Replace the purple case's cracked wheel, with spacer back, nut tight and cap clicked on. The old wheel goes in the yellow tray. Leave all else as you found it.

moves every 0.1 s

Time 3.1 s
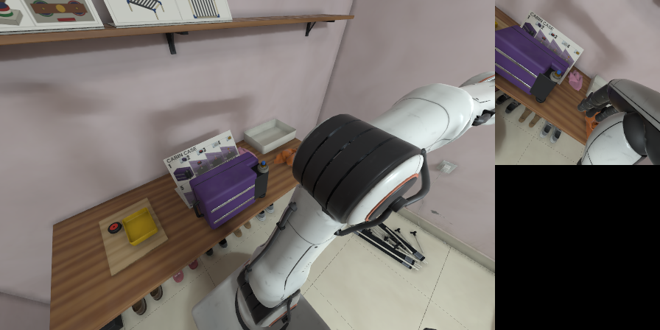C543 R594604356500600500437500578136t521485675i530648677m506649678r482650673l460647646e529539283

R499499500
Ri499500500m500497500
Ri497500500m500473498r500485502l500497502
Ri494500500m501438479r501441491l502469509
Ri493500499m502424446r502417458l509424494
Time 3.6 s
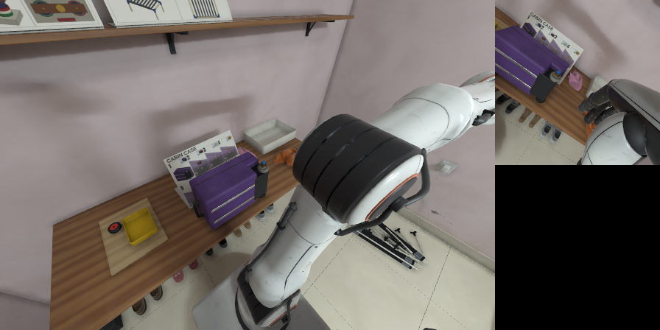C543 R594604356499600500437500578126t521485675i527648677m506616673r482626674l461638650e529539283

Rm503446439r503430425l510414454
Rm502477458r502469435l506446436
Rm501495484l501487452
Rm500498491r501500491l499502479
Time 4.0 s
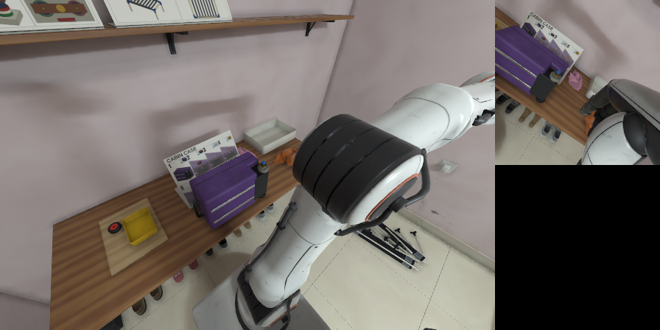C543 R594604356500600500437500578097t521484675i522643678m509562612r485557597l469554593e529539283

Rm500500493r501500497l501500495
Rl501500497 B500495500
Rl501500497 B500482500
B500466500
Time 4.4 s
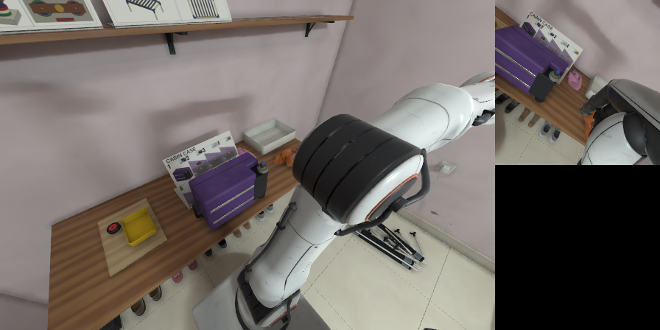C543 R594603356500600500437500578097t521484675i522643678m509562605r486557594l469555586e530539284

B500458500
B500459500
R499500500 B500470500
Rl501501500 B500487500
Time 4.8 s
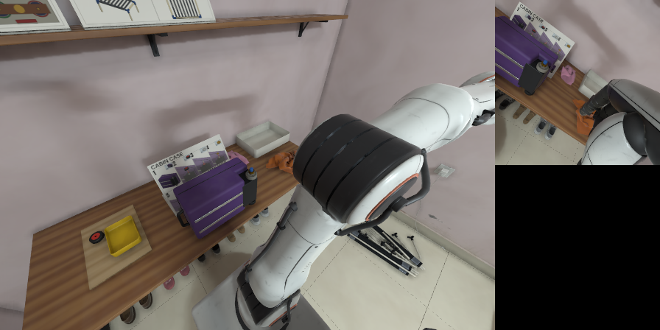C543 R594604355499600499437500578097t521484675i522643678m509562605r486557594l469555585e528539282

hold
hold
hold
hold
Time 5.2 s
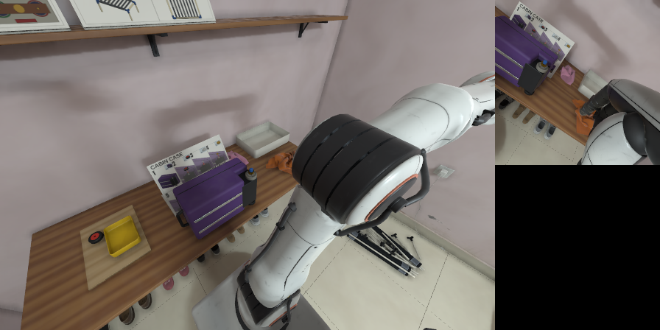C543 R594604356500600500437500578097t521484675i522643678m509562605r486557594l470556585e529539283

hold
hold
hold
R490503504500502500500t500505501i500496500
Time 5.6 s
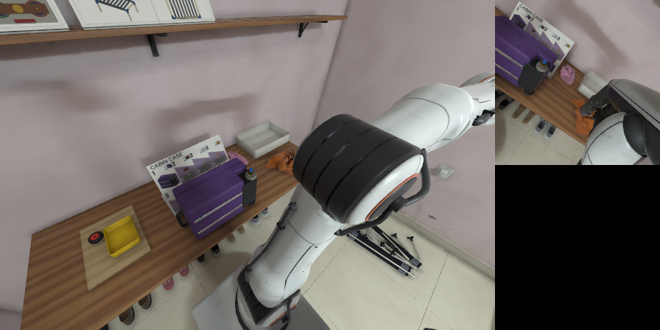C543 R594604356499600500438500578097t521484675i522643678m509562605r486557594l470556585e529539283

R479507509500505500500t500511501i500491500
R466510514500508500500t500514501i500492499
R458512517501510500500t500513500i500494498
R453514519501511499500t500512500i500493499
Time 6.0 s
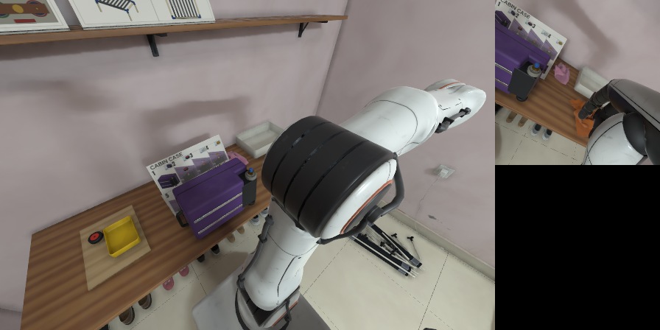C543 R581609361499600499446500584076t522499677i522632678m509562605r486557594l470556585e519538278

R452515520501512499500t500513500i500488500
R452515521501512500500t500513500i500487500
R451515521502512500500t500512500i500487500
R452515520502511500500t500509498i499487491
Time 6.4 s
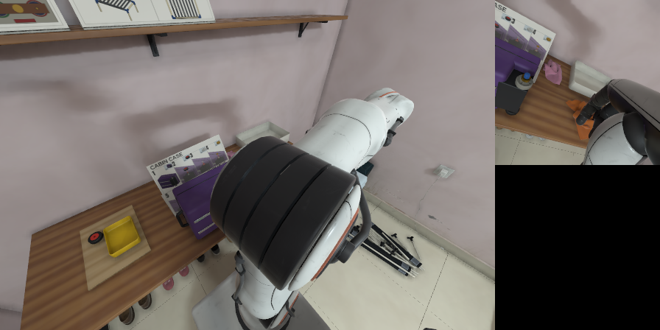C543 R558617371499600498464502593050t522517676i522615678m509562605r486557594l470556585e507537269

R452515520502511500500t500509493i500488485
R451515521502512500500t500510486i502489481
R452515520503512500500t500508486i502490487
R452515520503512500500t500503492i502490494
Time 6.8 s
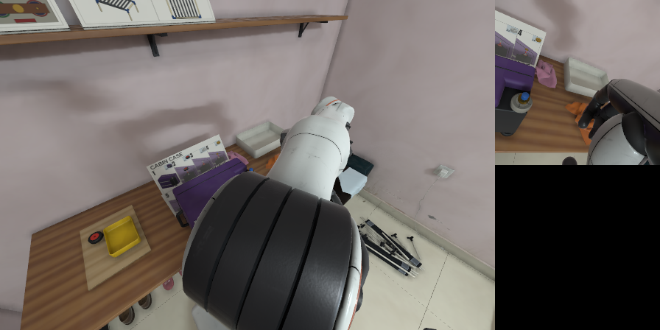C543 R538624380500600498482502598030t522529662i524598657m509562605r486557594l470556585e504538260

R452515520502512501500t501506491i501492499
R455514520502511501500t502511493
R457514519502510500500t502511495
R459513517502509500500t500497502i500498499
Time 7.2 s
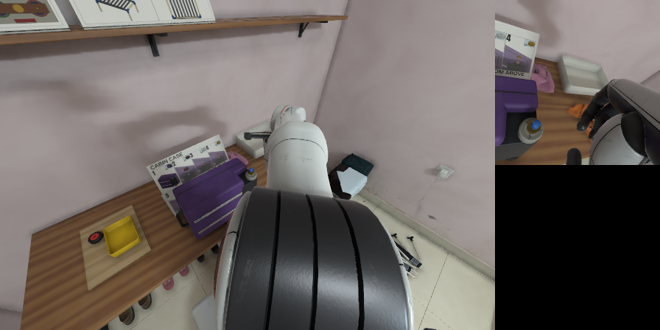C543 R519630389500600498498502600016t524539655i524592657m509562605r486557594l470556585e509539257

R459513517502509501500t501504498i502491496m500500498r500501498l500500498
R464511515502508501500t501503499i500499500m500500501r499500500l500499500
R474508512501506500500t501509496i501495498m500500499r500500498l500500498
R484504507501504500500t500501500i499504502m500500502r500500501l500500501
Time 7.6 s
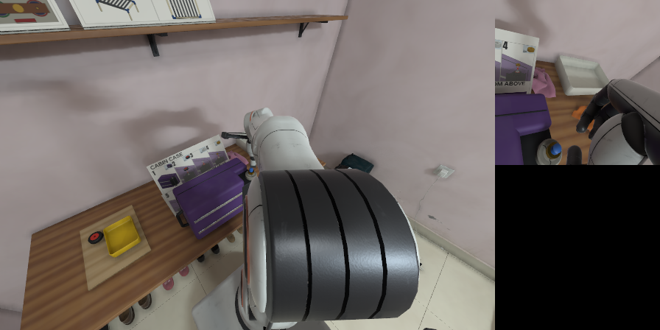C543 R506635394500600499510501600010t525543653i525588655m509561604r486557592l470556584e512538262

Ri499503501
hold
hold
hold
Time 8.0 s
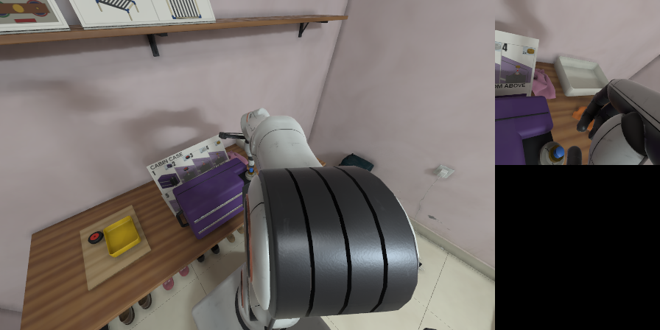C543 R505635395500600500510500599014t524541654i524592656m509561606r486557594l470556585e512538263

hold
R500499500e500503499
Re500508497
Re500513496
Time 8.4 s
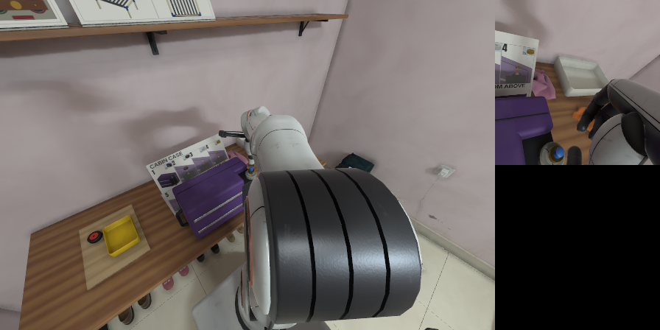C543 R505633395500600500510500599014t524541654i524592656m509561606r486557594l470556585e512537262

Re500515495
Re500514496
R500500499e500511497
R500500499
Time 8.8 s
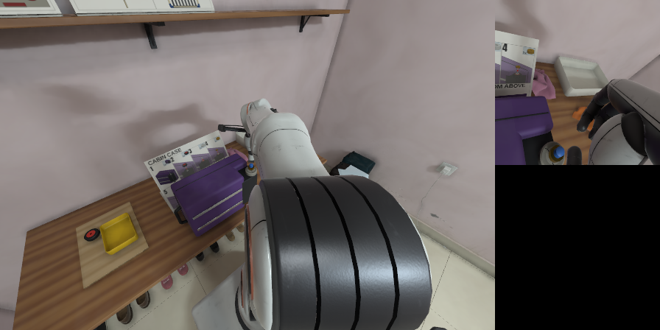C543 R505628395500600500510500599014t524541654i524592656m509561606r486557594l470556585e513538261

hold
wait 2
R500500500
R500500500
R500505499
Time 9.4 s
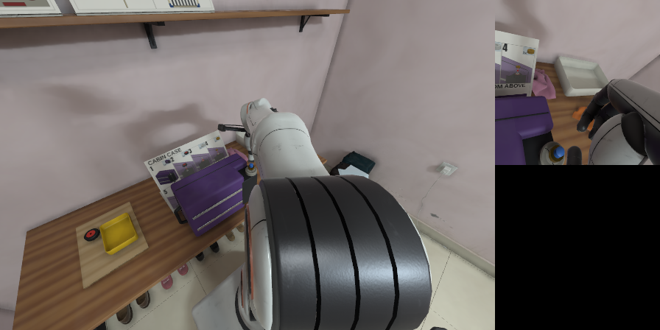C543 R505628395500600500510500599014t524541654i524592656m509561606r486557594l470556585e513538261

R500512498
R500519498
R499522498
R499522498
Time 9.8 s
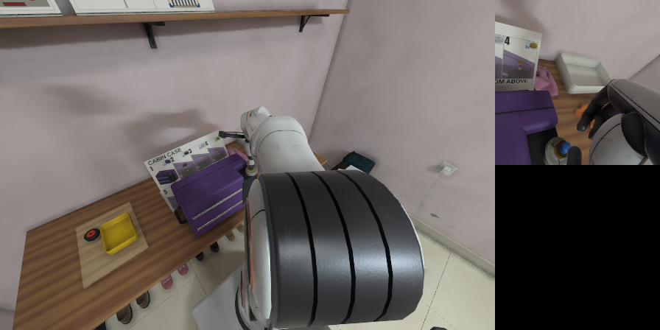C543 R504635394500600500510500599014t524541654i524592656m509561606r486557594l470556585e512538262

R500520498
R500517498
R500512499
R500507499
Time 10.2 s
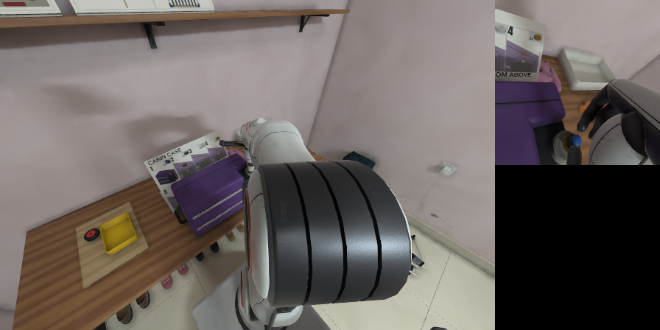C543 R504642393500600500510500599014t524541654i524592656m509561606r486557594l470556585e512537265

hold
hold
Rt500502500i500499500
R500500500t500506500i500495500
hold
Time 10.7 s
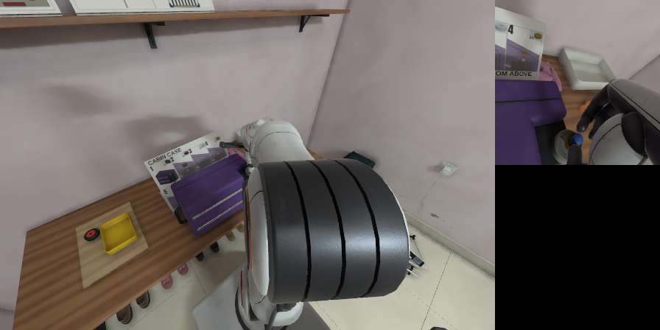C543 R504643393500600500510500599009t524545654i525589657m509561606r486557594l470556585e512537265

Ri501495500
Ri501495500
Rt500501500i501495500
Rt500502500i500495500
Rt500503500i500500499
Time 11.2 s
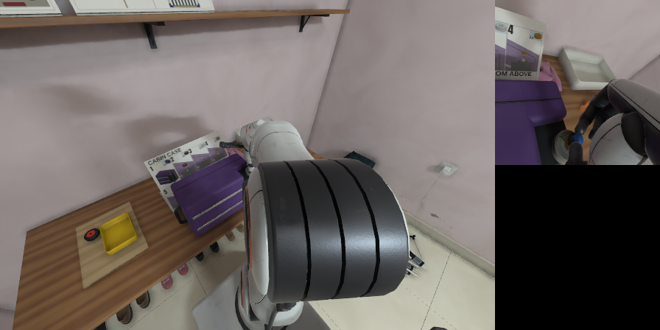C543 R504643393500600500510500599003t524548655i526584657m509561606r486557594l470556585e512537265

Rt501504498i501494497m500501499r500500499l500500499
Rt502512495i503487493m500500496r500500496l501500496
Rt503519491i504480489m500499495
Rt502519490i503480488m500500495r500500496l501501496
Rt502520490i502479488m500500495r500500496l501501496
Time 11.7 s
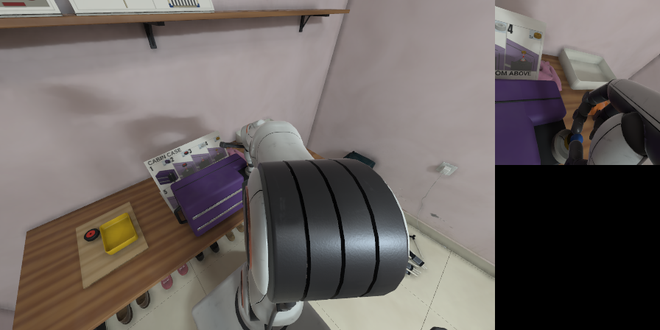C543 R504644393499600500510500599000t524550653i536579655m509561600r486557589l470556580e512537265

Rt502520490m500500495r500500496
Rt504520490i495482489m500500496r500501496l500501497
Rt508521490m500500496r500501496l500501497
R501499500i503480488m500500496r499501496l500501497
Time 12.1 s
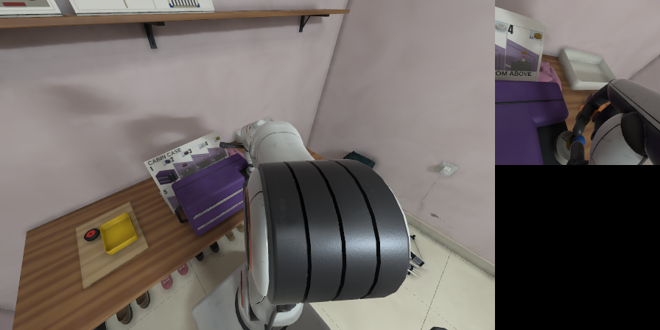C543 R504643393500600500510500599000t523550654i530581657m509561594r486558584l470558576e512537265

R500496500m500500496r499501496l500501497
R499493500
R500490500t506521489i501479487m500502498r500502498l500501498
R500491500
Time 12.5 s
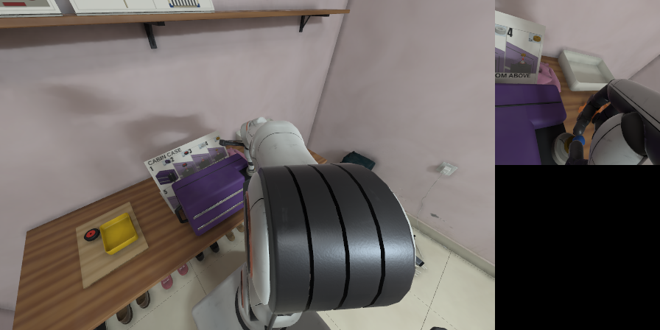C543 R504641393500600500510500599000t524550654i528581658m509562591r486559581l469559573e512538264

R500495500
Rt504521489m500501499r499502499
hold
hold
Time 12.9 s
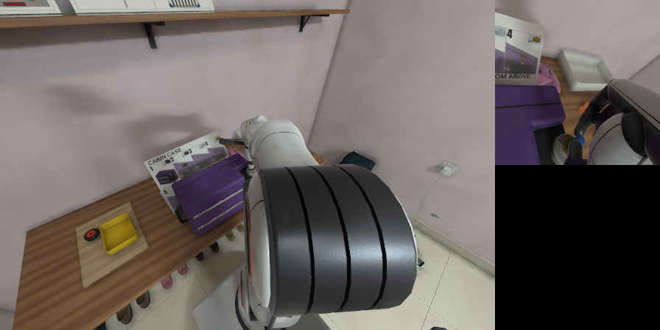C543 R504640393500600500510500599001t526550654i526581658m509564589r485561580l469559572e512538263

R498494499t502517491i503483489
R495488498t502515493i503485491
R490489496t502513494i503487492
R483496493t501511495i502488493
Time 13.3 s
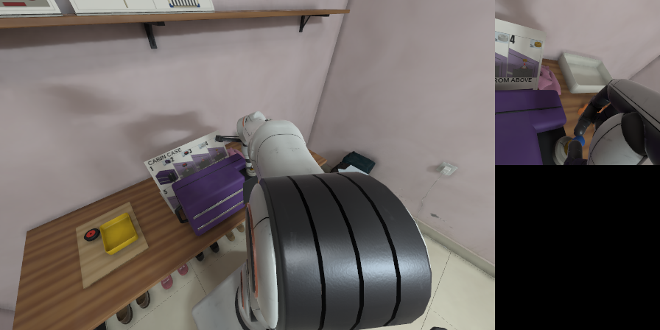C543 R501636392500600500510500599001t526550654i526581658m509564589r485561580l469559572e513538261

R473500490t501510495i502489493
R464500487i502490494
R458501485t501509495
R453502482499499501500t500509496
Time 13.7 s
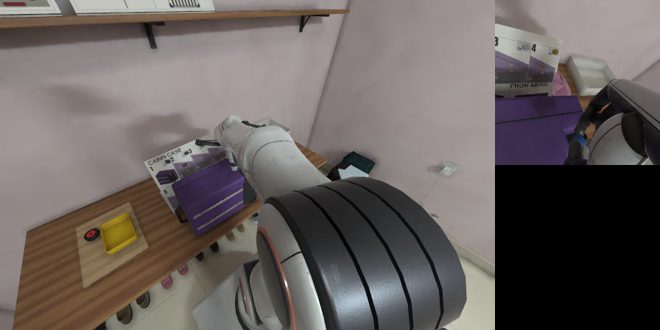C543 R487636387500600501511499599002t526550654i526581657m509564589r485561580l469559572e516538259

R453502483i501491495
R456501484t500509496
R465501487
R473502490
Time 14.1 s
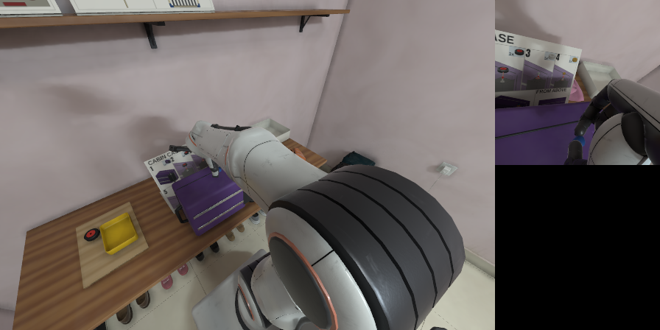C543 R468637380501600501510499599002t526549654i526581657m509564589r485561580l469559572e519538261

R482508493
R488513495
R494518498
R498519500t500507497i501493496
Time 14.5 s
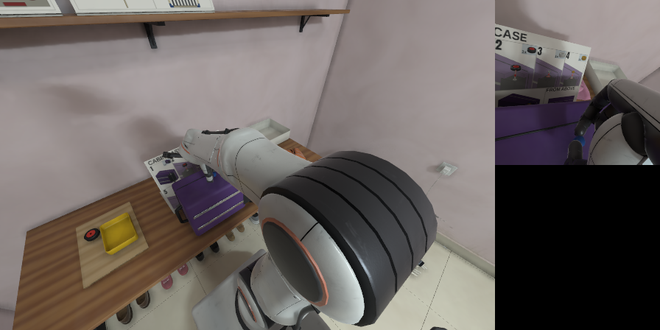C543 R463643378500600500510500600002t526549654i526581657m509564589r485561580l469559572e518538265

R500516500500500501500t500506498
R501510499t500505498i501494497
Rt500504498i501495497
Rt500503499i501496498
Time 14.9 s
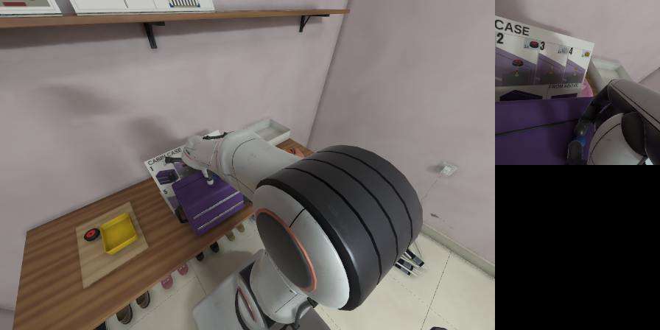C543 R463647378499600500510500600002t525549654i526581657m509564589r485561580l469559572e516537267

R500500500
Rm500500501
Rt500502499i500497498
Rt500501500i500499500m500499500
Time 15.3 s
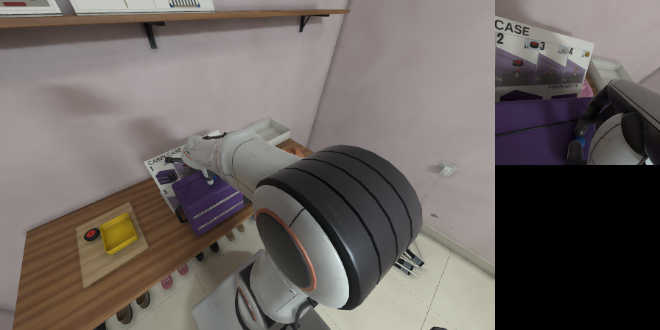C543 R463647378499600500510500600003t525549654i526581657m509564590r485561580l469559572e516537267

Rt500499500i500501500m500500499
Rt500499500
Rt500498500i500502500
Rt500497500i500503500
Rt500494500i499507500m500499503r500499502l500499502
Ri499507499m500499508l500500504
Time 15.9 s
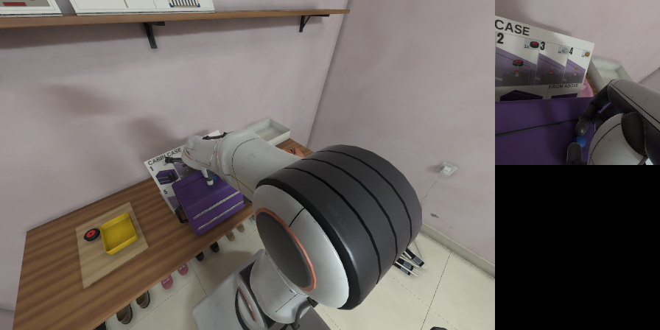C543 R463647378499600500510500600007t525546654i526585657m509564589r485561580l469559572e516537267

Rt499497500m500497511r500497508l500498504
Rt499500500m500499510r500498506l501497508
Rm500500507r500499504
Rm500500503r500500503l501501504
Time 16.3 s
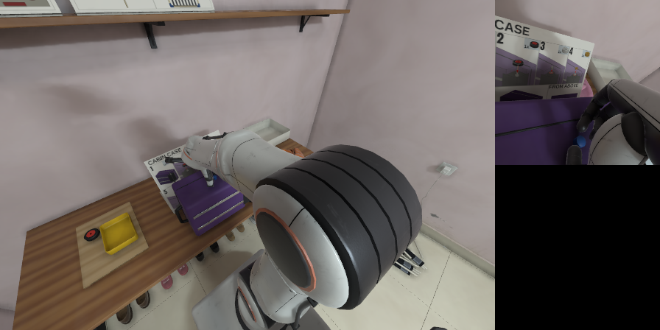C543 R463647378499600500510500600013t524542654i525591656m509562602r486558587l469556581e516537267

R501498500m500500503r500500503l501500503
R501490500r500500503
R501482500500501500500t500497500i500503500r500500503
R502480500500503500500t499493500i499506500r500500503l501500501
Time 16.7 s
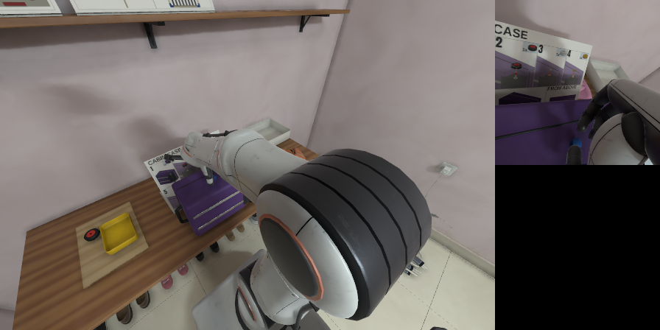C543 R463643378499600500510500599013t524542654i525592656m509561605r486558591l469556584e517538265

R505483501500507500500
R510490503500514500500r500499502
R515496505499522500500
R522500508499533500500
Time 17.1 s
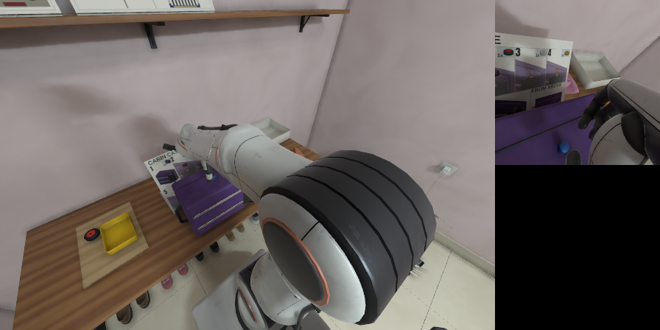C543 R467638379499600500531500595022t523536654i524597656m509561605r486557594l470556585e517538266

R528500510499542500500
R531501510499546499500
R533501511499548498500
R533501511499549498500
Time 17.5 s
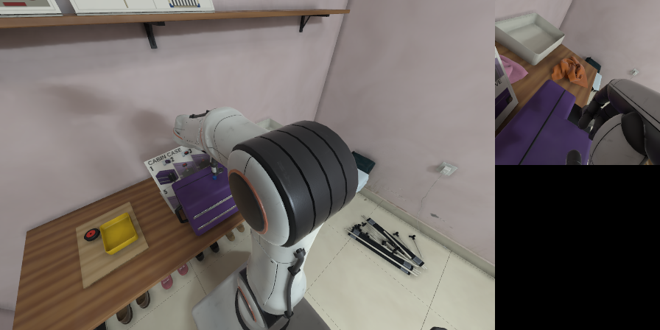C543 R480638384498600501584501554022t523536654i524597656m509561605r486557594l470556585e509537279

R532501511499549499500
R533501511499549499500
R533501510498548499500
R533502510498547499500
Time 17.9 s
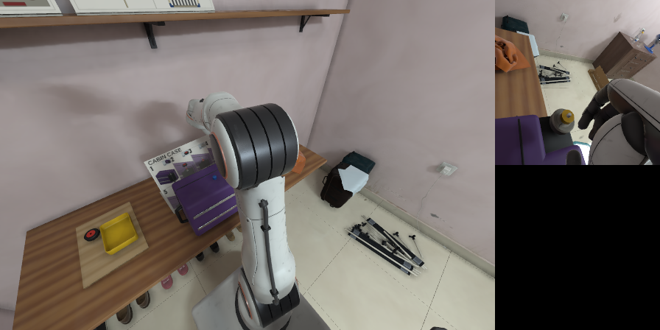C543 R494638388499600501599501483022t523536654i524597656m509561605r486557594l470556585e501541297

R530502509499542499500
R523501507499533499500
R515500504499522499500
R508500502499511499500
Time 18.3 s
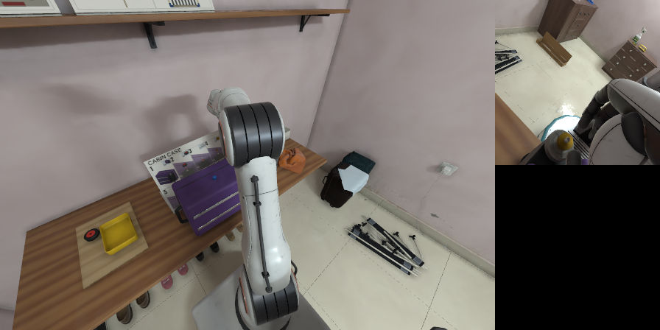C543 R503638391500600501578500437022t523536654i524597656m509561605r486557594l470556585e501546311

R503500500500503500500
hold
hold
hold
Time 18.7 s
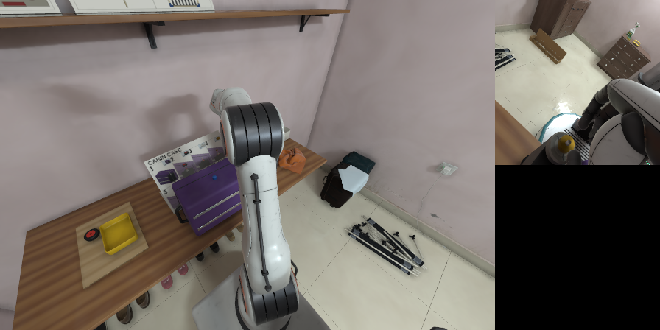C543 R504638392500600500576500435022t523536654i524597656m509561605r486557594l470556585e501547312

hold
R501499499
hold
R501499498
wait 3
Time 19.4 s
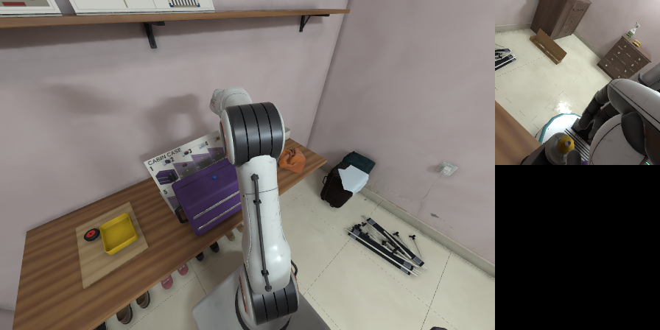C543 R504638391500600501576500435022t523536654i524597656m509561605r486557594l470556585e501547312

R501505501
R501511502
R501514502500501500500
R500513502
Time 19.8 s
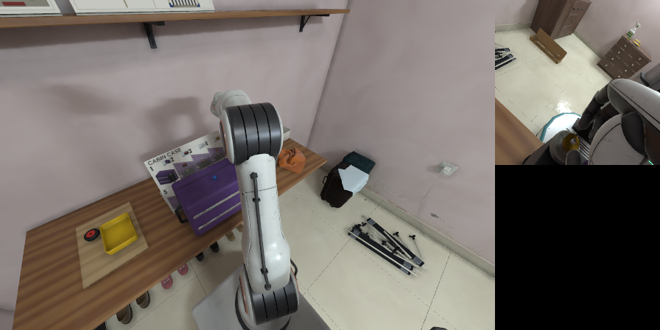C543 R505643392500600500576500435022t523536654i524597656m509561605r486557594l470556585e501548314

R500511500
R500508499
R500503499
hold
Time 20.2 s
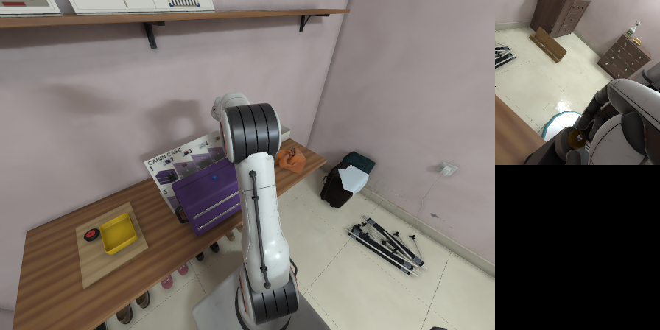C543 R504646393501600500576500435022t523536654i524597656m509561605r486557594l470556585e501548315

R501499499
Rt501508500i501495500
hold
Rt501506500i501495500
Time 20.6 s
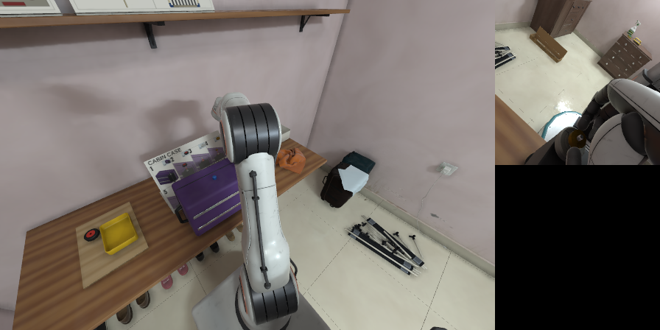C543 R505646393500600501576500435015t524541654i525594656m509561605r486557594l470556585e501548315

Rt500501500i500495500
Rt499495500i500495500
Ri500495500
Rt500501499i500497498r500500499
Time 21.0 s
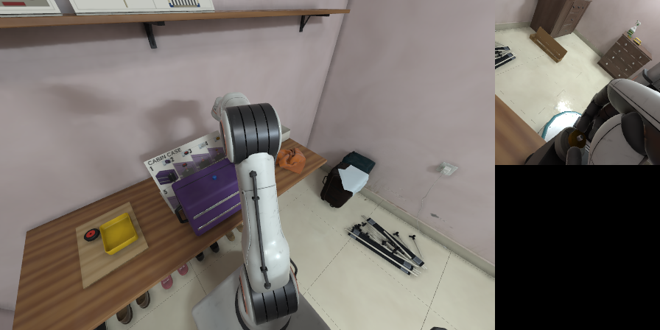C543 R505646392500600501576500435015t523539654i525590657m509561605r486557594l470556585e501548315

Rt502511496i502491495m500500496r500501496l500500497
Rt502518494i503485492m500500495r500500496l501500496
Rt502516494i503484492m500500495r500500496
Rt502516495i503483492m500500495r500500496l501501496
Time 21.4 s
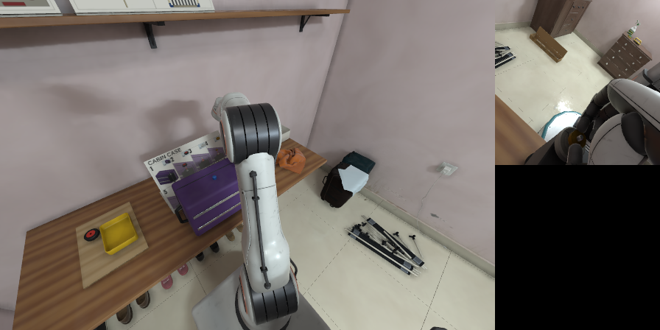C543 R505646392500600501576500435009t524544653i525588656m509561600r486557590l470556581e501548315

R500499500i503482492m500500496r500500496
Rm500500496r500501496l501501497
Rt502515494m500500496r500501496l500501497
Rm500500496r500501496l500501497
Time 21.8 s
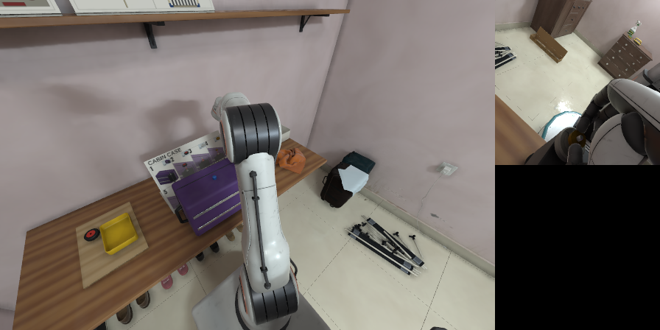C543 R505646393500600501576500435009t524545654i525589657m509562595r486558585l470557577e501548315

Rm500500496r500501496l500501497
hold
R500500500500498500500m500502498r499502498l500501498
R500500500500494500500
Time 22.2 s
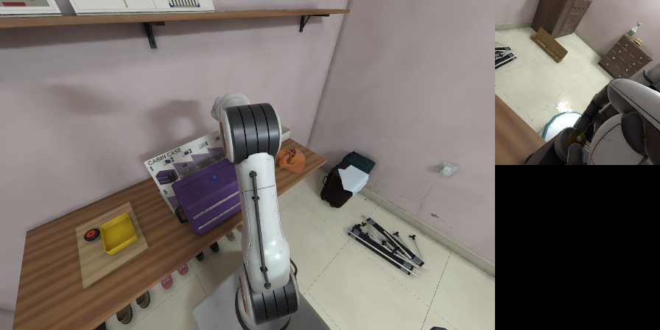C543 R505646393500600501577500436009t524545654i525589657m509562591r486559581l469559574e501548315

R500500500500489500500
R501500499500485500500m500501499r500502498l500500499
R501500499500482500500
R501500500500481500500
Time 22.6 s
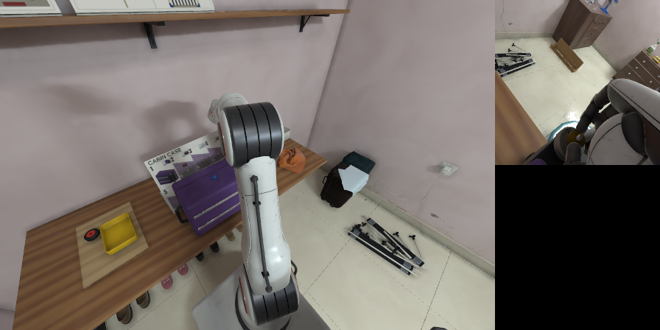C543 R505646393500600501589500454010t528545654i525588656m509564589r486561579l469559572e501546310

R502500500500481499500
R501500500500481499500
R501500500500480499500
R501500499500480500500
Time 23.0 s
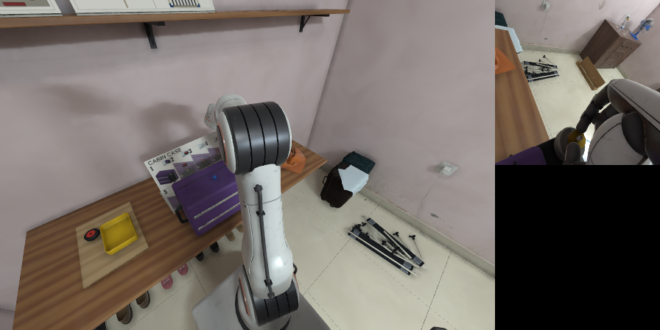C543 R505646393500600501598500481010t528545654i525588656m509564589r486561579l469559572e502543303

R501500499500481500500
R501500500500480499500t497515493
R501500500501483499500
R501500499501487499500
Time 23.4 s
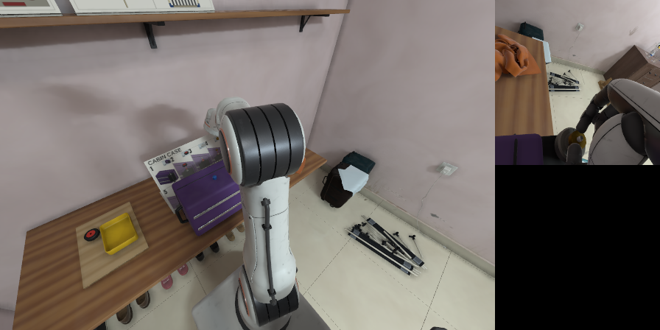C543 R505646393500600500600500506010t525545654i525588656m509564589r486561579l469559572e504540295

R501500499500492499500
hold
hold
R501500499500488500500
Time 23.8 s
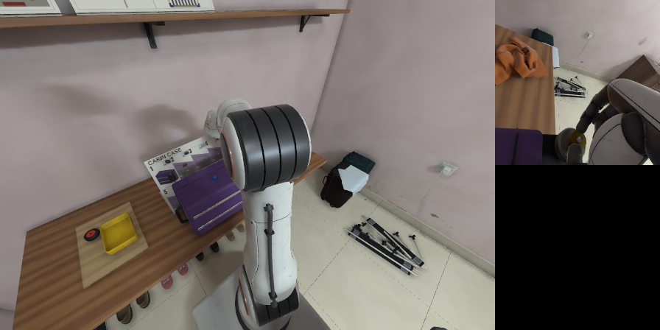C543 R505646393500600500599500516010t525544654i525587656m509564589r486561579l469559572e505540293

R501500501500475500500t500513495i503486493
R501500501501464500500t500512495i503487493
R501500501501456500500t500511496i502488494
R501499501501457500500t501510496i502489494
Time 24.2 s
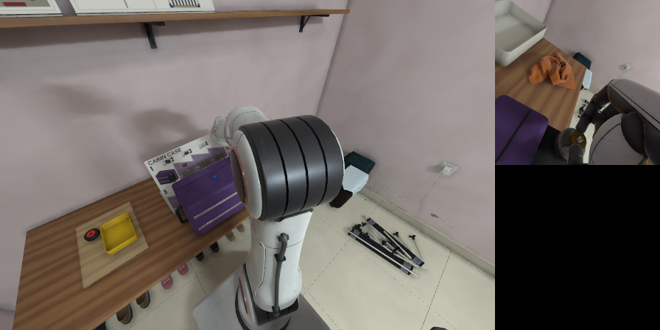C543 R505646394500600499578501563010t524544654i525587656m509564589r486561579l469559572e510537280

R500499501501465500500i502489495
R500499501502470500500t500510497
R500499501502472500500
R500499501501476500500i501490495
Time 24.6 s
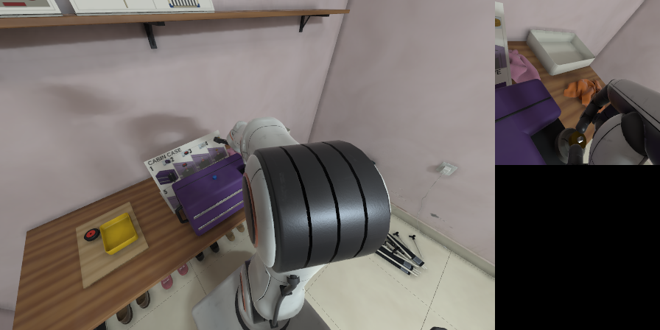C543 R505646394500600499538501592010t523544654i526587656m509564589r486561579l469559572e512537270

R500499501501481501500t501509497
R500500501501484501500
R500499501501485500500
R500499501501485500500
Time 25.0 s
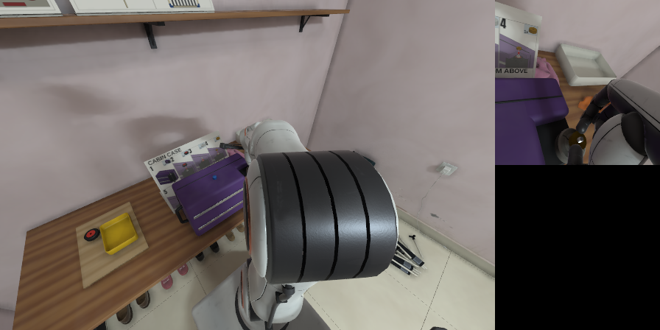C543 R505646394500600499512501599011t524543654i525587656m509564589r486561579l469559572e512537268

R500500501500485500500
R500500501500485500500
R500500501500484501500
R500500501500484501500
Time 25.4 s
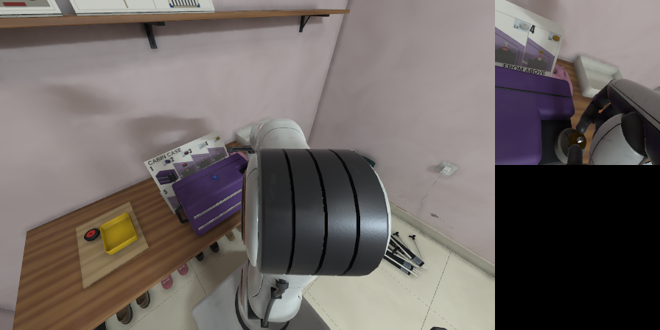C543 R505646394500600499492501600011t524543654i525587656m509564589r486561579l469559572e512537269

R500500501500484501500
R500500501501483500500
R499500501500483500500
R499499501500483501500
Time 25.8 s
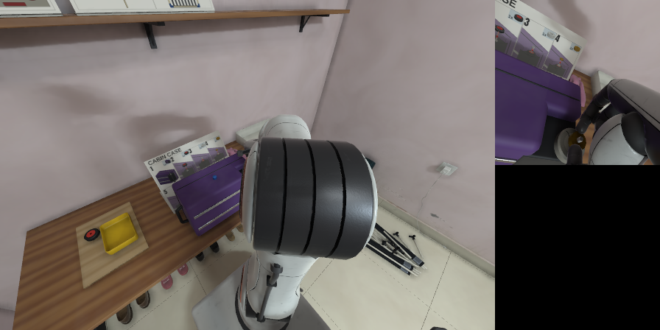C543 R505646394501600500467500594011t524543654i525587656m509564589r486561579l469559572e512537273

R499499501500482501500
R499500501500477501500
R499500501499472501500
R499500501499469501500
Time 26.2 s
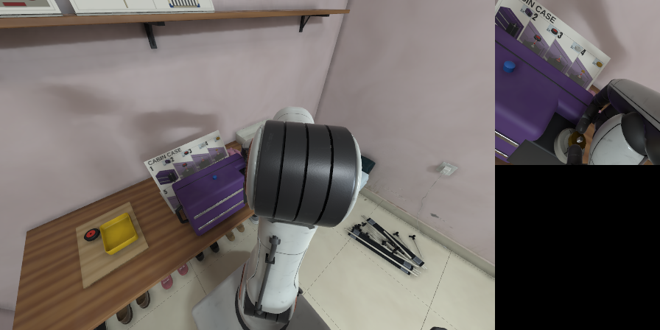C543 R505646395500600500434500575011t524543654i525586656m509564589r486561579l469559572e513537281

R498500500499465500500
R498500500499458500500
R497500499498452501500
R497500499498448501500
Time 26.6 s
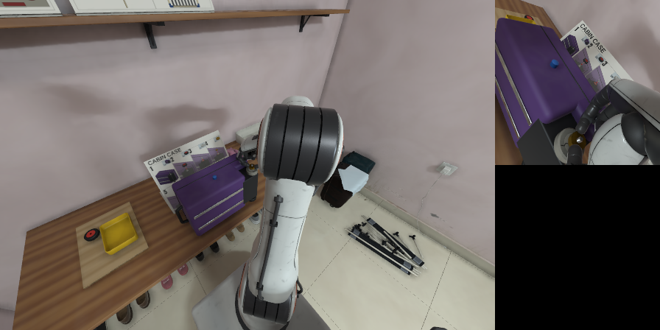C543 R504646395501600501403501523011t524543654i525586656m509564589r486561579l469559572e517541298

R497500498498448500500t500506498i501494497
R498500498497458500500t500502499i500499499
R498500498497472500500t500499500i500501500
R498500499497487499500t500499500i500502500
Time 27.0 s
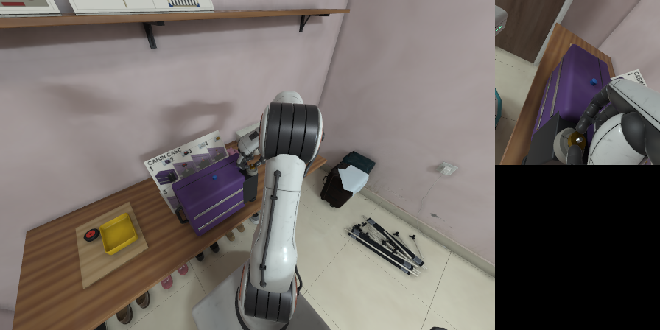C543 R504646394499600502408500461012t525542654i525587656m509564589r486561579l469559572e518547314

Rt500498500i500502500
Rt499498500i499503500
R499500498499500500500t499493501i499507500m500499504r500499502l500499502
Ri499507500m500498509r500495505l502496504
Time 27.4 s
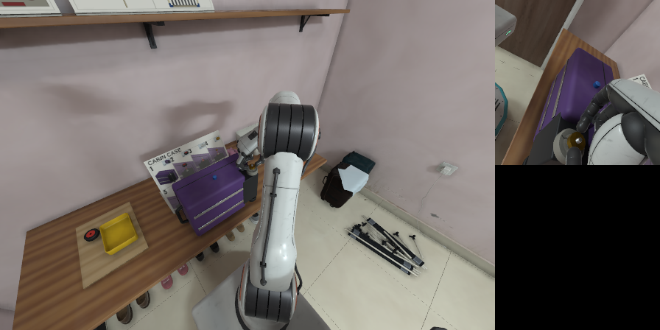C543 R504646394500600500409500458018t524538654i524591656m509564590r486561579l468559572e518548316

Rt499496500m500497511r500497509l501499506
Rt500501500m500499510r500499505l501499504
Rm500500507r500500503l500501506
R502499501500509500500t500502500r500500503
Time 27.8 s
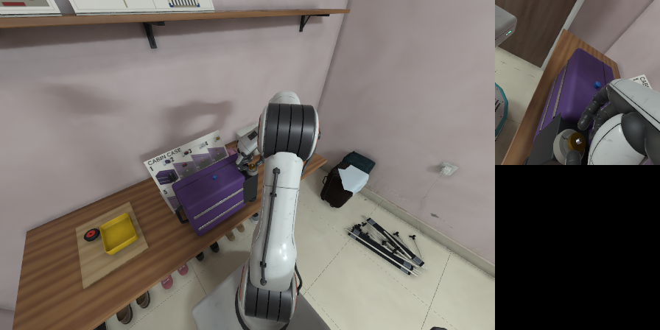C543 R503646394500600499409500458022t524535655i524596656m509561602r486558587l469557578e518548316

R503499503500521500500
R504499501500535500500m500500501r500500503l500500502
R503499500501548500500r500500503
R502498499502553501500r500500503l501499501
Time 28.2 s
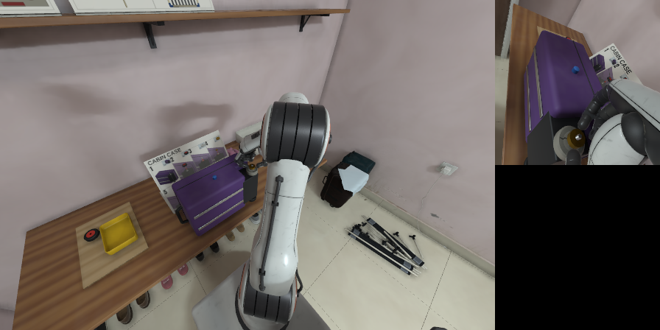C543 R505647395501600498400501507021t524537655i524596656m509562605r486557591l469557583e518543305

R502498498502551501500r500500503l501499501
R502498498502547500500
R502498498502540500500l500499501
R501498498503535500500
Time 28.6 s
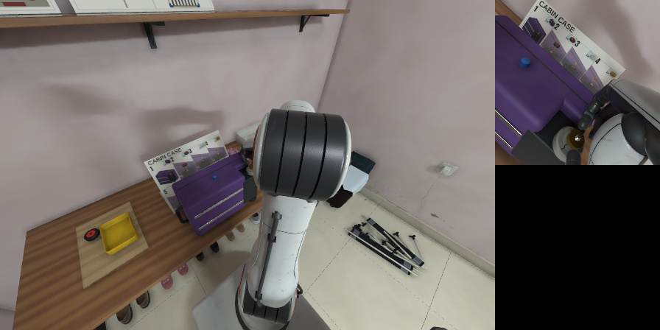C543 R505646395499600497428501569021t524537655i524596656m509562605r486557594l470556584e514538286

R501499498502533499500
R500499498502525499500
R500499499502519499500l501500500
R500499499501517499500
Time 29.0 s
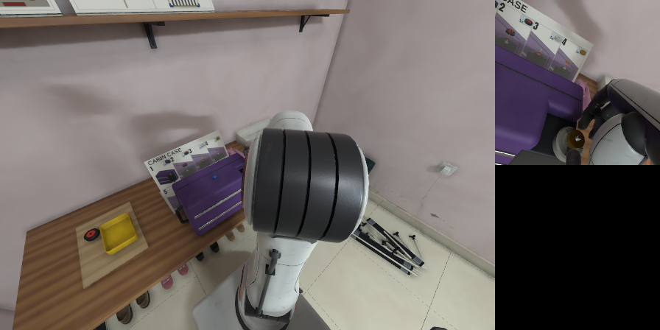C543 R506646395499600499461500592021t524537655i524596656m509562605r486557594l469555585e512537275

R500499499500517499500
R500499499501516499500
R500500499501516499500
R500500499500516500500
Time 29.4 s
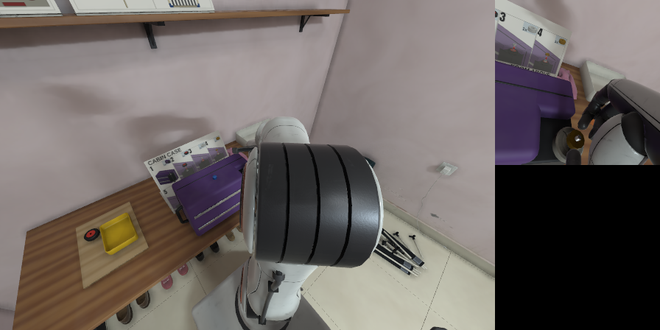C543 R506646395499600500486500599021t524537655i524596656m509562605r486557594l470555585e512537270

R500499499500515500500
R500499499500515499500
R500500499500515499500
R500500499500516499500
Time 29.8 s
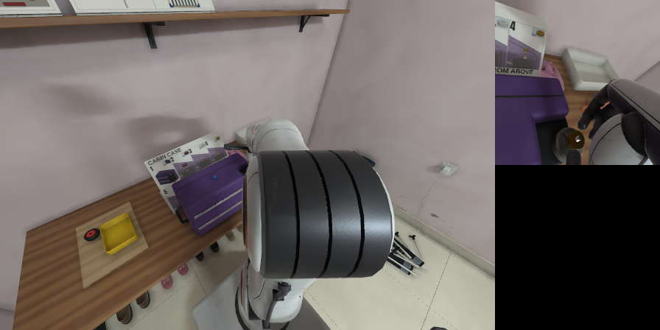C543 R506646395499600500509500600021t524537655i524596656m509562605r486557594l470555585e512537268

R500500499500516499500
R500499499500515499500
R500500499500516500500
R500500499499521500500
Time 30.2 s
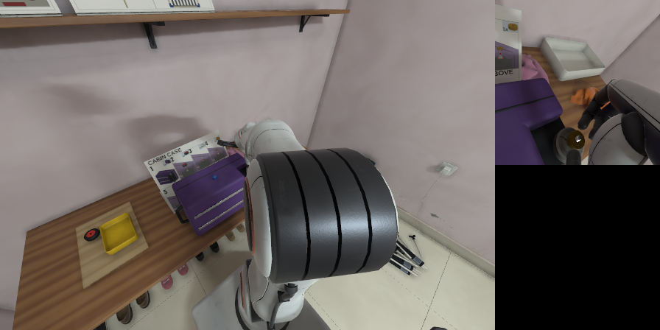C543 R506646394498600501533500594021t524537655i524596656m509562605r486557594l470555585e512537268

R500500499499528499500
R500500500500530499500
R500501499500533499500
R500501498499540500500
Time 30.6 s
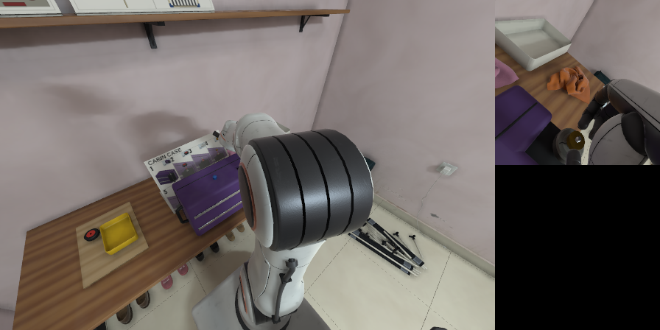C543 R506646394499600502566500575021t524537655i524596656m509561605r486557594l470555585e511537276

R499501499498547500500
R498501499498550500500
R498502498498553500500
R498502498497555501500
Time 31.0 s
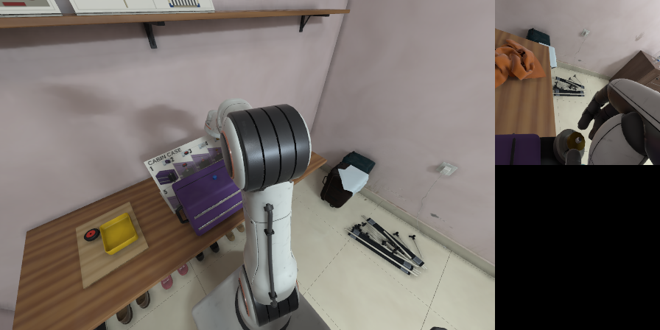C543 R506646394500600503600500502021t524537655i524596656m509561605r486557594l470555585e504540296

R498502499497555501500
R497502499498556501500
R498502499498557501500
R498501500498556502500
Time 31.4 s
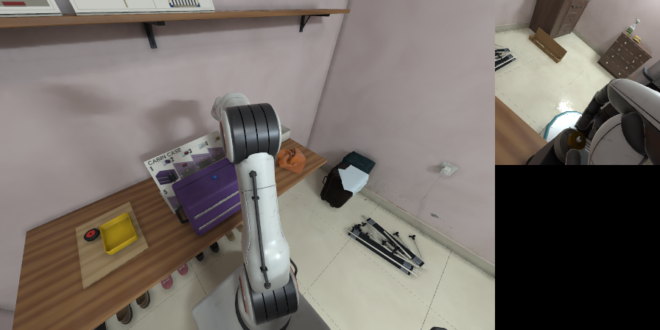C543 R505646393502600502567500426021t524537655i524596656m509561605r486557594l470555585e501550317

R499501501499556502500t500502500i500498500
R499501501499556502500t501505500i501495500
R499500500500554503500
R500499500500545503500i500495500
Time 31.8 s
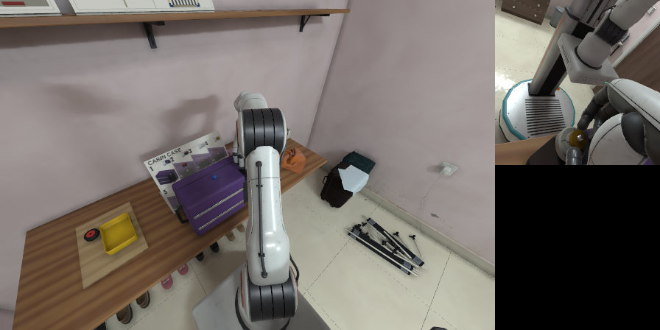C543 R504647394503600500489500401015t524540655i525592656m509561605r486557594l470555585e508556327

R500499500501534503500t500502500i500495500
R499499500501518503500
Rt500502500i500499500
Rt500499500
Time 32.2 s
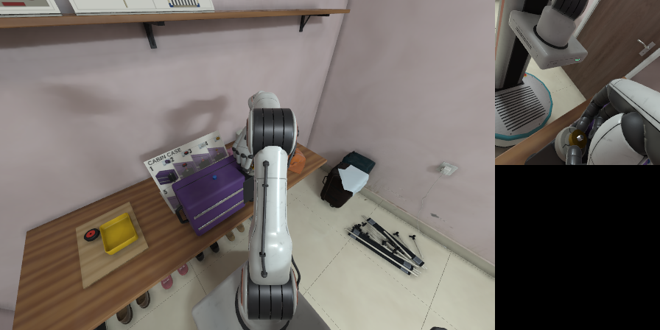C543 R504647394502600499458500409012t525542655i525589657m509561605r486557594l470555585e512555327

Rt500503498i501496498m500500499r500500498l500500499
Rt500507497i501491496m500500496r500500496l500500496
Rt501510496i502489495m500500495r500500496l501501496
R500499499500495500500m500500495r500500496l501501496
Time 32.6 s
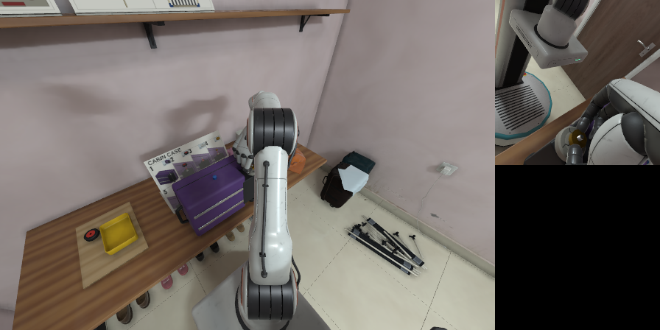C543 R504647394500600500458500409009t525544654i525588656m509562601r486557590l470556581e512555327

R500499498500484500500t501510497i502489496m500500495r500500496l501501496
R501499498500470499500m500500496r500500496
R501499497500455499500m500500496r500501496l500501497
R501499497500447499500t501510496m500500496r499501496l500501497
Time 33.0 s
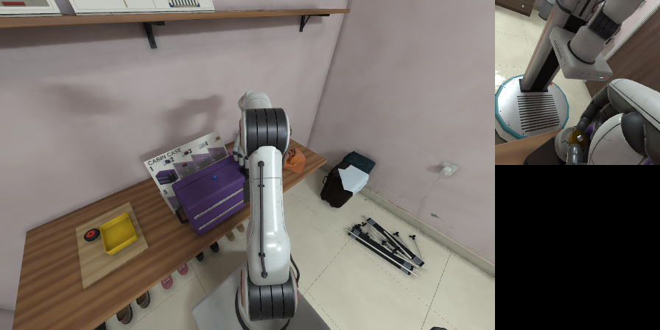C543 R504647394500600500491500400009t525544654i525587656m509562596r486557586l470557577e507555327

R502499497500444499500
R503500498500444498500m500500496r499501496l500501497
R503499498501445498500
R503499498501444498500m500501497r500502498l500501498
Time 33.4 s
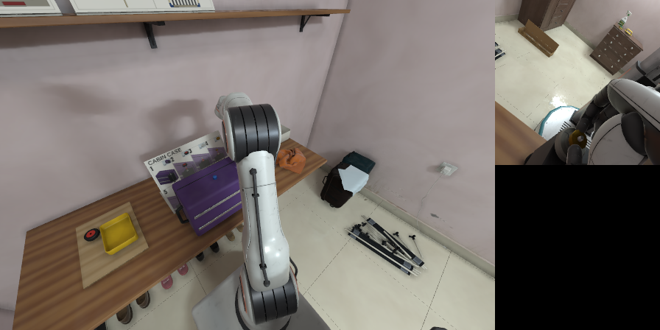C543 R505647393499600501577501436009t524543654i525586656m509562591r486558581l469558573e501548315

R503499499500445498500
R503499500500445499500m500502499r500502499l500501499
R503499500501446500500
R503499500502448500500
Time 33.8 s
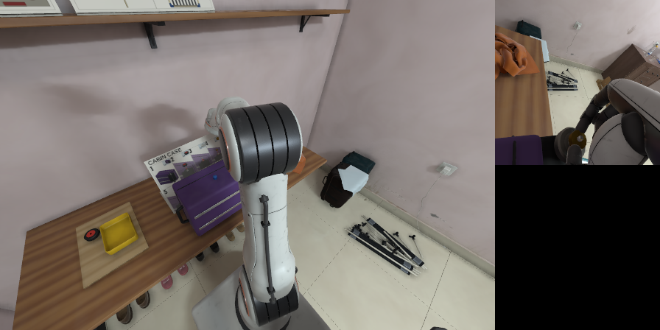C543 R506647394500600499599500514011t525543654i525586656m509564589r486560580l469560572e505540295

R502499501502449500500
R502499501502453500500
R502499501502460500500
R502499501501467501500
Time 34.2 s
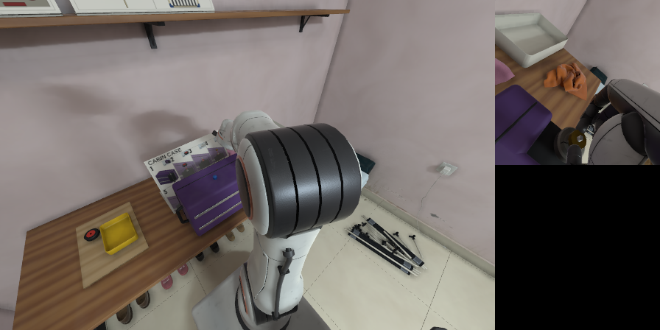C543 R506647394500600499569500572011t525543654i525586656m509564589r486560580l469560572e511537276

R501499501501470501500
R501499501501473501500
R501499501501480501500
R501499501501484502500
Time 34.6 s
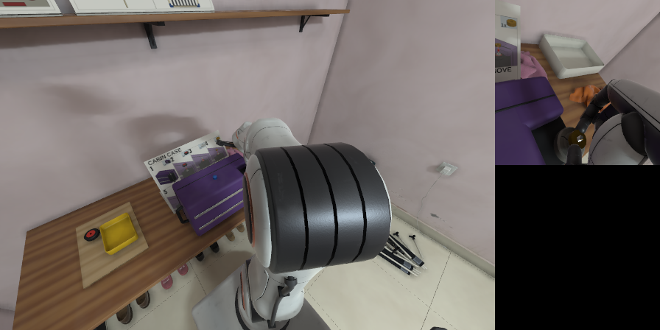C543 R506647395501600499532501595011t525543654i525586656m509564589r486560580l469560572e512537269

R501499501501485502500
R501499501501485501500
R501499501501486501500
R501499501500486501500
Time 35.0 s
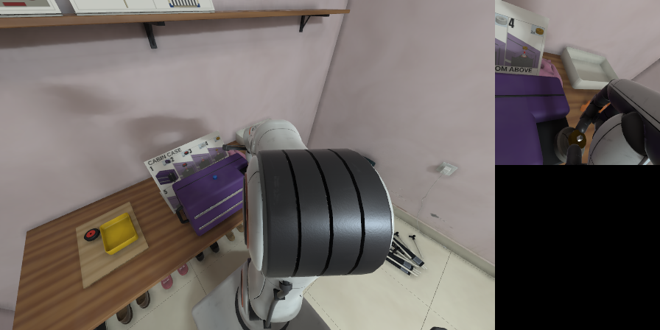C543 R506647395500600500505500600011t525543654i525586656m509564589r486560580l469560572e512537268

R501499501500485501500
R501499501500485501500
R501499501500485502500
R500499501500484502500
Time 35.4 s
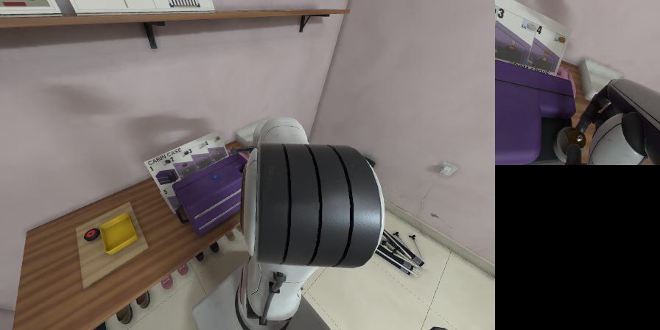C543 R506647395501600500481500598010t526543654i525586656m509564589r486560580l469560572e512537270

R500499501500484502500
R500499501500484502500
R500499501500484501500
R500499501499482501500
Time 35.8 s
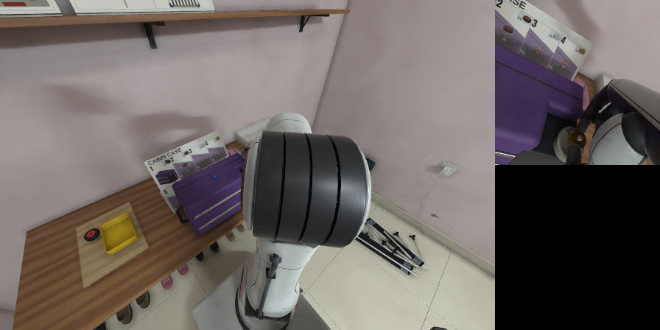C543 R506647395501600500457500590010t526543654i525586656m509564589r486560580l469560572e512537275

R500499501499476502500
R499499501499471502500
R499499501499470501500
R499499501499464501500
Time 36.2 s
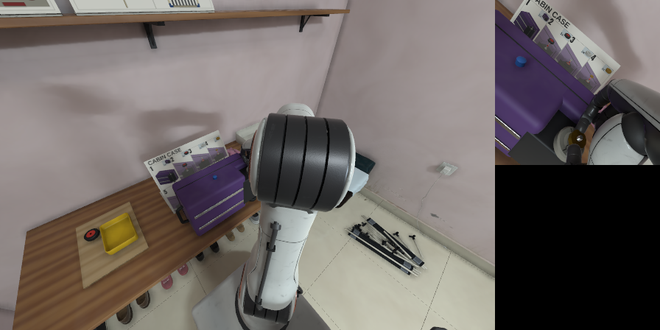C543 R505647395501600500424501565010t526543654i525586656m509564589r486560580l469560572e514538286

R498500501499457501500
R498500501498451501500
R498500500497447501500
R498500499497450501500t500506498i501494498
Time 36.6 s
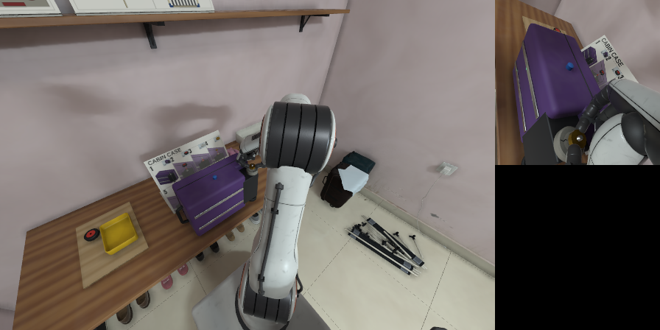C543 R505647395501600502400501498010t525543654i525586656m509564589r486560580l469560572e518543306

R498500499497461501500t500501500i500499500
R499500500497475500500t500499500i500501500
R499500500497489500500t500498500i500501500
Rt500498500i500502500
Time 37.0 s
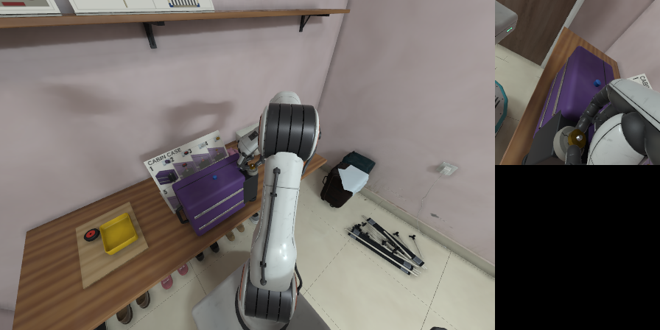C543 R504647395500600501410501457013t526542655i525588657m509564589r486560580l469560572e518549316

Rt500497500i500502500
Rt499493500i499509499m500499505r500498503l500499502
Rt498495500i499507499m500498510r500499505l501497507
Rt498498500i499505500m500497511r500499505l501498505
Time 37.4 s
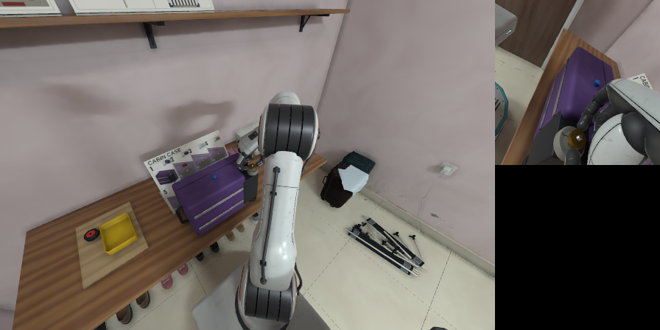C543 R504647395500600499409500458022t525536654i524596656m509562594r486559583l469558575e518549317

Rt499501500m500500509r500498509l501498507
R499499498m500500506r500498507l501499506
Rr500499507
hold
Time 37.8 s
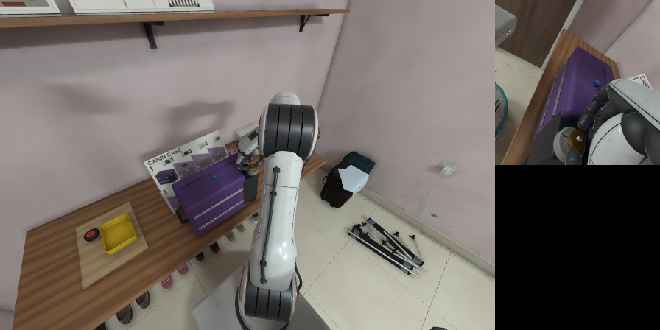C543 R504647395500600499409500458021t524536654i524597656m509561604r486557592l470556583e518549317

Rm500500501l500500502
R500499499500501500500
R502499499500511500500
R503499500500523500500
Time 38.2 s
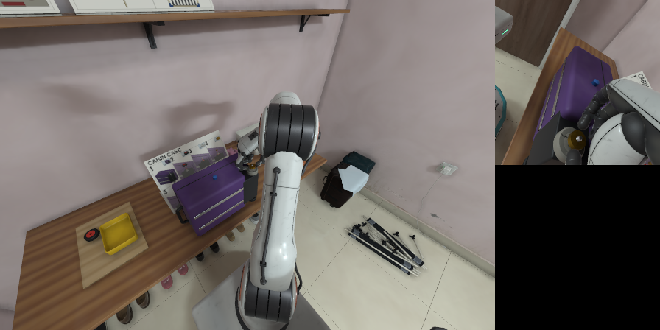C543 R504647395500600499407500464021t524537654i524597656m509561605r486557594l469556585e518548316

R503498499501538500500
R503498499501550500500
R502497499502552501500
R502497499502550500500
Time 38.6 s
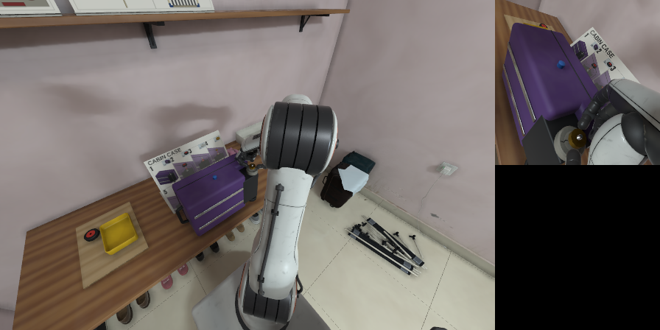C543 R505647395500600497405501530021t524537654i524597656m509561605r486557594l469556585e517541299

R502498498502545500500
R502498498503539500500
R502498498503534499500
R500498499502531499500
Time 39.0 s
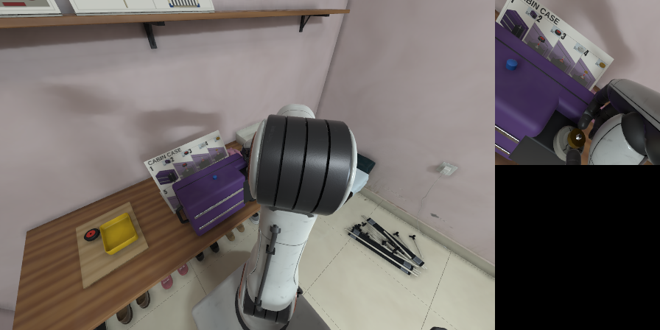C543 R506647395499600498440501580021t524537654i524597656m509561605r486557594l469556585e513537281

R500499499502524500500
R500499499501519499500
R501499499501517499500
R500499499501516499500
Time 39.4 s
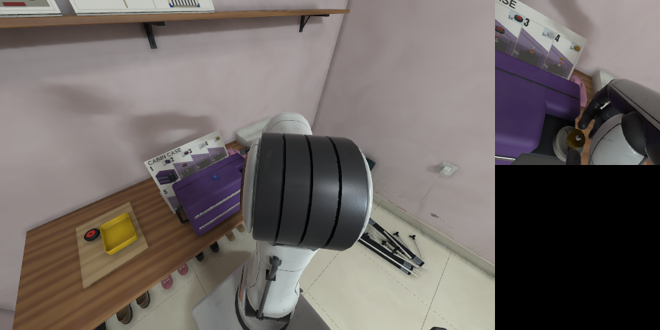C543 R506647395499600499468501595021t524537654i524597656m509561605r486557594l469556585e512537273

R500499499501516499500
R500499499500516499500
R500499499500516500500
R500500500500516500500
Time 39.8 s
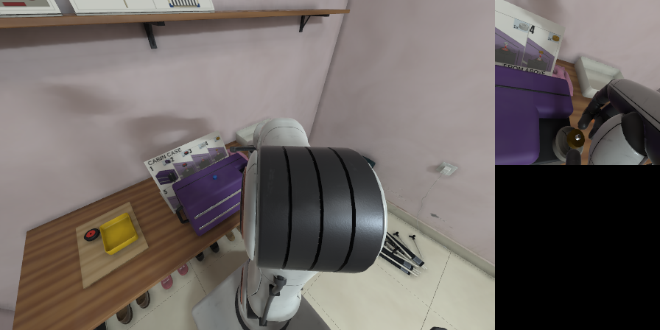C543 R506646394499600499493501600021t524537654i524597656m509561605r486557594l469556585e512537269

R499500499500515499500
R499499499500515499500
R500499499500515499500
R501500500500516499500
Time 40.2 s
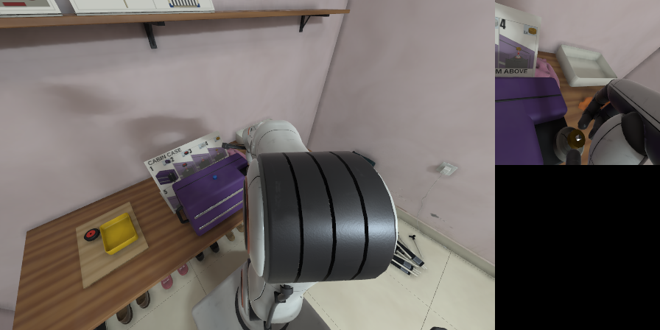C543 R506646394499600500517501599021t524537654i524597656m509561605r486557594l469556585e512537267

R500500500500516499500
R500500499500518499500
R500500499500524500500
R500499499500528500500
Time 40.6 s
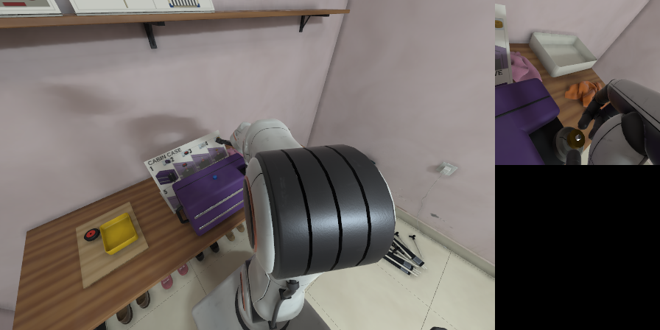C543 R506646394498600501545500589021t524536654i524597656m509561605r486557594l469556585e512537270

R500499499499530499500
R500500499498535499500
R499501499498543500500
R499501499499547500500
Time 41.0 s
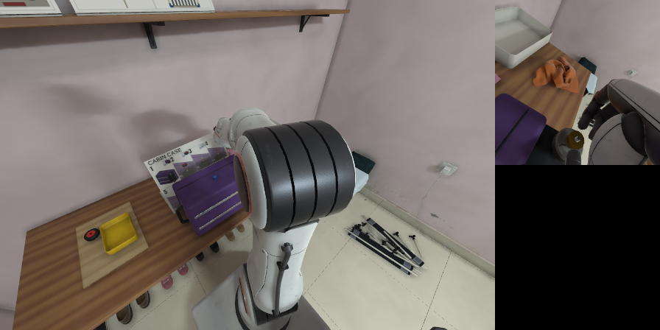C543 R506646394499600502585500553021t524537654i524597656m509561605r486557594l469556585e509537281

R498501499498552500500
R498501499497553500500
R497502499497555500500
R498502498498556501500
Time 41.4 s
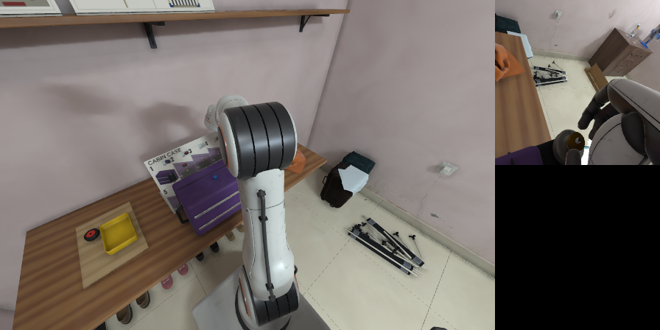C543 R506646393500600502597500476021t524537654i524597656m509561605r486557594l469556585e502543303

R498501499498557501500
R498501500498555501500
R498501500498556502500
R499501500499556502500t500504500i500496500
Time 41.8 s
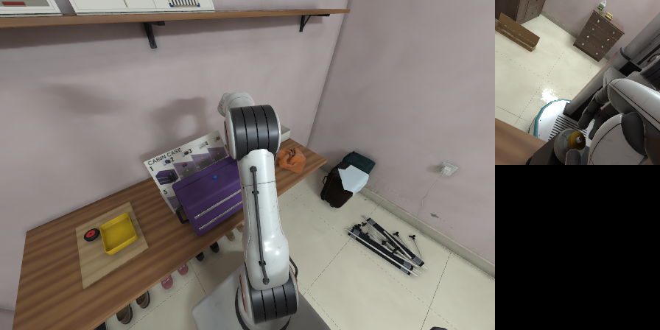C543 R505646393502600501545500411021t524537654i524597656m509561605r486557594l469556585e503552322

R499500501500556503500t501505500i501495500
R499499500500553503500i501495500
R500498500500543503500i500495500
R500498500500528503500t500502500i501495500
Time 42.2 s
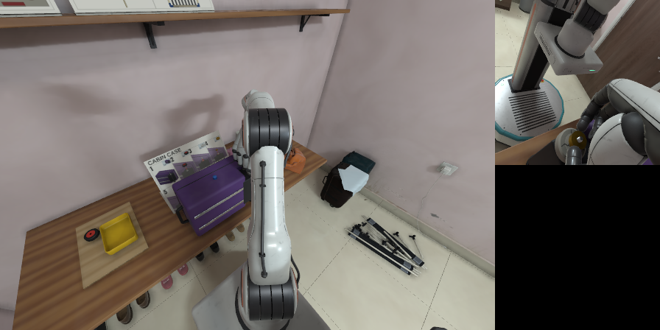C543 R505646394503600500471500404014t525541654i525591657m509561605r486557594l469556585e510555327

R499499499500515502500i501495500
R499499499501504502500t500503500i500499500
Rt500501499i500498499l501500499
Rt500505498i501494497m500500496r500501496l501500497
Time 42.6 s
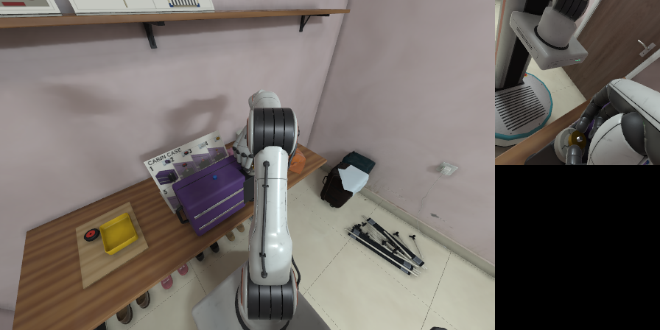C543 R505646394501600500458500409011t525543655i525589657m509561605r486557594l470556585e512555327

R500499499500496500500t501509496i502489495m500499495r500500496l501501496
R500499499500486500500r500500496
R500499498500473500500t501511496i502488495m500500495r500500496l501501496
R501499498500458500500m500500495r500500496
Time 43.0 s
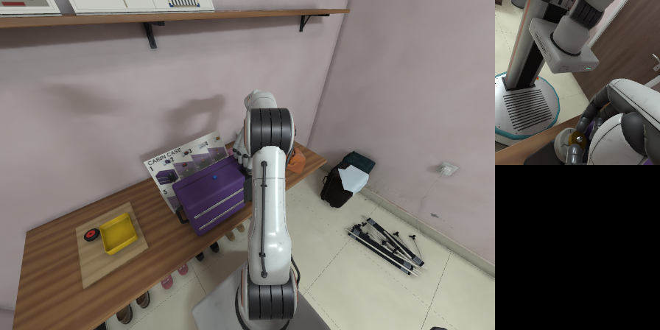C543 R505646394500600500472500404009t525544654i525587656m509561600r486557589l470557581e510555327

R502499498500448499500r500501496l500501497
R502499498500445498500m500500496r500501496l500501497
R502499498500444498500m500500496r499501496l500501497
R503499498500444498500
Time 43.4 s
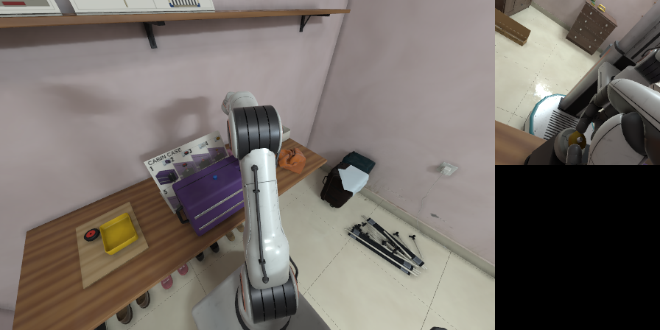C543 R505646394500600501557501418009t525543654i525586656m509561593r486558583l470558576e502551320

R503499499500444498500m500501497r499501497l500501497
R503499500500444499500
R503499500500445499500
R503499500501446499500m500502498r500502498l500500499
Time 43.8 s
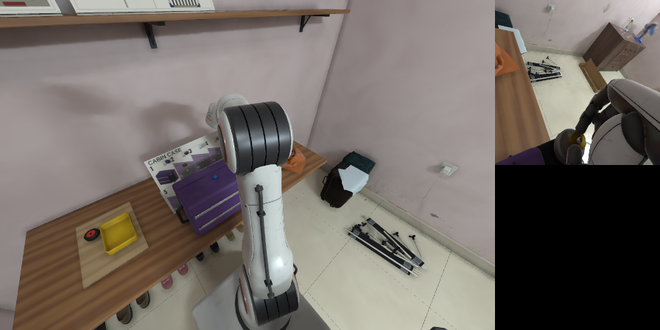C543 R506646394499600500600501491010t525543654i525586656m509562591r486559581l469559573e503542301

R503499501502448499500
R502499501502449500500
R501499500501452500500
R501498500501458500500
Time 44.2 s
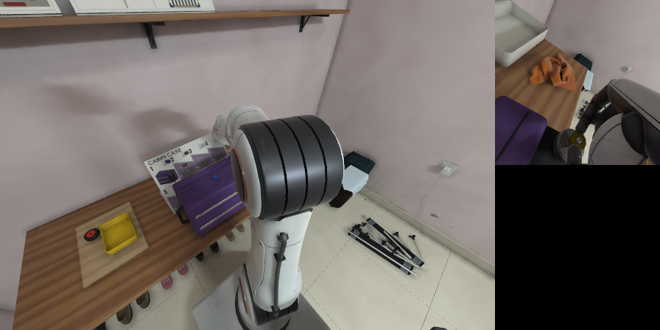C543 R506646395500600499577501564011t525543654i526586656m509564589r486560579l469559572e510537280

R501498500502467500500
R501499500502471501500
R501499500501472501500
R501499500501477501500
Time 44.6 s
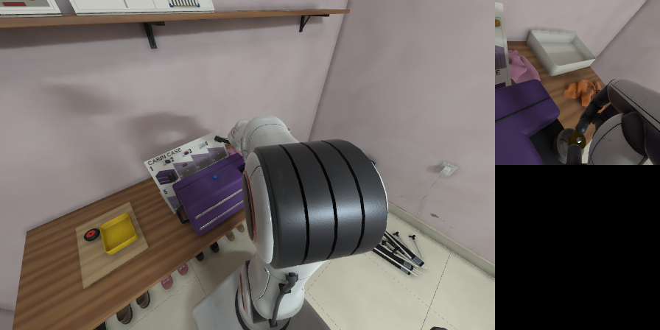C543 R506646395500600499537501593010t525543654i525586656m509564589r486560579l469559572e512537270

R501499500501482501500
R501499500501485501500
R500499500501485501500
R500499500501485501500
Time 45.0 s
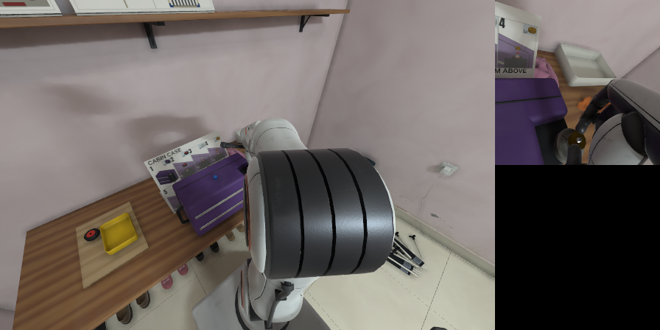C543 R506646395500600499511501599010t525543654i525586657m509564589r486560579l469559572e512537268

R501499500501485501500
R501499500500485501500
R500499501500485501500
R500499501500485501500
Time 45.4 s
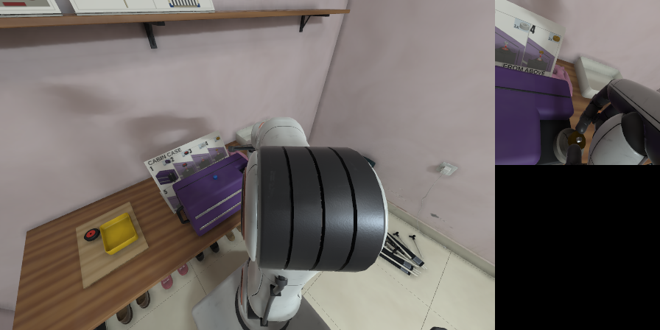C543 R506646395501600499487501599010t525543654i525586657m509564589r486560579l469559572e512537270

R500499500500484502500
R500499500500484502500
R500499501500484502500
R500498501500484501500
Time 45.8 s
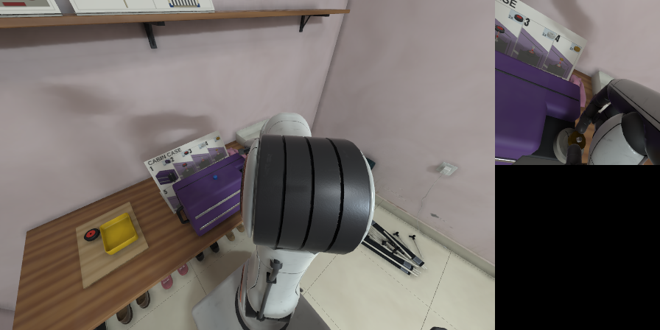C543 R506646395501600499466501594010t525543654i525586657m509564589r486560579l469559572e512537274

R500498501500481501500
R499498500500475501500
R499499500500471502500
R499499500499469502500
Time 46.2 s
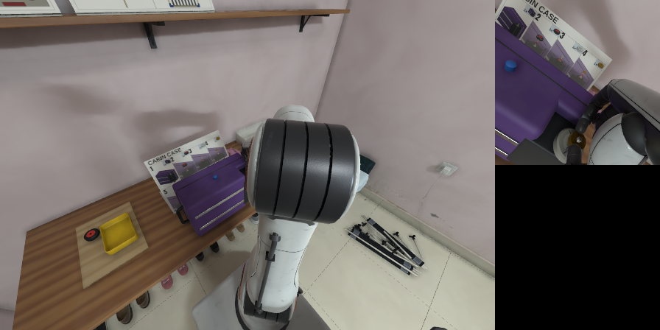C543 R505646395501600500432501573010t525543654i525586657m509564589r486560579l469559572e513537282

R499499500499463501500
R498499500499456501500
R498499499498450501500
R498499499498447501500
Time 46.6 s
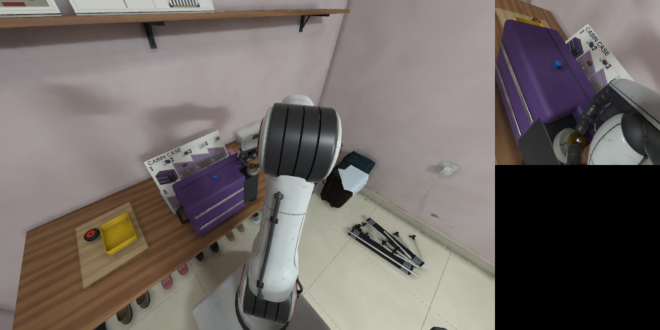C543 R505646395502600501401501517010t525543654i525586657m509564589r486560579l469559572e517541300

R498499499497451501500t501506498i501495498
R498499499497462501500t501500500i500499500
R498499499497477500500t500499500i500501500
R499499499498491500500t499498500i500502500
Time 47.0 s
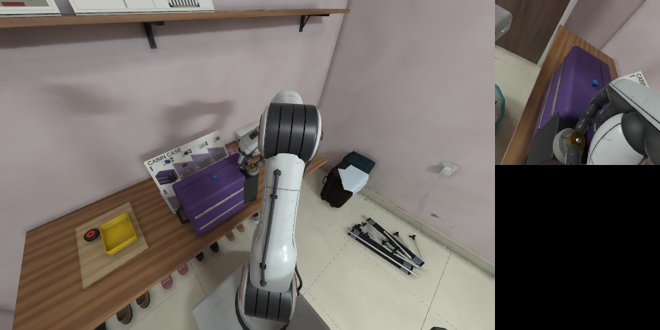C543 R504645394501600501409501459012t526542655i525587657m509564589r486560579l469559572e518548315

Rt499498500
Rt499498500i500503500
Rt499493500i499508500m500499506r500500504l501498503
Rt499494500i499507499m500499508r500498505l500498504
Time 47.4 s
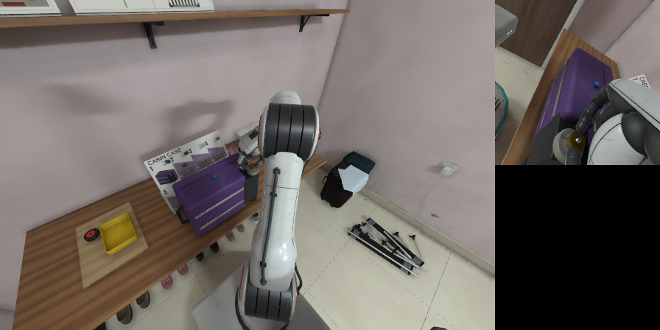C543 R504645395500600500409500458018t525538655i525592657m509563590r486560580l469559573e518548316

Rt499498500m500499508r500497510l501497508
R500499499499501500500m499500509l501499505
R501499500500510500500m499499508r500500505
R503500501500522500500t500501500r500500503l501500502
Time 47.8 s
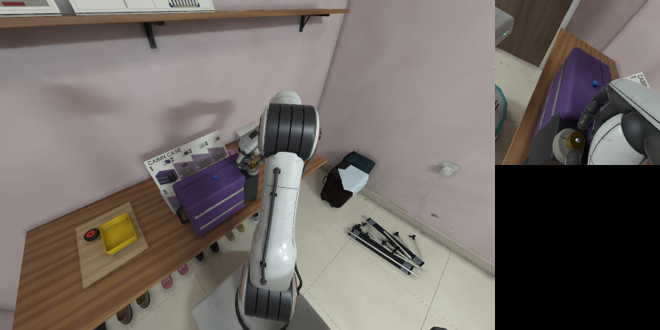C543 R504646395501600499407500463022t524536655i524596656m509562602r486558590l469556580e518548315

R503499501501536500500m500500503r500500503l500500502
R503498501501548501500r500500503l500500502
R502497499502552501500r500500502l500500502
R502498499502551500500
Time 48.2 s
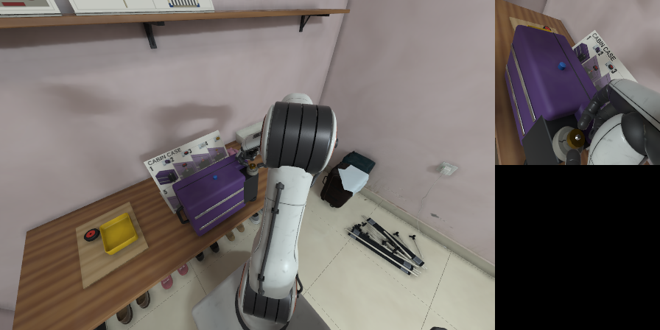C543 R505646396500600497404501527021t524536655i524596656m509562605r486558593l469556583e518541300

R502498498502547500500l501499502
R502498498503539500500
R501498499503534500500
R501498499502531499500
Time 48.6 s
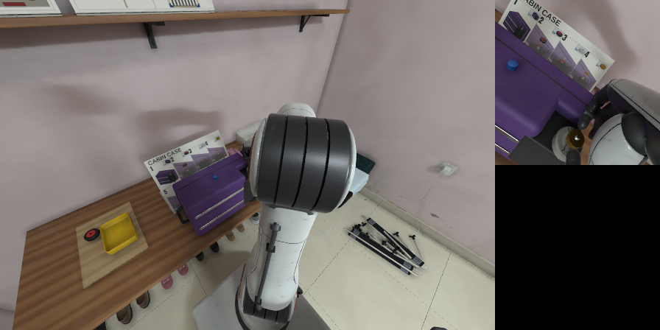C543 R506646396499600498438501578021t524536655i524596656m509562605r486557594l470555584e513537282

R500499499502526499500
R500499499502520499500
R500499499501517499500
R500499499501516499500
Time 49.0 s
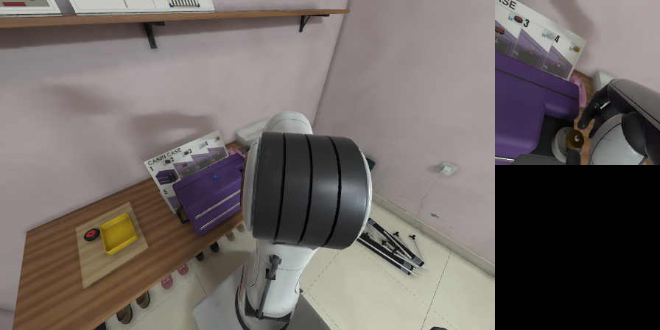C543 R506646395499600499468501595021t524536655i524596656m509562605r486557594l470555585e512537273

R500499499501517499500
R500499499501517500500
R500499499500517500500
R500499499500516499500
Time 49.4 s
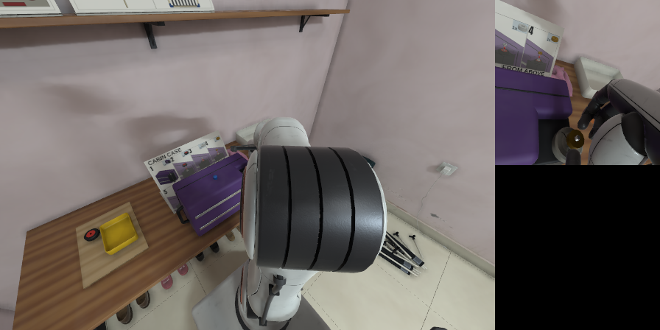C543 R507646395498600499493501600021t524536655i524596656m509562605r486557594l470555585e512537269

R500499499500515499500
R500500499500515499500
R500500500500516499500
R500500500500516500500
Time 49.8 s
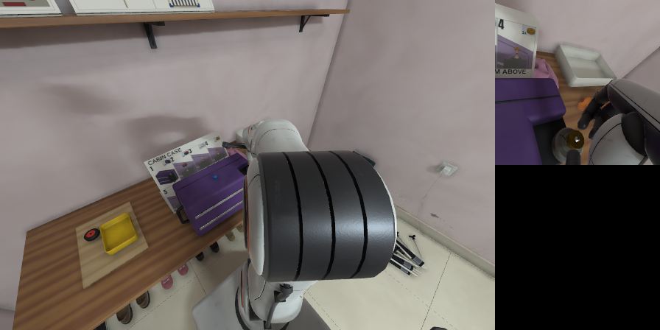C543 R507646395499600500517500598021t524536655i524596656m509562605r486557594l470555585e512537268

R500499499500516500500
R500500499500519499500
R500500499500524499500
R500500499499527499500
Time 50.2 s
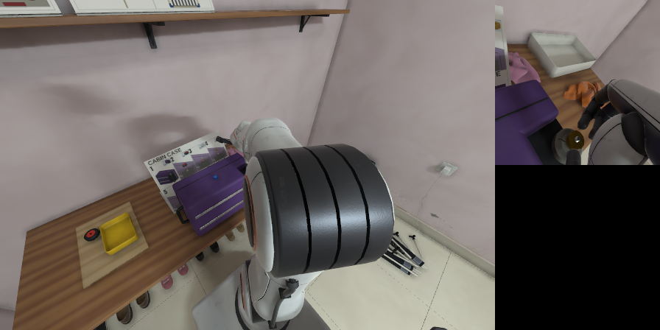C543 R507646395499600501546500589021t524536655i524596656m509562605r486557594l470555585e512537270

R500500499499529499500
R500501499499534500500
R499501499499542500500
R498501499499549500500
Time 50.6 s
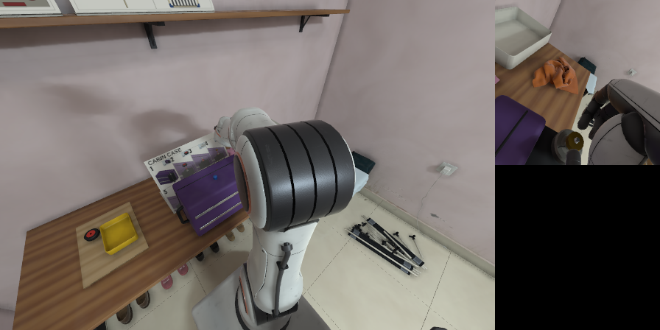C543 R507645394499600502585500553021t524536655i524596656m509562605r486557594l470555585e509537281

R498501499498551500500
R498501499497552500500
R498502499497554501500
R498502499498555501500
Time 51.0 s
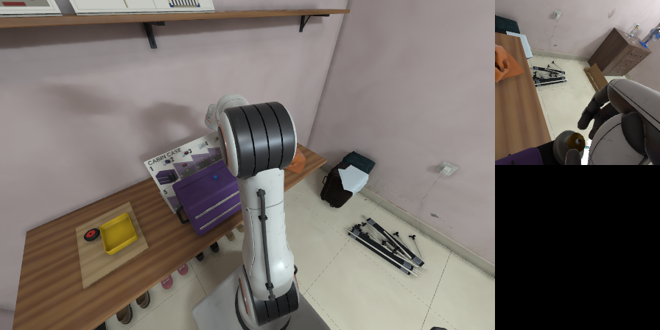C543 R506645394500600502597500475021t524536655i524596656m509562605r486557594l470555585e502543304

R498502499498556501500
R497502499498556502500
R498501500498556502500
R499501500499555502500t500505500i500496500
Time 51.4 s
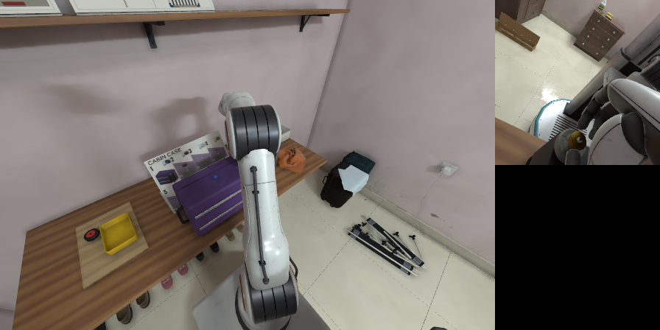C543 R506645394502600501545500411021t524536655i524596656m509562605r486557594l470555585e503552322

R499501501499556502500
R499500501500552503500i500495500
R499499501500541503500t500502500i500495500
R499498499500527503500i500495500
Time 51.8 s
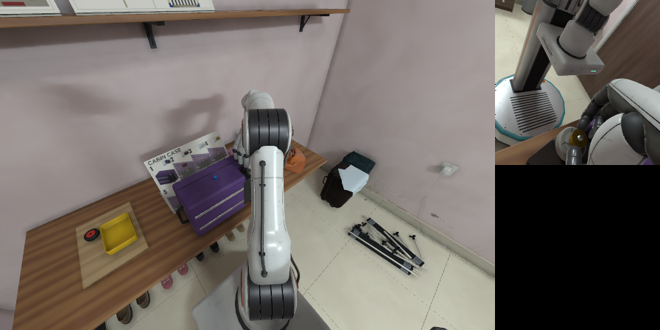C543 R505646395503600499472500404014t524541655i524592657m509562605r486557594l470555585e510556328

R499498499501513502500t500502500i500501500
Rt500503500i500501500
Rt500503500
Rt500499500i500499500
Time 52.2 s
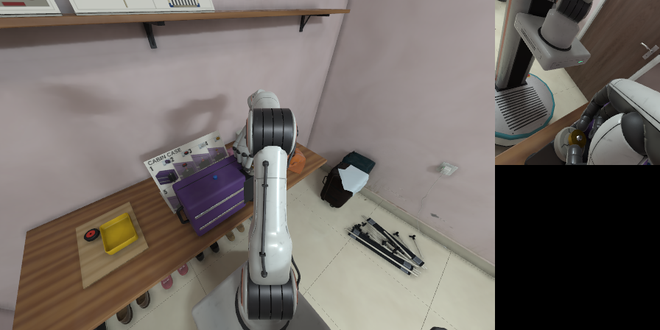C543 R505646395502600500461500408012t524544655i525592657m509562605r486557594l470555585e512555327

Rt500502498i500496498m500500499r500500499l500500499
R500499499500499501500t501506497i501492497m500499495r500500496l501500496
R501499498500490501500t501511496i502488495
R501499498500478500500i502490496m500500495r500500496l501501496
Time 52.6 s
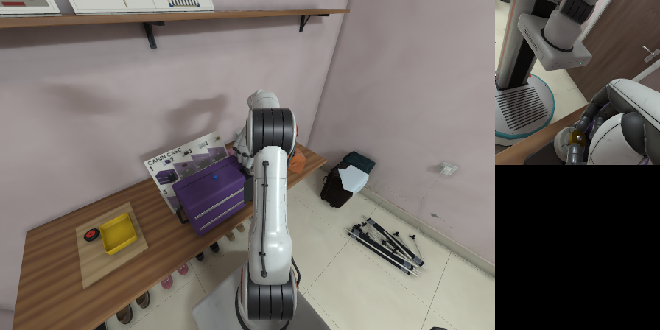C543 R505646395500600499464500407009t525545654i525589656m509561602r486557591l470555582e511556327

R501499498501464499500i502490496m500500495r500500496l501501496
R501499497500452499500r500500496
R501499497500446499500t502510496m500500496r500501496l500501497
R502499497500444498500m500500496r500501496l500501497
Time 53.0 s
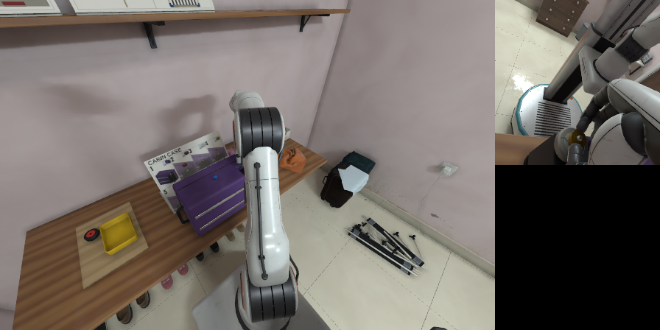C543 R505646394499600501523501403008t524545654i525589656m509561596r486557586l470556578e504554324

R502499497500444498500
R502499498500446498500m500501496r499501496l500501497
R503499499500446498500
R503499499501446499500
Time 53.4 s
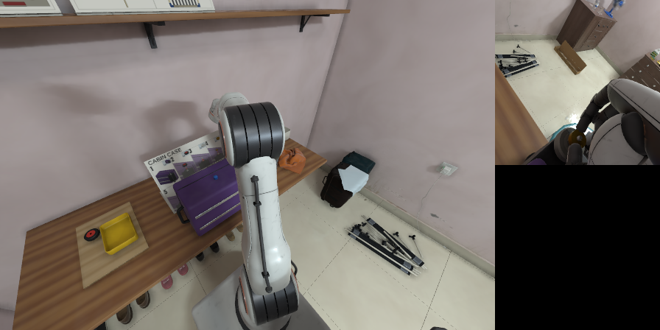C543 R506646394500600500593500463009t524545654i525588656m509562591r486558581l469558573e502545308

R503499500501445499500m500502498r500502498l500501499
R503499500501447500500
R503499500501450500500
R502499500502451500500
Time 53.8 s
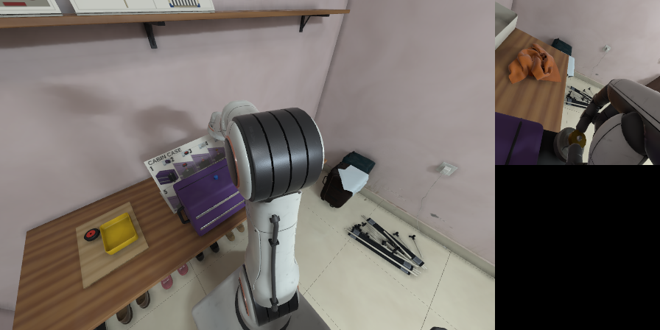C543 R506646394500600499590501544010t525545654i525588656m509564589r486560580l469559572e508538286

R502499501502456500500
R501498501502465500500
R501499501501471501500
R501499501501473501500
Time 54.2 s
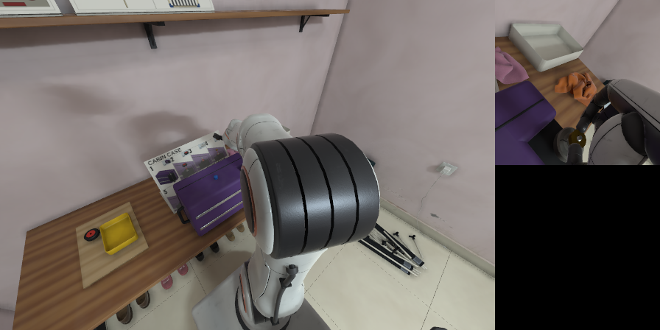C543 R507646394500600499550501586010t525545654i525588656m509564589r486560580l469559572e512537272

R501499501502476501500
R501499501501481501500
R500498501501484501500
R500499501501485501500
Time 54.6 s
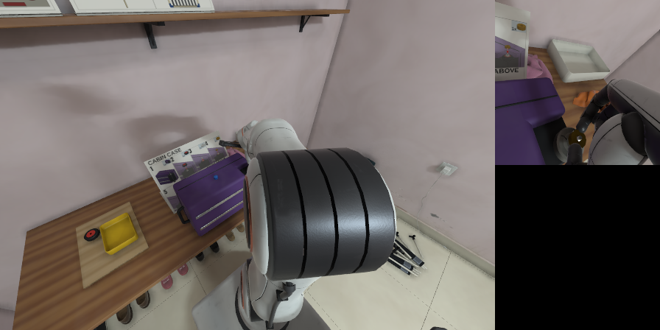C543 R507646395500600499520501598010t525545654i525588656m509564589r486560580l469559572e512537268

R500499501501485501500
R500499501500484500500
R501499501500484500500
R500499501501484501500
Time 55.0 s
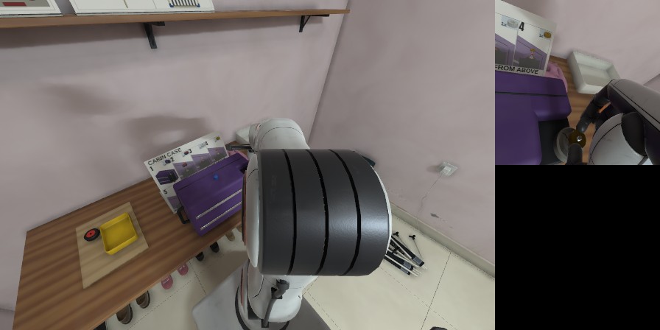C543 R507646395500600499496501600010t525545654i525588656m509564589r486560580l469559572e512537269

R500499500501484501500
R500499500500484500500
R500499501500483500500
R500499501500483501500
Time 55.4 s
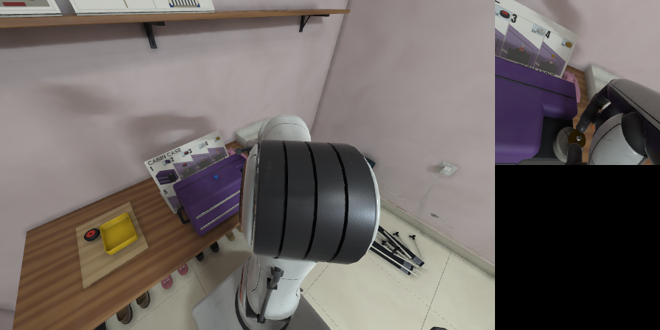C543 R507646395501600500471500596010t525545654i525588656m509564589r486560580l469559572e512537272

R500499501500483501500
R499499501500482501500
R499499500500476501500
R499499500499470501500
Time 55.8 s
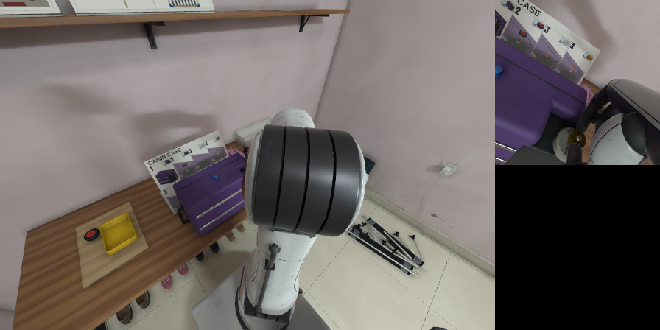C543 R506646395500600500444500583010t525545654i525588656m509564589r486560580l469559572e513537278

R499499500499468500500
R498499500499463500500
R498499500499456501500
R498499499498451501500
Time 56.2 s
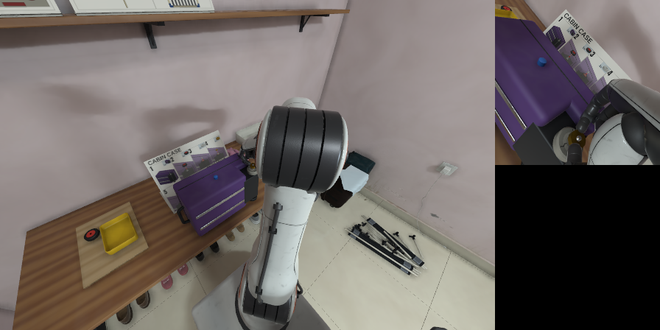C543 R506646396501600501408500538010t525545654i525588656m509564589r486560580l469559572e517540294

R497499498498448500500
R497499498497450500500t500506498i501494498
R498499498496460500500t500501500i500499500
R498500498497473500500t500499500i500501500
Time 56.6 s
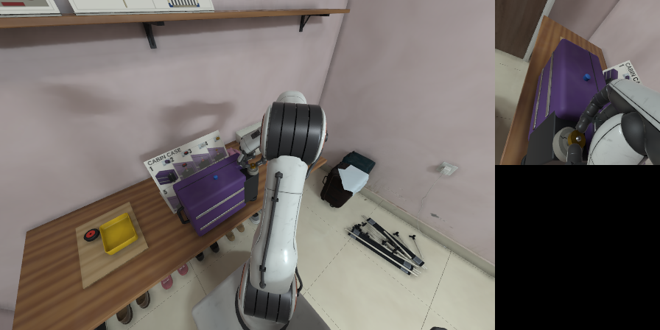C543 R505645395500600502405500468011t525544655i525589657m509564589r486560580l469559572e519547313

R498500498497487499500t500499500i500502500
Rt500498499i500502499
Rt500498499i500503499
Rt499494501i499506500m500499505r500499502l501498503
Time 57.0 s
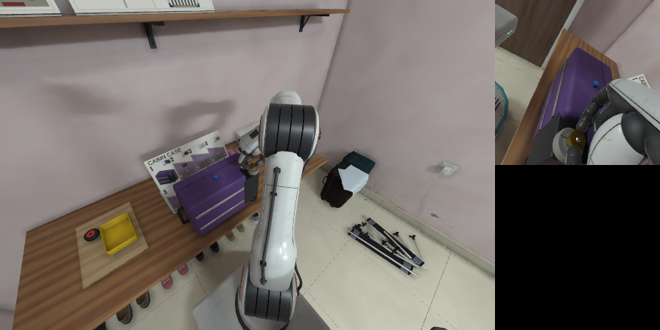C543 R505645395500600500409500458015t525541654i525591656m509564589r486560580l469559572e518549317

Rt498494500m500498510r500499505l500499505
R500499498500500500500m500497511r500499505l501496506
Rt499499500m500499509r500498509l501498507
R501499499500504500500t500501500m500500506l501499506
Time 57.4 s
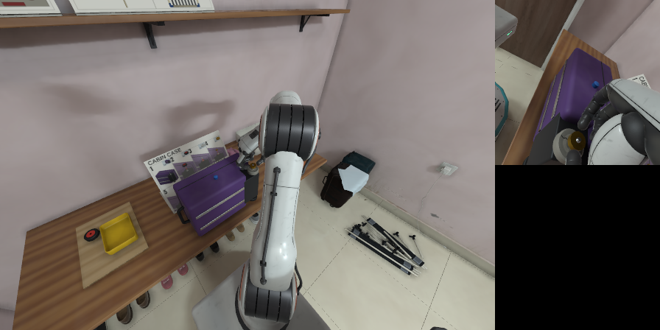C543 R505645395500600499409500458022t524535654i524596656m509561601r486558586l469555579e518549317

R502499501500515500500r500499507
R503499501500528500500m500500502r500500503l501500503
R503499500501542500500r500500502
R502498499501550501500m500500501l500500501
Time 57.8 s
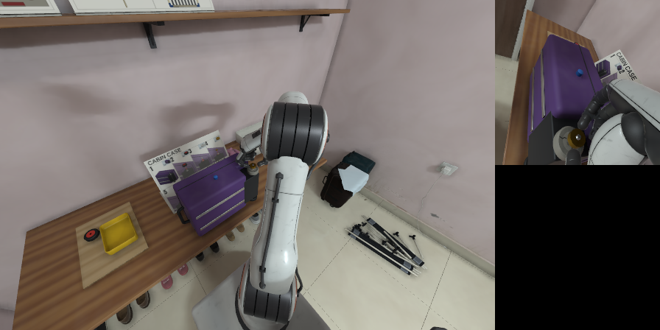C543 R506646396501600498401501487021t524537654i524596656m509562604r486557593l470556584e519545308

R502497498502551501500
R502498498502548500500
R502498498502544500500
R502498498503538500500
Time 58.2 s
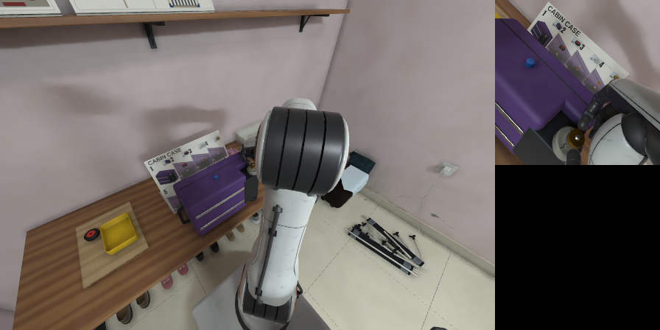C543 R507645396499600497423501564021t524537654i524596656m509562605r486557593l469556584e515538288

R501499498503534499500
R500499499502528499500
R500499499501521499500
R500499499501519499500
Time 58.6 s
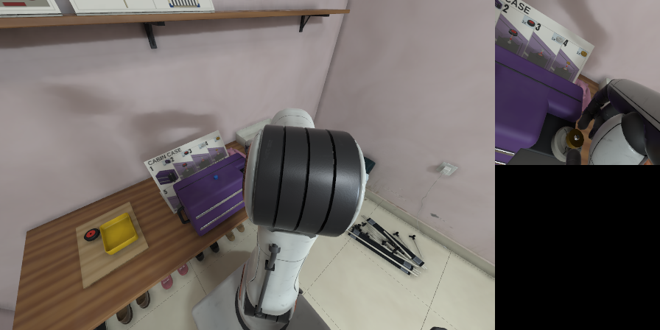C543 R507645396499600498458501591021t524537654i524596656m509562605r486557593l469556584e512537276

R500499498501519499500
R500499498501518499500
R500499499501518499500
R500499500500517500500
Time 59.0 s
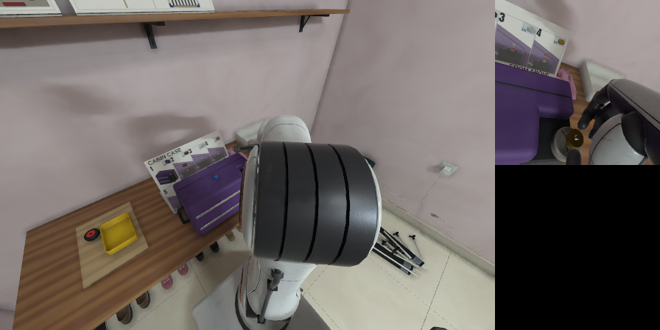C543 R507645395499600500485500599021t524537654i524596656m509562605r486557593l469556584e512537270

R500500499500516500500
R500500499500515499500
R499499499500516499500
R500499499500516499500
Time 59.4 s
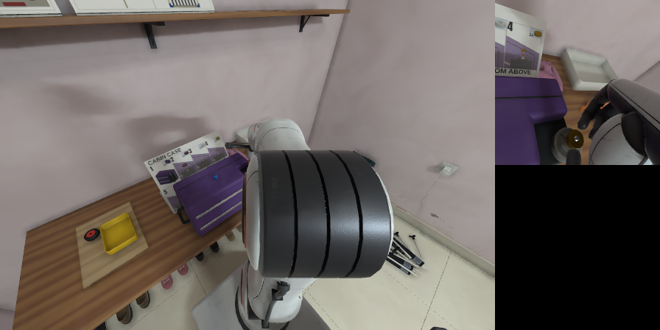C543 R507645395498600500510500600021t524537654i524596656m509562605r486557593l469556584e512537268

R500500499500516499500
R500501499500518499500
R500501499499521499500
R500500499499523499500
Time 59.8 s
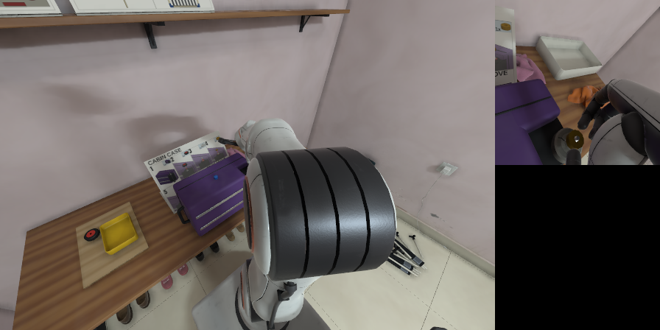C543 R507645395499600500533500594021t524537654i524596656m509562605r486557593l469556584e512537269

R500499499500524499500
R500499499500527500500
R500501499499536500500
R500501499499545500500
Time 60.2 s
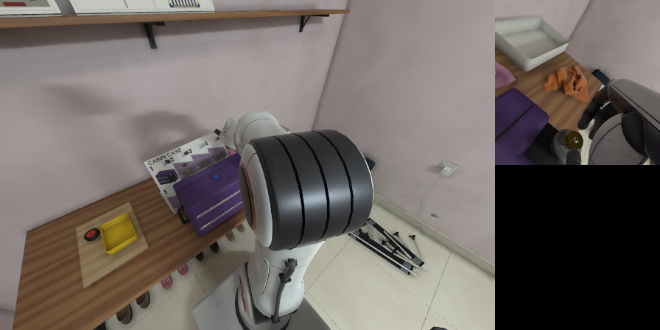C543 R507645395498600501574500568021t524537654i524596656m509562605r486557593l469556584e511537276

R499501499498550499500
R498501499498552500500
R497501499498553500500
R498501498497552500500
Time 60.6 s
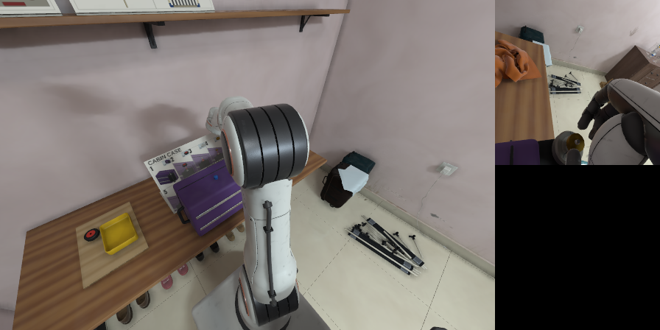C543 R507645394500600503600500496021t524537654i524596656m509562605r486557593l469556584e504541297

R498502499497554501500
R498502499498554502500
R498502499498553502500
R498501500498554502500t500502500i500498500
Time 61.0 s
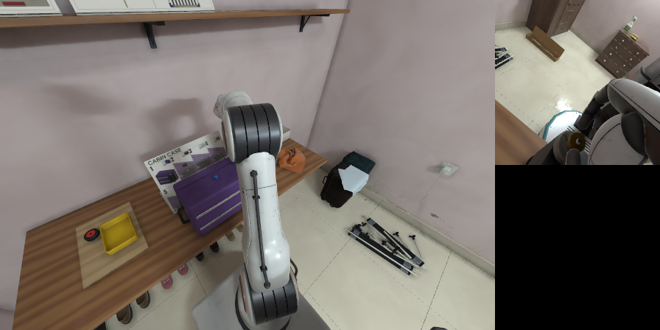C543 R507645394502600502565501424021t524537654i524596656m509562605r486557593l469556584e502550318

R498501501499554502500t500505500i500495500
R499500500499552502500
R500499500499543502500i500495500
R500499500500531502500t500502500i500495500
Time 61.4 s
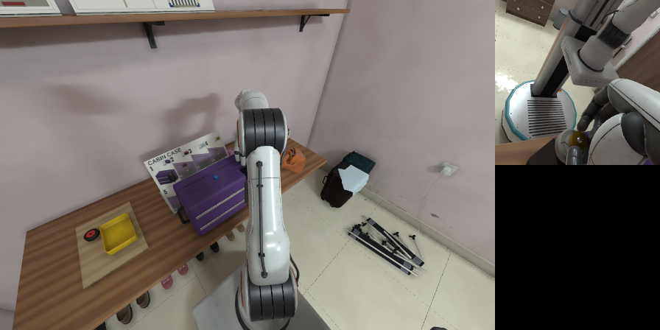C543 R506645395503600500496500400014t524541654i524592657m509562605r486557593l469556584e508556328

R499499499500518502500i500495500
Rt500502500i500500499
Rt500503500i500501499
Rt500500499i500497499
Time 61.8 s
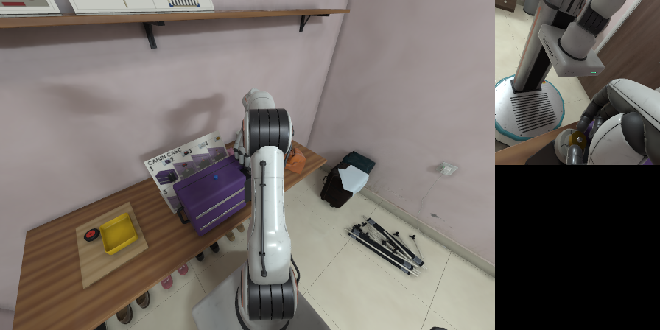C543 R506645395502600499480500402012t524543655i525591656m509562605r486557593l469556584e510556328

R500499499501499501500t500503498i501492498m500500498r500500498l501500498
R500500499501490501500t501507497i502488496m500500495r500500496l501501496
R501500499500477500500t501510497i502488495r500500496
R501500499500463499500i502488495m500500495r500500496l501501496
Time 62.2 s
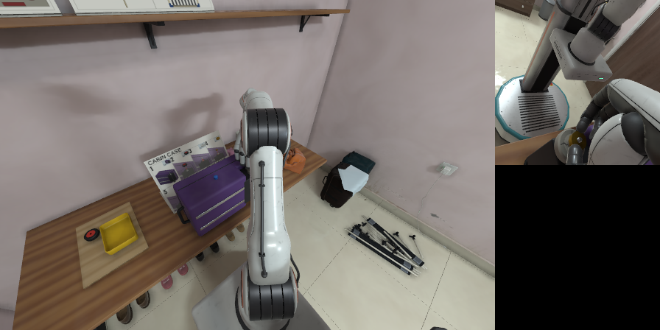C543 R506645395500600500496500400010t524543654i525588656m509562601r486557590l470556581e508556327

R501500499500452499500m500500496r500500496l501501497
R501500499500446499500m500500496r500500496l501501497
R502500499499446498500t502510496m500500496r499501496l500501497
R502500500500445498500m500500496r499501496l500500497
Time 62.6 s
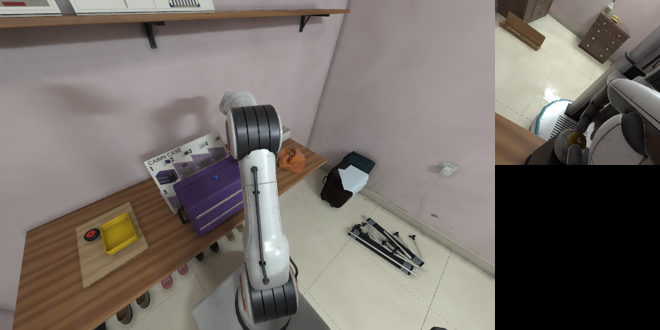C543 R506645395499600501566501425010t524543654i525587656m509562596r486557585l470558577e502550318

R502500500500445498500t502511496m500500496r500501496l500501497
R502500500500446498500m500501496r500501497l500501497
R502500500500447498500
R501500500501448499500i502490496m500502498r499502498l500501498
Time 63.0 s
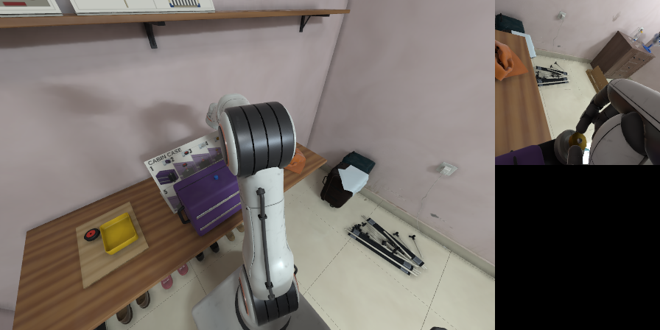C543 R507645395500600500600500500011t523542654i525587656m509563591r486558581l469559573e504541299

R501500500501450500500
R501499500501449500500
R501499500502451499500m500500499r500502499
R501499500502458499500
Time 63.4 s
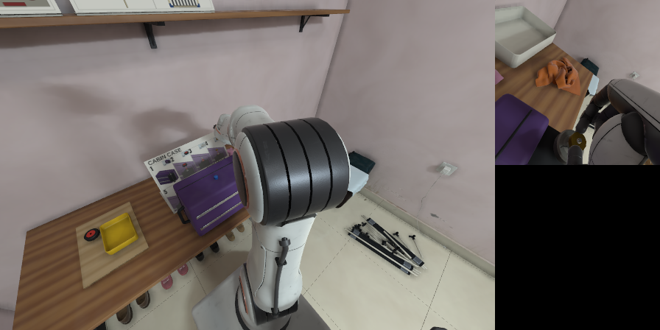C543 R506645396500600499572501570012t524542654i525587656m509564589r486560580l469560572e511537278

R501500500502469500500
R501500500502475501500
R501500500501476501500
R501500500501477500500
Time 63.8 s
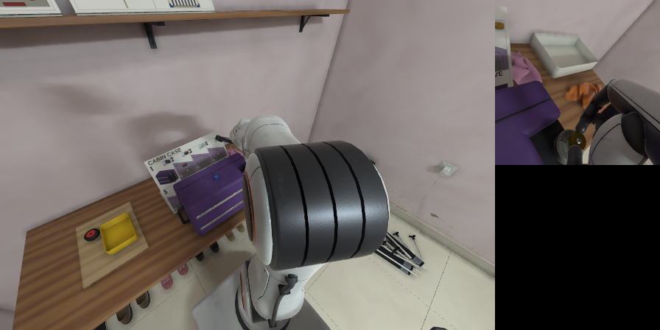C543 R506645396500600499535501594011t524543654i525587657m509564589r486561579l469560572e512537270

R501500500501481500500
R501500500501483501500
R501500500501485501500
R501500500501485501500
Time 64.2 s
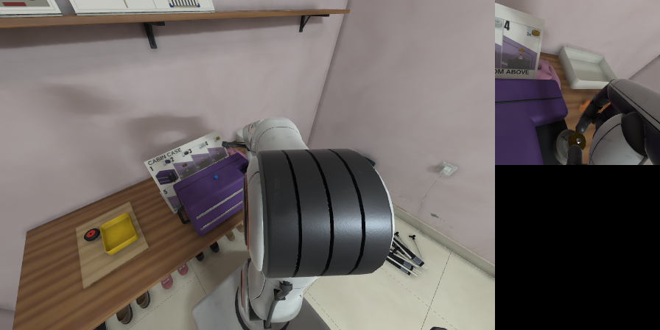C543 R506645396500600499510501599011t524543654i525587657m509564589r486561579l469560572e512537268

R501500500500485501500
R501500500500484501500
R501500500500484501500
R501500500500483501500
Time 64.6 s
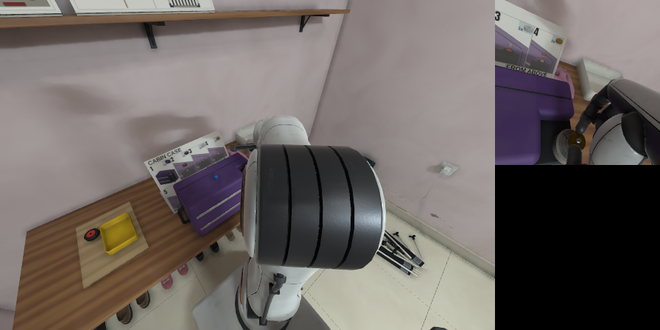C543 R506645396501600499483501598011t525543654i525587657m509564589r486561579l469560572e512537270

R500500500500481502500
R500500500500481502500
R501500500500481502500
R500500500500481501500
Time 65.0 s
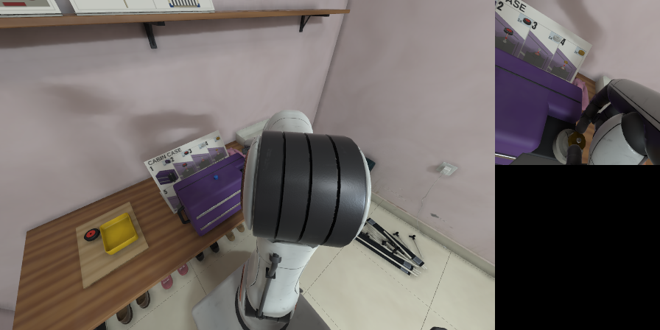C543 R506645395501600499455501589011t525543654i525587657m509564589r486561579l469560572e512537275

R500500500500476501500
R500500500500470502500
R500500500499466502500
R500500500499462501500
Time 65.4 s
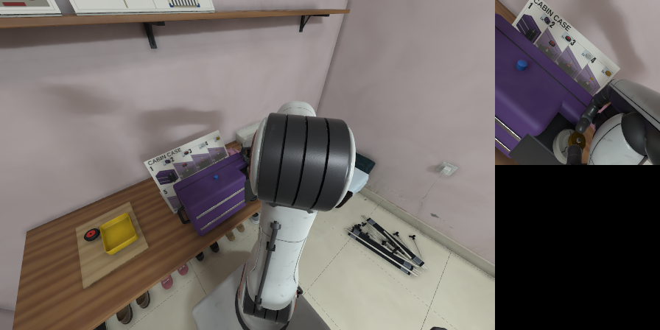C543 R506645395501600500422501562011t525543655i525587657m509564589r486561579l469560572e515538286

R500500499499456501500
R500500499498450501500
R500500499498447501500t502512495i501490496
R500500499497453501500
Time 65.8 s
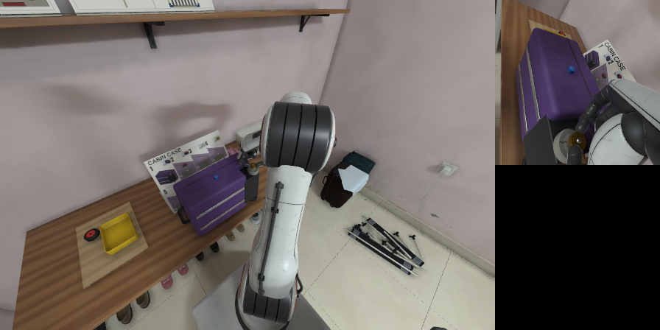C543 R506645395501600502400501493011t524543655i525587656m509564589r486561579l469560572e518544306

R500500499497465501500
R500499500497478501500
R500499499497491500500
R500498499498498500500
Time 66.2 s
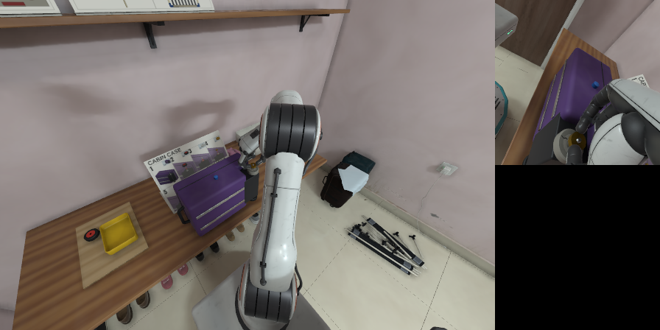C543 R506645395500600500409501458011t524543655i525587657m509564589r486561579l469560572e518548316

R500496499
R500496499
R500497499
hold
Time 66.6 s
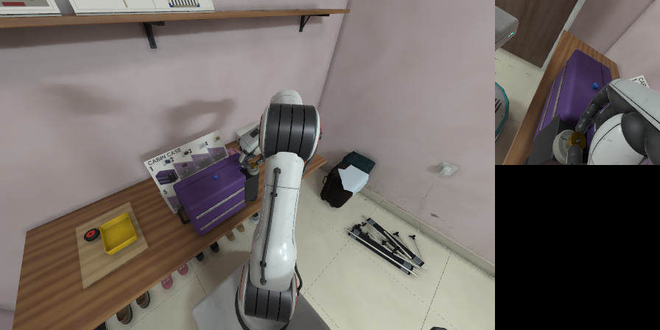C543 R506644395500600499410500457011t524543655i525587657m509564589r486561579l469560572e518548316

hold
R500491499
R500483499500501500500
R498481498500505500500
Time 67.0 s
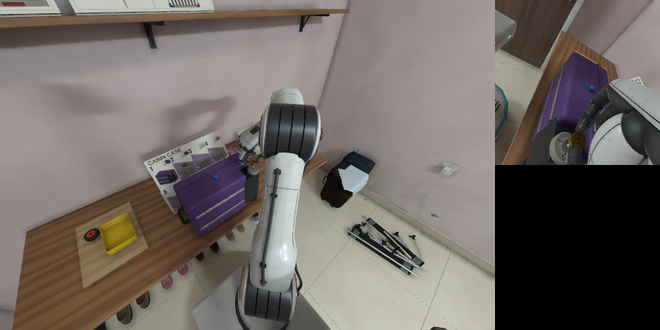C543 R506639395500600499409500459011t525543655i525587657m509564589r486561579l469560572e518548315

R495485497500510500500
R491491496500517500500
R488496494500525500500
R483499491500535500500
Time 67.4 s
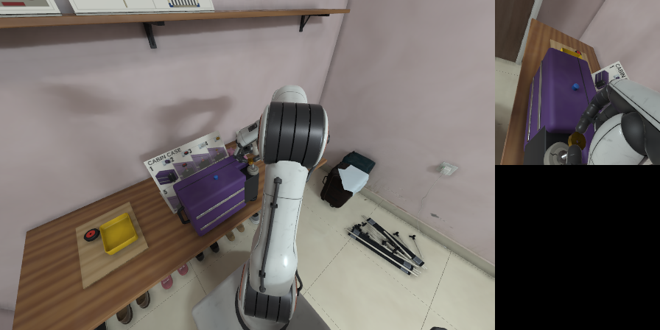C543 R501636393501600498401501489011t525543655i525587657m509564589r486561579l469560572e517544307

R479499490501543501500
R478499490502544501500
R480498491502541500500
R482499492502536500500
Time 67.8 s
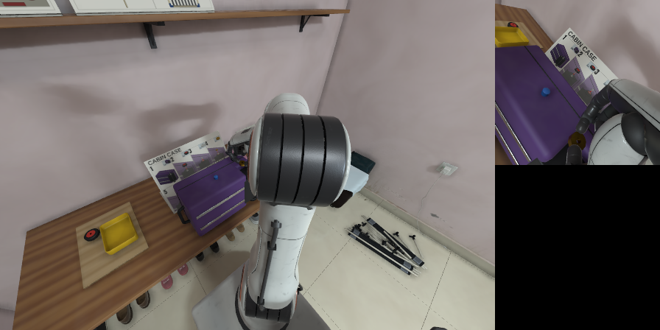C543 R492637390500600497414502550011t525543655i525587656m509564589r486561579l469560572e513538285

R485499493503530501500
R488499494503526501500
R488499494502525500500
R489499494501522500500
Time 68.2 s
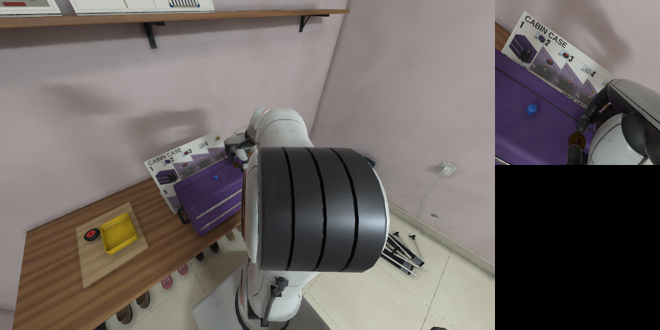C543 R487637387499600498440501580011t525543655i525587656m509564589r486561579l469560572e512537269

R490499495501519500500
R491500496501516499500
R491500497501516499500
R492499497501516500500t502512494i501491497
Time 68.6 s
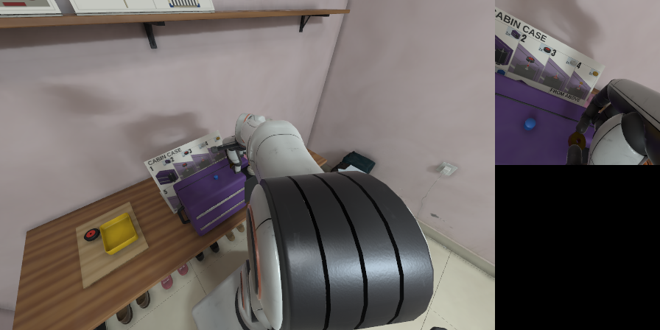C543 R483637386499600499463501593011t525543655i525587657m509564589r486561579l469560572e513538261

R492499496501516500500
R492499496500516500500
R491500497500515500500
R491500497500516500500
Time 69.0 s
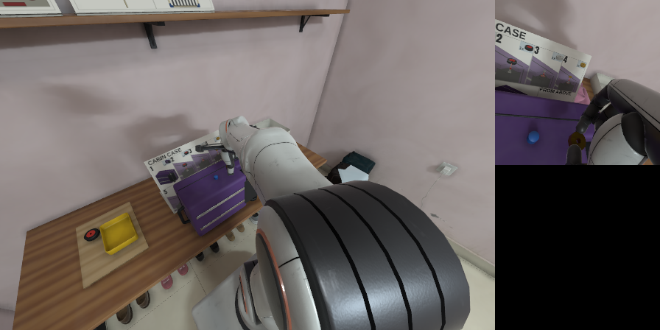C543 R479637384499600500487500599011t525543655i525587657m509564589r486561579l469560572e516538258

R492500497500516500500
R493505497500515500500
R493511498500514499500
R496517499500509499500
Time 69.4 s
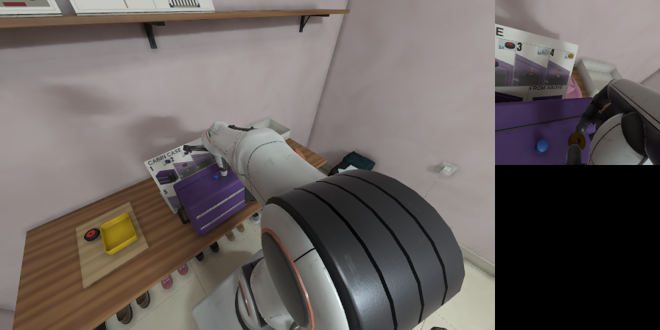C543 R476640384499600500509500600011t525543655i525587657m509564589r486561579l469560572e517538260

R498520499
R500517499
R500511500
R501506500
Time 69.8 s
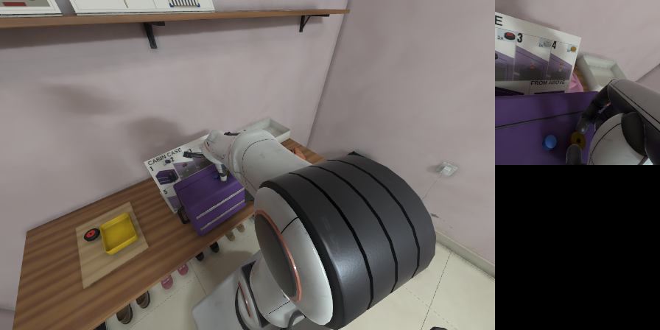C543 R476647383500600500510500600011t525543655i525587657m509564589r486561579l469560572e516538264

hold
hold
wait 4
R501500501
hold
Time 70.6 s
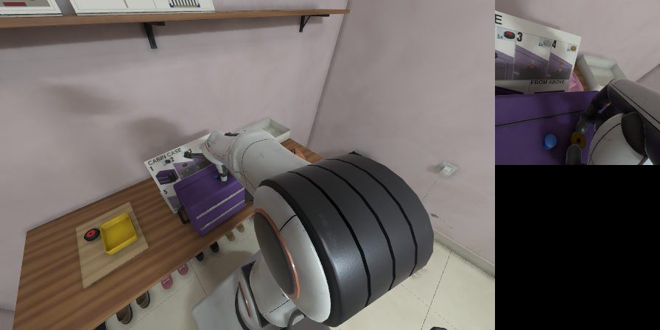C543 R476647384500600500510500600011t525543655i525587657m509564589r486561579l469560572e516538264

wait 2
Rt501507497i501495498
Rt500501500i500499500
Rt500499500i500501500
Rt500498500i500501500
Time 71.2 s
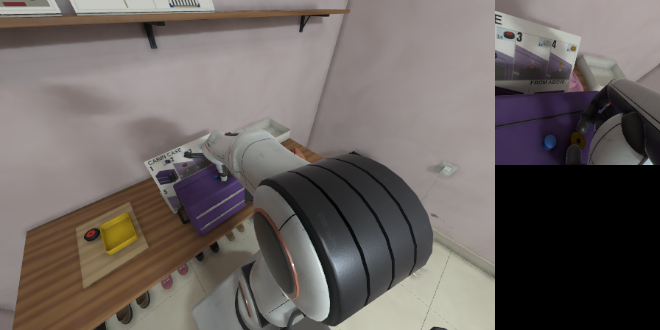C543 R476647384500600500510500600012t525542655i525588657m509564589r486561579l469560572e516538264

Rt500497500i500502500
Rt500497500i500503500
Rt499493500i499510499m500499505r500499502l500499502
Rt499496500i499508499m500498510r500497509l501497508
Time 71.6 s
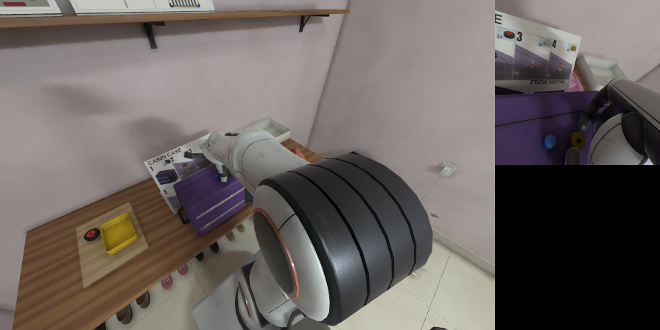C543 R476647384500600500510500600021t525537655i524596657m509563592r486560581l469559573e516538264

Ri499505499m500498512r500498506l501498505
Rm500500509r500496506l501496505
R500496500i500499500m500500506r500497505l501498504
R500489500m500500504l501498504
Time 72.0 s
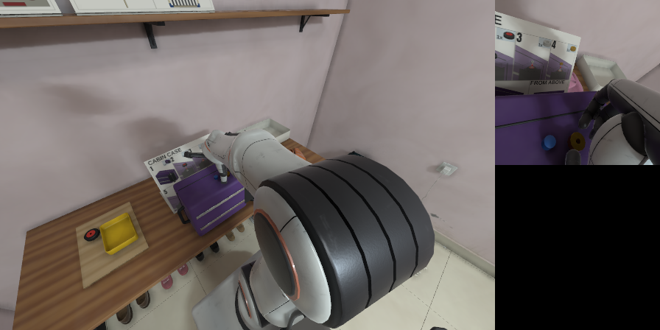C543 R476646384500600500510500600023t524536655i524598656m509562604r486556590l470555581e516538264

R501483500r500500503
R502481500r500501502l500500502
R505483502t500505500i500495500r500501503l500501503
R510489503t500503499i500498499r500501502l500501502
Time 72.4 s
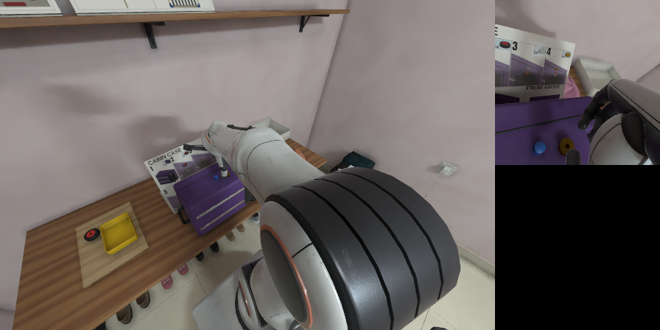C543 R477639384500600500510500600021t524537655i524596656m509561605r486556593l470555584e517538261

R517495506t500501500i500499500
R523498509i500499500
R531499512t500503499i501495499m500500498r500501498l501501498
R539499514t500503500i500498500m500500501r499500500l501500500
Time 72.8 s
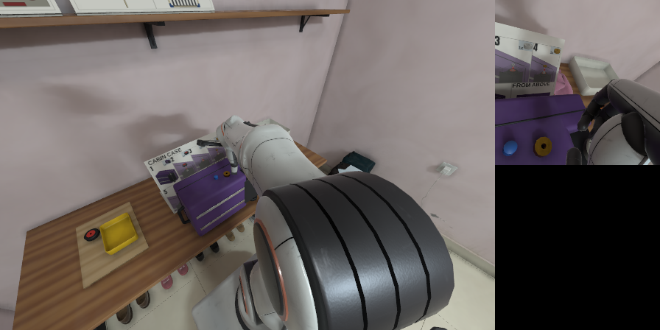C543 R489638389499600500509500600016t524540654i525592656m509561604r486557593l470556583e515538260

R542499515t500504499i500497499m500500499r500500499l501500500
R541500515t500500501i500501501m500500501r500500501l500500501
R534500513t500501500i500498500
R524499509t500499501i500501501
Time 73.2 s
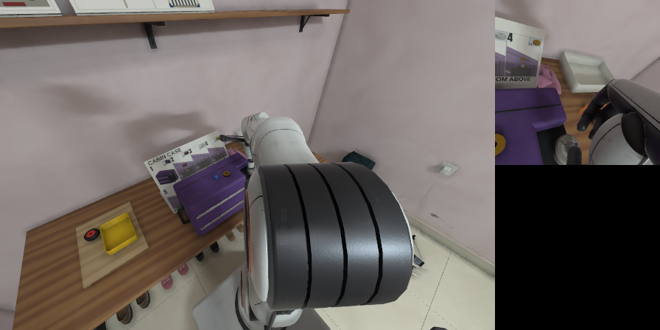C543 R505638395498600499509501600013t524542654i525592656m509561605r486557593l470556584e512538264

R515499504
hold
R501500500
hold
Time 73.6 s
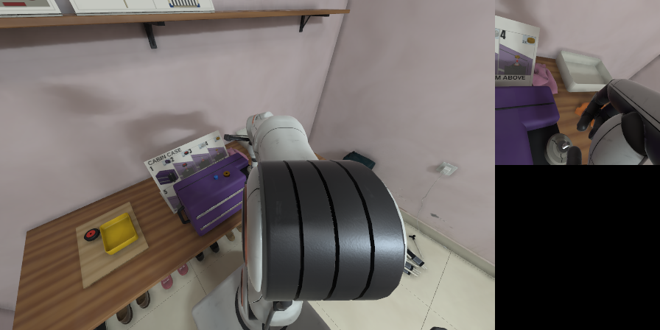C543 R508638396499600500510500600015t524541655i525593657m509561605r486557594l470556584e512537265

hold
R499507499
R498515498
R497520498
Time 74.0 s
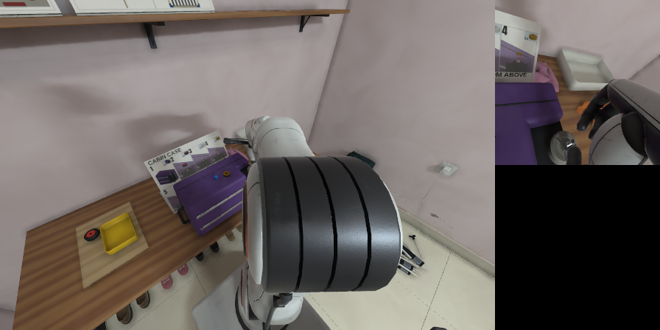C543 R507642395499600500510500600015t524541655i525593657m509561605r486557594l470556584e512537266

R497520499
R498516499
R500512499
R500506500
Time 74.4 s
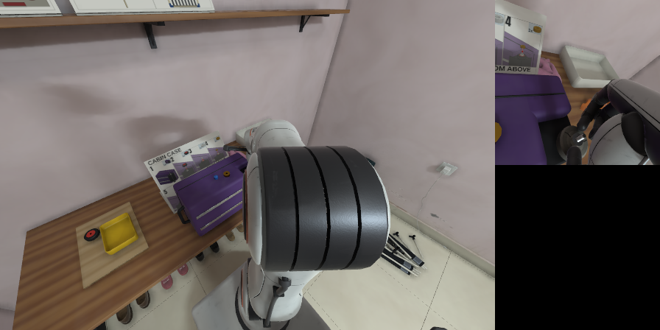C543 R506649395499600500510500600015t524541655i525592656m509561605r486557594l470556584e512537269

hold
R500501499
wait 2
R500502499
Rt501503500i500498501
Rt500505500i500496501
hold
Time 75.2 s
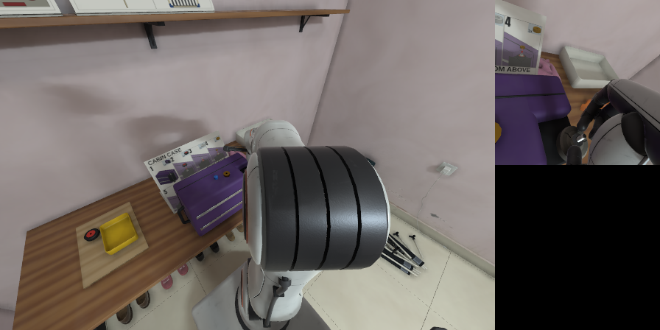C543 R506649395499600500510500600012t525543655i525591656m509561605r486557594l470556584e512537269

R500503499t500503500i501495500
Rt500502500i501495500
Rt500497500i500495500
Ri500495501
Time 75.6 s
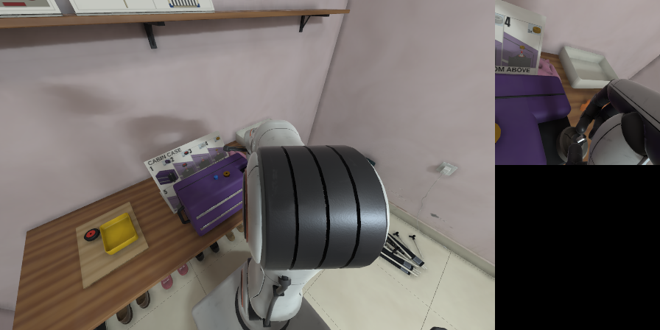C543 R506649395499600501510500600007t524546655i525586656m509561605r486557594l470556584e512537269

hold
Ri500496500
Ri500495500
Rt500504499i500498499
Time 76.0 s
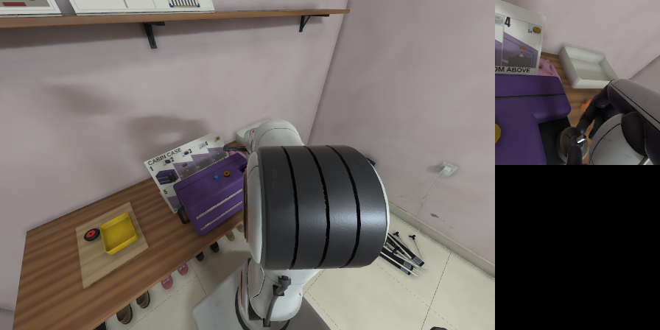C543 R506649395499600501510500600008t524543655i525583656m509561605r486557594l470556584e512537269

Rt501509497i501494497m500501497r500500497l500500497
Rt502513495i502491495m500500495r500500496l501500496
Ri502490496r500500496l501501496
Rt501511496i502489495m500500495r500500496l501501496
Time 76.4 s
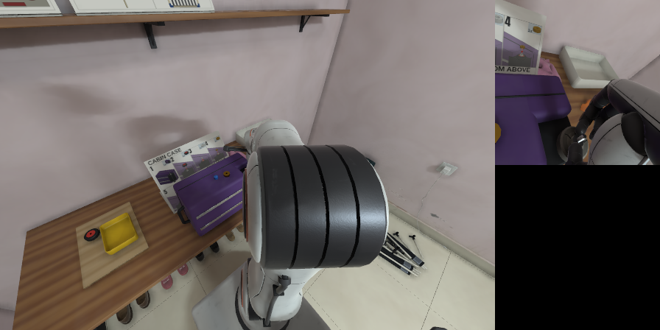C543 R506649395499600500510500600004t525546654i526582655m509562601r486557590l470556581e512537270

Rm500500496r500500496
Rm500500496r500501496l500501497
Rm500500496r500501496l500501497
Rm500500496r500501496l500501497
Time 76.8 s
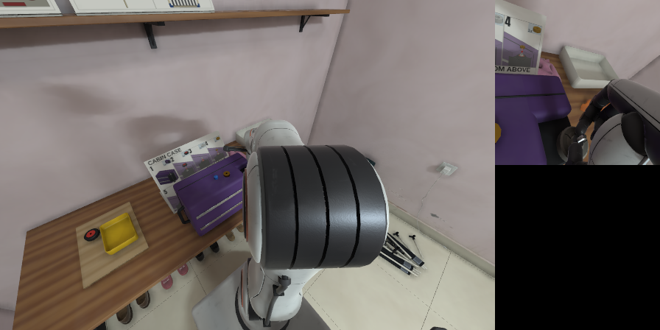C543 R506649395499600500510500600004t525546654i526582656m509562595r486558585l470558577e512537270

R500501498m500500496r499501496l500501497
R500494498m500501496r499501497l500501497
R500486498
R500480499m500502498r500502498
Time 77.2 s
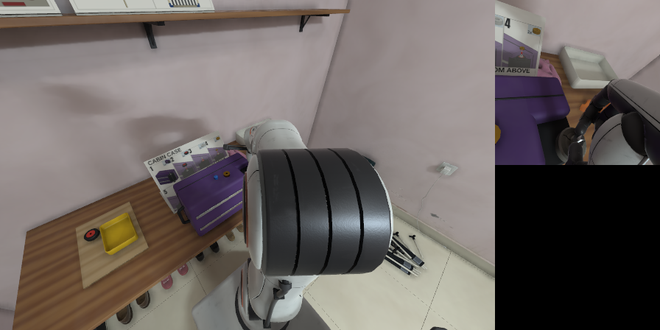C543 R506647395499600500510500600004t524547654i526583656m509562591r486559581l469559573e512537268

R500479499
R498480498
R495483496
R489490494
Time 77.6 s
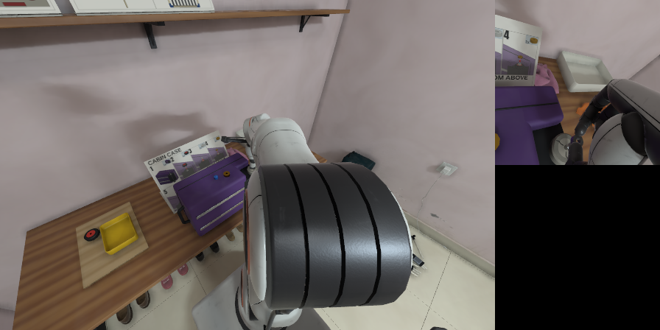C543 R506639395499600500510500600005t524547654i526582656m509564589r486560580l469559573e512538264

R483496492
R475500487
R470501484
R471502485
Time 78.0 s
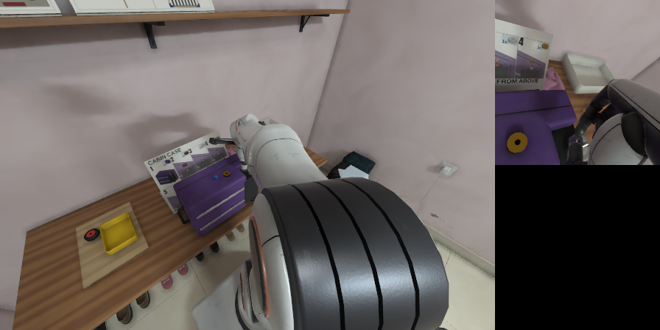C543 R495637389500600500510500599005t524547654i526582656m509564589r486560580l469559573e514538259

R476503488
R483507491
R489513494
R494518497
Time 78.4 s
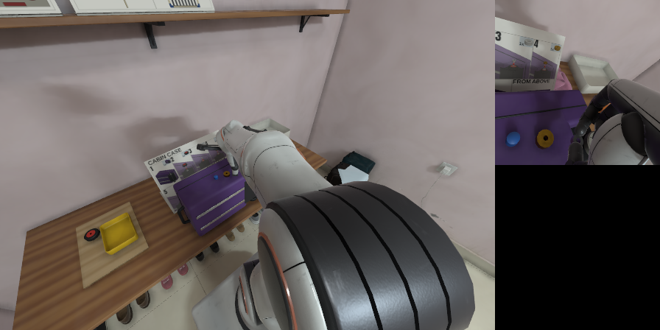C543 R487640385500600500510500600005t524547654i526582656m509564589r486560580l469559573e516538259

R498520499
R500516500
R500510500500500501500
R501504500
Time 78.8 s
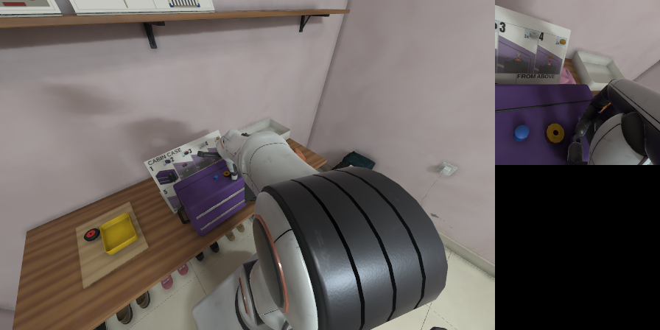C543 R487647385500600500510500600005t524547654i526582656m509564589r486560580l469559573e515538262

hold
hold
R500501499
hold
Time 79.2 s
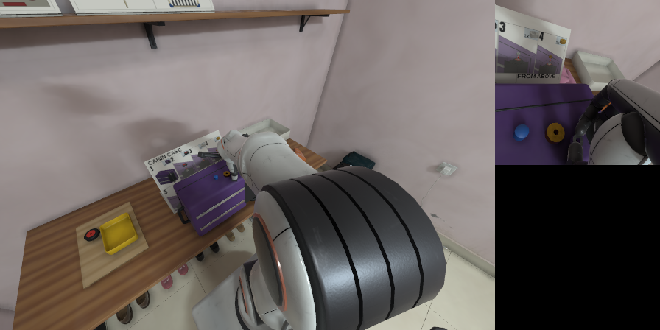C543 R487647385499600500510500600005t524547654i526582656m509564589r486560580l469559573e515538262

hold
Rt501508497i502491495
Rt500503499i500497499
Rt500499500i500501500
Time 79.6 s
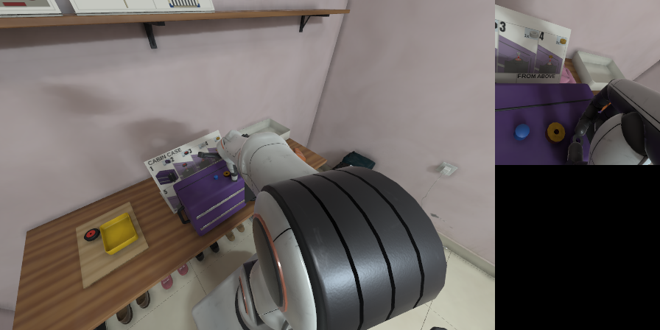C543 R487647385499600500510500600005t524547654i526583656m509564589r486560580l469559573e515538262

Rt500498500
Rt500498500i500502500
Rt500497500i499503500
Rt500494500i499508500m500499502r500499502l500499502
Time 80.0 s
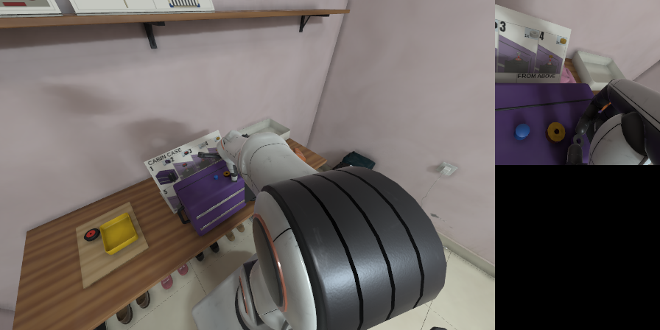C543 R487648385499600500510500600009t524544654i525585656m509564589r486560580l469559573e515538262

Ri499510500m500499508r500496504l501497504
Rt500498501i499509501m500497511r500498508l501498507
Ri499506501m500498510r500499506l501499505
R500498500i499504501m499500507r500500504l500499503
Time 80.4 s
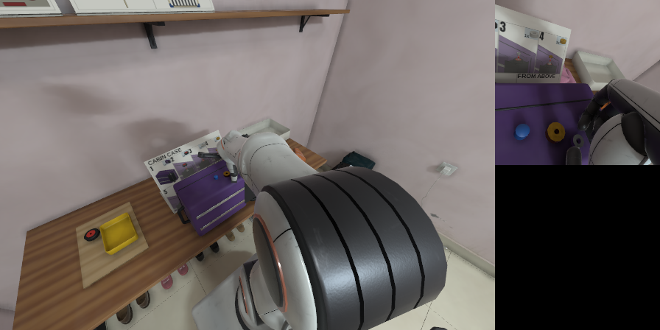C543 R487647385499600500510500600016t524540655i524595656m509561601r486558588l469556579e515538262

R500491500t500501500m499501505r500500503l500500502
R500482500i500500501r500500503l500500502
R500476500i500497500r500500503l501500502
R501476501t499495500i500501500r500500503l501500502
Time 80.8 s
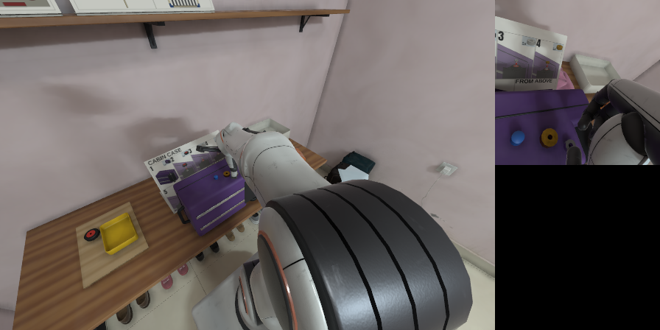C543 R487640385499600500510500600016t524541655i524595657m508562605r486557591l470556582e516538259

R505480502t498489503i499507502r500500503l501500503
R509485505t495486512i498513513
R515492508t497489516i498509514
R522497512t497495511
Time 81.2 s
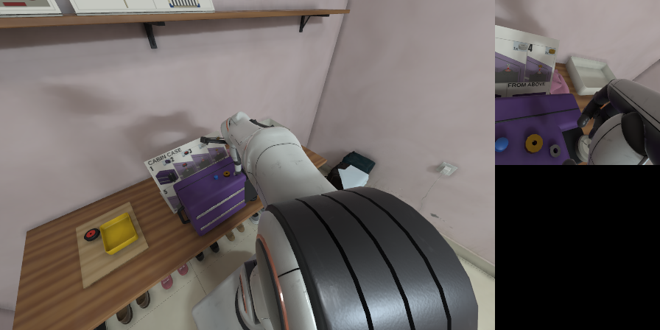C543 R492634388499600500510500600038t520525669i522608670m508562605r486557594l470556584e516539257

R529500516t499497506i499502504
R535500518t501496502
R530499516t501497501i500502501
R521499511t501500499
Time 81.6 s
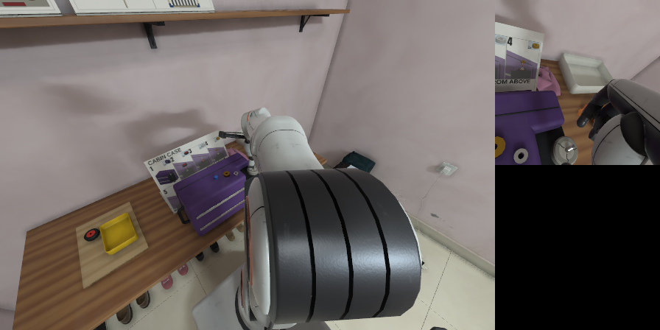C543 R504634394498600499510501600042t521522672i521610673m508562605r486557594l470556584e512538262

R510499505
hold
hold
hold
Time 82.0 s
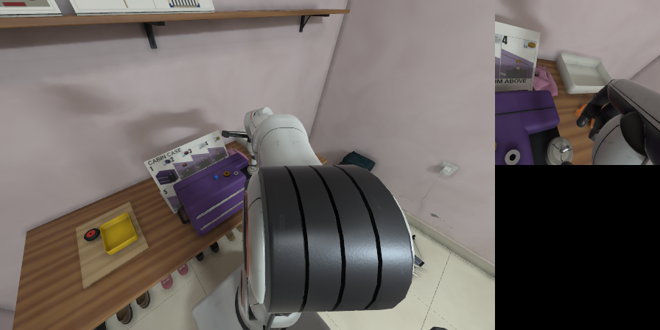C543 R506634395499600500510500600041t521524671i521610673m508562605r486557594l470556584e512538264

R500507499
R500516499
R500523499t500499501
R500525499
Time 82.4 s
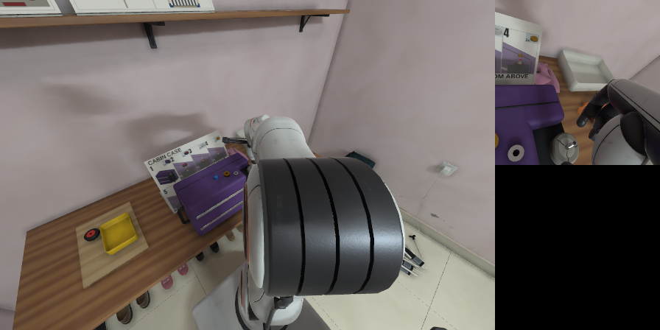C543 R506642395499600500510501600041t521523672i521610673m508562605r486557594l470556584e512537266

R500522499
R500516500t500501498i500497495
R500511500t501505490i501495491
R500508499t501505490i501496491
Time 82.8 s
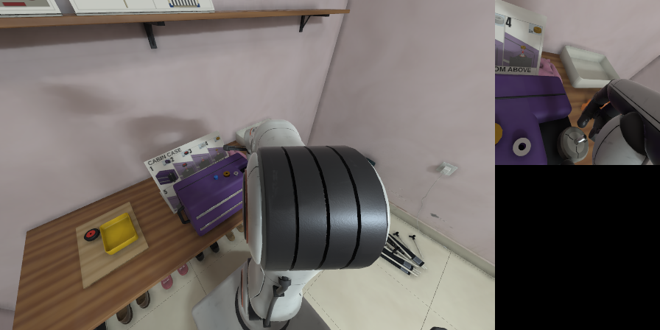C543 R506649395499600500510501600035t522527666i522605666m508562605r486557594l470556584e512537269

R500506499t501504491i501496491
R501506500t501504491i501496492
R501506500t501504493i501496495
R500504500t499501501i500499500
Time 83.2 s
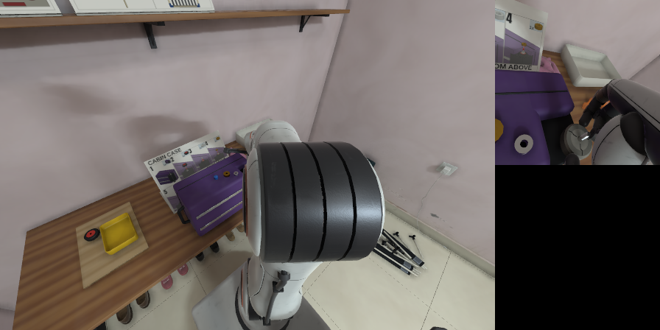C543 R506651395499600500510500600030t523531656i523602657m508562605r486557594l470556584e512537271

Rt499505504i500494501m500500497r500500497l500500498
Rt500510502i501489499m501500495r500500496l500500496
Rt501513498i502488497r500500496l501501496
Rt502513496i502488495m500500495r500500496l501501496
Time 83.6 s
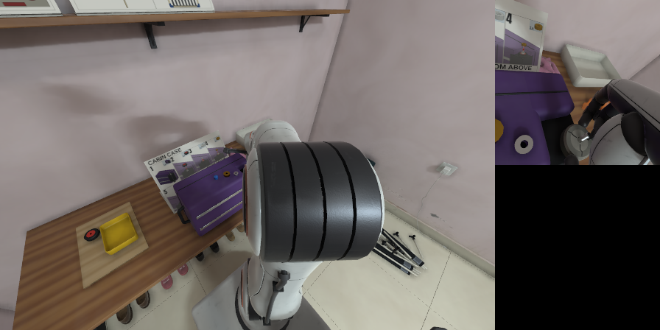C543 R506651395499600500510500600029t522531660i523601659m509562600r486557589l470556580e512537271

Rt502514495m500500496r500500496l501501497
Rm500500496r500500496l500501497
Rt501513496i502489496m500500496r500501496l500501497
Rm500500496r500501496l500501497
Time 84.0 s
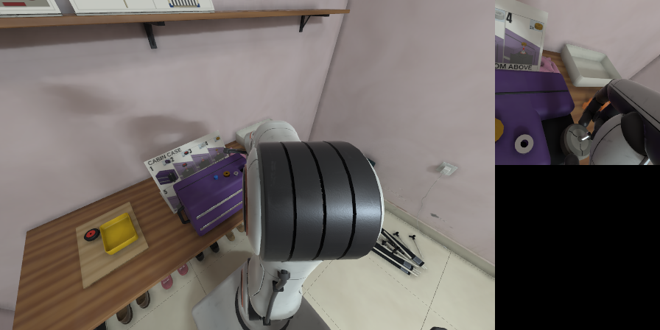C543 R506651395499600500510500600029t522531659i523601658m509562595r486558584l470558576e512537271

R500499499m500500496r499501496l500501497
R500491499m500501496r499501497l500501497
R500481500
R500475500m500502498r500502498
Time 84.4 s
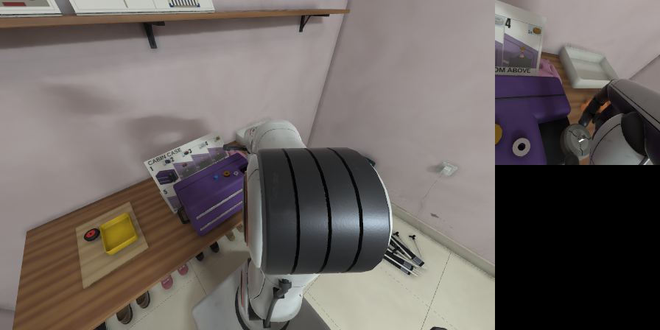C543 R506646395499600500510500600029t522531659i523601658m509563590r486559581l469559573e512537269

R500473499
R499473499
R497474499
R491477497500499499500
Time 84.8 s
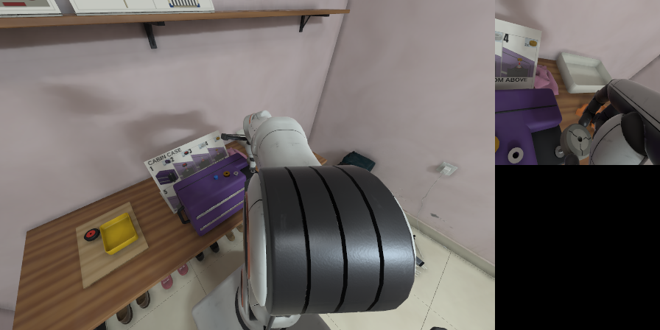C543 R505635395499600500510500600030t522531659i523601658m509564589r486560580l469559573e512538263

R484481494500497499500
R476489492499496500500
R470496490499495501500
R462500487500494501500
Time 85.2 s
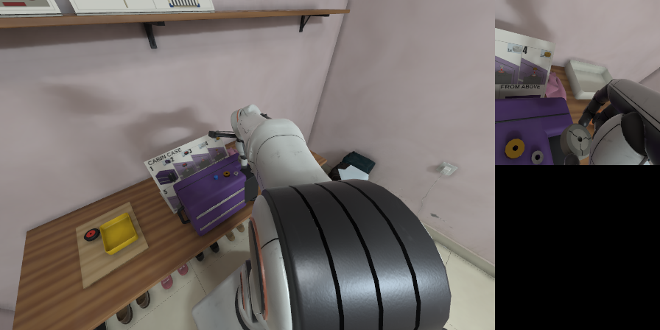C543 R496631392500600500505500600030t522531659i523601658m509564589r486560580l469559573e514538259

R454501483500493501500
R450500482500493500500
R450500482499492501500
R448500482499492501500
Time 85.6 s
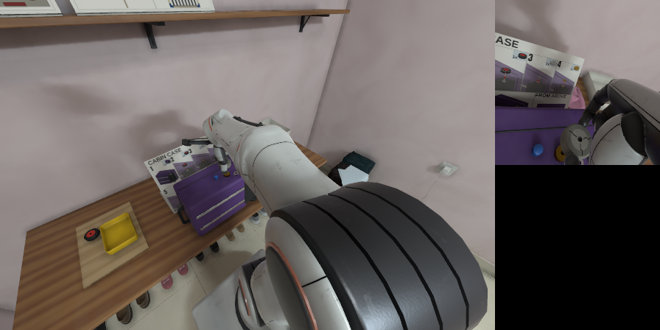C543 R472631383500600501492499600030t522531659i523601658m509564589r486560580l469559573e518539258

R449500483499492501500
R449500483499492502500
R449500482499492502500
R450500482499492502500
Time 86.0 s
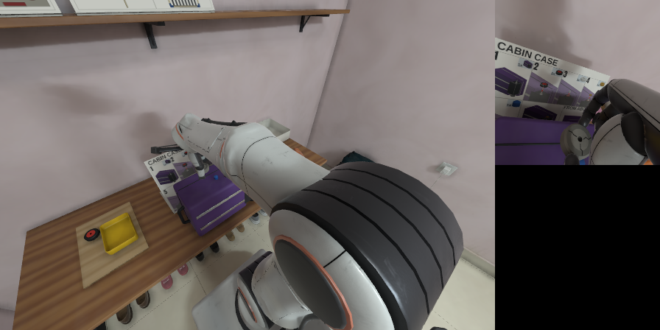C543 R450631375501600501481499598030t522531659i523601658m509564589r486560580l469559573e520538262

R450500483499492501500
R450500483499492501500
R449500482499492502500
R449500482499492502500
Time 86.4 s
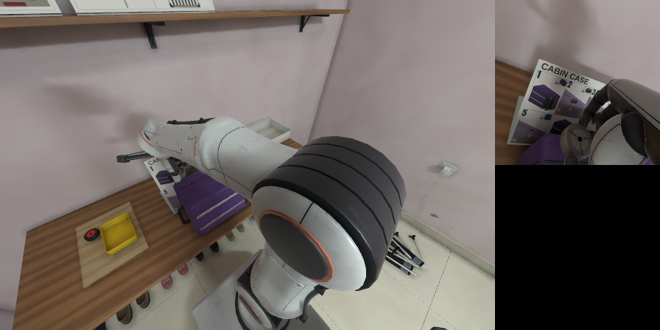C543 R428631367501600500470500595030t522531659i523601658m509564589r486560580l469559573e517537269

R450500483499492501500
R450499483499492502500
R451499483500492502500
R450500482500492502500
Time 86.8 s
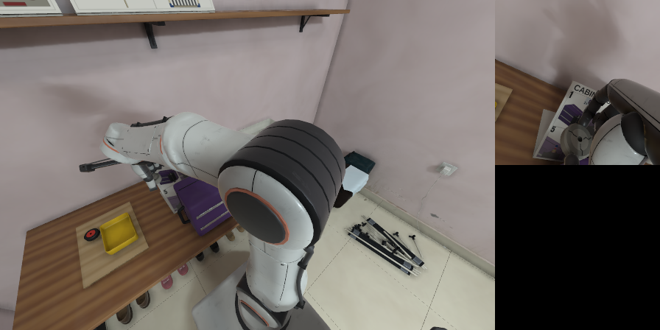C543 R409631361501600500460500592030t522531659i523601658m509564589r486560580l469559573e509537276

R450500482499492501500
R450499483499492501500
R451499483499492502500t502513496r499501499
R451501483500492502500
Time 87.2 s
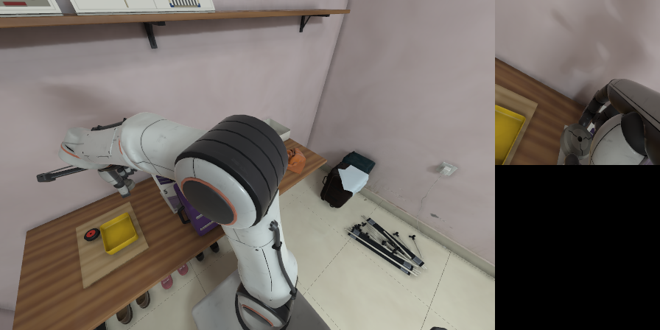C543 R384631352501600500448501586030t523531659i523601658m509564589r486560580l469559573e497539281

R451503484500492502500
R450508484500492502500
R453514484500492502500
R457523485499493502500
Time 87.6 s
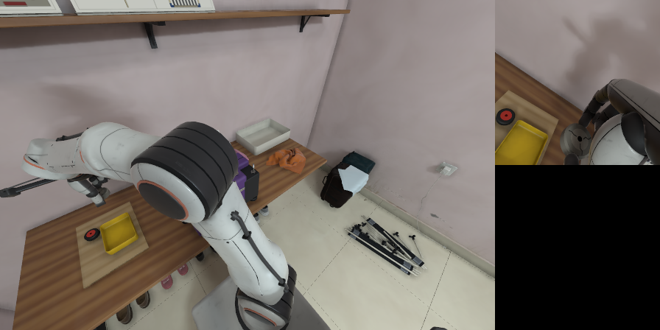C543 R363636344501600500439501579030t523531658i523601658m509564589r485561580l469559573e482543285

R463531488499494502500
R471541491500495502500
R479546494500497502500
R487550496500498502500
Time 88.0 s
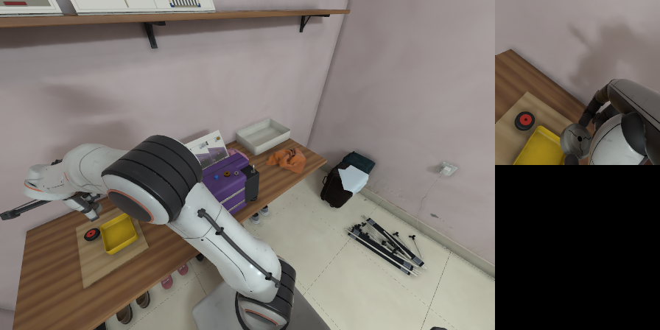C543 R351655340501600499434501575030t523531658i523601658m509564589r485561580l469559573e469550288

R494550498
R499551500
R501547501
R502536501
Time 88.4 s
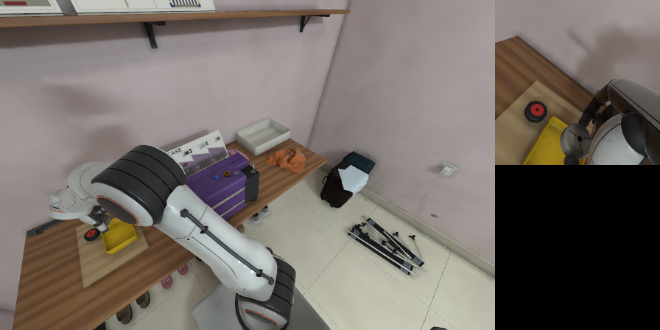C543 R349676340500600499433501574030t523531658i523601658m509564589r485561580l469559573e460556291

R502524501
R502511501
hold
hold
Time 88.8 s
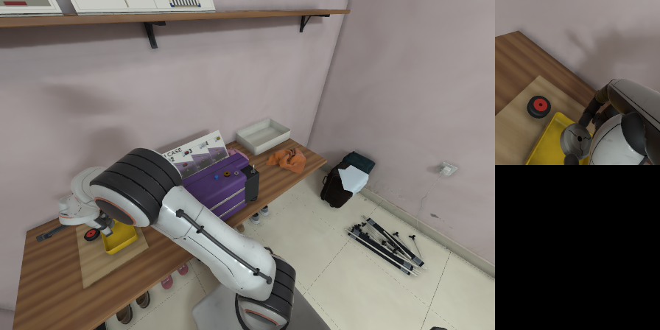C543 R349681340500600499433500575030t523531658i523601658m509564589r485561580l469559573e458558292

hold
hold
hold
R502498501
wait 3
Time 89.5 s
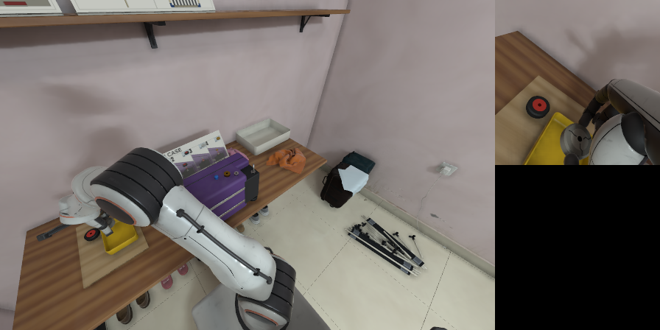C543 R350680340499600499433500575030t523531658i523601658m509564589r485561580l469559573e458558292

R504506501
R506514503
R507522504
R506526503
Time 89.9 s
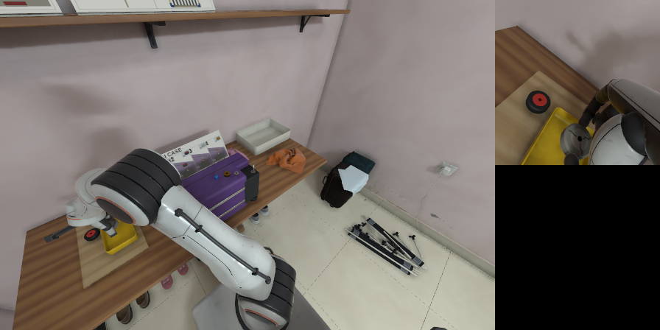C543 R351686341500600499433500575030t523531658i523601658m509564589r485561580l469559573e456560293

R503528501
R501525500
R501520500
R501514500
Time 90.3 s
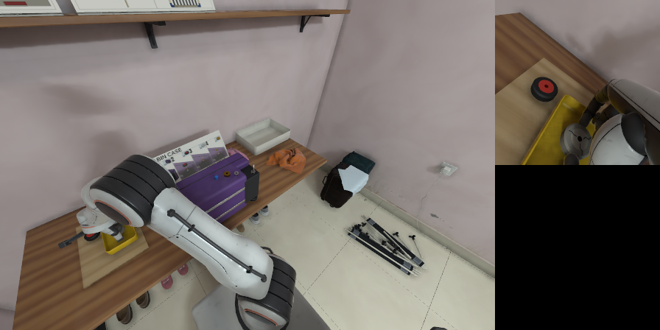C543 R352698341500600499433501575030t523531658i523601658m509564589r485561580l469559573e452565295

R501509500
R502507500
R501503500
hold
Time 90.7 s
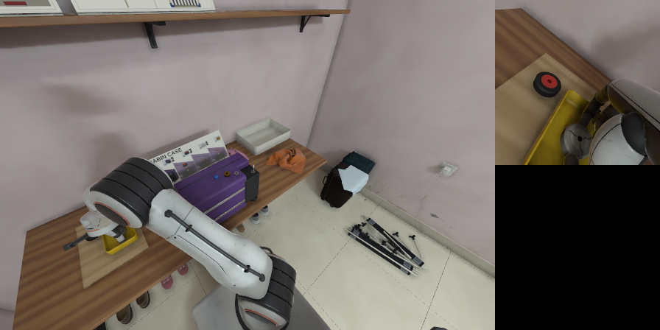C543 R352701342499600499433500575030t523531658i523601657m509564589r485561580l469559573e450566295

hold
Rt501510498i501492498
R501498500t500503499i500497499
R501497500t500499501i500500501
R501495500
R501492500t498500502i500500503
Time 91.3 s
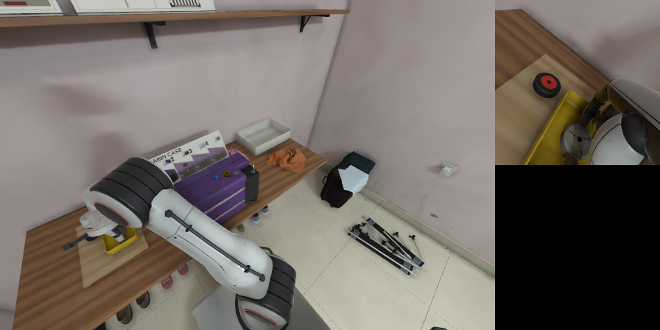C543 R352701342499600499433500575032t523530659i523602658m509564589r485561580l469559573e451566295

R502490500t498500503i499501504
R502484500t500496509i499505511m500500501r500500501l500500501
R501478500t498492512i499504512m500499507r501497504l501498505
R501472499t499496508i499506509m500497511r500497509l500498504
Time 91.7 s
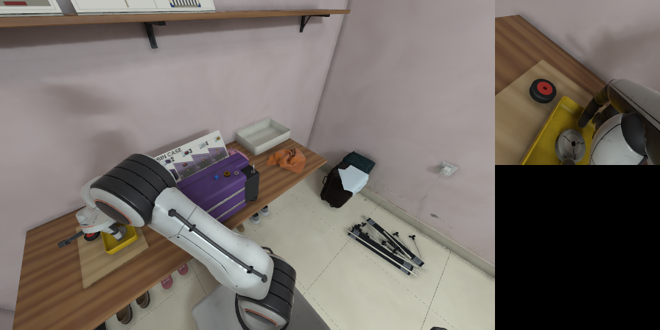C543 R352696342499600499433500575037t522526666i522606668m509564590r485560580l469559573e453563294

R500470499t499499503i500503503m500498511r500499506l501497508
R495474499t500497501m500499508r500499503
R489480498t501499500i500500499m500500505r500500503l501499506
R482488496t501500499
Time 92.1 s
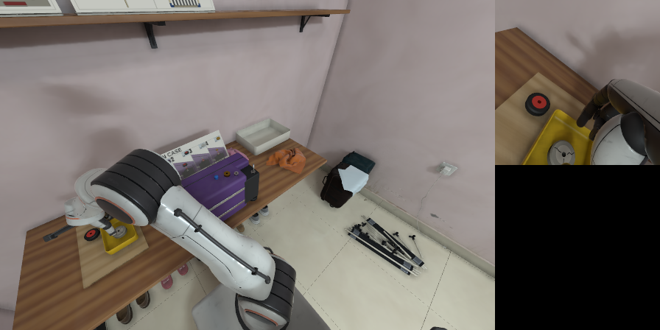C543 R349683341499600499433500575043t521521673i522610673m509561604r486557588l469555582e456560293

R476497496r500500503
R468503495r500500503
R461505494r500500503l501500501
R457506493
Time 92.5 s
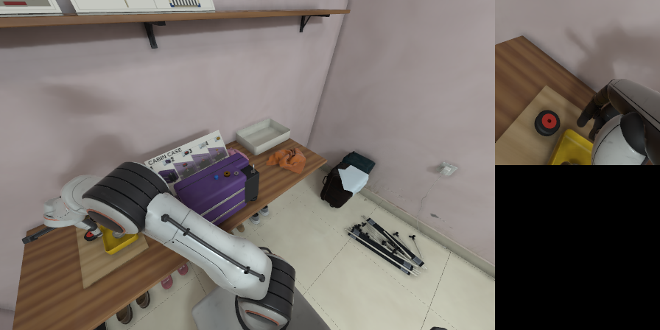C543 R335684339500600499433501575041t522523671i521610672m509562605r486557592l470555584e448568293

R459506494
R469504496r500500501
R480502497
R490499499
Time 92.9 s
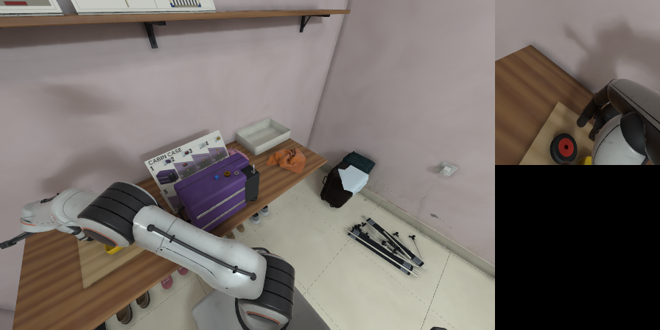C543 R321687337501600499433501575041t522523671i521610672m509562605r486557594l470555585e439580292

hold
hold
hold
R504500504
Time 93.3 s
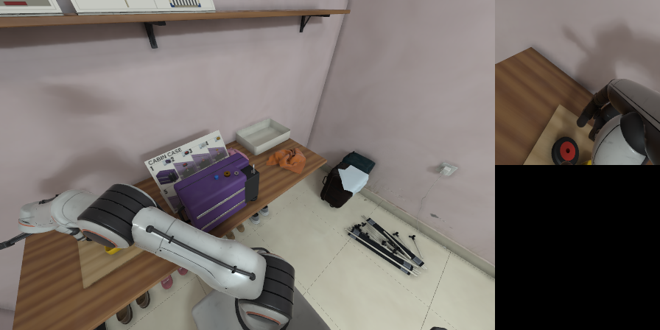C543 R320687337500600499433500575041t522523671i521610672m509562605r486557594l470555585e439581292

R506502508
R506506507500500500500
R504511504
R502518501
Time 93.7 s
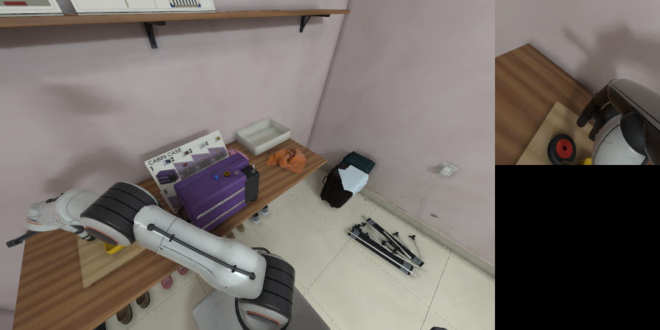C543 R321690339500600499433500574041t522523671i521610672m509562605r486557594l470555585e438581294

R501521500
R501518499
R501513499t500501498i500497495
R501509500t500505490i500495491
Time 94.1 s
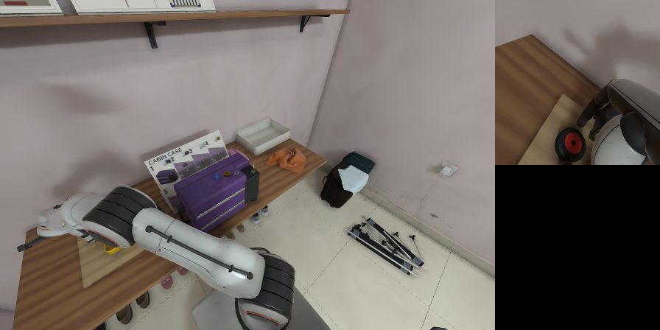C543 R321698339500600499433500575040t522523671i521609671m509562605r486557594l470555585e436585294

R501507500i501496491
R501506500t500504491i501496491
R501505500t501504491i501496492
R501504500t500502499i500499500
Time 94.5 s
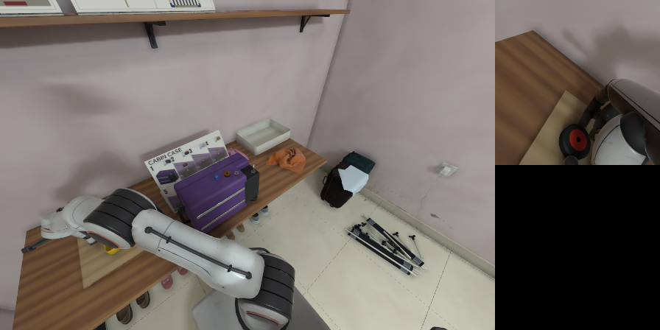C543 R321702339500600499433500575032t522529659i523603659m509562605r486557594l470555585e436587294

R501502500t500504502i500496502m500500499r500500499l500500499
Rt500509502i501491501m500500496r500500496l500500496
Rt501514499i502487497m500500495l501500496
Rm500500495r500500496l501501496
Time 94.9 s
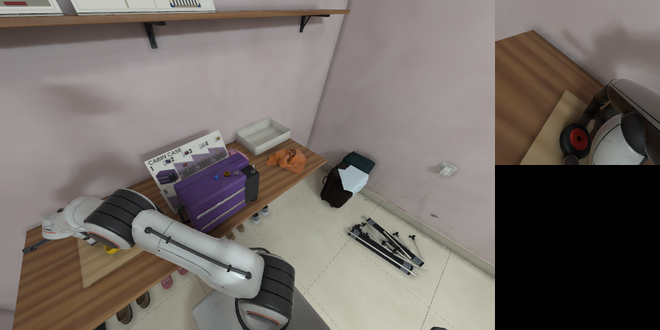C543 R321702339500600499433500575030t522530661i522602661m509562601r486557590l470555582e435587294

Rt501513496i502487495m500500495r500500496l501501496
Rt502513495m500500496r500500496
Rm500500496r500501496l500501497
Rm500500496r500501496l500501497
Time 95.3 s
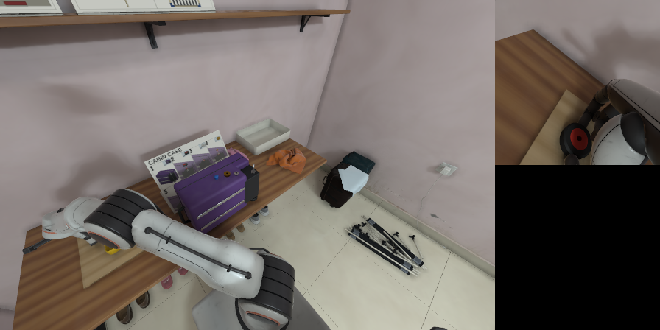C543 R321702339500600499433500575029t522531660i523601660m509562596r486557586l470557577e435587294

hold
R502498500i502488496m500500496r499501496l500501497
R502489500
R501477500m500501497r499501497l500501498
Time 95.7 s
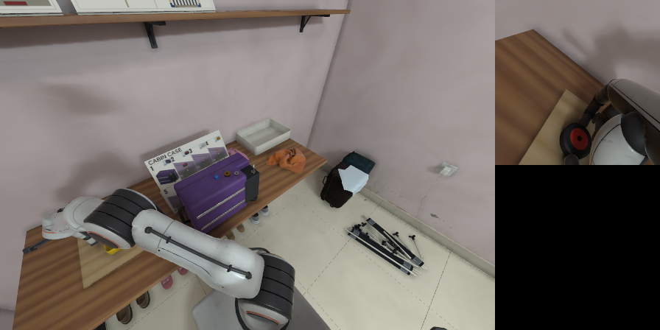C543 R322701339500600499433500575030t522530659i523601660m509562591r486559581l469558574e436586294

R501462500m500502498r500502498l500501498
R502454499
R501447499
R501445499
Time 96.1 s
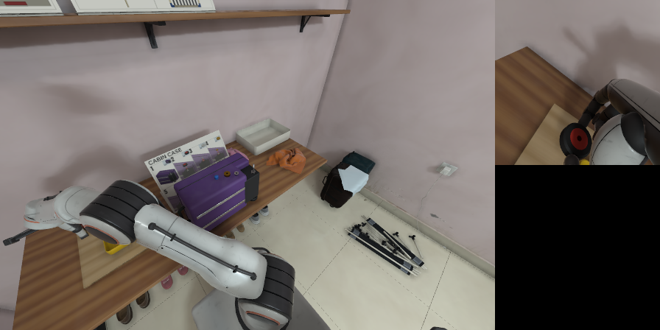C543 R321683339499600500433500575031t522530659i523601660m509564589r486560579l469559572e440578293

R501444500
R503445500
R505446501
R508445502500501500500
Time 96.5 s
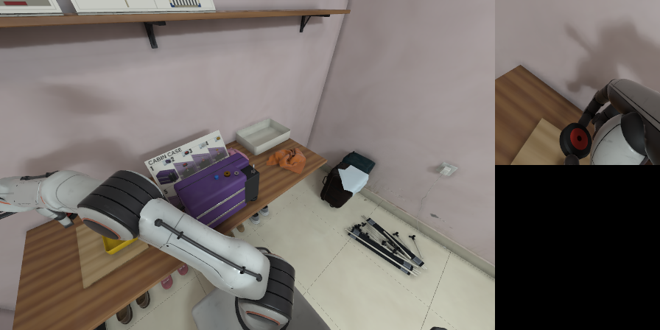C543 R322662339499600500433500575031t522530659i523601660m509564589r486560579l469559572e446570292

R515447504500502500500
R523451506499502499500
R532458509499504499500
R539465511500505499500
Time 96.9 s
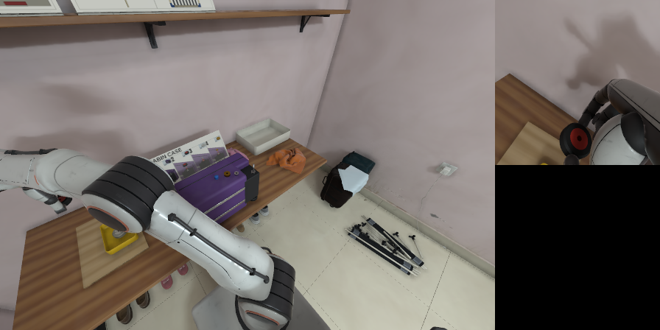C543 R331639342499600500437500577031t522530659i523601660m509564589r486560579l469559572e456560290

R546474513500505499500
R550482514499506499500
R551490515499507499500
R552495515500507499500
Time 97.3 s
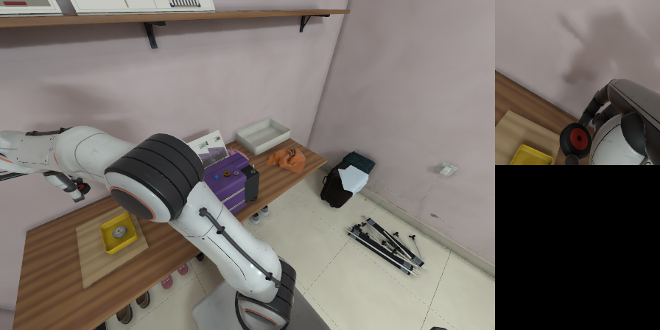C543 R351631348498600499444500583031t522530659i523601660m509564589r486560579l469559572e471549289

R553498516500507499500
R552499516500506499500
R552500516500507498500
R553500515500507498500
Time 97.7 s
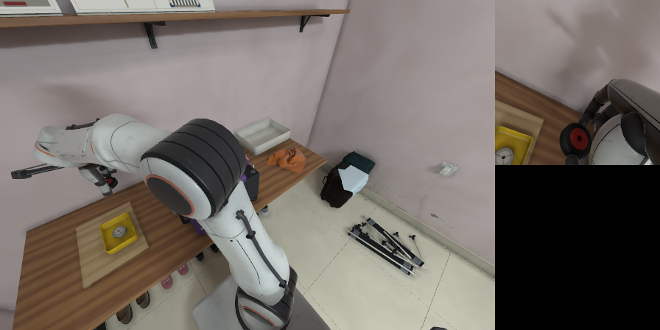C543 R373630355498600500452499588031t522530659i523601660m509564589r486560579l469559572e486542286

R553500515500507498500
R553500515500507499500
R552500515500507499500
R553499516500507498500
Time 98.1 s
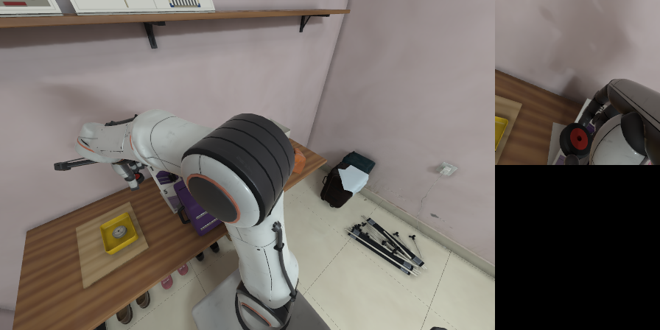C543 R395631362498600500461500592031t522530659i523601660m509564589r486560579l469559572e500538281

R553499516500506498500
R553500516500506499500
R552500515500507499500
R552500515500507499500
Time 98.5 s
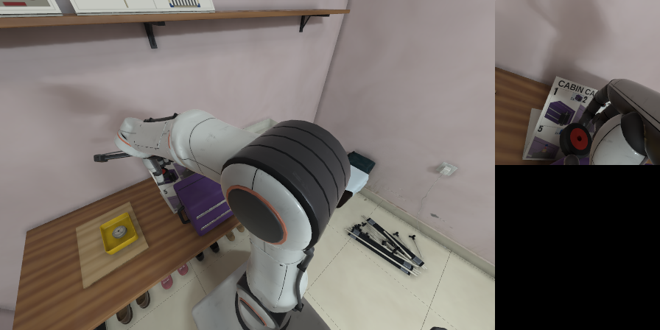C543 R415631368498600499469500595031t522530659i523601660m509564589r486560579l469559572e510537275

R552499515500507499500
R552499516500507498500
R553500516500507498500
R552500515501507499500
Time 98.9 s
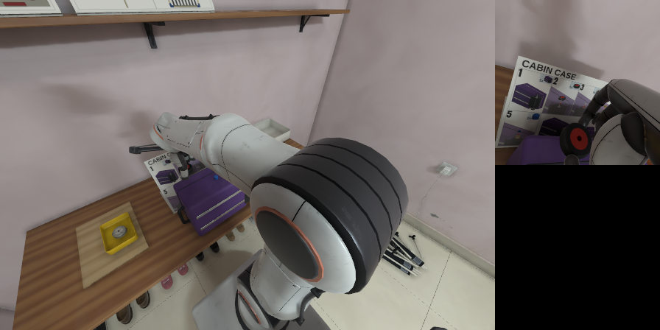C543 R437630374498600499479500598031t522530659i523601660m509564589r486560579l469559572e517537268

R552499515501507499500
R553499515500507498500
R551500516500507498500
R551500516501507499500
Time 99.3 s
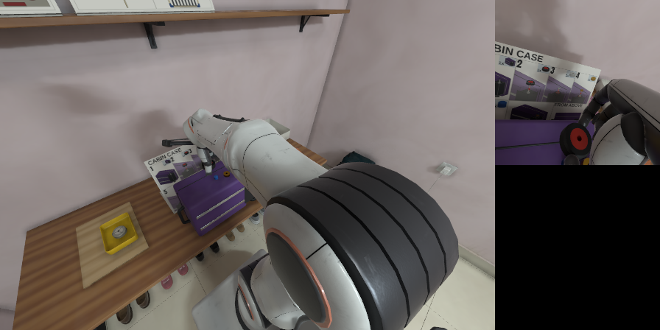C543 R462630382498600499490501600031t522530659i523601660m509564589r486560579l469559572e518538261

R552500515501507498500
R553500515500507498500
R551499516500507499500
R552499516501507499500
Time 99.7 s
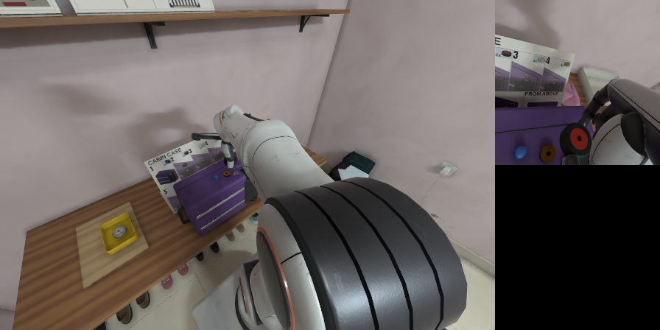C543 R484630389498600499500501600031t522530659i523601660m509564589r486560579l469559572e516538259

R549500514501506498500
R543500512501505498500
R533501510500505498500
R523503507
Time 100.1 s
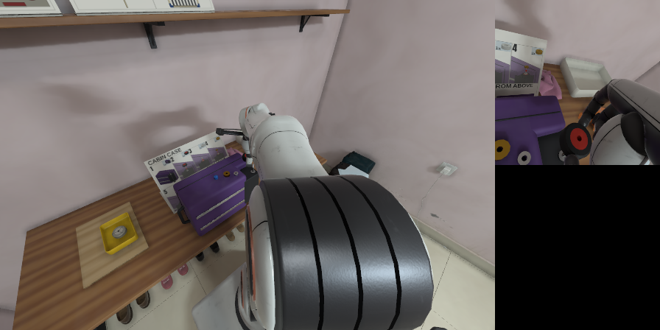C543 R503631394498600499508501600031t522530659i523601660m509564589r486560579l469559572e512538261

R513507504501502499500
R507510502
R503507501
hold
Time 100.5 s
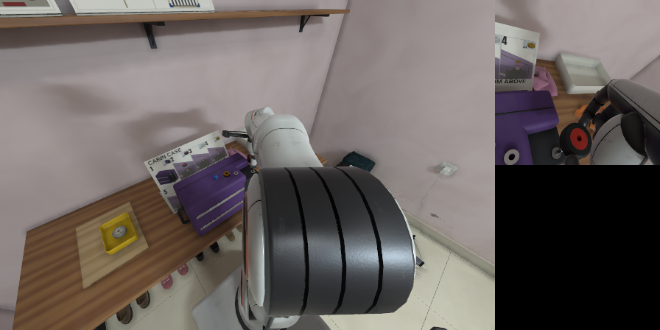C543 R506634395498600500510500600031t522530659i523601660m509564589r486560579l469559572e512538263

R500500499500500499500
hold
hold
hold
hold
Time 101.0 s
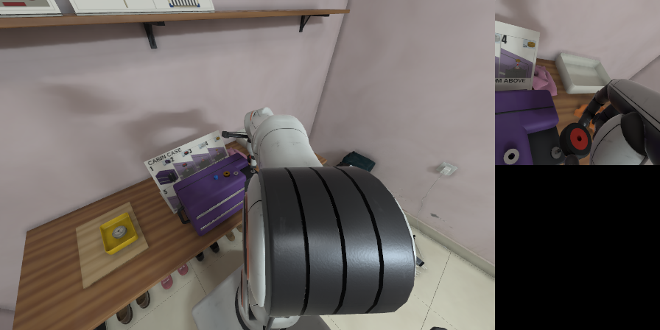C543 R507634395499600500510500600031t522530659i523601660m509564589r486560579l469559572e512538263

hold
R499500500
hold
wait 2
R501506498
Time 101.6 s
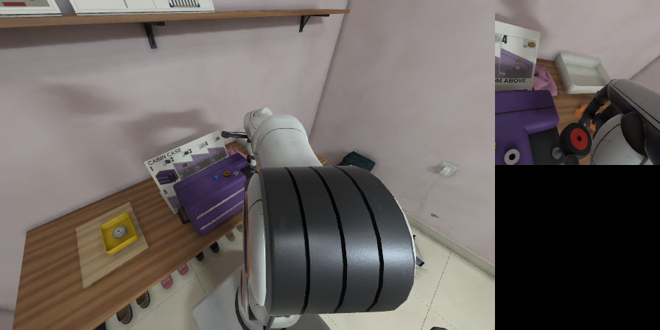C543 R506634395499600500510500600031t522530659i523601660m509564589r486560579l469559572e512538263

R501512498
R501513499
R500509500
R500507499
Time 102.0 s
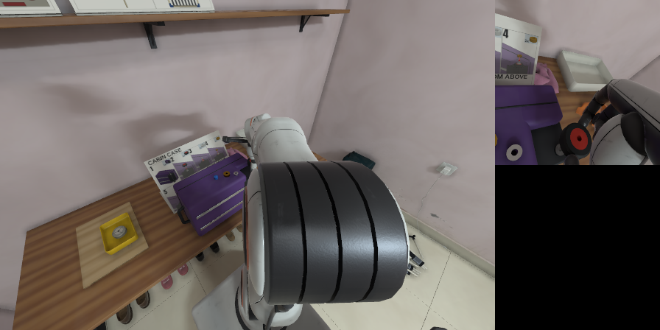C543 R507639395499600500510500600031t522530659i523601660m509564589r486560579l469559572e512537265

R500505499
R500503500
hold
hold
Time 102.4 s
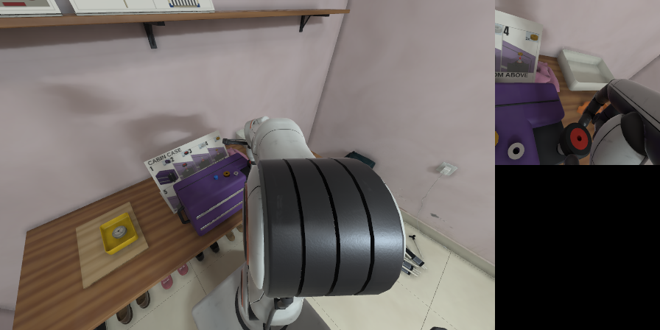C543 R507641395499600500510500600031t522530659i523601660m509564589r486560579l469559572e512537265

hold
R500505499
R500511499
R500514500
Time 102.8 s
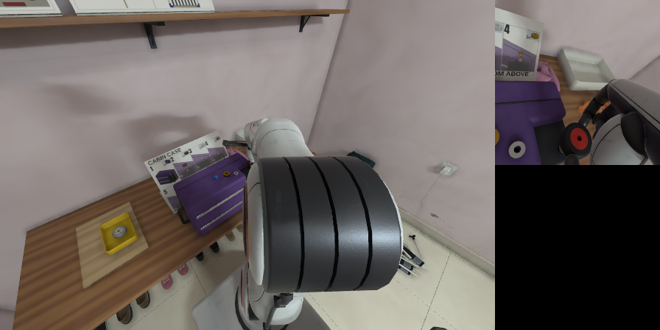C543 R507643395499600500510500600031t522531659i523601660m509564589r486560579l469559572e512537266

R500514500t502513498r499501500
R500514499
R500514499
R500511499
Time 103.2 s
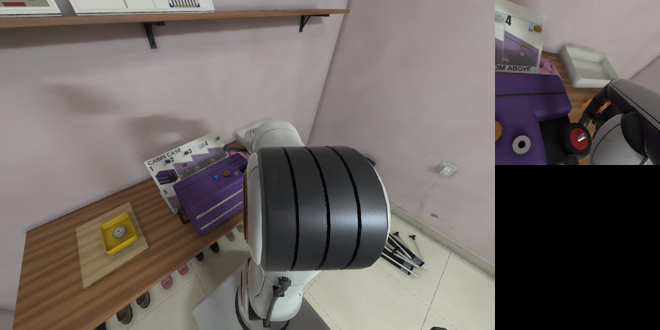C543 R506650395499600500510500600031t522531660i523601660m509564589r485561579l469559572e512537270

R500507499
R500503500
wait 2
R500500499t501510498i501491497
R500499499t500503499i500497499
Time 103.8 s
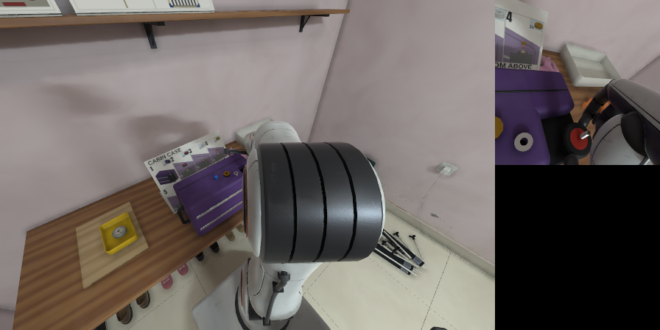C543 R507652395499600500510500600031t522531660i523602660m509564589r485561579l469559572e512537271

R500497500t500499501i500500501
R500495500
R500493500t499499503i500500503
R500491499t497500503i499501504
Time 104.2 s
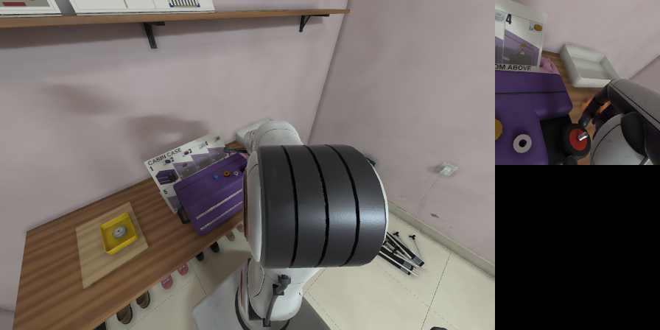C543 R507650395499600500510500600034t522528662i522604662m509564589r485561579l469559572e512537270

R500486499t498496508i499504510m500500501r500500501l500500501
R500480500t499496509i500502509m500499507r500499502l500499502
R500475500t501497506i500505507m500497510r500497509l501497507
R500473500i500503502m500498511r500498506l502496507
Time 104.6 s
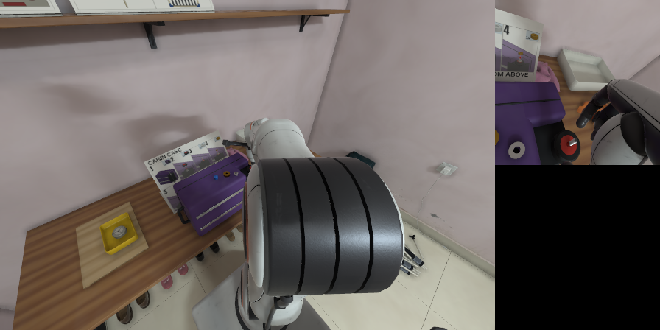C543 R507641395499600500510500600039t521524671i522609673m509561597r485558585l469557577e512537266

R499475499t501500500m500500508l501498507
R497481498t501501498i500498495m500501507r500499507l501499506
R493489496t501506490i501492485l501500505
R488495494t502511484i502489485m500500502
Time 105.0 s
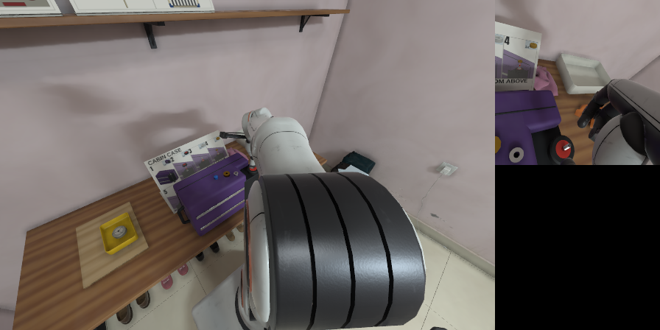C543 R504634394499600500510500600032t522529665i522603662m509562606r486557593l470555584e512538262

R481503490i502490490
R476508487t502507493i502491497
R471510484t501506498i500497499
R470511483t499495503i500499499
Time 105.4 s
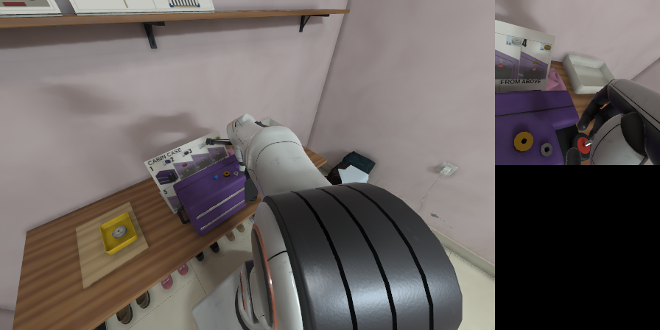C543 R493637388500600501510499600018t524539655i524594656m509562606r486557593l470555585e515538258

R475509486t499498501i500496499m500500498r500500498l500501498
R484506491t500497499i500498500m499500500r500500501l501500500
R492503495t501506498r500500501
Rt501507497i500497499m500501500r501500500l501500500
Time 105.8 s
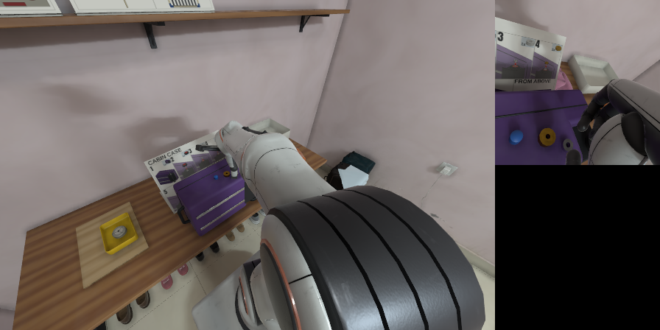C543 R487639384500600501510499600019t524536655i524592656m508561605r486557594l470555585e517539257

R500500500t501504500i500500501m500500501r500500501l500501500
Rt500502499i500497499m500500499r500500499l500500499
R500501500t500499501i500501501m500500501r500500501l500500501
R500506500i500501500
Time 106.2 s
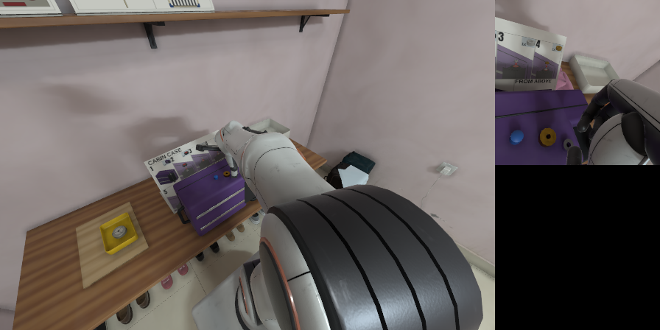C543 R487640384500600500510500600014t524541654i525592656m509562605r486557594l470555585e517539257

R501512500t500500501
R501516501
R500516501
R500513500
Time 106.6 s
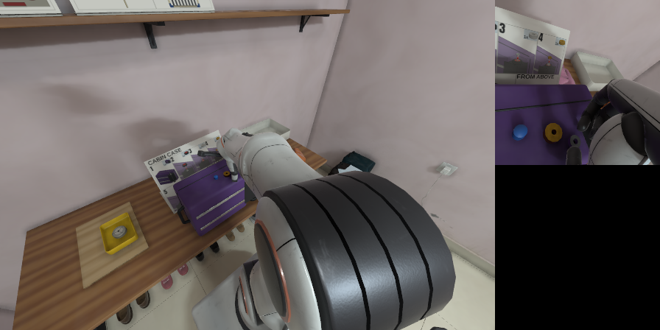C543 R487646384500600500510500600015t524541655i525593656m509562605r486557594l470556585e516538260

R500509499
R501505500
hold
hold
Rt500505500i500496501
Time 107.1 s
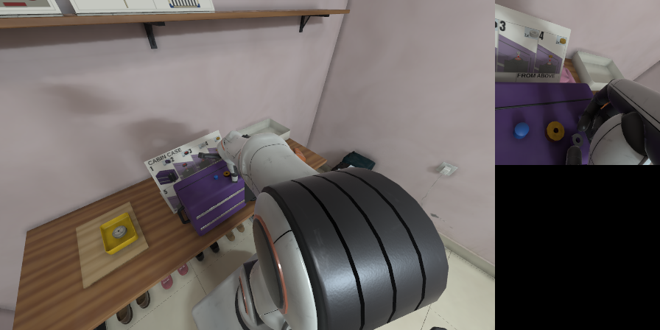C543 R487648385499600500510500600014t524541655i525592656m509562605r486557594l470556585e515538262

hold
Ri500496501
Rt500502500i500496501
Ri500496501
Rt500502500i500496501
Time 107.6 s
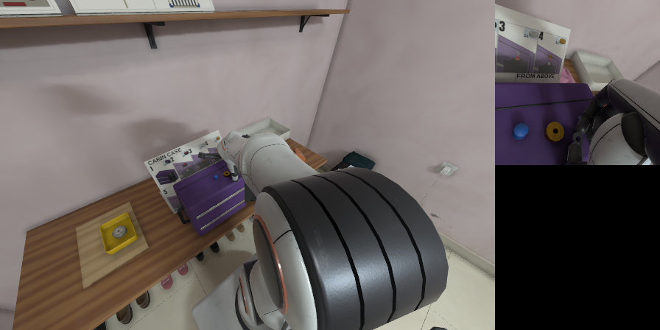C543 R487648385499600501510499600006t524547654i525586656m509562605r486557594l470556585e515538261

Rt500503500i500499501
R500503498t500502499i500497499m500500499r500500498l500500499
Rt501506497i501493497m500500496r500500496l501500496
Rt502510495i502490495m500500495r500500496
Rm500500495r500500496l501501496
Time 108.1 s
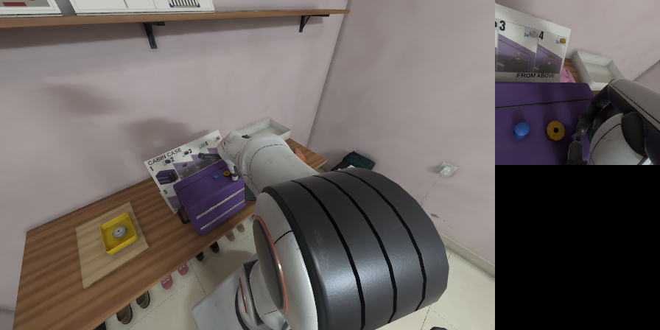C543 R487648384499600500510500600003t525548653i526585655m509562601r486557590l470556581e515538261

Rt501510496i502490496m500500495r500500496l501501496
Rm500500496r500500496
Rm500500496r500501496l500501497
Rm500500496r499501496l500501497
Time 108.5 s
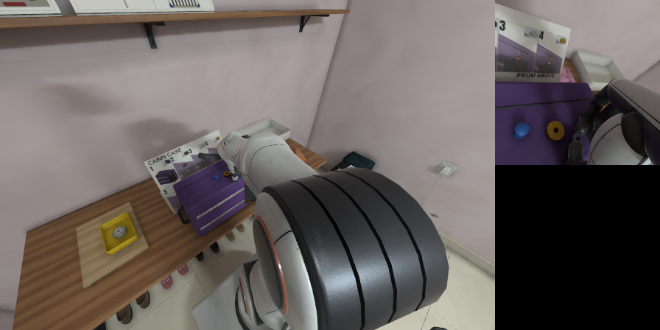C543 R487648384499600500510500600003t525549653i526585655m509562595r487557585l470557577e515538261

R500497499
R500489499m500500496r499501496l500501497
R501480500
R502476501t501511496i501489496m500501497l500501497
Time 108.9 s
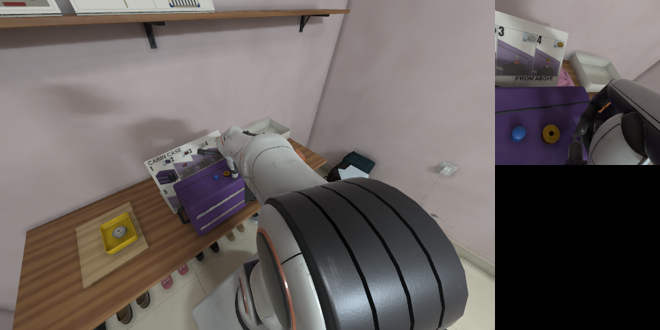C543 R488642384499600500510500600003t525549654i526584656m509562591r486558581l469559574e516538259

R506478503m500502498r500502498l500501498
R511481506
R516488509
R521494512i502489494r500502499
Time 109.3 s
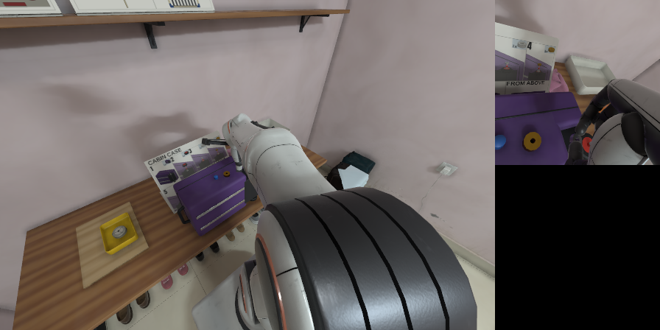C543 R493635388499600500510500600003t525549654i525584657m509564589r486560580l469559572e515539257

R526499514
R530500516
R528500515
R521500511
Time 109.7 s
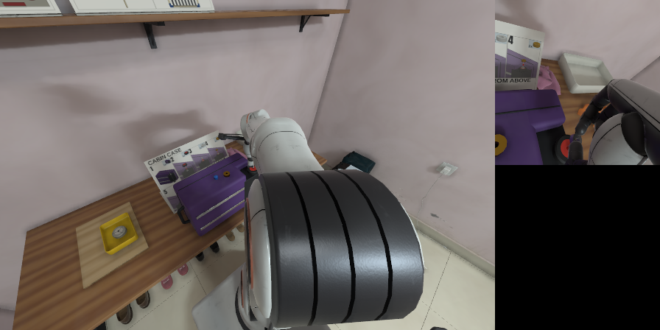C543 R505635394499600499509501600003t525549654i525584657m509564589r486561579l469559572e512538262

R513499506
R505499502
hold
hold
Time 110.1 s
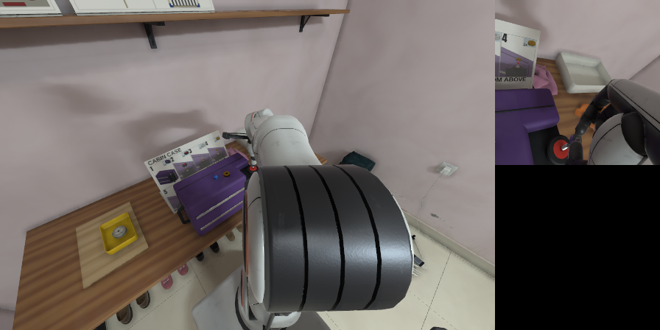C543 R507635395499600500510500600004t525549654i525584657m509564589r486561579l469559572e512538264

R500507499
R500514499
R500515499
R500511499
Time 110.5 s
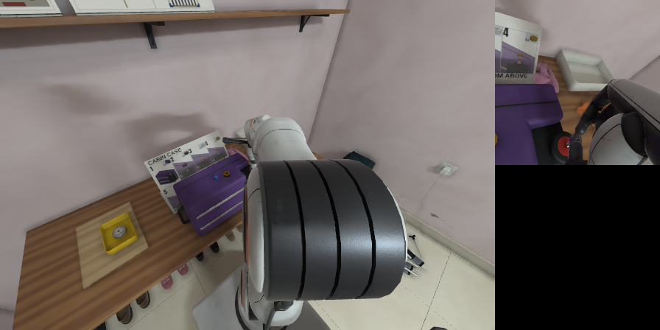C543 R507641395499600500510500600004t525549654i525584657m509564589r486561579l469559572e512537265

R501508499
R501506500
hold
R500501500
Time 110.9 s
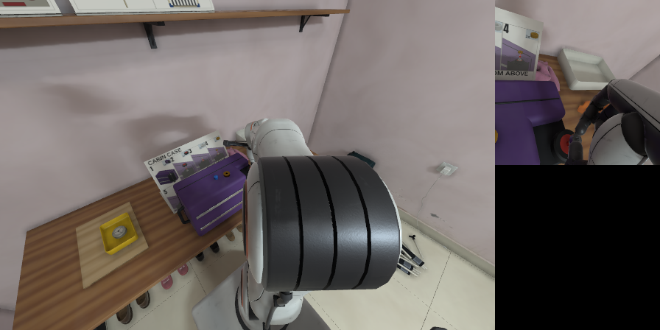C543 R507643395499600500510500600003t525549654i525584656m509564589r486561579l469559572e512537266

hold
hold
R500506499
R500512499
R500514500
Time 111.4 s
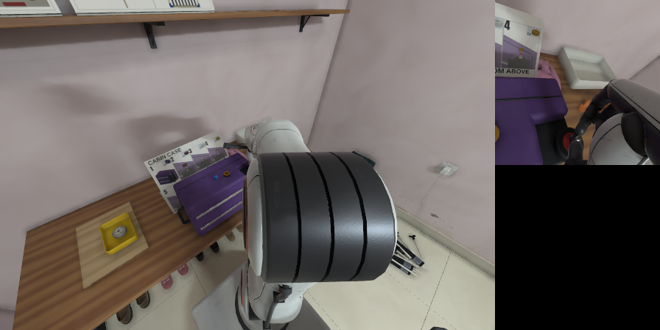C543 R507646395499600500510500600003t525549654i525584656m509564589r486561579l469559572e512537267

R500511500
hold
hold
Rt501507497i502492496
Rt500502499i500497499
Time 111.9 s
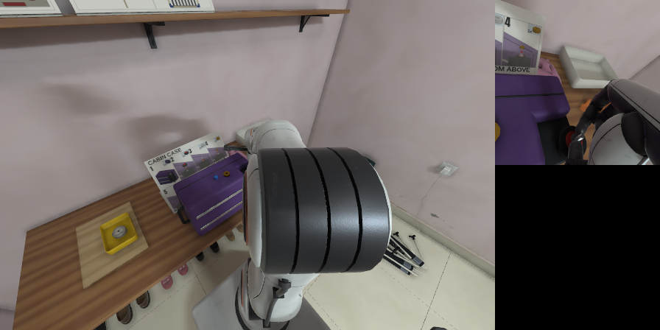C543 R507648395499600500510500600003t525549654i525584656m509564589r486561579l469559572e512537269

Rt500499500i500501500
Rt500498500
Rt500498500i500503500
R500501499t500497500
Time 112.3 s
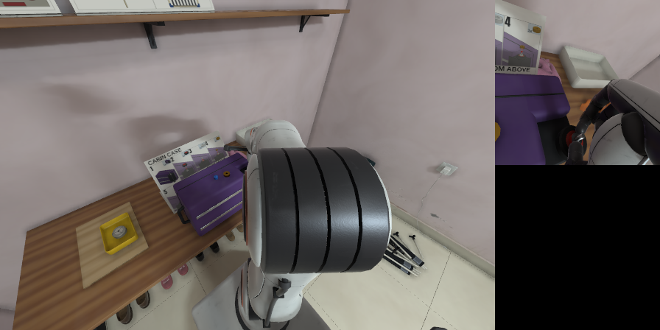C543 R507648395499600500510500600005t525548654i525585656m509564589r486561579l469559572e512537269

Rt500494500i499507500m500499502r500499502l500499502
Rm500499508
Rt500496501m500497510r500497508l501497507
Rm500498510r500498505l501498504
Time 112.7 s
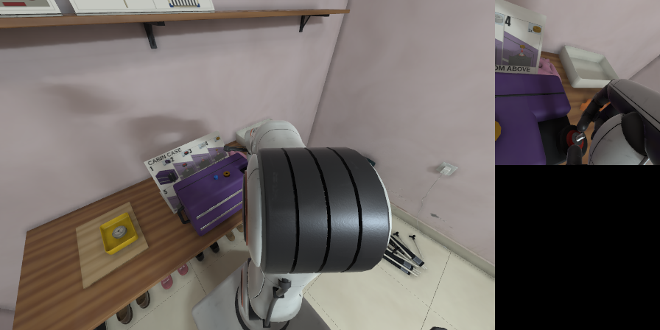C543 R507648395499600500510500600013t525542654i524592656m509562597r486559583l469558575e512537269

Rm500500508r500496506l501498508
Rr500499507
R500498500l501499506
R500491500m500500502r500501505
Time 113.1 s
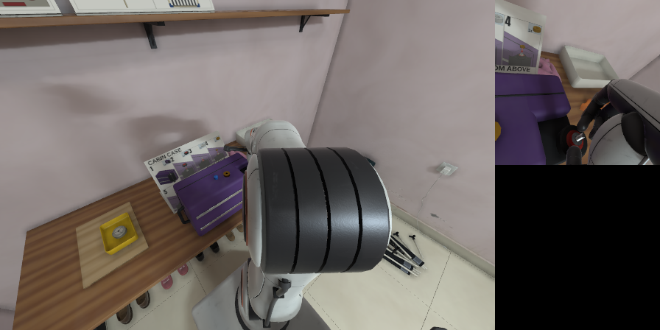C543 R507648395499600500510500600014t525541655i524592656m509562604r486557592l470556583e512537269

R500484500
R500479499
R499480499t499497500i499503500
R494484497t499494500i499505500
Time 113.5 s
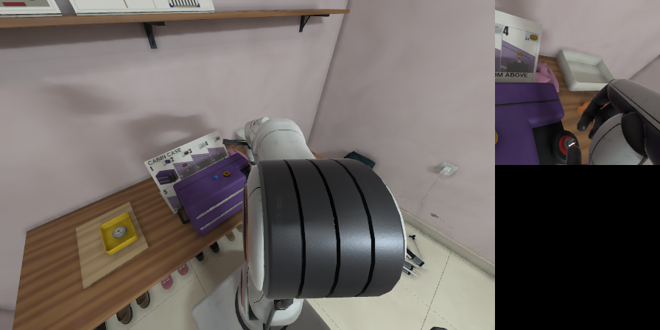C543 R507640395499600500510500600015t524541655i524593656m509561606r486557594l470555585e512537265

R488490495t499495500
R482495493
R475500491
R466503487
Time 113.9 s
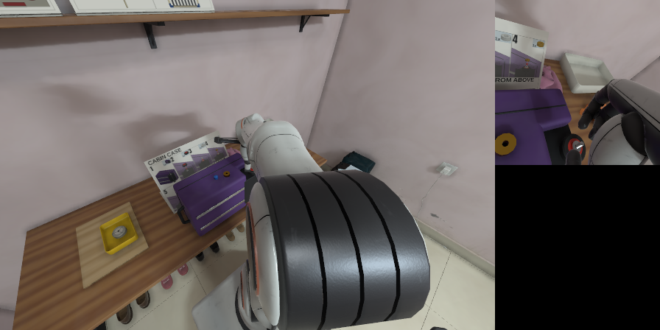C543 R499638392500600500510500600022t523536655i524597656m509561606r486557594l470555585e513538261

R460503484
R458502483
R460502485
R470502489
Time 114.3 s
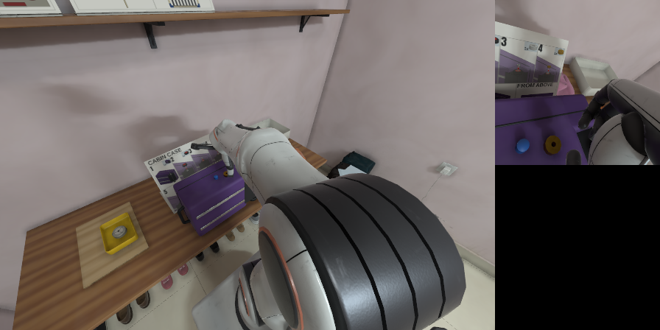C543 R482639385500600501510499599022t523536655i524597656m509561606r486557594l470555585e517538260

R481502493
R491502496
hold
hold
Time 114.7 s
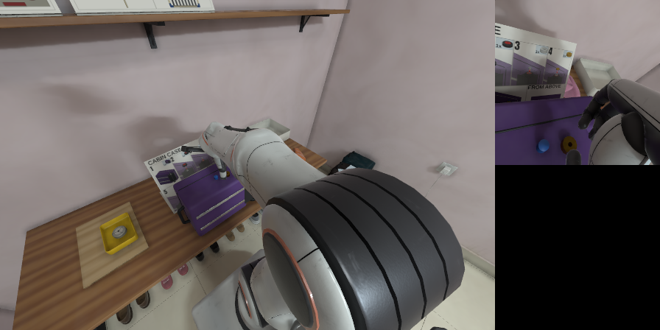C543 R476639383500600501510499600022t523536655i524597656m509561606r486557594l470555585e518538261

hold
R501505500
R502512501
R502516501
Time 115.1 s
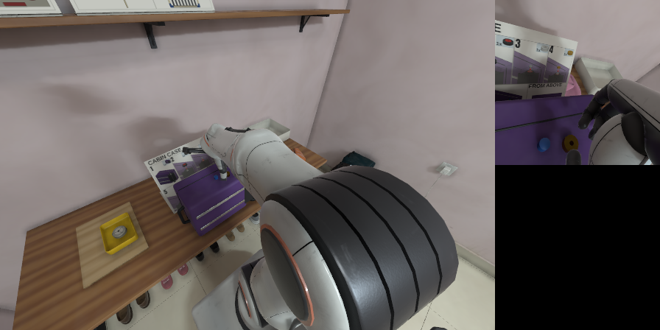C543 R477642383500600500510500600022t523536655i524597656m509561606r486557594l470555585e517538262

R501515501
R501512500
R501509500
R501504500
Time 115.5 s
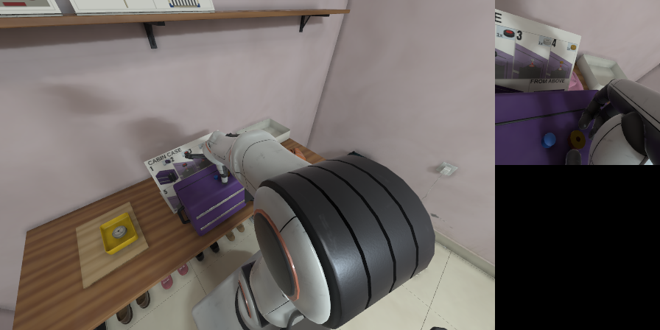C543 R477647383500600500510500600022t523536655i524597656m509561606r486557594l470555585e516538264

hold
hold
Rt501506500i500498501
Rt501508500i500496501
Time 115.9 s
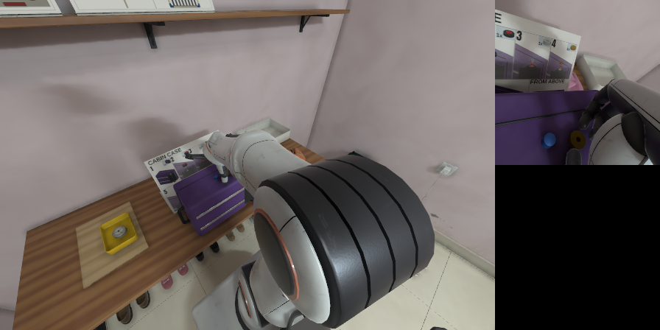C543 R477648384500600501510500600018t524539655i524596656m509561606r486557594l470555585e516538264

hold
Rt500502500i500496501
Ri501496500
Ri501495500
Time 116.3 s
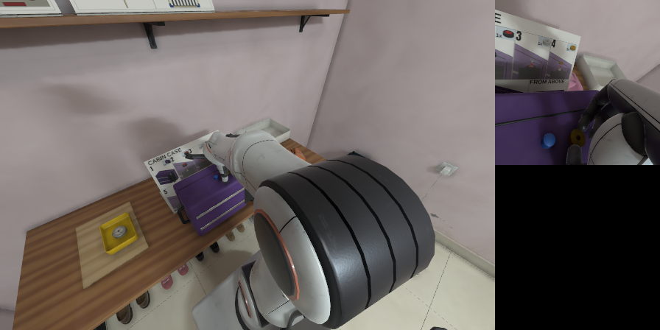C543 R477647384500600501510499600013t524543655i524592656m509561606r486557594l470555585e516538264

Rt500502500i500501500
Rt500500499i500499500
Rt501505498i501495498m500500496r499500497l500501497
Rt501509497i501490497m500499495r500500496l501500496
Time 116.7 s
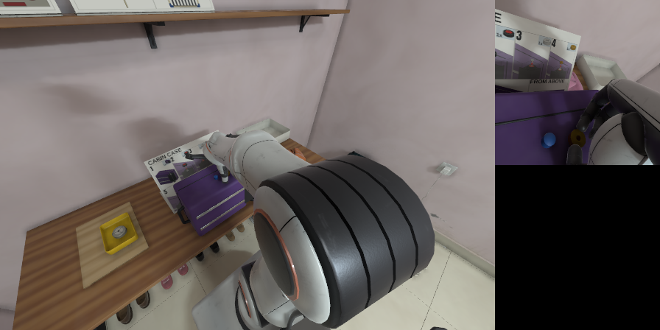C543 R477648383500600500510500600011t524544654i525590655m509562603r486557592l470556583e516538264

Rt501510496i501490496r500500496l501501496
Rt501511497i501490497m500500495r500500496l501501496
Rm500500495r500500496l501501496
Rr500501496
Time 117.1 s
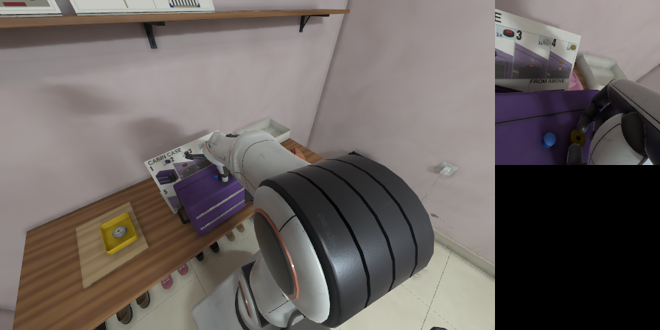C543 R477648383500600500510500600009t524545654i525589655m509561597r486557587l470557578e516538264

Rt502511496m500500496r500501496l500501497
R500499500i502490496m500500496r499501496l500501497
R500492500
R500484500m500501496r499501497l500501497
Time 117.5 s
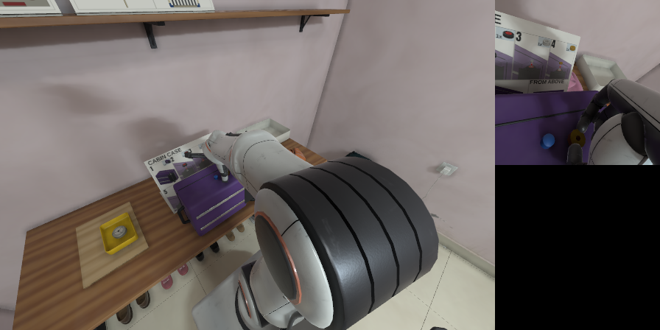C543 R477645383500600500510500600009t524545654i525589656m509561593r486558583l470558575e516538264

R501477500500499500500
R503476500499496500500
R507480502500491500500m500502498r500502498l500501499
R510486504500486500500
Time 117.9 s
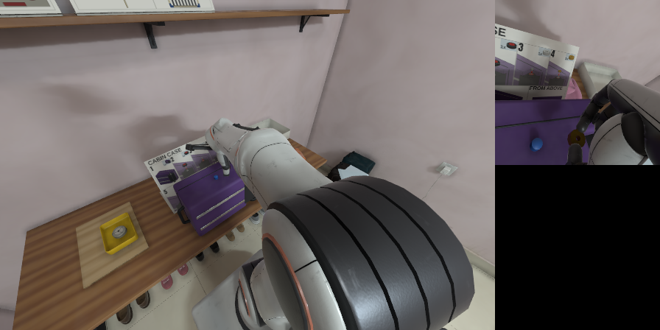C543 R479637384500600500500500600010t524545654i525588656m509563589r486559580l469559573e517538259

R512491505500483500500
R512496505500483500500
R512499505500484500500
R512500505500485500500
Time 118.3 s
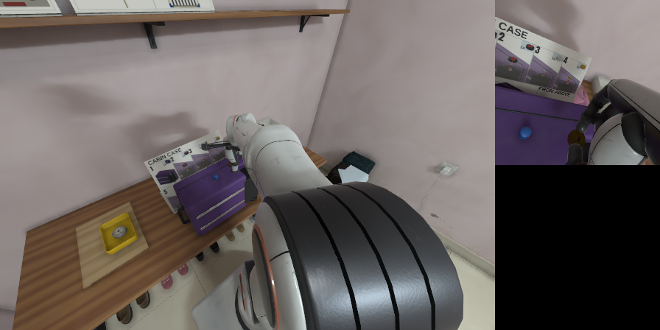C543 R483635386500600500478500597010t524545654i525588656m509564589r486560580l469560572e515538258

R512500505500484501500
R512500505500483501500
R513499505500483500500
R513500505500483500500
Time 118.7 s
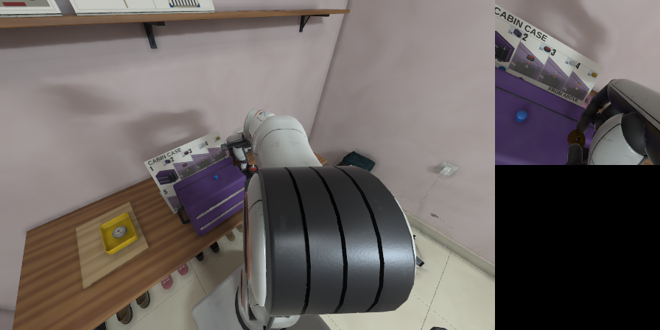C543 R489635388500600499451500587010t524545654i525588656m509564589r486560580l469560572e512538263

R512500505500483500500
R514500506500480500500
R517499507500476500500
R520500508500473500500
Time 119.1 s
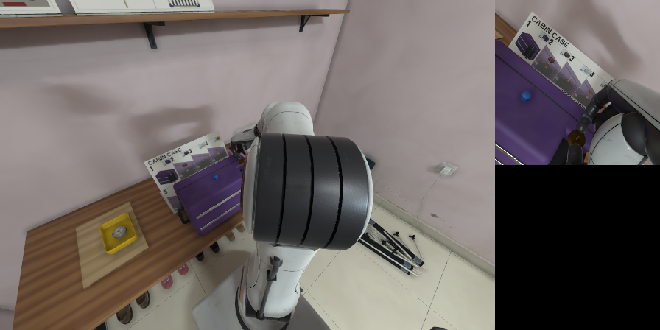C543 R496635391500600500425500566010t524545654i525588656m509564589r486560580l469560572e512537274

R522501509499470500500
R523501509499467499500
R522501509499469499500
R517501506498477500500
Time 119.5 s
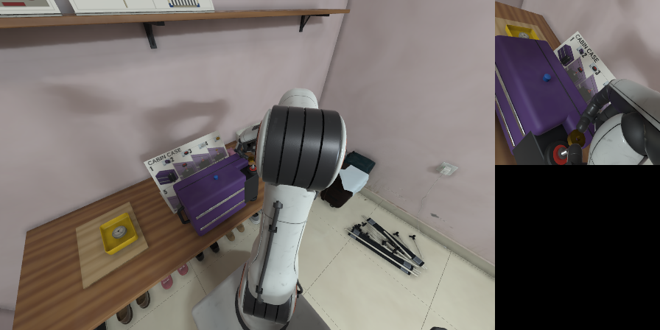C543 R505635395500600501404499526010t524545654i525588656m509564589r486560580l469560572e516539292

R510501503498486500500
hold
hold
hold
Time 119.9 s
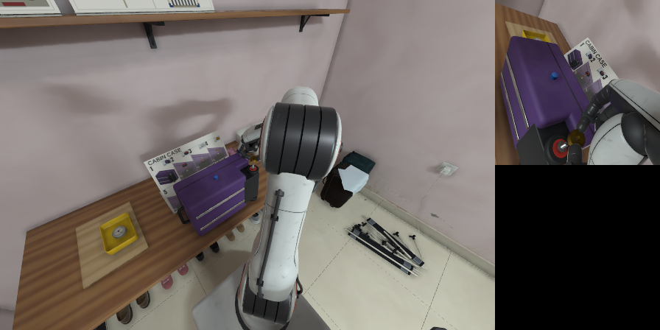C543 R506635396499600500402500519010t524545654i525588656m509564589r486560580l469560572e518541299

R500499499
hold
R500500499
R500507499
R500514498
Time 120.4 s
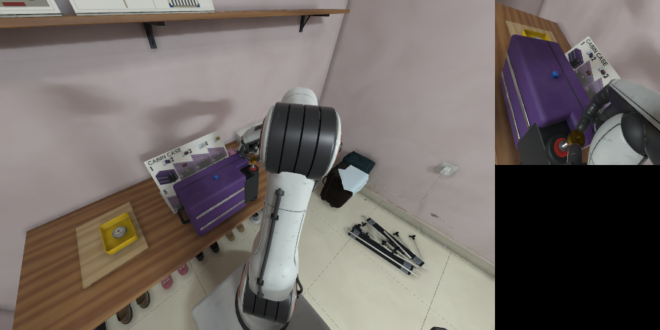C543 R506637396500600499402500519010t524545654i525588656m509564589r486560580l469560572e518541299

R500514498
R500510499
R500508499
R500506499
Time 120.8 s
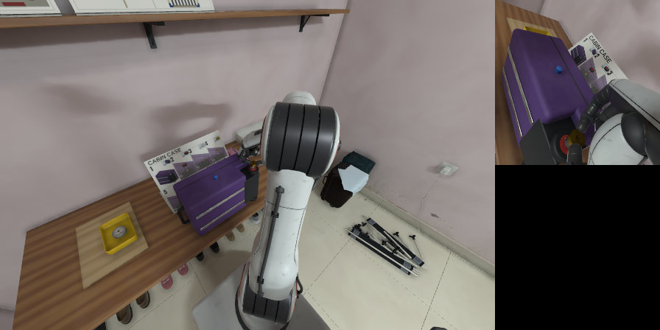C543 R506642395500600499402500519010t524545654i525589656m509564589r486560580l469560572e518542300

R500503499
hold
hold
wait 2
R500502500
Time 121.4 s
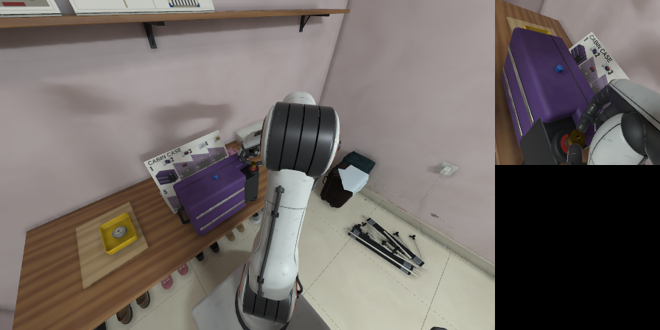C543 R506643395500600499402500519010t524545654i525589656m509564589r486560580l469560572e518542301

R500505500
R500506499
R500504499
hold
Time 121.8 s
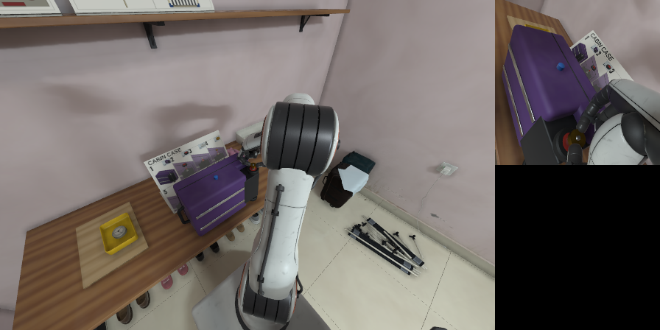C543 R506645396500600499402500519010t524545654i525589656m509564589r486560580l469560572e518542302

hold
hold
R500500499500512500500
R501500499500524500500
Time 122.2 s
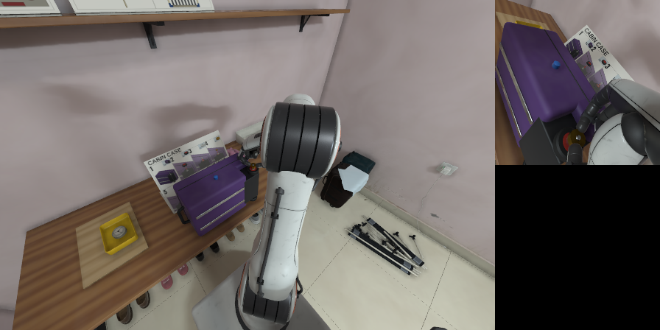C543 R506645396500600499405500531010t524545654i525589656m509564589r486560580l469560572e518541300

R501499498501534500500
R500499498501540500500
R500499498501539500500t503510496i501491497r500501499
R500499498502532500500
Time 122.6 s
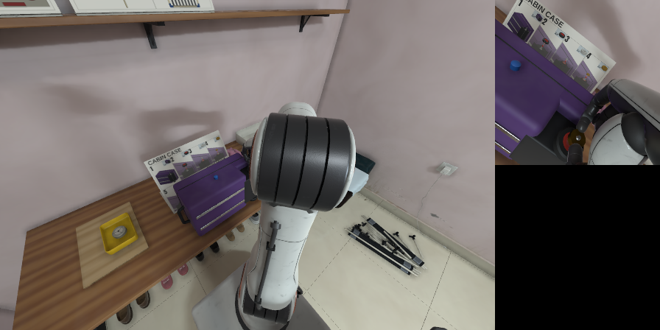C543 R507645395499600498435501576010t524545654i525589656m509564589r486560579l469560572e514538284

R500499498502527500500
R499500498501525500500
R499500498501524499500
R499500498501521499500
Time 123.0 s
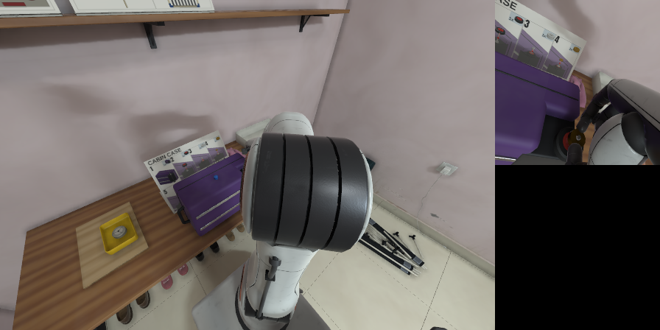C543 R507645395499600499468500595010t525545654i525589656m509564589r486561579l469560572e512537274

R499500498501518499500
R499500498500516499500
R498500498500515500500
R498500498500516500500
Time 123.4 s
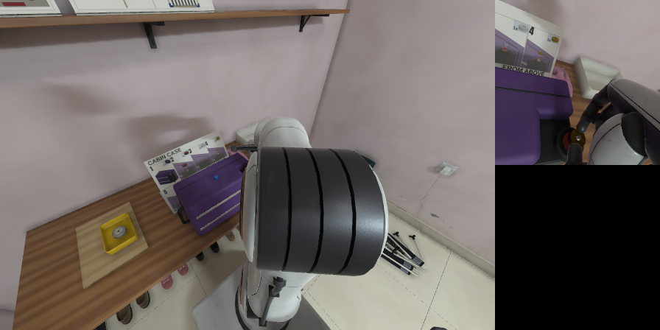C543 R507645395498600500493500600010t525545654i525589656m509564589r486561579l469560572e511537269

R498500498500516499500
R498500498500516499500
R498500498500516499500
R499501498500517499500
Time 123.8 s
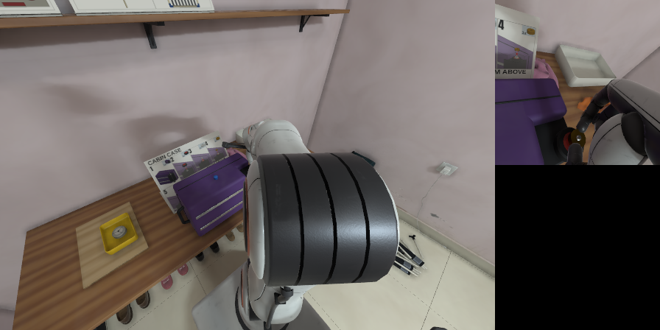C543 R507645394499600500517500598010t524545654i525589656m509564589r486561579l469560572e512537267

R499501498500517499500
R499500498500517500500
R499500499500518500500
R499501499500518499500
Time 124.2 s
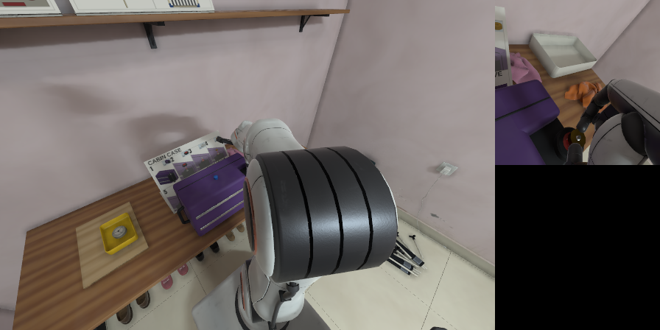C543 R507645394498600501543500590010t525545654i525589656m509564589r486561579l469560572e512537268

R499501499499524499500
R499501498499533499500
R499501498499540499500
R499501499499545499500
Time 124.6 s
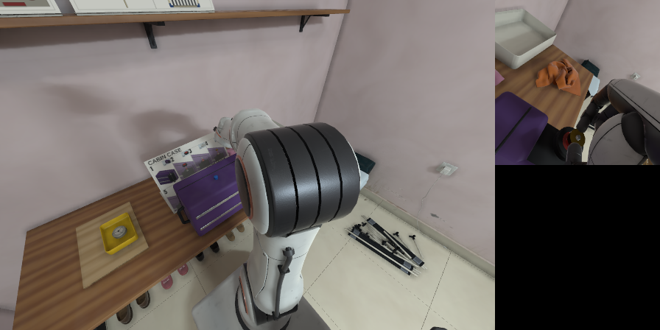C543 R507645394499600501583500556010t526545654i525589656m509564589r486561579l469560572e511537277

R499501499499549500500t501509497i502490496
R499501499499552500500
R499501500498555500500
R499501500498555500500
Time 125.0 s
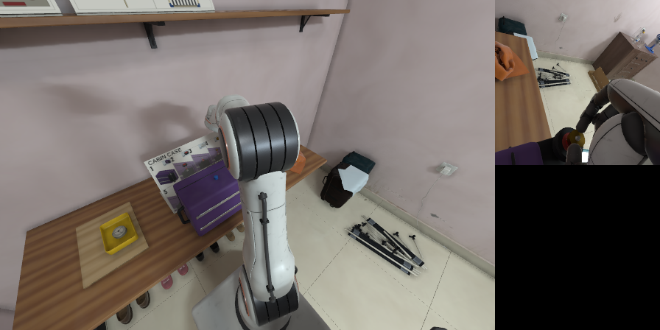C543 R506645394500600502598501480010t525544655i525588656m509564589r486561579l469560572e503541299

R499501500498556501500
R499501501498556501500
R500501501498556501500
R500501501499556501500
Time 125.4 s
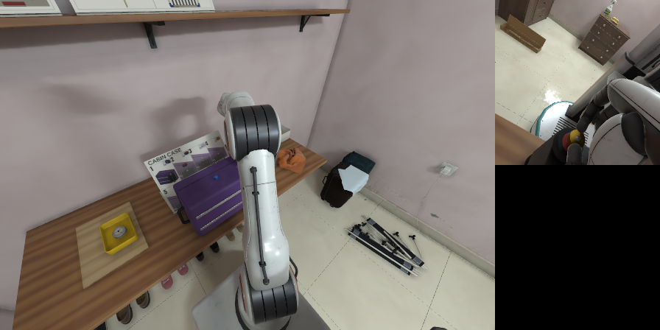C543 R505645394501600501549501413010t525545655i525588656m509564589r486561579l469560572e502551320

R500501502499556501500
R501501502499554502500
R501501502500552502500
R502500501500546502500t501505498i501495498
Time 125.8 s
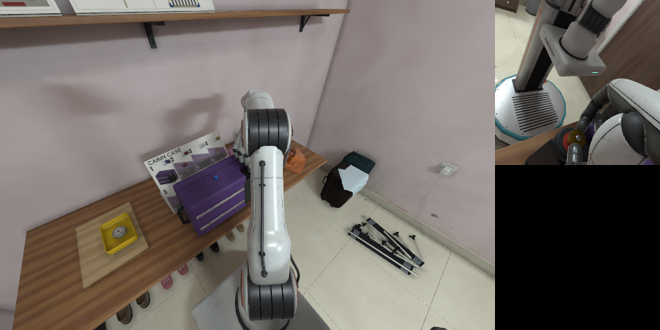C543 R505645395502600500472500404010t525545654i525589656m509564589r486561579l469560572e509556328

R502500501500537502500t500500501i500499500
R501500501501524502500t500499500i500501500
R501500500501510502500t500498500i500501500
Rt500497500i500501500
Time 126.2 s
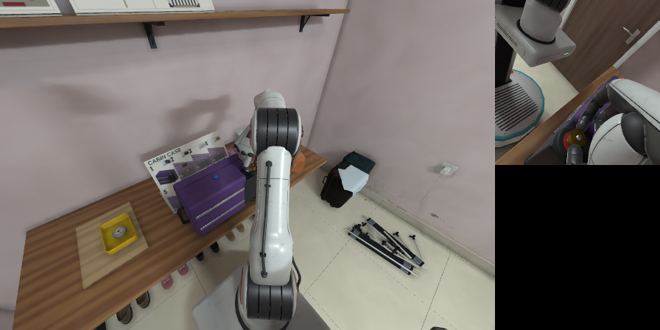C543 R505646395501600499445500416013t524543654i525591656m509564589r486561579l469560572e514555327

Rt500497500i500502500
Rt500494500i499506499m500499506r500498505l501497503
Rm500499508l500498504
Ri499504500m500499508r500498510l501497508
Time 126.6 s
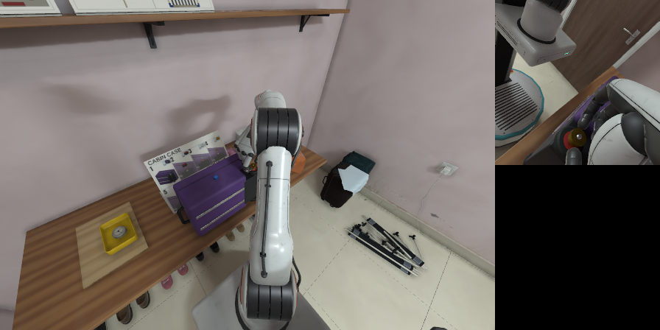C543 R505646395500600499446500416021t524538654i524597656m509563595r486559584l469557576e514555326

R500499499500499500500i499500501m500500509r500499507l500500505
R499499497500490500500m500500508r500500505l501500503
R499499495500478500500m500499506r500500503l501500502
R499500495500464499500r500500503l500500502
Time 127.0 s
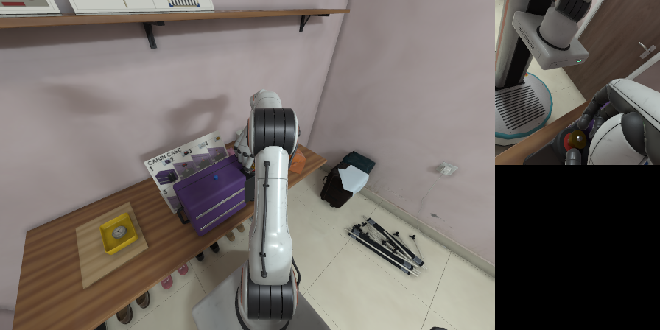C543 R505646394500600500467500406021t524537654i524596657m509562604r486558591l470556581e512555327

R500500497500453499500m500500502l500500502
R499500497500449499500r500499502l500500502
R499500497500447498500
R500499497500445498500
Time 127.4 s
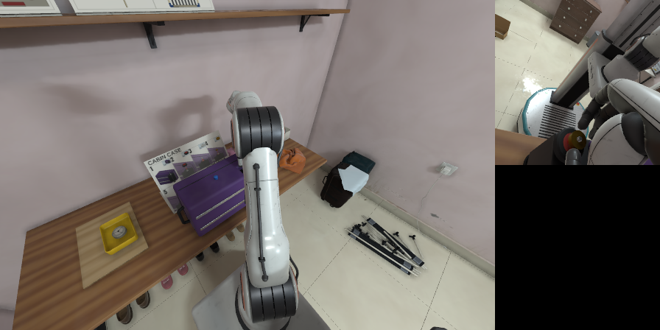C543 R506646394499600501543501410021t524537654i524596657m509562606r486557593l469556583e504553324

R501499497500446498500l501499501
R501499497500445498500
R501499498500446498500l501499501
R501498499501446498500
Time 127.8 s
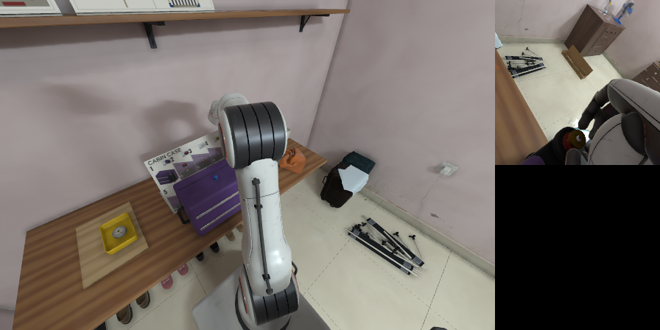C543 R506646393499600500596501471021t524537654i524596657m509562606r486557594l470555584e502545308

R501498499501445499500
R501498499501447499500
R501499499501449499500
R500499499501450500500
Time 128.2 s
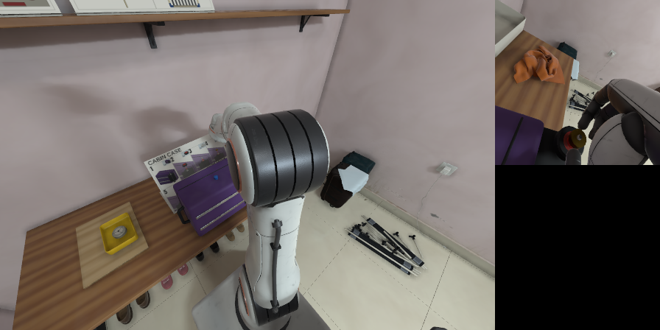C543 R507646394500600499591500541021t524537654i524596657m509562606r486557594l470555584e508538286

R500499499502450500500
R501498499502457500500
R500498499502468501500
R500498500502477501500
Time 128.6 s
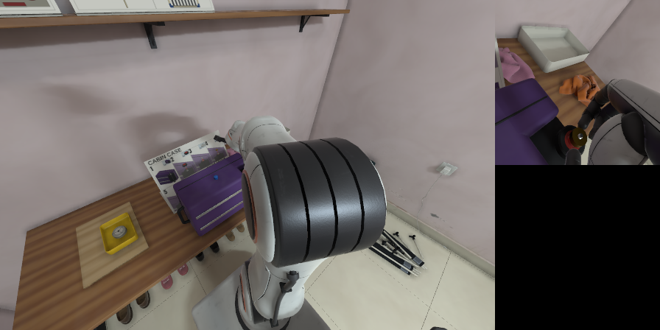C543 R506646394500600499545501589021t524537654i524596657m509562606r486557594l470555584e512537271

R500499500501479501500
R500499500501479501500
R501499500501480500500
R501499500501483500500
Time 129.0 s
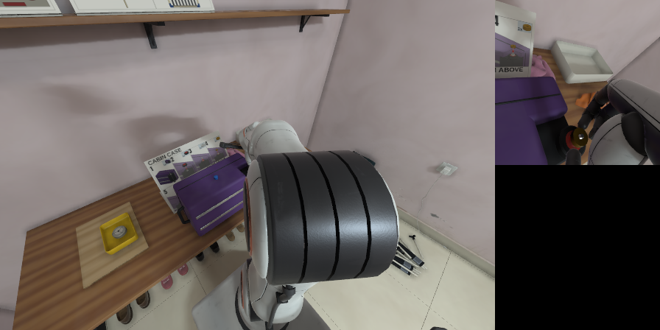C543 R506646394500600499516501599021t524537654i524596657m509562606r486557594l470555584e512537267

R501499501501484501500
R501499501501485501500
R501499501501485501500
R500500501500485501500
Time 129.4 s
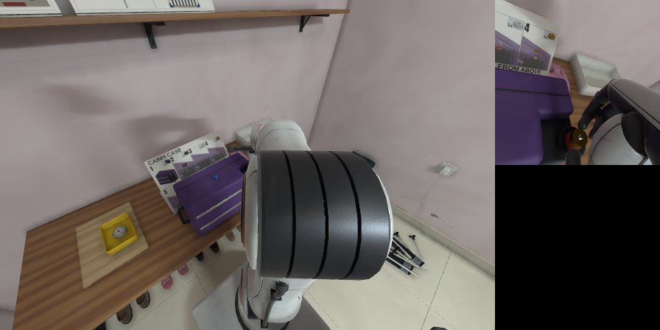C543 R506646394500600500492500600021t524537654i524596657m509562606r486557594l470555584e512537268

R500500501500485500500
R500500500500484500500
R500499500500482501500
R501499501500480501500
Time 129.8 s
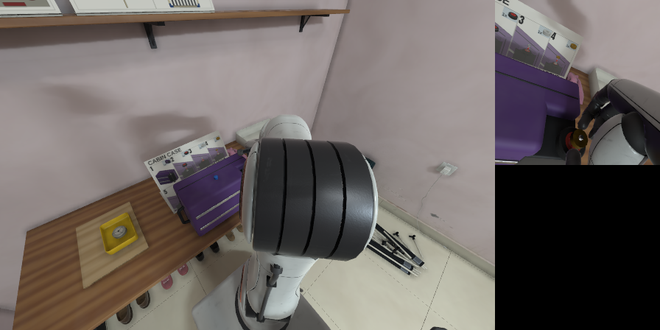C543 R506646395500600500466501594021t524537654i524596657m509562606r486557594l470555584e512537272

R501500501500480501500
R500500500500480501500
R500500500500477501500t500504501i501496500
R500500500500470500500t500505500i501495500
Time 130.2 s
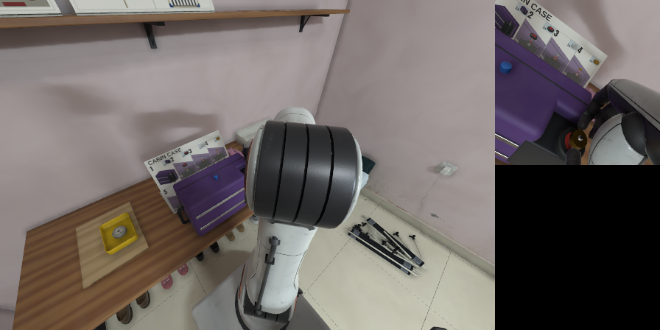C543 R506646395500600500441500581020t524538654i524596657m509562606r486557594l470555584e513537279

R500500501499464500500i501495500
R500500501499464500500i500495500
R500500500498469501500t500501500i500495500
R500500499498477501500t500502500i500495500
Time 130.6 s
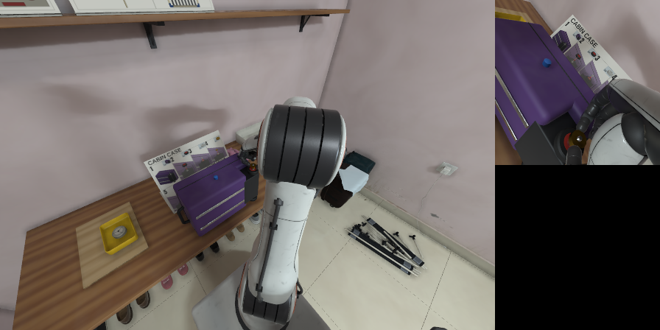C543 R506646395500600501407500537013t524542655i525589657m509562606r486557594l470555584e517540294

Rt500499500i501498499
Rt500503498i501494497m500500497r500501498l500501498
R501501498499500500500t501508497i502491495m500499495r500500496l501500496
Rt501510496i502489494r500500496l501501496
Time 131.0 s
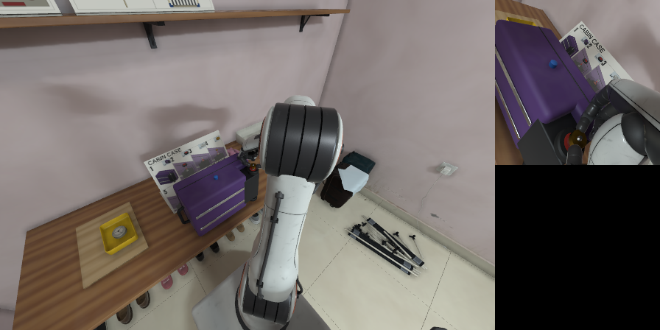C543 R506646395500600500405500532010t525543654i525588656m509562602r486557591l470556582e517541297

Rt501510497i502488495m500500495r500500496l501501496
R501500498500505500500m500500495r500500496l501501496
R501499498500516500500r500500496
R501499498500527500500m500500496r499501496l500500497
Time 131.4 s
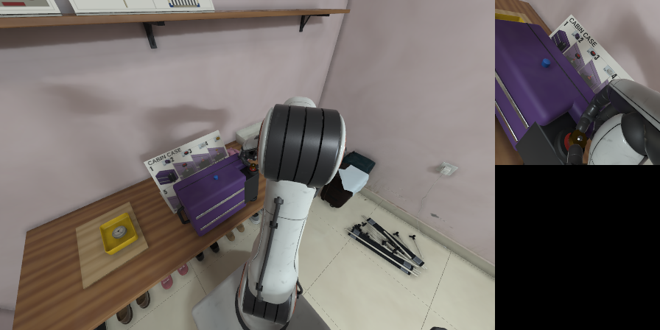C543 R506646395499600499411500546009t524544654i525587656m509561596r487557586l471557577e517540294

R501500498500534500500m500500496r499501496l500500497
R501500498501538500500
R500499498501534500500m500501496r500501497l500501497
R500499498501527500500
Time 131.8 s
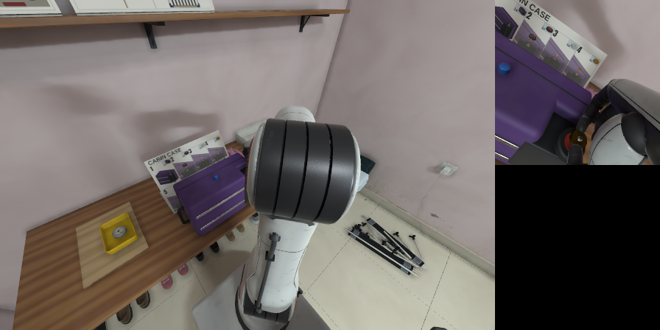C543 R506646395499600499441500581009t524544654i525587656m509562592r486558582l470557574e513537280

R500500498501522499500
R500500498501521499500m500502498r499502498l500502499
R500500498501521499500
R500500497501520499500
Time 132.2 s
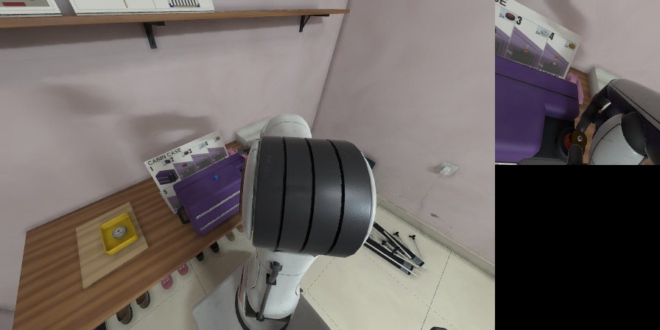C543 R506646395499600499475501597011t524544654i525587656m509564589r485560580l469560572e512537272

R500500497501518499500r500502499
R499500498500516500500
R499500498500515500500
R499500498500516499500
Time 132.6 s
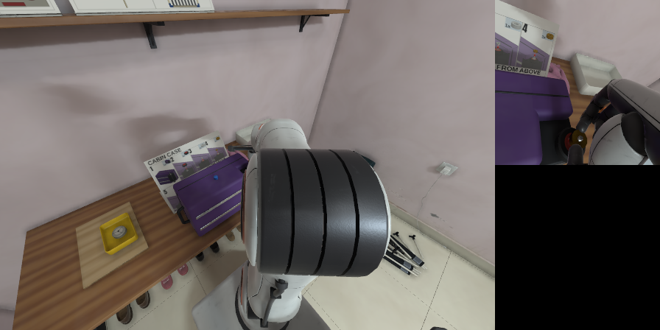C543 R506646394499600499496501600011t523544654i525587656m509565589r486561579l469560572e512537268

R499500498500516499500
R499500498500516500500
R499500498500516500500
R499500498500519499500
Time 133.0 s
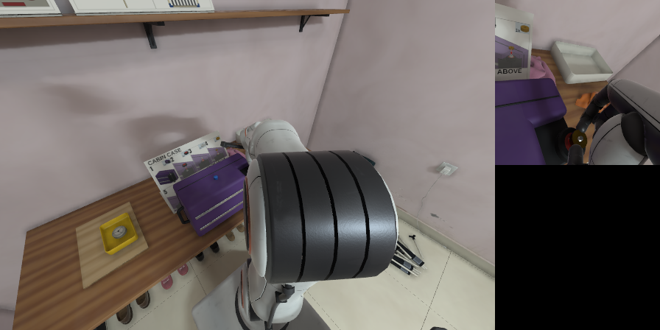C543 R506646394498600499524501597011t523544654i525587656m509565589r486561579l469560572e512537267

R499500499500521499500
R499500499500522499500
R499500499500521499500t504510497
R499500499500526499500
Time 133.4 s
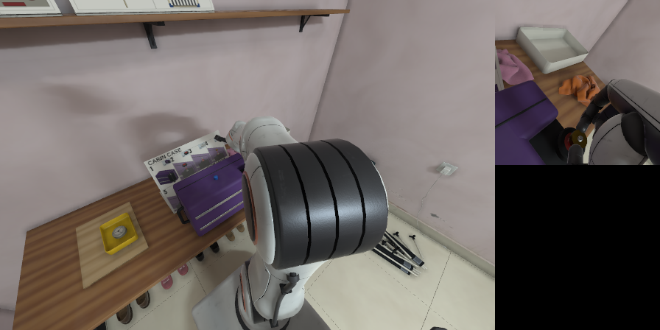C543 R507646394499600500554501584011t524544654i525587656m509565589r486561579l469560572e512537271

R499500499500537500500
R499500499500546500500
R499501499499550499500
R499501499498551499500
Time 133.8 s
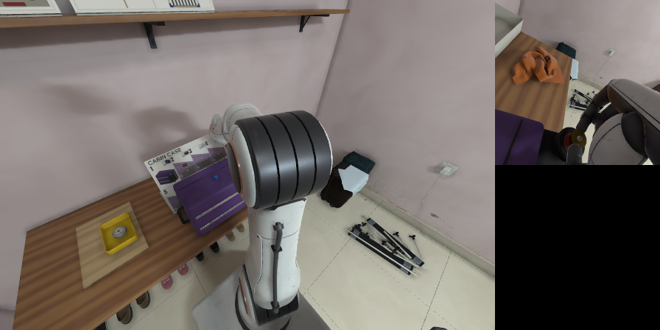C543 R507646394499600502596500529011t525544654i525587656m509565589r486561579l469560572e508538285

R499500499498553500500
R499501500499554500500
R499501500499554500500
R499500500498554500500
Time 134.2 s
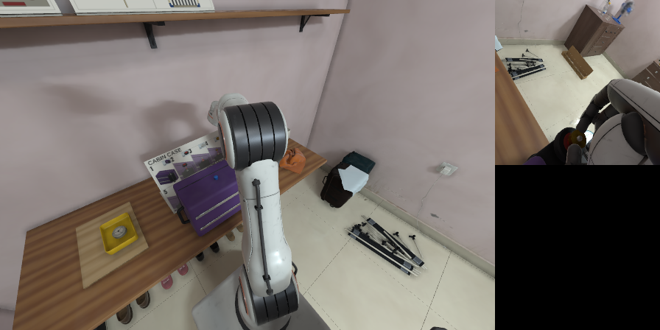C543 R506646393501600502587500450011t525543654i525587656m509565589r486561579l469560572e502545308

R499501501498555501500
R500501501499554501500
R500500501500554501500
R500500502500555501500
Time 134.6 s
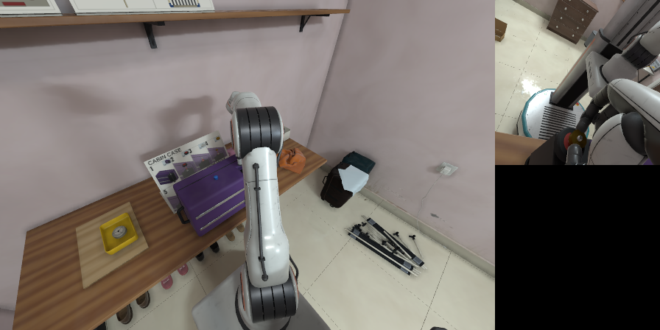C543 R506646394502600501522501402011t525544654i525587656m509565589r486561579l469560572e504554324

R501500502500553501500
R501500501500551502500t501508497i501492497
R501500501500542502500t500503499i500497499
R501499501500532502500t500499500i500501500
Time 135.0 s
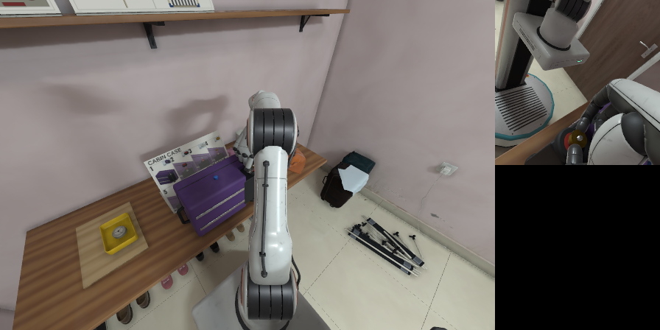C543 R505646394502600499460500408011t525544654i525588656m509565589r486561579l469560572e512555327

R501499500501518501500
R500500499501506501500t500498500i500501500
R500499499t500497500i500501500
Rt500494501i499506500m500499502r500499501l500499501
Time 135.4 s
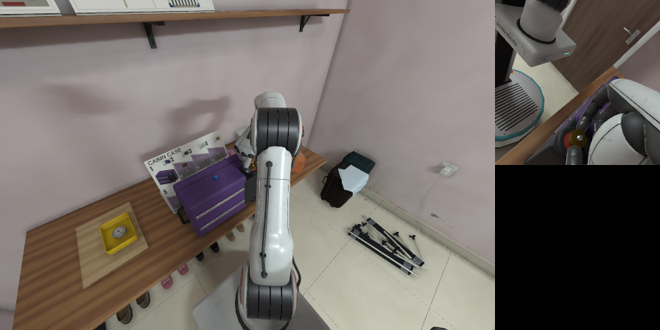C543 R505646395501600499445500416015t525541654i525590657m509564589r486561579l469560572e514555326

Rt500495500i499508499m500499507r500498506l501497504
Rm500497511r500498505l502495506
Ri500502500m500498511r500498509l500499506
R500499498t499500500m499500508r500500506l500499504
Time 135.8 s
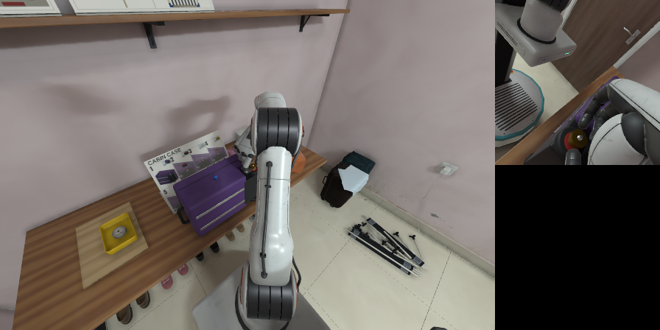C543 R505646395501600499445500416022t524537654i524598656m509561600r486558586l470556578e514554326

Rm499500505r500500505
Ri500499500r500500503l501500502
Rr500500503l501500502
Rm500500501r500499502l501500502
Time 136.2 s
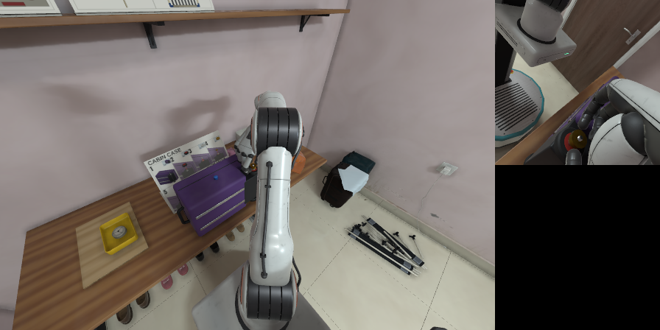C543 R505646394501600499445500416021t524537654i524597656m508561605r486558592l470556582e514554326

R500499498500495500500r500499502l500500503
R500499497500484500500
R500500497500471500500
R500500497500458499500l501500501
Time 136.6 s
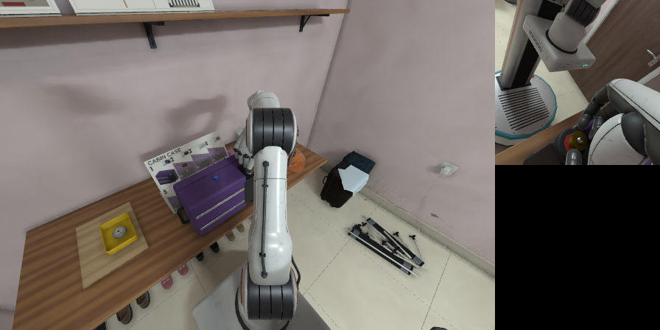C543 R506646394500600500475500403021t524537654i524597656m508561605r486557594l469556584e512555327

R500500497500451498500
R499500497500448498500
R500500496500446498500
R501499497500444498500
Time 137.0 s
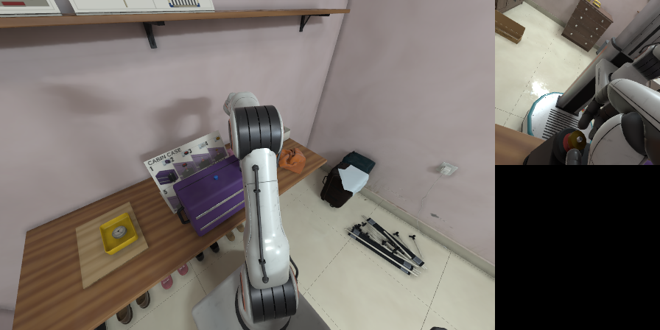C543 R506647393499600501553501415021t524537654i524597656m508561605r486557594l470556585e504552322

R501498498500446498500
R501498498500446498500
R502498498500445498500
R502498498501445499500
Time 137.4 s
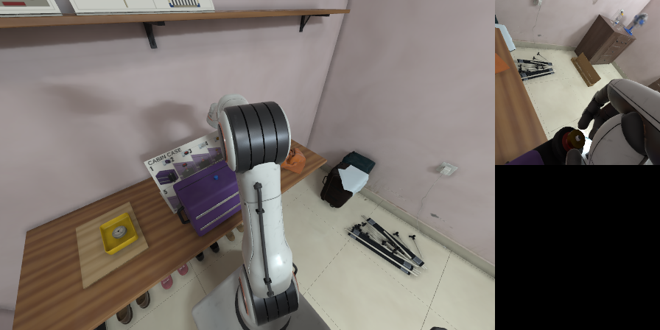C543 R507647393500600500598500482021t524537654i524596656m508561605r486557594l470556585e502544305

R501499499501445499500
R501499499501447499500
R500498499502448500500
R500498499502451500500
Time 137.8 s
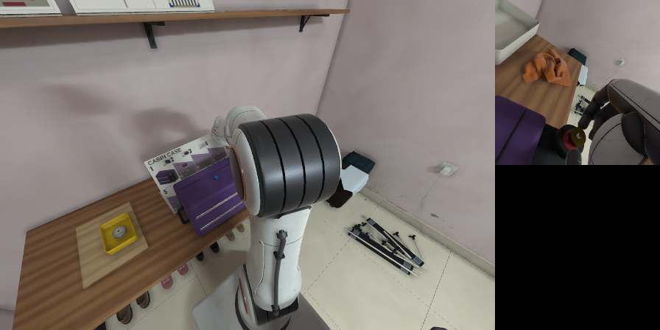C543 R507647393500600499581501559021t524537654i524596656m508561605r486557594l470556585e509538283

R500498500502453500500
R500499500502463500500
R501498499502475501500
R500499500501479501500
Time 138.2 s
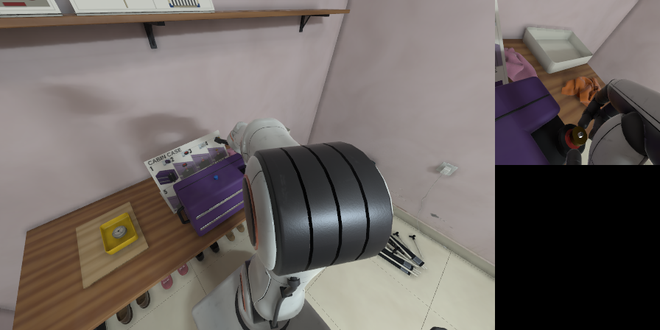C543 R507647393500600499545501589021t524537654i524596656m508561605r486557594l470556585e512537270

R500499500501480501500
R501499500501481501500
R501498500501481501500
R501499501501483500500
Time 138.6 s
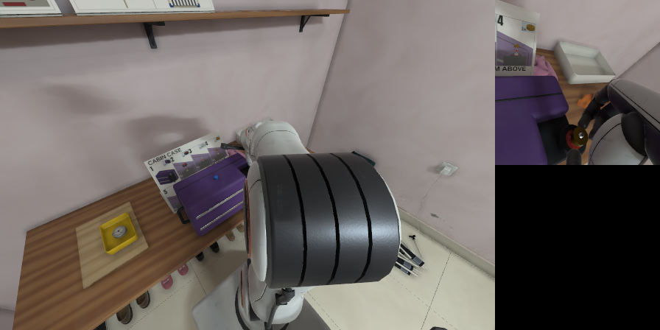C543 R506647393500600499513501599021t524537654i524597656m508561605r486557594l470556585e512537267

R501499501501485500500
R500499500501485501500
R501499500501485501500
R501499501500485501500
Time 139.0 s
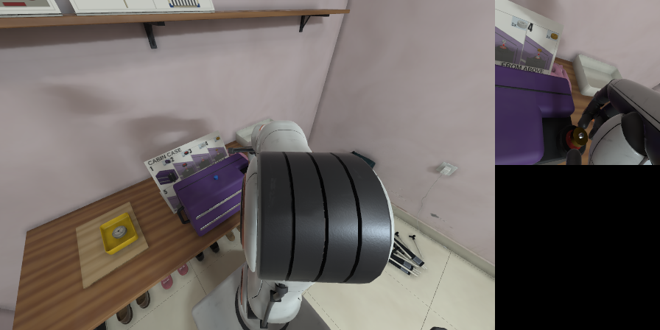C543 R507647393500600500490500599021t524537654i524597656m508561605r486557594l470556585e512537267

R500500501500485501500
R500500501500483501500
R500499500500481501500
R500499500500480501500
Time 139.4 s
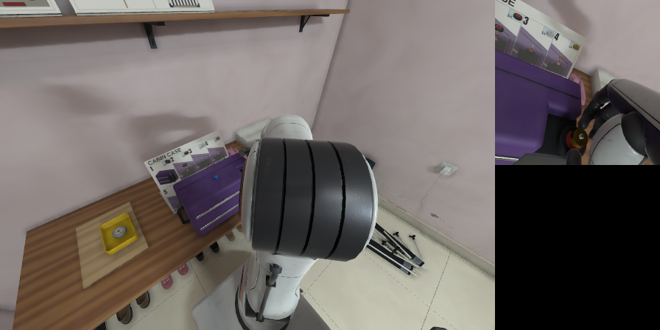C543 R506646394500600499463501593021t524537654i524597656m508561605r486557594l470556585e512537272

R500500501500479500500
R500500501500479501500
R500499500500475501500t501505500i501495500
R501500500500468501500
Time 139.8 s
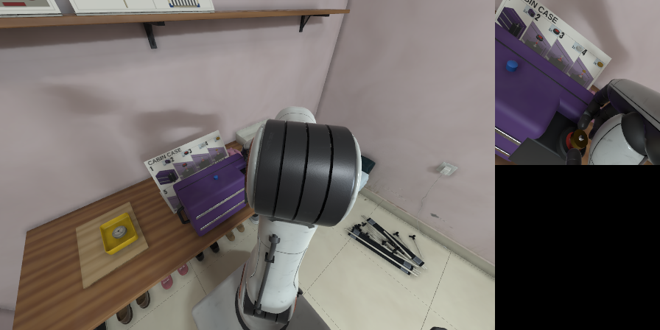C543 R506646394500600500432500573017t524539654i525594656m508561605r486557594l470556585e513537280

R501500501499463500500i500495500
R500500501499465500500i500495500
R500500500498470500500t500501500i500495500
R500501499498479501500t500502501i500499500
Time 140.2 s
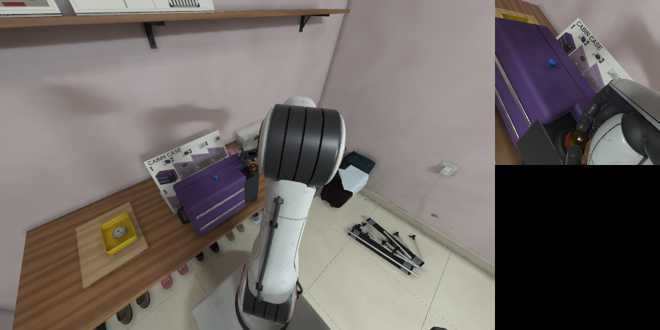C543 R506646394500600501405500532012t524542654i524591657m509561605r486557594l470556585e517540294

R500501499498491501500t500503500i500500499
Rt500501499i501497498
Rt500504498i501492497m500501497r500500497l500500497
Rt501508496i502488495m500500495r500500496l501500496
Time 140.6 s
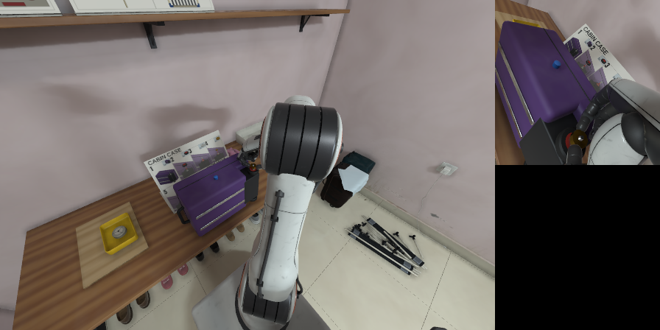C543 R506646394500600499404500528011t525543654i525590656m509562603r486557592l470556583e518541298

R500499498500508500500i502490496r500500496
R501499498500519500500t501508497i502490496m500500495r500500496l501501496
R501499498500528500500t501509497m500500496r500500496
R501499498501535500500i501490496m501500496r500500496l501501497
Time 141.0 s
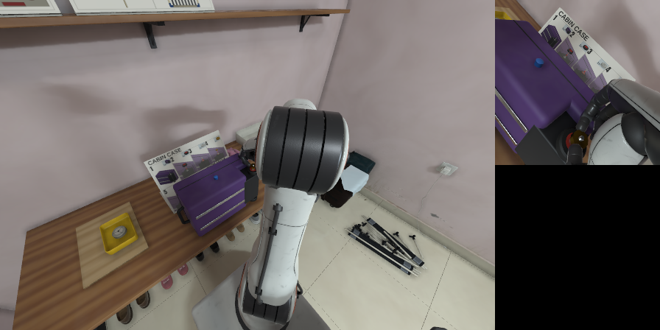C543 R506647394499600498418500557010t524544654i526589656m509562597r486557587l470557578e516539291

R500499498501538500500t501508497m501500496r500501496l500501497
R500499498501533499500m500500496r499501496l500501497
R500499498501526499500m500500496r499501496l500501497
R500499497501522499500m500501496r499501497l500501497
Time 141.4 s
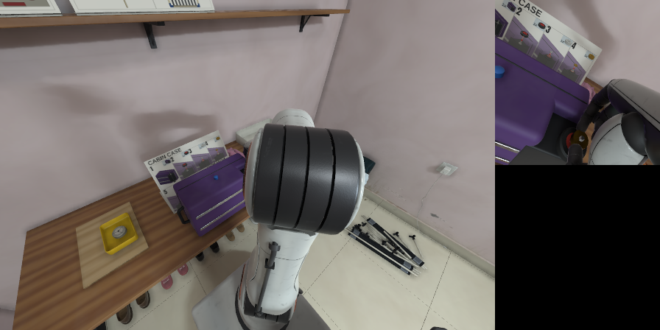C543 R506647394499600498452501588009t524544654i525589656m509562592r486558582l470558574e513537277

R500499497501521499500
R500499498501521499500m500502498r500502498l500501498
R500499498501520500500
R499499498501517500500
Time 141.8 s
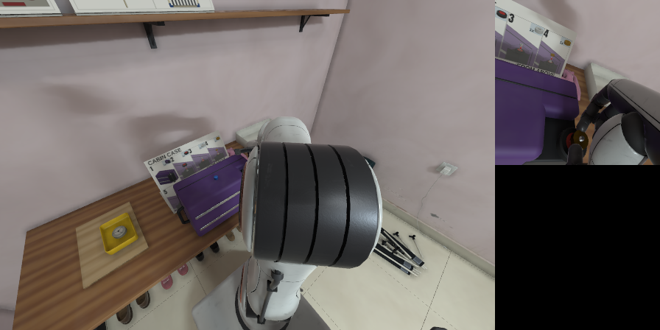C543 R506647394499600499478501597010t524544654i525589656m509564590r486559580l469559572e512537270

R499499498501515499500t502508497m500500499r499502499
R499499498501516499500
R499499499500516499500
R499499499500516500500
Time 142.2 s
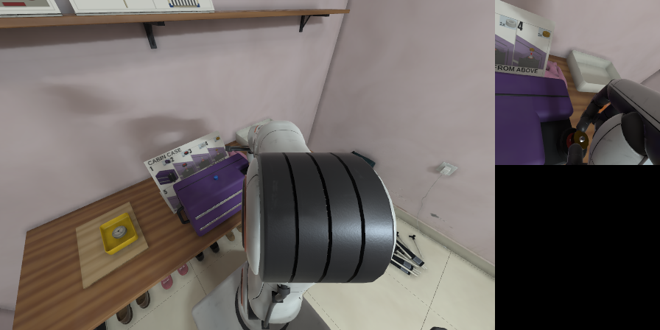C543 R506647394499600499504501600010t524545653i525588656m509564589r485561579l469560572e512537267

R499499499500515500500
R499499498500516499500
R499499499500519499500
R499499499500520499500
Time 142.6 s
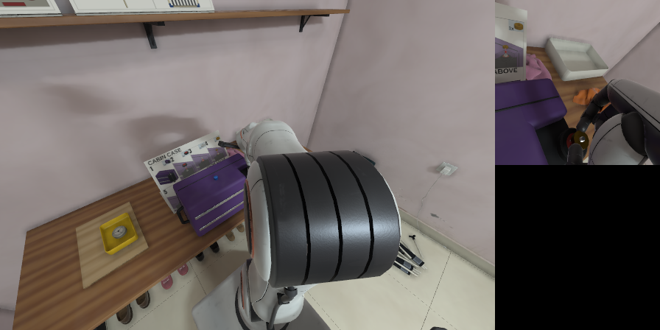C543 R506647393498600500530501595010t524545653i525588656m509564589r485561579l469560572e512537267

R500499499500521499500
R500499500500520499500
R500499500500524499500
R499499499500534500500
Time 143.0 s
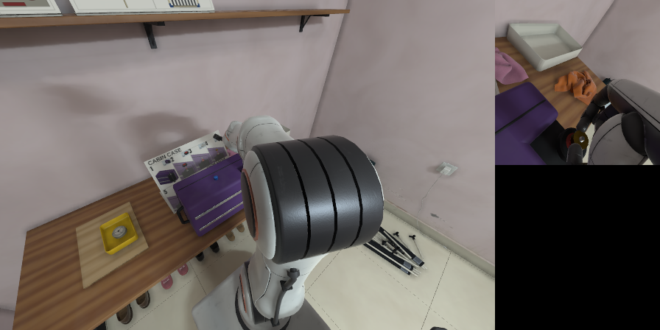C543 R506646393499600500562501578010t525545654i525588656m509564589r485561579l469560572e512537272

R499500499500543500500
R499500500499549499500
R499499500499552499500
R499500500499553500500
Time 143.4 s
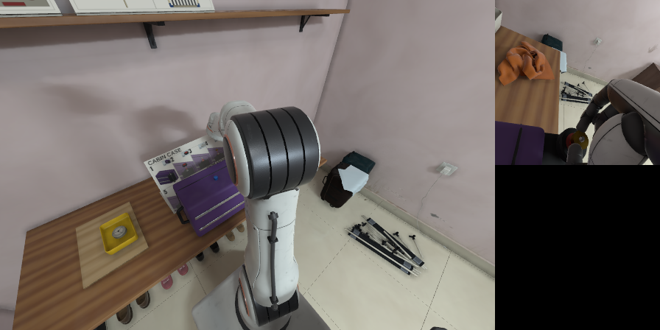C543 R506646393499600502597500525010t525544654i525588656m509564589r485561579l469560572e506539289

R499500500499554500500
R499500501498554500500
R499500501498554501500
R499500501499555501500
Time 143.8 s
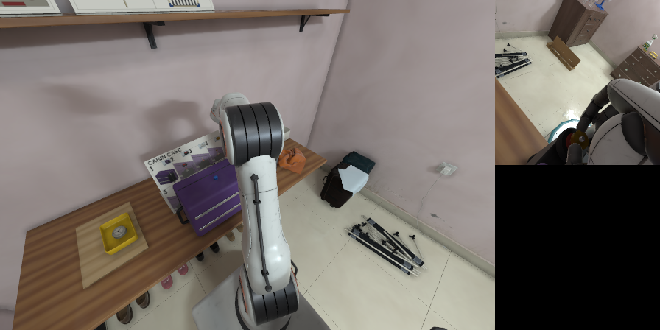C543 R506646393501600502578501438010t525545654i525588656m509564589r485561579l469560572e501547312

R499499501499556501500
R500499501499555501500
R500500501499555501500
R501499501500554501500
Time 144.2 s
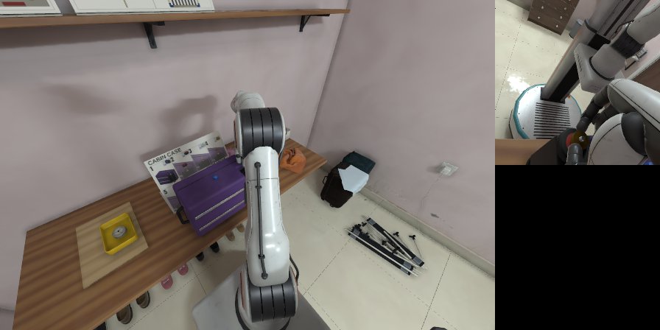C543 R506647394502600500507500400010t525545653i525588656m509564589r485561579l469560572e506555326

R501499501500553502500i501492497
R501499500500545502500t501503499i501496499
R501498500501534502500t500499500i500500501
R501498500501520501500i500501500
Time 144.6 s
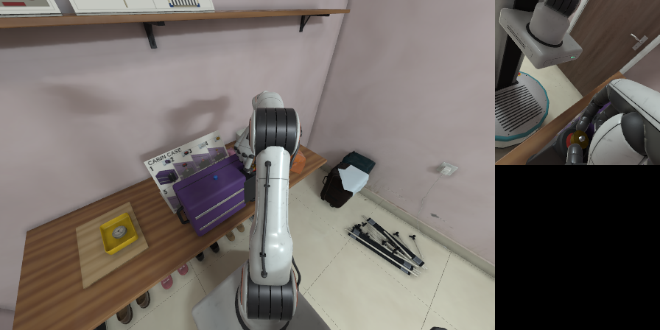C543 R506647394501600499448500414012t525544654i525590657m509564589r485561579l469560572e513555327

R501499500501508501500t500498500i500501499
Rt500497500i500501499
Rt500496500i500503499
Rt499495501i499505500m500498507r501497504l501498505
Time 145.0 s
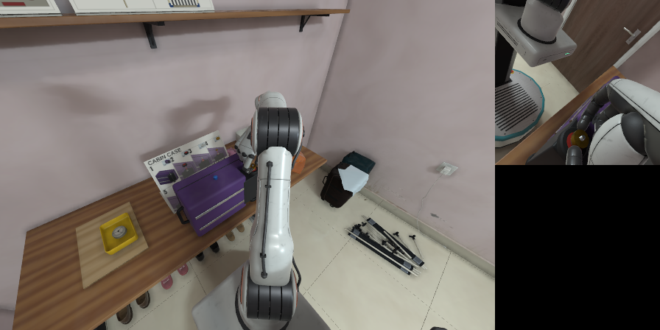C543 R506647394501600499445500416016t525541653i525592656m509564589r485561579l469560572e514554326

R500499499t499496501i499506500m500499508r500497509l500498504
Ri499503501m499501510r501498506l500497508
R499499498500496500500m499500509r500499503l500499505
R497499498500486500500i500499500m500499507r500500503l501500504
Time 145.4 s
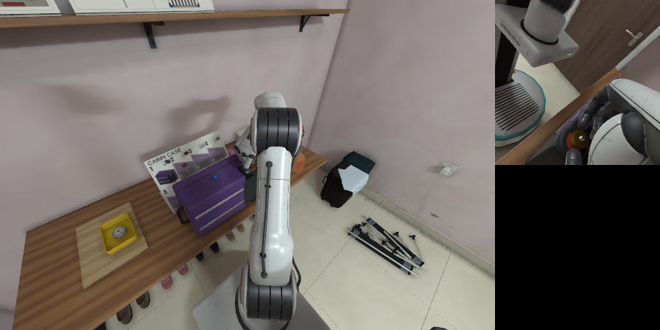C543 R506646394500600499450500413022t524537654i524597657m508562602r486558587l469556580e514554326

R496499498500474500500m500499505l501500502
R497500497500461499500r500500503l501500502
R499500496500451499500r500500503l500500502
R500500497500447499500r500500503l500500502
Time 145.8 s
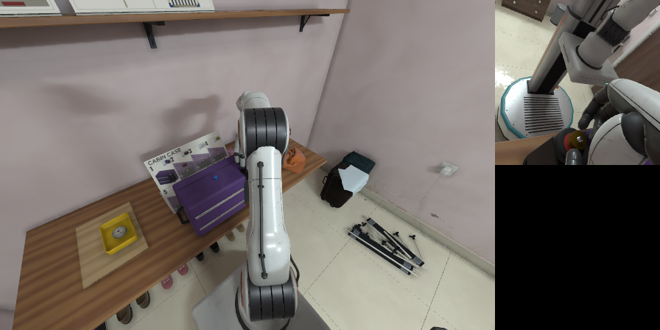C543 R505647393499600501510501401021t524537655i524597656m509562605r486558591l469557583e508555326

R500500497500445498500r500500503
R500499497500445498500l501499501
R501498497500445498500l501499501
R502499498500446498500
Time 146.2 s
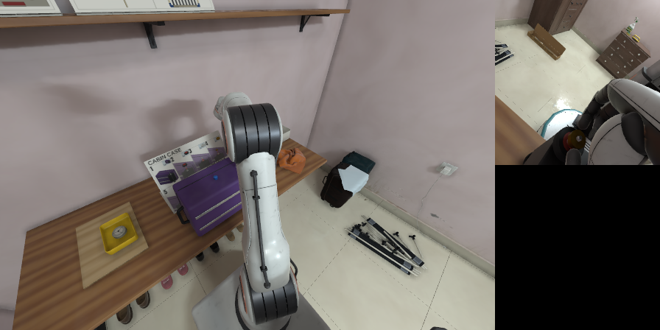C543 R505647393499600500581501441021t524537655i524597656m509562605r486557594l470556585e501548315

R501499498501445498500
R501498499501446498500
R501498499501446499500
R501499499501447499500
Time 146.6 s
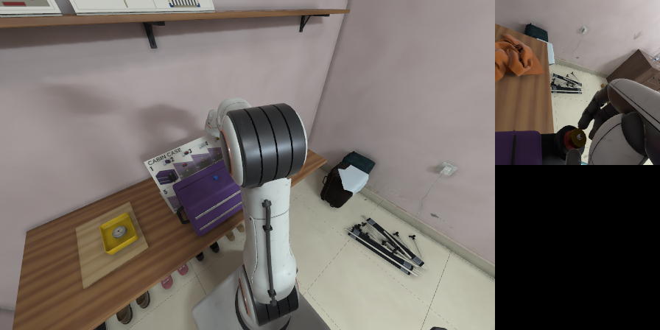C543 R506647393500600499599501511021t524537655i524597656m509562605r486557594l470555585e505540295

R501498499502449500500
R501498499502450500500
R501498500502452500500
R500499500502460500500
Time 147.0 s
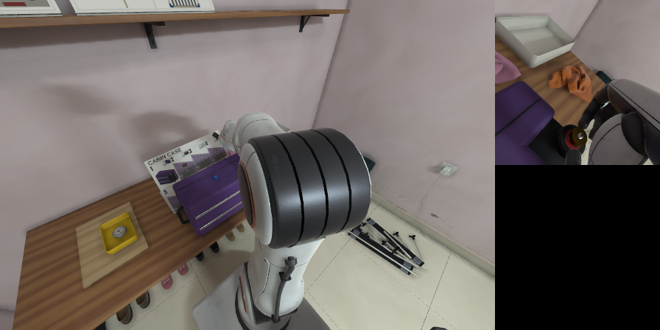C543 R506647393500600499564501577021t524537655i524597656m509562605r486557594l470555585e511537275

R500499500502473501500
R500499499502479501500
R500498500501481500500
R500499500501481500500
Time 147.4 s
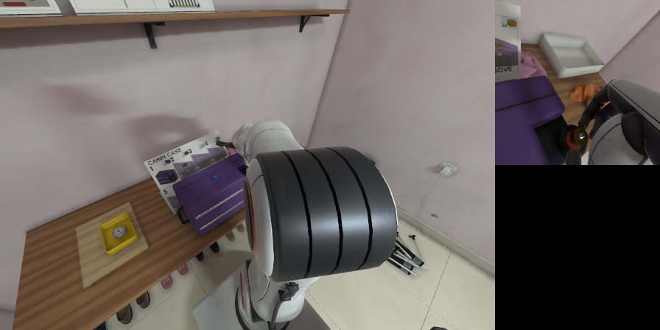C543 R506647393500600499529501596021t524537655i524597656m509562605r486557594l470555585e513537268

R500499500501481501500
R501499500501483501500
R501499501501484501500
R501500501500485501500
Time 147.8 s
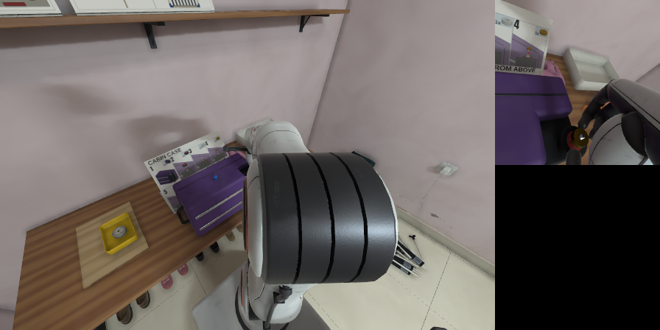C543 R506647394500600500502500600021t524537655i524597656m509562605r486557594l470555585e512537267

R501499500500486500500
R501499500500485500500
R501499501501485501500
R500500501500485501500
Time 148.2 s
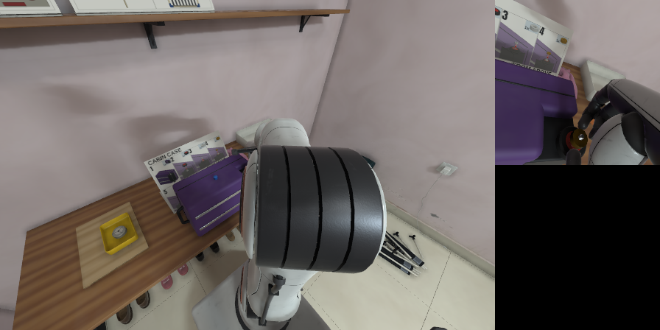C543 R506647394500600500480500598021t524537655i524597656m509562605r486557594l470555585e512537269

R500500500500482501500
R500500500500479501500
R500500501500479501500
R500500501500478501500
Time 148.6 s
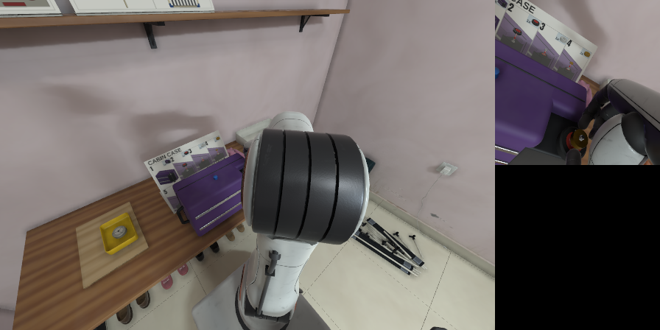C543 R506647394500600500450500587021t524537655i524597656m509562605r486557594l470555585e512537275

R500500501500477500500t500503500i500497500
R500500501499471500500t501505500i501495500
R500500500499463500500
R500500500499463501500i500495500
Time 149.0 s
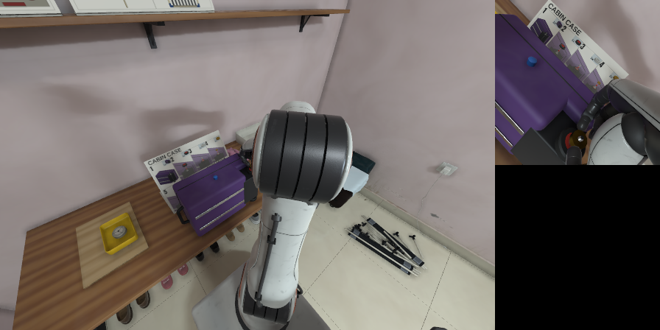C543 R506647395501600501420500560015t524541655i525593656m509562605r486557594l470555585e515538287

R500501500499467501500t500501500i500495500
R500501500498475500500t499496500i500495500
R500500500498488500500i501495500
Rt500503499i501497499r500500499l500500499
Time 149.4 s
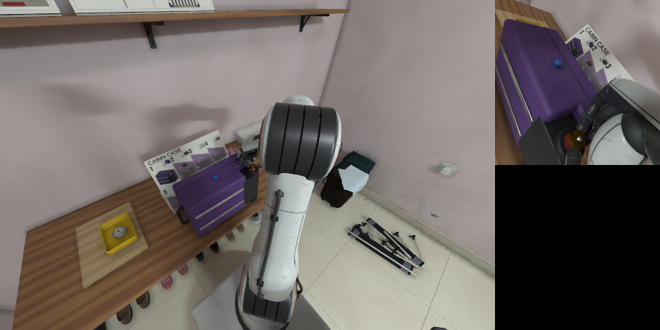C543 R505647395500600500404500526015t524538655i525588657m509562605r486557594l470555585e518541298

Rt501509497i501494496m500500496r500500496l500500496
Rt501512496i501490494m500500495l501501496
R501500499500504500500r500500496l501501496
R501499499500515500500t501510497i502489496m500500496r500500496l501501496
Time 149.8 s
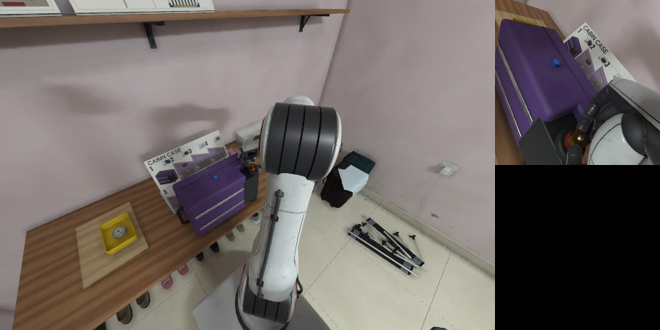C543 R505647395500600499405500532011t524543653i525588655m509562600r486557589l470556580e518541298

R501499498500526500500m500500496r500500496
R501499498500534500500m500500496r500501496l501501497
R501499498501539500500m500500496r500501496l500501497
R500499498501536500500m500500496r499501496l500501497
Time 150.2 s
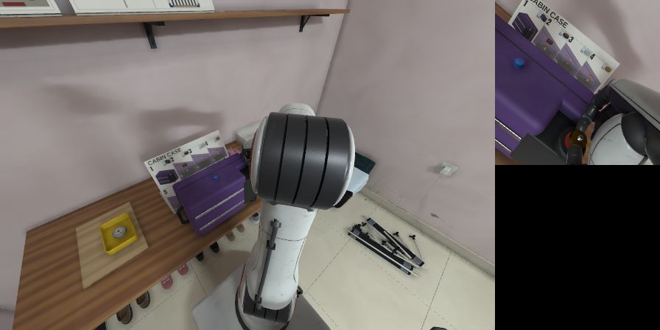C543 R506647395499600498434501575010t524543654i525588656m509562594r486558584l470558576e514538285

R500499498502528500500m500500496r499501496l500501497
R500499498501523499500m500501496
R500500498501522499500r500502498l500501498
R500500498501522499500
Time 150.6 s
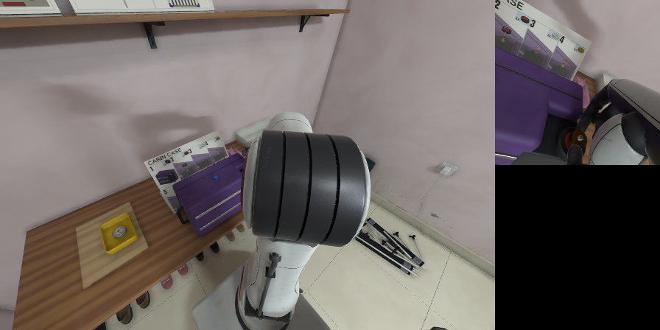C543 R506647394499600499465501594011t524543654i525588656m509563590r486559580l469559573e512537275

R500499497501520499500m500501499r500502499
R499500498501517500500
R499500498500515500500
R499500498500515499500
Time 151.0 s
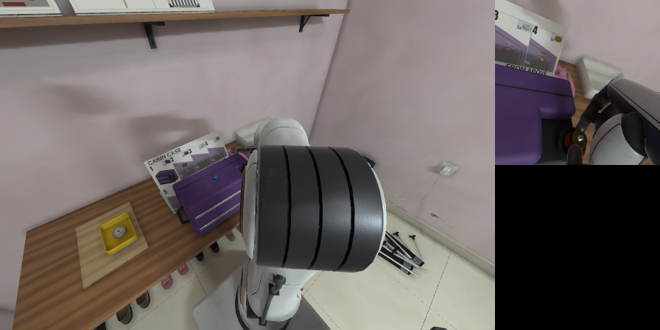C543 R506647394498600499488500599011t524543654i525588656m509564589r486561580l469559572e512537269

R499500498500515499500
R499499498500515499500
R499500498500515499500
R499500498500516500500
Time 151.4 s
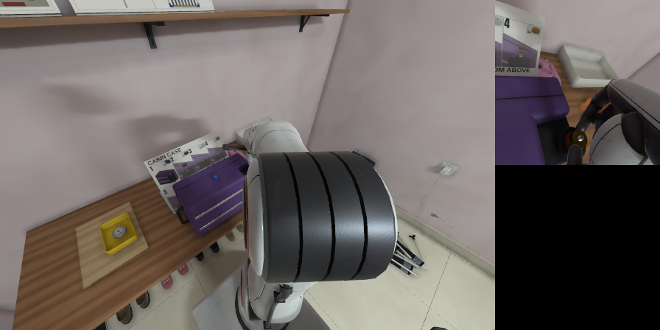C543 R506647394499600500514500599011t524543654i525588656m509564589r486561580l469559572e512537267

R499500498500518500500
R499500498500519499500
R499500498500520499500
R500500499500520499500
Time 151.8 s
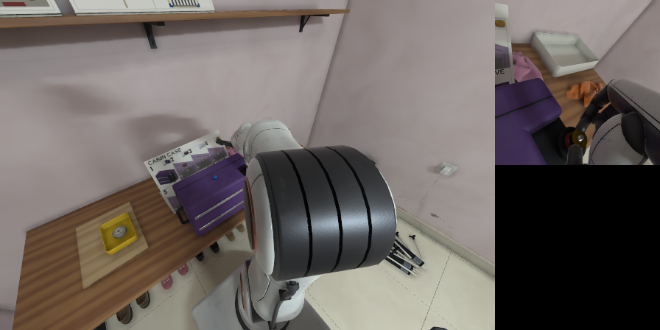C543 R506647394498600500543500591011t524543654i525588656m509564589r486561580l469559572e512537269

R500500499500520499500
R500500498499530499500
R500500498499541500500
R499500499499548500500
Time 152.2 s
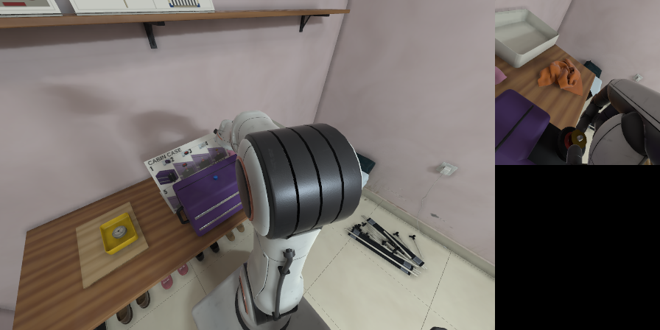C543 R507647393498600502581500558011t525543654i525587656m509564589r486561580l469559572e511537277

R499500499499551499500
R499500499498553499500
R499500499498554500500
R499500499498555501500
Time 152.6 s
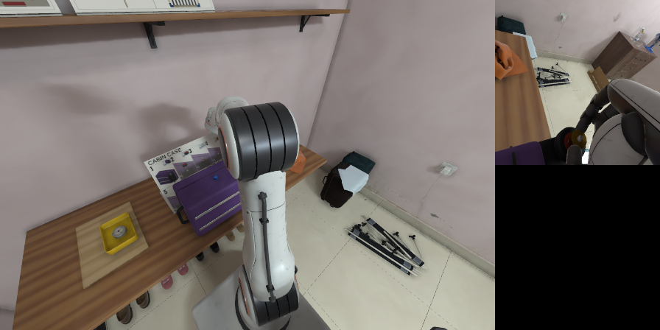C543 R506647393500600502598500481012t524542654i525587656m509564589r486561580l469559572e503541299

R499500499498554501500
R499500500498554501500
R499500500499555501500
R499500500499555501500
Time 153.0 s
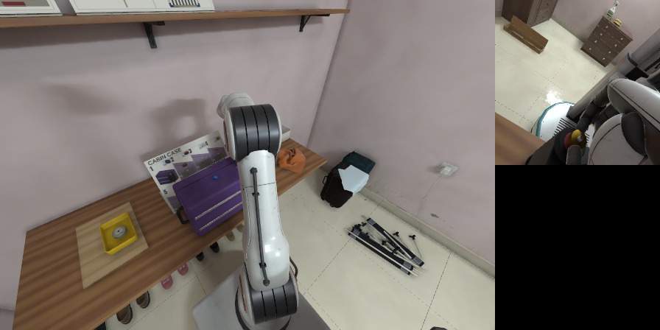C543 R506647393501600501552501415012t524542654i525587656m509564589r486561580l469559572e502550318

R499500501499556501500
R500500501499554502500
R500500502500552502500
R500499502500548502500t500506498i501495498
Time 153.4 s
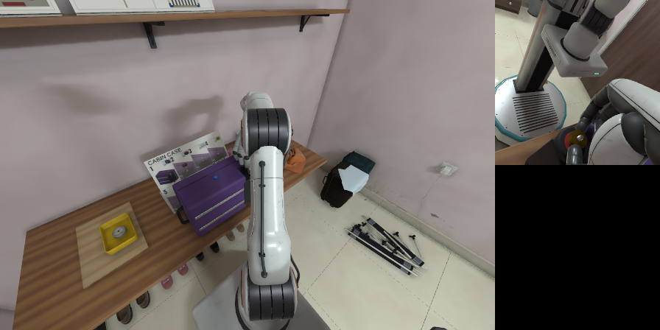C543 R505647393502600500483500402011t524543654i525587656m509564589r486561580l469559572e509556327

R500499501501538502500t500501500i500499500
R500499500501525502500t500499500i500501500
R500499500501511502500t500498500i500501500
Rt500498500i500501500
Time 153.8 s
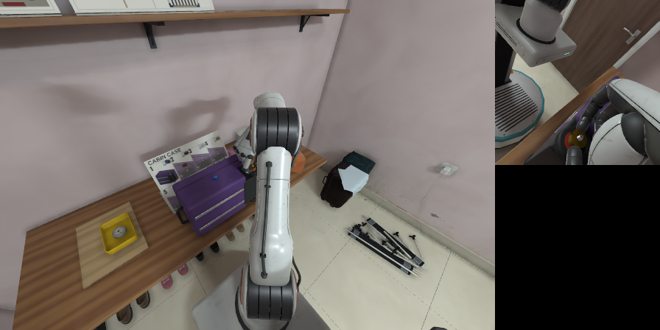C543 R505647394501600499445500416014t524541654i525590657m509564589r486561580l469559572e514554326

Rt500497500i500502500
Rt500494500i499507499m500499505r500498503l500499502
Rt500497500i499508499m500498510r500499505l501497508
Ri499505500m500497511r500499505l500499506
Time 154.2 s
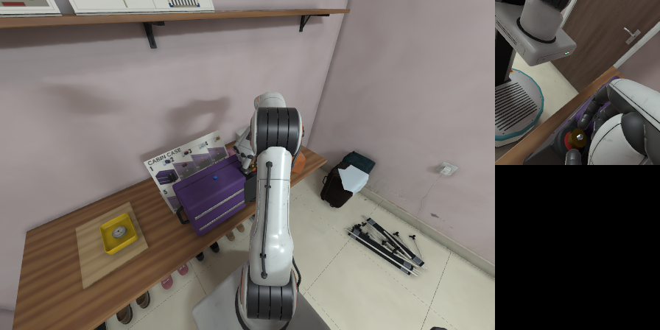C543 R505647394500600500446500416021t524536654i524596656m509562594r486559583l469558575e514554325

Rm500500509r500498509l500499503
R500499498500493499500i500499500m500500506r500498507l501498504
R501499497500482499500i500499500m500501504r500499507l501498504
R501499497500468500500
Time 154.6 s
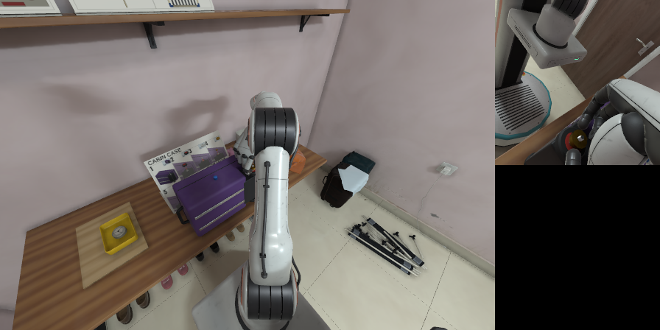C543 R505647393500600500463500407021t524537654i524597656m509562605r486557593l470555582e513555326

R500500497500456500500l501500503
R499500497500450499500
R499499496500447498500
R500499497500446498500
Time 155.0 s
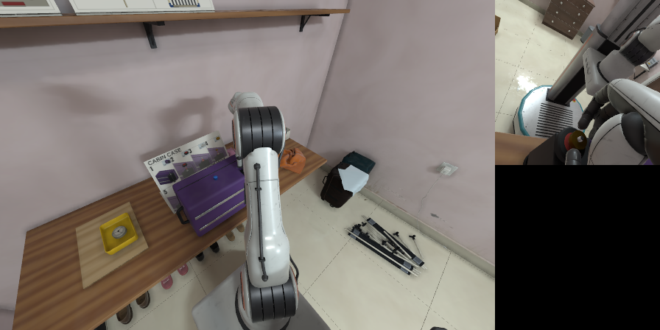C543 R505647393499600501528501404021t524537654i524597656m509562605r486557594l470555584e505553324

R501499498500447498500
R501499498500447498500
R501498498500447498500
R501498498501448498500
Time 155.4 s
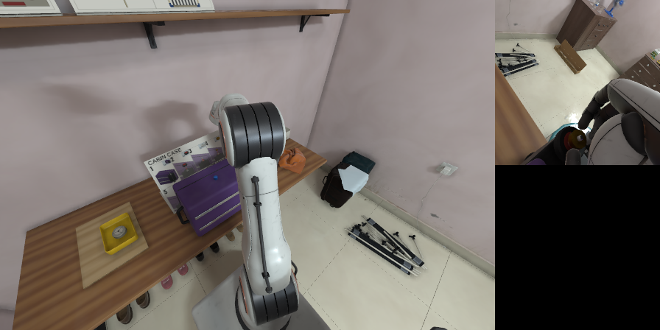C543 R506647392499600500589501454021t524537654i524597656m509562605r486557594l470555584e501546310

R501498498501447499500
R501498499501447499500
R501498500502446499500
R500498499502448500500
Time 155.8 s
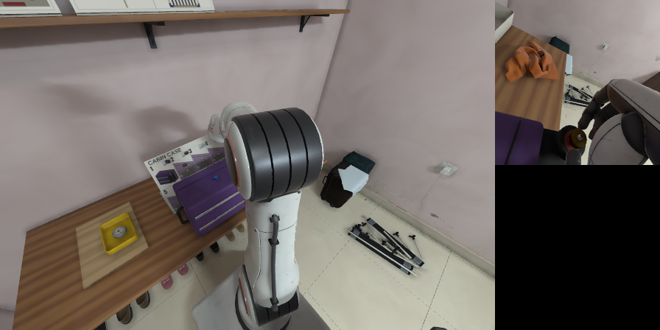C543 R506648393500600499591501542021t524537654i524597656m509562605r486557594l470555584e507538288

R500498499501451500500
R500498500502457500500
R500498500502465500500
R500498499502471501500
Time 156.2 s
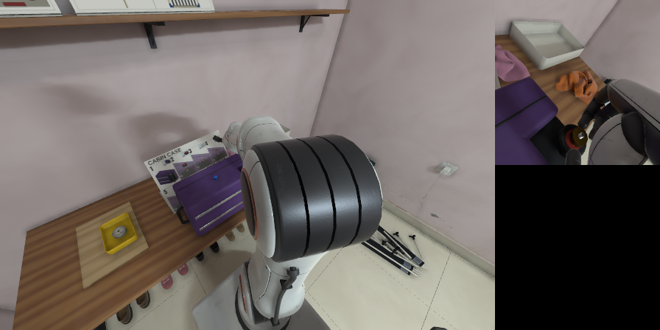C543 R506648393500600499550501586021t524537654i524597656m509562605r486557594l470555584e512537272

R500499500502474501500
R501499500501477501500
R501498501501481500500
R501498501501484500500
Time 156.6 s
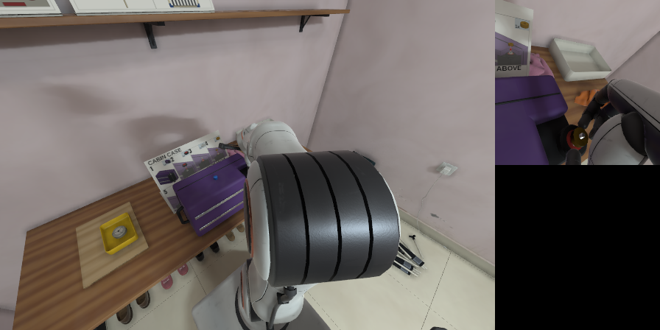C543 R506647393500600499519501598021t524537654i524597656m509562605r486557594l470555584e512537267

R500499500501485501500
R500499500501485501500
R501499500501485501500
R501499501500485501500
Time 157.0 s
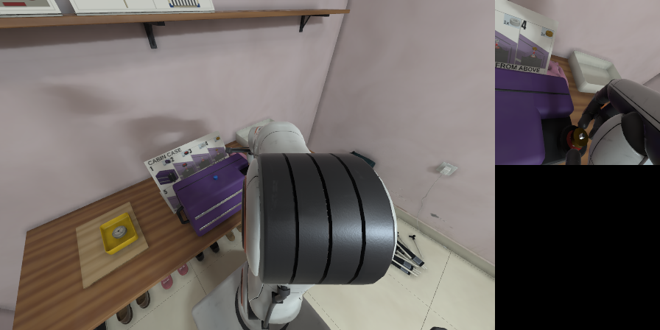C543 R506647393500600500496500600021t524537654i524597656m509562605r486557594l470555584e512537267

R501500501500484501500
R500500501500484500500
R500499501501483500500
R500499500500483501500
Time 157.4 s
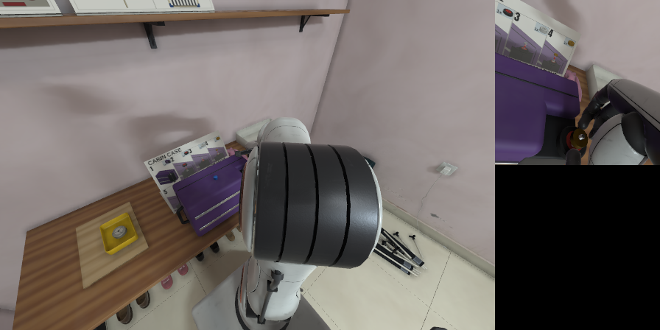C543 R506647393501600500474500597021t524537654i524597656m509562605r486557594l470555584e512537270

R500499500500483501500
R500499501500483501500
R500500501500481501500t500504500i500496500
R500500501500475501500t500505500i500495500
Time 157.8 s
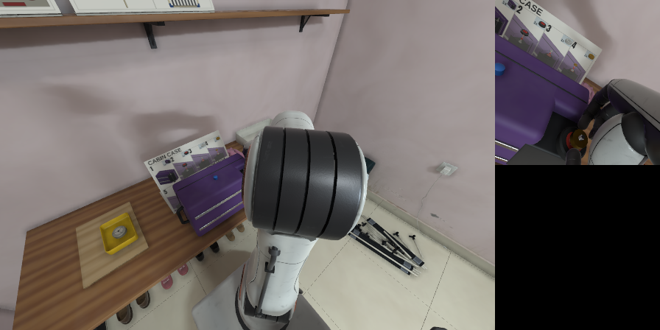C543 R506647394500600500449500586020t524537654i524596656m509562605r486557594l470555584e512537276

R500500501499470501500i501495500
R500500501499468500500i501495500
R501501500499471500500t500501500i501495500
R501500499499474501500t499497500i500495500
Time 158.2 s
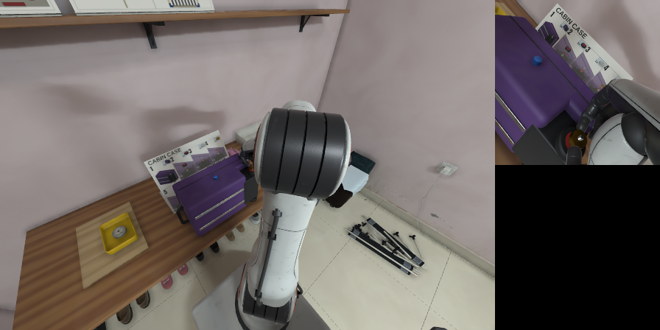C543 R506647394500600501414500550013t524541654i525590657m509562605r486557594l470555584e515539289

R500500499499485501500t500500499i500498499
Rt501504498i501495497m500500497r500500497l500501497
Rt501510497i502491495m500500495r500500496l501500496
R501500499499500500500t501509497i502490495r500500496l501501496
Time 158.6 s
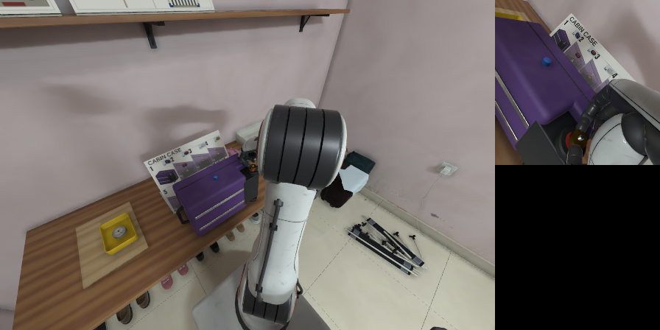C543 R506647394500600500410500543010t524543653i525588656m509562601r486557591l470556581e517539293

Rt501510498i502489496m500500495r500500496l501501496
Rt501509498m500500496r500500496
R500499499500502500500m500500496r500500496l500501497
R500499499500511500500m500500496r499501496l500501497
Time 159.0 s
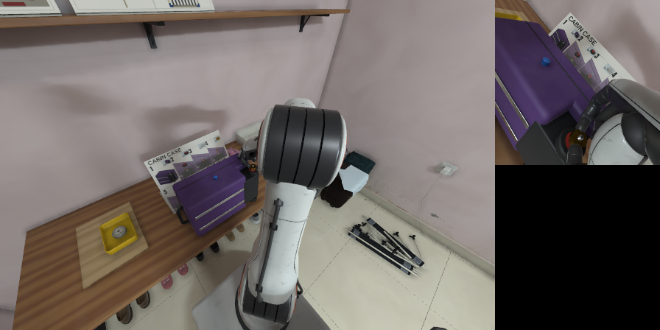C543 R506647394500600499411500546009t524544654i526587656m509562596r486557586l470557577e517540293

R500500498500522500500m500500496r499501496l500501497
R500500498500529500500m500500496r500501496l500501497
R500500498501533500500m500501496r500501496l500501497
R500500498501534500500
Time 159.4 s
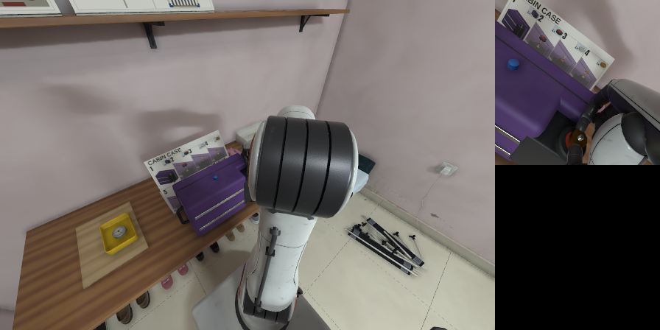C543 R506647394499600498435501576010t524544654i526587656m509562591r486558581l469558574e514538282

R500499497501527500500m500502498r499502498l500501499
R500500497501520499500
R499500498501518499500
R499500498501517499500
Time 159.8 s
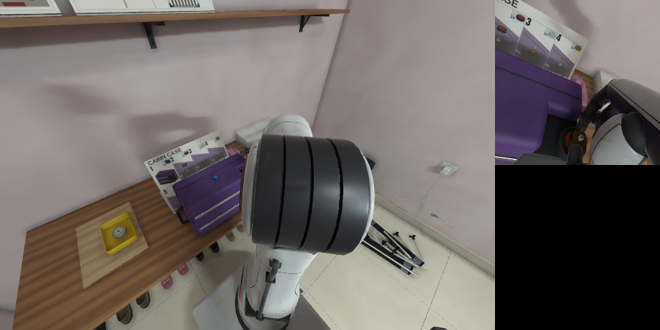C543 R506647394499600499468501595010t524544654i526587656m509564589r486560580l469559572e512537273

R499500498501517499500
R499500498500517500500
R499500498500516500500
R499500498500515499500
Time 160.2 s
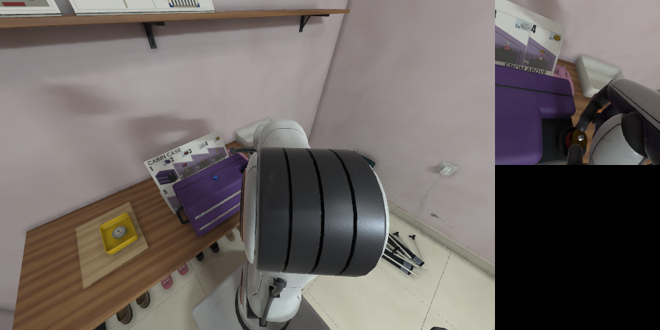C543 R506647393499600499493501600010t524544654i526588656m509564589r486560580l469559572e512537269

R499500497500515499500
R499500498500515499500
R499500498500516500500
R499500498500516500500
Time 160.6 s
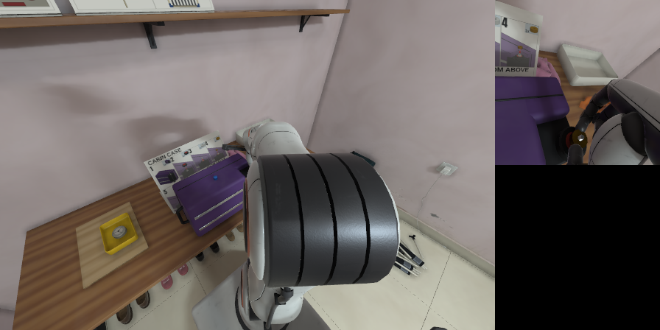C543 R506647393498600500516501599010t524544654i526588656m509564589r486560580l469559572e512537267

R499501498500515499500
R499501498500519499500
R499500498500523499500
R499500499500525499500
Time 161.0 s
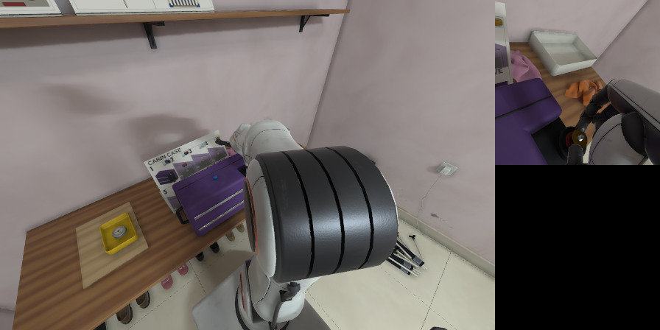C543 R506647393498600500545500589010t524544654i526588656m509564589r486560580l469559572e513537268

R499500499500526499500
R499500499499533499500t503509496r500502499
R499501499499542500500
R499501499499548500500
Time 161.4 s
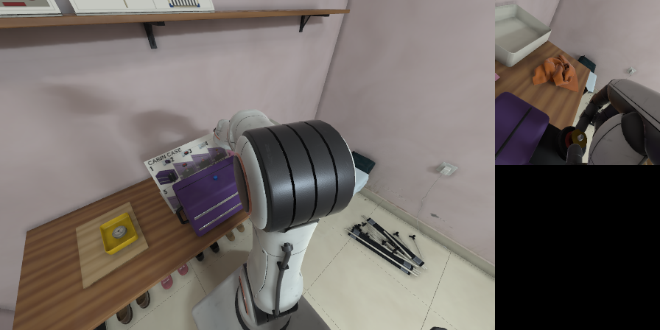C543 R506647393498600502586500551011t525544654i526587656m509564589r486561579l469559572e510537279

R499500499499551499500
R499501500498552500500
R499501500498554500500
R499500500498553500500
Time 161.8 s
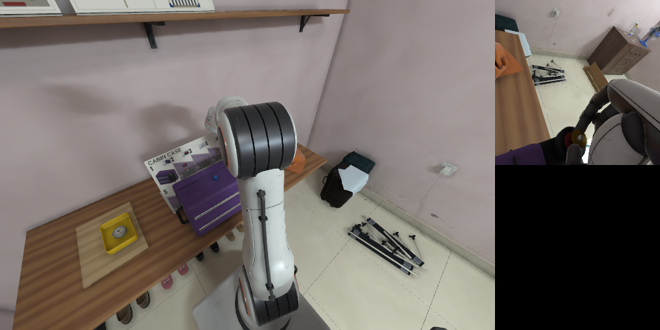C543 R506647392501600502597500475011t525543654i526587656m509564589r486561579l469559572e503542300

R499501501498553501500
R500500501498554501500
R500500501499553501500
R500501502499553501500
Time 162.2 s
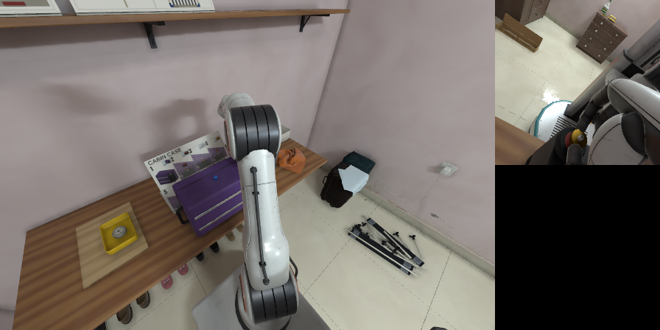C543 R506647392502600501557500418011t525544654i526587656m509564589r486561579l469559572e502551319

R501500502499553502500
R501500502500552502500
R501500501500552502500
R501499501500547502500t500505498i500495498
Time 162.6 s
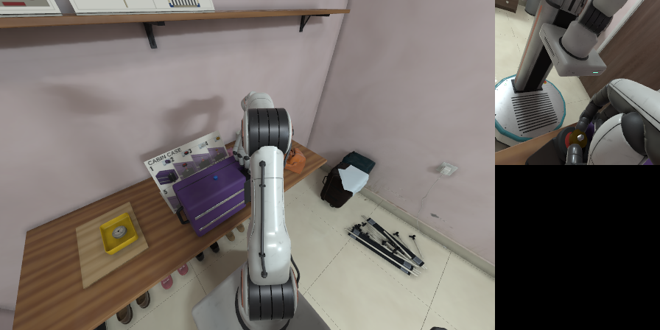C543 R505647393502600499481500402011t525544653i526587656m509564589r486561579l469559572e509555327

R502499501501537502500t499500500i500500501
R501499500501523502500t500499500i500501500
R501499500t500498500i500501500
R501500500501502501500t501498500i500501499
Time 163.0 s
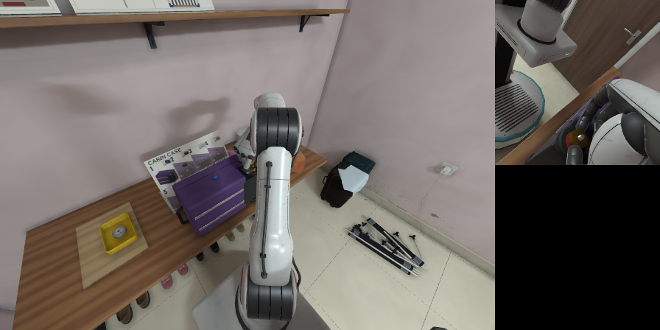C543 R505647394501600499446500416014t524542653i525590657m509564589r486561579l469559572e514554326

Rt500497500i500502500
Rt499494501i499507500m500498506r500498505l501497503
Rt499496501i498508500m500499508l501497505
Ri499505500m500500508r500497509l501497508
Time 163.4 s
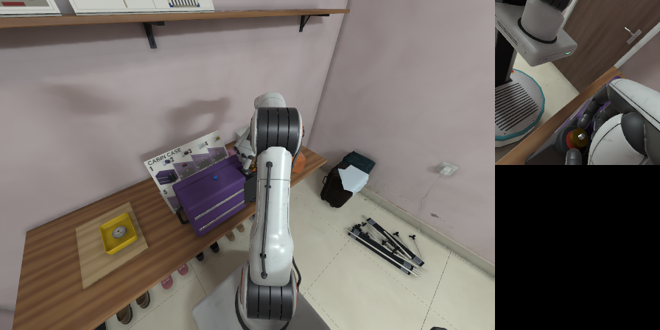C543 R505647394501600499446500416022t524537654i524597657m509563596r486559584l469556576e514554325

R499499499500498500500i499500500m500500508r500499506
R498499498500489500500m500499507r500500505l501499504
R498499497500477500500i500499500m500499506r500500503l500500502
R499499496500465500500r500500503l500500503
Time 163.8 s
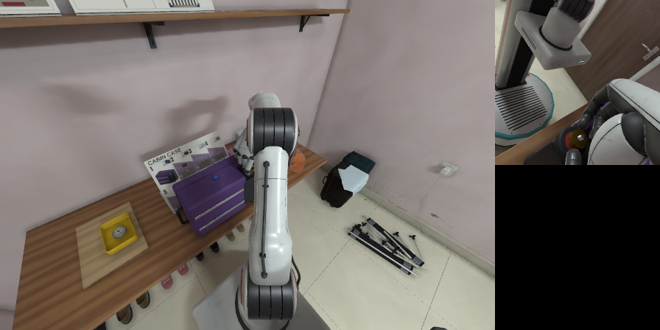C543 R505647393500600500468500405021t524537655i524597657m509562604r486558591l469555582e512555326

R499499496500456499500
R499499497500452498500r500499502l501500502
R500499497500451498500t500503500i500496500r500499502
R501498497500451498500t501505500i501495500
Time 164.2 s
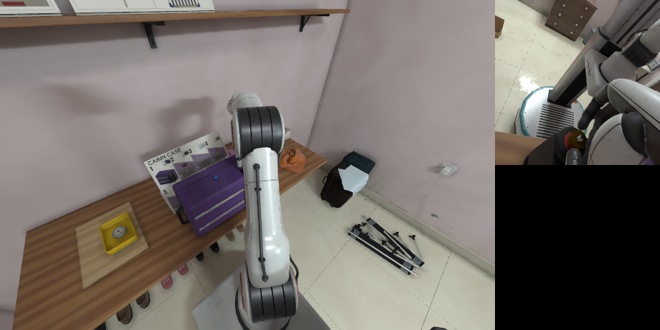C543 R505647392500600501530501405020t524537655i524596657m509562605r486558593l470555584e505553323

R501498497500454498500i501495500
R501498497500463498500t500503500i500495500
R500499498499473499500t499497500i500495500
R500499498500486499500i500495500
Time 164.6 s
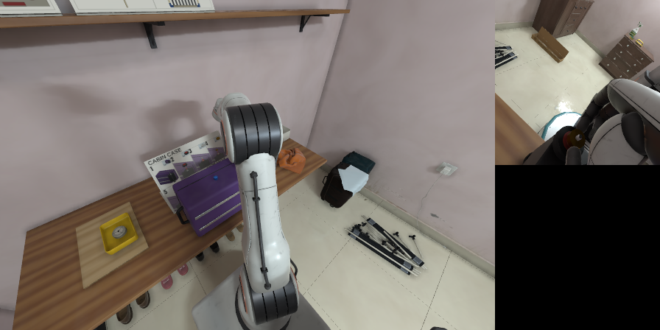C543 R505647392500600500578500438015t524539655i525589657m509562605r486557594l470555584e501548314

Ri501494500
Rt501505499i501496498r500500499
Rt501512496i502491495m500500496r500500496l500501497
R500499500t502517494i503486492m500500495l501500496
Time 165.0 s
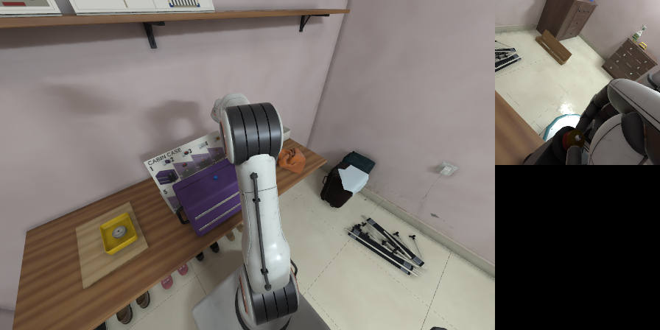C543 R505647391500600501579500439011t524542654i525586656m509562603r486558591l470556583e501547313

Rm500500497l501500497
Rt501506498i501494497m500500501r499500500l501500500
Rt500498501i499500501m500500503r500500502l500500502
Rt500497500i499501500m500500503
Rt500497500i500502500l500500502
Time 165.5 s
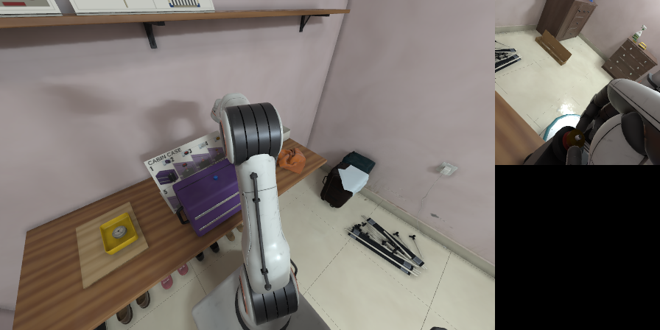C543 R505647392501600501579500439012t524541654i525588657m509562603r486557591l470556582e501547313

Rt500497500i500502499r500500501
Rt500496500i500503499
Rt500496500i499507499m500500501r500500501
Rt500499500i499506500l500500501
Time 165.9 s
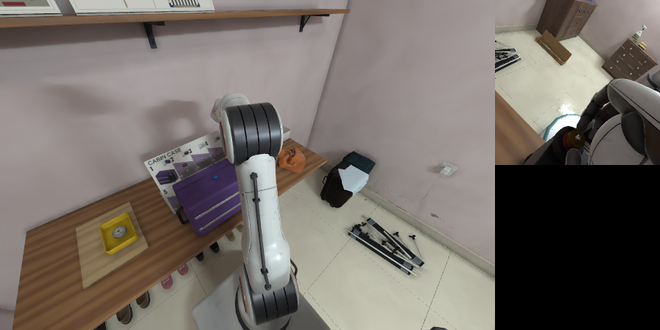C543 R505647392500600501579500439019t524536654i525592656m509562604r486557593l470556584e501547313

Rr500500501
hold
hold
R500499500500501500500m500500501
R500499502500502500500t500504500i500498500
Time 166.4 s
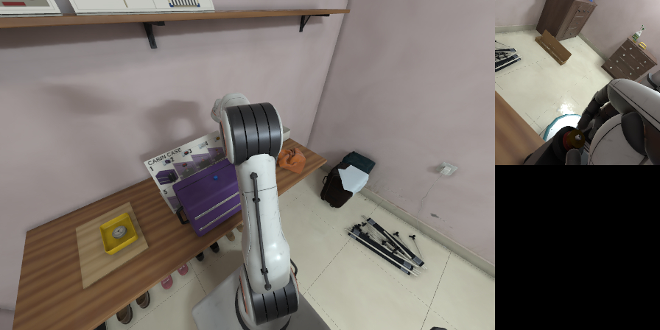C543 R505647392501600501579500438021t524537654i524596656m509562605r486557593l470556585e501547314

Rt500506500i500495500
hold
Ri500495500
Ri500495500
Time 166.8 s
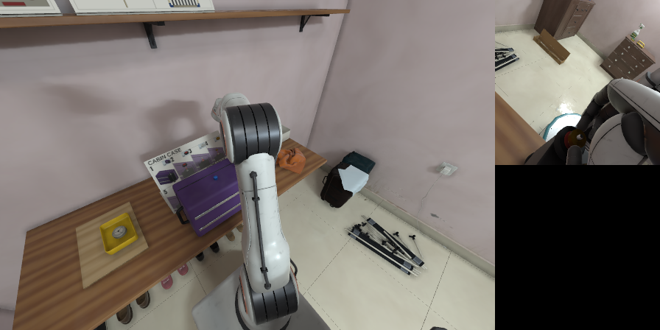C543 R505647392501600501578500437013t524542654i524591657m509562606r486557593l470556585e501548314

Rt500496500i501495500
Rt501502499i501495498m500500498r500500499l501500499
Rt501509497i502490495m500499495r500500496l501500496
Rt502515494i503486492
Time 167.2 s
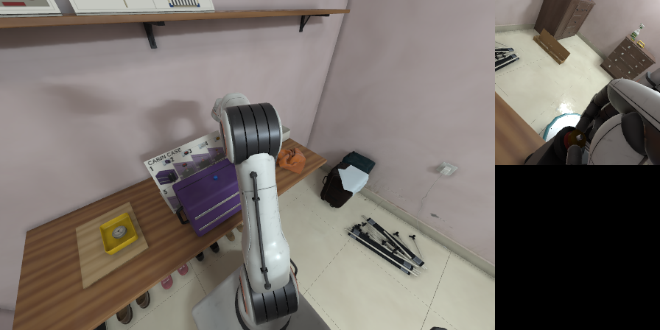C543 R505647392500600501578500437011t524543654i525588656m509561602r486557591l470556582e501548314

Rt501513495m500500495r500500496l501501496
Rt502515495i503484493m500500495r500500496l501501496
Ri502485494r500500496
Rm500500496r500501496l500501497
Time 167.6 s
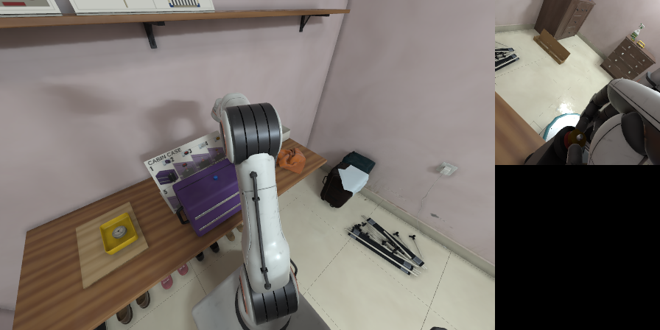C543 R505647392501600501578500437009t525544654i526588656m509561597r486557586l470557578e501548314

R501499500500501500500m500500496r499501496l500501497
R500499499500507500500
R500499499500513500500m500501496r499501496l500501497
R500499500500515500500
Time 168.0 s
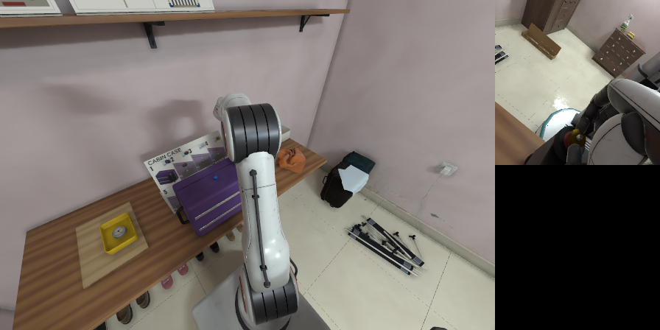C543 R505647392501600501569500428009t525544654i525588656m509562592r486558582l469558574e501549316

R500499500500515501500
R500499500500513501500m500502498r500502499l500501499
R500499499500512500500
R500499500500511500500
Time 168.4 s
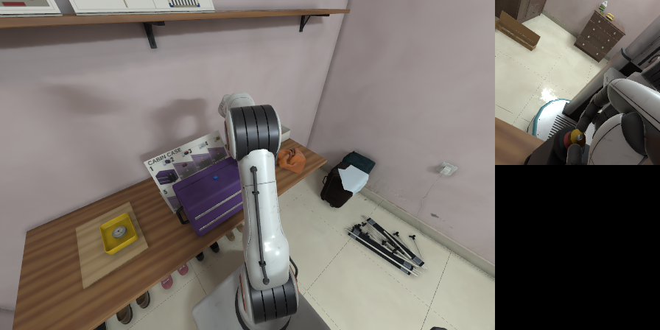C543 R505647392501600501554500416011t525544654i525588656m509564589r486560580l469559573e502551320

R500499500500510501500r500502499
R500499499500511501500
R500499499500511500500
R500499500500511500500
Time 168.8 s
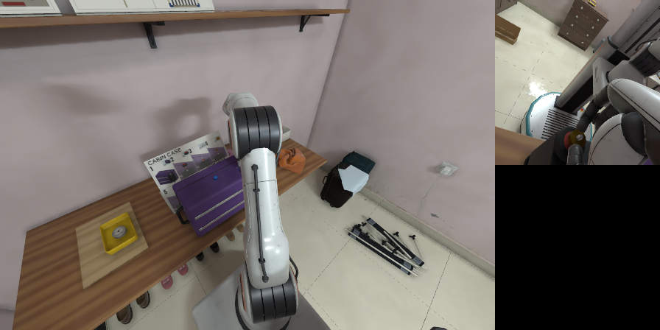C543 R505647393501600500541500409011t524544654i525588656m509564589r486561579l469560573e503553323

R500499500500511500500
R500499500500511501500
R500499500500510501500
R500499500500510500500
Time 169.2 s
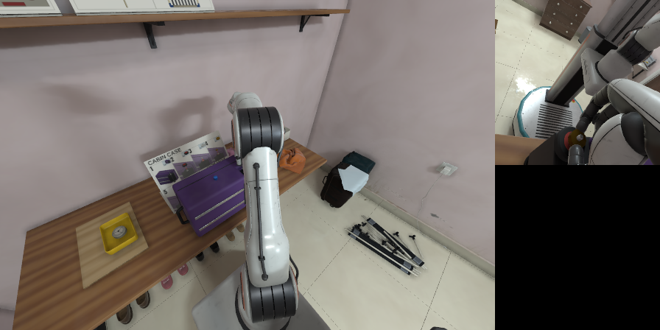C543 R505647393501600500525500403011t522544654i525588656m509564589r486561579l469559573e504554325

R500499500500511500500
R500499500500511501500
R500499500500511501500
R500499500500512500500
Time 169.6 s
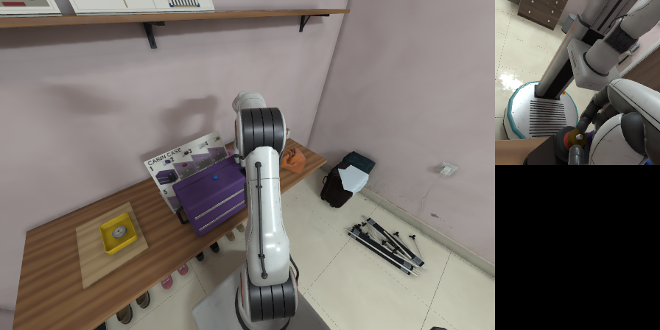C543 R505647393501600500508500400010t522544654i525588656m509564589r486561579l469559573e506555326

R501499500500511500500
R502499500501511500500
R502499500501510501500
R502499500500506501500t506514494
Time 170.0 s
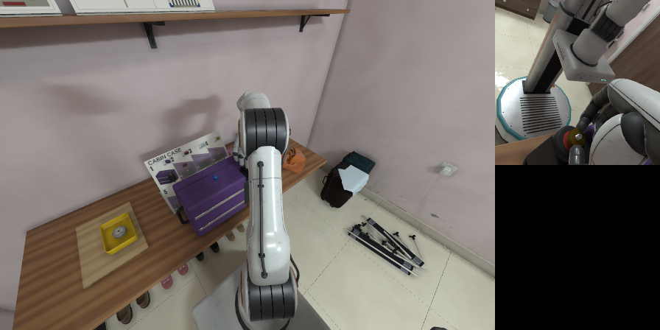C543 R504647393501600500493500400010t521544654i525587656m509564589r486561579l469559573e508555327

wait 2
Rt505511496i502489495
Rt502504499i501496499
Rt500499500i500501500
Rt500499500
Rt500498500i499501500
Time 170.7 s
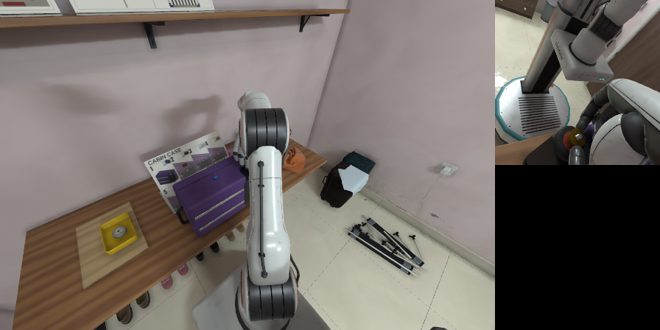C543 R505647393501600500493500400013t521543654i525589657m509564589r486561579l469559573e508556327

Rt500498500i499501500
Rt500494500i499506500m500499502r500499502l500499502
Rt501493500i499509499m500499508r500500505l500500504
Rt502495500m500499508r500497508l501497507
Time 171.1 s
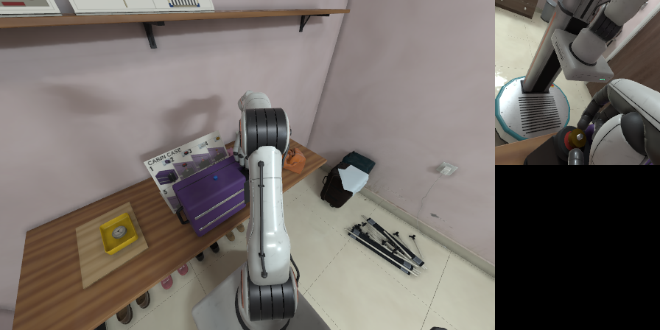C543 R505647393501600500492500400020t521538654i524595656m509563592r486561582l468559574e508556327

Ri500502500m500500509r500499504l502496506
R500498498t502500500m500499508r500496506l501498506
R500490498m500499507r500498506l501499504
R500482499t502505500i500498500r500499506l500500504
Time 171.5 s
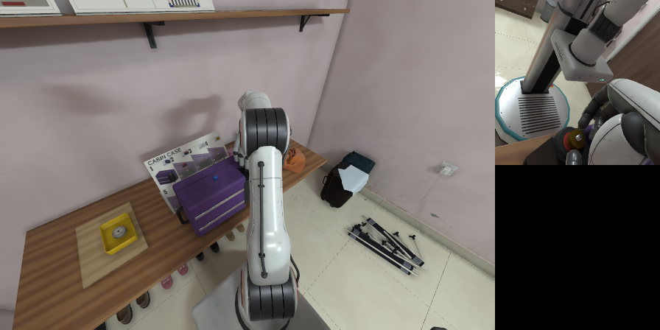C543 R505645393501600500492500400023t523536654i524597656m509562603r486557590l470556582e508555327

R500479499501498500500t501505501i500495500
R498481498500495500500
R495488497500489499500t500502500i500495500
R491495496500482499500
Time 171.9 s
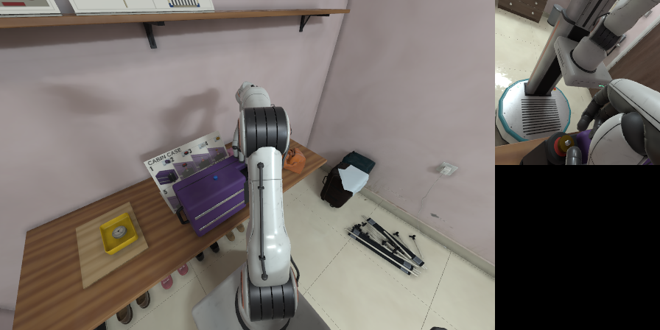C543 R504638393500600501501501400015t524541655i524593656m509562605r486557593l469555585e507554324

R487499494500472499500t500501500
R483499492500463499500t500501499i501496499l501500499
R480500491500457499500t500499500i500499500l501500500
R478500490500454499500t500501499i500498499
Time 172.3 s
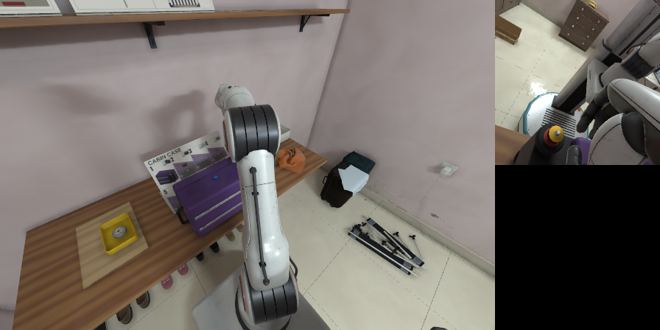C543 R497638390500600501551501414012t524542654i525589656m509562605r486557593l470555584e500550318

R478500490500453499500t500500501i500502501
R479500491500453499500
R479500491500453499500
R479500490500454500500
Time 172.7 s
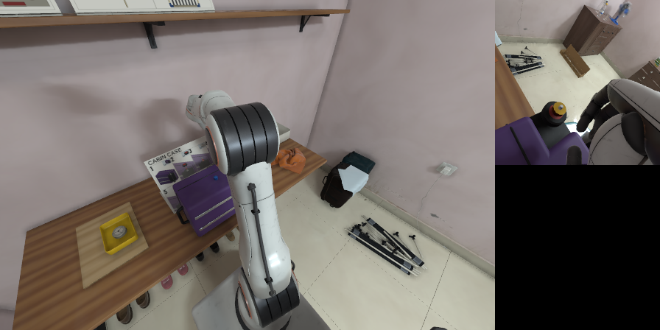C543 R488638387500600500595500469013t524542655i525591657m509562605r486557593l470555584e498543303

R479499490501453500500
R479499490501453500500
R479500491501453500500
R479500491501454501500
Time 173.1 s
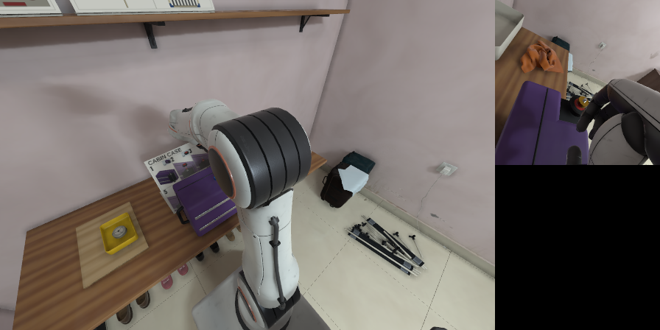C543 R479639384501600500595500532013t524542655i525591657m509562605r486557593l470555584e504538285

R479500491501452501500
R480499491501454501500
R481499491501456501500
R482499492501459502500
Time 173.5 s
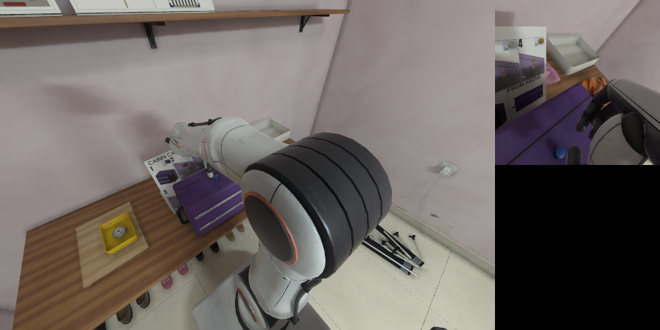C543 R469639380501600500543500590013t524542655i525591657m509562605r486557593l470555584e515537269

R487499494501469502500
R492499497501480502500
R497499499501491502500
hold
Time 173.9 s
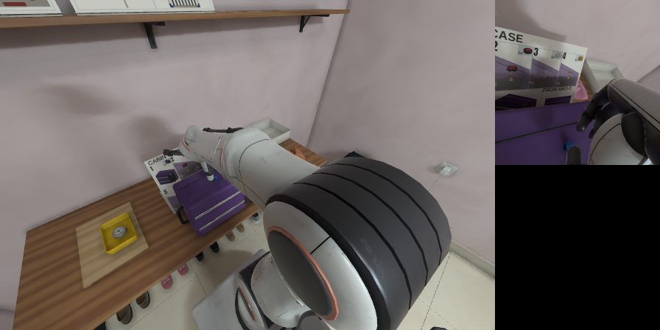C543 R465639378501600500511500599013t524542655i525591657m509562605r486557593l470555584e519538263

hold
R500499500500500501500
hold
hold
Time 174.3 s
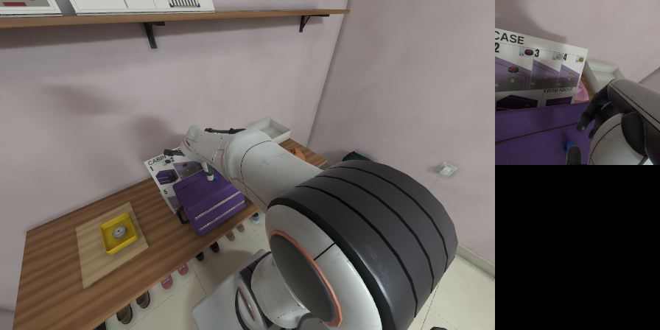C543 R464639378499600500510500600013t524542655i525591657m509562605r486557593l470555584e519538262

hold
hold
R501500501
R501501501
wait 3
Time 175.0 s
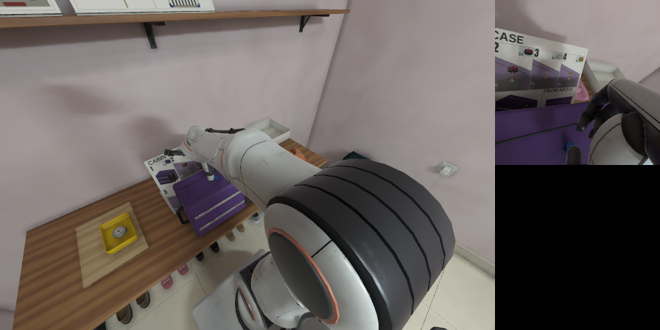C543 R465640378499600500510500600013t524542655i525591657m509562605r486557593l470555584e519538263

R502508498
R504517497
R503519498
R501513500
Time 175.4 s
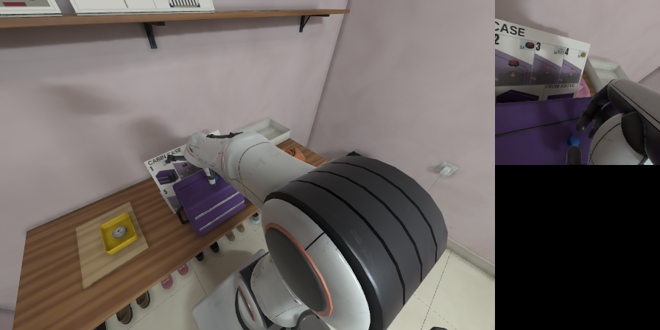C543 R465645377499600500510500600013t524542655i525591657m509562605r486557593l470555584e518538264

R501507500
hold
hold
Rt500504500i500497500
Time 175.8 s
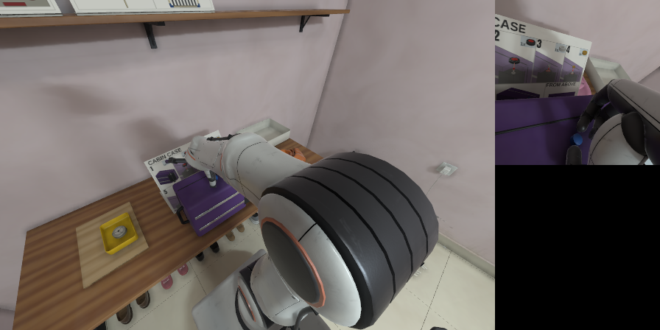C543 R466647377499600500510500600013t524542655i525591657m509562605r486557593l470555584e518538264

Rt500506500i500494500
hold
Ri501494500
Rt500502500i501494500
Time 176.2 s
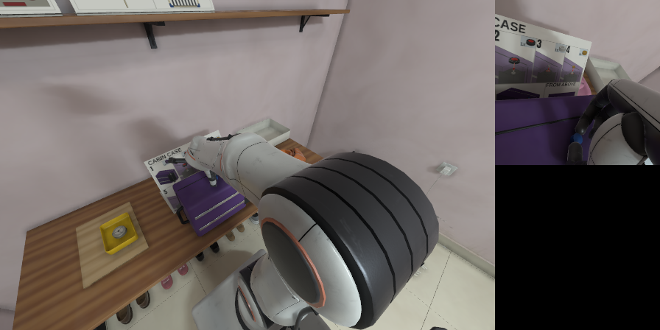C543 R466647377499600500510500600005t524547655i525585657m509562605r486557593l470555584e518538264

Rt500498500i500498500
Rt500502498i500496497m500500499r500500499l500500499
Rt501507496i501493495m500500496r500500496l500500496
Rt501512494i502490494m500500495l501500496
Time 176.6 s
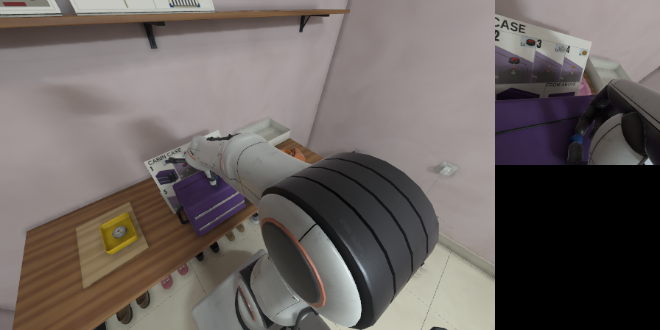C543 R466647377499600500510500600003t524547654i526582656m509562602r486557591l470556582e518538264

Rm500500495r500500496l501501496
Rt502511496i502490496m500500495r500500496l501501496
Rm500500496r500500496
Rm500500496r499501496l500501497
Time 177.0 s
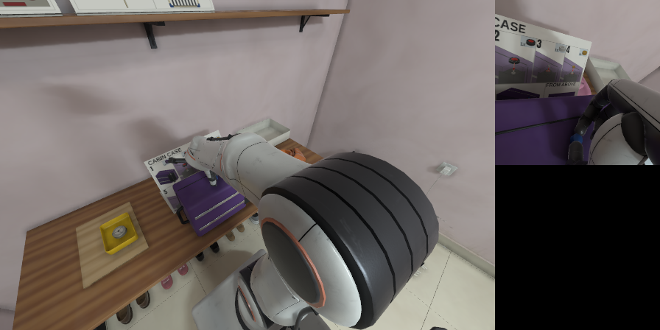C543 R466647377499600500510500600002t525548654i526582656m509562596r486557586l470557577e518538264

R500499500m500500496r499501496l500501497
R501491500
R501481500m500500496r500501496l500501497
R504476501
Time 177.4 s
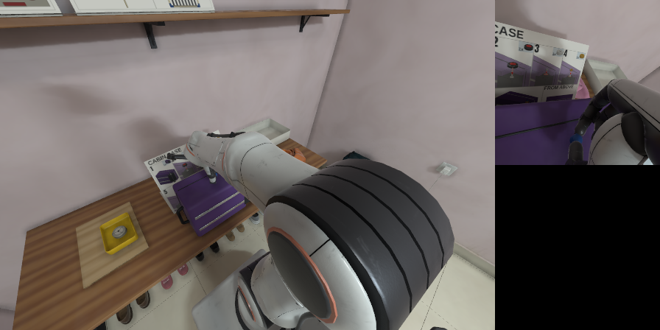C543 R466643377499600501510499600002t525548654i526582656m509562592r486558582l469558574e519538263

R509477502499500500500m500501497r500502498l500501498
R516483506
R522490509m500502499r499502499l500501499
R530495512
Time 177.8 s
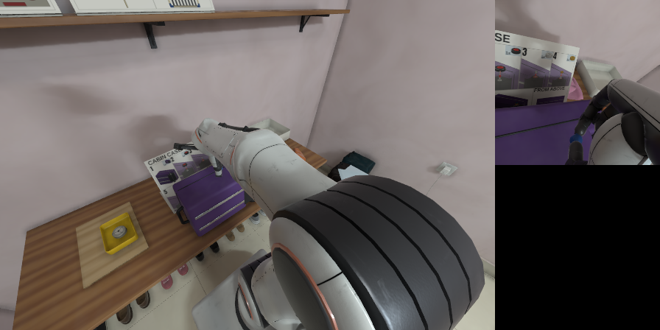C543 R474635381499600500510500600003t525548654i526581656m509564589r486560580l469559572e519539259

R538497514
R545499516
R548499518
R547499518
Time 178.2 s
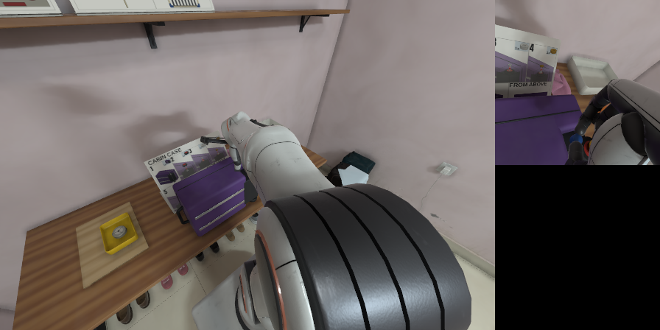C543 R493635388498600499509501600003t525548654i526582656m509564589r485560580l469560572e515538258

R544499517
R533499512
R522500508501501498500
R511500503
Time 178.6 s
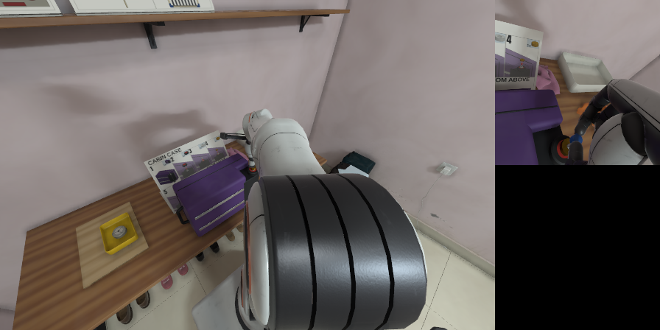C543 R506635393499600499510501599003t525548654i526582656m509564589r485560580l469560572e512538261

hold
hold
R500500500
R500501500
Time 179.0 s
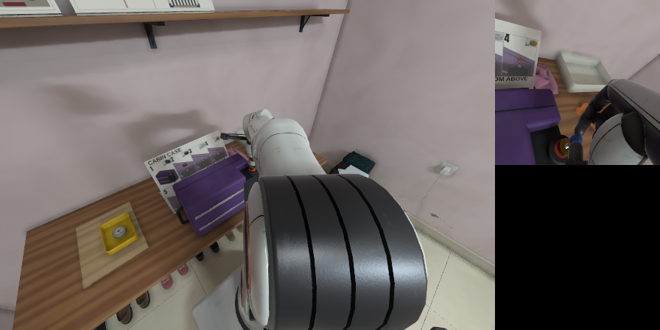C543 R506635393499600500510500599003t525548654i526582656m509564589r485560580l469560572e512538261

R502507501
R503513502
R502515502
R501512501
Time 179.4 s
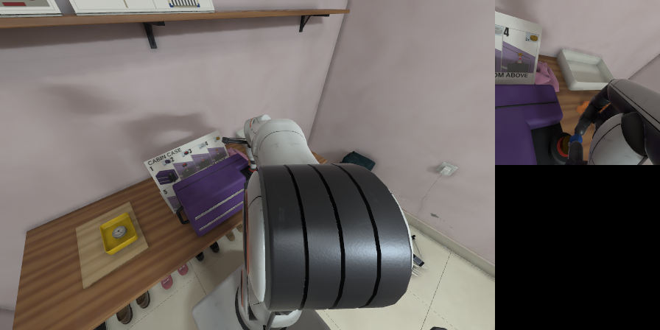C543 R507640394499600499510501599003t525548654i526582656m509564589r485560580l469560572e512538264

R501508500
R501506499
R500504499
R500501500
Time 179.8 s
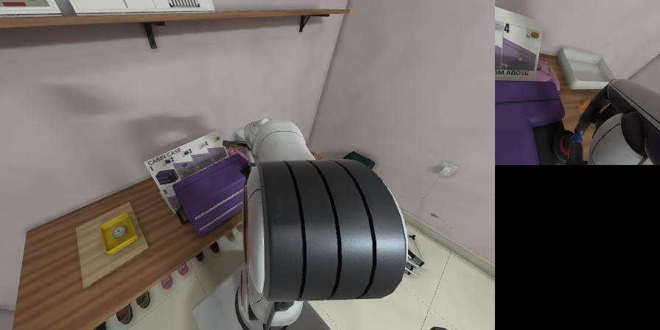C543 R507643394499600500510500599003t525548654i526581656m509564589r485560580l469560572e512537265

hold
hold
R500502499
R500505500
R500507500
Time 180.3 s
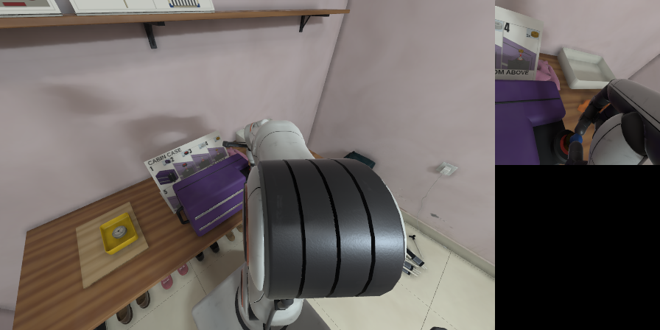C543 R507643394499600500510500599003t525548654i526581656m509564589r485560580l469560572e512537266

R500507500
hold
hold
R500502500
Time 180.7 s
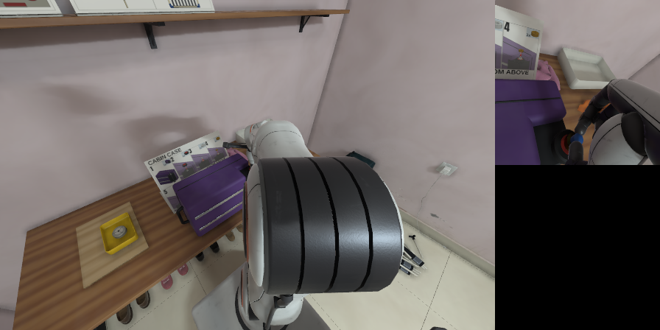C543 R507644394499600500510500599003t525548653i526581655m509564589r485560580l469560572e512537266

R500500499
R500498500
R500497500
hold
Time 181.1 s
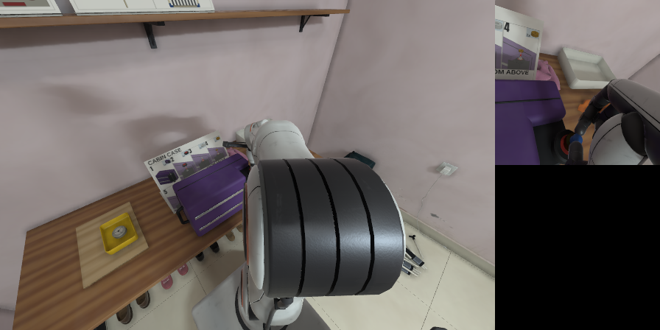C543 R507643394499600500510500599003t525548654i526582656m509564589r485560580l469560572e512537265

hold
R500498500
hold
Rt502508497i501492496
Rt500503499i500497499
Rt500499500i500501500
Rt500499500i500501500
Rt500498499i500502499
Rt500498499i500502499
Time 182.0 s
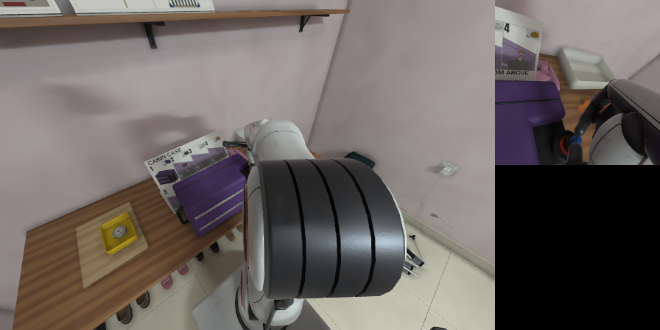C543 R507643394500600500510500599006t524546654i526583657m509564589r485560580l469560572e512537265

Rt500495500i499507500m500499502r500499502l500499502
Ri499507500m500499508r501496504l500500504
Rt500498501m500497511r500498508l501498504
Rm499498510r500499506l502497507
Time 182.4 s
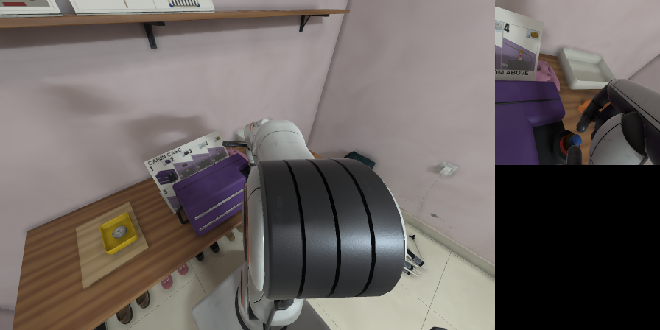C543 R507643394499600500510500599013t524542654i525591656m509562597r486557584l468559576e512537265

R500498499m499500508r500500504l501498505
R500490499r500500503l500500504
R500481498t500498500i500502500r500500503l500500502
R500472494t499492500i499508500r500500503l500500502
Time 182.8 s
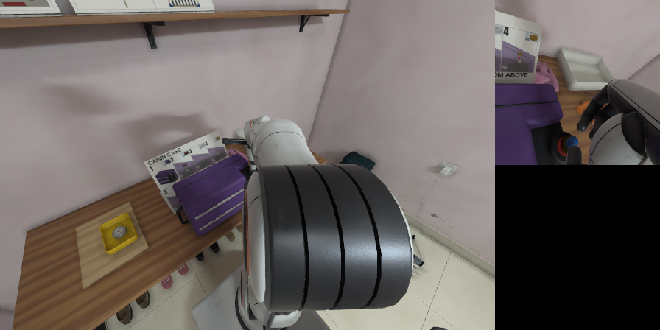C543 R507639393499600500510500599014t524542655i525592656m509562604r486557590l469557581e512538263

R500467489t498487506i497512506m500500501r500500503l501500502
R501466482t494487511i497510509r500500503l501500502
R501467476t495492509i498508509l501499501
R501471476t497497504l500499501
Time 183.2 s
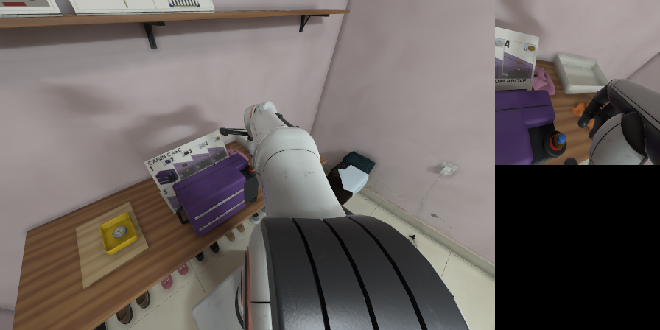C543 R507626388500600501510499599034t520528663i522604664m509562605r486557593l470556584e513540251

R501483485l500499501
Rt501500501
R500501501t502499501
hold
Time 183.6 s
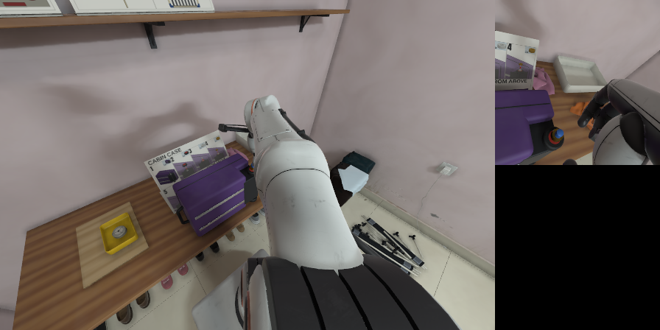C543 R507620383499600500510500599037t520527666i521607667m509562605r486557594l469555585e513541246

Rt502499500
hold
hold
hold
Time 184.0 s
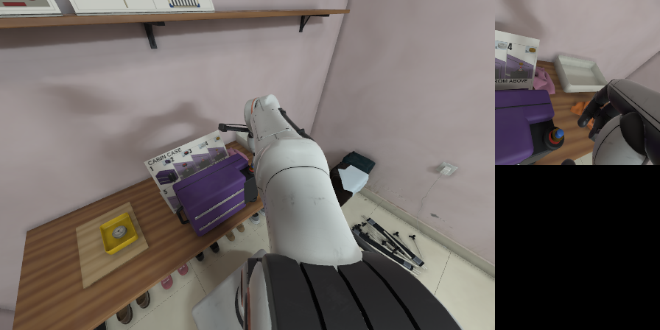C543 R507620383499600500510500599037t522526666i521607667m509562605r486557594l469555585e513541247

hold
hold
hold
hold
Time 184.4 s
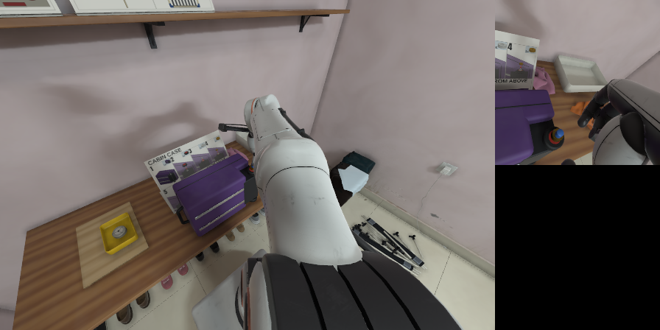C543 R507620383499600500510500599037t522526666i521607667m509562605r486557594l469555585e513541247

done
